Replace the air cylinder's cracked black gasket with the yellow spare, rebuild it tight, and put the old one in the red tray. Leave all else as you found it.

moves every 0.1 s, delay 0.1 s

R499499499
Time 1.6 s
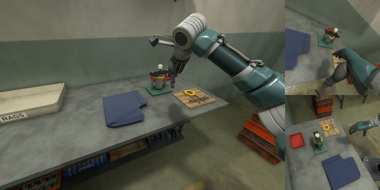C532 R531553367499600500514500599096t515488623i521606624m504606625r487607622l472604602e583544294 E509532

E490506
E465521
E436539
E416551
E416550
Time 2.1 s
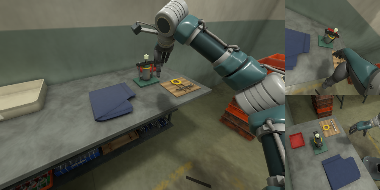C538 R508551371499600500498500600096t515488623i521606624m504606625r487607622l472604602e572542307 E499537

E438537
hold
hold
hold
hold
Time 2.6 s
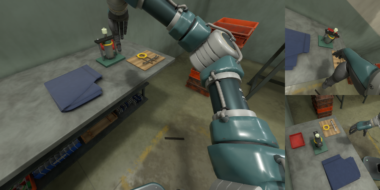C547 R470548369499600500471500596096t515488623i521606624m504606625r487607622l472604602e548539325 E484547

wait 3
R499498498
R499493498e500495500
R499487499e500488500
R499482499e500483500
R499478498e499480500
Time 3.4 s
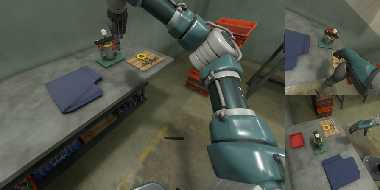C547 R470547369499600500471500596096t515488623i521606624m504606625r487607622l472604602e548538325 E484547

R499476498e499479500
R500476499e499479500
R500478499e499481500
R499482499e500483500
R499484498e500484501
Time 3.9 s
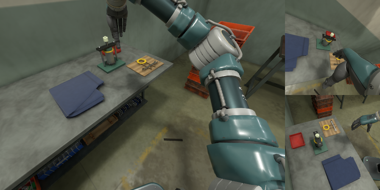C547 R470546369499600499471500596096t515488623i521606624m504606625r487607622l472604602e548537325 E484547

R499480498e500481501
R500477499e500478500
R499479499e500480500
R499480498e500481500
R499481498e500482500
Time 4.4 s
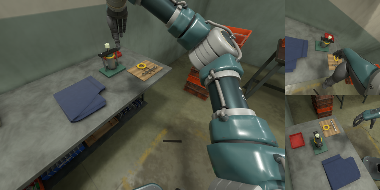C547 R470546369499600499471500596096t515488623i521606624m504606625r487607622l472604602e548538325 E484547

R500481498e500483500
R500483499e500484501
R499480499e500481501
R499478498e500479500
R499479498e500480500
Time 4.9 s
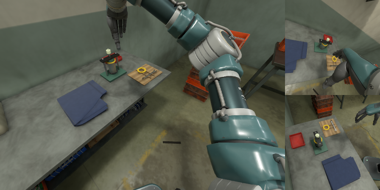C547 R470546369499600500471500596096t515488623i521606624m504606625r487607622l472604602e548538325 E484547

R499480498e500481500
R499481499e500482500
R499484499e501484501
R499490498e502489501
hold
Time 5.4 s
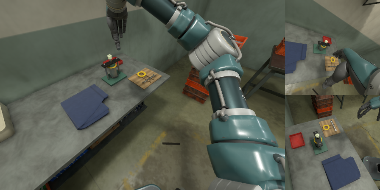C547 R470548369499600500471500596096t515488623i521606624m504606625r487607622l472604602e548539325 E484547

hold
hold
hold
hold
B501499501
B504496504
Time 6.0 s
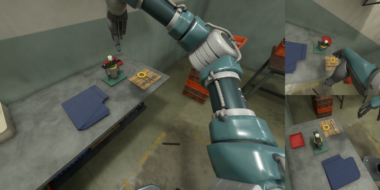C547 R470548369499600500471500596096t515488623i521606624m504606625r487607622l472604602e548539325 E484547

B510491509
B518486516
B525480522
B531475527
B537471532
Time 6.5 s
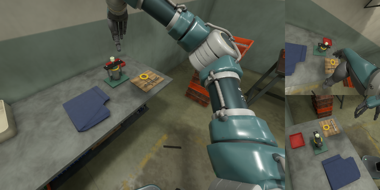C547 R470548370499600500471500596096t515488623i521606624m504606625r487607622l472604602e548539328 E484547

B541468536
B545465540
B548463543
R499499498 B551461545
B553460546
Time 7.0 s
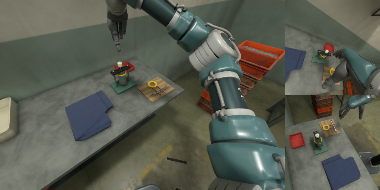C547 R470548370499600500471500596096t515488623i521606624m504606625r487607622l472604602e548539325 E484547

B554459547
B553460547
B551460545
B549462543
B546464541
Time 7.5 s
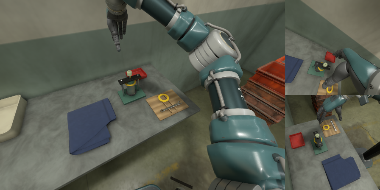C547 R470548369499600499471500596096t515488623i521606624m504606625r487607622l472604602e548539328 E484547

B543467538
B538470534
B532474529
B526479523
B520484518
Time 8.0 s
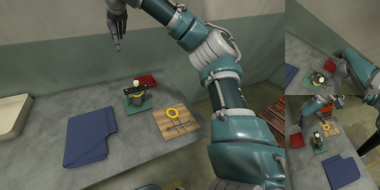C547 R470548369499600499471500596096t515488623i521606624m504606625r487607622l472604602e548539326 E484547

B514489512
B507494506
hold
hold
hold
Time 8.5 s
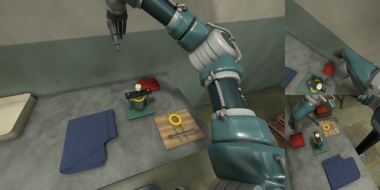C547 R470548369499600500471500596096t515488623i521606624m504606625r487607622l472604602e548539324 E484547

hold
hold
hold
hold
hold
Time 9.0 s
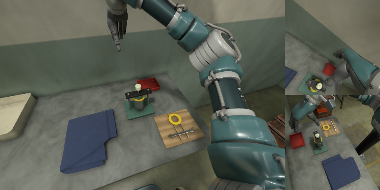C547 R470548369499600499471500596096t515488623i521606624m504606625r487607622l472604602e548539325 E484547

R506512497t500503501i500497501m500497500r500497500l500498501
R514526496t500508501i500492501m500491500r500491500l500494503
R522539496t500512501i500489501m500488500r500488500l500492504
R526545494t500512500i500488500m500488500r500488500
R527549493t500511500i500489500m500488500r500488500l500495502
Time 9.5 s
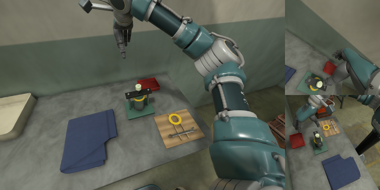C547 R477561368499600500472500596083t515498624i521595626m504596625r488596622l472598606e560549324 E484547

R526549493500499499500t500512500i500489500m500488500r500488500l501493503
R525548494t500507500i500497500m500498500r500494500l501491503e534523487
R524545494t501524498i500489500m500495500r500496500l500490502
R520536495t500503500i500497500r500498500l500494501
R514525496t501513498i500492499m500494499l500497500
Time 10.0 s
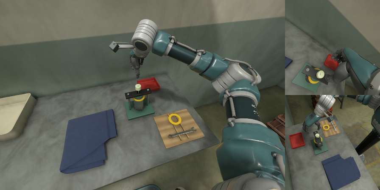C547 R490584366500600500471500596056t515514624i521584626m504586625r488584622l473587610e574560319 E484547

R506512497t499491501i500502500m500498500
R501503498i500502500r500499500
hold
Rt500497500
hold
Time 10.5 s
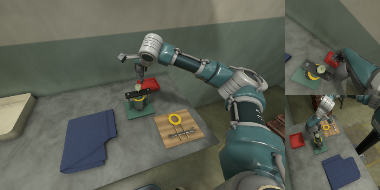C547 R494591366500600500471500596053t515513625i521581625m504581625r488582622l473583610e578563317 E484547

hold
hold
R498499498
hold
R499499498
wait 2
R496498494
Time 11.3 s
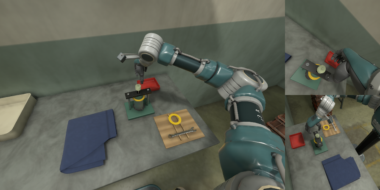C547 R494591365500600500471500596054t515512625i521581625m504581625r488582622l473583610e578563317 E484547

R493496491
R492495490500499500500
R494496492
R497498495
hold
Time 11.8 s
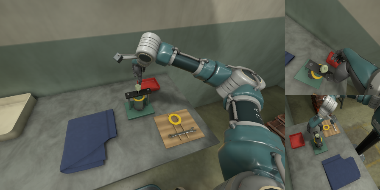C547 R491589362500600500470500595054t515512625i521581625m504581625r488582622l473583610e577563318 E484547

hold
R498508498t500503500i500497500m500497500r500497500l500499500
R497518498t500505500i500495500m500495500r500495500l500497500
R498526499i500495500m500495500r500495500l500497500
R499528499t500505500i500495500m500495500r500495500l500497500
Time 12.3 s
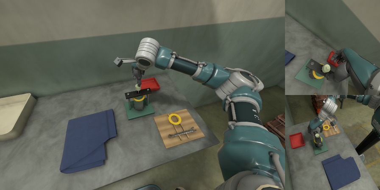C547 R491596362500600500470500595046t515516625i521577625m504577625r488578622l473581610e577566317 E484547

R500524498t500504500i500495500m500495500r500495500l500497500
R500517498501500500500t500504500i500495500m500495500r500495500l500497500e504505497
R499508499t500504500i500495500m500495500r500495500l500497500
R499502499t500505500i500495500m500495500r500495500l500497500
Rt500505500i500495500m500495500r500495500l500497500
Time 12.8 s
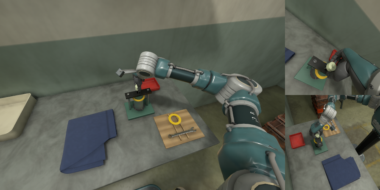C547 R491604362500600500470500595034t515522625i521570625m504570625r488571622l473577610e578568316 E484547

Rt500505500i500495500m500495500r500495500l500497500
Rt500505500i500495500m500495500r500495500l500496500
Rt500504499i500497499m500499499r500494500l500494500
Rt501514496i500494498m500497498l500490500
Rt502523493i500490497m500495498
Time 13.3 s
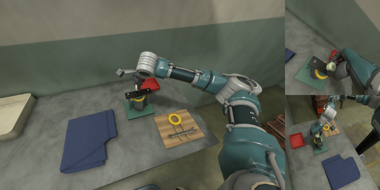C547 R491604362500600500470500595025t515526625i521566625m504566625r488562622l473568610e578569316 E484547

Rt502524492i499487496m500493498
Ri499486496m500492498r500499500l500497500
Rt502527490i499483495m501490497
Rt505541479i499475490m501485494
Rt506546475i499472488m501484493
Rt506547474i498471487m501482493r500498500l500498500
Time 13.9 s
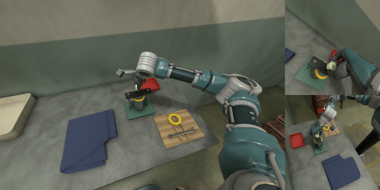C547 R491604362500600500470500595022t515529624i522566625m504566626r488560622l472562610e578569316 E484547

R500497498t506546474i500470487
R500494498
R499490499m500481492
R498486499
R499484499
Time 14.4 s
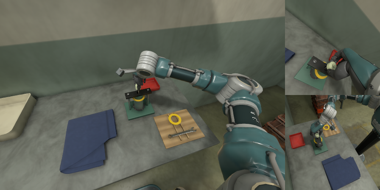C547 R491603362500600500470500595021t515530624i521566625m504567626r488558622l472560610e578568316 E484547

R500491498
hold
R499499499
hold
Rt505542477i499472489m502483493
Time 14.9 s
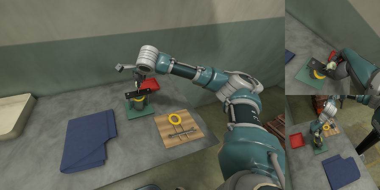C547 R491598362500600500470500595021t515531624i521566625m502566626r488558622l472560610e578566317 E484547

R499496499t503536483i499476491m502485494
R499493499t502528488i499480493m502487495
R500494499t501523492i499483495m501489496
Rt501521493i500484495
Rt500519494i499486496m501489496
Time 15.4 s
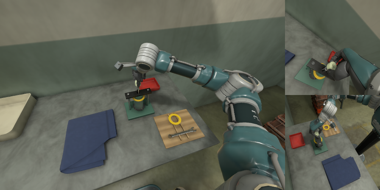C547 R491597362500600500470500595022t515529624i522566626m503567626r488558622l472560610e578566317 E484547

Rt501518495m501490496
R501500498t501517495i499488496
R513503499i499489497m501491497
R527507499i499490497
R541513499499500500500t502517495m500492497
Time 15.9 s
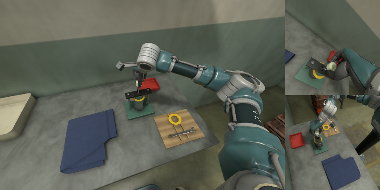C547 R493597362500600500470500595023t514527624i521564625m504566625r488558622l472560610e580566316 E484547

R549519499
R548526500t502516496
R544532500
R537540500499500500500e525501473
R530545499
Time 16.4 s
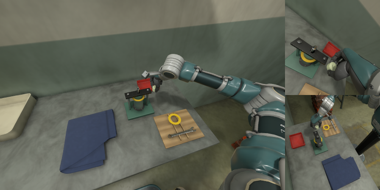C547 R519611363500600499470501595023t514527624i521564625m504565625r488558622l472560610e600568298 E484547

R523550499
R517553499
R510553499500500501500
R505550499
R501541498500500500500
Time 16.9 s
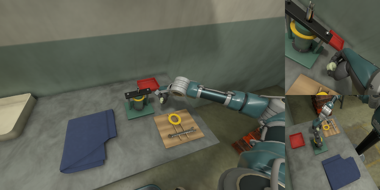C547 R528636364499600498470501595023t514527624i521564625m504565625r488558622l472560610e604573293 E484547

R499530498
R499520498
R500513498
R500505499
hold
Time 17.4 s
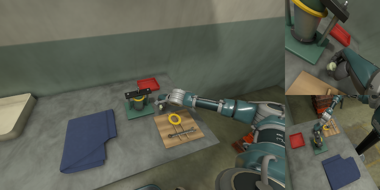C547 R529652363499600498470502595023t514527624i521564625m504565625r488558622l472560610e602578294 E484547

hold
R499500499
R499501499
R499502499
R499503499
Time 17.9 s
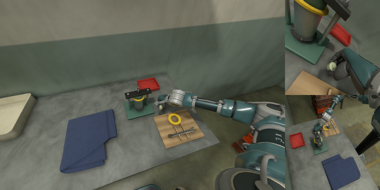C547 R529652363499600498470501595023t514527624i521564625m504565625r488558622l472560610e602579294 E484547

R499499499
hold
hold
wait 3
Rt502510498i500495499m501496499
Rt500501500i500499500m500499500
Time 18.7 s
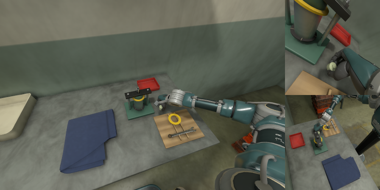C547 R529652363499600498470502595023t514527625i521564625m504565625r488558622l472560610e601579294 E484547

R500499498t500499500i500501500m500501500r500501500l500501500
Rt500499500i500501500m500502500r500502500l500502500
Rt500499500i500502500m500502500r500503500l500503500
R499499499t500498500i500503500m500503500r500504500l500504500
Rt500493500i500508500m500507500r500511500l500509500
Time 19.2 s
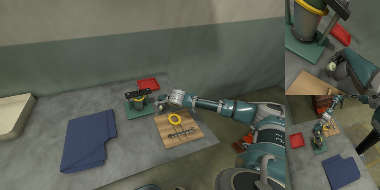C547 R529652363499600498470502595028t514524625i521566626m504567625r488561622l472563610e602578294 E484547

Rt500495500m500506500r500511500l500513500
Ri500504500r500510500
Rt501500500
hold
hold
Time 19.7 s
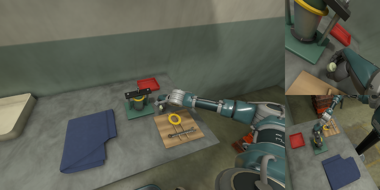C547 R529652363499600498470502595039t515519625i521573626m504574625r488574622l472576610e602578294 E484547

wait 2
R499496499
R499489499
R500485499
R500486498
R499490499
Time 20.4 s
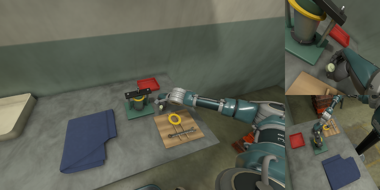C547 R529649363499600498470502595039t515519625i521573626m504574625r488574622l472576610e602577293 E484547

hold
R499498499
hold
hold
Ri500501500m500499500
Rt500494501i499509502m500492497r500496498l500499499
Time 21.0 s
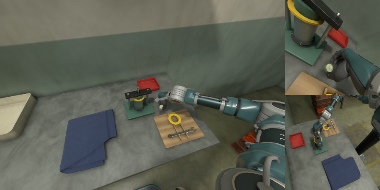C547 R529646363499600498470502595039t515519625i521573626m504574625r488574622l472576610e603576293 E484547

Rt500483501i497520501m501476479r501479487l502487497
Rt500474499i495527498m502473463r502467467l506468482
Rt500475497i495522496m502481458r502474455l506465464
Ri497513497m501493474r501489463l504478458
Rm501498486r501498481l501494470
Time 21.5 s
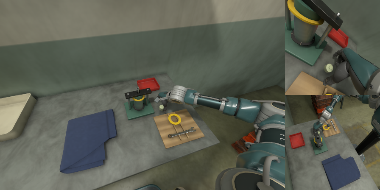C547 R529646363499600498470502595066t515492624i516603624m506544583r490540581l479540582e603576293 E484547

Rl500501486
Rm500500496r500500498l500501496
R499494499500502500500t500510501i500495501r500500496l500501498
R499481499500505500500t500515502i500490502
R498467499500509500500t500515498i500489501
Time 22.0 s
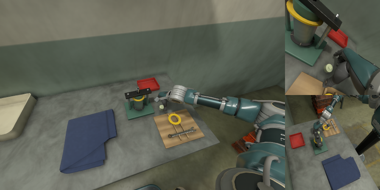C547 R529644363499600498472502596064t515494624i515602625m506543574r490540568l479539560e603576293 E484547

R497455499500513499500t500512492i500487496
R494449499501515499500t500512485i499488491
R490448498501515499500t501510485i500488484
R483450497500515500500t501510490i501489487e486491519
R475453497500515500500t501512495i501490491
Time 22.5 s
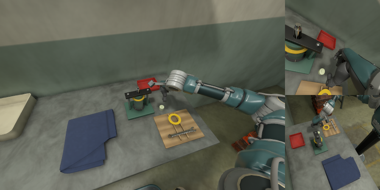C547 R525617363499600499499501600030t516516608i516579610m506543574r490540566l478539560e599571299 E484547

R466460496500515499500i501490497
R457469495500515499500t501503499i501494499
R451479494500515499500t501502500i501495500
R449488493500516499500t500499500i500496500e446501534
R447494493500516499500e443490531
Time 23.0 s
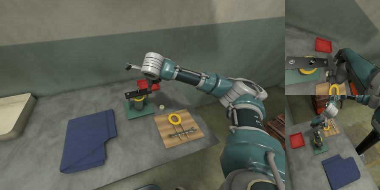C547 R506603361499600499525501597017t517524606i517569608m506543574r490540566l478539560e582571314 E484547

R447496493501515499500t500502500i500498500e442477527
R450502493501515499500t500501500e447476520
R456514494500515500500t500502499i500497499r500501499l500500499e450479514
R467522495500513500500t500501500i500499500l501500500e462485508
R484524497501509500500t500502500i500498500e477490504
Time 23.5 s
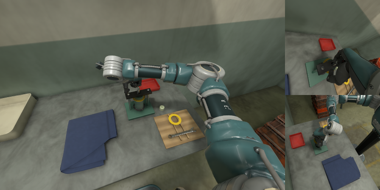C547 R479608357501600500553500585013t517526606i518565607m506543574r490541566l479539559e549561327 E484547

R496518498501505500500t501505499i501496499m500500498r500500498l500500498e493496501
R501509499t501501500i500501500m500500501r500500501l500499500e500501500
Rm500500501l500500501e501499500
Rt500499501r500500501l500500501
hold
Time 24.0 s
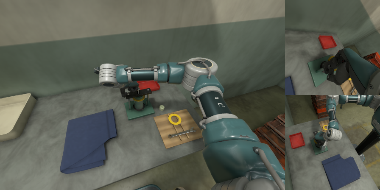C547 R478612357500600500556500583011t518528606i518566607m506543574r490540566l479539560e546559327 E484547

R499500499i500499500
R499502499i500499500e501497500
R499504498e501496500
R499504498e500494501
R499504498e500497500
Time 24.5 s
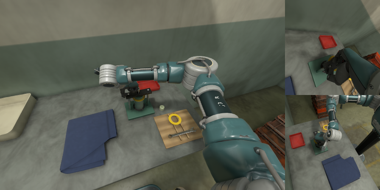C547 R478614357500600500556499583011t518528607i518566608m506543574r490540566l479539560e546557327 E484547

R499504499e500499501
R499505499499500501500
R499505499
R500505499
R500504499
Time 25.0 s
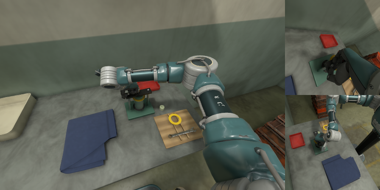C547 R478617357500600499556501583011t518528607i518566608m506543574r490540566l479539560e546558327 E484547

R500504498
R500504498
R499499499
R499499499
hold
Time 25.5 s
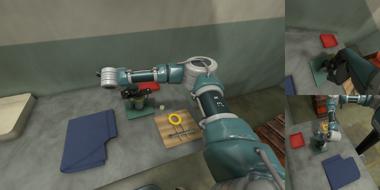C547 R478617357500600499556501583011t518528606i518565607m506543574r490540566l479539560e546558327 E484547

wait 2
Ri500500501
Rt500503500i500498501
R500499498501499500500t500505500i500495501
R501499498501498499500i500495500
R501500498500498499500t500503500i501495500
R500500499500498500500i501494500
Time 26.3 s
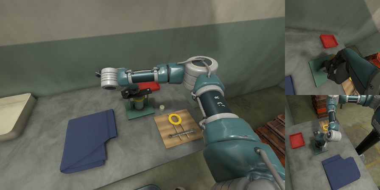C547 R478617357500600500555500584004t518533607i518561608m506543574r490540566l479539560e546558327 E484547

R499500499500498500500t500502500
R499500499500494500500t500499499i500499499
R499500499500476500500t500502497i500497497m500500498r500500498l500500499
R499500499500457500500t501505497i501494496m500500497r500500497l501500497e538494493
R500500499499448500500m500500497
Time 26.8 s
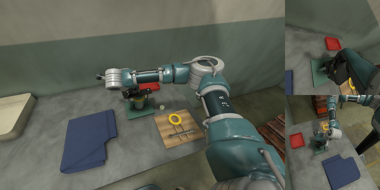C547 R478617357500600500523500597002t518534605i518558607m506543572r490540564l479539558e555557326 E484547

R499500499499447500500t500506498i501493497m500500497r500500497l501501497e544496487
R499500501500447501500t500504499i502491496m500500497r500500497l500501498
R499501500499448501500t500503499i502490495m500500497l500500498
R499501499499453501500m500500497r500500497l500500498
R498501498499459501500m500500497l500501498
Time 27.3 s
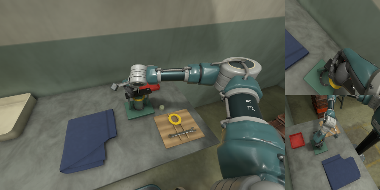C547 R478616358501600500435501576001t518535605i518559608m506543568r490540560l479539554e573555319 E484547

R498501498500462501500m500500497r500501497
R498501498500464501500
R498501498500464500500m500501498r499501498l500501499e496503503
R498501498500463500500e491516504
R498501498499460500500e484534506
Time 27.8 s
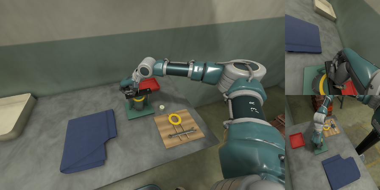C547 R477617359500600501402500517002t518535605i518558608m506544564r490541557l478541552e574559319 E484547

R499502497499456500500m500501499r500501499l500501499
R499502497499451499500
R499502497499447499500
R499502496499446499500
R499502496499447499500e445496511
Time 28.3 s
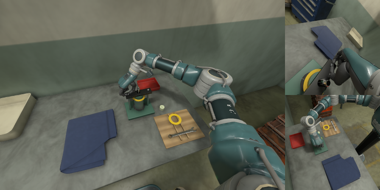C547 R476616358500600501425501433002t518535605i518558608m506545563r490542556l478542551e555568325 E484547

R500501496499461499500e458493507
R501501497499482499500e479496503
hold
hold
R500499498500500500500
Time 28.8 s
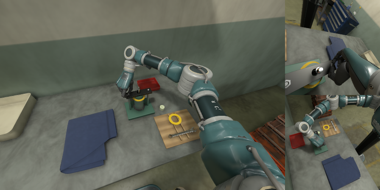C547 R476616358499600500453500412002t518534605i518558608m506545563r490542556l478542551e545565327 E484547

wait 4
R499499498500500500500
hold
hold
hold
R500501499500502499500t500503499i501495498
R501502499500508499500t500501500i500499500
R501503499500526499500t500499500i500501500
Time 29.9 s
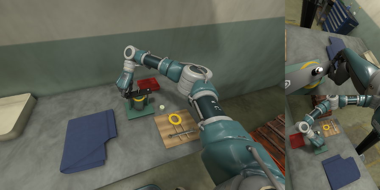C547 R476616358499600500452500412002t518534606i519558608m506545563r490542556l478542551e544566327 E484547

R501503500500544500500t500498500i499502500e543503493
R502502499500553500500t501497501i500503500
R502500499501554500500t501496501i500503500
R500501499501550501500t500498500i500502500e541492486
R499500500501546501500i500502500e532482488
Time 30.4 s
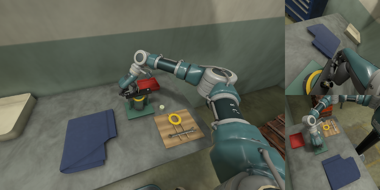C547 R477617358501600500403501476008t518530606i518561607m506545563r490542556l478542551e568564321 E484547

R500500499500542501500
R500500498500538501500i499502501
R500500498500536501500e508482496
R500500498500536500500
R501500498500537500500
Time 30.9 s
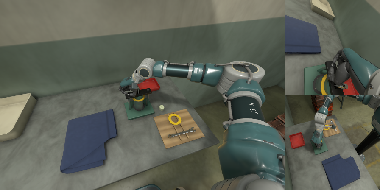C547 R477617358500600500412500547009t518530606i518563607m506545563r490542556l478542551e575555319 E484547

R500500498500537500500e491496504
R500500499501541500500i500500501
R500500498501548499500
R500500498500553499500i500500501e463501514
R499500498500555500500
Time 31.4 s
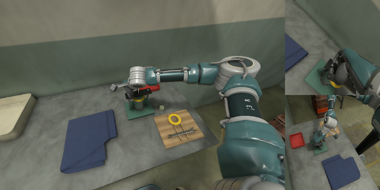C547 R478618358500600500461500592009t518530606i518562608m506545563r490542556l478542551e569555322 E484547

R499499498501555500500e452504513
R500500497500555499500
R500500497500543499500m500500501
R499500497500521499500i500501500m500499505r500498503l500499501
Ri500501500
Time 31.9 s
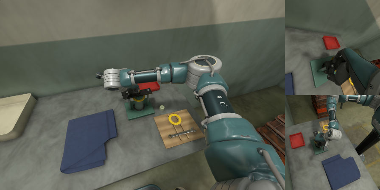C547 R478617357500600501555500584009t518530606i518562608m506545564r490542556l478542551e547558327 E484547

R500500498499501500500l500499501e498497501
Rr500500502l500500501
Ri500501500l501500501
Rl501500501
Rl500500502
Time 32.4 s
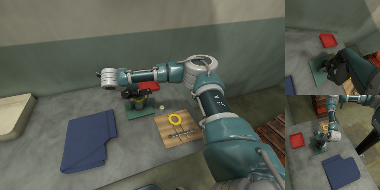C547 R478618357500600500557500582009t518530606i518563608m506544568r490541560l478541553e546557327 E484547

hold
Rl500499501
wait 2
R500500499500499500500t500505500i500495500m500499506r500500506l501499505
R500500499500498499500
R500500499500497499500i501495500m500500505
Rt500498500i501495500
R500500499500498500500i500499500
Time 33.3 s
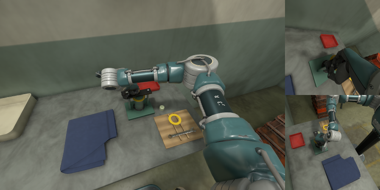C547 R478618357500600500554500584003t518533607i518559608m506543574r490541566l479539559e546557327 E484547

R499500499500494500500t500501498i500498498m500500499r500500499
R499500499500476500500t500506497i500496497m500500497r500500497l500500497
R499500500500457501500t501507497i501494497l501500497
R500500500500448501500m500500497r500500497e547493489
R500500500500447500500t500506498i501493497m500500497r500500497l501501498
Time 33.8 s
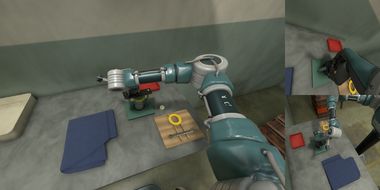C547 R478618358500600500522500597002t518534605i518558607m506544572r490541564l479539557e555556326 E484547

R499500500500447500500m500500497r500500497l500500498
R499501500499448500500m500500497r500500497l500500498e535497486
R499501499499454500500m500500497r500500497l500500498e522492490
R499501498499461500500m500500497l500501498
R499501498499464501500m500500497r500501497
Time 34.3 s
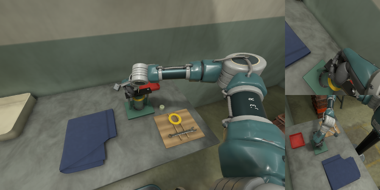C547 R477616358501600500435501576001t518535605i518558608m506544567r490540560l479539553e573551320 E484547

R499501499499465501500
R499501499500465501500t501505498m500501498l500501499
R498501498500465500500i502492496r499501499
R498501498499461499500e487537505
R498501498499456499500
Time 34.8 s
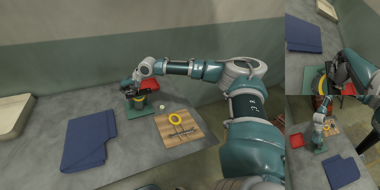C547 R477616359500600501402500520002t518534606i518558608m506544564r490541557l479541551e574555320 E484547

R499501498499452500500
R499501498499449500500
R499501497499447500500
R499501497499446499500e443499512
R500500497499457499500
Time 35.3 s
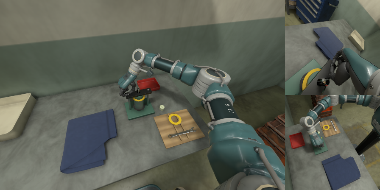C547 R476617358500600500423500437002t518534606i519558608m506545563r490542556l478541551e556567325 E484547

R500500498500478499500
hold
R501500499
hold
R499500498500500500500
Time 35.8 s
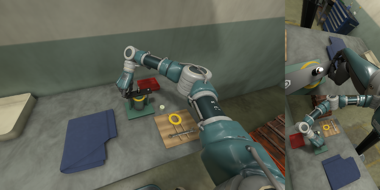C547 R476617358500600500453500412002t518534606i519558608m506545563r490542556l478541551e544566327 E484547

hold
hold
hold
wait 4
R500500499500502500500t501504498i501494497r500501499
R500500499500508500500t500501499i500498499r500501500
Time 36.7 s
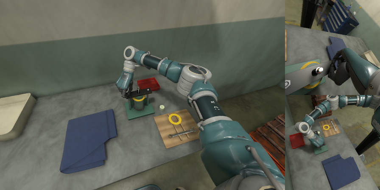C547 R476617358500600500453500412002t518534606i519558608m506545563r490542556l478541551e544566327 E484547

R501500500500526499500t500499500i500501500r500499500
R501501500501543499500t500498500i500502500r500499500e542503493
R501500500501552500500t500497500i500502500
R501500499501554501500t500497500i499503500e550495486
R500500500501550501500t500497500
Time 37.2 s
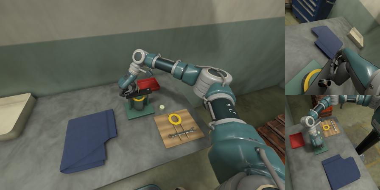C547 R476617358501600500409501458006t518532606i520560607m506545563r490541556l478541551e559567324 E484547

R500500500501546501500t500499500i499502500
R500500499501543501500
R500499498500541501500t500501500i500502501
R500499497500539501500
R500500498500539500500
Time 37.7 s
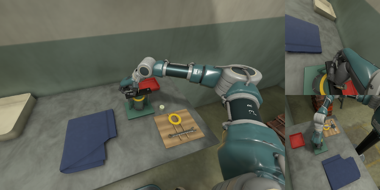C547 R477617358500600500407500538008t518530606i519562607m506545563r490541556l478541551e575561319 E484547

R501500498500540500500i500500501
R500500498501541500500
R500500499501546499500
R500500499500552500500
R499500498500554500500e462504514
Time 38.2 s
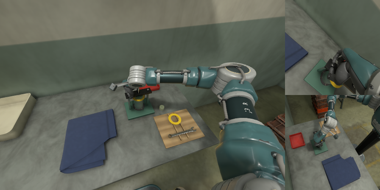C547 R478617358500600500461500592008t518531606i519562608m506545563r490541556l478541551e571560321 E484547

R499500498501555499500
R499500498501555499500e452506512
R499500497500551499500m500500501r500500501e454502509
R500499497500532499500i500501500
R500499498500512499500
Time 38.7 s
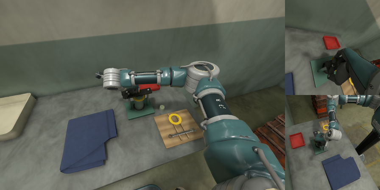C547 R478617357500600500552500585008t518531606i519562608m506545564r490541557l478541551e549562327 E484547

Rm500499503r500500502l500500502
Rt500500501i499501500m500499506r500500504l500499503
Rt500502501i499497500m500499509r500499508l500498508
Rt500505501i500495500m500500507r500499507
R499500499500498500500t500505500i500495500
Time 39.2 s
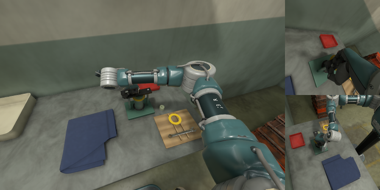C547 R478617357500600500556500583005t518532607i518561608m506543573r490540565l478539558e546562327 E484547

Rt500502500i501495500
R500499499500498500500t500499499i500499499
R500500499500497500500t500502498i500497498m500500499r500500499l501500499
R499500499500494500500t501505496i501495496m500500497r500500497l501500497
R499499499499477500500t501507497i501494497e521494497
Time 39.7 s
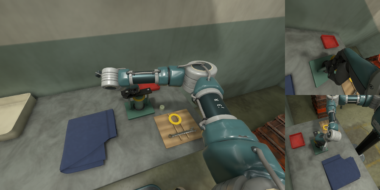C547 R478617357500600500552500585003t517533606i518558607m506544573r490540565l479539559e547562327 E484547

R499499500499457500500i501493497m500500497r500500497l501500497
R500499500500448500500m500500497r500500497l501501497e545491490
R499500499500446500500t500507497m500500497
R499500499500446501500m500500497r500500497l500500498
R498500499499447501500m500500497r500501497l500500498e535495486
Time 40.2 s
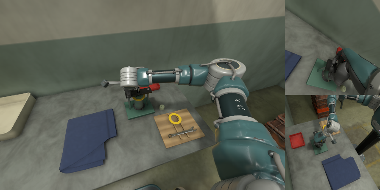C547 R478616358501600500464500593002t518534606i518558608m507544568r490540560l479540554e569558322 E484547

R498500499499453501500
R498500499500458501500m500500497r500501498l500501498
R498500499500461501500e507498497
R498500499500462500500i502492496m500501498r499501498
R498500499500463500500
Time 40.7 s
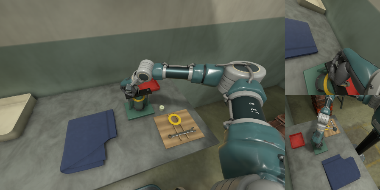C547 R477617358500600500408500540002t517534606i518558608m507544564r490541557l479540552e575558319 E484547

R498500499500461500500m500501499l500501499e490522504
R498500498500457500500
R498500498500454500500
R498500498500450500500
R498500498500447500500
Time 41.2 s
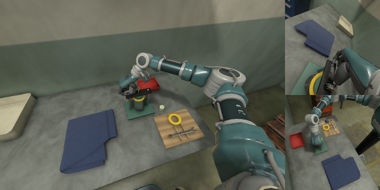C547 R476617358500600500404500471002t517534606i519558608m507545563r490542556l478541551e567565322 E484547

R498500498500446500500
R499500497500449499500e446496510
R499499498500468499500
R500499499500488499500
hold
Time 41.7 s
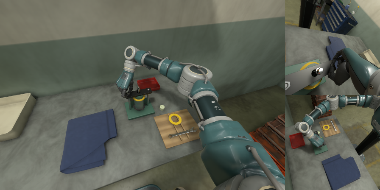C547 R476616358499600499452499412002t518534606i519558608m507545563r490542556l478541551e545566327 E484547

hold
R500500499501502499500t501505498i500494497r500501500
R500500499501507499500t500502499i500498499
R500500500501525500500t500499500i500501500r500499500
R500500500501544500500t500498500r500499500
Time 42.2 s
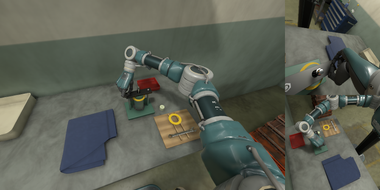C547 R476616358500600500439500421003t518534606i519558608m507545563r490542556l478541551e549566326 E484547

R501500499500553500500t500498500i500502500e552499488
R501500499500553500500t500497500i500502500
R500500499501550501500t500497500i500503500
R500500500501546501500t500499500i500503500
R500499499500543501500e523484491
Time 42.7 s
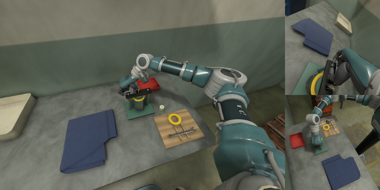C547 R477617359501600500400501502008t517530606i519562608m507545563r490541556l478541551e571564320 E484547

R500499498500540500500
R500499497500539500500i500501500m500500501r500500501l500500501
R500500497500539500500i499500500m500499504r500500503l500500502
R500500498501540500500m500499506r500500504l500499503
R500499499501541500500m500499506r500499502
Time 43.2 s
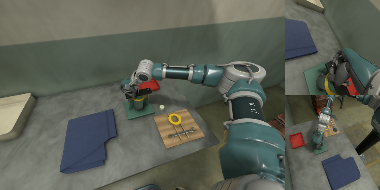C547 R477617358500600499422501562008t517531606i519563608m507544566r490541558l478541552e575558319 E484547

R500499499500546500500r500500502
R500499498500552500500m500500503r500500502l500500502
R499499498501555499500m500500503r500500502
R499499498501555499500m500500503r500500502
R499500498501555499500r500500502l501500502e451507512
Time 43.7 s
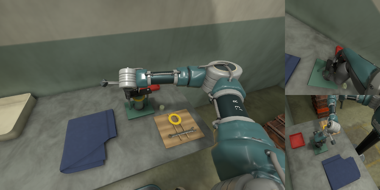C547 R478616358499600500511500599008t517531606i518563608m506544573r490541562l478541555e559561325 E484547

R500500497500551499500r500500502e454501509
R500499497500532499500r500500502l500500502
R500498498500512499500m500500501r500500502
hold
Rl500499501
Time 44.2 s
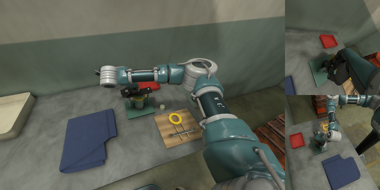C547 R478615357500600500556500583008t517531606i518563608m507543574r490541565l478540558e547560327 E484547

Rt500502500i500497500r500499501l501499502
R498501499500499500500t500505500i500495500
R499500499500498500500i500495500e502494500
R500500499500498500500i500495500e501489501
R500499499500498500500t500499499i500499499e501492500
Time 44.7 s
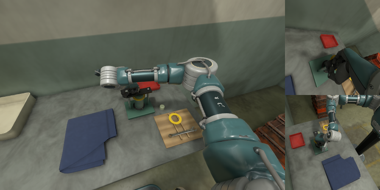C547 R478615357500600500555500584003t517534606i518559608m507543574r490540566l479539560e546559327 E484547

R499499499500498500500t501502498i501497498m500500498r500500499l500500499e501497500
R499500499500494500500t501505497i501494496m500500497r500500497l500500497e505498500
R499500499500476500500t500506497m500500497l501500497
R500499499499457500500t500507498i501493497m500500497r500500497
R500499500499448500500m500500497r500500497l501501498
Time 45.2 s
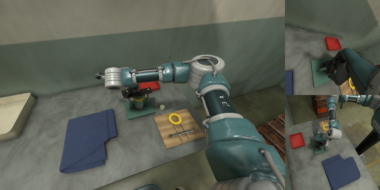C547 R478616357500600499523501597002t518534605i518558607m507544571r490540563l479540557e555556326 E484547

R499500500500446500500m500500497l500500498
R499500500500447501500m500500497r500500497l500500498
R499500500499449501500t501506497m500500497r500500497l500500498
R498500499500453501500
R498500499500458501500m500500497r500501498l500501498
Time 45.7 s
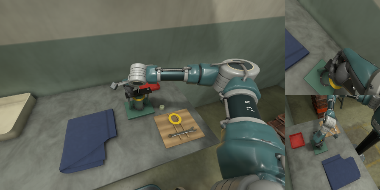C547 R477616358501600499441501581001t518535606i518558608m507544566r490540559l479540554e571557321 E484547

R498500499500461501500
R498500499500462501500
R498500499500463501500m500501498r500501499l500501499
R498500499500462500500
R498500499500457500500e482522507
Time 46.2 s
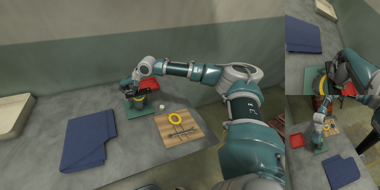C547 R477616358500600500401500515002t518534606i518558608m507545563r490541557l478542552e573561320 E484547

R498500498500452500500r499501499
R498500498500448500500
R498500498500446500500
R498500498500446500500e446500513
R498500498500450500500
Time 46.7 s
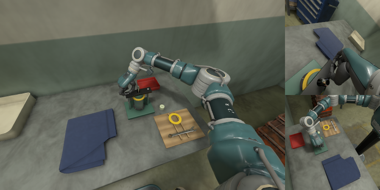C547 R476615358499600499430499429002t518534606i518558608m507545562r490542556l478542551e552566326 E484547

R499499498500468499500
R499499498500488499500
R500499499501498499500
hold
Rt500505497i501495497r500501499
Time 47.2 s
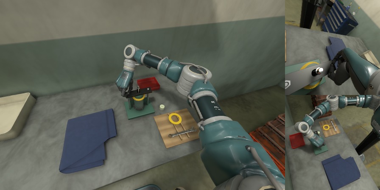C547 R476615358500600499453499412002t518534606i518558608m507545562r490542556l478542551e544566327 E484547

R500500499501502499500t500502499i500498499r500501500
R500500499501507499500t500499500i500501500r500499500
R500500500501525500500t500498500i500501500r500499500
R500500500501543500500t500497500i500502500e543501493
R502500499500552500500t500497500i500502500
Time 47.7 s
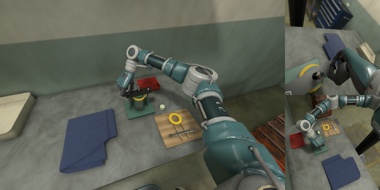C547 R476615358501600501432501427004t518533606i518559608m507545562r490542556l478542551e549566326 E484547

R501499499500554501500t500497500i499503500
R500500499501551501500t500499500e540492487
R500500499501548501500
R500499498501544501500t500501500i500502500m500499503r500499502l500499501
R500499498500541501500m500499504r500500503
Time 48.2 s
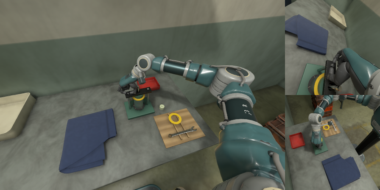C547 R477615359501600500401501511009t518530606i518562608m507545562r490541556l478542551e571563320 E484547

R500499498500539500500m500499505r500500503l500499501
R500500498500539500500t499500500m500500506r500500504l501498503
R500499498501540500500m500500506r500499504l501499505
R500499498501542500500m500500505r500499504
R500499498501547500500r500499503l500500503
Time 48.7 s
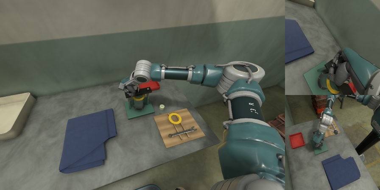C547 R477615358500600500433500574008t518530606i518564608m507543571r490540562l479539556e575558319 E484547

R500500498500552500500r500500502
R500499499501554500500m499500501r500500502l500500502e461503514
R499499498501555499500
R499500497500555499500m500500501e450506512
R500501497500550499500e457503508
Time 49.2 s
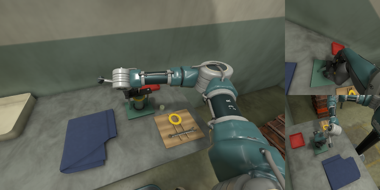C547 R478616357500600500523500597008t518530606i518564608m506543574r490540565l478539559e558561325 E484547

R500499498500530499500
R500498498500511499500
hold
hold
R498500499500498500500t500503500i500497500
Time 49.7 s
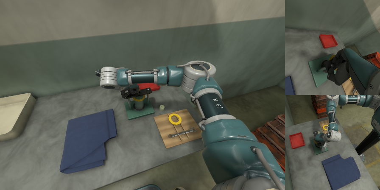C547 R478616357500600500557500582008t518530606i518564608m506543574r490540566l478539559e546562327 E484547

Rt500505500i500495500e501495500
R499500499500498500500e503491500
R500499499500497500500i501495500
Rt500497500i501495500e503495500
R500500499500494500500t500499499i500498499
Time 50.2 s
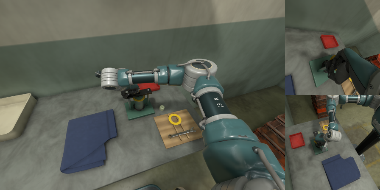C547 R478617357500600500553500585002t518534606i518559608m507543574r490540566l478539559e547560327 E484547

R500500499500476500500t500503498i500497497m500500498r500501498l501500498
R499500499499457500500t501507497i501495496m500500497r500500497
R500499499499448500500m500500497r500500497l501500497
R499499500500447500500t500507497i501493497m500500497r500500497
R499500500500447501500t500506498m500500497r500500497l500500498
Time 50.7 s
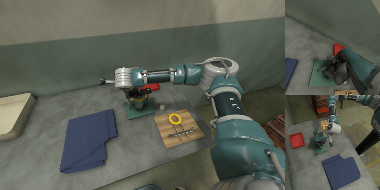C547 R478616358501600499493501600002t518534605i518559608m507543571r490540563l479539556e560558325 E484547

R499500500499448501500m500500497r500500497l500500498e535497487
R498500499500453501500m500500497l500501498
R498500499500458501500m500500497r500501497l500501498
R498500499500460501500m500500497l500501498
R498500499500461501500
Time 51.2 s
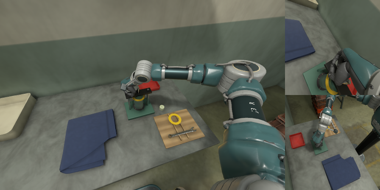C547 R477616358501600500419501559001t518535606i518558608m507543566r490540559l479540553e575557319 E484547

R498500499500462500500m500501498r500501498l500501498
R498500499500461500500e488520505
R498500499500458500500
R498500499500454500500m500501499r499502499
R498500498500450500500
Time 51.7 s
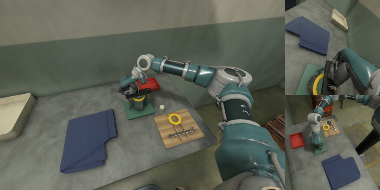C547 R476616358500600500401500489002t518534606i518558608m507544564r490542556l478542551e571564321 E484547

R498500498500447500500
R498500498500446499500
R498500498500449499500e445496510
R499499498500468499500
R499499499500488499500
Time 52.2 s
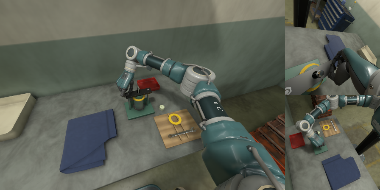C547 R476616358499600500449499414002t518534606i518558608m507545563r490543556l478542551e547567326 E484547

hold
hold
R500500499501502499500t500505497i501495497
R500500499501507499500t500502499i500498499
R500500499501527500500t500499500i500501500
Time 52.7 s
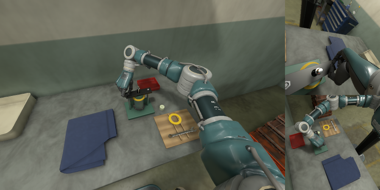C547 R476616358500600500451500413002t518534606i518558608m507545563r490543556l478542551e544566327 E484547

R501500500500547500500t500498500i500501500e548503491
R502500499500556500500t500498500i500502500
R501500499501557500500t500497500i499502500
R500500499501552501500t500497500i499502499e540485487
R500499499501546501500t500498500i499502499
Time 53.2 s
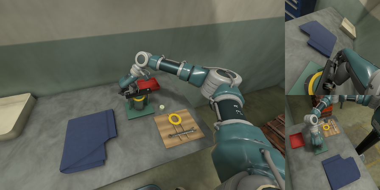C547 R476616358501600500402501482007t518531606i518561608m507545563r490543556l478542551e566566322 E484547

R501499499501542501500t500500501i500502500m500499502r500499501l500499501
R500499498500539501500t500501500m500499505r500499502
R500499497500538500500m500498507r500498506l501498505
R500500497500539500500m500499507r500499504l501499504
R499499498501544500500m500500506r500499507l501498504
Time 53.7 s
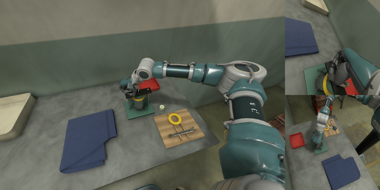C547 R477616358500600500420501560008t518531606i518563608m507543570r490541561l478540555e575557319 E484547

R500499499501547500500l500500504
R500498499501534500500r500499503
R499499499500515500500r500500502l501500502e493555498
Rl501500501
hold
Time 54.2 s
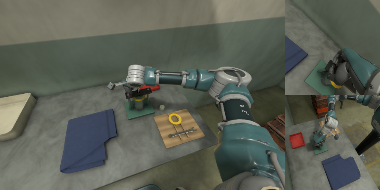C547 R477616358500600500456500590008t518531606i518563608m507544574r490540566l479539559e571570320 E484547

hold
Rt499501500i500498500
R499500498500498500500t499505500i500495500
R500500499500497500500
Ri501495500
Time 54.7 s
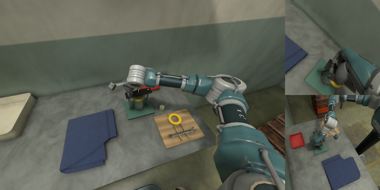C547 R478616358500600500454500589003t517534606i518560608m507544574r490540566l479539559e571571319 E484547

R500500499500498500500t500498500i500499499
R499500499500494500500t501501499i501497498r500500499
R499500499500479499500t501504497i501494496m500500497r500500497l500500498
R499500499500463499500t500506497i501493497e514490495
R499499499500456500500i501494497m500500497r500500497l501500497
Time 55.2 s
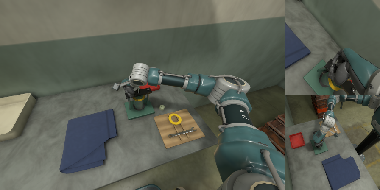C547 R477616358501600500430501571002t518534605i518559607m507544571r490540564l479539558e575569318 E484547

R498499499500456501500t500506498i501493497m500500497r500500497
R498500499499457501500m500500497l501501498
R498500499499457500500m500500497r500500497l500500498
R498500499500456500500m500500497l500500498
R498500498500454500500
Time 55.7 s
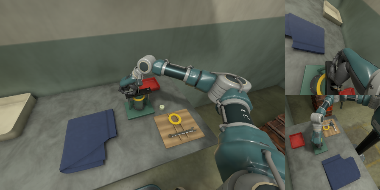C547 R477616358501600500400501499002t518534606i518558607m507544567r490540560l479539554e571570320 E484547

R498500498500448500500m500500497r500501497l500501498
R498500498500444500500e451500515
R498500498499442500500
R498499498500448500500m500501498r500501499l500501499e446488511
R499499498500470499500
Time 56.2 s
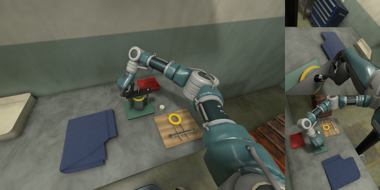C547 R476616358500600500438499421002t518534606i518558607m507544564r490541557l478540552e551571325 E484547

R499499498500490499500
Rr499501499l500501499
hold
R500499499501501499500t500504498i501496498r500501499
R500500499501503499500t500501500i500499500r501500500l500499501
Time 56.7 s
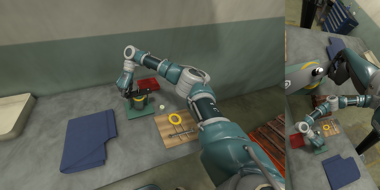C547 R476616358500600500452500412002t518534606i518558608m507545563r490542556l478542551e544569326 E484547

R500500499501511499500t500499500i500501500r501499501
R500501499501531500500t500498500i500501500r500499501
R501501500501549500500t500498500i500502500e550504490
R502500499501557501500t500497501i499503500
R501499499501557501500t500497500
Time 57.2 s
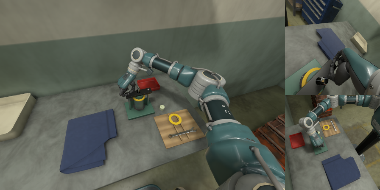C547 R477616358501600501410502457006t518531606i518561608m507545562r490542557l478541552e562570323 E484547

R500500499501551501500t500499499
R500500499501546501500t500500499i500501499e529489489
R500499498500543501500t500501500m500499503r500500502l501500501
R500499497500541501500i500502500m500499504e513496494
R500499497501540501500i500501501m500500506r500499504l500500503e504512496
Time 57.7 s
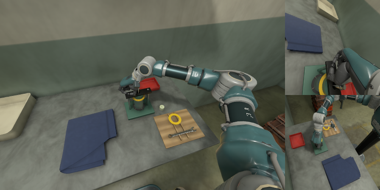C547 R477616358501600500406501533008t518530606i518563607m507544564r490541558l478541552e574566319 E484547

R500500498501544500500m500500506r500499504l500500503e496531497
R500500499500551500500m499500506r500499504l500500503e482538501
R500499499501543500500m499499505r500500504l501498504
R499499499501523500500r500500502
R500499499m500500502r500500502l501499503
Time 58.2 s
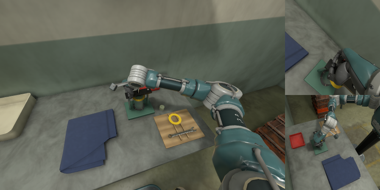C547 R478616358500600501456499590008t518531606i518564608m506543573r490540564l479539558e570578318 E484547

Rr500500502
Rl500500501
hold
Rt500503500i500497500
R499500499500499500500t499505500i500495500
R499500499500498500500t500504500i501495500
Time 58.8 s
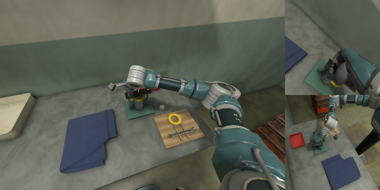C547 R478616358500600500457500590007t518531606i518563608m506543574r490540566l479539560e570578318 E484547

R499500499500497500500t500503500i501495500
Rt500498500i500498499
R499500499500498500500t500502498i500495497m500500498r500500498l500500499
R499500499500494499500t501506496i501493495m500500497r500500497l501500497
R499500498500477499500t501508495i502492495m500500497
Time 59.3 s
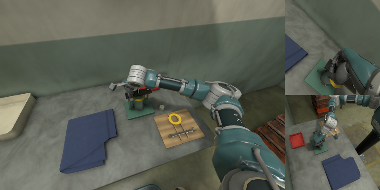C547 R477616358500600500453500588003t517533606i518559608m506543574r490540566l479539559e570578318 E484547

R498500498499458500500t501509496i502491496m500500497r500500497l501501497e518481496
R498499499499452501500m500500497r500500497l501500497e514469500
R499499499500455501500i501492497m500500497
R498499499500457500500m500500497r500500497l500500498
R498499499500456500500
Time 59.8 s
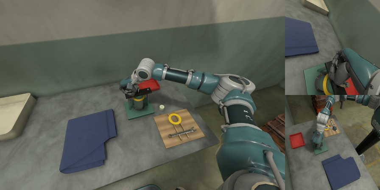C547 R477616358501600500406501534001t518535605i519558608m506544568r491540561l480539555e574570318 E484547

R498499499500455500500m500500497r499500497l500500498
R498500499499452500500e468504512
R497499498499447500500m500500497r500501498l500501498
R497499498500443500500
R498499497500442500500e442491514
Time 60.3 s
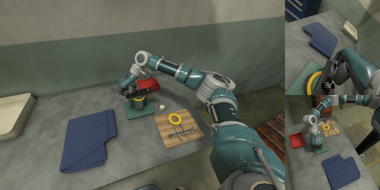C547 R476616358500600500410500457001t518535605i519558608m506544565r490540558l479540552e561572323 E484547

R498499497500455499500m500501499r499501499l500501499
R499498498500477499500
hold
Rm500501500r500502499l500501500
hold
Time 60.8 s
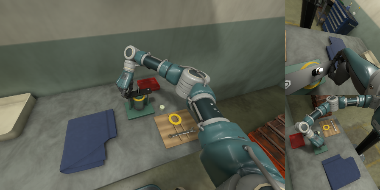C547 R476616358499600499453499412001t518535605i519557608m506545563r490542556l478541551e544569326 E484547

hold
hold
hold
R499499499
R499498499
R499496498
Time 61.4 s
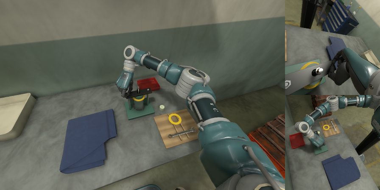C547 R476616358500600500452500412001t518535605i519557608m506545563r490543556l478542551e543569326 E484547

R499495498
R500494499
R500494499
R499495498
R499496498
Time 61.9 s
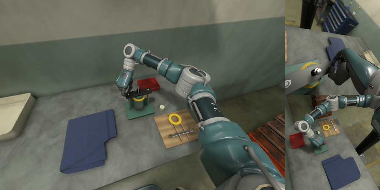C547 R476614358500600500452500412001t518535605i519557608m506545563r490543556l478542551e544568326 E484547

hold
hold
hold
R500497498
R501492498500501500500
R507483494500508500500
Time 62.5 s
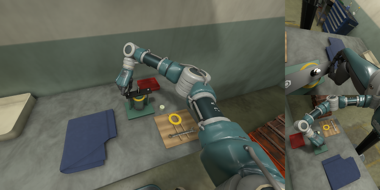C547 R476612358500600500452500412001t518535605i519557608m506545563r490543556l478542551e544568327 E484547

R515479490500516500500e535493496
R527495484501521500500e554500489
R536516479500524500500
R539529476500525500500
R538531477500524501500
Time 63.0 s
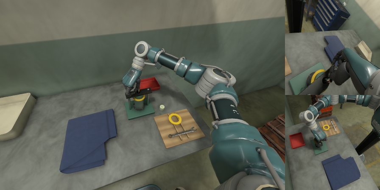C547 R487610352501600500429501430001t518535605i519557608m506545563r490543556l478542551e565568322 E484547

R537531477500524501500
R537530477500524500500
R537530477500524500500
R538531478500524500500e543495459
R538531478500524500500
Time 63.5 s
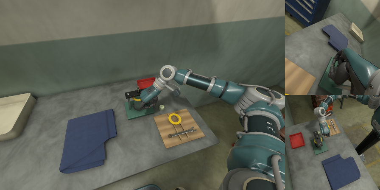C547 R509628340500600500404500472001t518535605i519557608m506545563r490543556l478542551e599571299 E484547

R536532479500524500500
R529536482500523500500t501507497i501491495
R521538487501521500500
R511533492501517500500
R504526496500511500500
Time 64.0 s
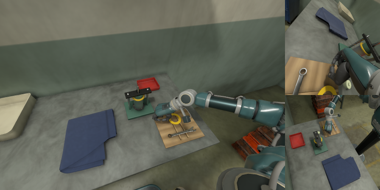C547 R525645332500600500401500511001t518535605i518557608m506545563r490543556l478542551e609569285 E484547

R501518498500506500500
R500511499
R499505499
hold
hold
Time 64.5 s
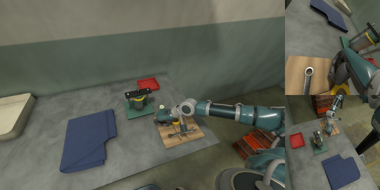C547 R526655331500600500402500522001t518535605i518557608m506545563r490543556l478542551e610571285 E484547

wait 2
Rt501506498i501494496
Rt500502499i500498499
Rt500499500i500501500
Rt500499500i500501500
Rt500498500i500501500
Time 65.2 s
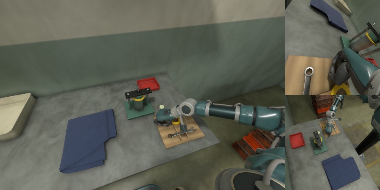C547 R526655331500600500402500522003t518534606i518559608m506545563r490543556l478542551e610571285 E484547

Rt500497500i500502500
Rt500494500i499507499m500499502r500499501l500499501
Rt500494500m500499505r500499502l500500503
Rt500497501m500500506r500498506l500499504
Ri500501500m500500506r500499504l501498506
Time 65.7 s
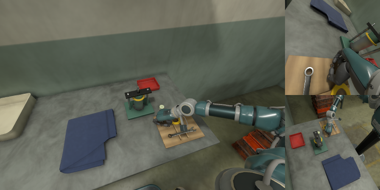C547 R526655331500600500402500522012t518528606i518565607m506544565r490542557l478542552e610571285 E484547

Rm500500506r500499507
R499499498m500499505r500499505l500499502
R499497498r500499503l500500502
R499493499r500500502
R499489499
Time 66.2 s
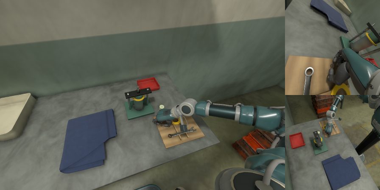C547 R526654331500600500402500522013t518527607i518566607m506544574r490540565l478540558e610571284 E484547

R499485499
R499481499500502500500l501499501
R498474500500514500500
R497468501500525500500
R495466504500531500500
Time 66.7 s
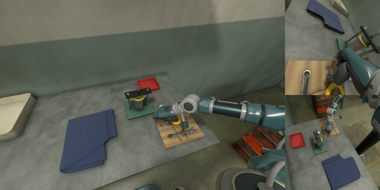C547 R526643331500600500406500535012t518527607i518566607m506543574r490540566l479539560e613566280 E484547

R493466509500533500500
R491466513500535500500
R487466519500539500500
R484467526501543500500e481510532
R481470531501544500500e470513544
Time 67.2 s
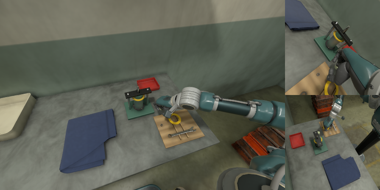C547 R522627338500600500440500580012t518527607i518566607m506543574r490540566l479539560e611566283 E484547

R480474535501544500500e459513551
R479477536500544499500e451512553
R479479536500544499500e442509551
R478480535500543499500e440505545
R480484531500540500500e443501536
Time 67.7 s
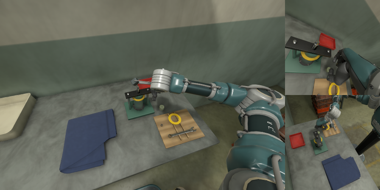C547 R511612358500600500525500597012t518527607i518566607m506543574r490540566l479539560e582573313 E484547

R486497520500530499500e459498523
R493509510500519499500e477497512
R498508503501509499500e490498505
R500503499
R499500498500500500500
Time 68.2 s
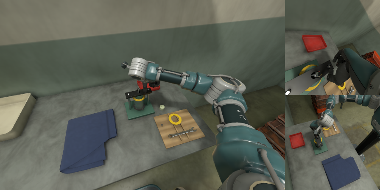C547 R507612366501600501561499579012t518527607i518566607m506543574r490540566l479539560e570572320 E484547

hold
Rt500501499
R498501500i500499500
R498503500t500501500
R498505499
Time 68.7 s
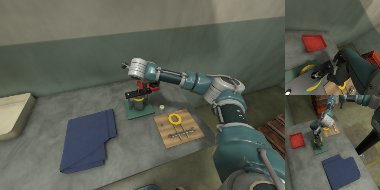C547 R506613366501600500561499579012t518528606i518566607m506543574r490540566l479539560e570572320 E484547

R499505499
R499505499
R499504499
R499504499
R500504499500500501500
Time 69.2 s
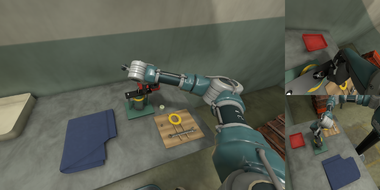C547 R506615366501600500561499579011t518528607i518565607m506543574r490540566l479539560e569573320 E484547

R500505498
R499504498
R499499499
hold
hold
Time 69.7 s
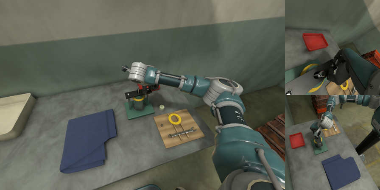C547 R506617366500600500561500579011t518529606i518565607m506543574r490540566l479539560e570574320 E484547

hold
hold
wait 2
R499499498500499499500t500504500i501495500
R500499498500498499500
R500499499500497500500t500504500i500495500
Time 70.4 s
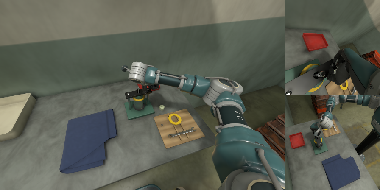C547 R506617366500600500560500580007t518531607i518562608m506543574r490540566l479539560e570574319 E484547

Ri500495500
R499499499500498500500t500502500i500495500
R499499499500494500500t500498500i500499500
R499500499500476500500t500501498i500498498m500500499r500500499l500500499
R500500499500457500500t501504497i501496497m500500497r500500497l500500497
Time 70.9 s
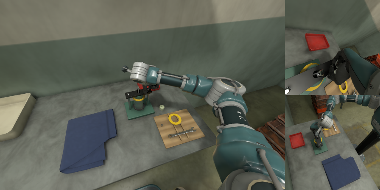C547 R506616367500600500551500586004t518532607i518559608m506543574r490540566l479539560e572573319 E484547

R501500499500448500500t500506497i501494497l501500497
R499500499499446500500m500500497r500500497e538489477
R498500500499447500500t500506498i501493497m500500497r500500497l501501497
R498500499500448501500i501492497m500500497e523491483
R498500499500452501500m500500497r500500497l500500498
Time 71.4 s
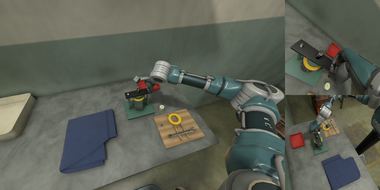C547 R506616367501600499452501588002t518535605i518558608m506544569r490540561l479540555e591568307 E484547

R498500499500456501500m500500497r500500497l500500498
R498501499500458501500m500500497l500500498
R498501499500459501500m500500497r500501497l500501498
R498501498500458500500e487504510
R498501498499455500500
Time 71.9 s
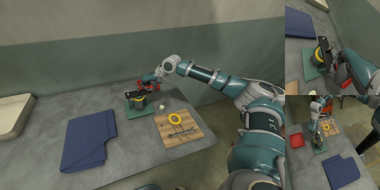C547 R505616368500600500407500536002t518534606i518558608m506544565r490541558l479540552e591568307 E484547

R498501498499450500500m500501499r499501499l500501499
R498501498499446500500
R498501498500445500500e454501526
R499501497500446500500i502492496m500501499r500501499l500501499
R499501497499447499500e448491522
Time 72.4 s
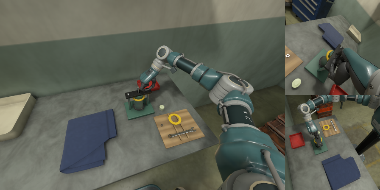C547 R505616368499600501416500445002t518534606i518558608m506545563r490542557l478541551e574571318 E484547

R499500497499461499500
R500500498
R501500498500496499500
hold
Rt500505498i501493496r500501500
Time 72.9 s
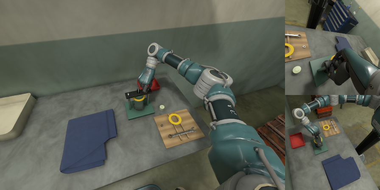C547 R504616367499600500448500414002t518534606i519558608m506545562r490542556l478542551e560568324 E484547

R500500499500502499500t500502499i500497498
R500501499500504499500t500499500i500501500r500499500
R500501499500519499500r500499500
R500501500501539500500t500498500i500502500
R501500499501551500500t500497500i500502500e548503480
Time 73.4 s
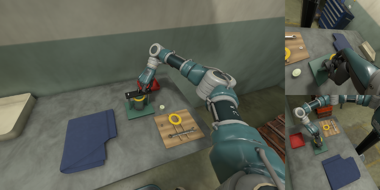C547 R505617367501600500432500427004t518533606i519559608m506545562r490542556l478542550e563569323 E484547

R502500499501554500500t500496500i499503500
R500500499501553500500t500498500i499503500
R500500500501552501500
R500500499501549501500t500501500i500502501e530490480
R500500498501544501500
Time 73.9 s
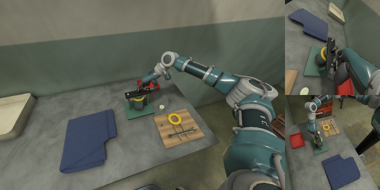C547 R505617368501600500401501515009t518530605i519562607m506545562r490542556l478542550e586569311 E484547

R500500497500541501500
R499500498500540501500
R499500498500541500500i500501501
R500500498500542499500
R500500498501545499500
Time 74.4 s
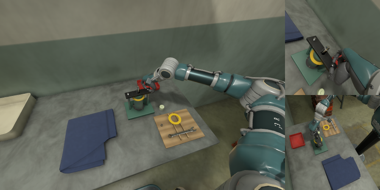C547 R506616367500600500439500579008t518531605i519563608m506545562r490542556l478542550e593564307 E484547

R500500499501548500500
R500500499501551500500i500500501
R500500498500554500500
R499500498500555499500i500500501
R499499497500551499500e456507522
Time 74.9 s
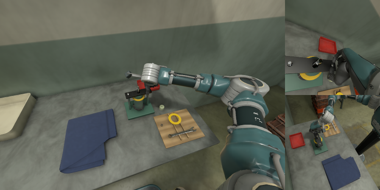C547 R506616367499600500535500594008t518531605i519562608m506545562r490542556l478542550e577569317 E484547

R499499497500532499500
R499500498500512499500
R500500498
hold
Rt500502501i499496499m500498512r500498510l501497509
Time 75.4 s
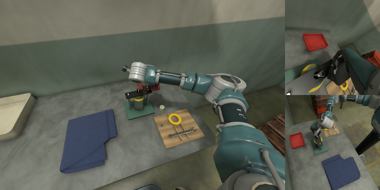C547 R506617366500600500560500580008t518531605i519563609m506545562r490542556l478542550e570570320 E484547

R499500499t500504501i500494499
R499500499499499500500
R500499499499498500500t500504500i499500500
R499500499500497500500t500499499i500499499
R499500499501497500500t500502498i500496498m500500498r500500499l500500499
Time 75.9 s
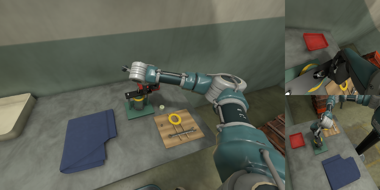C547 R506617366500600500558500581003t518534607i518559608m506543574r490540566l479539559e571570320 E484547

R500500499500494500500t500505497i501492496m500500497r500500497l500500497
R500499499500477500500m500500497l501500497
R499499499500458500500t501507497i502493497m500500497r500500497
R499500499499448500500m500500497r500500497l501501498e542491477
R499500499499446500500i501492497m500500497l501500498
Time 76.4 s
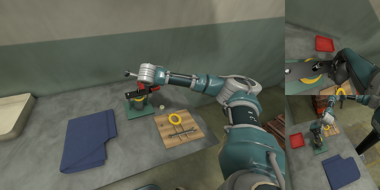C547 R506617367500600500519500598002t518534606i519558608m507543570r490540562l479539556e579569316 E484547

R499500499500448501500t500506497m500500497r500500497l500500498
R498500499500451501500i501492496m500500497r500500497l500500498e523491483
R499500499500455501500
R498500499500458501500m500500497r500501498l500501498
R498500499500460500500
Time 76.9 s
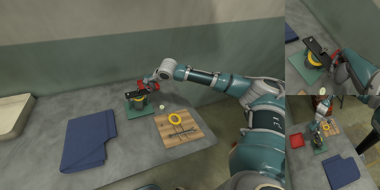C547 R506616368500600500435501576001t518534606i519558608m507544566r490540559l479540553e592564307 E484547

R498500499500459500500
R499500498499459500500m500501498r499501499l500501499
R499500498499457500500
R498500498500452500500
R498500498500449500500m500501500r500501499l500501499e465505523
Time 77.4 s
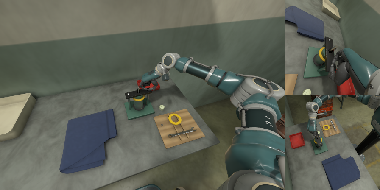C547 R505616368501600500400501499002t518534606i519558608m507545563r490541557l478541551e585568312 E484547

R498500498500447500500
R499500498500446500500
R499500498500446500500e448496523
R499500498499454500500
R500499498500475500500
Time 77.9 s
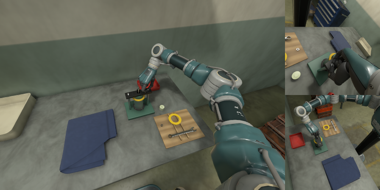C547 R505617367500600499442499418002t518534606i519558608m507545563r490542556l478542551e562567323 E484547

R500499499500492499500
hold
hold
R500500499501503500500t500504498i500495497r500501500
R500500499501508500500t500501500i500499500r500501500
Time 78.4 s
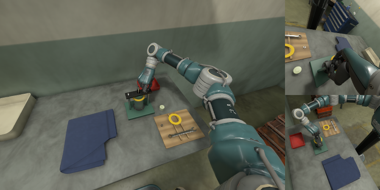C547 R505617367500600499448499415002t518534606i519558608m507545563r490542556l478542551e559567324 E484547

R500500499501525500500t500499500i500501500r500499500e524501492
R500500500501543499500t500498500i500501500r500499500
R501500499501552500500t500497500i500502500e549499479
R501500499501555500500t500497501i500503500
R501500500501554500500t500497500i500504500
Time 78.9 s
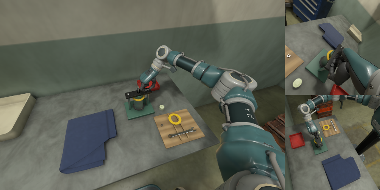C547 R505616367501600500404501473007t518531606i519560608m507545563r490542556l478542551e580566316 E484547

R500500500501552501500t500499500
R500500499501547501500
R500499498501543501500t500501500
R500499497500541500500i500501501e513490490
R499499497500540500500
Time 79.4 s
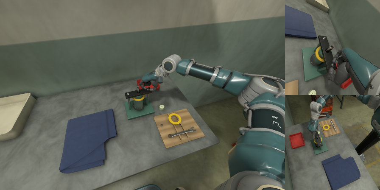C547 R506616368500600500413500549009t518530606i519563608m507545563r490542556l478542551e591563308 E484547

R499500498501540500500m500500501l500500501
R500500499501543500500
R500500498500546500500
R500500498500549500500
R500499499501552499500
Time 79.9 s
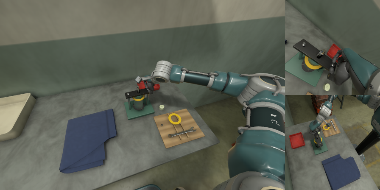C547 R506616367500600499482501598009t518531606i519563608m507545564r490542556l478542551e588563311 E484547

R499499499501554499500
R499499498500555499500m500499501r500500501l500499501e458506524
R499500497500547499500i499500500m500499505r500498503l500500502
R499499497500526499500m500499506r500499505l501498504
Ri499500499m500499507l501499503
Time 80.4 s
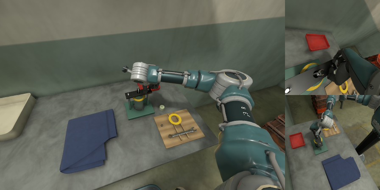C547 R506616366500600500560500580008t518531606i518564608m507544568r490540559l478541554e571566320 E484547

Rr500500503l500500503
Rm500500504r500500502l501498503
Rt500504500i501495500r500500505l501499504
R498500500500499500500t500505500l501499503
R499500500500498500500
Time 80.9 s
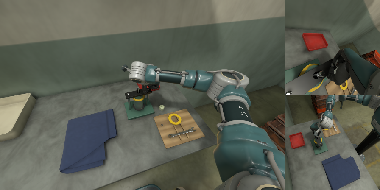C547 R506616366500600500560500580005t518532606i518561608m507544574r490540565l479539559e570566320 E484547

R500500499500498500500t500501500i500498500
R500499498500498500500t500500499i500498499r500500499
R500500499500498500500t500503497i500495497m500500497r500500497l500500498
R500500499500490500500t500505496i501494496
R499500499500470500500t501505497m500500497r500500497l501500497
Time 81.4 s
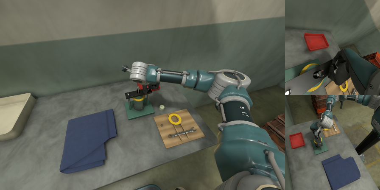C547 R506617366500600500553500585002t518534605i518558607m507544572r490540564l479539558e573566319 E484547

R500499500500453500500t501507498i501493498m500500497r500500497e538493480
R500499500500447500500m500500497r500500497l501501498
R499500500499447500500i501493497m500500497r500500497l500500498
R498500499499450501500t500507497m500500497r500500497l500500498e529494479
R499500499500453501500e521491484
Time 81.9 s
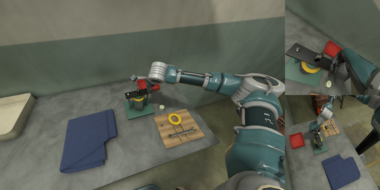C547 R506616367501600499466501594001t518535606i518558608m507544567r490540560l479540554e590563309 E484547

R498500499500456501500t500506497m500500497r500501497l500501498
R498500499500458501500
R498500499500460501500
R499500499500460500500m500501498r499501499l500501498
R498500499500460500500e488503510
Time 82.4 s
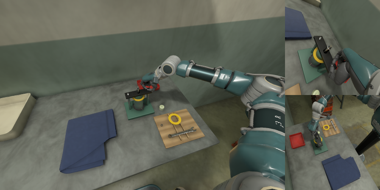C547 R505616368500600499413501550001t518535606i518559608m507544564r490541557l479541552e592562307 E484547

R498500499500457500500
R498500499500452500500r500502499
R498500499500449500500e464506523
R498500498500447500500
R498500498500446500500
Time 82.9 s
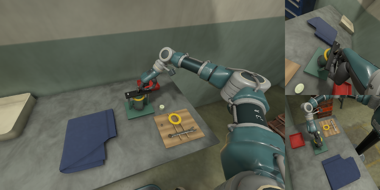C547 R505616368500600500405500467002t518535606i518558608m507545563r490543556l478541551e581565315 E484547

R499500498499445500500
R499499498499457499500e456496515
R499499498500479499500
hold
hold
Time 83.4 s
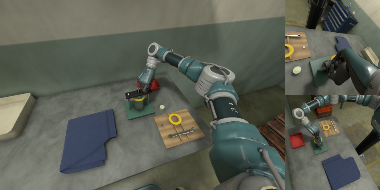C547 R505616367499600499448499415002t518534606i518558608m507545563r490543556l478541551e561565324 E484547

hold
R500500499500502499500t500503498i501496498
R500500499500507499500t501500500i500499500
R500500499501525499500t500499500i500501500
R501500500501543500500t500498500i500502500
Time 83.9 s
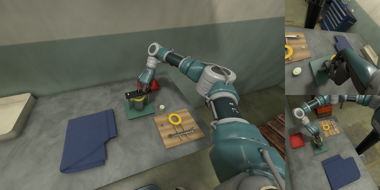C547 R505616367501600500434501425003t518534606i518559608m507545563r490543556l478541551e565565323 E484547

R502500499501552500500t500497501i500503500e549501478
R501500499501554500500t500497500i500503500
R500499499501553500500e542494475
R500500499501551501500i499501499
R500499498501546501500i499501500m500500501
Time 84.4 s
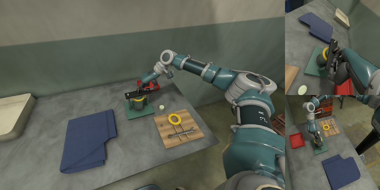C547 R505617368501600500401501510008t518530606i518562607m507545563r490543556l478541551e587564311 E484547

R500499498501541501500m500499504r500499502l500499502e519488486
R500499498501539500500m500499505l501498503
R500499498500539500500m500500506r500498506l500498505
R499499497500539500500m500500505
R500499498501540500500m500500505l500500502
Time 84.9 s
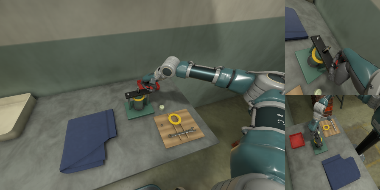C547 R506616367501600499428501570008t518530606i518563608m507544569r490541560l478539555e593559307 E484547

R500499498501543500500r500500503l501500502
R500499499501546500500
R499499499501550500500m499500502r500500502
R499499498501553499500r500500502l500500502
R499500498500555499500
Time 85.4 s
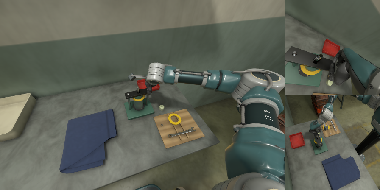C547 R506616367500600500514500599008t518530606i518563608m506544574r490541564l479539558e582561315 E484547

R499500498500553499500l500500502e456506523
R499499497500534499500r500499501
R499499497500513499500
hold
hold
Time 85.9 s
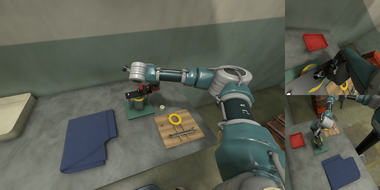C547 R506616366500600500560500580008t518530606i518563608m506544574r490540566l479539560e571563321 E484547

Rt499502500i500498500
R499500500500499500500t500505500i501495500
R499499499500498500500
R500499499500497500500i501495500
R500499499500497500500t500497500i500495500
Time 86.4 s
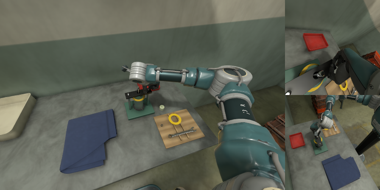C547 R506616366500600500559500581003t518534606i519560608m506544574r490540566l479539560e571563321 E484547

R500500499500494500500t500500499i500498498
R499500499500477500500t500504498i500496497m500500497r500500497l500500498
R499500499499458500500t500507497i501495496l501500497e533494483
R500499499499448500500m500500497r500500497
R499499499500446501500t500507497i501493497m500500497r500500497l501501497
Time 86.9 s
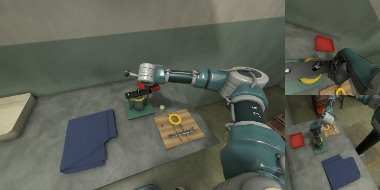C547 R506617367501600499509501600002t518534606i518558607m506544571r490540563l479539557e583561314 E484547

R499499499500449501500m500500497r500500497
R499500499500452501500m500500497r500500497l500500498e521492484
R498500499500455501500m500500497r500500497l500500498
R498500499500459501500
R499500499500461501500m500500497r500501497l500501498
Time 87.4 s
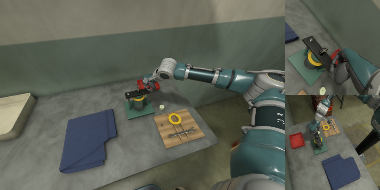C547 R506616367501600500435501576001t517535605i518559608m506544567r490540559l479540554e592558307 E484547

R499500499500461500500
R498500499500461500500i502492496m500500497l500501498
R498500499499460500500e485503512
R498500499499456500500m500501498r499501499l500501499
R498500498500451500500
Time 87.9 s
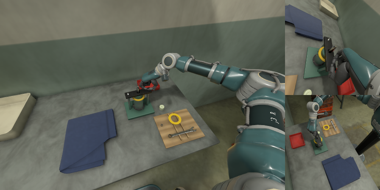C547 R505616368501600499400501505002t517535606i519558608m506544563r490541557l478541551e586561312 E484547

R498500498500448500500
R498500498500446500500r500502499e453503525
R499499498500446500500
R499499498500449500500
R499499498500468499500
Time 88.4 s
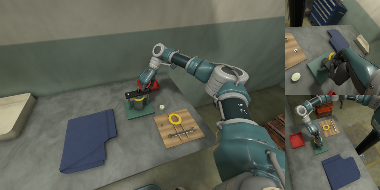C547 R505616367499600500439499421002t517535606i519558608m506545562r490543556l478542551e563563323 E484547

R500499498500488499500
hold
hold
R500499499501502499500t501505498i500494497
R499499499501508499500t500502499i500498499
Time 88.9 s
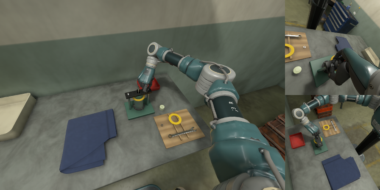C547 R505616367500600499448500415002t517534606i519558608m506545562r490543556l478542551e560563324 E484547

R500500500501525500500t500499500i500501500e522499493
R500500500501543500500t500498500
R501500499501553500500t500497500i500502500
R501500499501555501500i500502500e547499476
R500499500501554501500t500497500i500503500
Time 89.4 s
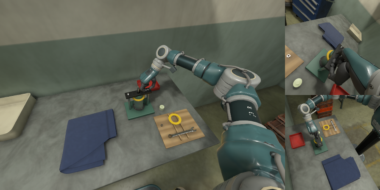C547 R505616367501600500407501464006t517532606i519561608m506545562r490543556l478542551e575563318 E484547

R500499499501552501500t500499500e534487478
R500499498501546501500m500500501
R500499498501540501500m500499503r500499502l500499501e517486488
R499499498501538500500i499501499m500499507r500496503l500499503
R499499498500537500500m500498507r500499505l500499503
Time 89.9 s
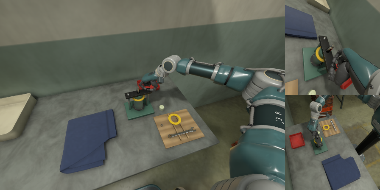C547 R506617368501600500415501553008t517531606i519563608m506544566r490541557l478541552e592556308 E484547

R500499497500537500500t500500501i499500500m500499507r500499504l501498505e499490500
R501499498500537500500m500500505r500501505l500500503
R500499498501540500500r500499505l500500503
R499499498501544500500l500500502
R499499499501548500500m500501501r500500502e476498518
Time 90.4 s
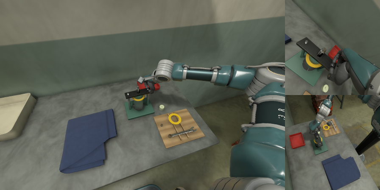C547 R506616367500600500472500596008t517530607i518564608m506543573r490540565l478540557e589553310 E484547

R499499498501551499500r500500501l501500501
R499499498500554499500l501500501
R499500498500554499500e455501524
R499500497500541499500
R499499497500519499500l500499501
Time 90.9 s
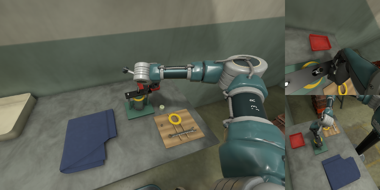C547 R506616367500600500557500582008t517530607i518564608m506544574r490540566l479540559e570553321 E484547

hold
hold
Ri500499500
R499500499t500505500i500495500
R499500499500499500500
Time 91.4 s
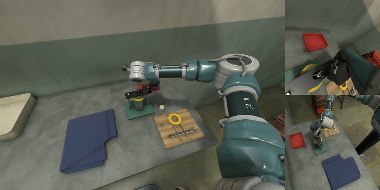C547 R506616366500600500560500580007t517531607i518562608m506544574r490540566l479539560e569553321 E484547

R499500499500498500500i501494500
R500500499500497500500t501498500i501494500
Rt501498499i501498499
R500500499500494500500t501502498i501497497m500500499r500500499l500501499
R499500499500476500500t501507496i501495496m500500497r500500497l501500497
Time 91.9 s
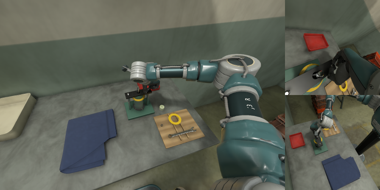C547 R506616367500600500555500583003t518532606i519558608m506544574r490540566l478539559e571553321 E484547

R499499499500457500500t500507497l501501497
R499499499500448501500t500507497i501493497m500500497r500500497e540499477
R499499499500447501500m500500497r500500497l501500498
R499499499500451500500m500500497l500500498
R498500499500455500500i501492496m500500497r500500497l500500498e520494484
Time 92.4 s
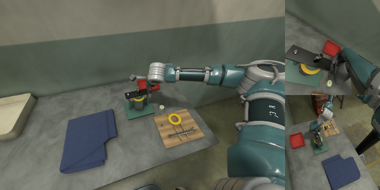C547 R506616367500600500480500598002t518534606i519558608m506544569r490540562l479539556e586553312 E484547

R498500499499458501500
R498500499499461501500m500500497r500501497l500501498
R499500499500463501500
R499500499500464501500m500500497r500501498l500501498
R498500499500464500500
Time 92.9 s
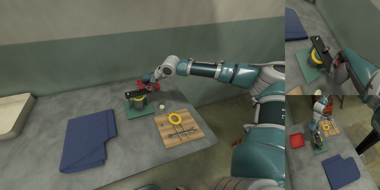C547 R506615368500600500416500554002t518534606i518558608m506544565r490541558l479541553e592552308 E484547

R498500499500464500500m500501498r499501499l500501498e491517509
R498500499500461500500
R498500498500455500500
R498500498500449500500t500506498r500501499
R498500498499447500500
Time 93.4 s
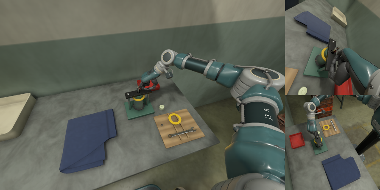C547 R505616368500600500402500478002t518534606i518558608m506545563r490542557l478542551e581561315 E484547

R498500498500446500500e450502526
R498499498500446500500
R499499498500456499500
R499499498500477499500
hold
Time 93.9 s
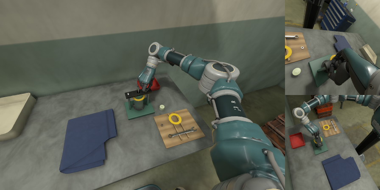C547 R505615367500600499447499415002t518534606i519557608m506545563r490542556l478542551e561561324 E484547

hold
R500499499501502499500t500505498i501494497
R500499500501507499500t500502499i500498499
R501500500501526500500t500499500i500501500
R501501500501547500500t500498500e545499482
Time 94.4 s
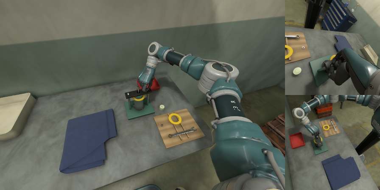C547 R504615367501600500440501420003t518534606i518558608m506545563r490542556l478542551e562561324 E484547

R502500500501557500500t500498500i500502500
R501499500501558500500t500497500i500502500
R501500499501553501500t500497500i500503499e540494476
R500499499501548501500t500499500e531485480
R500499499501544501500
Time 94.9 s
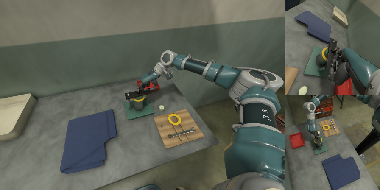C547 R505617368501600500401501514009t517530606i518562608m506545563r490542556l478542551e587558311 E484547

R500499498501540501500i499501500m500499503r500499502l500499502
R500498498501537501500m500499506r500499504l500499503e509487492
R499499498500536500500l501498506
R499499497500536500500m500500506r500499506l500500504e500503500
R499500497501537500500m500500506l500500502e499518502
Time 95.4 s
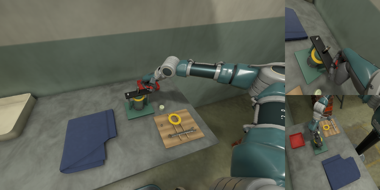C547 R506616368501600500428501569008t517530606i518563608m506544568r490541560l478540555e592552308 E484547

R501499499501536500500r500499505l500500502
R500498500501523500500r500500502
Rr500500502
Rm500500501l500500501
hold
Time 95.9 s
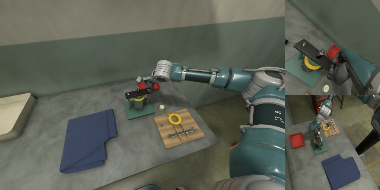C547 R506616367500600500461500592008t517530606i518564608m506544574r490540566l478540558e590557309 E484547

Rl501500501
hold
Rt500505500i501495500l501499501
R499500498500499500500
R499500498500498500500i501495500
R499500499500498500500t500498500i500495500
R499500499500498500500t500499499i500498499
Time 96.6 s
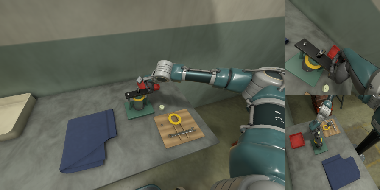C547 R506616367500600500459500591003t517533607i518559608m506544574r490540566l479539559e591557309 E484547

R499500499500497500500t501503498i501496497m500500498r500500498l500500498
R500500498500489500500t501507497i501494496m500500497r500500497e504507495
R499500498500475500500m500500497l501500497
R499500499499465500500t500507497i501493497m500500497r500500497
R499499499499462500500m500500497r500500497l501501497
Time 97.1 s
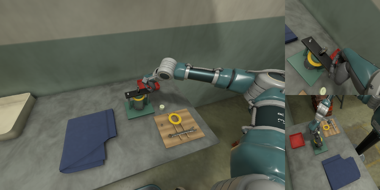C547 R506615367501600499432501573002t517534606i518558607m506544571r490540563l479539556e593558307 E484547

R498500499500462500500m500500497r500500497
R498500499500461501500m500500497r500500497l500500498e493504506
R498500499500459501500m500500497r500500497l500500498
R498500499500457500500
R498500499500454500500m500500497r500501498l500501498e472509519
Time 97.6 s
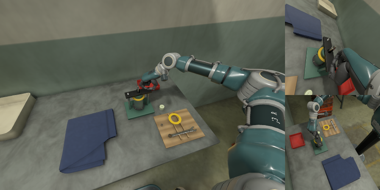C547 R505615368500600500400501509002t517534606i518558608m506544566r490540559l479540553e587561311 E484547

R498500499500448500500
R498500498500444500500
R498500498500442500500m500501498r499501499l500501499e445500527
R498499498500445499500
R499498498500465499500
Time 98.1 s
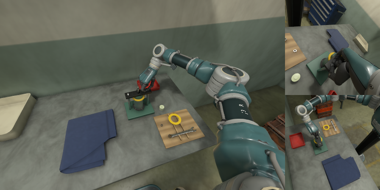C547 R504616367499600500438500421002t518534606i518558608m506545563r490541557l478541551e563562323 E484547

Rr500501499
R500499498500498499500
hold
Rt501505498i501494497r500501499
R499500499500502499500t500502499i500498499r499500500
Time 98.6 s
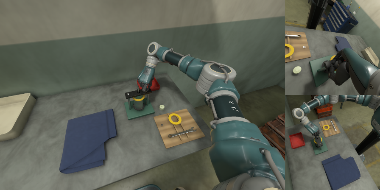C547 R504615367500600500448500415002t517534606i518558608m506545563r490542556l478541551e560563324 E484547

R499501499500507499500t500499500i500501500r500499500
R500501500501527500500t500498500
R500501500501547500500t500497500i500502500e545502482
R502500499501556500500t500497500i500503500
R502499498501557500500e549494475
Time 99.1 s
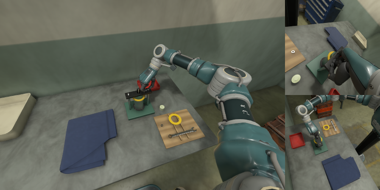C547 R505617367501600500414501449006t518532606i518560608m506545563r490541556l478541551e570564320 E484547

R501499498501553501500i500502500
R500499499501549501500i499502500e532486479
R499499499501544501500i499502500m500500501r500500501l500500501
R499499498501540501500m500499506r500498503l500499501
R500500498500538500500r500499505l500498505
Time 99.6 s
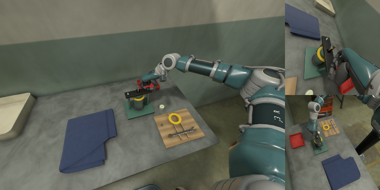C547 R505615368501600500410501543009t518530606i518564608m506544564r490541557l478541552e591556308 E484547

R500499498500537500500m500500506l500499504
R500499498500537500500m500500506r500500503l501498504e503507499
R500499498501539500500m500500505r500501504l501499503
R501500499501535500500t500500501m500500502l501499503
R499498499501520500500i500499500m500500502r500501503
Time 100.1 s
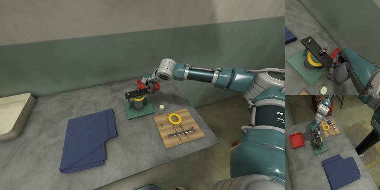C547 R506616367500600500456500590009t518530606i518564608m506544573r490541564l479539558e591557308 E484547

R499499499r500500502
Rl500501501
hold
hold
Rt500501500i500499500
R499500498500499500500t500505500i501495500
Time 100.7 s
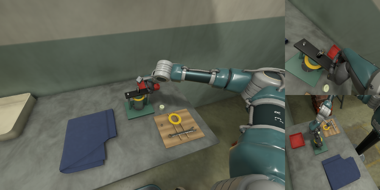C547 R506616367500600500461500592008t518530607i518563608m507543574r490541566l479539559e590557309 E484547

R499500498500498500500
R499500499500497500500i501495500
R499499499500497500500t500499499i500499499
R499499499500495500500t500501498i500497498m500500499r500500499
R499500499500483500500t501505496i501494496m500500497r500500497l500500497
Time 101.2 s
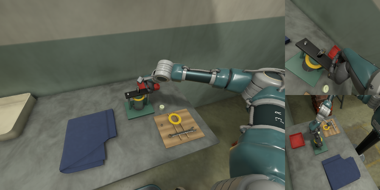C547 R506616367500600500457500590003t518533607i518559608m506544574r490541566l479539559e591557309 E484547

R499500499500470500500t501508496i502492496l501500497
R499499499500463500500m500500497r500500497e504496498
R498498499500462500500t500508497i501491496m500500497r500500497l501501498
R498499499500462500500m500500497l500500498
R498499499500462501500m500500497r500500497l500500498e491506508
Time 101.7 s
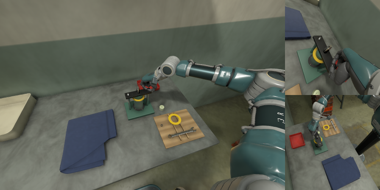C547 R505617368501600500411501546001t518535606i518557607m507544569r490540561l479540555e591558308 E484547

R498499499500459500500t501508496m500500497r500500497l500500498
R498499499500456500500
R498499499499451500500m500500497r500501497l500501498
R498499499499446500500e457506526
R497499498500443500500
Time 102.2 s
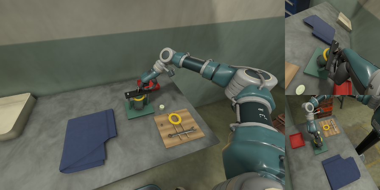C547 R504615368500600500407500464001t519535606i518557607m507544565r490541557l479541552e577561317 E484547

R498498498500442499500m500501498r499501499l500501499
R498499497499452499500e450500518
R499499498499474499500
hold
hold
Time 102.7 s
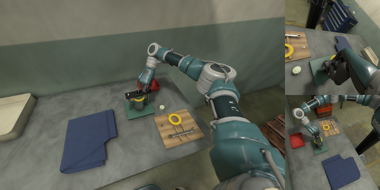C547 R504616367499600500448499415001t519535606i518557607m507545563r490542556l478542551e560562324 E484547

hold
hold
R499499498
hold
hold
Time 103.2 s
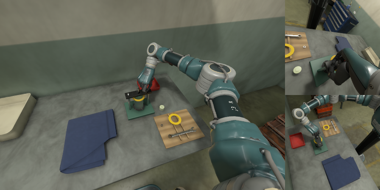C547 R504616367500600500448500415001t519535606i518557607m507545563r490542556l478542551e560562324 E484547

R499497498
R499496498
R499495499
R499495499
R499494498
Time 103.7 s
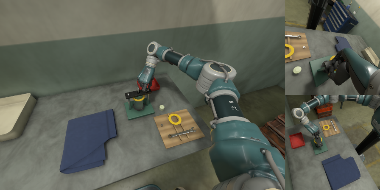C547 R504615367500600500448500415001t518535606i518557607m507545563r490542556l478542551e560562324 E484547

R500494498
R500495498
hold
hold
hold
R500495499
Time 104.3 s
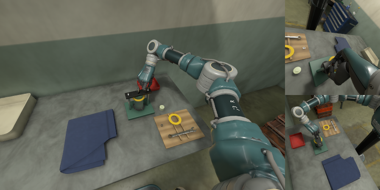C547 R504613367500600500448500415001t518535606i518557607m507545563r490542556l478542551e560561324 E484547

R501493496
R509499484500502500500
R518508470500504500500t499508496i502491495r500501499e539503486
R525515461500505500500e548505479
R526519458500505500500e547507476
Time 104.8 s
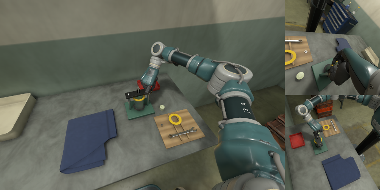C547 R511615357501600500444500417001t517535606i519557607m507545563r490543556l478542551e575561319 E484547

R523527461500505500500e540510476
R520535467500505500500e532511478
R515542475500505500500
R510548482499505500500
R506549489499504500500
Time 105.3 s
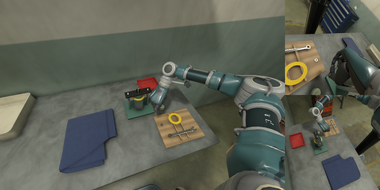C547 R521634342501600500436501423001t516535605i519557607m507545563r490543556l478542551e590567309 E484547

R503547494500504500500t502508497
R501538496501504500500
R500527497e497508500
R500517499
R500511499
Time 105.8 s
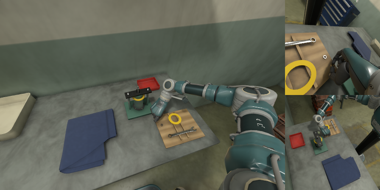C547 R522652340501600500433501426001t517535606i519557607m507545563r490543556l478542551e589574308 E484547

R500505499
hold
R499499499
hold
Rt502506498i501493497
Rt500502499i500498499
Rt500499500i500501500
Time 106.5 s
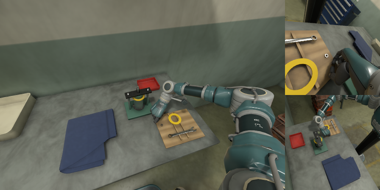C547 R522654340501600500433501426001t517534606i519557607m507545563r490543556l478542551e588575308 E484547

hold
Rt500498500i500501500
Rt500497500i500502499
Rt500494500i500506499m500500502r500499501l500499501
Ri499506500m500499506r500497503l500498504
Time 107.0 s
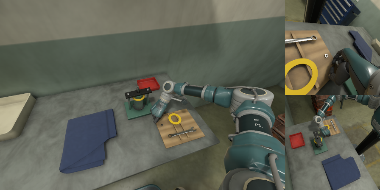C547 R522654340501600500433501426005t517532606i519560608m507545563r490543556l478542551e588575308 E484547

Rt501498500r500498506l500499503
R499499499m500500506l501499505
Rt500501500m500500506r500500503
Rt500501500r500500502l501499504
R500497499r500500502
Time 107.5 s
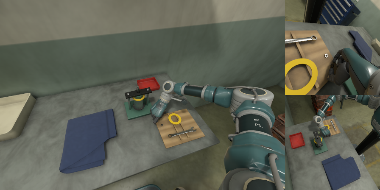C547 R522654340501600500433501426012t518528606i518565608m507544571r490540562l478540557e588575308 E484547

R500491499r500500502
R499485499r500500502l500500501
R499484499r500500502
R499487498
R499493498
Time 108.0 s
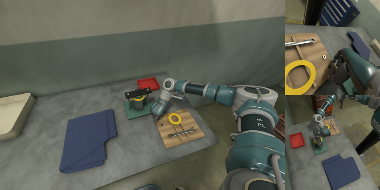C547 R522649340501600500433501426011t517529606i518565608m507544574r490540565l478539559e590573308 E484547

hold
hold
hold
Rt500497505i499504506m499500505
R500499499t500487514i500516515m499504522
Rt501474517i501531516m498525542
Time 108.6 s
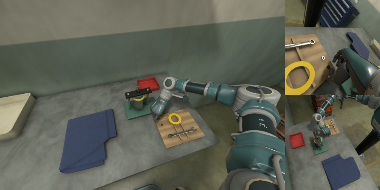C547 R522648340501600500433501426014t517527609i517568612m506543577r490540566l478539559e590572307 E484547

Rt499466511i506533509m499549543
Rt499472503i505520502m499550527
Rt497484499i505508499m502540509
Ri502503499m502520501
hold
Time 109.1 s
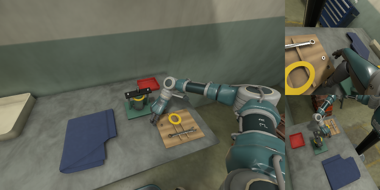C547 R522647340501600500433501426096t516489623i523604625m505601625r490540566l478539559e590572307 E484547

hold
hold
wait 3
R499490499500507500500t500511501i500490501m500494500
R499480499500514500500t500516501i500484501m500488500
R499474499500517501500t500516501i500485501m500488500
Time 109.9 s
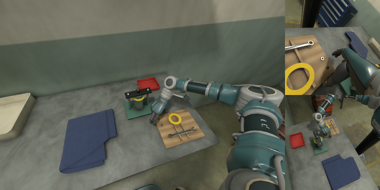C547 R522644340501600500425501433086t515497624i523596625m506600625r490540566l478539559e593571305 E484547

R499474499500518501500t500513500i500488500m500488500
R499474499500519500500t500507500i500494500m500488500e515488487
R498474499500519500500t500504500i500495500m500495500e514487487
R498474500500519500500m500495500e514488486
R497475501501519500500t500505500i500497500m500499500
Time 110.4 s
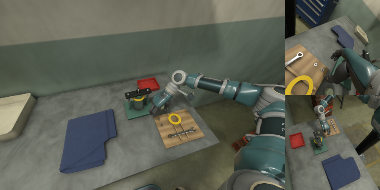C547 R522630341500600500407500463060t515510624i523584625m506586625r490540566l478539559e601565299 E484547

R496475501500519500500t500501500i500499500m500498500
R496474501500519500500m500499500
R495475502500519500500i500501500
R494475503500519500500m500499500
R492476504500519500500
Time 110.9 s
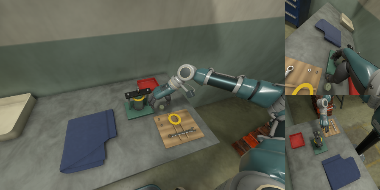C547 R520617342500600499400500497058t515511624i523583625m506584625r490540566l478539559e605561293 E484547

R490476505501520500500
R489478506500519500500
R487479507500519500500
R485481509500519500500
R484483510500519500500
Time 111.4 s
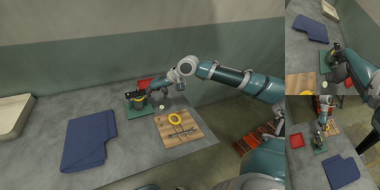C547 R514606347500600500406500533058t515511624i523583625m506583625r490540566l478539559e604558294 E484547

R482486511500519500500
R480489512501519500500
R480491512501520500500
R480493512500520500500e483490517
R479494513500519500500e480488519
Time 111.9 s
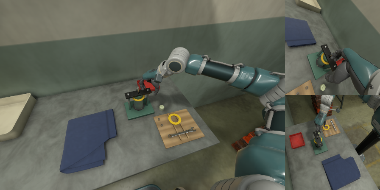C547 R505600353500600500421500561058t515511624i523583625m506583625r490540566l478539559e599556301 E484547

R479495514500519500500
R479497513501519500500
R480500512501519500500
R482506511500519500500
R485513509500519500500
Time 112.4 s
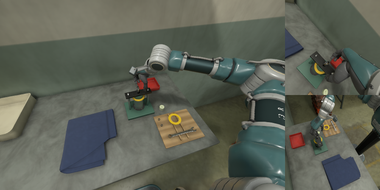C547 R494599360500600500447500585058t515511624i523583625m506583625r490540566l478539559e588552311 E484547

R491518504500518500500
R496518501501515500500e489505507
R499511499501509500500e495501503
hold
hold
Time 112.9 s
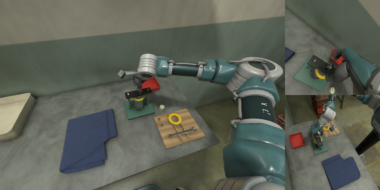C547 R491606363499600500470500595058t515511624i523583625m506583625r490540566l478539559e580553316 E484547

hold
R499510498t500503500i500497500m500497500
R498519498t500505500i500495500m500495500
R499521498t500505500i500495500m500495500
R499516499t500505500i500495500m500495500
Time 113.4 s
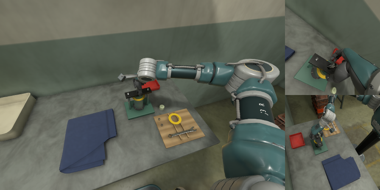C547 R491611362500600500470500595051t515514624i523580625m506580625r490540566l478539559e580555316 E484547

R500509498t500504500i500495500m500495500
R499503498t500504500i500495500m500495500
R499500498500500499500t500503500i500495500m500495500
Rt500504500i500495500m500495500
R500500499t500504500i500495500m501500500
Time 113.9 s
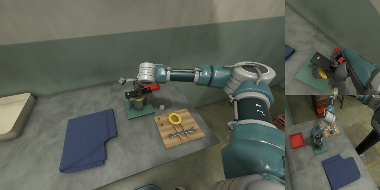C547 R491614362500600500470500595039t515519624i524573625m506573625r490540566l478539559e579557317 E484547

Rt500499500i500499500m500499500
Rt501509498i500495499m500495498r500500499l500500499
Rt501519496i499491498m499490497r500500497l501500497
Rt502525493i498487497m499487496
Rr500500497l501501497
Rt502525493i499486497m500486496r500500497l501501497
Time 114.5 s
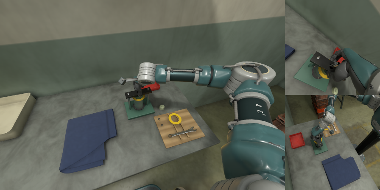C547 R491614362500600500470500595035t515522624i523572625m506572625r490540563l479539557e579557317 E484547

R500494499
R499487499r500500497l500500498
R498474499r500501497l500500498
R498465498
R499462498r500501498l500501498e500483499
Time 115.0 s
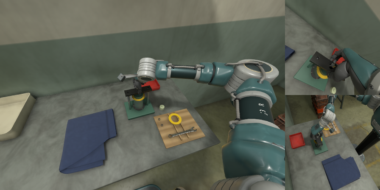C547 R491606362500600500470500595034t515522624i524571625m507571625r490541558l479540553e580554316 E484547

R497465499e498484500
R489469502e491486504
R480476505r500501499l500501499e481490509
R468496508e471497514
R460518509e463508517
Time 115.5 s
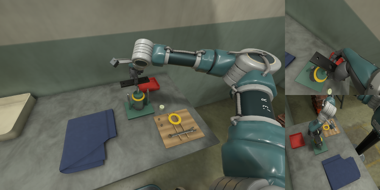C547 R483595364500600500470500595034t515522624i524571625m507571625r490542556l478542551e572548320 E484547

R457531510r499501499e461512516
R457532510
R458531510
R458532509
R459532510
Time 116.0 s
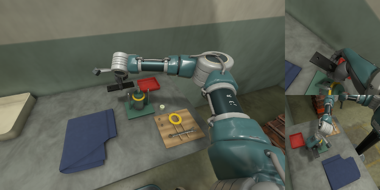C547 R463610370501600499470501595034t515522624i524571625m507571625r490542556l478542551e554554326 E484547

R458532510e456520503
R458531510e454519500
R458532510e451519497
R458532510e449521493
R460533510e448523489
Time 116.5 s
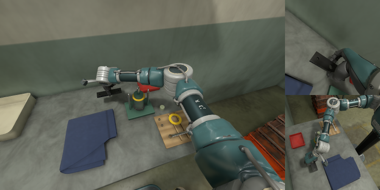C547 R438631376501600499470501595034t515522624i524571625m507571625r490542556l478542551e524567326 E484547

R467536508e452525486
R476538506
R486533503
R494526501e483525487
R500517500e491518492
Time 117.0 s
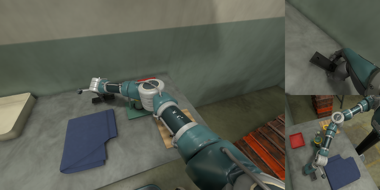C547 R427648379500600499470501595034t515522624i524571625m507571625r490542556l478542551e508577319 E484547

R501510499
R501503499
hold
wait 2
R500503498
R500504498
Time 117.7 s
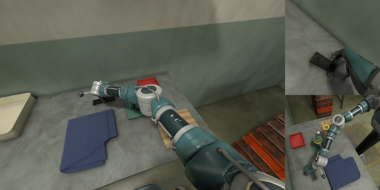C547 R427652379500600500470500595034t515522624i524571625m507571625r490542556l478542551e506582318 E484547

R500498498
hold
R500498499
hold
hold
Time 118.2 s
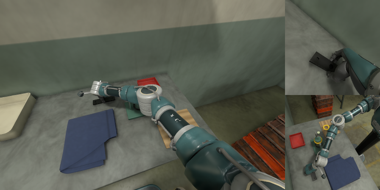C547 R427652379500600500470500595035t515521624i524571625m506571625r490542556l478542551e506582317 E484547

hold
R500499498t502516496i499492498m499492497
Rt500503500i500499500m500499500
Rt500499500i500501500m500501500
Rt500499500i500502500m500501500
Rt500499500i500502500m500502500
Rt500498500i500502500m500502500
Rt500493500i500506500m500507500r500499502l500499502
Rt500489500i500511500m500511500r500499503l500499503
Rt500486500i499515500m500515500r500498507l501498506
Rt500487500i499514500m500513500l500499504
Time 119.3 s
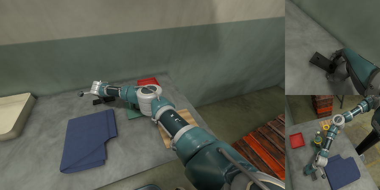C547 R427652379500600499470501595056t515511625i524582626m507582626r490541558l478541553e506582318 E484547

Rt500492500m500509500r500500504l500500503
Rm500505500r500501503l500500502
Rr500500502
Rm500500499r500500502
R500496499l501500501
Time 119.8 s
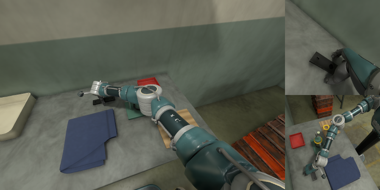C547 R427652379500600499470501595078t515501625i523593626m507593626r490541565l478540558e506582318 E484547

R500487499r500500501
R502476498
R506466497l500499501
R513459495
R525459492e536477515
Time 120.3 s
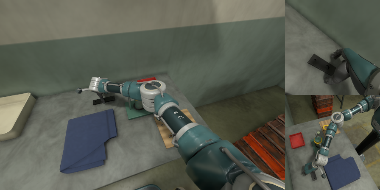C547 R429641379500600500470500595077t515501625i523593626m507593625r490540566l478539559e514575322 E484547

R535463489500501500500e545478514
R542467487e549480511
R544471486
R545471486
R544471486
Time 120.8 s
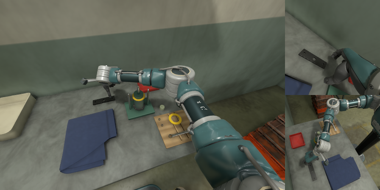C547 R446624374500600501471499596077t515501625i523593626m507593625r490540566l478539560e534566327 E484547

R543471486
R543472486
R544471486e544483491
R544471486
R545472486
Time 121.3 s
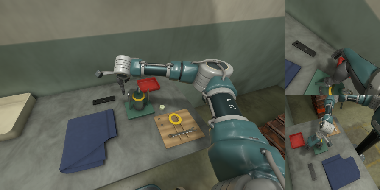C547 R470608367500600501471499596077t515501625i523593626m507593625r490540566l478539560e560558325 E484547

R542482487
R536503489
R526521492499499500500
R513526495
R503521498
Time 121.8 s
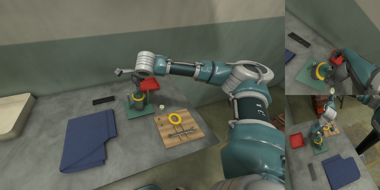C547 R491606362500600500470500595077t515501625i523593626m507593625r490540566l478539560e580559316 E484547

R499511498
Re500497500
hold
hold
hold
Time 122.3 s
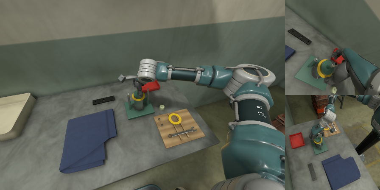C547 R491610362500600500470500595077t515501625i523593626m507593625r490540566l478539560e580559316 E484547

R499509501t500503500i500497500m500495501
R498518502t500504500
R498520501t500504500i500496500m500495501
R499516499t500504500i500496500m500495500
R500509498t500504500m500495500
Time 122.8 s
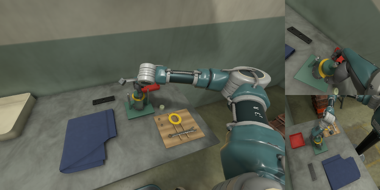C547 R491617363500600500470500595069t515504625i523589626m507587626r490540566l478539560e579562316 E484547

Rt500504500i500496500m500495500
Rt500504500i500496500m500495500
Rt500504500i500496500m500499500
Rt500504500i500496500
Rt500504500i500496500
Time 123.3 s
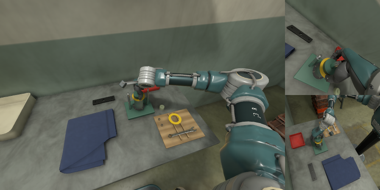C547 R491619363500600500470500595058t515510625i523583626m507583626r490540566l478539560e579563316 E484547

Rt500499500i500496500
R499500499i500495500
Rt500506500i500497500m500496499l501500499
Rt500514498i500495499m500493498r500500497l501501498
Rt501521498i499492499m499490498l501501497
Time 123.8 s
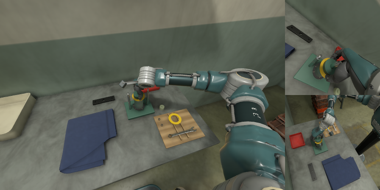C547 R491619363500600500470500595054t515512625i524580626m507581625r490540565l479539559e579563316 E484547

Rt501518498i499491499r500500497
R499498499t501519497i499488498m500491498r500500497l501500498
R499490499l500500498
R499479499r500500497l500500498
R499463499l500500498
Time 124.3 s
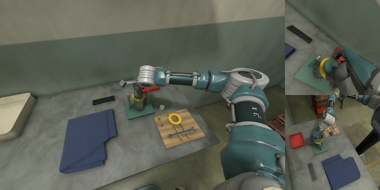C547 R491617362500600500470500595052t515513624i524579625m507580625r490540561l479540555e579562316 E484547

R499452499i499489499r500501497l500501498
R499451499e499478500
R498458499500501499500t502520497r500501497l500501498e498480501
R492467505500504499500e488485506
R485479511500507500500e480490510
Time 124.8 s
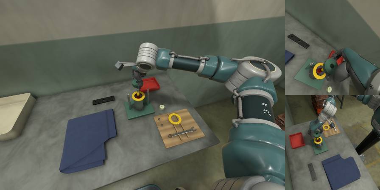C547 R491595363500600500471500596052t515513624i524579625m507580625r490541557l478541552e579553317 E484547

R477503517500509500500r500501499l500501499e474499513
R474526520501509500500
R472538521501510500500
R473538521501510500500
R473538521501510500500
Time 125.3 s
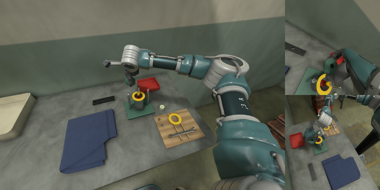C547 R478604373500600500488500599052t515513624i524580626m507580625r490542556l478542551e564555323 E484547

R473538521501510500500e460519508
R473538521501510500500e457519506
R473538521501510500500e456520503
R473539520501510500500e453521500
R474539520502509501500e452522497
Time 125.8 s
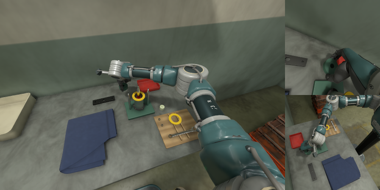C547 R464625385500600499506501600052t515513624i524580626m507580625r490542556l478542551e542565327 E484547

R480540515502509501500
R487540510501509500500
R493533505501507500500
R497524502501504500500
R499516500501502500500
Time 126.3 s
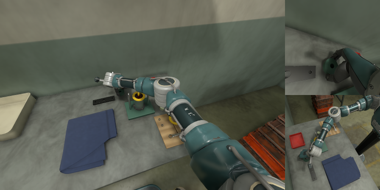C547 R456647391500600500521500598052t515513624i524580626m507580625r490542556l478542551e521578323 E484547

R500510499
hold
hold
hold
R500501498t501510499i499494499m500496499
R500500498t500499500i500499500m500499500
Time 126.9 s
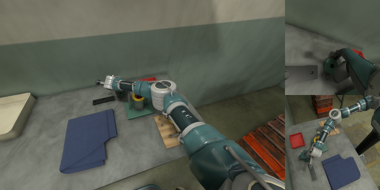C547 R456650392500600501522499598052t515513624i524580626m507580625r490542556l478542551e519580322 E484547

Ri500501500m500501500
Rt500498500i500501500m500501500
Rt500498500i500502500m500502500
Rt500498500i500503500m500503500
Rt500493500i500508500m500508500r500500503l501498502
Rt500488500i500513500m500513500r500499504l500499503
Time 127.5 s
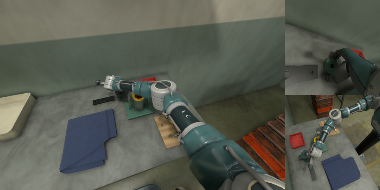C547 R456650392500600501522499598059t515509624i524583626m507583625r490542556l478542551e519580322 E484547

Rt500486500i500514500m500514500r500497505l501498506
Rr500499506l500500504
Rl500500502
Rr500501503l500500502
Rr500500502
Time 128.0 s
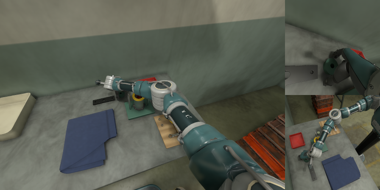C547 R456650392500600501522499598090t515494624i524599626m507599625r490541564l478540557e519580322 E484547

hold
R499492499l500500501
R499481499
R500470498500498500500e508483506
R501463497500495500500l501499501e514480507
R503457496500492500500e518478508
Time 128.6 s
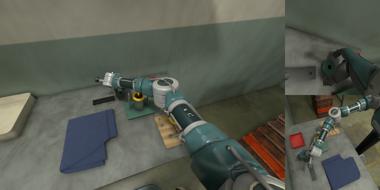C547 R456643392500600501521499598090t515494624i524599626m507599625r490540566l478540559e522576324 E484547

R506454493500491500500e524476507
R510453489499490500500
R516455485499490500500
R522460480499490500500
R527466475500490499500
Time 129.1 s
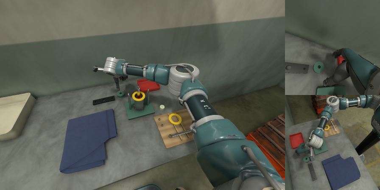C547 R461619388499600501504499600090t515494624i524599626m507599625r490540566l479539560e537564327 E484547

R531473471500490499500e547485495
R534480468499490500500e549487492
R536486467498490500500
R536488467499490500500
R534497469499490500500
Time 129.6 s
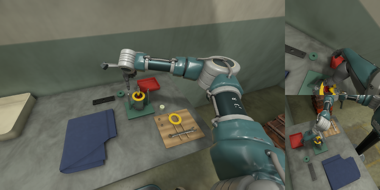C547 R480605372500600501484499599090t515494624i524599626m507599625r490540566l479539560e568556322 E484547

R529511473499490499500
R520522481499492499500
R509524491499495500500
R501517497
R499507499
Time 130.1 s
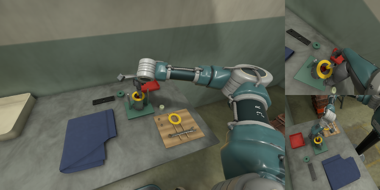C547 R491612362500600500470500595090t515494624i524599626m507599625r490540566l479539560e579561316 E484547

hold
hold
hold
R499500499
R499505499t500501500m500499500
R499514499t500506501i500498500m500496500l500500499e500503500
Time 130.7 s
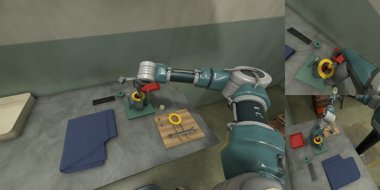C547 R491613362500600500470500596090t515494624i524599626m507599625r490540566l479539560e579561316 E484547

R500519499t500502500m500497500l500501500
R500518499t500504500l500501500
R499513499t500510501i499495501m500495501r500500498l500500499
R499506499t500502500i500499500m500499500r499500500l500499500
Rt500497499m500501500r500500501
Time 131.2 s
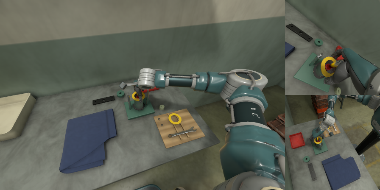C547 R491622362500600500471500596076t515503625i524595626m507593625r490540565l479539559e579564316 E484547

Rl500500501
hold
Rt500506500i500496500m500495500
hold
Rt500507500i500496500m500495500
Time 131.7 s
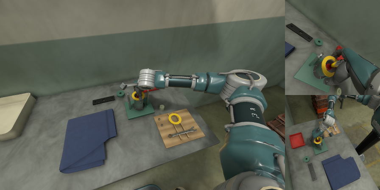C547 R491622362500600500471500596077t515501624i524594626m507593625r490540566l479539560e579564316 E484547

Rt500506500i500496500m500495500
Rt500501500i500496500m499500500
Rt500505500i500499500m500498500r500500499
Rt500510501i499498501m500497500r500500497l500500498
Rt500511501m500496500l501500497
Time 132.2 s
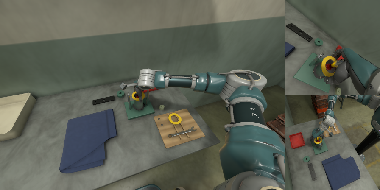C547 R491622362500600500471500596072t515504624i524591626m506591625r490540566l479539560e579564316 E484547

Rt500510500i499495500m500495500r500500497
Rt500508500m500494500r500500497l501501497
hold
Rt500509500r500500497l500500498
Rr500500497l500500498
R499495498
R499488498r499501497l500501498
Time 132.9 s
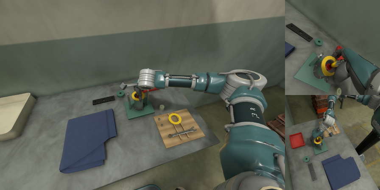C547 R491622362500600500471500596070t515505625i523591625m506590625r491540560l479540554e579564316 E484547

R499476499
R499464499
R499460499r500501499l500501498
R499461499
R495467503500502499500
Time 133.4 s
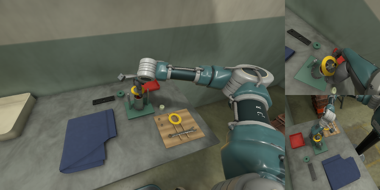C547 R491606362500600500470500596070t515506625i523591625m506590625r490541557l478541551e580557316 E484547

R487472509500505499500r500502499e483484509
R478490516500509500500e471489514
R471515522500511500500
R469533525499511500500
R468537526500511500500
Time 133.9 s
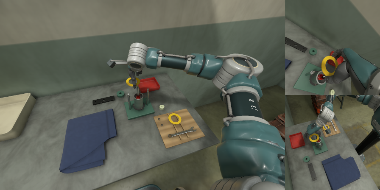C547 R481602371500600499484501599070t515506625i523591625m506590625r490543556l478542551e564556324 E484547

R468538525500511499500
R468538525500511499500
R468539525501512500500e449519505
R469539525501512500500e447519501
R473541522501511500500e448522497
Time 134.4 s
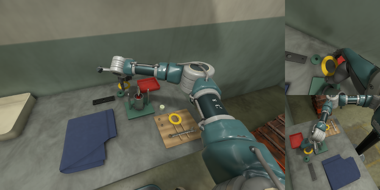C547 R466621383501600497503503600070t515506625i523591625m506590625r490543556l478542551e543564327 E484547

R478544517500510500500
R486542511501509500500
R493535505501507500500
R498525501501504500500
R500516499
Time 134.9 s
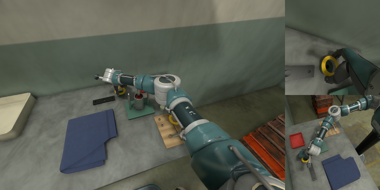C547 R456644391500600496521504598070t515506625i523591625m506590625r490543556l478542551e520577323 E484547

R500509498
Rt499509500
hold
hold
Rt500504500i500498500m500498500
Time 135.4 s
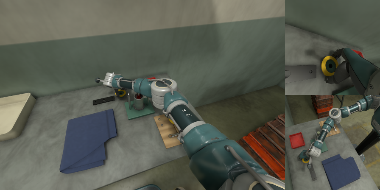C547 R456647392500600497521503598070t514506624i523591625m506590625r490543556l478542551e519578323 E484547

Rt501500500i500500501m500499500
R500499499t501499500i500501500m500501500
Rt500499500i500502500m500502500
Rt500498500m500503500
Rt500497500i500503500m500503500
Rt500493500i500505500m500505500r500498504l500499503
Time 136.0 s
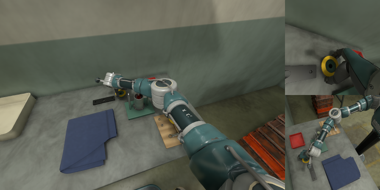C547 R456647392500600497521503598075t515503624i524593625m506592625r490543556l478542551e519578323 E484547

Ri500503500r500499503
Rr500498507l501498506
Rr500500504l500499503
Rr500500504
Rr500500502l500500502
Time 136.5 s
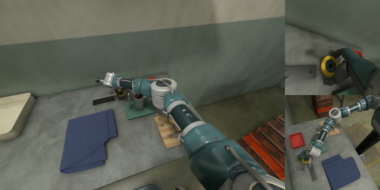C547 R456647392500600497521503598086t515496624i524597626m506597625r490542563l478540556e519578323 E484547

R499496498r500500502
R499491498
R500490498r500499501l501500502
R500494499r500499501
hold
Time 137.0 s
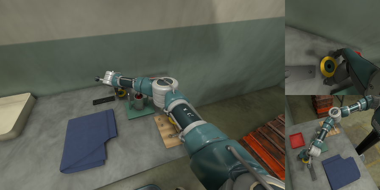C547 R456644392500600497522503598086t515496624i524597626m506597625r490541565l479539559e520577323 E484547

Rr500500501
Rr500500501
R499497498t500506500i500495500m500495500
R500494498t500511500i500489500m500489500
R501483498500498500500t500512500i500489500m500488500
R503468496500495500500t500511500i500489500m500488500e516482506
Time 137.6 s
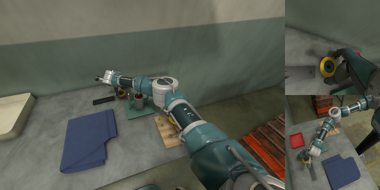C547 R456643391500600497521503598070t515504625i524589626m506590626r490540566l479539559e521575324 E484547

R509458491500492501500t500511500i500489500m500488500e529475509
R517454484500491501500t500510500i500489500m500488500
R524456478500490500500t500510500i500488500m500489500
R527458475500489500500t500509500i500494500m500495500
R528460474500490500500t500503500i500495500m500496500
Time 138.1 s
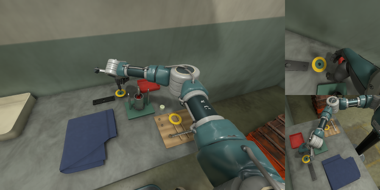C547 R464620385500600498505502600037t515520625i524572626m506572626r490540566l479539559e543563327 E484547

R528461474500490500500t500503500e544479495
R528461473500489500500t500502499i500497499m500497499r500500499
R529461473500489500500t500502500i500499500m501500500r499500500
R531466472500490500500
R533476470500490500500i500501500m500501500
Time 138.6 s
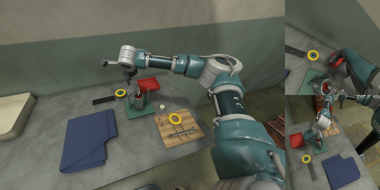C547 R480599371500600500486500599029t515524624i524568625m506569625r490540566l479539559e567553322 E484547

R529497474500490500500
R519526482500490500500
R508540491500492499500r501500500e515514492
R501534496
R499520498
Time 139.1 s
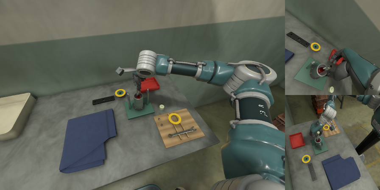C547 R491605362500600500471500596030t515524625i524569625m506569625r490540566l479539559e579557317 E484547

R499509498
hold
hold
R500499499
hold
hold
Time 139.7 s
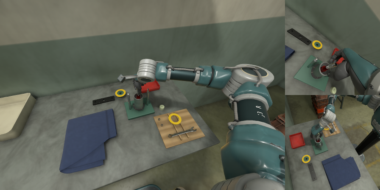C547 R491611362500600500470500595030t515524625i524569625m506569625r491540566l479539559e580559316 E484547

hold
R500499499
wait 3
R499508499t500506500i500496500m500495500
R498518499
R498521499t500506500i500496500m500495500
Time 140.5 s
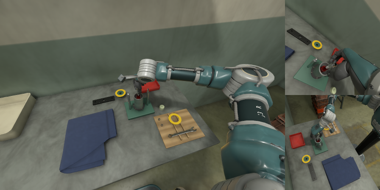C547 R491612362500600500470500595028t515525625i524568625m506569625r491540566l479539559e580560316 E484547

R499516499t500505500i500496500m500495500
R500509499500500500500t500505500i500496500m500495500
R500503498t500505500i500496500m500495500
Rt500500499i500496500m500495500
Ri500496500m500495500
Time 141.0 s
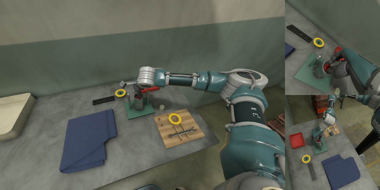C547 R491619362500600500470500595012t515534625i524561625m506559625r491540566l479539559e579563316 E484547

Rt500499500i500495500m500498500
Rt500501500i499500500
Rt500507498i499499499m500498498r500500499
Rt501511497i499497499m500496498r500500497l500500497
Rt501512496i499495498m500494497
Rr500500497
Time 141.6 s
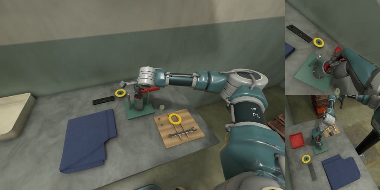C547 R491619362500600500470500595009t515534624i523559625m506557625r491540565l479540559e579563316 E484547

Ri499494498r499500497l501501498
Rt501510497l501501498
Rr500500497l501501498
Rl500500498
Rr500501497l500500498
hold
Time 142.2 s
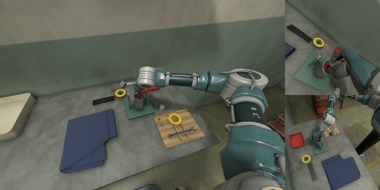C547 R491619362500600500470500595008t515534624i523559625m506557625r490540560l479541554e579563316 E484547

Rr500501498l500501498
R499498499
R499490499r500501498
R499480499
R499466499t501512497i499494498m499494498r499501499
R499455499t501514495i499493497m499493497r499501499e502480500
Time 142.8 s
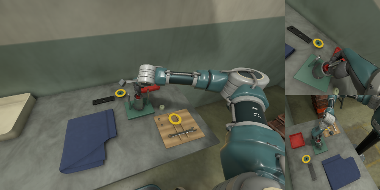C547 R491615362500600500470500595008t515534624i523559625m506557625r490542556l478541551e579562316 E484547

R499453499t501516495i499492497m499492497l500500499
R498458500t501515495m500493497
R495465506i498491497m500494497
R491472515
R486493525
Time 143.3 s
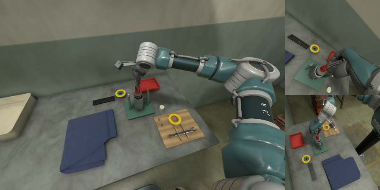C547 R490593365500600500470500595007t515535624i524559625m506555625r490543555l478542551e576552318 E484547

R481515533e478506511
R480528536e473509512
R480529536
R481528536
R480528535
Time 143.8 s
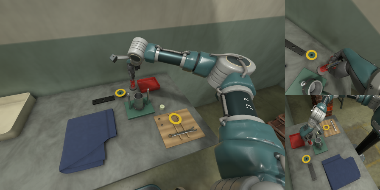C547 R481600381500600499470501595007t515535624i524559625m506555625r490543555l478542551e565554323 E484547

R481530535
R482531533
R486535524e471517503
R492537513e480516501
R497532504
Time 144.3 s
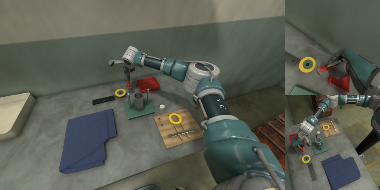C547 R472618398500600499470501595007t515535624i524559625m506555625r490543555l478542551e548564326 E484547

R499525500
R499515498
R499509498
R500504498
hold
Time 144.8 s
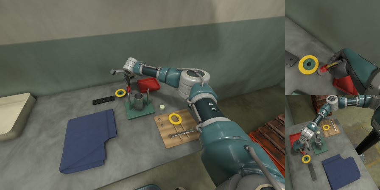C547 R471631400500600500470500595007t515535624i524559625m506555625r490543555l478542551e545570326 E484547

R500501499t500514495m500495498
hold
R499499499
hold
hold
R500499498
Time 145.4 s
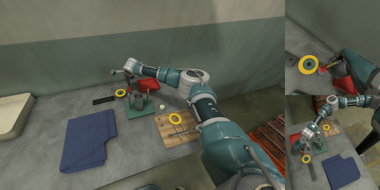C547 R471631400500600500470500595007t515535624i524559625m506555625r490543555l478541551e545570326 E484547

R500500498t500512496i499492497m500496498
R500501499t500505498i499497499m500498499
R499501499t500499500i500501500m500501500
Rt500499500
Rt500499500i500502500m500502500
Rt500499500i500503500m500503500
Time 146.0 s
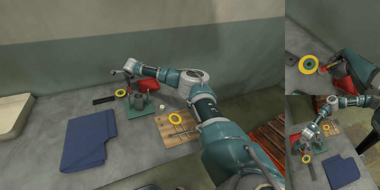C547 R471631400500600500470500595010t515533624i524560625m506556625r490543555l478541551e545570326 E484547

Rt500496500i500505500m500506500
Rt500490500i500510500m500513501r500499502l500499501
Rt500482500i500514500m500517501r500498506l501498505
Rt500482500i500517500m500519500r500499505l501499504
Rt500483500i500517500m500518500r500499507l501499506
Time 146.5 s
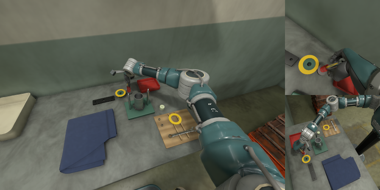C547 R471631400500600500470500595039t515519624i524573625m506572626r490541559l478540554e545570326 E484547

Rt500484500i500517500m501518500
Rt500489500r500499504l500499504
Rt500494500r500500502l500500502
Rm500502500
hold
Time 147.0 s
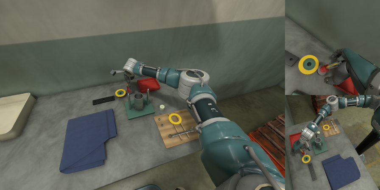C547 R471631400500600500470500595077t515501624i524593625m507593625r490540565l478539559e545570326 E484547

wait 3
R500492498
R500483498
R499472499
R499465498
R499462499
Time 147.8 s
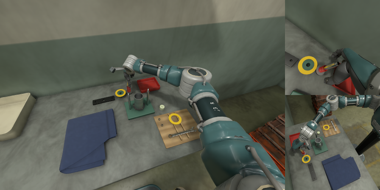C547 R471623400500600500470500595077t515500624i524593625m506593626r490540566l478539559e546565326 E484547

R500466498
R504474489e509487500
R510482477e521488498
R517494465e533496494
R521505458e538503491
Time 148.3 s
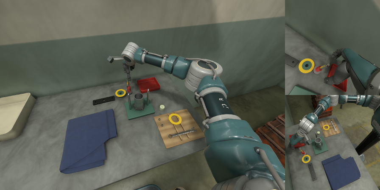C547 R474609396500600500470500595077t515500624i524593625m506593626r490540566l478539559e552560326 E484547

R522512454e538505489
R522513453e537506487
R522512454e534505486
R521512455e532505485
R516512464e524503488
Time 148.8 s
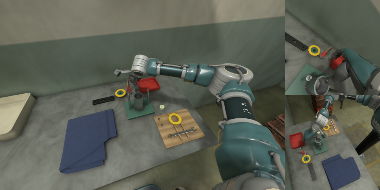C547 R485614373500600501470499595077t515500624i524593625m506593626r490540566l478539559e572562320 E484547

R510509476
R504505488
hold
hold
R500500499
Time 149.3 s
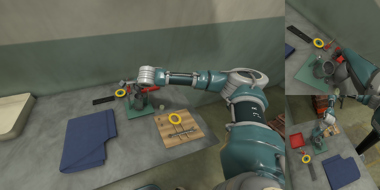C547 R491618362500600500470500595077t515500624i524593625m506593626r490541566l478539559e579562317 E484547

hold
hold
R499509499t500504500i500496500m500496500
R500518499t500505500i500495500m500495500
R500521499i500495500
R499516499t500505500i500495500m500495500
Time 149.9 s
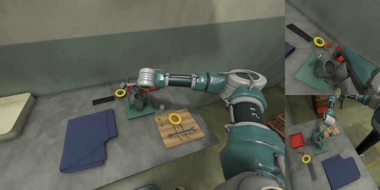C547 R491622363500600500470500595071t515503624i524590625m506590626r490541566l478539559e579564316 E484547

R499509498t500504500i500495500m500495500
R499503498t500504500i500495500m500495500
Rt500504500i500495500m500495500
Rt500504500i500495500m500495500
Rt500504500i500495500m500495500
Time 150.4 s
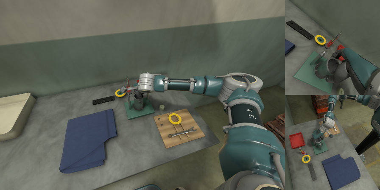C547 R491627362500600500470500595058t515509624i524582625m506583626r490541566l478539559e579567316 E484547

Rt500499500i500499500m500499500
Rt501508500i500497500m500497499r500500499
Rt501516498i499494499m500494498r500500497l501500497
Rt501522497i499491499m500491498
Ri499491499r500500497
Rt501521497i499488499m500488498r500500497l501501498
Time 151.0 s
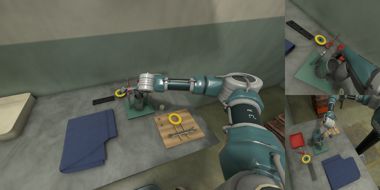C547 R491627362500600500470500595052t515513624i524580625m506580625r490540563l479539557e579567316 E484547

R499498499l501501498
R499495499r500500497l500500498
R499491499l500500498
R500486499r500501497l500500498
R499482498500501500500
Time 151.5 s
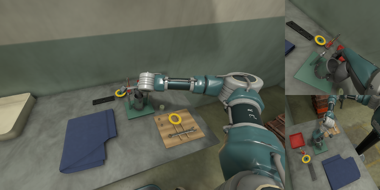C547 R491625362500600500470500595052t515512624i524579626m507579626r490540560l479540554e579566316 E484547

R497472494500504500500r500501498l500501498
R493466488500507500500e496483504
R487468475500510500500
R482476463500511500500r500501499l500501499
R479484457500512500500
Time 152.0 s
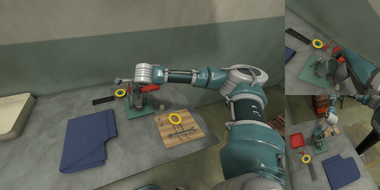C547 R488610355500600500482500598052t515512624i524579626m507579626r490541557l478541552e574559319 E484547

R478492455500512499500
R478504455500512499500
R480516459500512500500e463511511
R485530468499511500500e469516508
R490540478499511500500
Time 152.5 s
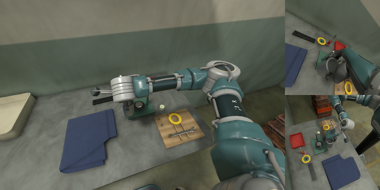C547 R478611335500600500502500600052t515512624i524579626m507579626r490542556l478542551e560562325 E484547

R495544487500511499500
R497541493500510499500
R498533496500507500500
R499523498500504500500
R500514499500502500500e498506498
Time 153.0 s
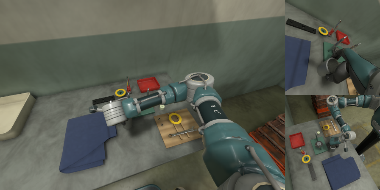C547 R476632328500600500520500598052t515512624i524579626m507579626r490542556l478542551e550575325 E484547

R500510499e499501499
R499504499e500502499
Re501501500
hold
hold
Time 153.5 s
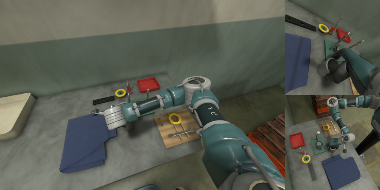C547 R475636329500600500522500598052t515512624i524579626m507579626r490542556l478542551e549576325 E484547

R500501499t501516498i499492499m500492498
Rt500506500i500497500m500497500
Rt500499500i500501500m500501500
R499500498t500499500i500502500
Rt500499500i500502500m500502500
R499500499t500498500i500502500m500502500
Rt500495500i500506500m500507500r500499501l500499501
Rt500491500i500511500m500511500r500497503
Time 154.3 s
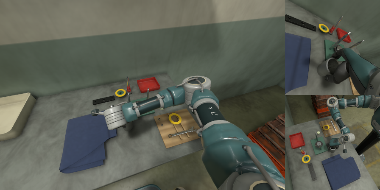C547 R475636329500600500522500598057t515509624i524582626m507581626r490542556l478542551e549576325 E484547

Rt500487500i500515500m500515500r500499506l501498505
Rt500489500i500512500m500512500r500499505l501499504
hold
Rr500500502l501499503
Rr500500502
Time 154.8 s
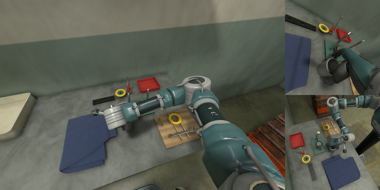C547 R475636329500600500522500598090t515494625i524599626m507599626r490540563l479539557e549576325 E484547

Rr500500502l500499503
R499498499r500500502
R499492499r500500502
R499485498
R500480498
R500476499e502483503
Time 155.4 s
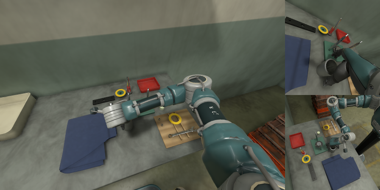C547 R475632328500600500521500598090t515494625i524599626m507599626r490540566l479538559e550575325 E484547

R500468502500496499500e502468504
R501459506500492498500e507461503
R506456514500489497500e518463500
R511459523500487497500
R516469534500487497500
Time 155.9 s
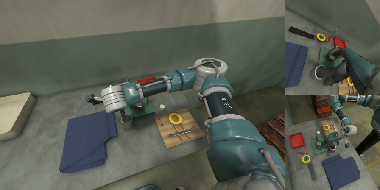C547 R478612333503600500509500600090t515494625i524599626m507599626r490540566l479538559e554558326 E484547

R520482541500488497500
R521498545500488497500
R520512544501487497500
R517528536501487497500
R513539526501487497500
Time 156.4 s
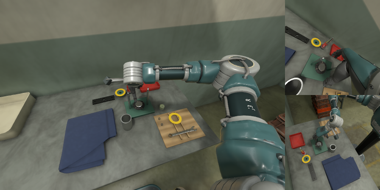C547 R489611358509600502483500599090t515494625i524599626m507599626r490540566l479538559e571556320 E484547

R507547515501489497500
R503549506501491497500
R500541500
R499528499500498500500e499511499
R499514498
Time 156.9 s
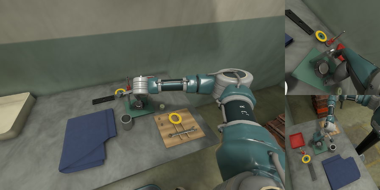C547 R491631362513599504470500595090t515494625i524599626m507599626r490540566l479538559e573565319 E484547

R500505498
hold
hold
R499510499t500502500i500499500m500498500
R499521499i499500500m500500499
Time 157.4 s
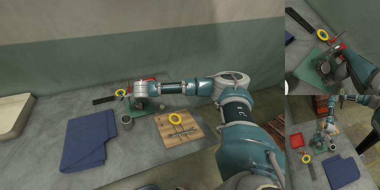C547 R491636363512599504470500595089t515494625i524599626m507599626r490540566l479538559e572568319 E484547

R499524498t500509502i499497501m500496500r500501498l500501499
R499519499t500502500i500497500m500498500r499500500l500501501
R500511498t500506501i500498500m500497500r500500499l500501500
Rt500496499i500502499m499500500r500500501l500500501
Rt500499500i500502500m500499500
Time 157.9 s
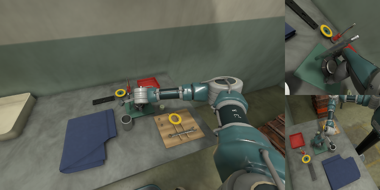C547 R491645362512599503470500595080t515501626i523596626m507595625r490540565l478539559e571572319 E484547

R499500499t500507501i500497501m500495500r500500499l501500499
Rt500501499i500496500m500498500r500500501l501500500
Ri500498499m500495500
Rt500493499i500500499m500495500r500500501
Ri500497500
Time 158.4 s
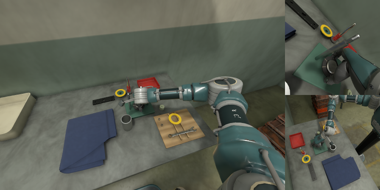C547 R491645362512599503470500595078t515499625i523594625m506590625r490540566l479539559e571573319 E484547

Rt500496500i500495500m500495500
Rm500495500
Ri500497500m500500499
Ri500496500m500501500
Ri500496500
Ri500496500
Rt500503501i500499500m500498500r500500499
Rt500508501i500497500m500495499r500500497l500500498
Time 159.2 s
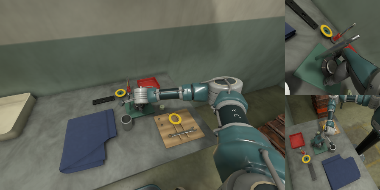C547 R491645362512599503470500595078t515495625i524587626m506588626r490540566l479539559e571573319 E484547

Rt500509501l500500497
Rr500500497
Ri500496500m500495500r500500497l501500497
Rt501505500r500500497
Rr500500497l501501498
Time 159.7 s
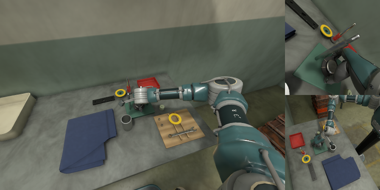C547 R491645362512599503470500595071t515501625i524587625m506587625r490540562l479539556e571573319 E484547

Ri499496500r500500497l500500498
Rl500500498
R499498498r500501497l500500498
R499493498t500504501l500501498
R499487498e501491501
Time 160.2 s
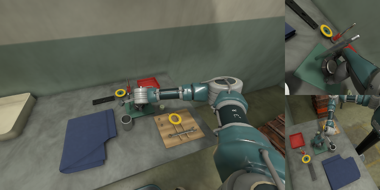C547 R491645362512599503470500595071t515501625i523587625m506587625r491540558l479540552e571572319 E484547

R499478498
R499471498r499501499l500501499
R500470499t500507500
R500470500i500497500r499502499
R500465500500498500500
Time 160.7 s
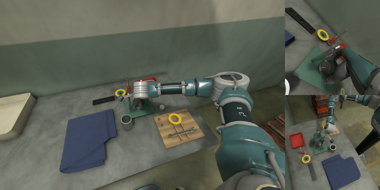C547 R491632362512599504470500595070t515500625i523586625m506585625r490542556l478541551e573566319 E484547

R500457500500495500500i500496500m500496499e507479498
R503451501500493500500e511474496
R507448503500493500500
R516451506500493500500
R526459511500492500500
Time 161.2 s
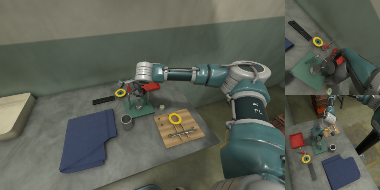C547 R494608364512599505460500592070t515500625i524585625m506585625r490543556l478542551e580554316 E484547

R536479516500492500500
R543500518500493500500
R544518518500493500500e528507478
R541527518500492500500
R539532517500492499500
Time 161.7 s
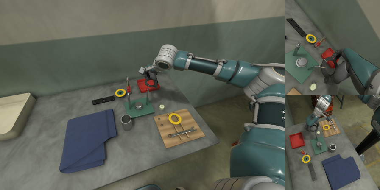C547 R514605373511599507448500585070t515500625i524585625m506585625r490543556l478542551e594555306 E484547

R538535516500493499500
R536536515500493500500
R534537514501492500500
R530541512501492500500
R525545510500492500500
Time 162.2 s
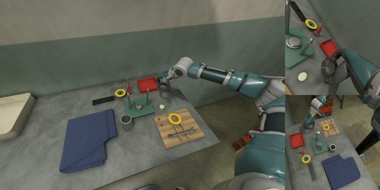C547 R534625383510599508436500577070t515500625i524585625m506585625r490543556l478542551e599562300 E484547

R518547507500493500500e495513504
R511545504501493500500e493512506
R505536501501495500500e493513505
R502527499500496500500
R500518498
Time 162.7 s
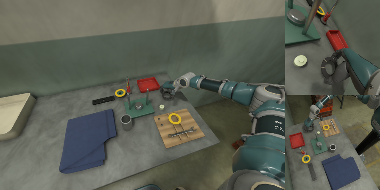C547 R541646386509599509428500569070t515500625i524585625m506585625r490543556l478542551e597567302 E484547

R499511498
hold
R499501498t499508501
R499501498500500499500
hold
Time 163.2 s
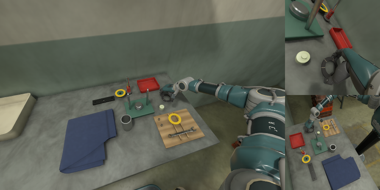C547 R541652386508599509426500568070t515500625i524585625m506585625r490543556l478542551e596570303 E484547

hold
R499499499500500500500
hold
hold
hold
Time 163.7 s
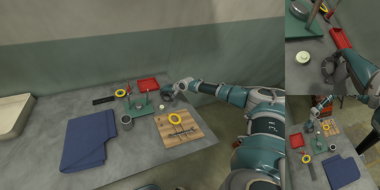C547 R541652386508599510426499568070t514500625i524585625m506585625r490543556l478542551e596570303 E484547

Rt500507501i499498500m501497500
R499500498t500503500i500499500m500499500
R499500498500500499500t500499500i500501500m500501500
Rt500499500
Rt500498500i500502500m500502500
Rt500498500i500503500m500502500
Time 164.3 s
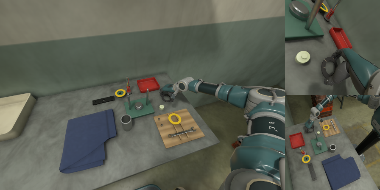C547 R541652386509599510426500568073t514498625i523586625m506586625r490543556l478542551e596570303 E484547

Rt500496500i500506500m500505500
Rt501494499i500514500m500512500r500499502l500499501
Rt501496499i500516499r500498506l500498505
Rt501499500i501514498r500499505l500499504
Rt500502500i500504499r500499503l501499506
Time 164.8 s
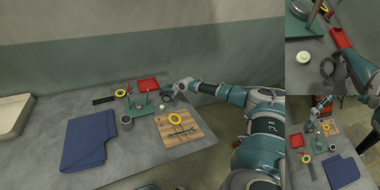C547 R541652386509599509426500568093t515492624i523601625m506598625r490541560l478540554e596570303 E484547

Ri500497501r500498503
Rt500502500i500495501r500498503l501499504
R499494499i500496501r500499503l500500502
R499488498
R500482487500495500500r500501501
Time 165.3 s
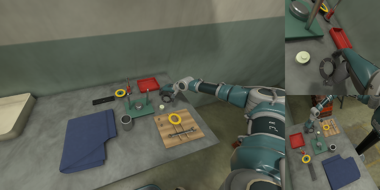C547 R541651386509599509426500568090t515494624i524600625m506599625r490539564l478539559e596570302 E484547

R503480472500488500500r500501501
R506484458500484500500r500501501
R506490448500483500500
R506493444499482500500r500500501
R506493444499481500500
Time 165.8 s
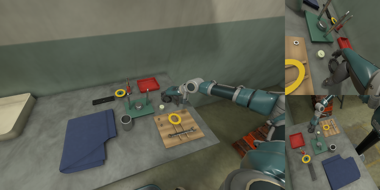C547 R544643365506599512411500545090t515494624i524599625m506599625r490540566l478539559e608565288 E484547

R506494444499481501500
R505495446500482501500
R504496456499485500500
R503497468499489500500
R501498482
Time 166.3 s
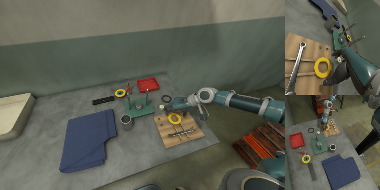C547 R547640342503599513402500519090t515494624i524599625m506599625r490540566l478539559e615561275 E484547

R500499492499498500500
hold
R499500500500500500500
hold
Rt500502500i500498500m500498500
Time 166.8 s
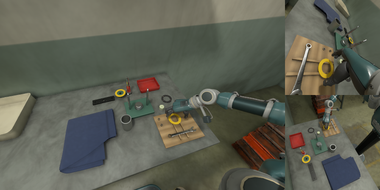C547 R547640339502599513401500516090t515494624i524599625m506599625r490540566l478539559e616560273 E484547

R499507500t500503500i500499500
R498516503t500508501i500497500m500496500r500500498l501500498
R498520503t500501500i501500500m500499500r500501500l501500500
R498518501i500499500m500499500r500500501
R499511499r500500501
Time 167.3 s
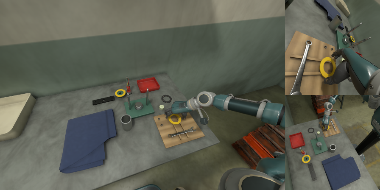C547 R547647341502599513401500516082t515499625i524597626m506596625r490540565l479539559e615562275 E484547

Rt500499500
R500500498
hold
Rt500501500i500499500m500498500
R499499499t500504500i500496500m500495500
Rt500504500i500496500m500495500
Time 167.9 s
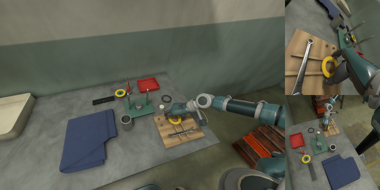C547 R547649340502599513401500516082t515498625i524596626m506595625r490540566l479539559e615563276 E484547

Rt500504500i500496500m500495500
Rt500504500i500496500m500495500
R499499499t500504500i500496500m500495500
Rt500504500i500496500m500495500
Rt500499500i500496500m501500500
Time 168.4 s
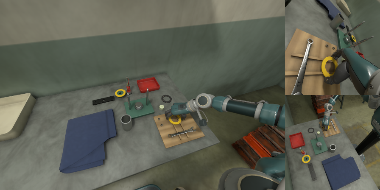C547 R547649340502599513401500516070t515503625i524589626m506588625r490540566l479539559e615563276 E484547

Ri500496500m500501500
Rt500502500i500501500m500499500
Rt500508500i500499500m500497500r500500499l500500499
Rt500512500i500497500m500495500r500500497l500500497
Rt500509500
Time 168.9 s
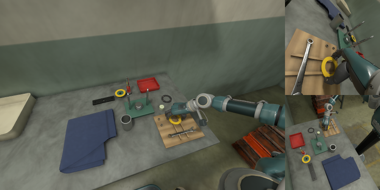C547 R547649341502599513401500516069t515504624i524588625m506588625r490540566l479539559e615563276 E484547

Rt500509500i500495500m500494499r500500497
Rr500500497l501501498
Rl501501498
Rr500500497l501501498
Rm500495500r500500497l500500498
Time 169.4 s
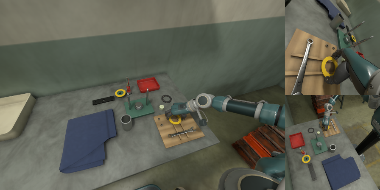C547 R547649340502599513401500516068t515504624i524587625m506587625r490540561l479540555e615563276 E484547

R499494499
R498486499r500501497l500500498
R489477503500505500500
R477470508500511500500
R467465512500515499500t501509500i499496500r499501499l500501499
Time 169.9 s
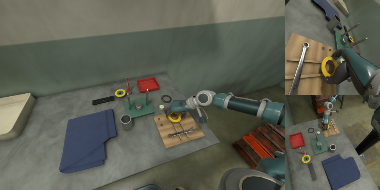C547 R542640342503599512403500523068t515504624i524587625m506588625r490541557l479540552e615562276 E484547

R463462514500517499500
R462460514501519500500e491498520
R463460513501519500500r500502499e488495524
R463460513500518500500e484497528
R462461514500518500500e480498532
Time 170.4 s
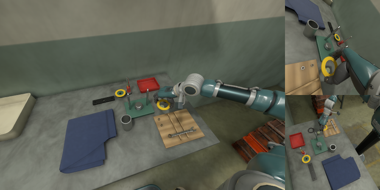C547 R525622349508599512414501551068t516504624i523587625m506587625r490542556l478541551e611561285 E484547

R461462515500519500500
R460464515500519500500
R457472516500518500500
R454482518501518500500
R458504516501518499500
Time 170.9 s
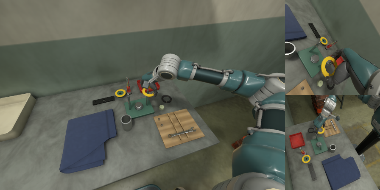C547 R504604358511599508435501576068t516504624i523587625m506587625r490543556l478541551e595559305 E484547

R466529512501518499500e462508527
R479546507500518500500
R489551503501518500500
R496553500501514500500
R498552499501510500500
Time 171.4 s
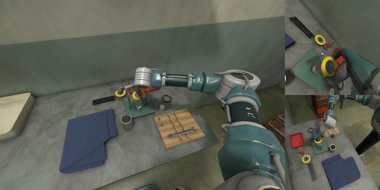C547 R491623363514599504464501593068t516504624i523587625m506587625r490543556l478541551e576565318 E484547

R499543499
R499531498500501500500e494512500
R500516498t499509500i500496500
R499505499
hold
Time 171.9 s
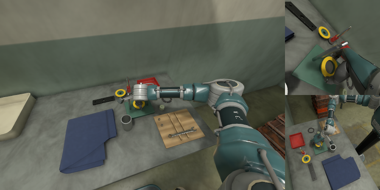C547 R491640363514599503470501595068t516504624i523587625m506587625r490543556l478541551e572574318 E484547

hold
R500499499501500500500
R500500500
R500502500501501500500
R500505499
R500507498
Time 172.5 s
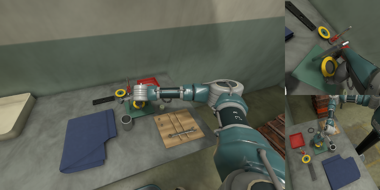C547 R491641363514599504471500596068t515504624i524587625m506587625r490543556l478541551e572575318 E484547

R499507498
R499507499
R499507499
hold
R500502499t501510500
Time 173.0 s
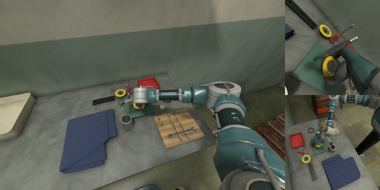C547 R491644363514599505471500596068t515504624i524586625m506587625r490543556l478541551e572577318 E484547

hold
hold
hold
R498499499
hold
R498500499
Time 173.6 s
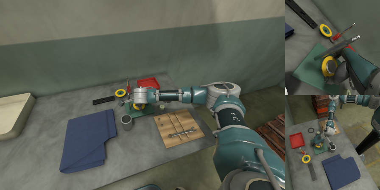C547 R491645363514599504471500596068t516504624i524586625m506587625r490543556l478541551e571577318 E484547

hold
hold
hold
R499499499t500505500i500498500m500497500
Rt501500500i500501500m500499500
Rt500499500m500501500
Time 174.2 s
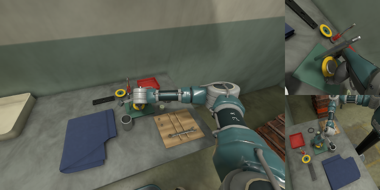C547 R491645363514599504471500596068t515503624i524586625m506587625r490543556l478541551e571577318 E484547

R499499499t500499500i500502500m500502500
Rt500498500i500502500m500503500
Rt500498500i500503500m500503500
Rt500493500i500509500m500508500r500498504l500499502
Rt500495500r500499503l500498505
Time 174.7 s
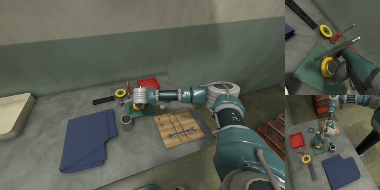C547 R491645363514599504471500596074t515501624i524589625m506590625r490543556l478541551e571577318 E484547

Rr500498507
hold
Rr500500504l501500502
Rr500500502
Rr500500502l501500502
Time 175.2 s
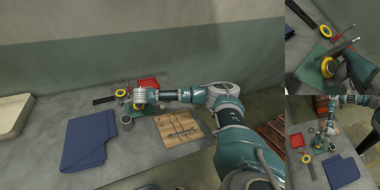C547 R491645363514599504471500596086t515496624i524597625m506597625r490541564l478539557e571577318 E484547

R499498499l500500502
Rr500500502
Rl500500501
R500495499
R500488499
R500482499
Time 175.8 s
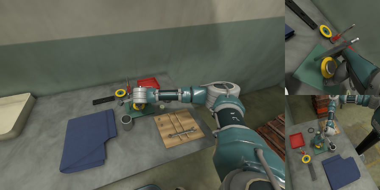C547 R491644363514599504471500596086t515496624i524597625m506597625r490541566l478539559e571577318 E484547

R499478499
R498470498500502500500e503485502
R498460497500506501500e501483503
R497453494500509502500e501482503
R496449490500510503500e498480504
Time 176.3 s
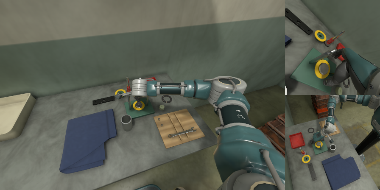C547 R491630363513599504475499597086t515496624i524597625m506597625r490541566l478539559e572571319 E484547

R491449483500511503500e492480506
R486455473500511503500e488485507
R482470462499511503500e482491508
R479487454499511503500e475498509
R477504451500511502500e470505510
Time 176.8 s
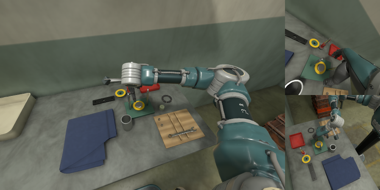C547 R486606351507600502494499600086t515496624i524597625m506597625r490541566l478539559e567562322 E484547

R477518453500511502500e467500510
R481531460499511503500e470495508
R488541472499511503500e473496505
R494542483500509502500e483507503
R497533493500507502500e490515500
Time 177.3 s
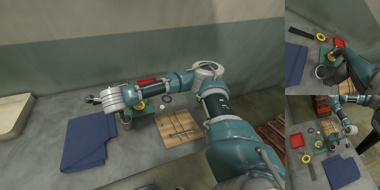C547 R476620329502600500517499599086t515496624i524597625m506597625r490541566l478539559e549563327 E484547

R499521497e497514499
R500509499500502501500e499506499
hold
hold
hold
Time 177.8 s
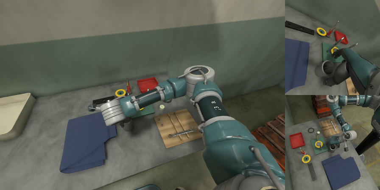C547 R475628328500600500522500598086t515496624i524597625m506597625r490541566l478539559e548566327 E484547

R499509498t500507500i500495500m500495500
R499518498
R499520498t499507500i500495500m500495500
R499516499t499507500i500495500m500495500
R499509499t500507500i500495500m500495500
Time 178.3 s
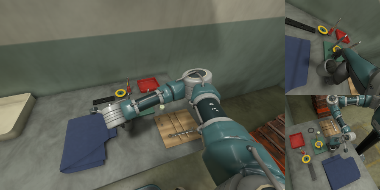C547 R475634328500600500522500598075t515502624i524592625m506592625r490541566l478539559e548570326 E484547

Rt500506500i500495500m500495500
Rt500506500i500495500m500495500
Rt500505500i500495500m500495500
Rt500504500i500495500m500495500
R500500499t500499500i500495500m500495500
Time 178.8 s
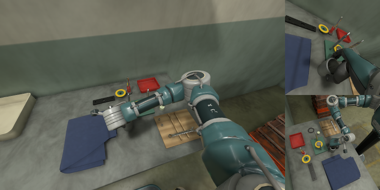C547 R475636328500600500522500598057t515512624i524584625m506584625r490541566l478539559e548571326 E484547

Ri500495500m500499500
Rt500505500i500499500m500499500r500500499
Rt501515499i500497500m500496499r500500497l501500498
Rt501522497i499493499m500491498
Rt501521497i499491499r500500497l501500497
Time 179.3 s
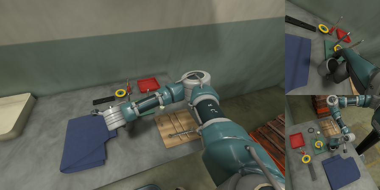C547 R475636328500600500522500598052t515514624i524581625m506582625r490541564l479539557e548571326 E484547

Rt501521497i499489499m500489498r500500497
Rr500500497l501500498
Rr500500497l500500498
R499498499r500500497l500500498
R499494498
R499486499500499500500r500501497l500501498
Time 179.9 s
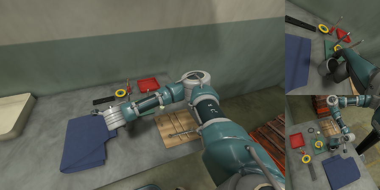C547 R475636328500600500522500598052t515514624i524581625m506581625r490540559l479539554e548571326 E484547

R501474502500496500500e507482501
R504465508500492500500e515474500
R508462517500490500500r499501499l500501499e527471498
R513465527500489500500
R516469533500489500500
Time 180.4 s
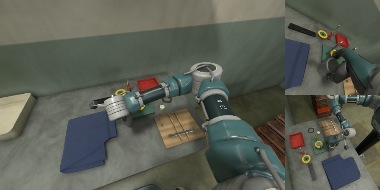C547 R478621334500600500510500599052t515514624i524581625m506581625r490542557l478541552e558559325 E484547

R518473536500489500500t502521497r500501499l500501499
R518475537500488500500
R517477537501488500500
R518488537501489500500
R517503534501489500500e520502490
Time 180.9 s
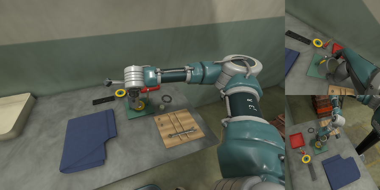C547 R486608352500600500490500600052t515514624i524581625m506581625r490543556l478542551e572553320 E484547

R511523521500489500500e514507493
R504535508501489500500
R500534500501492500500
R499523498501495500500
R499511497500498500500
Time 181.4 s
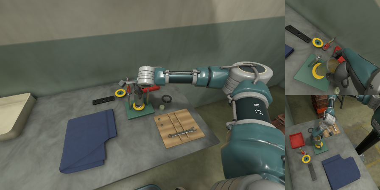C547 R491619362500600500472500596052t515514624i524581625m506581625r490543556l478542551e578558317 E484547

R499503498
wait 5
R499499498
hold
hold
hold
hold
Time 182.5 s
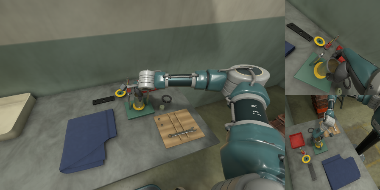C547 R491623362500600500470500595052t515514624i524581625m506581625r490543556l478542551e578560317 E484547

hold
R499500499
R499502499
R499504498
R499504498
R499504499
R499504499500500500500
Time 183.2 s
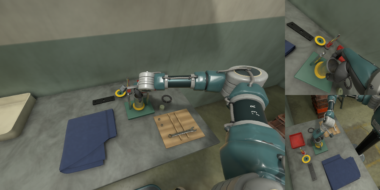C547 R491625362500600500470500595052t515514624i524581625m506581625r490543556l478542551e578561317 E484547

R499504499
R500504499
R500503499
hold
hold
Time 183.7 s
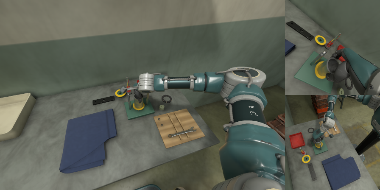C547 R491627362500600500470500595052t515514624i524581625m506581625r490543556l478542551e578562317 E484547

R499499499
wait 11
Rt502517497i499492499m500492499
R499501499t501507500i500497500m500497500
R500502498t500499500i500501500m500501500
R500502498t500499500
Rt500499500i500502500m500502500
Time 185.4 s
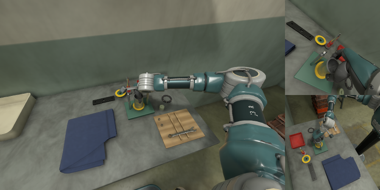C547 R491626362500600500470500595054t515513625i524581626m506582625r490543556l478542551e578562317 E484547

Rt500498500i500502500m500502500
Rt500494500i500505500m500505500r500500501l500500501
Rt500494500i500505500m500505500r500500503l501498503
Ri500503500m500503500r500499503l501497504
Rr500498506l500499503
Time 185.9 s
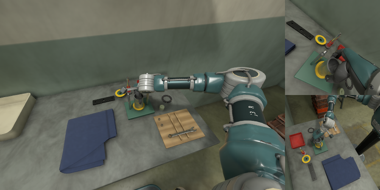C547 R491627362500600500470500595066t515507625i524587626m507588625r490542558l478541553e578562317 E484547

Rr500499504l500500502
Rr500500504l500500502
R499498499r500500502
R499492499t500501500r500500502l500500502
R499485499r500500502
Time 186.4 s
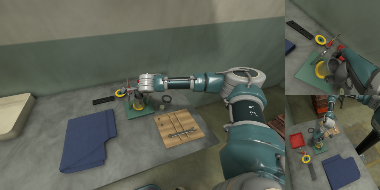C547 R491627362500600500470500595067t515505625i524587626m507588625r490541564l478540556e578561317 E484547

R499483499r500500502l501500502
R499486498
R499492498r500499501
Rl500499501
hold
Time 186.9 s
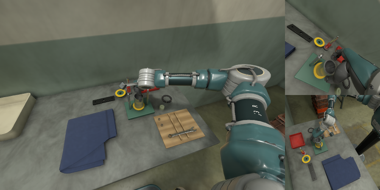C547 R491620362500600500470500595067t515506625i524587626m507588625r490540566l479539559e579559317 E484547

hold
R500496499t500504500i500495500m500495500
R498492501t500510500i500490500m500489500
R492488513t500511500i500489500m500488500
R484487527t500510500i500495500m500493500
R479487538t500503500i500495500m500495500e473493514
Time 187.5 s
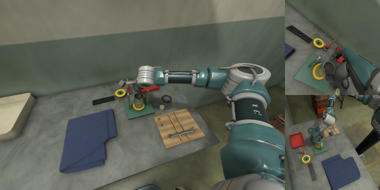C547 R489618365500600500470500595049t515514625i524579626m507579626r490540566l478539559e577558318 E484547

R477488542t500503500
R476488543t500501500
R476489543t500509498i499495499m500495498r500500498l501501499
R477489543t500501500i500499500m500499500r500501500l501500500
R478491539m500501500r500500501
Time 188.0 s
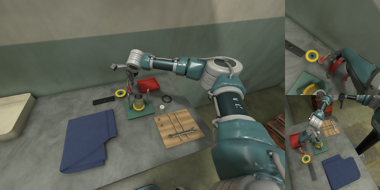C547 R476611389500600499470501595034t515523624i524572625m506571625r490540565l479539559e555557326 E484547

R484500527r500500501l500500501e469501506
R492508514t500499500i500501500
R498507505
hold
hold
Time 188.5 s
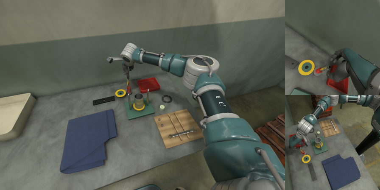C547 R471612400500600499470501595038t515520624i524573625m507574625r490540566l479539560e547558327 E484547

R499500498
hold
hold
R499511499t500505500i500495500m500495500
R499524499
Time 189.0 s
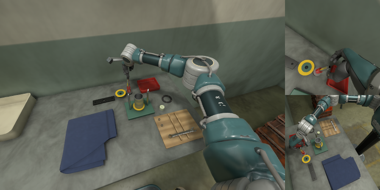C547 R471613400500600500470500595038t515521624i524573625m507574625r490540566l479539560e546559327 E484547

R499533499t500505500i500495500m500495500
R499534498t500504500i500495500m500495500
R499530498t500504500i500495500m500495500
R500523498t500504500i500494500m500495500e495509500
R500512498t500504500i500494500m500495500e497504500
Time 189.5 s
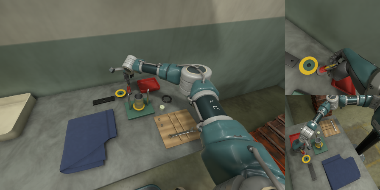C547 R470628400500600500470500595023t515527624i524565626m506566625r490540566l479539560e545566327 E484547

Rt500504500i500494500m500495500
Rt500504500i500494500m500495500
Rt500504500i500494500m500495500
Rt500505500i500494500m500495500
Rt500504499i499497499m500498499
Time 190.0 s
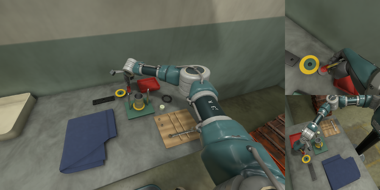C547 R471631400500600500470500595010t515533625i524556626m507559626r490540566l479539560e544566327 E484547

Rt500510496i498496497m499496497r500500498l500500498
Rt501516494i498493497m499493496r500500497
Rt501514495i498493497r500500497l501500497
R500499499t501510497i499495498m500495498r500500497
Rr500500497l501501497
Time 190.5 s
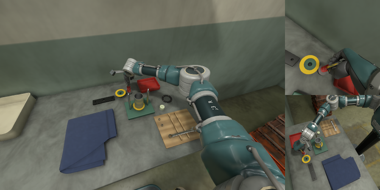C547 R471631400500600500470500595007t515534624i524555625m506558625r490540563l479539557e544566327 E484547

Rr500500497
Rr500500497l500500498
Rr500500497l500500498
R499496498
R499491498r500501498l500501498
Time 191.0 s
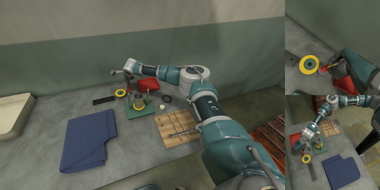C547 R471631400500600500470500595008t515534624i524555625m506558625r490540559l479540553e544566327 E484547

R499484499t501511496m500494497r500501498l500501498
R499477499t501513496i498494498m500493497
R501469495t501515495i498493497m500492496r499501499l500501499
R504461489
R509458480r499501499e521478498
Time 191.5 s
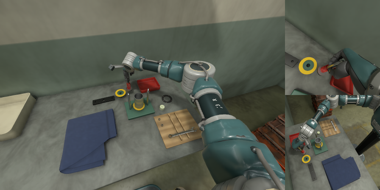C547 R472618398500600500470500595007t515535624i523555625m507558625r490541557l478542551e548560326 E484547

R516462468r500502499e530477495
R520465461
R521467458
R520466458
R520467458
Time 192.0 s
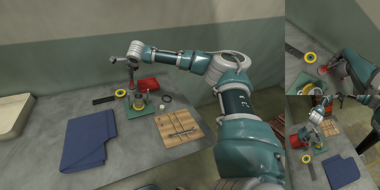C547 R481601381500600501470499595007t515535624i523555625m507558625r490543556l478542551e563552323 E484547

R520472459e529487486
R520483459e529492485
R515499468e523499488
R507514483e510505495
R501516495
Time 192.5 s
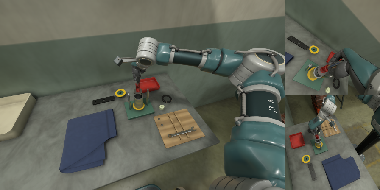C547 R491595363500600501470499595007t515535624i523555625m507558625r490543556l478542551e579548316 E484547

R499509499
R499501499499500500500
hold
hold
R499498497503500499500
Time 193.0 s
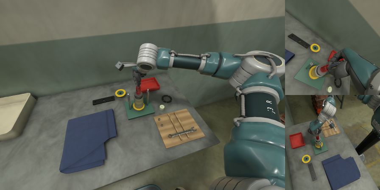C547 R491598362500600499470501595007t515535624i523555625m507558625r490543556l478542551e579549316 E484547

R499499495509500497500
R499500495510500497500i499494498m499491496
R499501497
R499502498
R499503499
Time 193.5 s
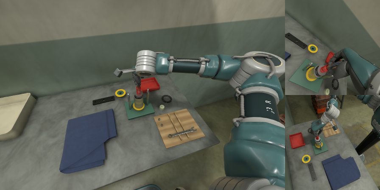C547 R491598362503599510470492595007t515535624i524555625m506558625r490543556l478542551e579549316 E484547

R499503498
R499503498
R499504498
R500506499
R500507499
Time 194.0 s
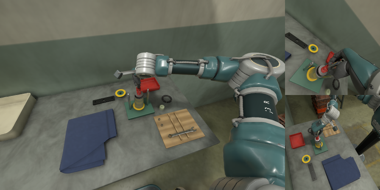C547 R491600362503599510470491595007t515535624i524555625m506558625r490543556l478542551e579550317 E484547

R500498499
hold
R500498500
hold
hold
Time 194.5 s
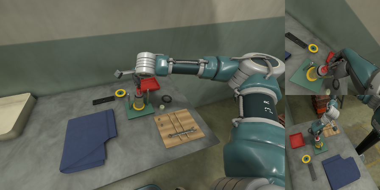C547 R491600362503600509470492595007t515535624i524555625m506558625r490543556l478542551e579550316 E484547

hold
R500497499
R500495499
hold
hold
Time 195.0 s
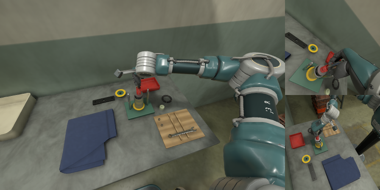C547 R491599362503600509470492595007t515535624i524555625m506558625r490543556l478542551e579550316 E484547

R499497498
hold
hold
hold
R499499498502500499500
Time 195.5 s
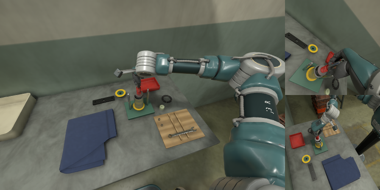C547 R491599362503600509470492595007t515535624i524555625m506558625r490543556l478542551e579550316 E484547

R498499498505500498500
R498500498506500498500
R499501498
R499503498
R499503499
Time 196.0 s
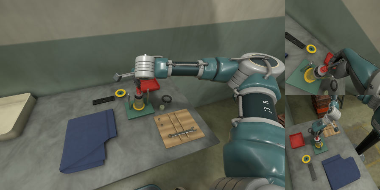C547 R491600362505599516470487594007t515535624i524555625m506558625r490543556l478542551e579550316 E484547

R499504499
R499499499
hold
hold
hold
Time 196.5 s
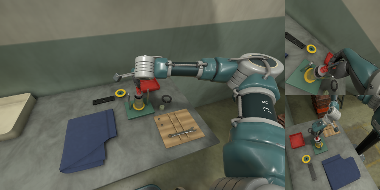C547 R491600362505599515470487594007t515535624i524555625m506558625r490543556l478542551e579551317 E484547

hold
hold
R500499499
hold
R499499500m500490495
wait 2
R499500498
R499500497
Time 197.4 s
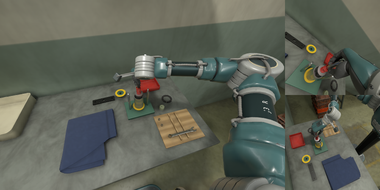C547 R491600362505599515470487594007t515535624i524555625m507558625r490543556l478542551e579551317 E484547

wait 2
R500499498
hold
R500499499
hold
R500499500
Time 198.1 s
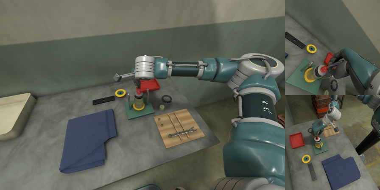C547 R491600362505599515470487594007t515535624i524555625m507558625r490543556l478542551e579551317 E484547

hold
hold
R499500499
hold
hold
R499499498
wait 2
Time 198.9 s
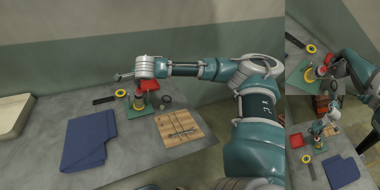C547 R491600362505599515470487594007t515535624i524555625m507558625r490543556l478542551e579551317 E484547

hold
R499497499
R499495499
R499495499
R499496498
hold
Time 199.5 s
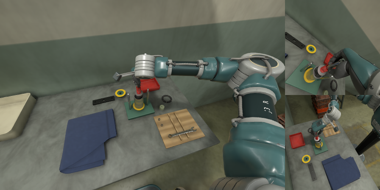C547 R491599362505599515470487594007t515535624i524555625m507558625r490543556l478542551e579550316 E484547

hold
R499499499499500500500i499495498m498490494
R500499500494500502500
R501499501489500504500
R501500501491500504500
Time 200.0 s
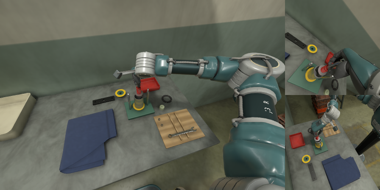C547 R491599362503600509470492595006t515535624i524555625m505557624r490543556l478542551e579550316 E484547

R500501500
R499502498
R499503498
R499505498
R500506499
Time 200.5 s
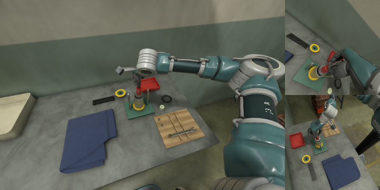C547 R491600362500600504470496595006t516535624i524555625m505557624r490543556l478542551e580551316 E484547

R500498499m501492497
hold
hold
hold
hold
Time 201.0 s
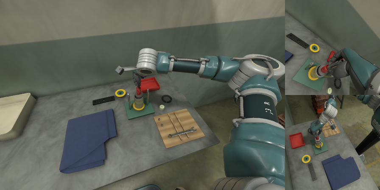C547 R491600362500600504470497595007t516535624i525555625m506558625r490543556l478542551e580551316 E484547

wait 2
R499500500
hold
R498499499
R498499498
R499500497
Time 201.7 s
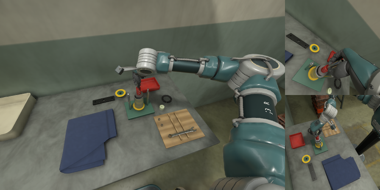C547 R491600363500600504470497595007t516535624i525555625m506558625r490543556l478542551e579551316 E484547

hold
R500499497
R501499497
R501499498
R501499499
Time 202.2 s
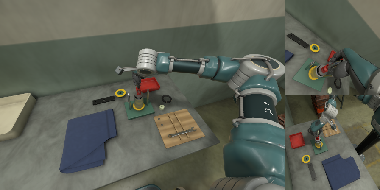C547 R491600362500600504470496595007t516535624i525555625m506558625r490543556l478542551e580551316 E484547

R501500500
R501500500
R500500500
R499500501
R498499501t499515495
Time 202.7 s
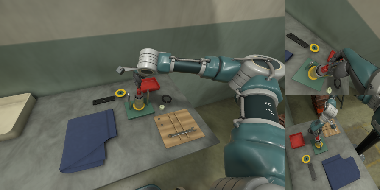C547 R492600362500600504470496595007t516535624i525555625m506558625r490543556l478542551e580551316 E484547

hold
R498500498
R498500497
hold
hold
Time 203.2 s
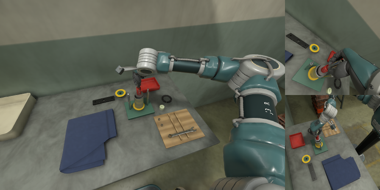C547 R491600363500600504470497595007t515535624i525555625m506558625r490543556l478542551e580551316 E484547

R500497498
R500495498
R499495499
hold
hold
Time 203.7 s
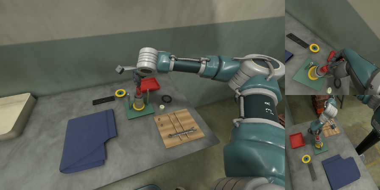C547 R491599362500600503470497595006t515535624i525555625m506558625r490543556l478542551e580551316 E484547

hold
R498498498
R498498497
R498498497t501514495m499490495
hold
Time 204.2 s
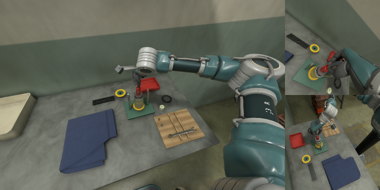C547 R491599362500600504470497595006t515535624i525555625m506558625r490543556l478542551e580551316 E484547

hold
hold
R499499498
R499502498
R499504498
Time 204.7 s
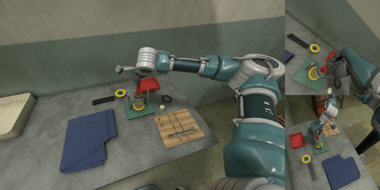C547 R491599362500600504470497595006t515535624i524555625m505558625r490543556l478542551e580551316 E484547

R500504499
R500504499
R500504498
R499504498
R499503498
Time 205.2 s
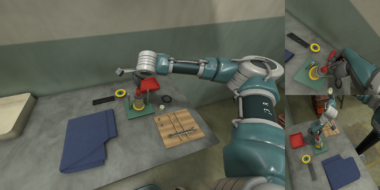C547 R491602362500600504470497595006t515535624i524555625m505558625r490543556l478542551e580552316 E484547

R499503499
R499504499
R499503498
hold
hold
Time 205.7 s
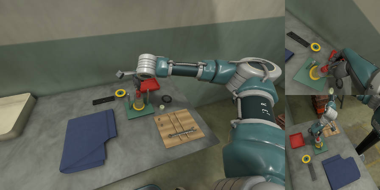C547 R491604362500600504470497595006t515535624i524555625m505558625r490543556l478542551e580554316 E484547

hold
R500509499
R500519499i498494498
R501525499
R501523499e500507500
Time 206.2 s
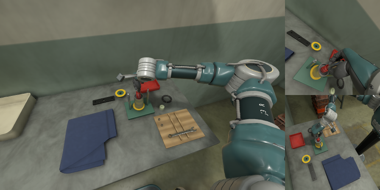C547 R491609362500600504470497595006t515535624i524555625m505558625r490543556l478542551e580556316 E484547

R500518499e499507500
R500512499e500505500
R500509499
R500507499
hold
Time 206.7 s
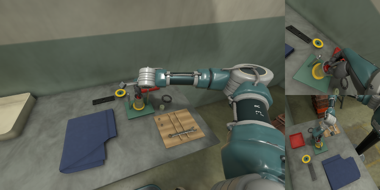C547 R491618362500600504470497595006t515535624i524555625m505558625r490543556l478542551e579559316 E484547

R499500498
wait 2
R500501499t500511496i498495498m500492496
Rt500504499i499498500m500497499
R500500499t500499500i500501500m500501500
Rt500499500i500501500m500502500
Rt500498500i500502500m500502500
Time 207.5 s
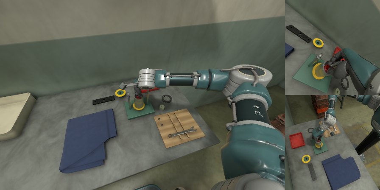C547 R491619362500600504470496595009t515533624i524556625m505559625r490543556l478542551e579559317 E484547

Rt500498500i500503500m500502500
Rt500495500i500508500m500506500r500499501l500499501
R499499498t500489500i501516499m500511500r500499502l500500503
Rt500485500i500519499m501516500r500498506l500499503
Rt500482500i500518500m501518500r500499504l501498506
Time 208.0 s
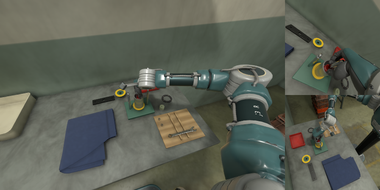C547 R491619362500600504470497595028t515525624i524568625m505568625r490542558l478541553e579559316 E484547

Rt500482500i499517500m501518500r500499507
Rt500481500i500516500m500518500l500500503
Rt500482500i500516500m500517500r500499503l500500502
Rt500489500r500500502
Rr500500501
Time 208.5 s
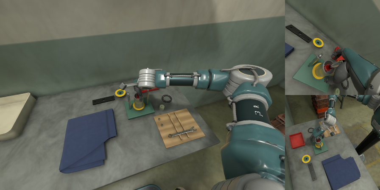C547 R491619362500600504470497595085t515497624i524596625m506596625r490540565l478539558e579559317 E484547

hold
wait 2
R499498499
R499490499
R499481499
R500471498
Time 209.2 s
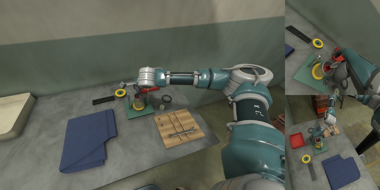C547 R491615362500600504470497595090t515494624i524599625m506599625r490540566l478539559e580558316 E484547

R500464499
R499463499
R497466500e499484500
R491469505500503500500e489483505
R484475512499508500500
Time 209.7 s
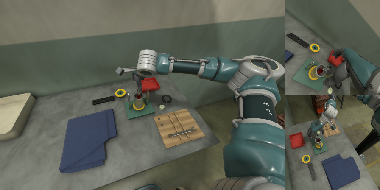C547 R491599363500600504471496595090t515494624i524599625m506599625r490540566l478539559e580552316 E484547

R476498519499510500500
R470522524500511500500
R468535526500511500500
R468535526500511500500
R468535526500511500500e452517512
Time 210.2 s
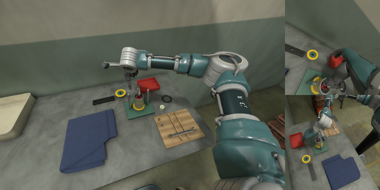C547 R475607376501600501491499600090t515494624i524599625m506599625r490540566l478539559e557555325 E484547

R468536526501511500500
R468536526501511500500
R469537525500511500500
R474539521500511501500e448522498
R480541516501511501500e454522494
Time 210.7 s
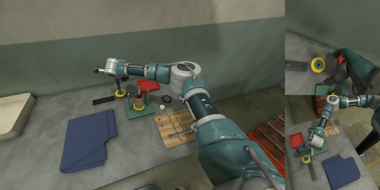C547 R460625388501600499510501599090t515494624i524599625m506600625r490540566l478539559e536563327 E484547

R488535509501508500500
R495527503501505500500
R500514500501503500500
hold
hold
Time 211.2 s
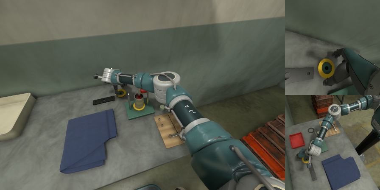C547 R456639392501600500521500598090t515494624i524599625m506600625r490540566l478539559e521572324 E484547

hold
R500508500t500503500i500497500m500496500
R500517500t500505501i499496501m500497501
R499520499t500502500i500498500m500498500
R499516498t500501500m500499500
R499508498
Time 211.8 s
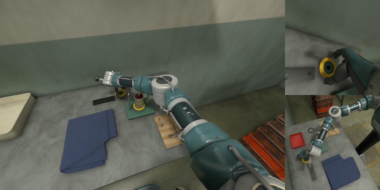C547 R456645392501600500521500598083t515498625i524595626m506597625r490540566l478539559e519575323 E484547

hold
hold
Rt500502500i500496500m500497500
Rt500504500i500494500m500495500
Ri500494500m500495500
Rt500504500i500494500m500495500
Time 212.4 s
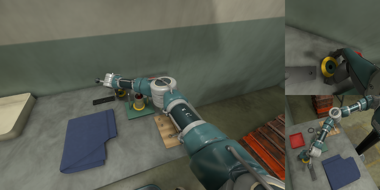C547 R456647392500600500521500598076t515501625i524591625m506592625r490540566l478539559e519577323 E484547

Rt500504500i500494500m500495500
Rt500499500i500499500m500495500
Rt500501500i500498500m500499500
Rt500506501i499497501m500499500r500500499
Rt500511501i499495501m500498500r500500497l501500497
hold
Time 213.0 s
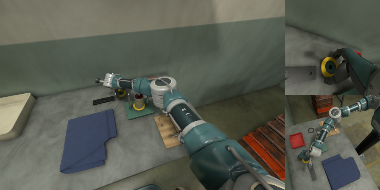C547 R456647392500600500521500598072t515501625i524588625m506589625r490540566l478539559e519577323 E484547

Rm500497500r500500497
Ri500494500m500496500r500500497l501501498
Rt501508500l501501498
R500499499r500500497l500500498
R500494499r500500497l500500498
R500486498
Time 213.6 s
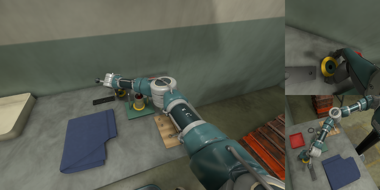C547 R456647392501600500521500598070t515503625i524587626m506588625r490540561l479540554e519577323 E484547

R502473496500497500500i499495500r500501497l500501498
R506462493500493500500e524479508
R514457487500491500500e536472509
R521458480499490499500r499501499l500501499
R526461476499490499500
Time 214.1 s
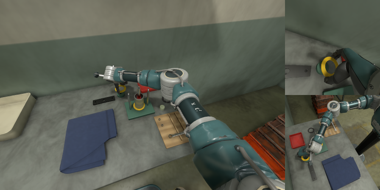C547 R460630389501600500511499599070t515502625i524587626m506588626r490541557l479541552e535564327 E484547

R527463474499489499500
R528464473499489499500t500509501r500502499
R528463473499490499500
R528464473499490500500e543479490
R528464473499489500500e540480488
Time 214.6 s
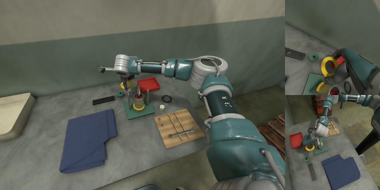C547 R476610376502600500492500600070t515502625i524587626m506588626r490543556l478542551e559554325 E484547

R529465473499489499500
R529472473499490499500
R523497477499490499500
R516525483499491499500
R508543491
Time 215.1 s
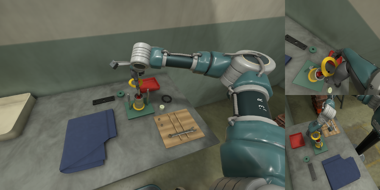C547 R490600363503600500473500596070t515503625i524587626m506588626r490543556l478542551e577552318 E484547

R502547497e504519499
R499538499e500513500
R499526498
R500512498500500500500t499509500
hold
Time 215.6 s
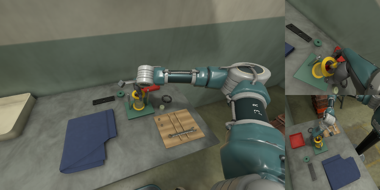C547 R491619362503600500471501596070t515503625i524587626m506588626r490543556l478542551e578559317 E484547

R499499499
hold
hold
hold
R500500500500500501500
R500500500499500502500
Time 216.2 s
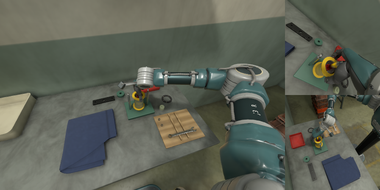C547 R491620362503600500470501596070t514503625i524587626m506588626r490543556l478542551e578559317 E484547

R500503500499500502500
R499506499
R499505499t501508501
R499502499
hold
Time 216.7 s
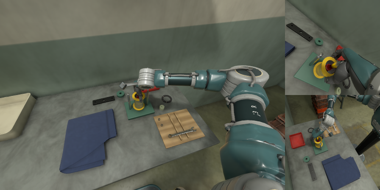C547 R491622363501600499470502596070t514502625i524587626m506588626r490543556l478542551e578561317 E484547

hold
Rt501507500i500497500m500498500
Rt500502500i500499500m500499500
R499499498t500499500i500501500m500501500
Rt500499500i500501500
Rt500498500i500502500m500502500
Rt500498500i500503500m500503500
Rt500496500i500504500m500505500
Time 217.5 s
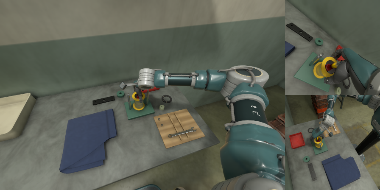C547 R491622362501600499470502596075t514500625i524589626m506590626r490543556l478542551e578561317 E484547

Ri500507500m500507500r500498504l500499503
Rr500499503
Rr500498507l501498506
Rr500500504
Rr500500504l500500503
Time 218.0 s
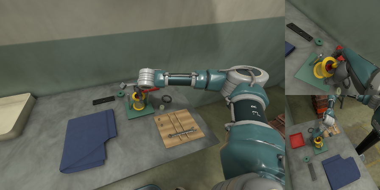C547 R491622362501600499470502596086t514496625i524597626m506597626r490541561l479540556e578560317 E484547

R500498499r500500502l500500502
R500493499r500500502l500500502
R499488499
R499483499t501500500r500499501
R498480499r500499501
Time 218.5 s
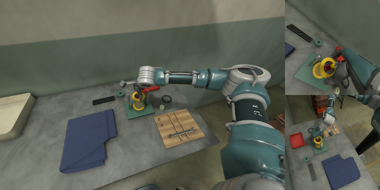C547 R491618363501600499470501595086t514496625i524597626m506597626r490541565l478540559e579560317 E484547

R495471503500504500500
R488467508500507500500
R476480518501510500500e468488515
R465499528501511500500
R460513532501511500500
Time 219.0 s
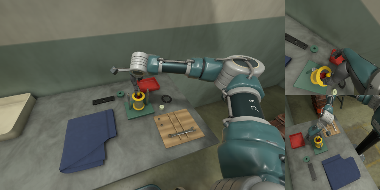C547 R482607370500600499483501599086t515496625i524597626m506597626r490540565l478540559e566554323 E484547

R461519532501511500500
R463522531501511500500
R464524529501512500500
R467530527501512500500e445516503
R471536523502511500500
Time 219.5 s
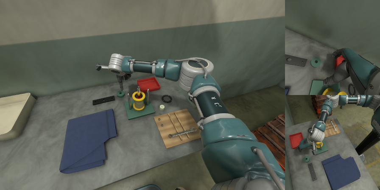C547 R462619387500600498505502600086t515496625i524597626m506597626r490540566l478540559e538561327 E484547

R479543517502511500500
R487545510502510500500
R494539504501508500500
R499528500501506500500
R501514499
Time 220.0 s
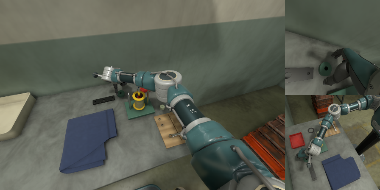C547 R456638392500600499520501598086t515496625i524597626m506597626r490540566l478540559e522571325 E484547

R501504499501501500500
R500500499
hold
R499501498t500501500i499498500m500498500
R499509498t500504500i499496500m500495500e493503498
R499517497i500496500
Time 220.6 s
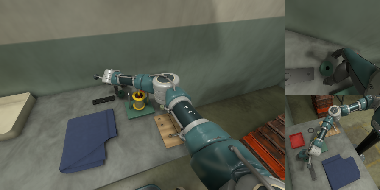C547 R456641392500600500522500598084t515497625i524596626m506596625r490540566l478540559e520574324 E484547

R500519497t500503500i500496500m500495500
R500517498t500503500i500496500m501495500
R500509499t500503500i500496500m501495500
Ri500496500m500495500
Rt500503500i500496500m500495500
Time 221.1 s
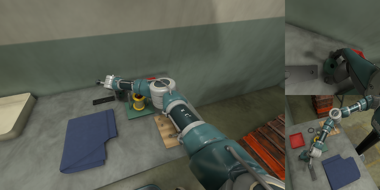C547 R456650392500600500522500598071t515503625i524589626m507588626r490540566l478540559e518578323 E484547

Ri500496500m500495500
Rt500503500i500496500m500495500
Rt500503500i500496500m500495500
Ri500496500m500495500
Rt500503500i500495500m500498500
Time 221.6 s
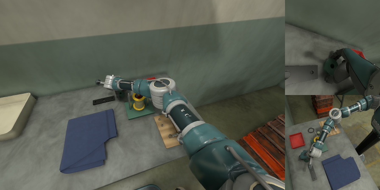C547 R456650392500600500522500598060t515506625i524583626m506581626r490540566l478540559e518578323 E484547

Rt500503500i500495500m500500499
Rt500503500i500495500
Rt500503500i500500499
Rt500499500i500501500
Rt500506500i500496500m500497500
Rt500513499i499492500m500494500r500500497l501500498
Rt501519498i499489499m500491499
Rr500500497l501500497
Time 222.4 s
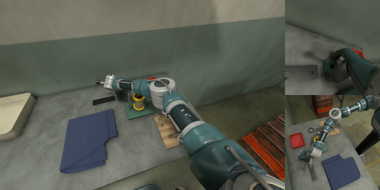C547 R456650392500600500522500598053t515510625i524578626m506579625r490540565l479540559e518578323 E484547

Rt501520497i499489498m500490498r500500497
R500494499i499489498l500500498
R500486498r500500497l500500498
R502471497500497500500l500500498
R506459494500493500500r500501497l500501498
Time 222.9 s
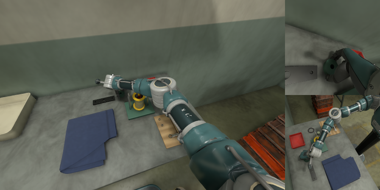C547 R456647391500600500521500598051t515511625i524577626m507578625r490540560l479540555e522575324 E484547

R513453488500491500500e534472510
R519453482500490500500r500501498l500501498
R523456478499490500500
R525458476499490500500t502520497r499501498l500501498
R526459475499490500500
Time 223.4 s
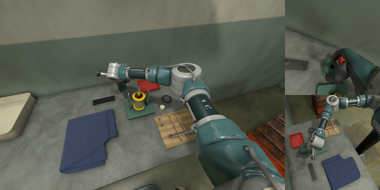C547 R464625385500600501506500600051t515511624i524577626m507578625r490541557l478541552e539563327 E484547

R525459476499490500500
R525459476499490499500e538478492
R525459476500490500500e539477489
R526458476500490500500
R526461476499490500500
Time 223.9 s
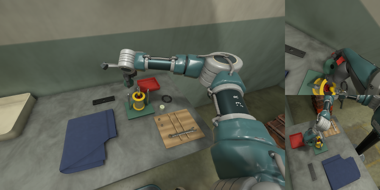C547 R480602372500600501486499599051t515511624i524577626m507578625r490542556l478542551e566550322 E484547

R526470476499491500500
R524484477499491500500
R515501485499493499500
R505513494499496499500
R499512498500498500500
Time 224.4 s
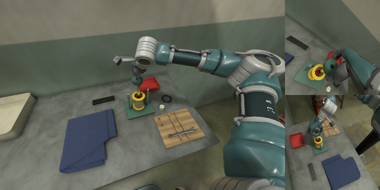C547 R491593363500600500472500596051t515511624i524577625m507578625r490542556l478542551e578549317 E484547

hold
R499498498500500500500
hold
hold
R500498499501500499500
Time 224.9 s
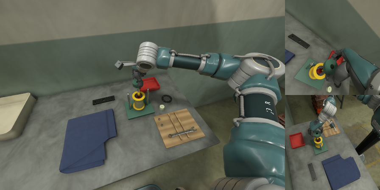C547 R491596362500600500470500595051t515511624i524577625m507578625r490542556l478542551e579550316 E484547

R500499499
R499500498501500499500
R499502498
R499503498e500499500
R500503499e502498499
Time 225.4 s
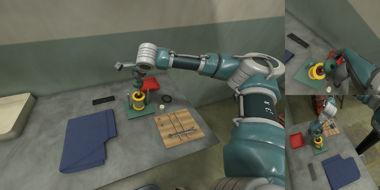C547 R491597362501600501470499595051t515511624i524577625m507578625r490542556l478542551e579551316 E484547

R499503499
R499503499
R499503498
R499503498
R499503498
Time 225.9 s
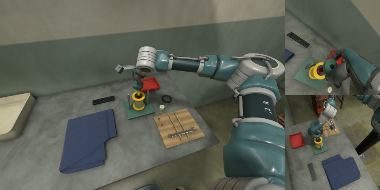C547 R491600362502600501470500595051t515511624i524577625m507578625r490542556l478542551e579551316 E484547

R499503499
R499503499
R500503498
hold
R499499498
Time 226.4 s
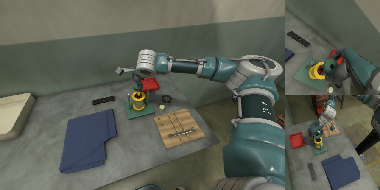C547 R491602362502600501470500595051t515511624i524577625m507578625r490542556l478542551e579552316 E484547

hold
hold
R499509499
R500520499
R500527498
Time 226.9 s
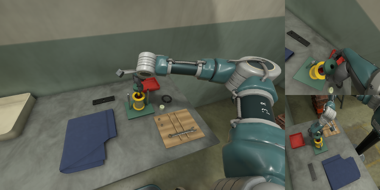C547 R491607362502600501470500595051t515511624i524577625m507578625r490542556l478542551e579554317 E484547

R499525498
R499520498
R499514498
R499510498
R499507498e500502500
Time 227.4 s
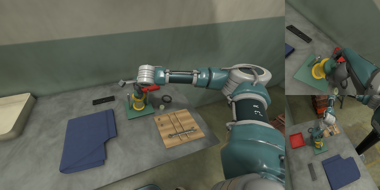C547 R491618362502600501470500595051t515511624i524577625m507578625r490542556l478542551e578560317 E484547

R499504498e500500500
R499500499e500500500
hold
R499500498500500500500
hold
Rt501515499i499492499m500493498r500501500
Rt500505500i500497500m500497500
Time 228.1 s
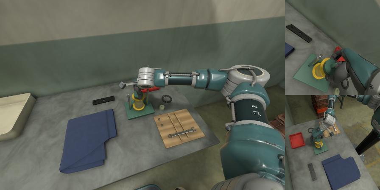C547 R491619362501600501470499595052t515511624i524577625m507578625r490542556l478542551e578560317 E484547

Rt500499500i500501500m500501500r500499500
R500500499t500499500r500499500
Rt501498500i500502500m500502500
Rt501498500i500502500m500502500
Rt500495500i500508500m500507500r500500501l500499501
Rt500497500i500510500m500507500r500499504
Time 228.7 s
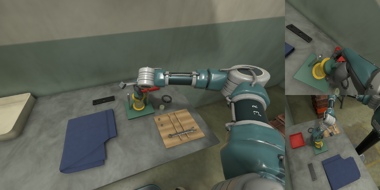C547 R491619363501600501470499595057t516508624i524579626m507580625r490542556l478542551e579560317 E484547

Rt500499500i500507500m500506500r500501505l501498505
Rt500501500i500502500m500504500r500499506l501499504
Ri500499500l501498504
Rm499500500r500498504l500499504
R499496498m500499500r500500502l500500504
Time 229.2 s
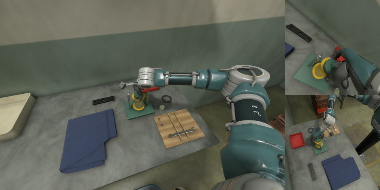C547 R491619363501600501470499595067t515506624i524588626m507588625r490540563l479539556e579560317 E484547

R499486498m500499500r500500502l501500502
R498474499l501500501
R496464500r500500501
R492461501e496480502
R479469504
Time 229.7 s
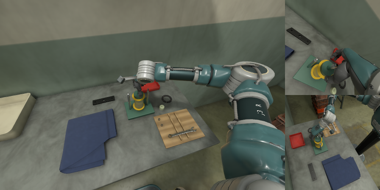C547 R490608363501600501470499595066t515506624i524587626m506587625r490540566l479539559e578554317 E484547

R465483508
R458504510
R458521510
R459530510
R460531509500500501500e461514511
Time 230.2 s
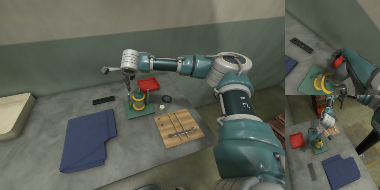C547 R474605367501600501470500595066t515506624i524587626m506587625r490540566l479539559e563554324 E484547

R461532509
R461531509
R460532509
R460532509
R460532509
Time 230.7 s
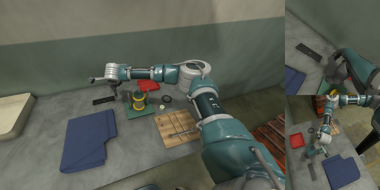C547 R452623372501600500470501595066t515506624i524587626m506587625r490540566l479539559e540563327 E484547

R461531510e452518494
R461530510
R464528509
R472522506
R481515504501500501500
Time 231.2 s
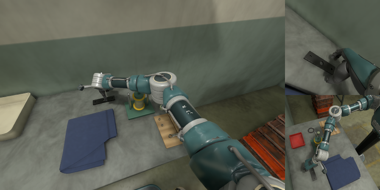C547 R430641378501600499470501595066t515506624i524587626m506587625r490540566l479539559e512574321 E484547

R491508502
R497502500
hold
hold
hold
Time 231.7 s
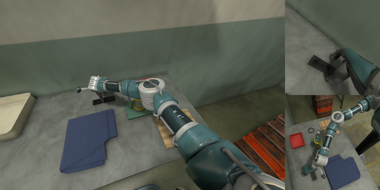C547 R427644379500600500470500595066t515506624i524587626m506587625r490540566l479539559e508576320 E484547

hold
R501500499
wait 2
R500499499
hold
R500501499t500503500i500498500m500497500
R500508498t500505500i500496500m500495500
R500516497500499500500i500496500m500495500e495515494
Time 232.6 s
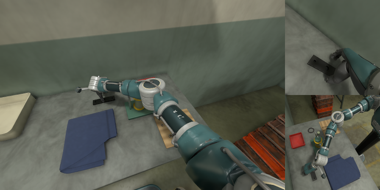C547 R427645379500600500470500595064t515507624i524586626m506586625r490540566l479539559e508577320 E484547

R500519497t500504500i500495500m500495500e494517493
R499516498t500504500i500495500m500495500
R499509499t500504500i500495500m500495500
Rt500504500i500495500m500495500
Rt499504500i500495500m500495500
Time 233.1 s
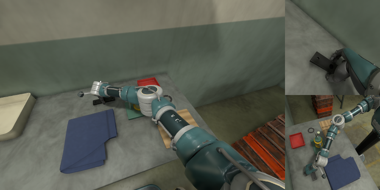C547 R427652379500600500469500595050t516514624i524579626m506578625r490540566l479539559e507582317 E484547

Rt499504500i500494500m500495500
Rt500504500i500494500m500495500
Rt500505500i500494500m500495500
Ri500494500m500500499
Rt500505500i500499500m500501500
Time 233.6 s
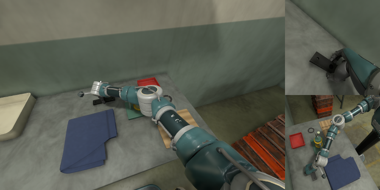C547 R427652379500600500469500595038t515519625i524572626m506572626r490540566l479539559e507582317 E484547

Rt500505499i499496499m500496499
Rt501515497i499491498m500491498r500501498l500501498
R500500498t502523494i498486496m499487496r500500497l500500497
Rt502525493i498486496m499487496l501500497
Rt502526493i498485496m499487496r500500497l501501497
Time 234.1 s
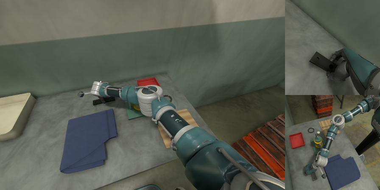C547 R427652379500600500469500595035t515521624i524570625m506571625r490540563l479539557e507582317 E484547

Rm500487496r500500497l501501497
R500499499
R500494499r500500497l500500498
R501486498
R504470498r500501497l500500498
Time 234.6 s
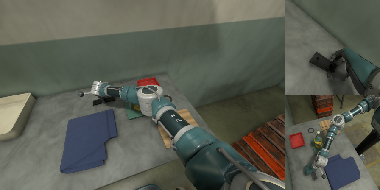C547 R427652379500600499469501595034t515521624i524570625m507570625r490540559l479540554e507582317 E484547

R510457496
R522452493
R532456490r499501499l500501499e541477516
R539460489e546476513
R541463487
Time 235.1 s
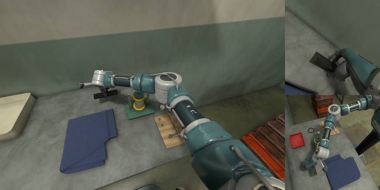C547 R440629375500600501469499595034t515521624i524570625m507570625r490541557l479541551e528570326 E484547

R542464487r500502499l500501499
R542465487
R542465488
R541464488e540482496
R541464487e541481493
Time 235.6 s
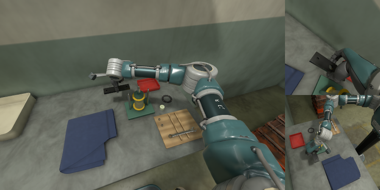C547 R460613370500600501469499595034t515521624i524570625m507570625r490543556l478542551e548563326 E484547

R541464487499501500500e540482491
R541464488
R541466488
R541476488
R538488489
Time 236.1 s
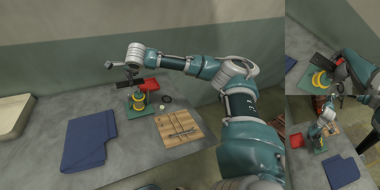C547 R485595364499600501470499595034t515521624i524570625m507570625r490543556l478542551e574554319 E484547

R523505492
R508515496
R499513499
hold
hold
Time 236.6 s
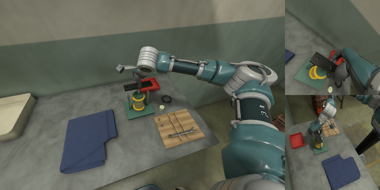C547 R491600362500600500470500595034t515521624i524570625m507570625r490543556l478542551e580557316 E484547

hold
hold
hold
hold
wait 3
R498498499500499499500
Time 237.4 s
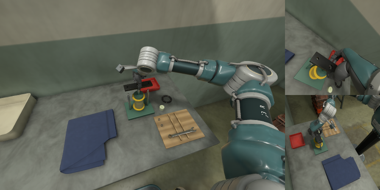C547 R491600362500600500470500595034t515521624i524570625m507570625r490543556l478542551e580557316 E484547

R498499500
R498500499
R499502499
R499503498
R499503498
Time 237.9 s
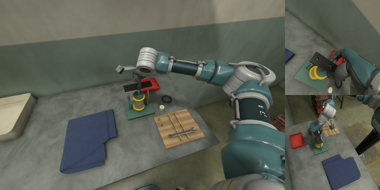C547 R491601363501600500469500595034t515521624i524570625m507570625r490543556l478542551e579557316 E484547

R499503498
R499503499
R500503499
R500503498
R500503498
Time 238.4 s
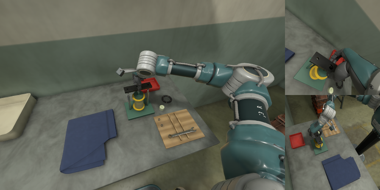C547 R491604362500600500469500595034t515521624i524570625m507570625r490543556l478542551e579559316 E484547

R499503498
R499504499
R499503499
R499503498
R499503498
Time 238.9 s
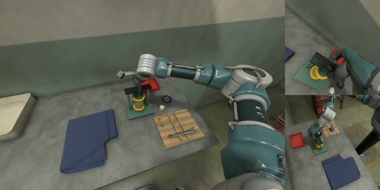C547 R491607363501600500469500595034t515521624i524570625m507570625r490543556l478542551e579560316 E484547

R499504498
R499503499
R499503499
R499503498
R499503498
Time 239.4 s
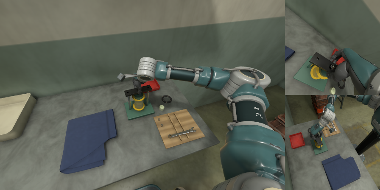C547 R491610363501600500469500595034t515521624i524570625m507570625r490543556l478542551e579562316 E484547

R499503498
R499503499
R500503499
R500503499
R499504498
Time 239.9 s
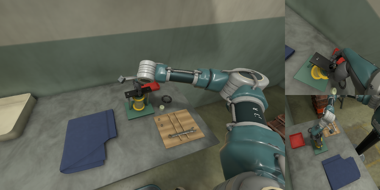C547 R491613363501600500469500595034t515520625i524570625m507570625r490543556l478542551e579563316 E484547

R499504498
R499504499
R499503499
R499502498
hold
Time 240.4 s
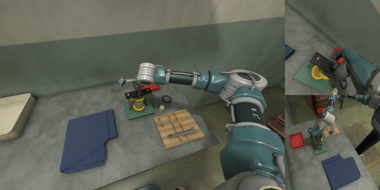C547 R491615363500600500469500595034t515520625i524570625m507570625r490543556l478542551e579564316 E484547

R499498499
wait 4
Rt502525493i499487497
R499500499t501512498i499494499m500494498
Rt500499500i499500500m500500501
R499499499i500501500m500501500
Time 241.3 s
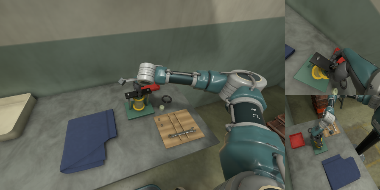C547 R491615363500600500469500595035t515520625i524570625m507570625r490543556l478542551e579564316 E484547

Rt500499500i500502500m500502500
Rt500499500i500502500m500502500
Rt500498500i500504500m500504500
Rt500495500i500507500m500507500r500499502l500499501
Rt500497500r500498506l501498505
Rr500498504l500498504
Rt500501500r500497504l501499506
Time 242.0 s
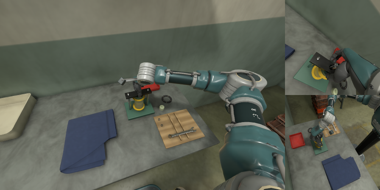C547 R491615363500600500469500595049t515514625i524578626m507578626r490542560l478540553e579564316 E484547

Rr500498504
Rl501500504
R500495498l500500502
R500489498r500500502
R499489499r500501501
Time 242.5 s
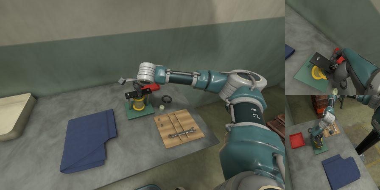C547 R491614363500600500469500595049t515515625i524579626m507579626r490539564l479539559e579564316 E484547

R499494499r500501501
Rr500501501
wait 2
Rt501499500i500502500m500499499
Rt500493501i498509502m499487493
Rt500483501i495519501m498471476
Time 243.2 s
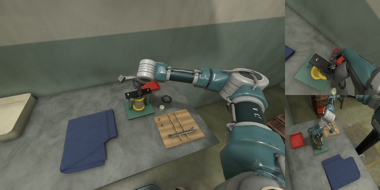C547 R491612363500600500469500595050t515514625i524580626m507578625r490540566l478539559e579563316 E484547

Rt500477499i494522498m499468459
Rt501481497i494516496m502480462
hold
Rm500499491
Rm500499496
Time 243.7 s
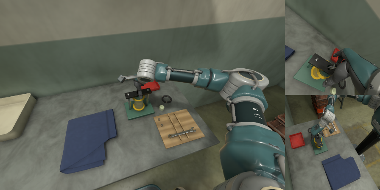C547 R491612363500600500469500595068t515490624i516601625m506544580r490540566l478539559e579563316 E484547

Rm500499495
Rm500500495
Rm500500495
Rm500501496
R499496498t499510501i499496500m500500501
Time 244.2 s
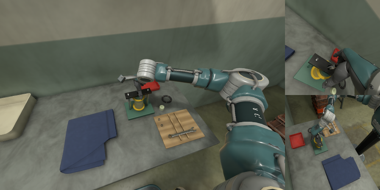C547 R491612363500600500469500595069t516488623i516601625m506544572r490540566l478539559e579563316 E484547

R499488499t499515501i499491500
R502478497501497500500t500515499i500491500
R507468494500491500500t500512492i500495498m500500501
R517471487500485500500t501513484i500493490
R531489478500481500500t500510485i500489484
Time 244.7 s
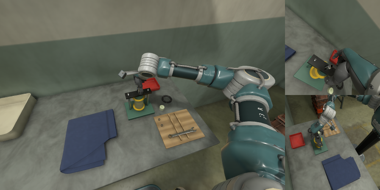C547 R492603362501600500464500593046t515506622i515590626m506544574r490540566l478539559e582560315 E484547

R541507473500480500500t501510490i501489484
R543518472500480500500t501511496i501490491
R540524472499479500500t501508499i502490497
R537528474499479500500t500504499i501494499
R534533476500480500500t500500499i501494500
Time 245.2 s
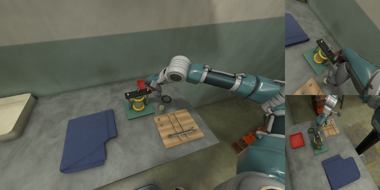C547 R514608348500600501430500571019t517524607i517571608m506544574r490540566l478539559e607561291 E484547

R530539479500480500500t500499500i500496500
R525545483500479500500
R519549487500479500500t500503500
R513551491500480500500t500501499i500498499
R507552495500480500500t500505498i501494497m500500498r500500498l501500499e494508511
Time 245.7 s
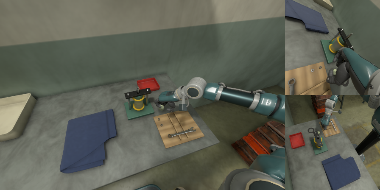C547 R528632340500600501408499540016t517524606i517567608m506544574r490540566l478539559e612563282 E484547

R502546497500484500500t500502500i500499500m500500501r499500500l501500500
R500534499501491499500t501505499i501496499m500500499r500500499l500500499
R500522498t500500501i499503501m500500501r500500501l500500501
R500509498500499500500
hold
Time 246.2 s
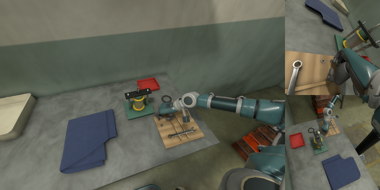C547 R530650339500600501403500522010t517529605i518563607m506543573r490540565l479539559e609567287 E484547

hold
hold
R494501489t500501500
R490503480
R490506480
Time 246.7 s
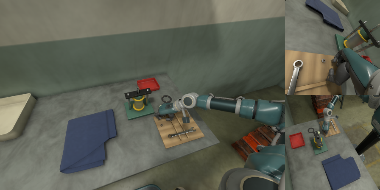C547 R528651336500600500402500522012t517528606i517566607m506543574r490540566l479539560e609567286 E484547

R492508486
R495509492
R498508497500500499500
R499505498
hold
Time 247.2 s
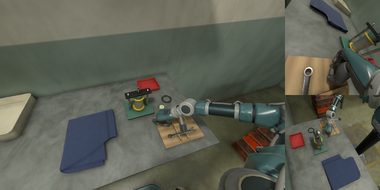C547 R526655332500600500402500522012t517528606i517566607m506543574r490540566l479539560e609569287 E484547

R500500498i500500501
hold
Rt500502500i500498501
Rt500505500i500496500
Ri501495500
Ri501495500
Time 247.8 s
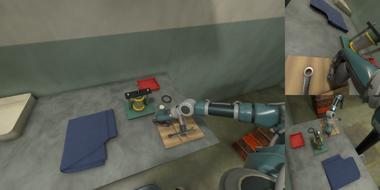C547 R526656332500600500402500522007t517531606i518564607m506543574r490540566l479539560e609569287 E484547

Ri500496501
Ri500496501
Rt500502500i500496501
Rt501503500i501495500
Rt501500499i500499499
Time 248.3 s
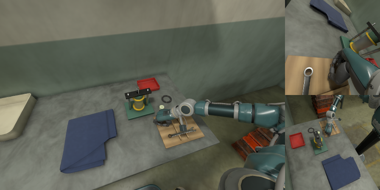C547 R526655332500600500402500522003t517533606i518559608m506543574r490540566l479539560e609569287 E484547

Rt501503498i501497498m500500498r500500498l500500498
Rt501505497i501495497m500500497r500500497
Rm500500497l501500497
Rt501506498i501494498m500500497r500500497
Rt500506498m500500497r500500497l501501498
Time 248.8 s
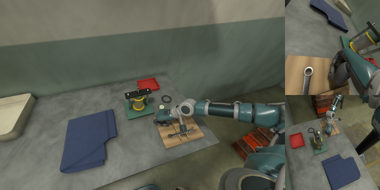C547 R526656332500600500402500522001t518534606i519558607m506543571r490540564l479539557e609569287 E484547

Rm500500497l500500498
Rt500506497m500500497r500500497l500500498
hold
R499500499m500500497r500501497l500501498
R499494499
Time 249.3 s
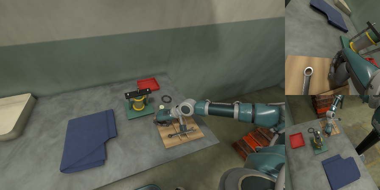C547 R526655332500600500402500522001t518535606i519558608m506543567r490540560l479540554e609569287 E484547

R498486499500498500500
R495472501501494500500i501493496m500501498r500501498l500501498
R490461504500489500500
R479457509500485500500
R469459515500483500500m500501499r499501499
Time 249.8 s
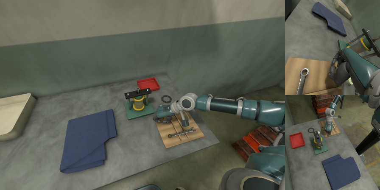C547 R523643333500600501401500511002t517535606i519558608m506544563r490542556l478541551e608566289 E484547

R463463519500483500500e475498535
R461466521500483500500e469499538
R460467521500483500500e465498538
R459467521499483500500
R460467521500483500500
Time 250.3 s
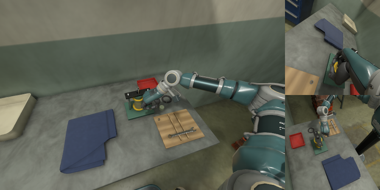C547 R503623344500600500402500479002t517535606i519558608m506545562r490542556l478542551e591565308 E484547

R460468521500483500500
R460468521500483500500
R460470520501483500500
R464485518501485500500
R470502515500487500500
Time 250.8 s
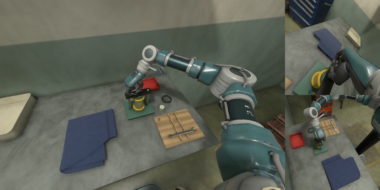C547 R484608354500600500413500451002t517535606i519558608m506545562r490542556l478542551e570562321 E484547

R483514509500490499500
R494517502501494499500e486505503
R500512499501498500500e496502501
hold
hold
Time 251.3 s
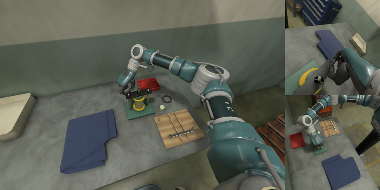C547 R476613358500600500421500438002t517535606i519558608m506545562r490542556l478542551e556564325 E484547

hold
R499500498
R499502497
R499503497
R499503498
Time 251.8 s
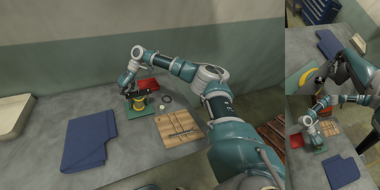C547 R476614358500600500421500439002t517535606i519558608m506545562r490542556l478542551e557565325 E484547

R499504498t501505498r500501500
R499504498
R499504498
R500504498
R499499498
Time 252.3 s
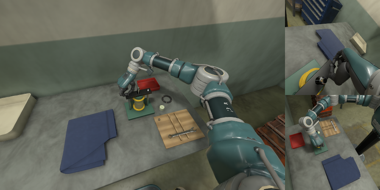C547 R476616358500600500421500439002t517534606i519558608m506545562r490543556l478542551e556566325 E484547

R500499498
hold
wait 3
R500499498500508500500
R500500498500518500500
R501500498500532500500t501507497i501493496
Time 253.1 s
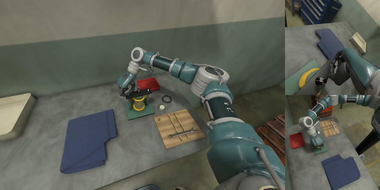C547 R476616358500600500419500442002t517534606i519558608m506545562r490543556l478542551e558566324 E484547

R501500498501544500500e535492489
R501501498501547500500
R501501498500544501500
R501501497500541501500
R501501497500539500500
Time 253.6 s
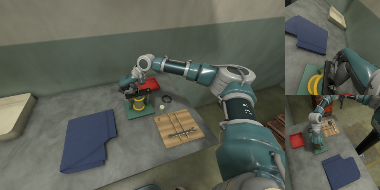C547 R477615358500600500402500518002t517534606i519558608m506545562r490543556l478542551e574560319 E484547

R500501497500538500500
R500501496501539500500
R500501496501540500500
R500501496500542500500
R499501496500547500500
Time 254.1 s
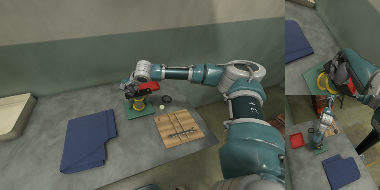C547 R477615358500600500432500573002t517535606i518558608m506545562r490543556l478542551e574557319 E484547

R499501496501551500500
R499501496501552500500e459504514
R498501496500552499500e455505513
R498501496500552499500e451506511
R498501496501546499500e456502508
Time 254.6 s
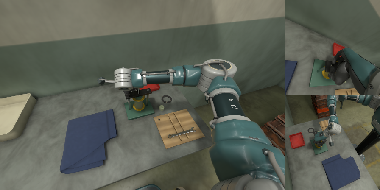C547 R478616357499600500516500599002t517535606i519559608m506545562r490543556l478542551e557560325 E484547

R498501497501527499500t502505498e474500503
hold
hold
hold
R499499499500500500500
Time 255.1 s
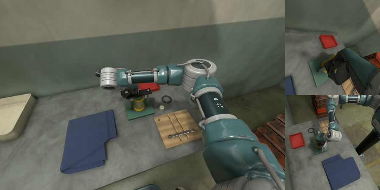C547 R478616357500600501556500583002t518535606i519559608m506545562r490543556l478542551e546561327 E484547

hold
hold
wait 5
R499500499500498500500t501504499
R498501499500493500500t500502499i500497498
R498501499500475499500t500499500i500501500
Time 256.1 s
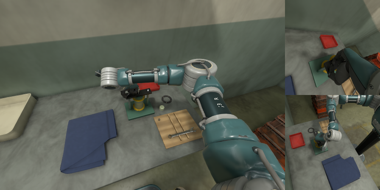C547 R478616357500600500553500585002t518535606i518558608m506545562r490543556l478542551e547560327 E484547

R498501500500457499500
R500501500499448500500t500498500i500502500e546493490
R500501499499446500500t500497500i500502500
R500500499500445500500t500496500i500503500e543495486
R499499500500446500500
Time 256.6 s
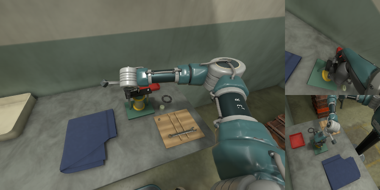C547 R477616358501600500465501594007t518531606i518562608m506545562r490543556l478542551e568557322 E484547

R499499500500452501500t500499500m500499502r500499502l500499501
R499500500500458501500m500498507r500497503l500499503
R499499500500461501500m500498507r500498506
R498498501500463501500m500499507r500499504l501499506e502498500
R498499500500464501500m500500505r500500503
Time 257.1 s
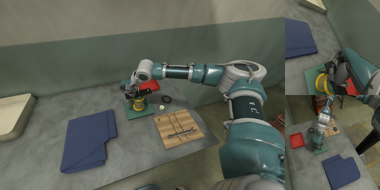C547 R477617358500600500409500541008t518530606i518563608m506543570r490540561l478540555e575557319 E484547

R498499499500463500500t500500501m500501504r500500502l500500503e491517504
R499501498500458499500r500500502l500500502
R498500498500454500500r500500502
R497499498500450500500r500500502
R497499498500447500500r500500502
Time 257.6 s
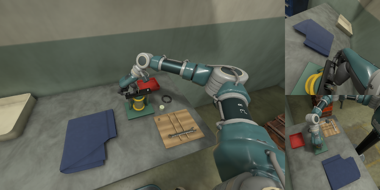C547 R476616358500600501407500464008t518530607i518563608m506544574r490540564l478540559e564565323 E484547

R498499498500446500500l501499501
R499500497500448499500r500500501e444498511
R499499497500465499500
R499498498500486499500
hold
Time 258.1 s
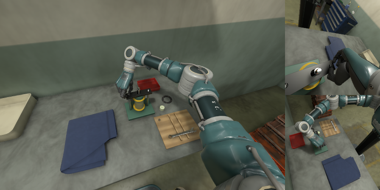C547 R476617357499600500453499412008t518530607i518563608m506544574r490540566l479539560e545566327 E484547

hold
R500500499
hold
hold
R499501498
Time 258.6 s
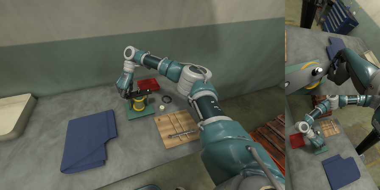C547 R476617357500600500453500412008t518530607i518563608m506544574r490540566l479539560e544566327 E484547

hold
hold
hold
R500499499500501500500t500505500i500495500
R500499499500502500500
R500499499500502500500i500495500
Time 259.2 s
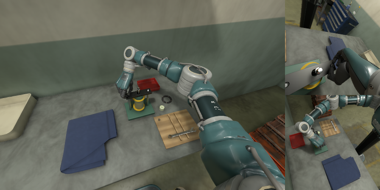C547 R476617358500600500451500413004t518533607i518560608m506544574r490540566l479539560e545566327 E484547

R500499499500502500500t500498500i501495500
R500499498501503500500t500499499i500498499
R500500498501506500500t501503497i501496497m500500499r500500498l500501498
R500500500500523500500t501506496i501494495m500500497r500500497l501500497
R500500500500543500500t500506497l501500497e541501493
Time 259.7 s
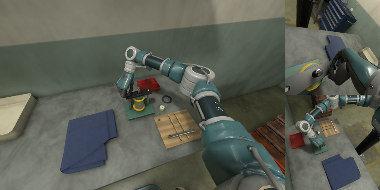C547 R476617358500600500437500422002t518534606i519558608m506544573r490540564l479539558e550567326 E484547

R502500500501552500500t500506498i501492497m500500497r500500497l501500497
R502499499501553500500m500500497r500500497
R501500499500550501500m500500497l500500498e539490487
R501500498500546501500i502492496m500500497r500500497l500500498e530482489
R501500498501542501500
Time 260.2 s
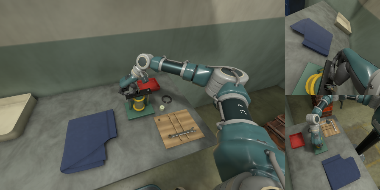C547 R477617358501600500400501503002t517534606i518558609m506544568r490540560l479539555e572562320 E484547

R501501498501538501500m500500497r500501497l500501498e514482495
R501500497500535500500e506479497
R501501496500535499500i501492495m500500497l500501498
R501501496500537499500
R500500496501538500500m500501498r500501499l500501499
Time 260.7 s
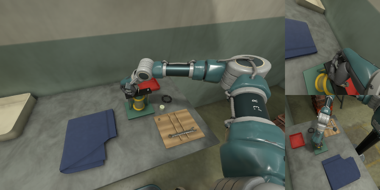C547 R477616358500600500420500560002t517534606i519558609m506544564r490541557l479540552e575553319 E484547

R500500496501543500500
R500500496501549500500e472500512
R500500496501553500500r499501499l500501499e464500514
R499500497501554499500e457501514
R499500497500554499500
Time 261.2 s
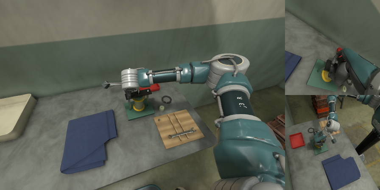C547 R478616358499600500503500600002t517534606i519558608m506545563r490542556l478542551e560553324 E484547

R498499497500554499500
R498499497501541499500
R498499498501519499500
R499499498
Re497496501
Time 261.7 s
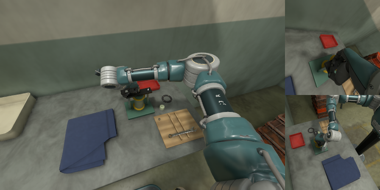C547 R478615357499600501556500583002t517534606i519558609m506545563r490542556l478542551e546555327 E484547

R499499498500500499500
hold
Rt501505498r500501500
R498500498500499500500t500502499i500496498
R499500499500497500500t499500500i500500501r500499500
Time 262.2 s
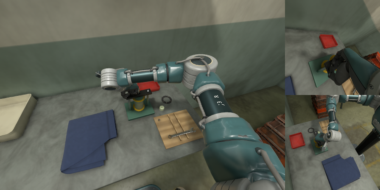C547 R478618357500600500556500583002t517534606i519558608m506545563r490543556l478542551e545557327 E484547

R499500499500483500500t500499500i500501500r500499500
R500500500500463499500t500498500i500502500
R501500500499450500500t500497501i500502499e543493491
R500499500499446500500t500496501i500503499
R499499500500446500500t500496500
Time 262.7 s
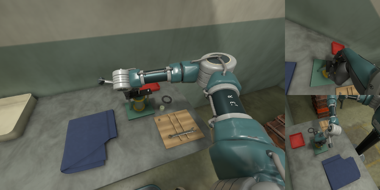C547 R478617358500600499503501600006t517532606i519561609m506545563r490542556l478542551e557554325 E484547

R499499500500447500500t500499500i500502500e537498486
R499500499500452501500m500499503r500499502l500499502e528493488
R498499500500458501500i499501500m500499506r500499506l500499503
R498499500500462501500l501498506
R499500500500464501500m500500506l501499503
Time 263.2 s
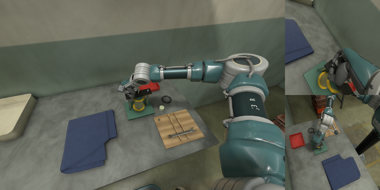C547 R477618358501600500420501560009t517530606i518564608m506544568r490541561l478541554e574552319 E484547

R499499500500465501500m500500506r500500502l501498504
R498499500500465500500r500500502l501499503
R497499499500463500500r500500502
R497500498500458500500m500500501r500500502l500500502e484539506
R498500498500453500500r500500502
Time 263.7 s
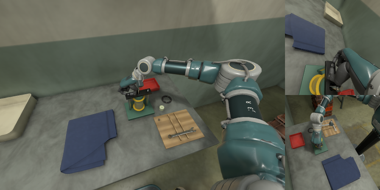C547 R476617358500600500400500505009t517530606i518564608m506544574r490541564l479539558e572557320 E484547

R500501498499449499500
R498498498500447499500
R497499497500446500500
R498499497500450500500e447493510
R499499497500470499500
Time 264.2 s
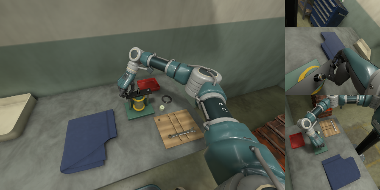C547 R476617357499600499445499417009t517530606i518564608m506544574r490541566l478539559e547566326 E484547

R500498499501489499500
hold
hold
hold
Ri500499500
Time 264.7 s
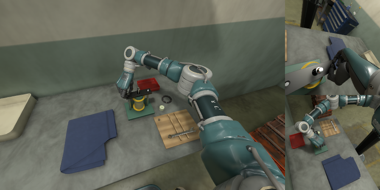C547 R476617358500600500453500412009t517530606i518564608m506544574r490541566l478539559e544565327 E484547

R499499498500502499500t500505500i500495500
hold
R500500499500502500500i500495500
R500500499501503500500t501497500i501494500
R499500498501503500500t500498499i500498499
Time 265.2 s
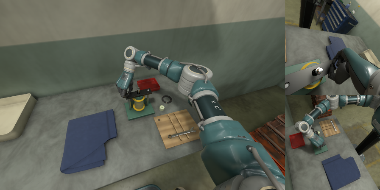C547 R476617358500600500450500413002t517534607i518559609m506544574r490541566l478539559e545565327 E484547

R500500499500506500500t501502498i501497497m500500499r500500499l500500499
R500500500500523500500t500506497i501495496m500500497r500500497l501500497
R501500500501543500500t501506497i502494496e543499493
R502500500501552500500t500506498i501493497m500500497r500500497l501501497
R502500499500553501500i501492497m500500497r500500497l501501497
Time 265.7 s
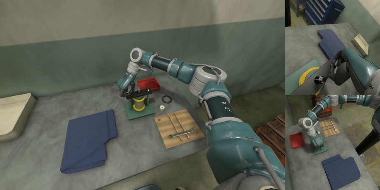C547 R476617358501600501413501451002t518534605i519558608m506544571r490541562l479539556e560565324 E484547

R501500498500550501500m500500497e539490487
R501500498501546501500t501505498m500500497r500500497l500500498e530481489
R501501498501542501500m500500497l500500498
R501501498500538501500i502492495m500500497r500501497l500500498
R501501497500535500500e505480497
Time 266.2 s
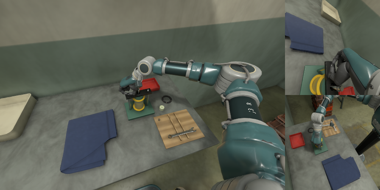C547 R477617359500600500403500525002t517534606i518558608m507544566r490541559l479540553e574559320 E484547

R501501497500535499500m500500497r500501498l500501499
R501501496500536499500
R500501496501537500500
R500500496501541500500i501492496m500501499r499501499l500501499e485498507
R500500496500548500500e475499511
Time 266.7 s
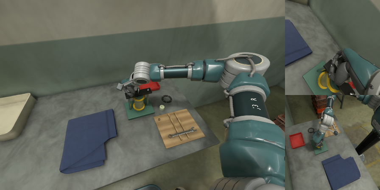C547 R478616358500600500439500579002t518535605i519558608m507544563r490542557l478541552e573551319 E484547

R500500496501553499500e464500514
R499500496501554499500i501491495r500501499e457503514
R499500497501554499500e451504513
R499500497501554499500
R499500497501543499500
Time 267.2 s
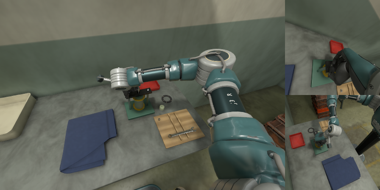C547 R478617357499600500540500592002t518534606i518558608m507545562r490543556l478542551e550553327 E484547

R499500498500521499500
R499500498500506499500
hold
hold
R498500498500498499500t500503499i501496498
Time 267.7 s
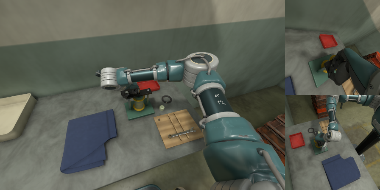C547 R478617357500600501557500582002t518534606i518558608m507545562r490543556l478542551e545555327 E484547

R498500499499492500500t500500501i500499500
R498501499499475500500t500499500i500501500e522493497
R499501500500457500500t500498500i500502500
R500500499500448500500t500497500i500502499
R500499499500446500500t500496501i500502500e548497487
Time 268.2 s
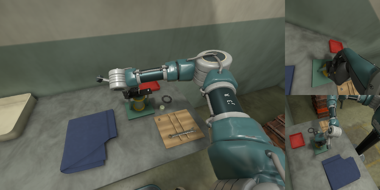C547 R478617358500600500506500600006t518532606i518561609m507545562r490543556l478542551e558553325 E484547

R499499500500446500500t500497500i500502499
R498499500500448500500t500500499e533496487
R499500500499454501500t500501500i499502500m500500502r500499501l500499501e522494490
R499499500499460501500m500499506r500499502
R499499500500464501500i500501500m500498507r500498506l501498505
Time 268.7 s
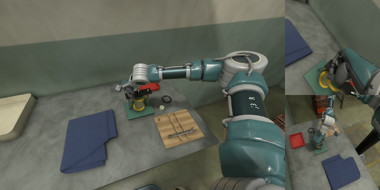C547 R477617358501600499430501572008t518530606i518563608m507545564r490542556l478541551e572551320 E484547

R498499501500465501500m500499507r500499504l501499504
R498499500500465501500m500500505
R498499500500464500500m500500504r500500502l500500502e496523503
R498500499500461500500e489538505
R498500498500456500500r500500502l500500502
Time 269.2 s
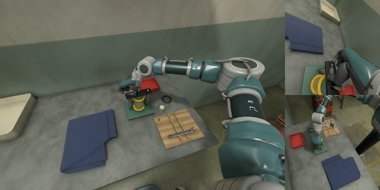C547 R477617359501600500401501514008t518531606i518564608m507543573r490541562l478540556e573555320 E484547

R499501498500452500500r500500502
R497499498500448500500r500500502l500500502
R497499497500446500500r500500502
R498499497500445499500r500500502
R499499497500457499500l501500501e453494508
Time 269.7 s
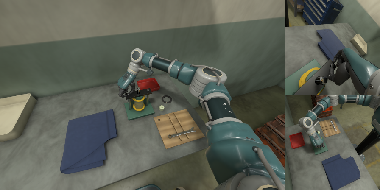C547 R476617358500600500429500429008t518531606i518564608m507543574r490541565l478540559e556567325 E484547

R499498498500479499500r500499501
hold
hold
hold
R499500499
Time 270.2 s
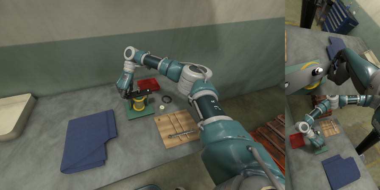C547 R476617357500600500452500412008t518531606i518564608m507543574r490540566l479539559e544565327 E484547

Rt500503500i500497500
Rt500505500i500495500
R500500499500501500500
R500500499500502500500t500499500i501495500m500501501
R499500498501503500500t500497500i500497500
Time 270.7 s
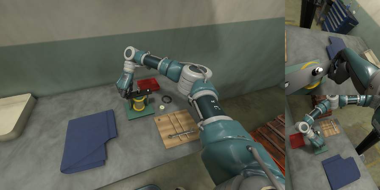C547 R476617358500600500451500413002t518534607i518560608m507543574r490540566l479540559e544565327 E484547

R499499498501503500500t500500499i500498499m499500500
R500500499500506500500t501505497i501496497m500500497r500500497l500500498
R500500500500523500500t501507497i502494496e522500497
R500500500501542500500m500500497r500500497l501500497
R502500500501552501500t500506498i501493497m500500497r500500497
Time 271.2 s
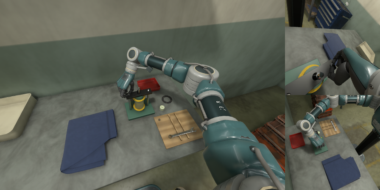C547 R476617358501600501424501435002t518534605i519558607m506544571r490540563l479540557e555565325 E484547

R502500499501554501500m500500497r500500497l501501498e549493486
R501500498500550501500m500500497r500500497l500500498
R501500498500546501500i501492496m500500497r500500497l500500498e528480490
R501500498501542500500
R500499498501538500500t501506498i501492496m500500497r500501497l500501498
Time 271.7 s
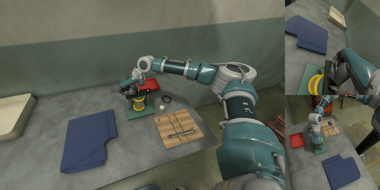C547 R477617358501600500401501511001t517535605i519558608m506544567r490540559l479540554e571560320 E484547

R500499498501535501500e505482497
R501500497501535500500
R501500497500536500500m500501498r500501499l500501498e494490502
R500500497500537500500
R500500497501541500500
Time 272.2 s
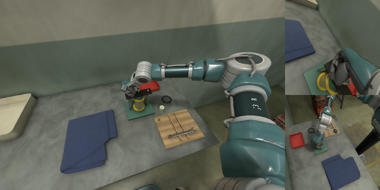C547 R477617358500600499429501570001t517535606i518558608m506544564r490541557l478541551e574551319 E484547

R500500497501548499500t502506498r499502499e474500511
R500499497501553499500
R499499497501554499500e456501514
R499499497501554499500
R499499497501554499500
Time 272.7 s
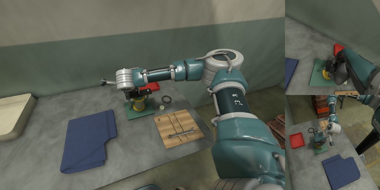C547 R478617357499600499511501599001t517535606i518558609m506545563r490543556l478542551e559551324 E484547

R499499497501542498500e462505506
R499499498501521498500
hold
hold
hold
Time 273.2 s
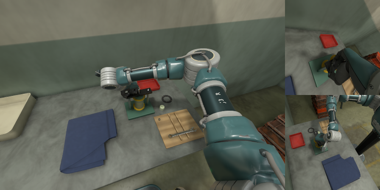C547 R478617357500600500556500583001t518535606i518558609m506545563r490543556l478542551e545552327 E484547

hold
hold
R499498499500501500500
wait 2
R500498499501498500500t501503499i501496497
R500498499500492500500t500500499i500499500
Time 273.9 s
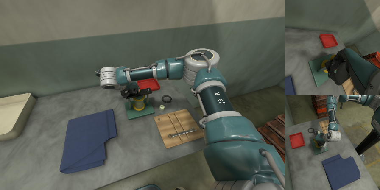C547 R478616357500600500556500583001t518535606i518558609m506545563r490543556l478542551e545552327 E484547

R500498500500475500500t500499500i500501500
R500499500500457500500t500498500i500502500e536495494
R500500500500448500500t500498500i500502499
R500500500499446500500t500497500i500503500e547496487
R499501499499446500500t500497500
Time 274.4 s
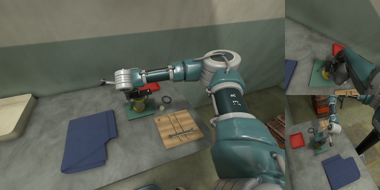C547 R478618358500600500495500600005t518532606i518560609m506545563r490543556l478542551e558552325 E484547

R498500499500448500500t500498500i500502500e533498487
R498500499500454501500t499500500i500502499m500499504r500499504l500499503e522494490
R498500499500461501500t500501500m500499507
R498499500500464501500m500498507r500498507l501498506
R499499500499466501500m500500506l500499504
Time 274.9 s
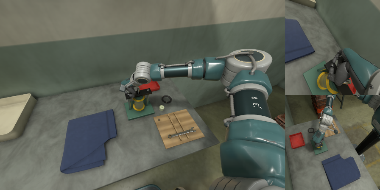C547 R477617358501600500422501562008t517531606i518564608m506543568r490542559l478541553e573549319 E484547

R498499500500466500500m500500504r500501503l500500503
R498500499500466500500m500501503r500500502l500500502e497526503
R497500498500462500500r500500502
R498500498500457500500e483545506
R498499498500453500500l501500501
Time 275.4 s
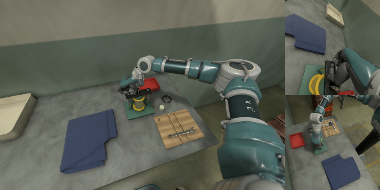C547 R477616359501600500400501501008t518531606i518564608m506544574r490541565l478540558e572557320 E484547

R499502498499449499500r500499501
R498499498500446500500
R498499497500445500500l500499501e446497512
R498499497500454499500
R499498498500475499500
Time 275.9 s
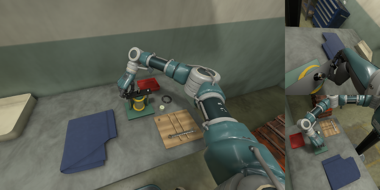C547 R476617358499600500446499416008t518531606i518564608m506544574r490540566l478539560e547567326 E484547

R500499498500492499500
hold
R500500499
Rt500504500i500495500
R499500499501501499500t500505500
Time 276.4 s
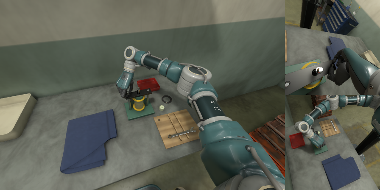C547 R476617358500600500452500412008t518531606i518564608m506544574r490540566l478539560e544566327 E484547

R500500499501502499500i500495500
R500500499501503500500i501495500
Rt500499499i500498498
R500500498500502500500t501501498i501495497m500500498r500501498l501501498
R500501499500510500500t501504497i501493495m500500497r500500497e509500499
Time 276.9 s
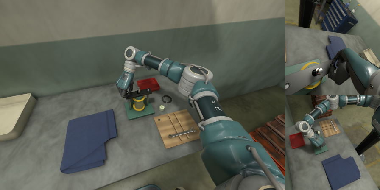C547 R476617358500600501449501414002t517534606i518559608m506544574r490540566l478539560e545566327 E484547

R501500500500530500500i501494497m500500497r500500497l501501497
R502500500501547500500t500506498i501493497m500500497r500500497e546499492
R502500500501554501500m500500497r500500497l501500498
R502500499501553501500m500500497r500500497l500500498
R501501499500548501500m500500497r500500497l500500498e535490488
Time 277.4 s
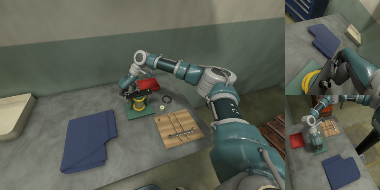C547 R477617358501600501406501466001t517535605i518559608m507544569r490540561l479540556e562566324 E484547

R501501499500545501500
R501501498501542501500i502492496m500500497r500501497l500501498
R501501498501539500500
R501501498500537500500
R501501497500538500500t501505498i501492496m500501498r500501498l500501498
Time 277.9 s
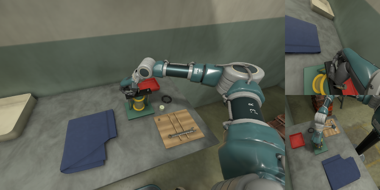C547 R477617359500600500412500548001t517535605i519559608m507544565r490541558l478541553e575558319 E484547

R501501497501540500500
R501501497501542500500
R500501497501547500500r500502499
R500501497500552500500
R500500497501554500500
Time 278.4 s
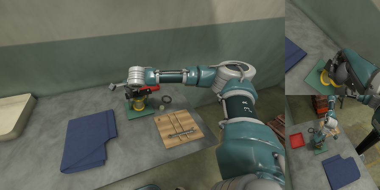C547 R478617358500600500476500597002t518535605i519559608m507545563r490543556l478542551e567559322 E484547

R500500498501555499500e452504514
R499500498501555499500
R499500498501548499500e456501508
R499500498500527499500
R500500499500509499500
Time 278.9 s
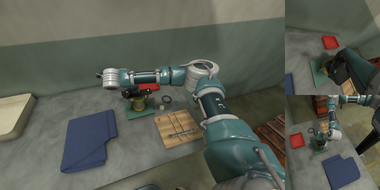C547 R478617357500600501554499584002t517534605i519558608m507545563r490543556l478542551e548561327 E484547

R500500499
hold
Rt501504499i501495498
R499500499500498500500t500501500i500499500
R499500499500490500500t500499500i500501500
R499501500500471500500t500498500i500502500
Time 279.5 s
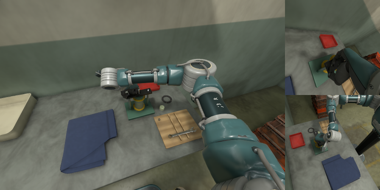C547 R478617357500600500554500584002t518534606i519558609m507545563r490543556l478542551e548560327 E484547

R500501500499454500500t500497500i500502499e539491493
R501500500499447500500t500497501i500503500
R500499500500445500500t500497500
R498500499500445500500e540497486
R498500499500447500500t500501500
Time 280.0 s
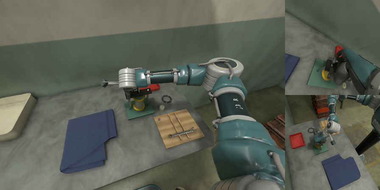C547 R478617358501600500471500596008t518530606i519562608m507545563r490543556l478542551e569557322 E484547

R498500500499453501500t500501500
R498500500499459501500i499501500
R498500500500462501500
R498500499500463501500e501499500
R498500499500463500500
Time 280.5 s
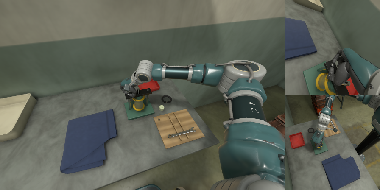C547 R477617358501600500414501551008t518531606i518562608m507545563r490543556l478542551e575557319 E484547

R498499499500461500500e490522504
R498500498500457500500i500501500m500499504r500499502l500499501e482538506
R498500498500453500500m500499505
R498500498500450499500m500499506r500498506l501498505
R497500498500447499500
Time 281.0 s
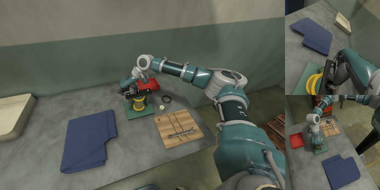C547 R477617358500600500402500479008t518531606i518563608m507544566r490542557l478541552e567567321 E484547

R498500497499445499500m500500503r500499504
R499499497499450500500e449493509
R499499498500470500500l500500501
Rr500500501l500500501
Rt500500501m500500502r500500502l500500502
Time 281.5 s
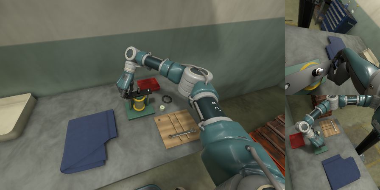C547 R476617358499600500451499413008t518531606i518563608m507544571r490541562l479539556e545567326 E484547

R501499499501500499500
Rt500503500i500497500m500500503r500499503l500500503
R499499499500501499500t500505500i501495500
R499499499500502500500
R499499498501502500500i501495500
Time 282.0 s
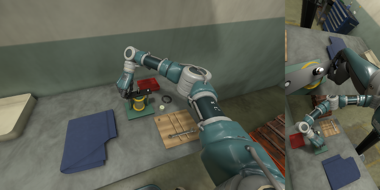C547 R476617358501600500452500413003t518534606i518560608m507544574r491540566l478539560e544567327 E484547

R500500498501503500500t500498500i500499500
R500500499500503500500t500500498i500497498m500500499r499500499l501500499
R500500499500507500500t501504497i501495496m500500497r500500497l501500497
R500500500501525500500t500506497i501493496r500500497
R501500500501544500500t500505498m500500497r500500497l501500497e544501492
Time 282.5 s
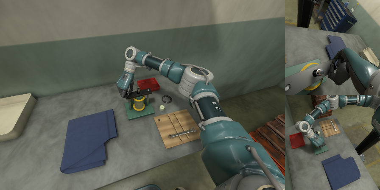C547 R476617358500600500446501416002t518534605i518559608m507544573r490540565l479539559e547567326 E484547

R502500500501553501500t500506498i501492497m500500497r500500497l501500497
R502500500500553501500m500500497r500500497
R501500499500549501500m500500497r500500497l500500498e538492487
R501501499500546501500m500500497r500500497l500500498
R501501499501543501500m500500497l500500498
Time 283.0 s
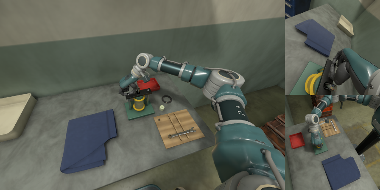C547 R477617359501600500400501496001t518535605i518559608m507544568r491540560l479539554e572564320 E484547

R501501498501540500500m500500497r500501498l500501498
R501501498500539500500
R501501498500539500500m500501498l500501499
R501500498501540500500r499501499l500501499
R501500498501543500500
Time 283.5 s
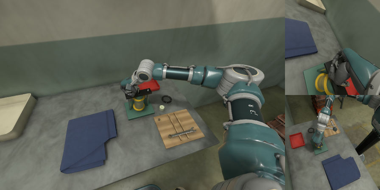C547 R477617358500600500419500559001t518535605i518559608m507544564r491540557l479540552e576560319 E484547

R501500498501548500500
R501500497501552500500r500502499l500501499
R500500497500554500500
R500500498500554500500e455505513
R500500498501554500500e452504511
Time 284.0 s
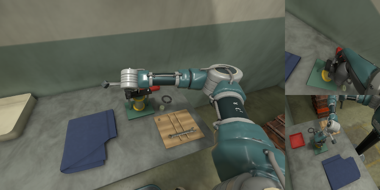C547 R478617358500600500505500600002t518535606i518558608m507545563r490543556l478542551e558564325 E484547

R499500497501548499500e455495509
R499500498500528499500
hold
R500500499500501500500
hold
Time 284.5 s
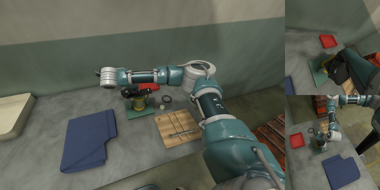C547 R478616357501600501557499582002t518534606i518558608m507545563r490543556l478542551e546562327 E484547

hold
R500500499500498500500t500504498i501495497
R499500499500493500500t500501500i500499500
R500500500499475500500t500499500i500501500
R500500500499456500500t500498500i500502500e540492493
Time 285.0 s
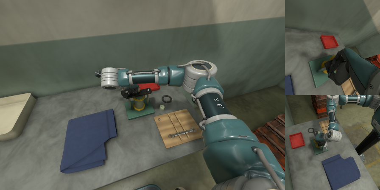C547 R478616357501600501549499587002t518534606i518558608m507545563r490543556l478542551e547562327 E484547

R500500500500448500500t500497500i500502500
R499500500500446500500t500497501i500503500e546493487
R499501499499445500500t500497500
R498500499499446500500t500499500i500503500
R498499500499452501500i499502500e525492490
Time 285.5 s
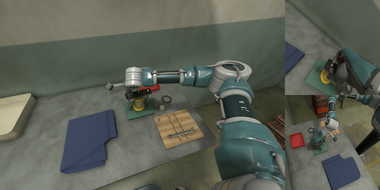C547 R478617358502600500457501590008t518530606i518561608m507545563r490543556l478542550e568559322 E484547

R498500500500457501500t500501500
R498499500500461501500
R498499499500462501500i500501500m500499503r500499502l500499502
R498499500500463500500
R498500499500461500500m500499506r500499504l500499503e490520504
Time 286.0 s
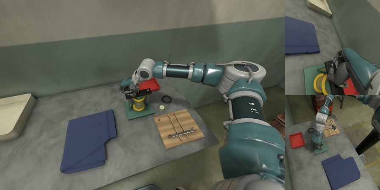C547 R477617359501600501404501529008t518531606i518563608m507544565r490542557l478541552e574559319 E484547

R498500498499457500500m500500506r500497504l500499503
R498500498499453500500m500500506r500499506l500500504
R497499498500450500500m499500504l501499505
R497499497500447500500r500501503l501498503
R498499497500445499500r500500502l501499503
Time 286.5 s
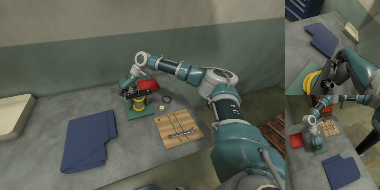C547 R476618358500600500416500445008t518531606i518564608m506543573r490540564l479540558e558568324 E484547

R499499497500449499500m500500501r500500502e446496511
R499499498500468499500l500500501
R500498499500488499500
hold
hold
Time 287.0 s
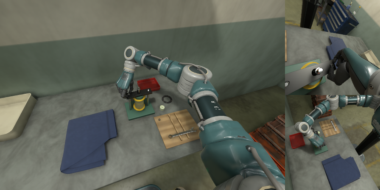C547 R477617358500600500453500412008t518531606i518564608m506543574r490540566l479539559e545566327 E484547

hold
hold
R498501499
hold
hold
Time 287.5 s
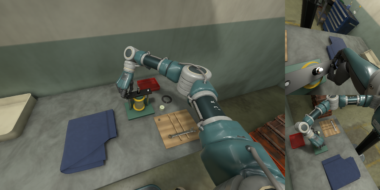C547 R476617358501600500452500412008t518531606i518564608m506543574r490540566l478539559e544566327 E484547

hold
Rt499505500i500495500
R499499497501501501500
Rt500504500i501495500
R500500498500501500500t500499500i500495500
Rt500497500i500499500
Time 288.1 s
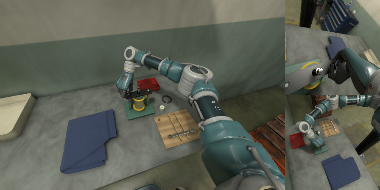C547 R476617358500600501451501413002t517534606i518560608m506543574r490540566l478539559e545566327 E484547

R499500498500501500500t501506496i501492495m500500499r500500499l500500499
R500500499500502500500t502516491i503486490m500500497r500500497l501500497
R500500499500504500500t503521488i504481487
R500499499500512500500i504481486m500500497r500500497l501501497
R501500499500521500500t503521487i504479485m500500497r500500497l501500498
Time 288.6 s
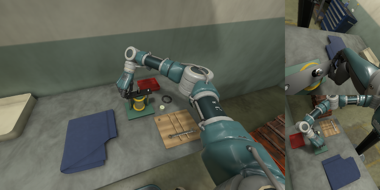C547 R476617358500600500447500415001t518535606i519558608m506543571r490540563l479539557e546566327 E484547

R501500499500526500500m500500497l500500498
R501500498501526500500m500500497r500500497l500500498e525499496
R500500498501520500500m500500497l500500498
R500500498500513500500m500500497r500501497l500501498
R500500498500510500500
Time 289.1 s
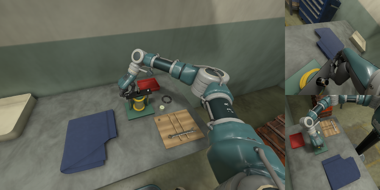C547 R476617358500600500417500445001t517535606i518558608m506543566r491540559l479540553e559567324 E484547

R500500498500509500500m500501498r499501498l500501498
R500500498500509500500
R500500498500510500500
R500501498501516500500m500501499r500501499l500501499
R501501498501523500500
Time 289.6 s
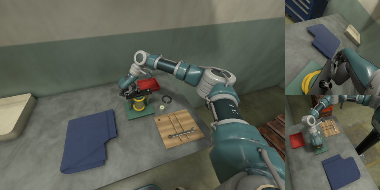C547 R476617358500600500408500460001t517535606i518558608m506544564r490541557l478541551e562567323 E484547

R501501498500526500500e520494493
R501501498500526500500
R500501498501520500500
R499499499500496500500
hold
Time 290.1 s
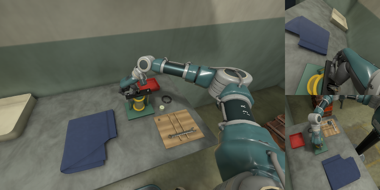C547 R477617358500600501400500497002t516535606i518559609m506545563r490542556l478542551e571564320 E484547

hold
hold
hold
Rt502516490i503483488r500501500
Rt501506497i501494497
Rt500499500i499500500r500499500
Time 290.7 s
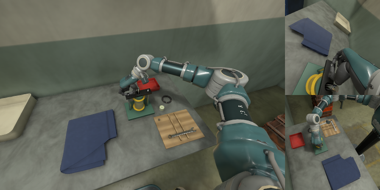C547 R477617358500600500401500488002t518535606i519558609m506545563r490542556l478542551e569565321 E484547

Rt500498500i499501500r500499500
Rt500498500i500502500
Rt500497501i500503500
Rt500494501i500507499m500499502r500500501l500499501
Rt500494500i499507499m500499505r500498503
Rm500498507r500499506l500499504
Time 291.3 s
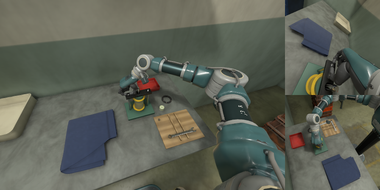C547 R476617358500600500401500488007t517531607i518562609m506545563r490542556l478541551e569565321 E484547

Rm500499507l501498505
Rm500500506r500500503l501499506
Rr500500502l500500503
R499499498i500499500r500500502l500500503
Rm500500501r500500502
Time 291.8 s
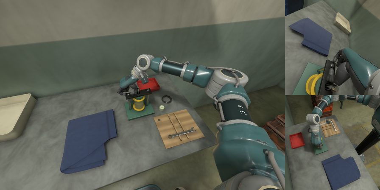C547 R476617358500600500401500488013t517527606i517567608m506543573r490540563l478539557e569565321 E484547

R500497499r500500502
R500491499r500500502
R500483498500499500500
R506474496500494500500
R514471494500490500500
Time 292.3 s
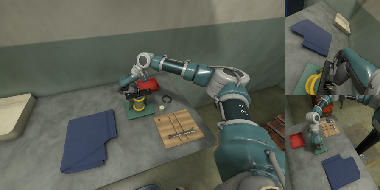C547 R477614358500600500401500487013t517527606i517566608m506543574r490540566l478539559e569564321 E484547

R528484491500487500500e516495493
R540502487500485500500e523501489
R545513486500485500500e526506486
R544518486499485500500
R541522486499484499500
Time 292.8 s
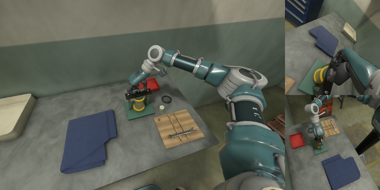C547 R493609354500600501407500464013t517527606i517566608m506543574r490540566l478539559e579563316 E484547

R539526487500484499500
R535532489500485499500
R530537490499485499500
R522542493499485500500e500513498
R514546495500485500500e494514502
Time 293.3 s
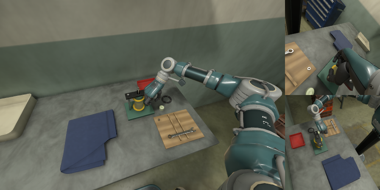C547 R513625348500600500421500439013t517527606i517566608m506543574r490540566l478539559e588569310 E484547

R507546496500489499500e490516504
R503544497500493499500
R501534499
R500523499501499500500
R499511499
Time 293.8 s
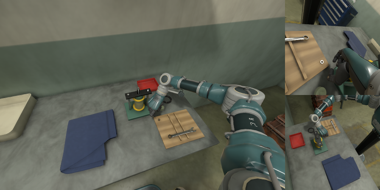C547 R518649347500600500432500426013t517527606i517566608m506543574r490540566l478539559e583578311 E484547

hold
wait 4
R500499499
hold
R500499499
hold
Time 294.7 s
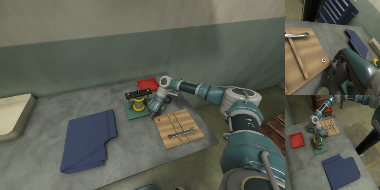C547 R518651347500600500433500426013t517527606i517566608m506543574r490540566l478539559e583578311 E484547

hold
R505501490
R510503482t500501500
R511507481
R508509486
R503510493
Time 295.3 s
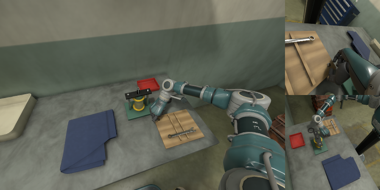C547 R522653342500600500432501426012t517528606i517566608m506543574r490540566l478539559e588578308 E484547

R500508497
R499505498
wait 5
Ri500500501
hold
hold
Rt500505500i500495500
R500501499
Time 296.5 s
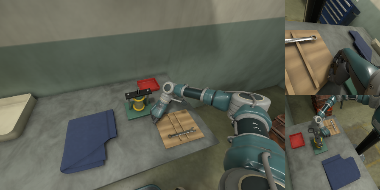C547 R522656341500600500432500426011t517528606i518566608m506543574r490540566l478539559e589579307 E484547

Ri501495500
Rt500502500i501495500
hold
Rt500502500i500496500
Rt500499500i499500500
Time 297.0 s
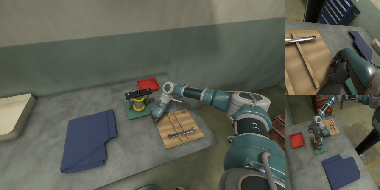C547 R522656341500600500432500426003t517533606i519559607m506543574r490540566l478539559e589579307 E484547

Rt500501499i500498499m500500499r500500499l501500499
Rt501504497i501496498m500500497r500500497l501500497
Rt501505497i501495498
Rt501506498i501494498m500500497r500500497
Rm500500497r500500497l500500498
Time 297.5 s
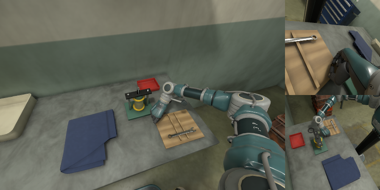C547 R522656341500600500432500426002t518534605i519558607m506543571r490540563l479539557e589580307 E484547

Rm500500497l501500498
Ri501494497m500500497r500500497l501501498
Rm500500497r500500497l500501498
R499497499
R499491499m500500497r500501498l500500498e502494500
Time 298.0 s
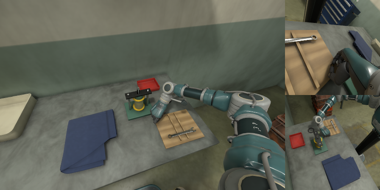C547 R522656341500600500432500426002t518534606i518558607m506543567r490540559l479540554e589579307 E484547

R499479499500502500500e505490499
R499464499500504500500e509485497
R498453502500506500500t500506497i501493497m500501498r499501499l500501499e510481497
R495447505500507500500
R491447511500508500500
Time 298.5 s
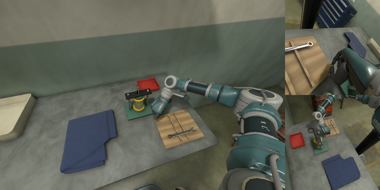C547 R522639341500600500428500431002t518534606i518558608m506544563r490541557l479541552e593571305 E484547

R487450518500508500500m500501500r500501499l500501499
R481457526500507500500
R476467535500507500500e473489523
R473476539500507500500
R473481538500507500500
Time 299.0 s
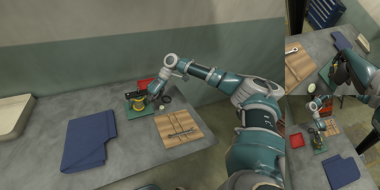C547 R514618353500600500420500440003t518534606i518558608m506545563r490542556l478542551e586566312 E484547

R479488529500505500500
R487497518501503500500
R494502508501502500500
R498502502
hold
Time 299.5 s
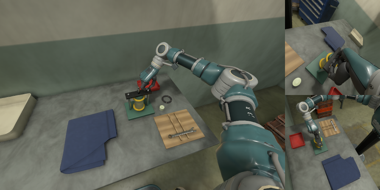C547 R505613366500600499415500447003t518534606i518558608m506545563r490542556l478542551e574564319 E484547

hold
hold
R498500499
R498501499
R498503500
R498503499
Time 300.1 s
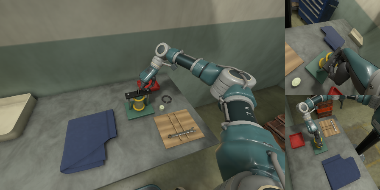C547 R504614367500600500415500447003t518534606i518558608m506545563r490542556l478542551e573565319 E484547

R499503499
R499503498
R499504498
R499504498
R499498499
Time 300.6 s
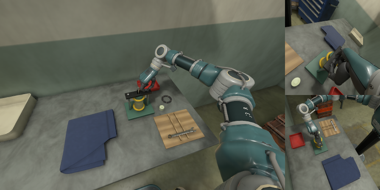C547 R504616367500600500415500447003t518534606i518557608m506545563r490542556l478542551e573566319 E484547

hold
hold
hold
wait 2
R500499498501507500500t500507497i502493495r500501500
R500499499501517500500
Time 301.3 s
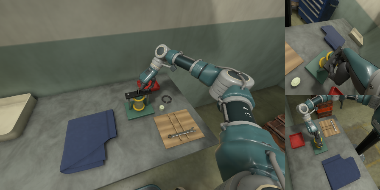C547 R504616367500600500413500451002t518534607i519557608m506545563r490543556l478542551e574566318 E484547

R501499499501532499500
R502500499500544500500e534496480
R502500498500548501500
R501500498500547500500
R501500497501544500500
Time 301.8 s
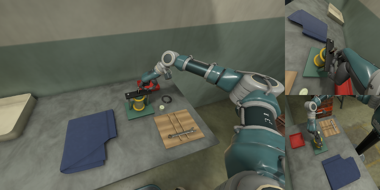C547 R505616368500600500403500523002t517534607i519557608m506545563r490543556l478542551e589563309 E484547

R500500497501541500500
R500500497500540500500
R500500496500540500500
R500501496501541500500
R499501496501544500500
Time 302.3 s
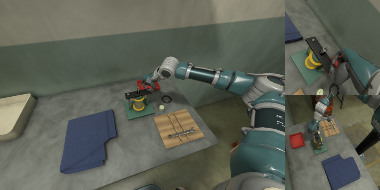C547 R506616367500600500444500583002t517535606i519558608m506545563r490543556l478542551e592561307 E484547

R499501496500548499500
R498501496500550499500e472503521
R498501496500551499500e467501523
R498501496500551499500e460504524
R498501497500551499500e459506522
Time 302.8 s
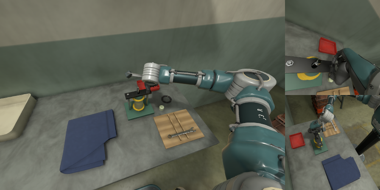C547 R506616367499600500532500595002t517535606i519558608m506545563r490543556l478542551e578563317 E484547

R497501497500536499500
R497500498500516498500
R498500498
hold
Rt502505497i501492496
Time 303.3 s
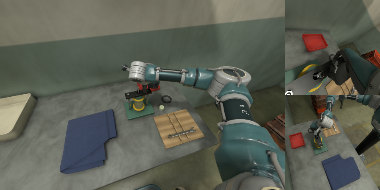C547 R506616366500600500561500579002t517535606i519558608m506545563r490543556l478542551e570564321 E484547

R498500498500498499500t501502499i500496498
R498501498500496500500t500499500i500501500
R498501499499481500500
R499501499499461499500t500498500i500502500
R501500499500449499500t500497500i500502500e540494478
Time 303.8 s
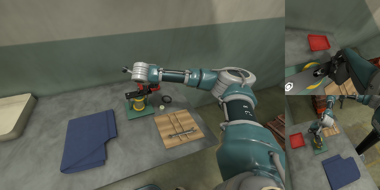C547 R506616367500600500535500594004t517534606i519560608m506545563r490543556l478542551e577563317 E484547

R501500499500446500500t500497500i500503500
R500499500500447500500
R499499501500450500500m500500501e525495481
R499500501500454500500i499501500m500499505r500500503l500499501
R499500500500458501500m500498507r500498506l501498505e510494492
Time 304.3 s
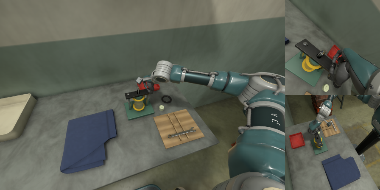C547 R505617367501600500452501588008t517531606i519563608m506545563r490543556l478542551e590562309 E484547

R499500500500460501500t501499500m500498508r500499504l500498504
R499498501500461500500i499500500m500500506r500498506l501499506
R498499500500462500500l500499504
R498500499500461500500m500500502r500498503l500499504e487507510
R498500499500457500500r500500502l500500502
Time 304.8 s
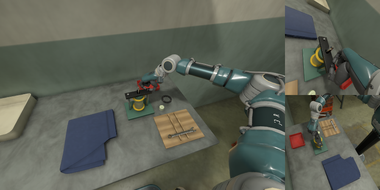C547 R505616368501600500406501534008t518530606i518563608m506544573r490540564l479539558e591561308 E484547

R498499499500452500500m500500501e472506520
R498500498500448500500
R498498498500446500500
R497499497499445499500
R497499497500446499500e446499522
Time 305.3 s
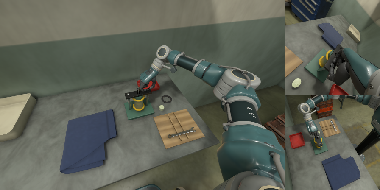C547 R504616367500600500422500438008t518530606i518563608m506543574r490541566l479539559e570565321 E484547

R499499497500461499500
R500499498500483499500
R502499498500496499500
hold
Rt500501500i500499500
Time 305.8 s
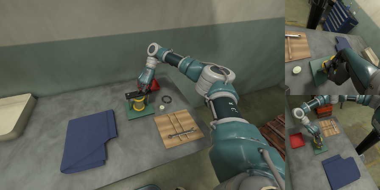C547 R504616367499600500448500414008t518530606i518563608m506543574r490541566l479539559e560564324 E484547

R497500498500501499500t500505500i501495500
R495500497500502499500
R495500497500502500500i501495500
R497500497501503500500t500498500i500495500
Ri500495500
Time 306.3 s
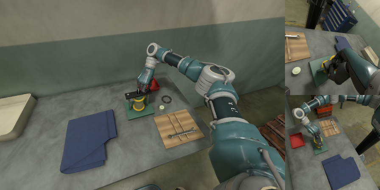C547 R503616366500600500445500416003t518532607i519557608m506543574r490541566l479539559e560564324 E484547

R498500497500503500500i501495500
R499500499500518500500t500501499i500499499
R500501499501538500500t500505498i500498498m500500499r500500499l500500499e536501487
R502501498501550500500t500506498i500497498m500500497r500500497l500500497
R501500497500554501500t501506498i501496498l501500497e547498477
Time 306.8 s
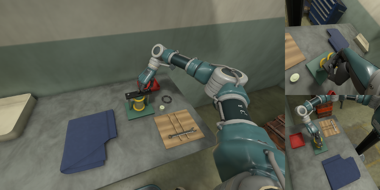C547 R504616367501600501413501450003t517532607i519555608m506544573r490541565l478539558e574564318 E484547

R500501496500553501500t502505497i501494497m500500497r500500497
R499501495500551501500t502505496m500500497r500500497l501501498
R499501494501547501500t502506496i501493496m500500497l500500498e529490480
R498501495501542501500i502492495m500500497r500500497l500500498e519489486
R498501495500538500500m500500497r500500497l500500498e512489491
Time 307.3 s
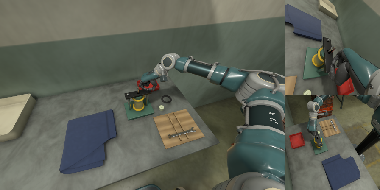C547 R504616367500600501405500530002t516533607i518556609m507544569r490540561l479540555e588561310 E484547

R498501494500537500500
R497502494500537500500t503505497i501492495m500500497r500501498l500501498
R498502494500537500500
R498501495501540499500
R498501496501544499500m500501498r499501498l500501499
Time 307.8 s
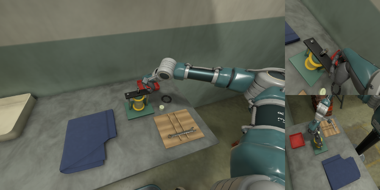C547 R505616367500600500446500584002t517534606i518558609m507544564r491541558l479541552e592557307 E484547

R498501496501548500500
R499501495501551500500
R499501495500553499500
R498501494500554499500t501503498r500501499
R498501494501545499500e463506518
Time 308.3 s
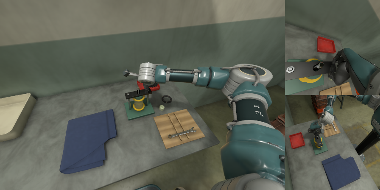C547 R505616366499600500543500590002t518535605i518559609m507545563r490542556l478541551e574560318 E484547

R498501493500524499500i502489494e480502509
Rt500502499
hold
hold
R497500496500497499500t500501500i501494497
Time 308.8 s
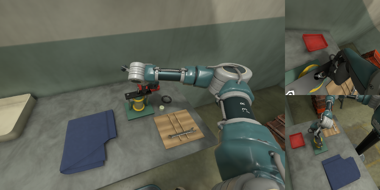C547 R505617366500600501561500579002t519535605i518559609m507545563r490543556l478541551e569561320 E484547

R497501497500492499500t500501500i500499500
R497501497500475500500t500499500i500501500
R498501498499456500500t500498500i500501500
R500501499499447499500t500496500i500501499e542496477
R500501499500446500500t500496500i500501499
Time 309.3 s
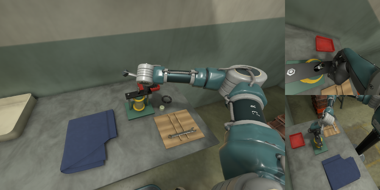C547 R505617366501600499511500599005t519534605i518562610m507545563r490543556l478541551e581560315 E484547

R498500499500448500500i500502499
R499499500500450500500t500499500e524492483
R499499501500454501500t500500501i500502500m500499505r500499504l500499502
R499499501500459501500t499500501i500501500m500499506r500499503l501497503
R499499500501462501500i500500499m500500506r500498507l501498505
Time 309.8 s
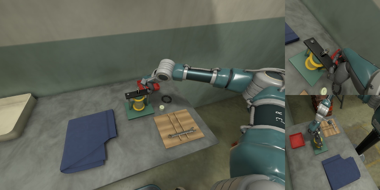C547 R504617367501600499436501577008t519531605i518564609m507544565r490542558l478541552e591557308 E484547

R498498500501463501500m500500506
R499499500500463501500r500500504l500500503e493504506
R498500499500462500500r500500502
R498499499500458500500r500500502l500500502
R497500499500453500500t499500500e472508520
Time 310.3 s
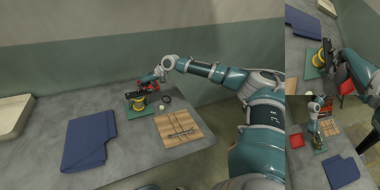C547 R504617367500600500400500510008t519530606i518564608m507544573r490541564l478539558e587561312 E484547

R497500499500449500500
R497499498500447499500t498500500
R496500495499445498500
R496501493499445498500t500501500e445501521
R498498496500460499500t501500500e459498514
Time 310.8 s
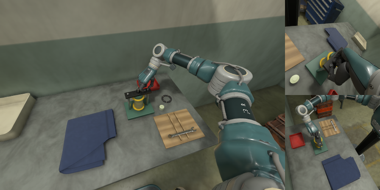C547 R503616367499600500428500431008t517530606i518564608m507544573r490541565l478539559e570562321 E484547

R500499497500482499500e480497507
hold
hold
Rt500501500
hold
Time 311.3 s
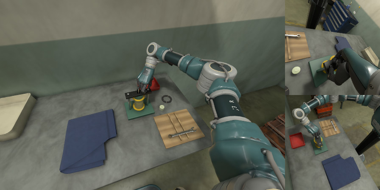C547 R503616366500600500448500415008t518530606i518564608m507544573r490541565l478539559e560561324 E484547

Ri500496500m500500502r500500501l501500501
R499500498500501500500i501495500
R499500498500502500500i501495500
R499500498500502499500i501495500
R499499498500502499500i500495500
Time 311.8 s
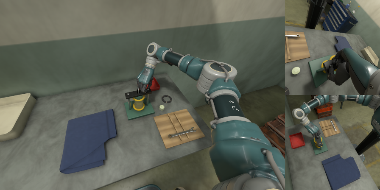C547 R503616366500600500446500416005t517530606i519558608m507544574r490541566l479539559e560561324 E484547

R498499498500502500500i500495500
R499500498501509500500i500495500
R500500499501528500500t500503499i500499499
R500500499501545500500t500506497i501497497m500500498r500500498l500500499
R501501498500553501500t501509496i501495496m500500497r500500497l500500497e548500478
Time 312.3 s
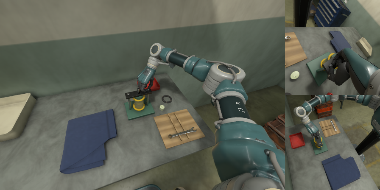C547 R503616367501600501425501434003t517531607i519555608m507544574r490541566l479539559e566562322 E484547

R500500496501554501500m500500497
R500500495501553500500i502493496m500500497r500500497l501500497
R499500495500551501500m500500497r500500497e531486480
R498500495500545501500t504506496i501493496m500500497l501501498e522482484
R498500494501539501500t505506496m500500497r500500497l500500498e515485488
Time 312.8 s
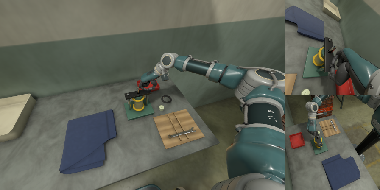C547 R504617368501600500405501531002t514533607i520556608m507544569r490540561l479539555e589557309 E484547

R497501494501536501500e508488493
R497501494500536500500m500500497r500501497l500500498e503489497
R496501494500535500500e498491501
R496501494501535500500m500500497r500501498l500501498e496495503
R497501495501540500500e490498508
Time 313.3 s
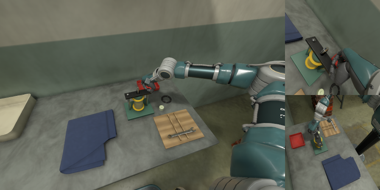C547 R504616367500600500443500582002t517534606i518558609m507544565r490541558l479540552e590551308 E484547

R497501496500545500500t502504498m500501498r499501498l500501499
R497501496500549499500
R498501496501552499500e464500523
R498501496501554499500e458500524
R498501495501554499500e457502522
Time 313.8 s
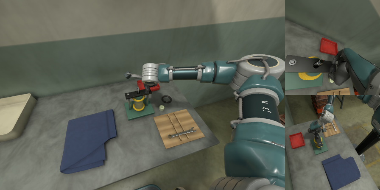C547 R505616367500600500530500595002t518534605i518558609m507545563r490542556l478541551e576550318 E484547

R497501495501538499500i502490494r500501500l500501500
R497501495500517499500t501503499
hold
hold
R499499498500500500500i502489493
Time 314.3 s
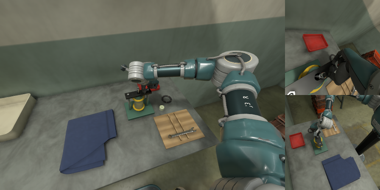C547 R505616366500600500561500579002t519535605i518559609m507545563r490543556l478542551e567551321 E484547

hold
hold
hold
hold
R499499499
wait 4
Rt499503499i502489493
hold
hold
R498500497500498500500t500502499i502492495
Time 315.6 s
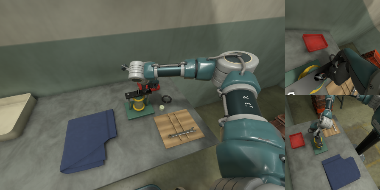C547 R505616367500600500561500579002t519534606i518557609m507545563r490543556l478542551e568551322 E484547

R497501495500492499500t500501500i501498499
R497501495500474499500t500499500i500501500
R498501496500456500500t500498500i500501500
R499500498500447500500t500497500i499501500e543498477
R499500499500446500500t500497500i499501499
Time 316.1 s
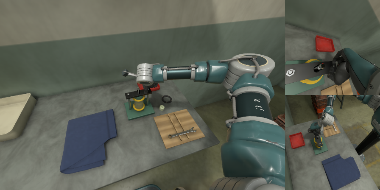C547 R505617366500600500521500598005t519533606i518560609m507545563r490543556l478542551e576551318 E484547

R499500499500450500500t500497500i499503499
R499499500500454501500t500499500e523498483
R499499501500457501500i500503500m500499503r500499502l500499502
R499499501500461501500m500499505r500498503l501498502
R499500500500464500500t499500501m500499507r500497504l500499503
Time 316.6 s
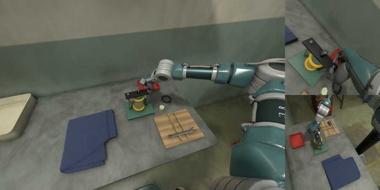C547 R504617367501600499434501575008t519530606i518564608m507544566r490542558l478541553e590551309 E484547

R499499500500465500500m500500506r500498503
R499499500500465501500t499500500i500500499r500499503l500500502
R498499499500465501500e495521506
R498499499500462500500r500500502l501500502
R497500499500454500500e477526516
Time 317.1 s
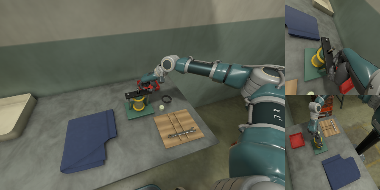C547 R504617367501600500403501526009t518530607i518564608m507544572r490540562l478540555e589556310 E484547

R497500499500448500500r500501501
R497500497499446500500r500501501l500500501
R496499496499445499500t499501500i500500501l500499501e451504524
R496501492500444498500t500501500e446498524
R496499495501452498500e451495518
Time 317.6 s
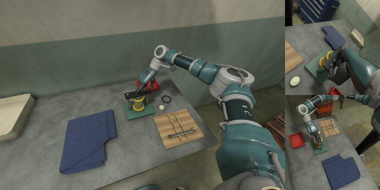C547 R503617367499600500429500429009t517530606i518564608m507544572r490541564l478540557e566563322 E484547

R499498497500473499500e471497510
hold
hold
hold
hold
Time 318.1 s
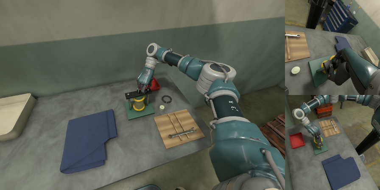C547 R503617366499600500448500415008t517531606i518564608m507544572r490541564l478539557e560562324 E484547

R498500499500501499500i500498499m499500503r500500502l501500502
R499500499500502499500i500494499
Ri501495500
R500499498500502500500i501495500r500500501
R499499498500503500500i501495500
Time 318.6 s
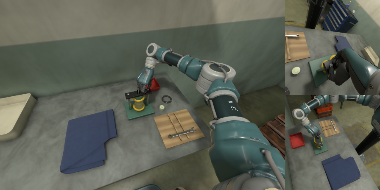C547 R503617367500600500446500416006t518530606i519559608m506544574r490541566l479539559e560562324 E484547

R499500499501506500500i500495500
R500500499501523500500i500495500
R501500499501543500500i500499500e540500486
R502500498501552500500t500504499i500498498m500500499r500500499
R501499497501554501500t501507497i501495496m500500497r500500497l500500497
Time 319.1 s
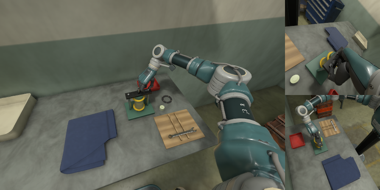C547 R504617367501600500415501447004t517531607i519555609m506544574r490541566l479539559e570562321 E484547

R500499497501554501500t502508496i501493495e541493476
R499499496500552501500m500500497r500500497e532484480
R498499495501546501500i501493496m500500497r500500497l501501498e523481483
R498499494501539501500m500500497l501501498
R497499494501536501500t504505497i501494497m500500497r500500497l501501498
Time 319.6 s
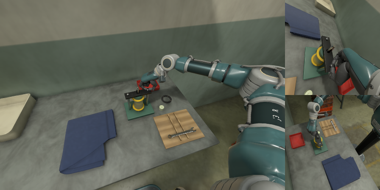C547 R504617368501600500406501535001t515534606i519555608m506544570r490540562l479540556e588556309 E484547

R496499494500535500500m500500497l500500498e503488497
R496499494500535500500m500500497r500501497l500500498e499488500
R496499494501535499500e494491504
R495499494501539499500m500500497r500501498l500501498
R495499494501543500500
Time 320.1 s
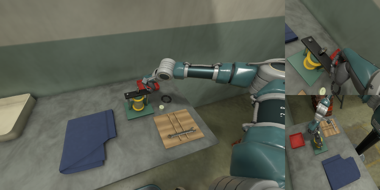C547 R505617367501600499455501589001t515534606i518556608m506544565r490541558l479541553e589550309 E484547

R494499494501547500500m500501498r500501498
R494499495501551499500e465498523
R493499495501553499500e457496525
R493499496501554499500
R493499497501542499500
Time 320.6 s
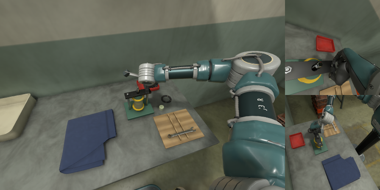C547 R505616367499600500545500589001t517535605i518558609m506545563r490542556l478541551e571550320 E484547

R496499497500521498500t502503499i502490495m500500499r499501499l500501499
Rt500503499
R501499495500501499500i502491495
Rt500503499i502491495
hold
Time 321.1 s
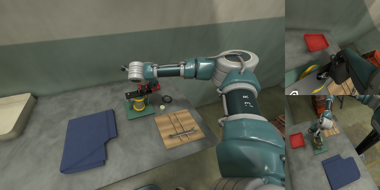C547 R505617366500600500561500579000t519539604i520554608m506545562r490543555l478542551e567550321 E484547

Rt500503499
hold
R500499499500500500500t499503499i499492496
hold
Rt500504499
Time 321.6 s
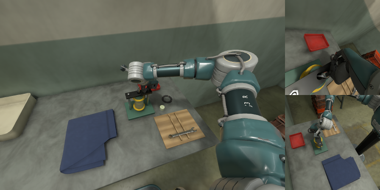C547 R504617367500600500561500580000t518540604i519550608m506545562r490543555l478542551e567551321 E484547

Rt500505499i501493496
hold
R502498496t500505498i501493495
R504498496i499494496
R505498495t500506498
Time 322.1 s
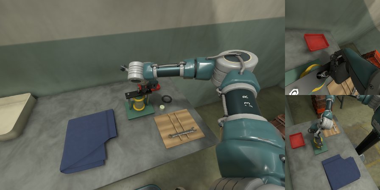C547 R504616367499600500560500580000t518540605i521548607m506545562r490543555l478542551e568551322 E484547

Rt501506498i501495497
R506500495500501499500i500495496
Ri501495496
hold
R502501499m500500501r500500501l500500501
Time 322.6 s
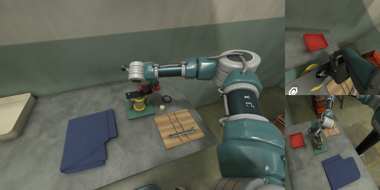C547 R505616366500600501561500579000t518540605i523549607m506545562r490543555l478542551e569550322 E484547

R501499500t500501499i497501498m500499504r500499503l501498502
R500496500t499493502i495510500m500499506r500499504l501498506
R500493500t499488502i495516500m500498508r500499506l501498505
R502492498i497516501m500499508r500499504l500499503
R500492498i498509501m500500506l500500502
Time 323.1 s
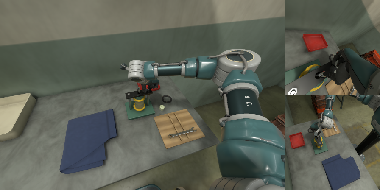C547 R505614366500600500561500579008t517530607i518563607m506542571r490541562l478540556e568549321 E484547

R498493499t500498499m500501503r500500502l500500502
Rr500500502
Rr500500502l500500502
Rr500500502l501500501
hold
Rr500499501l501499501
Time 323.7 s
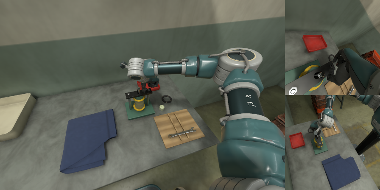C547 R505612366500600500561500579012t517528606i517567608m506543574r490540566l479539560e568549321 E484547

Rr500499501
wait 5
R499499498
hold
R499499499
R499499499
Ri500499500
R502500498500496500500
R506500498500489500500
R507500498500475500500
R503500499499459500500e537498481
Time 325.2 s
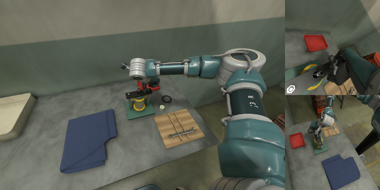C547 R506612366500600500555500584012t517528606i517566608m506543574r490540566l479539560e571549320 E484547

R500500499499450500500
R498500499500448500500
R498500500500450501500e531504478
R498500500500454501500e521497483
R498499500500458501500
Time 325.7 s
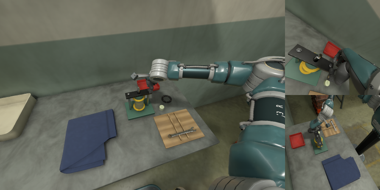C547 R507613366501600499473501596012t517528606i517566608m506543574r490540566l479539560e589550310 E484547

R498499500500461501500
R498499500500462501500
R498499500500463500500
R498499500500463500500e496516505
R497500499500462500500
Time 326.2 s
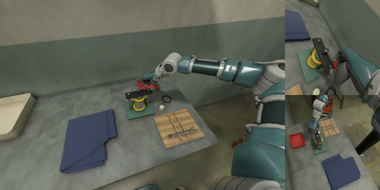C547 R506612367501600500412501548012t517528606i517566608m506543574r490540566l479539560e592553308 E484547

R498501498499458500500
R498500498499452500500
R497499498500448500500e465521523
R497499498500447500500
R497500498499447500500
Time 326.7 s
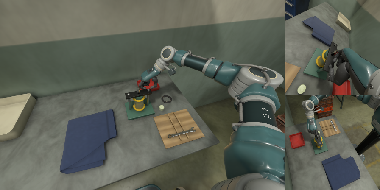C547 R505612366501600500406501466012t517528606i517566608m506543574r490540566l479539560e577562318 E484547

R497499497500447500500e448495524
R498499497500458499500
R500497498500479499500
hold
hold
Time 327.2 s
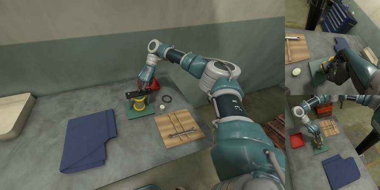C547 R505612366500600499448499415012t517528606i517566608m506543574r490540566l479539560e562560324 E484547

R500500499
hold
hold
R498500499
hold
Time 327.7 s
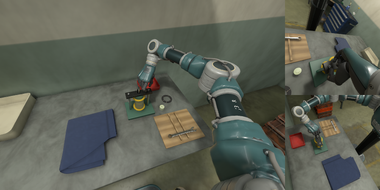C547 R505612366500600500448500415012t517528606i517566608m506543574r490540566l479539560e561560324 E484547

hold
hold
R500501498t500501500i500498499
R500502498t501504499i501496498m500500498r500500499l500501498
R500503498t500501500i500499500m500501500r500501500l500500499
R500504498t500503499i500497499m500500499r500500499l500500499
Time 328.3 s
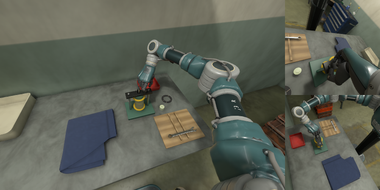C547 R505613366500600500448500415008t518530606i518563607m506543573r490540565l479539559e561560324 E484547

R500504499501500500500t500499501i500501501m500500501r500500501l500500501
R500504499m500500501
R499504498
R499504498
hold
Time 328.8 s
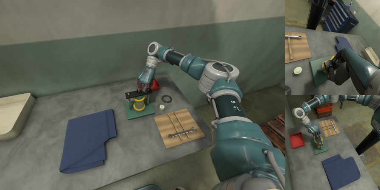C547 R505615366500600500448500415009t518530606i518564608m506544574r490540566l478539560e562561324 E484547

R500501499
hold
hold
R499499498
R499499498500504500500t500505500i500495500
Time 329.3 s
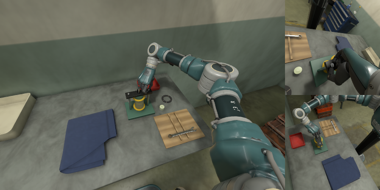C547 R505616366500600500448500415010t518530607i518564608m506544574r490540566l478539560e561562324 E484547

R499499498500511500500
R500500499500524500500i500495500
R500500499501539500500t500498500i501495500e536499486
R501500498501549500500i501495500
R501500498501553501500i501495500
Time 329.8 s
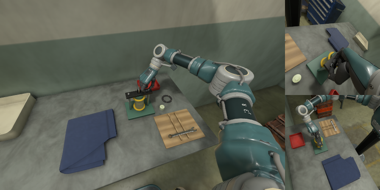C547 R505616366501600500412501453005t517531607i519557608m506544574r490540566l478539560e576561318 E484547

R501500499501552501500t501503499i500499499r500500499e540493476
R501500499501549501500t501506497i500497497m500500497r500500497l501500498
R501500499501545501500t501508496i501495496
R501499499501541501500m500500497r500500497l501500497
R500499499500538501500t500505498i501493497m500500497r500500497
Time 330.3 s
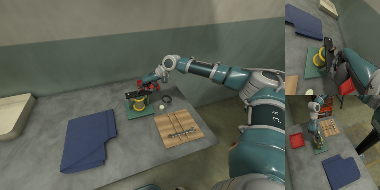C547 R506617367501600500407500537002t518534605i519557607m506544571r490540563l479539557e591558308 E484547

R500499498500537500500t500503499i500494498m500500497r500500497l501500498
R500499498500536500500t500504498i501494497m500500497r500500497l501500498
R501500498500536500500t501505497i502493496m500500497r500500497l500500498
R501500498501539500500i502492496m500500497l500500498
R500499497501543499500t501505498i501492496m500500497r500501497l500500498
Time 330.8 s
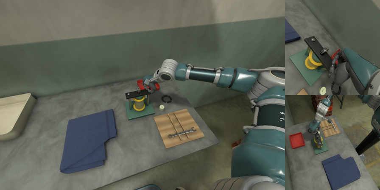C547 R506617366500600500445500583001t517534606i519557608m506544567r490540560l479539554e593555307 E484547

R500499497500547500500m500500497l500501498e478498517
R500499497500550500500
R501499496501552499500
R500499496500553499500m500501499r499501499l500501499
R500499496500547499500e461504521
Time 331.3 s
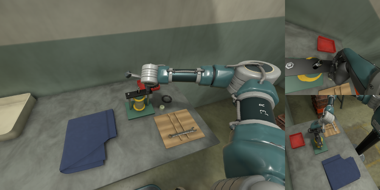C547 R507616366499600500540500592002t518534606i518557608m506544563r490541557l478541552e577556318 E484547

R499499496500527499500e476501512
R499499497500509499500r500502499l500501499e491500504
R500499497
hold
Rt499503499i501494497
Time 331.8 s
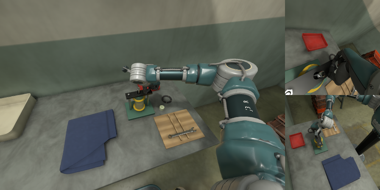C547 R507617365500600501561499580002t518534606i518557608m506545563r490543556l478542551e571557320 E484547

R499499497499498500500t500501500i500499500r500499500
R499498498499490500500t500499500i500501500
R500499499499471500500t500498500i500501500
R500500499499454500500t500497500i500501499e537496480
R500500499499446500500t500497500i500502499
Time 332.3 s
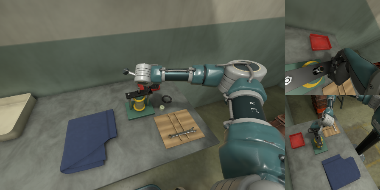C547 R507617366500600500527500596005t518532606i518560609m506545563r490542556l478542551e579556316 E484547

R498500499500446500500i500503499
R497500500500450500500i500503500
R498500500500454500500i500502500
R499499500499458501500
R499500500499461501500
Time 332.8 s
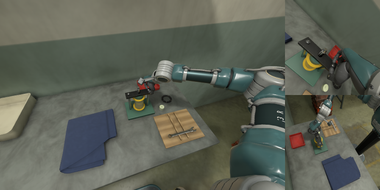C547 R506616366501600499442501582009t518530606i518563608m506545563r490542556l478542551e592556307 E484547

R498499500500463501500
R498499500500464501500i500499500
R498499500500464501500i499500500m500500501r500500501l500499501e494504506
R498499499500464501500m500499505r500499504l501498503
R498499499500459500500i500501500l501499504
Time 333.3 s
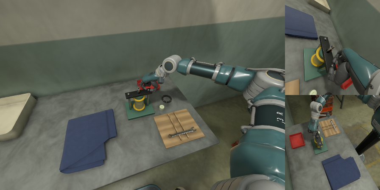C547 R506616367500600500406500534009t518530606i518563608m506545563r490542556l478541551e592557308 E484547

R498500498500453500500m500499507l500499502
R497500498500448500500m500500506r500499505l500499505
R497500498500446500500m500500505
R497499497500445500500r500499504l501499504e450504525
R497499496500446499500r500500502
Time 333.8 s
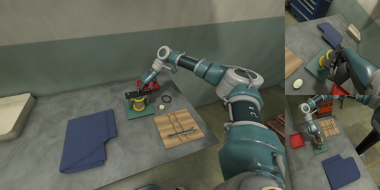C547 R505617366499600500421499439009t518530606i518564608m506544573r490540564l478539558e571564320 E484547

R498498497500460499500r500500502
R499499498500481499500m500500501l500500501
Ri500499500
hold
hold
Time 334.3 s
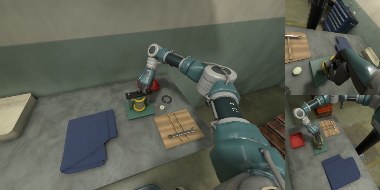C547 R505617366500600500448500415008t518530606i518564608m506543574r490540566l478539559e561564324 E484547

hold
Rt499503500i500496500
R499500499500502500500t499505500i500495500
Ri501495500
R500500499501502500500t500501500i501495500
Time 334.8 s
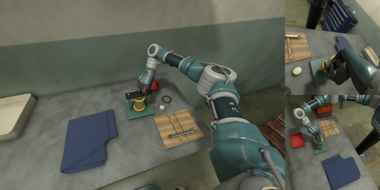C547 R505617366500600500446500416004t517533606i518560608m506543574r490540566l478539560e561564324 E484547

R499499498501503500500t500498500i500499500
R499499498500506500500t501501499i501497498e505497498
R500500499500523500500t501505497i501495496m500500497r500500497l501501498
R501500500501543500500t501507496i501494496
R502500499501552500500t501506497m500500497r500500497l501501497e548498478
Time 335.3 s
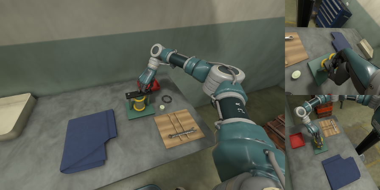C547 R505617367500600501421501439002t517534606i519557607m507544572r490540564l479540558e572563320 E484547

R502500498500554500500t501507497i501493497m500500497r500500497
R501499497500553501500m500500497l500500498
R500499497501552501500m500500497r500500497l500500498e533488478
R500499497501546501500m500500497r500500497l500500498
R500499497501540501500
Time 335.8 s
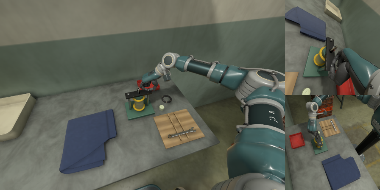C547 R506617367501600500402501521001t517534606i518558608m507544568r490540560l479540555e588560310 E484547

R499499497501536500500i502491496m500500497r500501497l500501498e509488492
R499500496500536500500
R499500496500536500500e499489500
R499500496500536499500t502507497m500501498r499501499l500501498
R499500496501540499500
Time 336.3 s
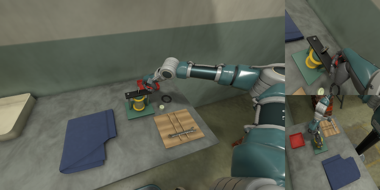C547 R506616367500600499437501578001t516535606i519557609m507544564r490541557l478541552e592553307 E484547

R499500496501545500500
R498500496501548500500r500502499e476498518
R498499496501552499500
R498499497501554498500
R497499497501554499500
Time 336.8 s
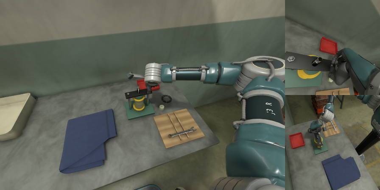C547 R507616366499600500519500598001t516535606i520557609m507545563r490543556l478542551e583551314 E484547

R497499497501540499500e466501517
R497499498500519499500
R498499498500505499500
Rt504506497i501491494
hold
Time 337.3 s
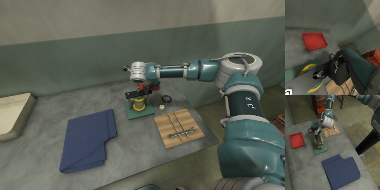C547 R507616365499600500561500579001t516535606i520557609m507545563r490543556l478542551e570552321 E484547

R498499499500498499500t501503499i500496498
R498499499500496499500t499500500i500500501
R498499500500483499500t499499500i500501500
R498500500499463500500t499498500i500502500
R499500500499450500500t500497500i500502499e541500478
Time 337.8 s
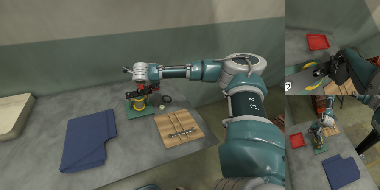C547 R507616366500600500537500593003t516534606i519559609m507545563r490543556l478542551e576552318 E484547

R500500499500446500500t500496501i500503500
R499500499501448500500t500496500i500504500e533499477
R499500500500453500500t500498500
R498500500500456500500t500501499i500503500e517496486
R498500500500460501500t500502500
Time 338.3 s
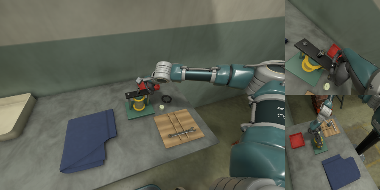C547 R506616367501600500456501590010t516529606i519563608m507545563r490543556l478542551e590552309 E484547

R499500500500464501500
R499500500500465500500i500501501
R499499500500465500500i500500501
R498499499500464500500e494518507
R497500499500462500500
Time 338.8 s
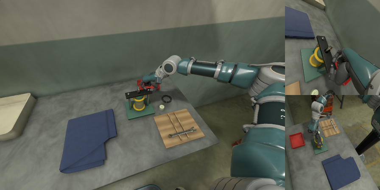C547 R506616367501600500410501543009t516531606i519564609m507545563r490543556l478542551e592553308 E484547

R497501498500456500500m500500502r500499501l500499501
R498500498500449500500i499501500m500499503r500499502e470524520
R498500498500446500500
R497500497500445500500t501500500l501500501
R496500495500445499500r500500501e449499525
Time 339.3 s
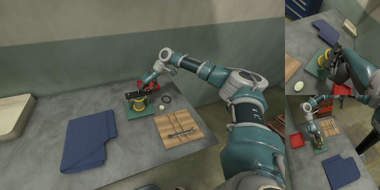C547 R505617367499600500409499459008t516531606i518564608m507544566r490542557l478541552e579564316 E484547

R497499496500449499500e449491522
R500498498500468499500e466495513
R501498499501488499500
R502500499
Ri500499500m500500503r500500502l500499502
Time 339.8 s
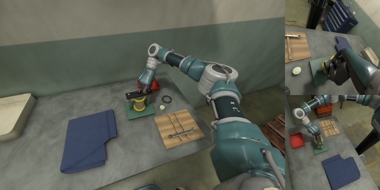C547 R505617366499600500448500415008t517531606i518565609m507544566r490542558l478541552e562563324 E484547

R499499499500500499500m500500504r500498503l500498503
Ri500499499
Rt501504500i500494499m500500506r500499506l501499505
hold
R499500498500501499500i500495500r500500504
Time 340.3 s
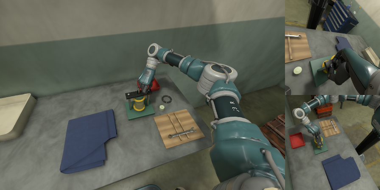C547 R505617366500600500448500415005t517533606i518561608m507543572r490540564l479539557e561563324 E484547

Rt500497500i500495500
R499500498500501500500t500501498i500496498
Rt501511494i502489493m500500497r500500498l500501498
R500499499501502500500t503520489i504484488r500500497l500500497
Rt503521488i504482487m500500497l501500497
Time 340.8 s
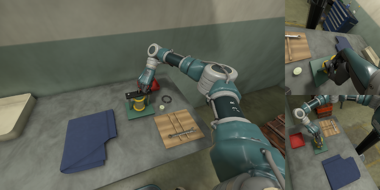C547 R505617366500600500446500416002t517534605i518557608m507544573r490540565l479539558e561563324 E484547

R499499499500507500500t503522487i505480486m500500497r500500497l501501498
R499500499500517500500m500500497r500500497l501501498
R500500499500525500500i505479485m500500497l500500498
R500500499500527500500m500500497r500500497l500500498e524499491
R500500499501527500500
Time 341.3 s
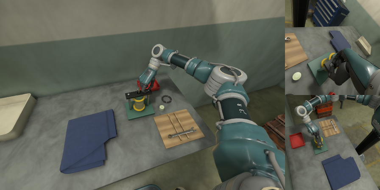C547 R505616367501600500422500437001t517534606i518557608m507544567r490540560l479540554e570562321 E484547

R500500498501527500500m500500497r500501497l500501498
R500501498500527500500
R500501498500527500500
R500501498501526500500m500501498r499501498l500501499e521497487
R500501498501526500500
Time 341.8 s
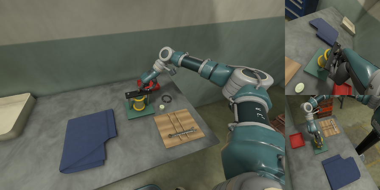C547 R505616367500600500402500482001t517534606i518557608m507544564r490541557l479541552e583561314 E484547

R500501498500527500500
R500501497500527500500t504522486i505479484r500502499e516492489
R500501497501527500500
R500501497501527500500
R499501497500527500500
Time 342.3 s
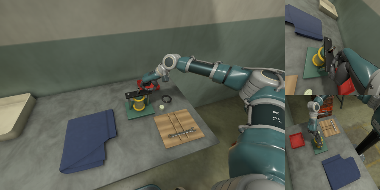C547 R506616367500600500404500527002t517534606i518557609m507545563r490543556l478542551e590558309 E484547

R499501497500527500500
R499501496500526499500
R499501496500526499500
R499501496500523499500
R499501496500516499500
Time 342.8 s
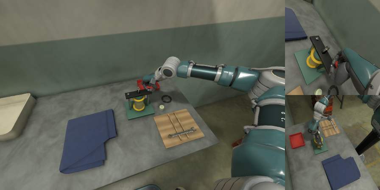C547 R506616367500600500431500572001t517535606i518557609m507545563r490543556l478542551e593555306 E484547

R498501496500511499500
R498501497500509499500e499497501
R498501497500509499500
R498501497500509499500
R498501496500512499500
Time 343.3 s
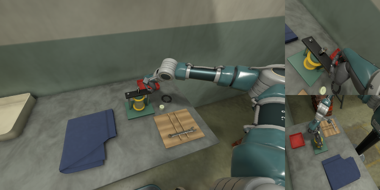C547 R506616367500600500444500583001t517535606i518557609m507545563r490543556l478542551e592554307 E484547

R498500496500519499500
R498500496500525499500
R498500496501527499500
R498500496501527499500
R498500497500527499500e482497513
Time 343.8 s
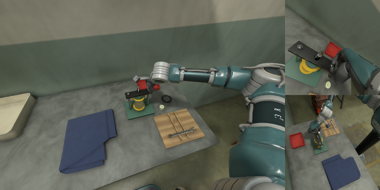C547 R507616366500600501486499599001t517535606i518558609m507545563r490543556l478542551e587554311 E484547

R498500497500527499500
R497500497500527499500
R497500497500527499500
R497500497500527499500
R497500497500527499500
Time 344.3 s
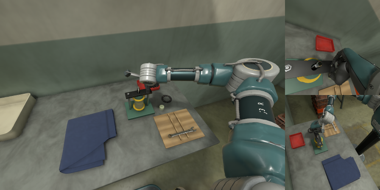C547 R507616366500600500536500593001t517535606i518558609m507545563r490543556l478542551e577554318 E484547

R497500498500527500500e478501511
R497500498500520499500
R497500498500510499500
hold
hold
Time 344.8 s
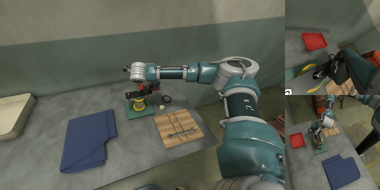C547 R507616366500600500561500579001t517535606i518558609m507545563r490543556l478542551e570555321 E484547

R499499499500500500500
hold
hold
hold
R499499499500500500500
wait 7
Rt504521487i505479482
Rt503512493i503487491
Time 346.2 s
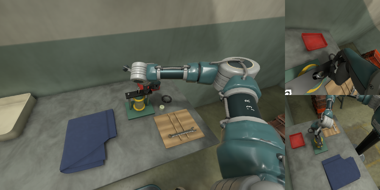C547 R507616366499600500561500579001t517535606i518557609m507545563r490543556l478542551e571555321 E484547

R497500499500498499500t500501499i500498499
R496500499500497499500t500499500i500501500
R497499499500496499500t500498500i500502500
R498500499500486499500t500497501i500502500
R499500499500467500500t500497500i500502499
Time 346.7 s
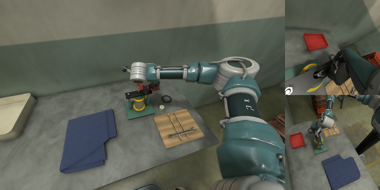C547 R506616366501600500556500583004t517533606i518560609m507545563r490543556l478542551e571555321 E484547

R501500499499452500500t500497500i499505499m500499504r500499502l500499502e541497478
R501500499499447500500t500499500m500500506r500498506l500499503
R499499500500448501500m500500506r500499504l501497504
R498499500500452501500t501500500i500500499m499500506r500497504l501499505e526496480
R499500500500455500500i500499500m499499505r500498504
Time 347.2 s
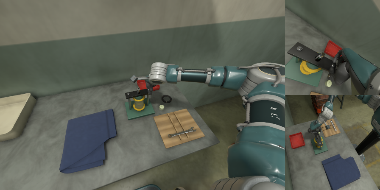C547 R506616366501600500473501596009t517531606i517565608m507544569r490542560l479539555e587555311 E484547

R499500500500459500500
R499500500500463501500m500500502l500500502
R499499500500464501500i500499500r500500502
R499499500500464501500
R498499500500464500500r500501501
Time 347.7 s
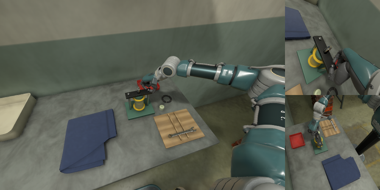C547 R506616367501600500413500549008t518530606i518564608m506543574r490539565l478539559e592555308 E484547

R498500499500463500500m500500501r500501501
R497500498500458500500
R498500498499452500500
R497499498499448500500
R497499498500446500500
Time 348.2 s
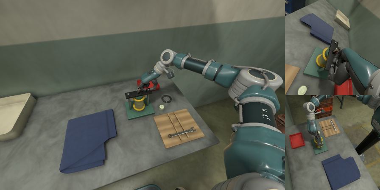C547 R505616367500600500402500480008t518530606i518563608m506543574r490540566l478539559e584560313 E484547

R497499496500446500500e451502524
R497499496500447499500i500501500e447498522
R499498498500463499500
R500499498
R502499499501497499500
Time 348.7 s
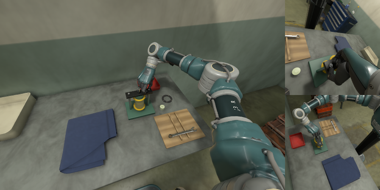C547 R505616366499600499448499415008t518530606i518563608m506543574r490540566l478539559e562561324 E484547

hold
hold
R498500498500501499500t500501500i500498500
R498501498t500505500i501495500
R499500498500502500500
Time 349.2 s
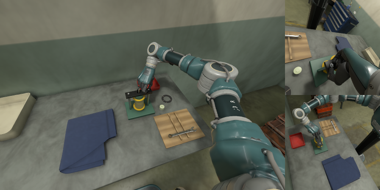C547 R505616366500600500448500415006t518532606i518562608m506543574r490540566l478539559e561561324 E484547

Ri501495500
Rt500498500i500495500
R499500498501501499500i499500500
Rt501507496i501493496m500500498r500500499l500500499
R500500499500503500500t502517491i503487491m500500497r500500497l500500497
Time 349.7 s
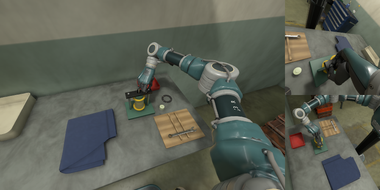C547 R504616366501600500446501416004t518531607i518557608m506543574r490540566l478539559e562561324 E484547

R500500499500512500500t503522487i505481486m500500497l501500497
R500500499500522500500i504481486m500500497r500500497
R500500499500526500500t503522487i505480486m500500497r500500497l501501498
R500500498501527500500m500500497l501501498e525498490
R500500498501527500500t503522486m500500497r500500497l500500498
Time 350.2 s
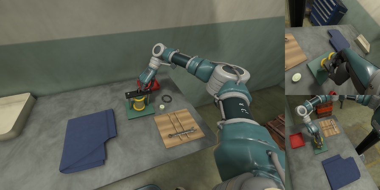C547 R505616367501600500419501441001t517534606i518557608m506543569r490540561l479540555e571562320 E484547

R500501498500527501500i505479485m500500497r500500497l500500498
R500501498500527501500
R500501498501528500500m500500497r500501497l500501498
R500501498501528500500
R500501497500527500500e518495488
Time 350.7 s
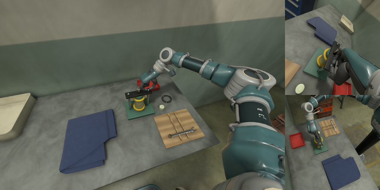C547 R505616367500600500402500483001t516534607i518557608m506544565r490541558l479541552e582561315 E484547

R500501497500527500500m500501498r499501499l500501499
R499501497500527500500
R499501496500527500500
R499501496500527500500i505479484m500501500r500502499e511491493
R499501496501527499500
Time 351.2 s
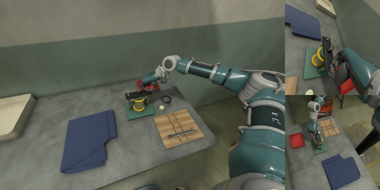C547 R505617367500600500405500532001t516534607i518557608m506545563r490542556l478542551e590560309 E484547

R499501496501527499500
R499501496500527500500
R499501496500527500500
R498501495500527499500
R498501495500527499500
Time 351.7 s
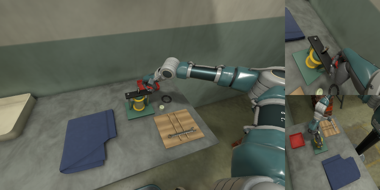C547 R506616367500600500432500574002t516534607i518557608m506545563r490543556l478542551e593555306 E484547

R498501496500527500500e494497505
R498501496500527500500
R498501496500527499500
R497501496500527499500
R497501496500527500500
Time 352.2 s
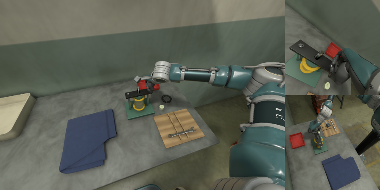C547 R507616367500600500476500597002t516535607i518557609m506545563r490543556l478542551e589554309 E484547

R497501496500527500500
R497501496500527499500
R497501496500526499500e480500513
R497501497501520499500e484498510
R497501497500513499500
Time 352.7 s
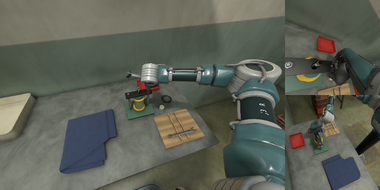C547 R507617366500600501526499597002t514535607i518558609m506545563r490543556l478542551e579555316 E484547

R500499498500496500500t508522485
hold
R499499498500496500500
hold
hold
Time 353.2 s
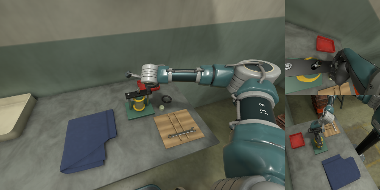C547 R507617366500600500522500598002t515534607i518557609m506545563r490543556l478542551e580555316 E484547

R499499499
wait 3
Rt505516490i503484489
Rt502505498i501495498
R498499498t500499500i500501500
hold
Rt500497500i499502500
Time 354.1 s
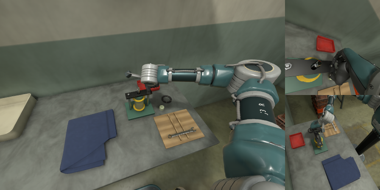C547 R507617366500600500522500597003t515534607i519558609m506545563r490543556l478542551e580555316 E484547

Rt500497500i499503500
Rt500493501i499507499m500499502r500499502l500499501
R500499499t501496500i499507499m500499505r500498504l501498503
Rt502498499i500504499m500500506r500496505l501497504
Rt502501499m500500506r500499506l501499505
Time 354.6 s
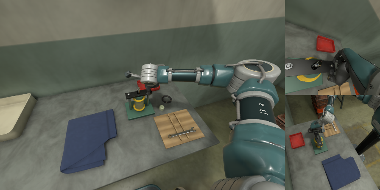C547 R507617366500600500522500597012t516528607i517566608m506544566r490542559l478540553e580555316 E484547

Ri500499500m500500506r500500504
Rm500499505r500501503l500499503
Rr500500502l500500502
Rr500500502l500500502
R499497499
R499492499r500499501
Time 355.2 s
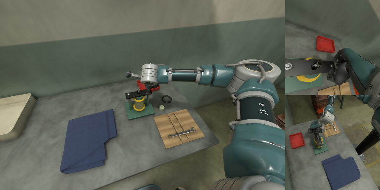C547 R507616366500600500523500597010t517529606i517565608m506543574r490541565l478539559e580555316 E484547

R499489498
R500492498
hold
hold
hold
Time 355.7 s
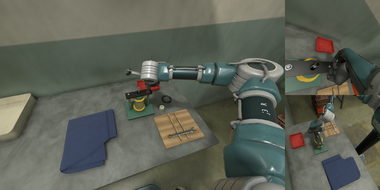C547 R507613366500600500523500597010t517529606i517565608m506543574r490540566l478539559e581554316 E484547

hold
hold
R500499498
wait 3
Rt500499502i500502503m500500502
Rt501492510i499510512m499501514
Rt500477517i500524516m498514535
Rt499466515i503534512m499545547
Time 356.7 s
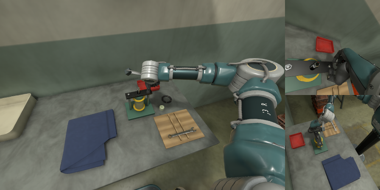C547 R507613366500600500522500597014t517527610i517569613m506543578r490540566l478539559e581554315 E484547

Rt500468506i506528504m501554535
Rt498481499i506514499m502544515
Rt498492498i504504499m501525501
hold
Ri501503499
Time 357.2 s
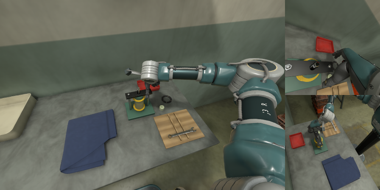C547 R507613366500600500522500597096t516488623i523604625m506603626r490540566l478539559e581554315 E484547

Rm500502500
hold
Rt500504501i500499500m500499500
R499496499t500510501i500494501m500493500
R499492499t500512501i500489501m500488500
R501483497500488500500t500513500i500491499m500488500
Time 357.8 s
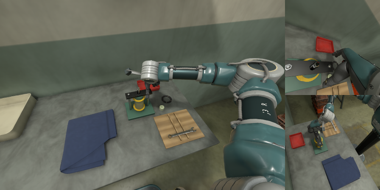C547 R507613366500600500522500597095t515492624i523601626m506604625r490540566l478539559e581554315 E484547

R505473493500471500500t500512500i500494499m500488500
R513476485501459500500t500513500i500493499m500488500
R521491477501455501500t500514500i500489500m500488500e547501458
R523504475500456501500t500513500i500489500m500488500
R521511476500458501500t500510500i500488500m500488500
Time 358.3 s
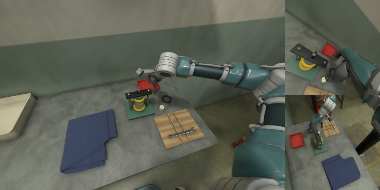C547 R513604361500600501470499595058t515512624i523586625m506584625r490540566l478539559e597552303 E484547

R520515478500460501500t500509500i500488500m500488500
R520516479500462501500t500508500i500488500m500489500
R520515479500463501500t500502500i500495500m500495500
R520514478500462501500t500503500i500495500m500497500
R520514478500461501500t500504499i500496499m500497499
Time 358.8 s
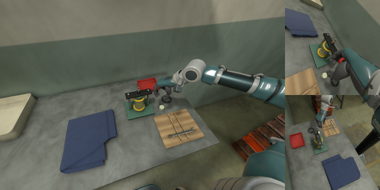C547 R525612349498600501411498545028t515525624i523569626m506567625r490540566l478539559e610557285 E484547

R520515478500460501500t499500500i500498500m501499500
R522517476500457500500t500506499i500496499m500497499
R524517475500454500500t502519495i499490498m500491497r500501498l500500498
R524517474499452501500t500502500i500499500m500499500r500501500l501500500e495501511
R524518474499452501500t500494501i501503501m500503501r500500501e492501513
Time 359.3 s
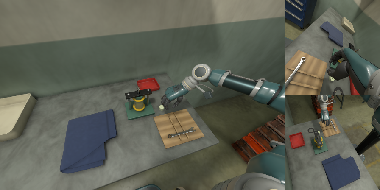C547 R537620337497600500405497469007t516538622i523560624m506560623r490540565l478539558e610559286 E484547

R524517474499453500500m500506502e492502513
R524518474499453499500l500500501
R524519474499453499500i500501500
R523522476499453499500
R519526480499452499500
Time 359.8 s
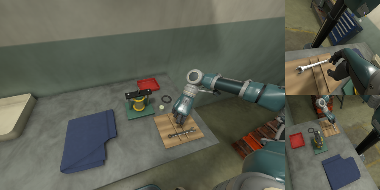C547 R549630325497600496454496411023t515528624i524565625m506566625r490540566l479539560e607560290 E484547

R514529485499455499500e487507517
R507527492499463499500e486504518
R502520497500473499500e488506514
R500510498500486499500e494503507
Re498501502
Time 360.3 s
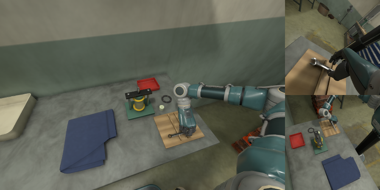C547 R556644319501600494527494404023t515528624i524566625m506566625r490540566l479539560e601564298 E484547

hold
hold
R499505500
R500511500501501500500
R500511499501502499500
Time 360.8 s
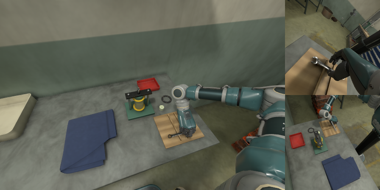C547 R556646319501600494527494404023t515528624i524566625m506566625r490540566l479539560e600565299 E484547

R500507498
R499505499
R499504499
hold
hold
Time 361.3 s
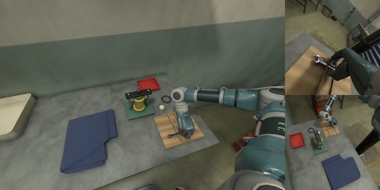C547 R556649319502600495526495404023t515528624i524566625m506566625r490540566l479539560e600566299 E484547

R500499499
R499498499
R496499498
R492500497
R492501497
R495502498
R498503498
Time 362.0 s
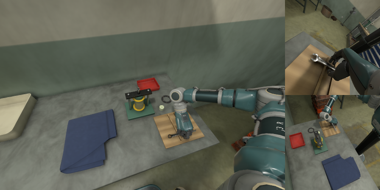C547 R554649318502600495526495404023t515528624i524566625m506566625r490540566l479539560e599566300 E484547

hold
R499501499
hold
hold
hold
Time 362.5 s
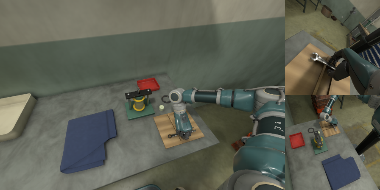C547 R553650318502600495526495404023t515528624i524566625m506566625r490540566l479539560e599567301 E484547

Rt500504500i500495500m500495500
hold
Rt500504500i500495500m500495500
Rt500503500i500495500m500495500
Rt500503500i500495500m500495500
Rt500503500i500495500m500495500
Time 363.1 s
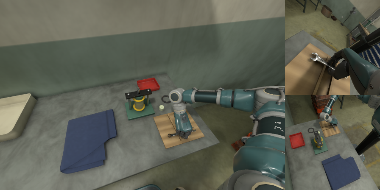C547 R553650318502600495526495404012t515532624i524559626m506559625r490540566l479539560e599567301 E484547

Rt500502499i499499499m500499499
Rt500507498i499497498m500498498r500500498l500500499
Rt501512496i499496498m500496497r500500497l500500497
Rt501513496i499495498l501500497
Ri499494499m500495498r500500497
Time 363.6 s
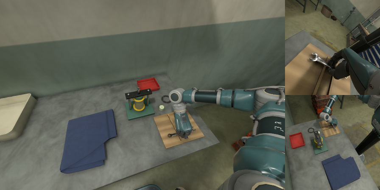C547 R553650318502600495526495404009t515534624i524558625m506558625r490540564l479539557e599567301 E484547

Rt501511497i499494498r500500497l501501498
Rl500500498
Rm499494498r500500497l500500498
Rl500500498
Rr500501497l500501498
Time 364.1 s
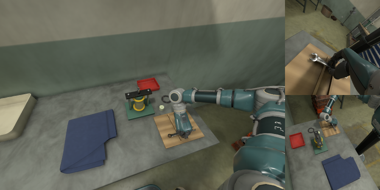C547 R553650318502600495526495404009t515533624i524557625m506558625r490540560l479540554e599567301 E484547

hold
Rr500501498l500501498
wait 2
R500493499r499501499l500501499
R499484499500501500500
R499470499500506501500
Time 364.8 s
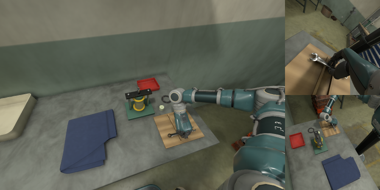C547 R554649318502600495526495403009t515533624i524557625m506557625r490541557l478541551e599566300 E484547

R498459499500511500500r500502499
R496452501500514500500
R491449504499515500500e506486494
R485450509499515500500e501486500
R480453514500515500500e496489506
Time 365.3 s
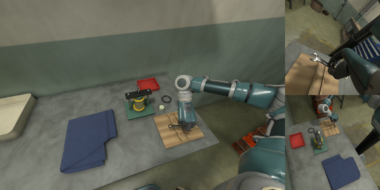C547 R551625320500600494504494400009t515533624i524557625m506557625r490543556l478542551e603559296 E484547

R473458518500516500500e490490511
R468464521500516500500e484490518
R463471525500515500500
R460478527500515500500
R458485528500516500500
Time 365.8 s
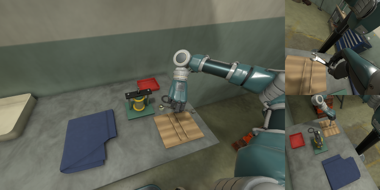C547 R537607330499600494478494403009t515533624i524557625m506557625r490543556l478542551e597554303 E484547

R457490529500516500500
R457493530501515500500e469496523
R456495530501515500500e468495521
R456496530501515501500e467499520
R456498529501516501500e466501519
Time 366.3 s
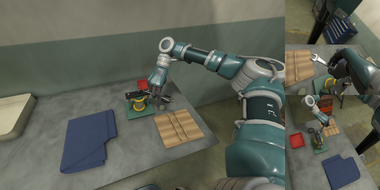C547 R512601347497600494449493414009t515533624i524557625m506557625r490543556l478542551e577552317 E484547

R456498529501516500500e464498517
R456498530501515500500
R456497530501515500500
R457498530501516500500
R457497530501516500500
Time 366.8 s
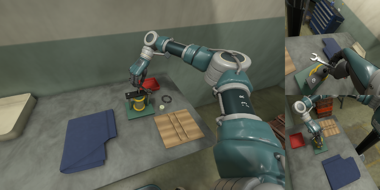C547 R488599364495600494426492433009t515533624i524557625m506557625r490543556l478542551e557552325 E484547

R457499530501515500500e452500507
R460507527502515500500
R465517523502515500500
R480523513501511500500
R493522505501508500500
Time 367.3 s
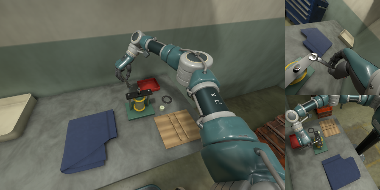C547 R469603377494600496412493454009t515533624i524557625m506557625r490543556l478542551e538555327 E484547

R500514500
R501505498
hold
hold
hold
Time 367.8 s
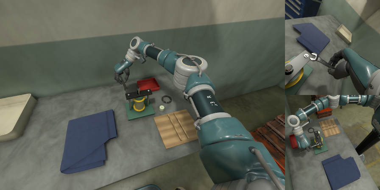C547 R467609379493600497409493460009t515533624i524557625m506557625r490543556l478542551e538558327 E484547

hold
R505499499500507500500
R510499499500514500500
R514499500500516500500
R513499499500516501500
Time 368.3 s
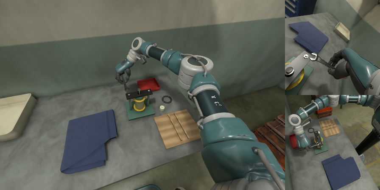C547 R469609379493600497405493469009t515533624i524557625m506557625r490543556l478542551e545557327 E484547

R512499499501516501500
R512500500501516500500
R512499500500517500500
R512499500500517500500e520486494
R512499500500515500500e517485494
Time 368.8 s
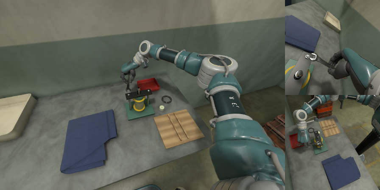C547 R476609380492600500400492502009t515533624i524557625m506557625r490543556l478542551e562553324 E484547

R510499499500513500500e513489495
R506499499500509500500e508495497
Re503501499
hold
Rt502512496i499496499m500495497
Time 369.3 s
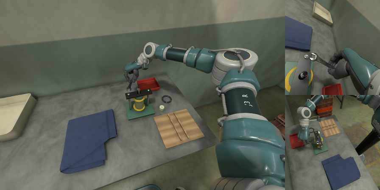C547 R480608381492600501402492519009t515533624i524557625m506557625r490543556l478542551e566550322 E484547

R499500499
R499507498
R499513498500501500500
R499513499t500511497i499494498
R499508499
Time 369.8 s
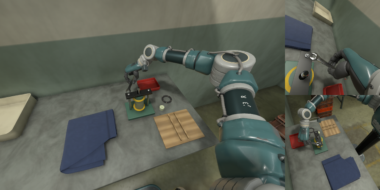C547 R480612381492600501402492519009t516534624i524559626m506558625r490543556l478542551e566552322 E484547

R499504498
hold
hold
hold
R495499498501493499500
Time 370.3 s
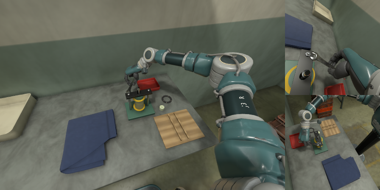C547 R480614381492600501402492519009t516534624i524558625m506558625r490543556l478542551e566553322 E484547

R492499498501487499500
R493499498500490500500
R497499498
hold
hold
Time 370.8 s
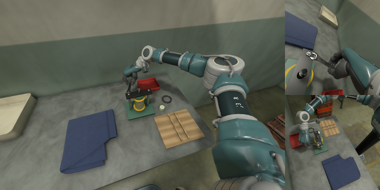C547 R478614380492600501401492507009t516534624i524558625m506558625r490543556l478542551e563555324 E484547

hold
hold
R498499498500499500500
R496499498500497500500
R496500497500496500500
R498500496
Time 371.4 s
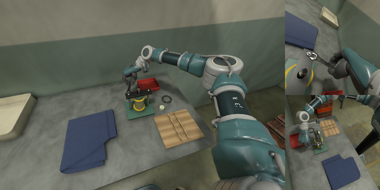C547 R477614380492600500400492503009t516534624i524558625m506558625r490543556l478542551e561556324 E484547

R500499495
R500499494e500495500
R500499494e501497500
R500499494
R500500493
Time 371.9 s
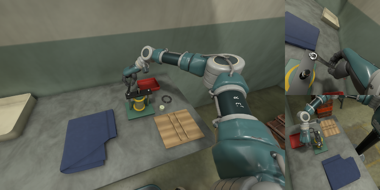C547 R477614378492600500400492503009t516534624i524558625m506558625r490543556l478542551e562555324 E484547

R500500493
R500499495
hold
R499499498
hold
hold
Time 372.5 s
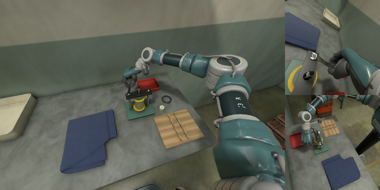C547 R477615376492600500400492503009t516534624i524558625m506558625r490543556l478542551e564555323 E484547

R502499499501503500500
R504499498501506500500
R505499497500508500500
R504499498500508500500
R504499498500508500500
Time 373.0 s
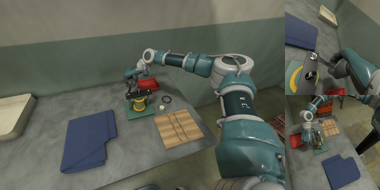C547 R479614376492600501401492512009t515534624i524558625m506558625r490543556l478542551e567554322 E484547

R505499497500508500500
R505499497500508500500
R504500497500508500500e505492497
R504499497500507500500
R504498496500507500500
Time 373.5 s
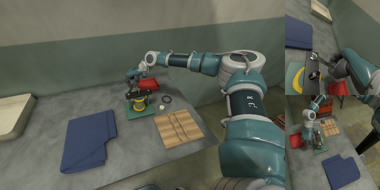C547 R482614376493600502404492528009t515534624i524558625m506558625r490543556l478542551e571549320 E484547

R505499496501508499500
R505500496501508499500
R504499496500508500500
R504499497500508500500
R504499496500508500500
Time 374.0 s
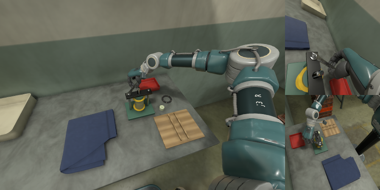C547 R485614375494600503409493542009t515534624i524558625m506558625r490543556l478542551e574544318 E484547

R503499496500507500500
R502500496500505500500
R501499497500503500500
hold
hold
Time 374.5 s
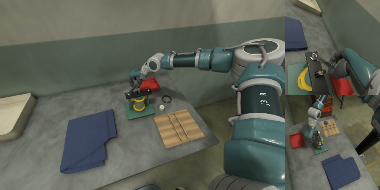C547 R486614374493600504413493549009t515534624i524558625m506558625r490543556l478542551e575541317 E484547

hold
R499499498501499500500
R498499499501498500500
R497499499500497500500i499494498m499495498
R497500499500497500500
R498500499500497500500
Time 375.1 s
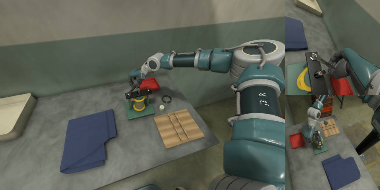C547 R485614374493600504411492546009t515534624i524558625m506558625r490543556l478542551e575543317 E484547

R498499500500497500500
R498499500500497500500
hold
hold
R499498498
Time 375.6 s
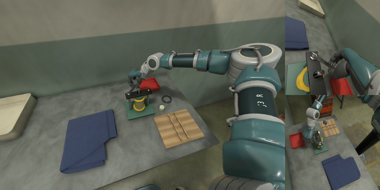C547 R485614375493600503410492542009t515534624i524558625m506558625r490543556l478542551e574544318 E484547

hold
hold
hold
R499499500
R500499502e498500501
R500500503
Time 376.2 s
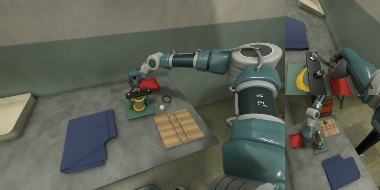C547 R485614375493600503410492542009t515534624i524558625m506558625r490543556l478542551e574544318 E484547

R500499504
R501499504
R501499504
R500499504
R500499504
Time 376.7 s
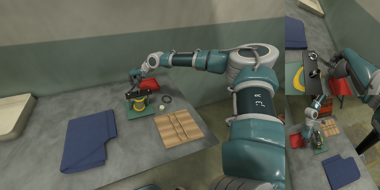C547 R485614378493600503410492542009t515534624i524558625m506558625r490543556l478542551e573545318 E484547

hold
hold
hold
R500496498
R500492499
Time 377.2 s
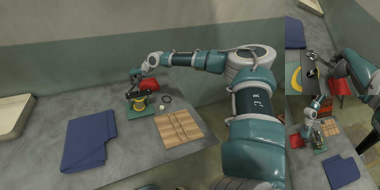C547 R486614379493600503410492542009t515534624i524558625m506558625r490543556l478542551e573546319 E484547

R499488499
R498487498500498499500
R495489498500493499500
R491492498500487500500
R487496497500483500500
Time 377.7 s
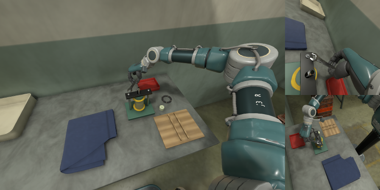C547 R484608379493600503406493533009t515534624i524558625m506558625r490543556l478542551e572546319 E484547

R486498497500482500500e484511508
R485499497500482500500
R485499497500482500500
R486500497500483500500
R486500497500483500500m500496499
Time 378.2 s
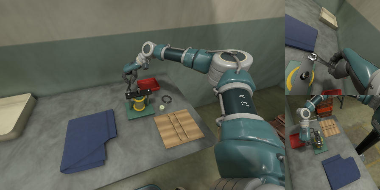C547 R477608378493600500400493500009t515534624i524558625m506558625r490543556l478542551e562552324 E484547

R486500497500483500500
R485499498500483500500
R486499498500483499500
R486499497500482499500
R486500497500482499500e461504505
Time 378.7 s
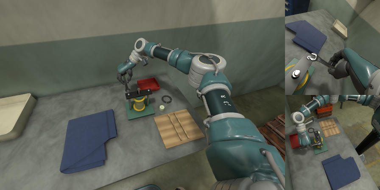C547 R470608377494600498405493468009t515534624i524558625m506559626r490543556l478542551e547556327 E484547

R485500497500483500500e458504503
R486499497500483500500e455504500
R488500497500485500500
R492498497500491500500
R497499497
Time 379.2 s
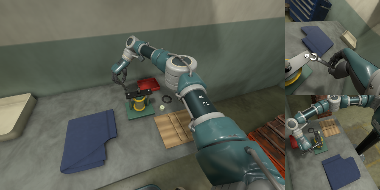C547 R463608376494600496418492444009t515534624i524558625m506559626r490543556l478542551e528558327 E484547

Ri498493498m500494498
hold
hold
hold
R499500497
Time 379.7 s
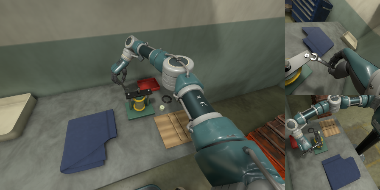C547 R463608376494600496418493444009t515534624i523558626m506558626r490543556l478542551e527558327 E484547

R500500496
hold
hold
hold
R500506497500501500500
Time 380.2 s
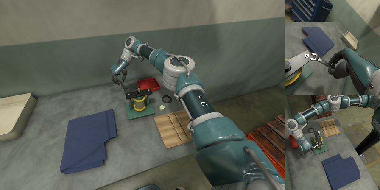C547 R463609376494600496418493444009t515534624i523558626m506558626r490543556l478542551e528558327 E484547

R500512497501502500500
R501513498501503500500
R500508498
hold
hold
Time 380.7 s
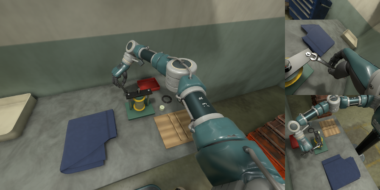C547 R463614376494600497416493446009t515534624i523558626m506558626r490543556l478542551e531560327 E484547

hold
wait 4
R501499498
hold
hold
hold
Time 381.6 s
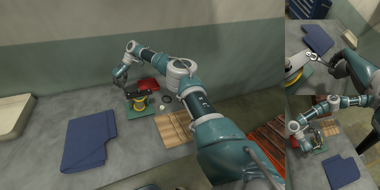C547 R464614376494600497416493446009t515534624i523558626m506558626r490543556l478542551e531560327 E484547

R497499495499496499500
R494499492499492500500
R494500492500494500500
hold
hold
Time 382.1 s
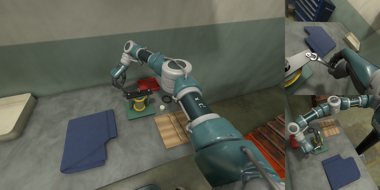C547 R462614374494600496420493440009t515534624i523558626m506558626r490543556l478542551e527561327 E484547

hold
hold
R501499499500501500500
R503499500500502500500
R504499498
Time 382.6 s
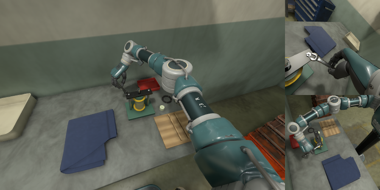C547 R463614375494600496420493441009t515534624i523558626m506558626r490543556l478542551e527561327 E484547

R503499496
R503499495
R502499495
R503499494
R503499494
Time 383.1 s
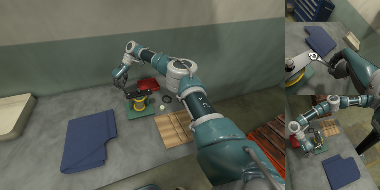C547 R465614374494600496419493442009t515534624i523558626m506558626r490543556l478542551e531560327 E484547

R503499494
R503499495
R502499496
hold
hold
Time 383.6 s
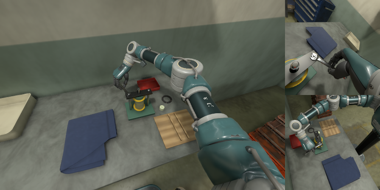C547 R466614372494600496419493442009t515534624i523558626m506558626r490543556l478542551e536560327 E484547

Ri500494498m500495497
R500499498500501500500
R501499499500504500500e502498501
R503499501500506500500e507498499
R505499501500507500500
R504500501500508500500
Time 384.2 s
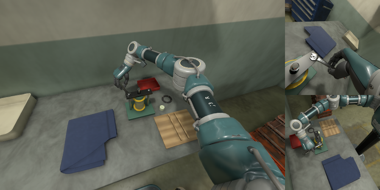C547 R467614373494600496416493446009t515534624i524558626m506558625r490543556l478542551e538559327 E484547

R504500501501508500500
R505499500501508500500
R505499501500508500500
R505499501500508500500
R505499500500508500500
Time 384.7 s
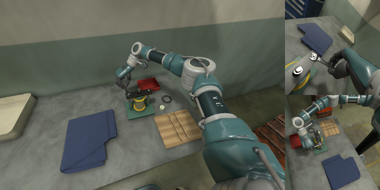C547 R469614374493600497409493459009t515534624i524558626m506558625r490543556l478542551e545559327 E484547

R505499500500508500500e510496499
R505500500500507500500
R505499500501507500500
R505499500501508500500
R505499499500508500500
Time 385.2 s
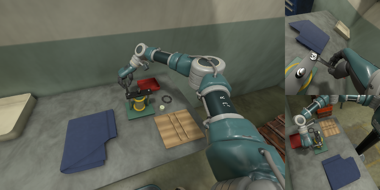C547 R472614375493600498404493474009t515534624i525558626m507558625r490543556l478542551e554557326 E484547

R505500499500508500500
R505500499500507500500
R504499499500505499500
R503499499500504499500
hold
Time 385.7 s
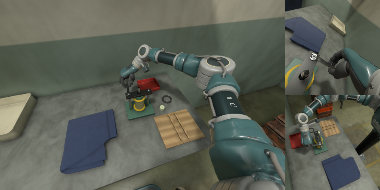C547 R474614376493600499401493485009t515535624i525558626m507559625r490543556l478542551e558556325 E484547

hold
hold
R502500499500502500500t502510497i498493497m499493497
R504500499500505500500
R506499499500507500500
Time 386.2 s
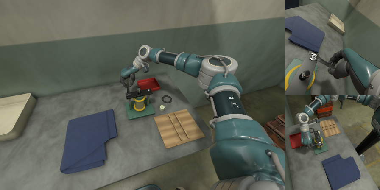C547 R475614376493600499401493491009t515535624i524558625m506559625r490543556l478542551e560556324 E484547

R506499498501507500500
R505500498501507500500
R505500498500507499500e507494497
R505499498500507499500e506495498
R505499498500507500500e506496498
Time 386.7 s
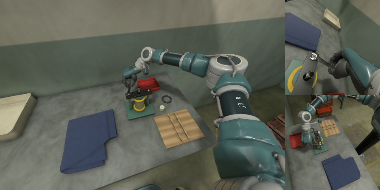C547 R478614376493600501400493504009t515535624i524559625m506559626r490543556l478542551e565554323 E484547

R506500498500507500500
R506500498500507500500
R505499498500507500500
R505500497500507499500
R506500497500507499500
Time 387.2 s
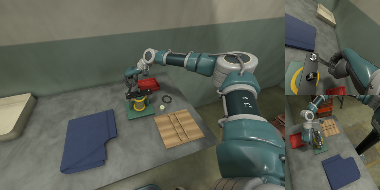C547 R480614376492600501402492516009t515535624i524559625m506559626r490543556l478542551e568552321 E484547

R506499497500507500500
R505500497500505500500
R503500498500503499500
R502500498
hold
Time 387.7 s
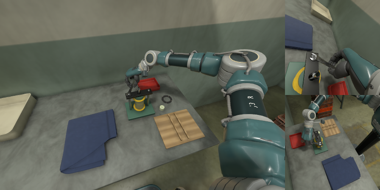C547 R481614376493600502403492525009t515535624i524559626m506559626r490543556l478542551e571550320 E484547

hold
R503500497500503500500
R505500497500505500500
R506500496500506499500t502508497m500491496
R505500496500507499500
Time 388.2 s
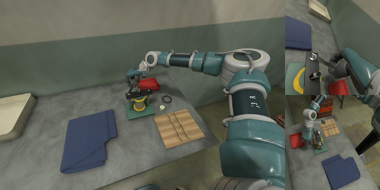C547 R483614375493600503405492530009t515536624i524559626m506560626r490543556l478542551e573548319 E484547

R505500496500507499500e502491498
R505500496500506500500e502492498
R505500496500505500500
R504500497500503499500
hold
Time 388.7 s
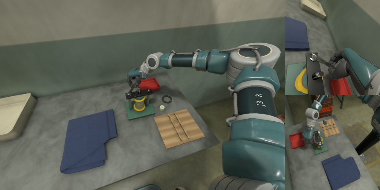C547 R484614375493600504409492540009t516536623i524559626m507560626r490543556l478542551e574544318 E484547

hold
hold
R501500498499499499500
R500500498499497499500
R499500498500496500500
R498500498500496500500
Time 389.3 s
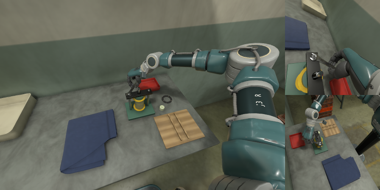C547 R484614375493600503407492537009t516535623i524559625m507559626r490543556l478542551e574545318 E484547

R498500499500496499500
R497500499500496499500
R497499499500496499500
R497499499500496500500
R497500499500496500500
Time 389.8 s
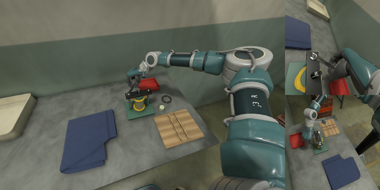C547 R483614375493600502405493530009t516534624i524558625m506557625r490543556l478542551e572548319 E484547

R497499499500497500500
R497499499500498500500
hold
R498499498500499500500
R499499498
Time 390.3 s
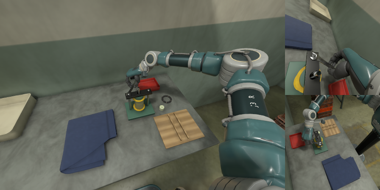C547 R482614376493600502404493527009t516533624i524558625m506557625r490543556l478542551e571549320 E484547

hold
hold
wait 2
R499499499
R499499501
R499498502
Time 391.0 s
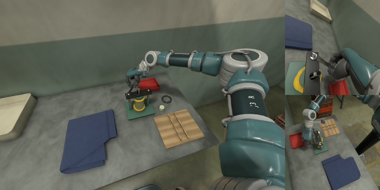C547 R482614376493600502404493526009t516533624i524558625m506557625r490543556l478542551e571549320 E484547

R499498504
R499499504
R500499504t500511497i499495498m499495497
R500499504
R499499504
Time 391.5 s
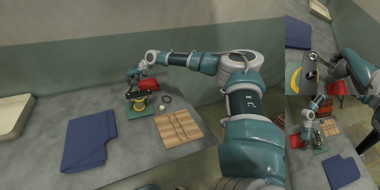C547 R482614378493600502404493527009t516533624i524557625m506557624r490543556l478542551e569550321 E484547

R499499503
R499499501
hold
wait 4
R499499499
hold
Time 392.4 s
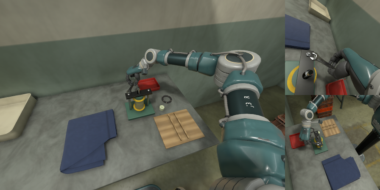C547 R482614380493600502404493527009t515533624i524558625m506557624r490543556l478542551e569551321 E484547

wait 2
R499496499
R499493499
R499489498
R501486498t500511497m500496499
R504477499501504499500e503484497
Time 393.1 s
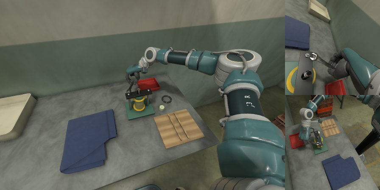C547 R482611380493600502404493527009t515533624i524558625m506557624r490543556l478542551e569550321 E484547

R510470499501508499500e509478493
R523472500500510500500e519483488
R537481501500511500500e527489484
R544490502500512500500
R546496502500512500500
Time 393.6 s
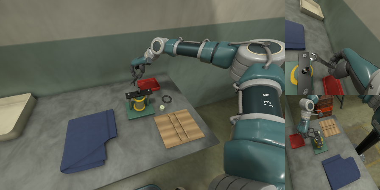C547 R494599381494600504409493542009t515534624i524558625m506558625r490543556l478542551e580540314 E484547

R546499502500512500500
R544501502500512500500e525502482
R538510502500512500500e520504485
R530519501500511500500e515508489
R517523500500508499500e507506495
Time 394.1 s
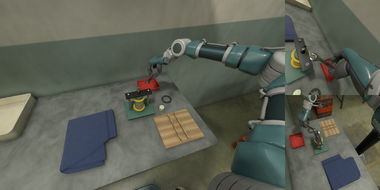C547 R515600384494600505420492559009t515534624i524558625m506558625r490543556l478542551e591542306 E484547

R506519499500505499500
R500509499i500495499m500494497
R499502498500501500500
R499499498
hold
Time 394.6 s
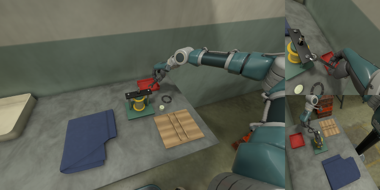C547 R520608384495600505425493566009t515534624i525558625m506558625r490543556l478542551e593543305 E484547

R498500499
R495506502500498500500
R493512505500496500500
R494513504
R497510501
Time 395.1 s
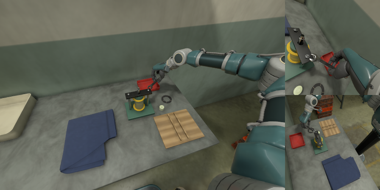C547 R519611385495600505423493564009t515533624i525558625m506558625r490543556l478542551e591545307 E484547

hold
hold
R499499498500499500500t502511497
hold
hold
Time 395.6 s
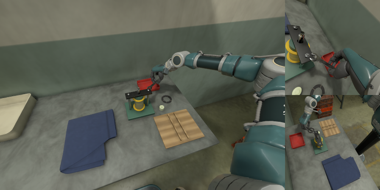C547 R518614386494600504423493563009t515533624i525557625m506558625r490543556l478542551e590546308 E484547

R499498498501498500500
R498498498501496500500
hold
R499500498500499500500
hold
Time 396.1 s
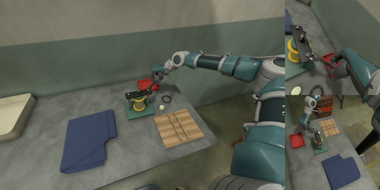C547 R518614386494600505420492560009t516533624i525558625m506558625r490543556l478542551e591547308 E484547

R499499498
hold
R499499498500499500500
hold
R499499497500499499500
R499499495
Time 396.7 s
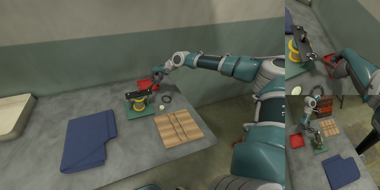C547 R518614386494600505420492559009t516533624i525558625m506558625r490543556l478542551e591547308 E484547

R498499494
R498499494
R497499494
R496499494
R497499494
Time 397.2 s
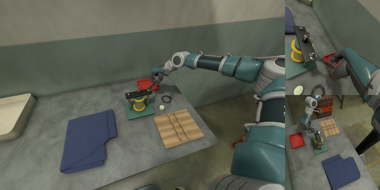C547 R517614383495600504419493559009t516534624i525558625m506558625r490543556l478542551e591547307 E484547

R497499494
hold
Ri498494498m500495498
hold
hold
R500499497500503500500
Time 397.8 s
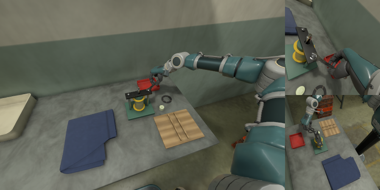C547 R516614382495600504419493559009t516534624i524558625m506558625r490543556l478542551e592547307 E484547

R502499495500506500500e502493497
R503499495500508500500e504493495
R503499495500508500500e505498495
R503499495500508500500e505502496
R503499495500508500500e506502495
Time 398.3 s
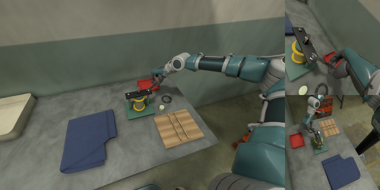C547 R518614381495600505426493567009t516534624i524558625m506558625r490543556l478542551e593544305 E484547

R503499494500508500500e506503495
R503499494501508500500
R503500494500507500500
R503499494500507500500e505504496
R503499494500508500500
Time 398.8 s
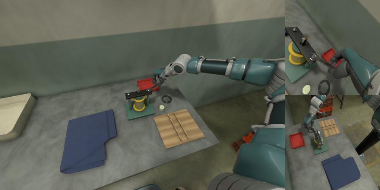C547 R520614379495600506437493578009t515534624i524558626m507558625r490543556l478542551e596546302 E484547

R503500493500508499500
R502500493500508499500
R502499493500508500500
R502499493500508500500
R502499493500507500500
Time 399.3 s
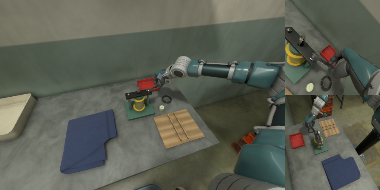C547 R522614376496600506450493586009t515535624i524558626m507559626r490543556l478542551e598546301 E484547

R501499494500505500500
R500500496500503500500
R500500497
R499499497500501499500
hold
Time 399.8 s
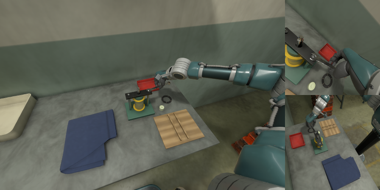C547 R522614375496600507456492589009t515535624i524559626m507559626r490543556l478542551e599547300 E484547

hold
R500500495500502500500
R501500494500505500500
R501500493500507500500
R501500492500507500500
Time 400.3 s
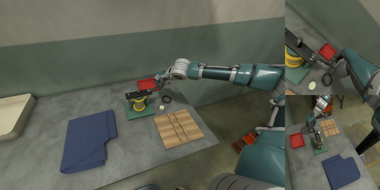C547 R523614375497600507460492591009t515535624i524559626m507559626r490543556l478542551e599547300 E484547

R501500492499507500500t502509497m499492497
R501500492499507499500e498497501
R501500492500507499500
R500499493500507500500
R500499492500507500500
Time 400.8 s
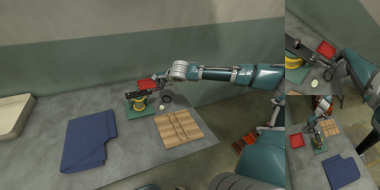C547 R524614372498600508474492596009t515535624i524559626m506560626r490543556l478542551e599546299 E484547

R500500492500507500500
R500500492499507500500
R500500491499507499500
R500500491500506499500
R500500492500506500500
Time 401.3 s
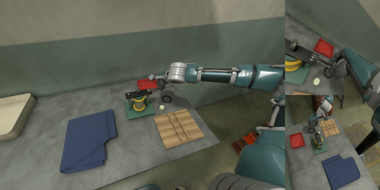C547 R524613370499600508486492599009t515535624i524559626m506560626r490543556l478542551e599546300 E484547

R499500493499505500500
R499500494499503499500
hold
R499500495i498492497m499490495
hold
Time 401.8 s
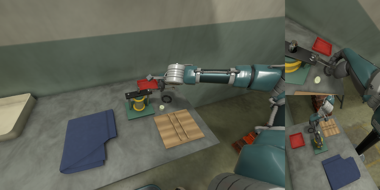C547 R525613368500600508493492599009t515536624i524559626m506560626r490543556l478542551e598546300 E484547

hold
R499500497499498500500
R499500498499497500500
R499500499499496500500
R499500500500496500500t502508497m500492496
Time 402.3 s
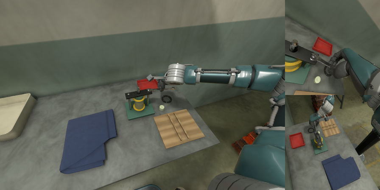C547 R525614369499600508490492599009t515535624i524559626m505559626r490543556l478542551e599546300 E484547

R498500500500496500500
R498500500500496499500
R499500500500496499500
R499499501500496500500
R499499501500496500500t501510497m500495498
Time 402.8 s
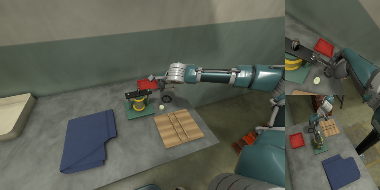C547 R524614370499600508483492598009t516534624i523558625m505557625r490543556l478542551e599547300 E484547

R498499501500497500500
R498499500500498500500
R499499500500498500500
hold
hold
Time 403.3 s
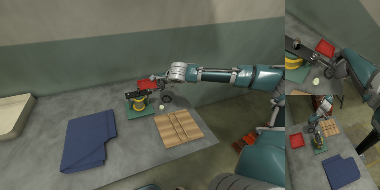C547 R524614371499600507478493597009t515533624i523558625m505557625r490543556l478542551e599547300 E484547

hold
R500499499
R501499500
R503499500
R504499501
R504499501
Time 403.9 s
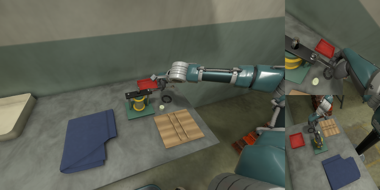C547 R525614372499600507478492597009t515533624i523558625m505557625r490543556l478542551e600547299 E484547

R504499501
R504499501
R504499501e500497499
R503499501
hold
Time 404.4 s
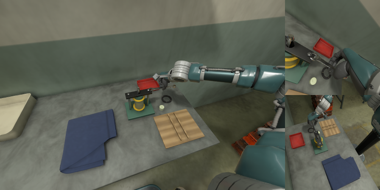C547 R528614373499600507478493597009t515533624i523558625m505558625r490543556l478542551e600547299 E484547

R500499499
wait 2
R499496498t500510497
R499493498
R499488499
R500487497500497500500
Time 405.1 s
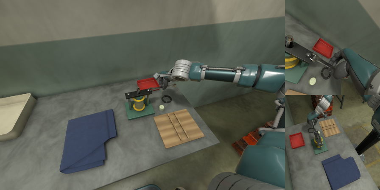C547 R528612373499600507478492597009t515533624i523558625m505558625r490543556l478542551e601546298 E484547

R503494490500484500500
R507504481499471500500
R510510478499466500500
R509511479500466500500
R508512480500467500500
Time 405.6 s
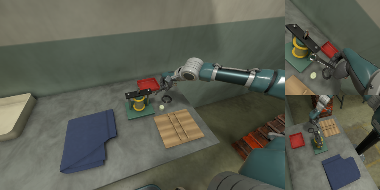C547 R531612366496600505441494581009t515533624i523558625m505558625r490543556l478542551e608550289 E484547

R508512480500467500500
R508512480500467500500e506513493
R509513478500465500500e503514497
R510515475500461500500e500511502
R510515474500457501500
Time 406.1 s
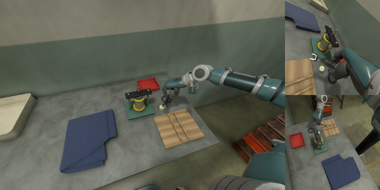C547 R536619355494600502405494531009t515533624i523558625m505558625r490543556l478542551e610556285 E484547

R510516472499455500500
R511517472499454500500
R511517472500454500500
R511517472500455499500
R511517472500455499500e487502518
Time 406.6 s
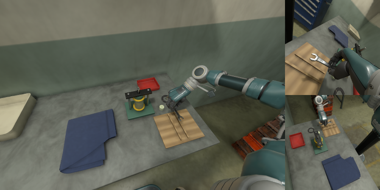C547 R542628343493600498409493459009t515533624i523558625m505558625r490543556l478542551e607558291 E484547

R512517472500454499500e487500517
R512517472500454499500
R511517471500455498500
R511517471500455498500
R511516473500457499500
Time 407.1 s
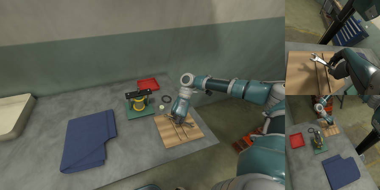C547 R549639326498600495477494403009t515533624i523558625m505558625r490543556l478542551e601561299 E484547

R509513478500463499500e494500507
R507510483500472499500
R503504491500486500500
R501501496499496500500
hold
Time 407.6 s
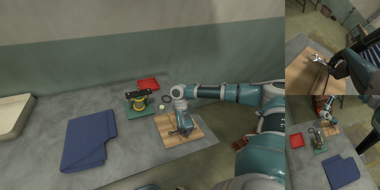C547 R553644318501600495526495404009t515533624i523558625m505558625r490543556l478542551e599561301 E484547

hold
R499507499
R499513499
R499513499501500499500
R499509499
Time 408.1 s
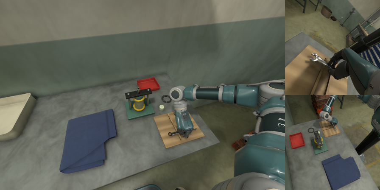C547 R553647318501600494526494404009t515533624i523558625m505558625r490543556l478542551e598562302 E484547

R499504499
hold
hold
Rt500508498i500496499m500497499
Rt500503500i500499500m500499500
Rt500499500i500501500m500501500
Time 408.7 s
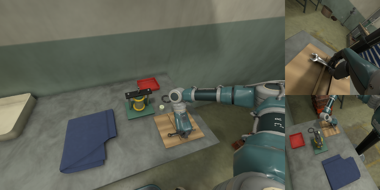C547 R553650318502600495526494404010t515533624i524558625m505558625r490543556l478542551e597563302 E484547

Rt500499500
Rt500498499i500502499m500502499
Rt500498500i500503500m500502500
Rt500495500i500508500m500507500r500499501l500499501
Rt500489500i500513500m500513500r500499502l500500503
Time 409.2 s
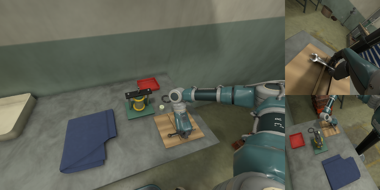C547 R553649318502600495526494404014t514531624i524560625m505560625r490543556l478542551e597563302 E484547

Rt500484500i500516500m500517500r500498506l500499503
Ri500513500m501513500r500499504l501498506
Rt501493500r500499507
Rr500499505l500500503
Rr500499503l500500502
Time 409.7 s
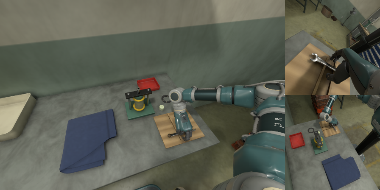C547 R553649318502600495526494404049t515515624i524579625m506578625r490541562l479539557e597563302 E484547

Rr500500502
Rr500500501
Rl501500501
R499497499
R499490499
R499483500500502500500
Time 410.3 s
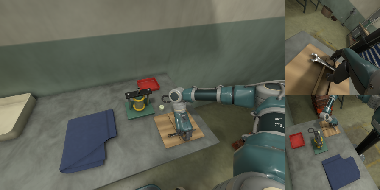C547 R553649318502600495526494404050t515514624i524579625m506579625r490540566l479539559e598563302 E484547

R498486503500508500500
R497494506500515500500
R495499508501519500500
R495499508501519500500
R494499508501519500500
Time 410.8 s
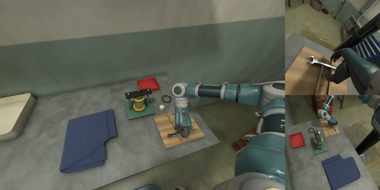C547 R552644321501600495504495400050t515514624i524579625m506579625r490540566l479539559e599562300 E484547

R494499509501519500500e501497499
R495500509500519500500
R495500509501519500500
R495500508501519500500
R495499508501519500500
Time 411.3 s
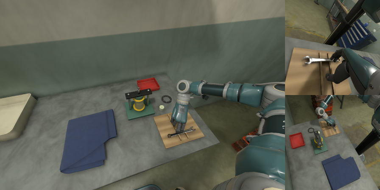C547 R549645327499600496466496406050t515514624i524579625m506579625r490540566l479539559e601562299 E484547

R495499508501519500500
R494499508501519500500
R494499508500519500500
R495499509500519500500
R495499509501519500500
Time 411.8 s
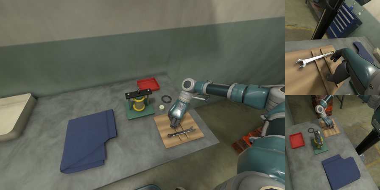C547 R546645332498600496438496422050t515514624i524579625m506579625r490540566l479539559e602563297 E484547

R494499508501519500500
R494499508501519500500
R494499508501519500500e504498495
R494499508501519500500e504496495
R495499509501519500500
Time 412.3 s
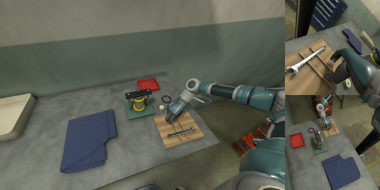C547 R543645337497600498414496449050t515514624i524579625m506579625r490540566l479539559e605563294 E484547

R495500509500519500500
R494500508500519499500
R494499508501519499500
R494498508501519500500
R495499508501519500500
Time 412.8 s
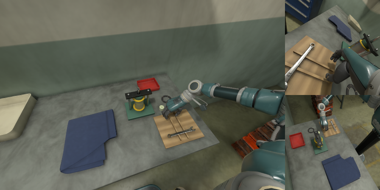C547 R541645343498600499402498482050t515514624i524579625m506579625r490540566l479539559e607562291 E484547

R494499508501519500500
R494499509500519499500
R494499509500519500500
R494499508500519500500
R495499508501519499500
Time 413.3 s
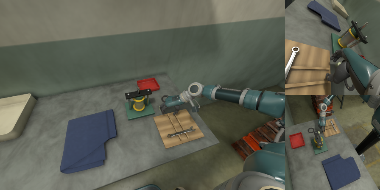C547 R538644348498600500402498518050t515514624i524579625m506579625r490540566l479539559e608562288 E484547

R494499508501519499500e500495501
R494499508500519500500e499494503
R494499509500519500500
R494499509500520500500
R494499508500520500500
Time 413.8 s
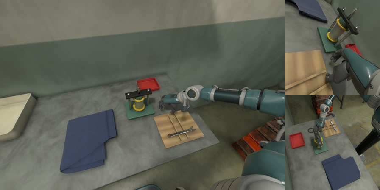C547 R535644353499600501414499551050t515514624i524579625m506579625r490540566l479539559e608559289 E484547

R494499507500519499500
R494499508500519499500
R493499509500520500500
R494499509500520500500
R494499509500520500500
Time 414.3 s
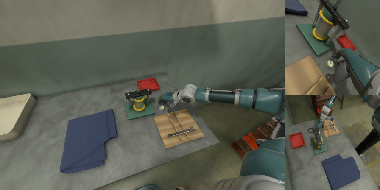C547 R532644359499600500441499580050t515514624i524579625m506579625r490540566l479539559e606559293 E484547

R494499509500519499500
R495500508500519499500
R495501507500517500500
R496502506500513500500
R498501503501507500500
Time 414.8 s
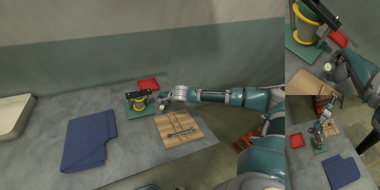C547 R530644363500600500467500594050t515514624i524579625m506579625r490540566l479539559e602562297 E484547

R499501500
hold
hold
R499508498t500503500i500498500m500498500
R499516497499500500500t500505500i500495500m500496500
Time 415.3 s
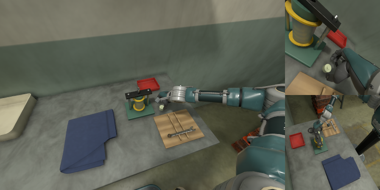C547 R530646364500600501470499595050t515514624i524579625m506579625r490540566l479539559e601563299 E484547

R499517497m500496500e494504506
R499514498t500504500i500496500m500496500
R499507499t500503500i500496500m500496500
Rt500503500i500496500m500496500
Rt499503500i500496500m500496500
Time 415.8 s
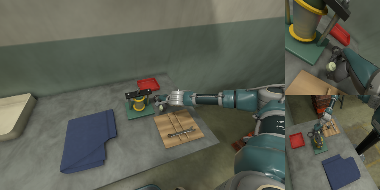C547 R530652363500600500470500596037t516520624i524572625m506572625r490540566l479539559e599565300 E484547

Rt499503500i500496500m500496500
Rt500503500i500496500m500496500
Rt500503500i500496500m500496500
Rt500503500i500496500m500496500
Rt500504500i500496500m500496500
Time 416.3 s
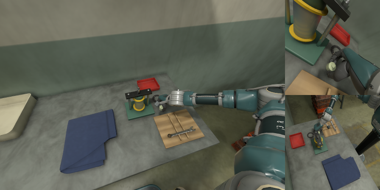C547 R530652363500600500470500596028t515524624i524566625m506567625r490540566l479539559e599565300 E484547

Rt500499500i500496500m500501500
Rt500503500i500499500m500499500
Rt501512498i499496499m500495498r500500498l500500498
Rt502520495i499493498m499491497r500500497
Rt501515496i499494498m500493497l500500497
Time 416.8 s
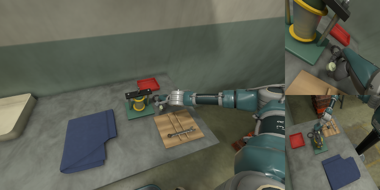C547 R530652363500600500470500596025t515525624i524565625m506566625r490540565l479540558e599564300 E484547

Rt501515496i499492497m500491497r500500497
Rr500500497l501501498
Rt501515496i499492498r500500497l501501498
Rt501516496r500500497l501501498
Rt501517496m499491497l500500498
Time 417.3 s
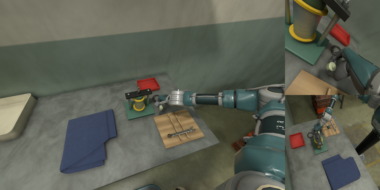C547 R530652363500600500470500596023t515526624i524564625m507565625r490540561l479540555e599564300 E484547

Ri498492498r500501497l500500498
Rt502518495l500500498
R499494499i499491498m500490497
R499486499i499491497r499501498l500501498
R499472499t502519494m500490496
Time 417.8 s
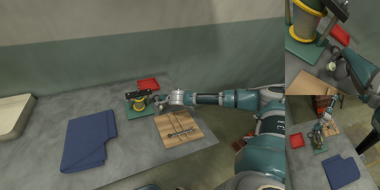C547 R529651363500600500470500596023t515526624i524564625m506565625r490541557l479541552e599564300 E484547

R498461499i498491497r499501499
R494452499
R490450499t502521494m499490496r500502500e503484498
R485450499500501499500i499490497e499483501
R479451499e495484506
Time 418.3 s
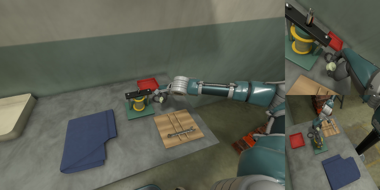C547 R527629364500600500471500596023t515526624i523563625m506565625r490543556l478542551e602558297 E484547

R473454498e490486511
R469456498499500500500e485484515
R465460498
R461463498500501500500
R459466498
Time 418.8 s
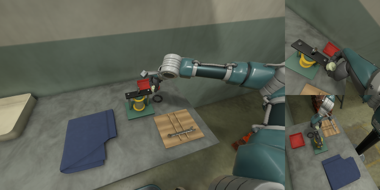C547 R511605363500600499471501596023t515526624i524563625m506565625r490543556l478542551e596549304 E484547

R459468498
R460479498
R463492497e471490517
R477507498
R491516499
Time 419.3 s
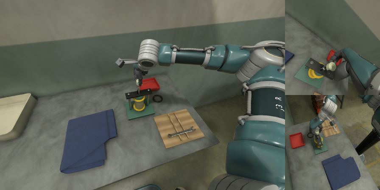C547 R491594362500600499472501596023t515526624i524563625m506565625r490543556l478542551e580542315 E484547

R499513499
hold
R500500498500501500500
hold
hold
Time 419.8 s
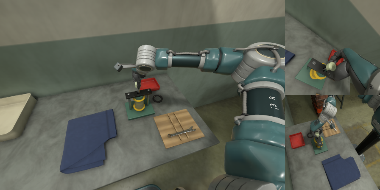C547 R490599362500600499473501596023t515526624i524563625m506565625r490543556l478542551e578543316 E484547

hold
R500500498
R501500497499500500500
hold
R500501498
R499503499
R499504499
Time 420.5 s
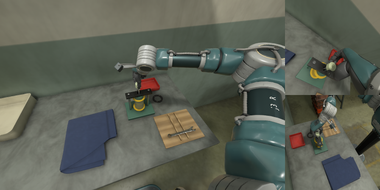C547 R491599361500600498473502596023t515526624i524563625m506565625r490543556l478542551e578544316 E484547

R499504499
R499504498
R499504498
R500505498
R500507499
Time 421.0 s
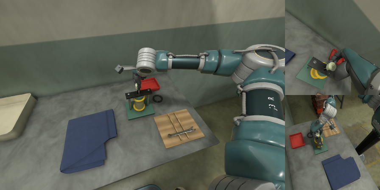C547 R491601361500600498473502596023t515526624i524563625m506564625r490543556l478542551e578544316 E484547

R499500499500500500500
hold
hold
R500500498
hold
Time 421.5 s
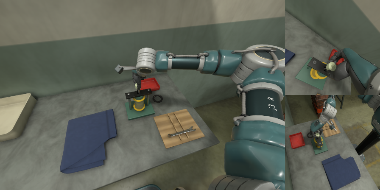C547 R491601362500600498473502596023t515526624i524563625m506564625r490543556l478542551e578545316 E484547

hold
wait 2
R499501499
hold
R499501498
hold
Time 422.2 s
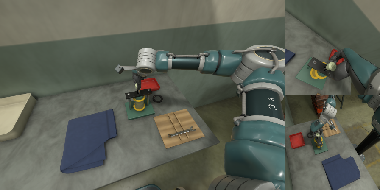C547 R491601362500600498473502596023t515526624i524563625m506564625r490543556l478542551e578545316 E484547

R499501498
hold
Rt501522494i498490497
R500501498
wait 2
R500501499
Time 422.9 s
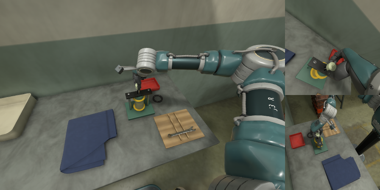C547 R491601361500600498473501596023t515526624i524563625m506564625r490543556l478542551e579545316 E484547

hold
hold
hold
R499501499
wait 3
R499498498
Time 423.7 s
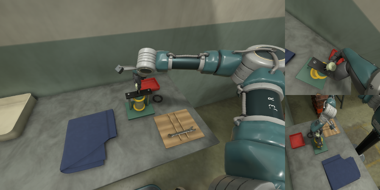C547 R491601362500600498473502596023t515526624i524563625m506564625r490543556l478542551e579545316 E484547

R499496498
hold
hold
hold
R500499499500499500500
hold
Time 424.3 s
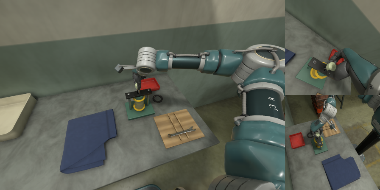C547 R491600361500600498473502596023t514526624i524563625m506565625r490543556l478542551e578544316 E484547

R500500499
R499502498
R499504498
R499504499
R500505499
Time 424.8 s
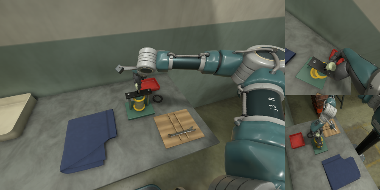C547 R491601361500600498472502596023t514526624i524563625m506565625r490543556l478542551e579545316 E484547

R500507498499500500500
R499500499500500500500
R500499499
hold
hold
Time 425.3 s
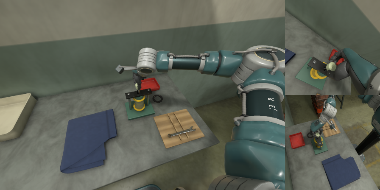C547 R491601362500600498472501596023t514526624i524563625m506565625r490543556l478542551e579545316 E484547

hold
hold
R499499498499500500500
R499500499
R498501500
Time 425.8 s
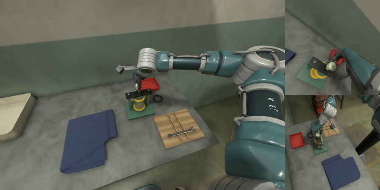C547 R491601361500600498472502596023t514526624i524563625m506565625r490543556l478542551e579545316 E484547

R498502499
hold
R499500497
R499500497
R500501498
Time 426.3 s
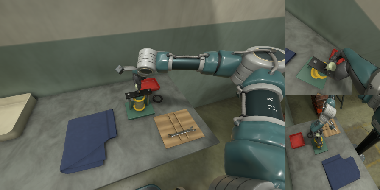C547 R491602361500600497472502596023t514526624i524563625m506565625r490543556l478542551e579545316 E484547

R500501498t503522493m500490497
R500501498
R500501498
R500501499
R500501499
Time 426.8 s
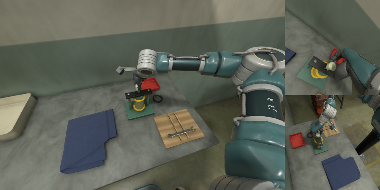C547 R491603361500600497472502596023t514527624i524563625m506565626r490543556l478542551e579546316 E484547

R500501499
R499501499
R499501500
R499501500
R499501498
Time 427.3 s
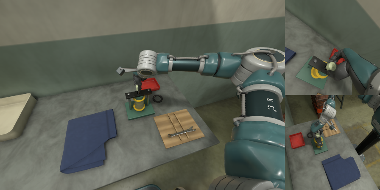C547 R491604361500600497472502596023t514527624i524563625m506565626r490543556l478542551e579546316 E484547

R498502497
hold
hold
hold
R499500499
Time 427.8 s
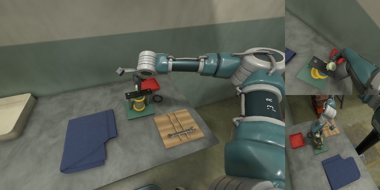C547 R491604361499600498472502596023t514527624i524563625m506565626r490543556l478542551e579546316 E484547

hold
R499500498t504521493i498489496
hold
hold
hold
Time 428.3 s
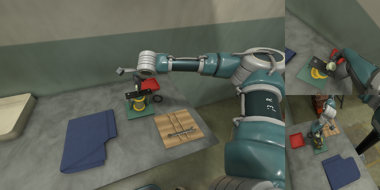C547 R491604361500600498472502596023t515527624i524563625m506565626r490543556l478542551e579546316 E484547

Rt502512497i499494498m500494498
Rt500501500i500499500m500499500
Rt500499500i500501500m500501500
Rt500499500i500502500m500502500
Rt500499500i500502500m500502500
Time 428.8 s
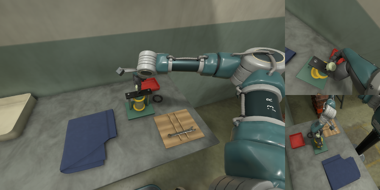C547 R491604361500600498472502596027t515524624i524565625m506567626r490543556l478542551e579546316 E484547

Rt500498500i500502500m500503500
Rt500496500i500504500m500504500
Rt500498500i500503500
Ri500503500m500503500r500498503l500499504
Ri500502500m500501499r500499503l500499503
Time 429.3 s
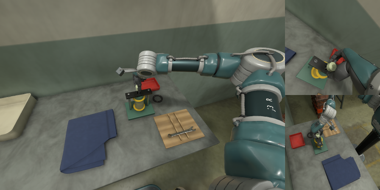C547 R491604361500600497472502596034t515522624i524569625m506571626r490543556l478542551e579546316 E484547

R500499499r500498506l501498505
R500497499r500499503l500500503
R499494499501500500500l500500503
R499490498r500500502l500500503
R499487499501500500500l500500502
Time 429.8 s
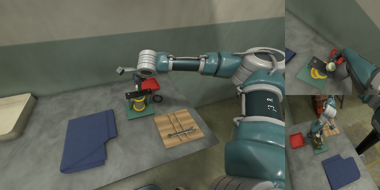C547 R491602361500600498472502596035t515522624i524571625m506572625r490541562l478540557e579546316 E484547

R500486500502500499500r500500502
R500490501r500500502l501500501
hold
hold
Rr500499501l500499501
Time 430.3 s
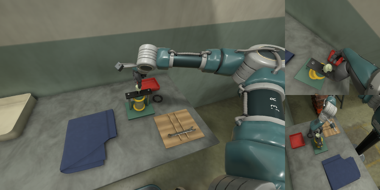C547 R491598362500600500472500596035t515522624i524571625m506572625r490541565l479540559e579544316 E484547

hold
Rt500505500i500495500m500496500
Rt500510500i500490500m500490500
Rt500511500i500488500m500489500
Rt500510500i500495500m500493500
Rt500503500i500496500m500495500
Rt500503500
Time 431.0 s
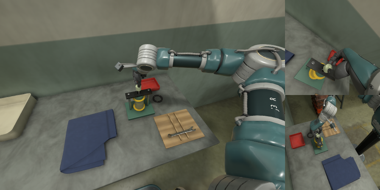C547 R491598362500600500472500596012t515534624i524560625m506561625r490540566l478539560e579544316 E484547

Rt500503499i499496499m500498499l501500499
Rt500501500i500499500m500499500
Rt500504499i499497499m500498499
R500502499t501511496i499494498m500494498r500501498l500501498
R500504499t500500501i500501500m500500501r500500501l500500501
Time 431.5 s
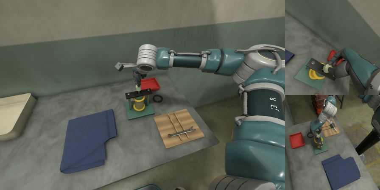C547 R491598362500600500472500596001t515539623i523555624m506556624r490540565l479539559e579544316 E484547

R499506498t500496501m500502501r500500501l500500501
R499507498t499493502
R499510499t500493502
R500512499t500492502
R501514498t501492503
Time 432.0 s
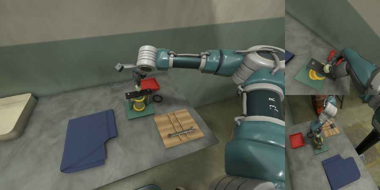C547 R491599363500600501472499596003t514540623i524558625m506558625r490540566l479539560e579545317 E484547

R501516499t501491503
R501517499t501490503
R501520499
R501522499t502488504
R501524499t503487504
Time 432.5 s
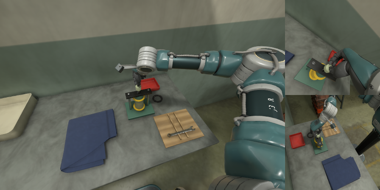C547 R491599363499600501471498596003t514540622i524558625m506558625r490540566l479539560e579546318 E484547

R501527500t503486505
R498502503500500500500t503484505
Rt504483505
Rt503485503
Rt502495500
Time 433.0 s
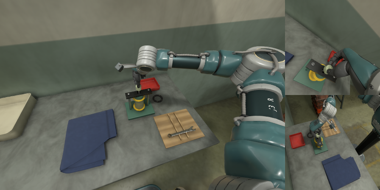C547 R490599363499600501471499596017t516526627i524558625m506558625r490540566l479539560e579546316 E484547

Rt501499500
Rt500502500
R500500498t500504499
R500498498t499505499
R499495498t499505499
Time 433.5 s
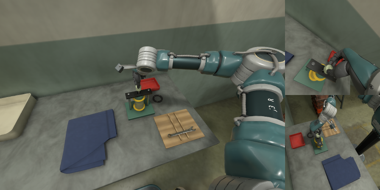C547 R491599363499600501471499596014t517529626i524558625m506558625r490540566l479539560e579546316 E484547

R499492499t499506499
R499490499t499505499
R499493499
hold
hold
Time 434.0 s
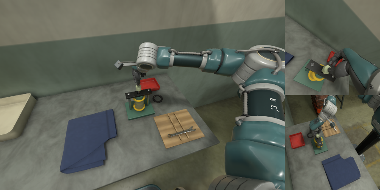C547 R491596363499600501471498596008t515535625i524558625m506558625r490540566l479539560e579545316 E484547

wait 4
Ri500501501
Rt499492501i500511503m499495496
Rt499476502i498526503m499485480
Rt500465501i496538500m499484462
Rt501464498i493534496m501493459
Rt501474496i495522495m501499473
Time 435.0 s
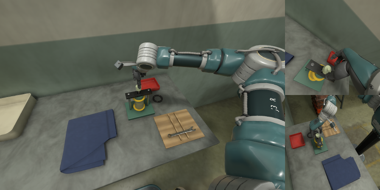C547 R491596363499600501471498596052t515502627i520596627m505541588r490540566l479539560e579545316 E484547

Ri495509497
Rm500501495
hold
R503502501500498500500t500504501i500495501m500501498
R510508508500493500500t500510501i500488501
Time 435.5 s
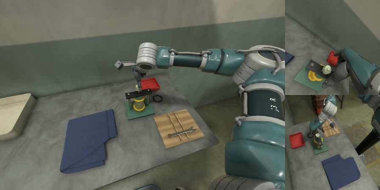C547 R491596363499600501470498595069t516489623i515604624m506544574r490540566l479539560e580545315 E484547

R517514515500489500500t499512501i500488501
R522519520500485500500t500511499i500488494
R524521522500483500500t500510494i500488487e516510490
R524523523500482500500t500511487i501488483
R523524522500482500500t500511484i501490488
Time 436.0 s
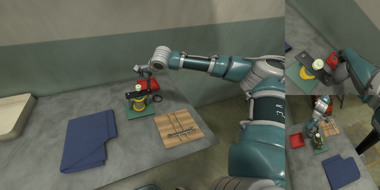C547 R501605373499600501448499586041t516506621i515582616m506544574r490540566l479539560e586550311 E484547

R522527520500482499500t500510488i501490495
R521528519501483499500t501512493i501490499
R519530517501482500500t502510498i501495500
R517533515500482500500t501504499i501496500
R514535513500482499500i500498500
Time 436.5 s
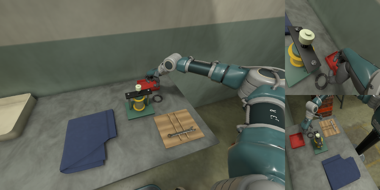C547 R513623385499600500421500562017t517524607i517569608m506544574r490540566l479539560e588560311 E484547

R511537510500482499500t500499500
R508538507500482500500t500503500
R506540504501482500500t500502500e482524508
R504540502501482499500t500503499i501496499m500500499r500500499l500500499
R502537500501484499500t500502500i500499500m500500501r499500500l501500500
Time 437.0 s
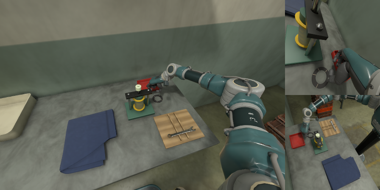C547 R518642389500600499407500536015t517525606i517567608m506543574r490540566l479539560e581570314 E484547

R500529498500490500500m500500501r499500500l501500500
R500519498500496500500m500500501r500500501l500500501
R500508499i500501500
R499502498
hold
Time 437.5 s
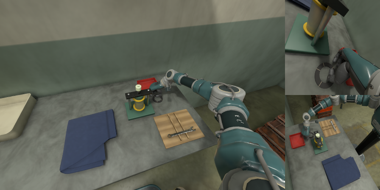C547 R518653389500600499403500524013t517527607i517567608m506543575r490540567l479539560e574579316 E484547

Rl500500499
hold
hold
R500498499
hold
R500498499
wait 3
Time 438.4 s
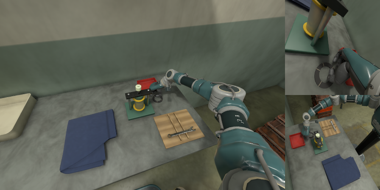C547 R518653389500600499403500525013t517527607i517567608m506543575r490540567l478539559e574579316 E484547

R498500498
R497502498
R497504497
R498504498
R498504498
R499504498
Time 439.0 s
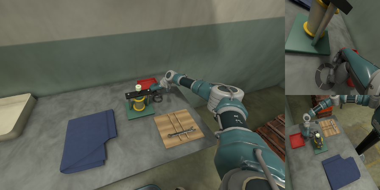C547 R517655389500600499403500525013t517527607i517567608m506543575r490540567l478539559e573580316 E484547

R499504498
R500504499
R500504499
R499504498
R499503498501500500500
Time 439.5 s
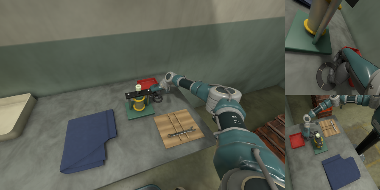C547 R517658389500600499403500525013t517527607i518567607m506543575r490540567l478539559e573581316 E484547

R499505498
R500499498
hold
hold
hold
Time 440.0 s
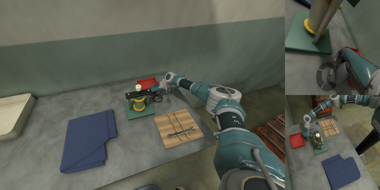C547 R517658389500600500403500525013t517527606i518567607m506543575r490540567l478539559e573582316 E484547

Ri499501501
hold
Rt500505500i500496501
Rt501505500
Ri501495500
Ri501495500
Rt500501500i501495500
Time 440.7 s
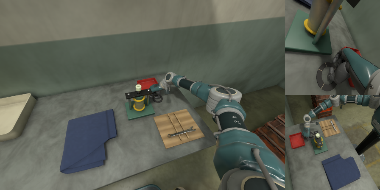C547 R517658389500600500403500525006t518532607i518562608m506543575r490540567l478539559e573581316 E484547

Rt500502500i500495500
Rt500503500i500495500
Rt500503500i500495500
Rt500500499i500498501
Rt500501499i500499499m500500499r500500499
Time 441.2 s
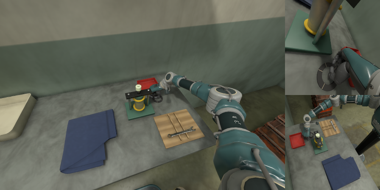C547 R517658389500600500403500525001t518534607i518556608m506543575r490540567l478539559e573581316 E484547

Rt500503498i500497498m500500497r500500497l501501498
hold
Rt501504498i501496498m500500497r500500497l501500497
R499501499m500500497r500500497l500500498
Rt501505498i501495498m500500497r500500497l500500498
R499500498t500505498m500500497r500500497l500500498
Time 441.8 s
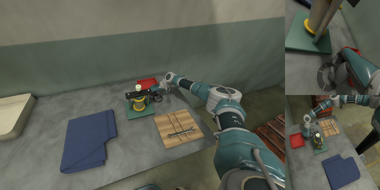C547 R517658389500600500403500525001t518534606i519556607m506543571r490540563l479540556e573582316 E484547

hold
Rm500500497r500501497l501501498
hold
Rm500500497r500501497l500501498
hold
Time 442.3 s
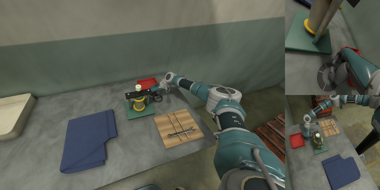C547 R517658389500600500403500525001t518534606i519556608m506543566r490541559l479541553e573581316 E484547

hold
R499497499m500501498r500501499l500501499
R499495498
R499493499
R499490499500501500500r499501499
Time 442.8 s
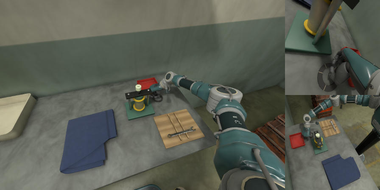C547 R517656389500600500403500525001t517534607i519556608m506544563r490542556l478542551e574581315 E484547

R499483501502506502500
R498476503504512504500
R497473509505516506500
R495475516505517506500
R492482523505517506500
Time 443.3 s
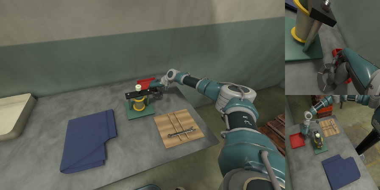C547 R516645394493600507411491545001t517534607i519556608m506544563r490542556l478542551e580576313 E484547

R491488527506517506500e492497506
R491491528506518506500e489497508
R492492528506518506500e488498507
R491492527506517506500e486498507
R491493527506517506500e482496510
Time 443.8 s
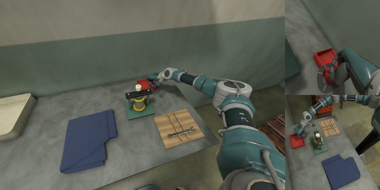C547 R512641408487597518429478567001t517534607i519556608m506544563r490542556l478542551e576574316 E484547

R491493528506518506500e479492511
R491493527506517506500e475488513
R492492524505515505500e475488511
R493493519504513504500e478498509
R495496510503508503500e488504503
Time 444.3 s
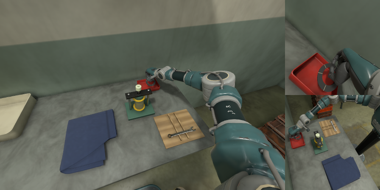C547 R507637425484593532456464583001t517534607i519556608m506544563r490542556l478542551e564569322 E484547

Re495504501
hold
hold
hold
hold
R496509495
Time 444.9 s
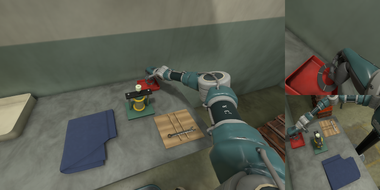C547 R507637426484593534459462583001t517534607i519556608m506544563r490542556l478542551e563570322 E484547

R494519494
R495522495
R497518496
R499515496
R499512497
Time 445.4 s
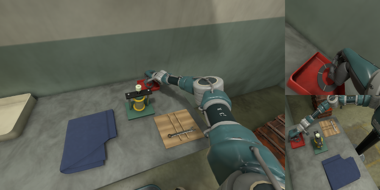C547 R506645425484593534459463583001t517534607i519556608m506544563r490542556l478542551e560576322 E484547

R498512496
R499511496
R499512496e486499504
R500509497e485496504
R499504497500501500500
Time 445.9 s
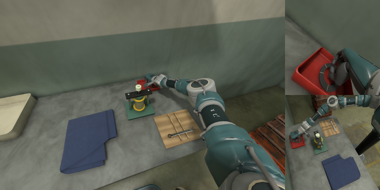C547 R506653425484593534459463583001t517534606i519556608m506544563r490542556l478542551e554578323 E484547

hold
hold
Rt502504499i501494496m500501500r500501500
hold
hold
Rt501502499i501497498
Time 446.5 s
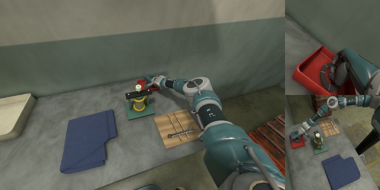C547 R506655425484593533460463584001t518534606i519556609m506545563r490543556l478542551e552578323 E484547

Rt499500500i501500500m500499500r500499500
Rt499499500i500501500
Rt499498500i499502500
Rt500497500i499505500m500500501r500500501l500500501
Rt500494500i499508499m500499506r500499502l501498503
Rr500498506l501497504
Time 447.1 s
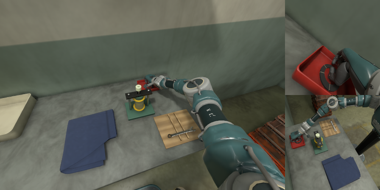C547 R506655425484593533460463584005t517532606i518560609m506544563r490542557l478542552e552578323 E484547

Rt500496501m500500506r500499504l500499504
Rt501497501m500500506l500500503
Rr500500502l500500503
Rm500500503
Rt500497501r500500502
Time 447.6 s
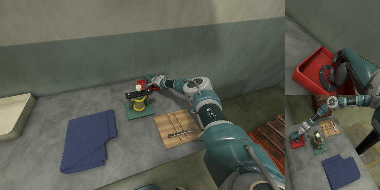C547 R506654425484593533460463584011t517529606i518565608m506543573r490540563l478540558e553577324 E484547

R499496496m500500501r500500502l501500501
R499489496r500500502l501500501e511503498
R500480497t500500501r500500502e518503495
R500474496t500502500l500500501e518498496
R499475496r500500501e513493498
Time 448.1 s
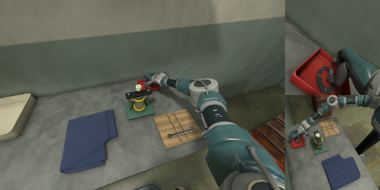C547 R506647425484593533460463584012t517527607i518565608m506543574r490540565l479539559e559578322 E484547

R498481497t500502499e507492499
R498488497e503496501
hold
hold
hold
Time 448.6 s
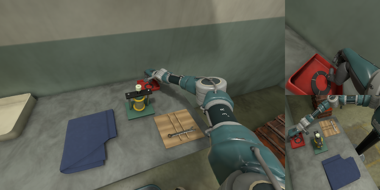C547 R506642425484593534460463584011t517529606i518565608m506543574r490540566l478539560e562575322 E484547

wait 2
R499493496t499494500i499506500
R498486495t499488502i499511500
R498473491497500499500t497485505i497516505
R498462485495500497500t497484512i498517514
R498456475493500496500t499485515i499516516
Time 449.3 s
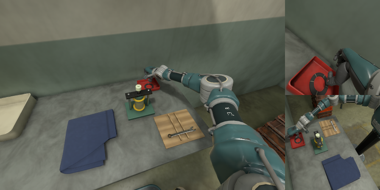C547 R506633424485594531459465585030t516516610i515579611m506543574r490540566l478539560e564572321 E484547

R497457467492500496500t502482512i500516511e524470492
R497457464492500497500t503483505i500515503e521469493
R497458464492500497500t501487501i500512499
R497459464492500496500t499491499
R496458464492500496500
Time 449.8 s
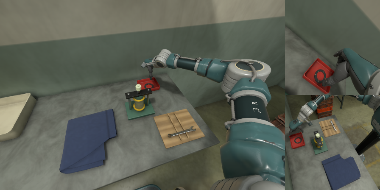C547 R505608405492598517458481589069t516490624i515604624m506543574r490540566l478539560e578553317 E484547

R496458464491500496500
R497458465491500496500
R497460467492499497500e505479494
R497465470493499497500e503481495
R498474477494500498500e501486497
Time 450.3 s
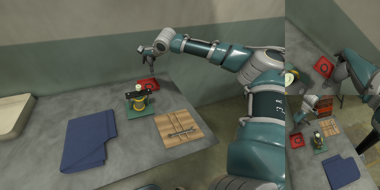C547 R504588387499600504456496590071t516488623i515604624m506543574r490540566l478539560e583543313 E484547

R498482485496500498500
R498491492498500499500
hold
R499499499
hold
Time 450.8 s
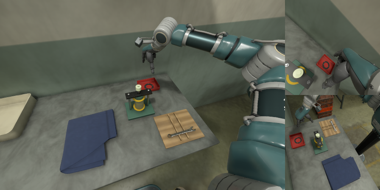C547 R504584383500600500456500590071t516488623i515604624m506543574r490540566l478539560e583541312 E484547

hold
hold
hold
hold
hold
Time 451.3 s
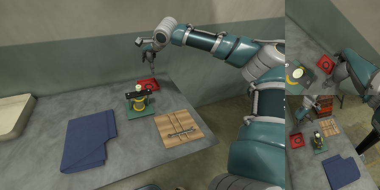C547 R504583383500600500456500590071t516488623i515604624m506543574r490540566l478539560e583540312 E484547

hold
hold
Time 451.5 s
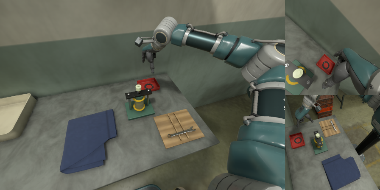C547 R504583383500600500456500590071t516488623i515604624m506543574r490540566l478539560e583540312 E484547

hold
hold
hold
hold
hold
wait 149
done
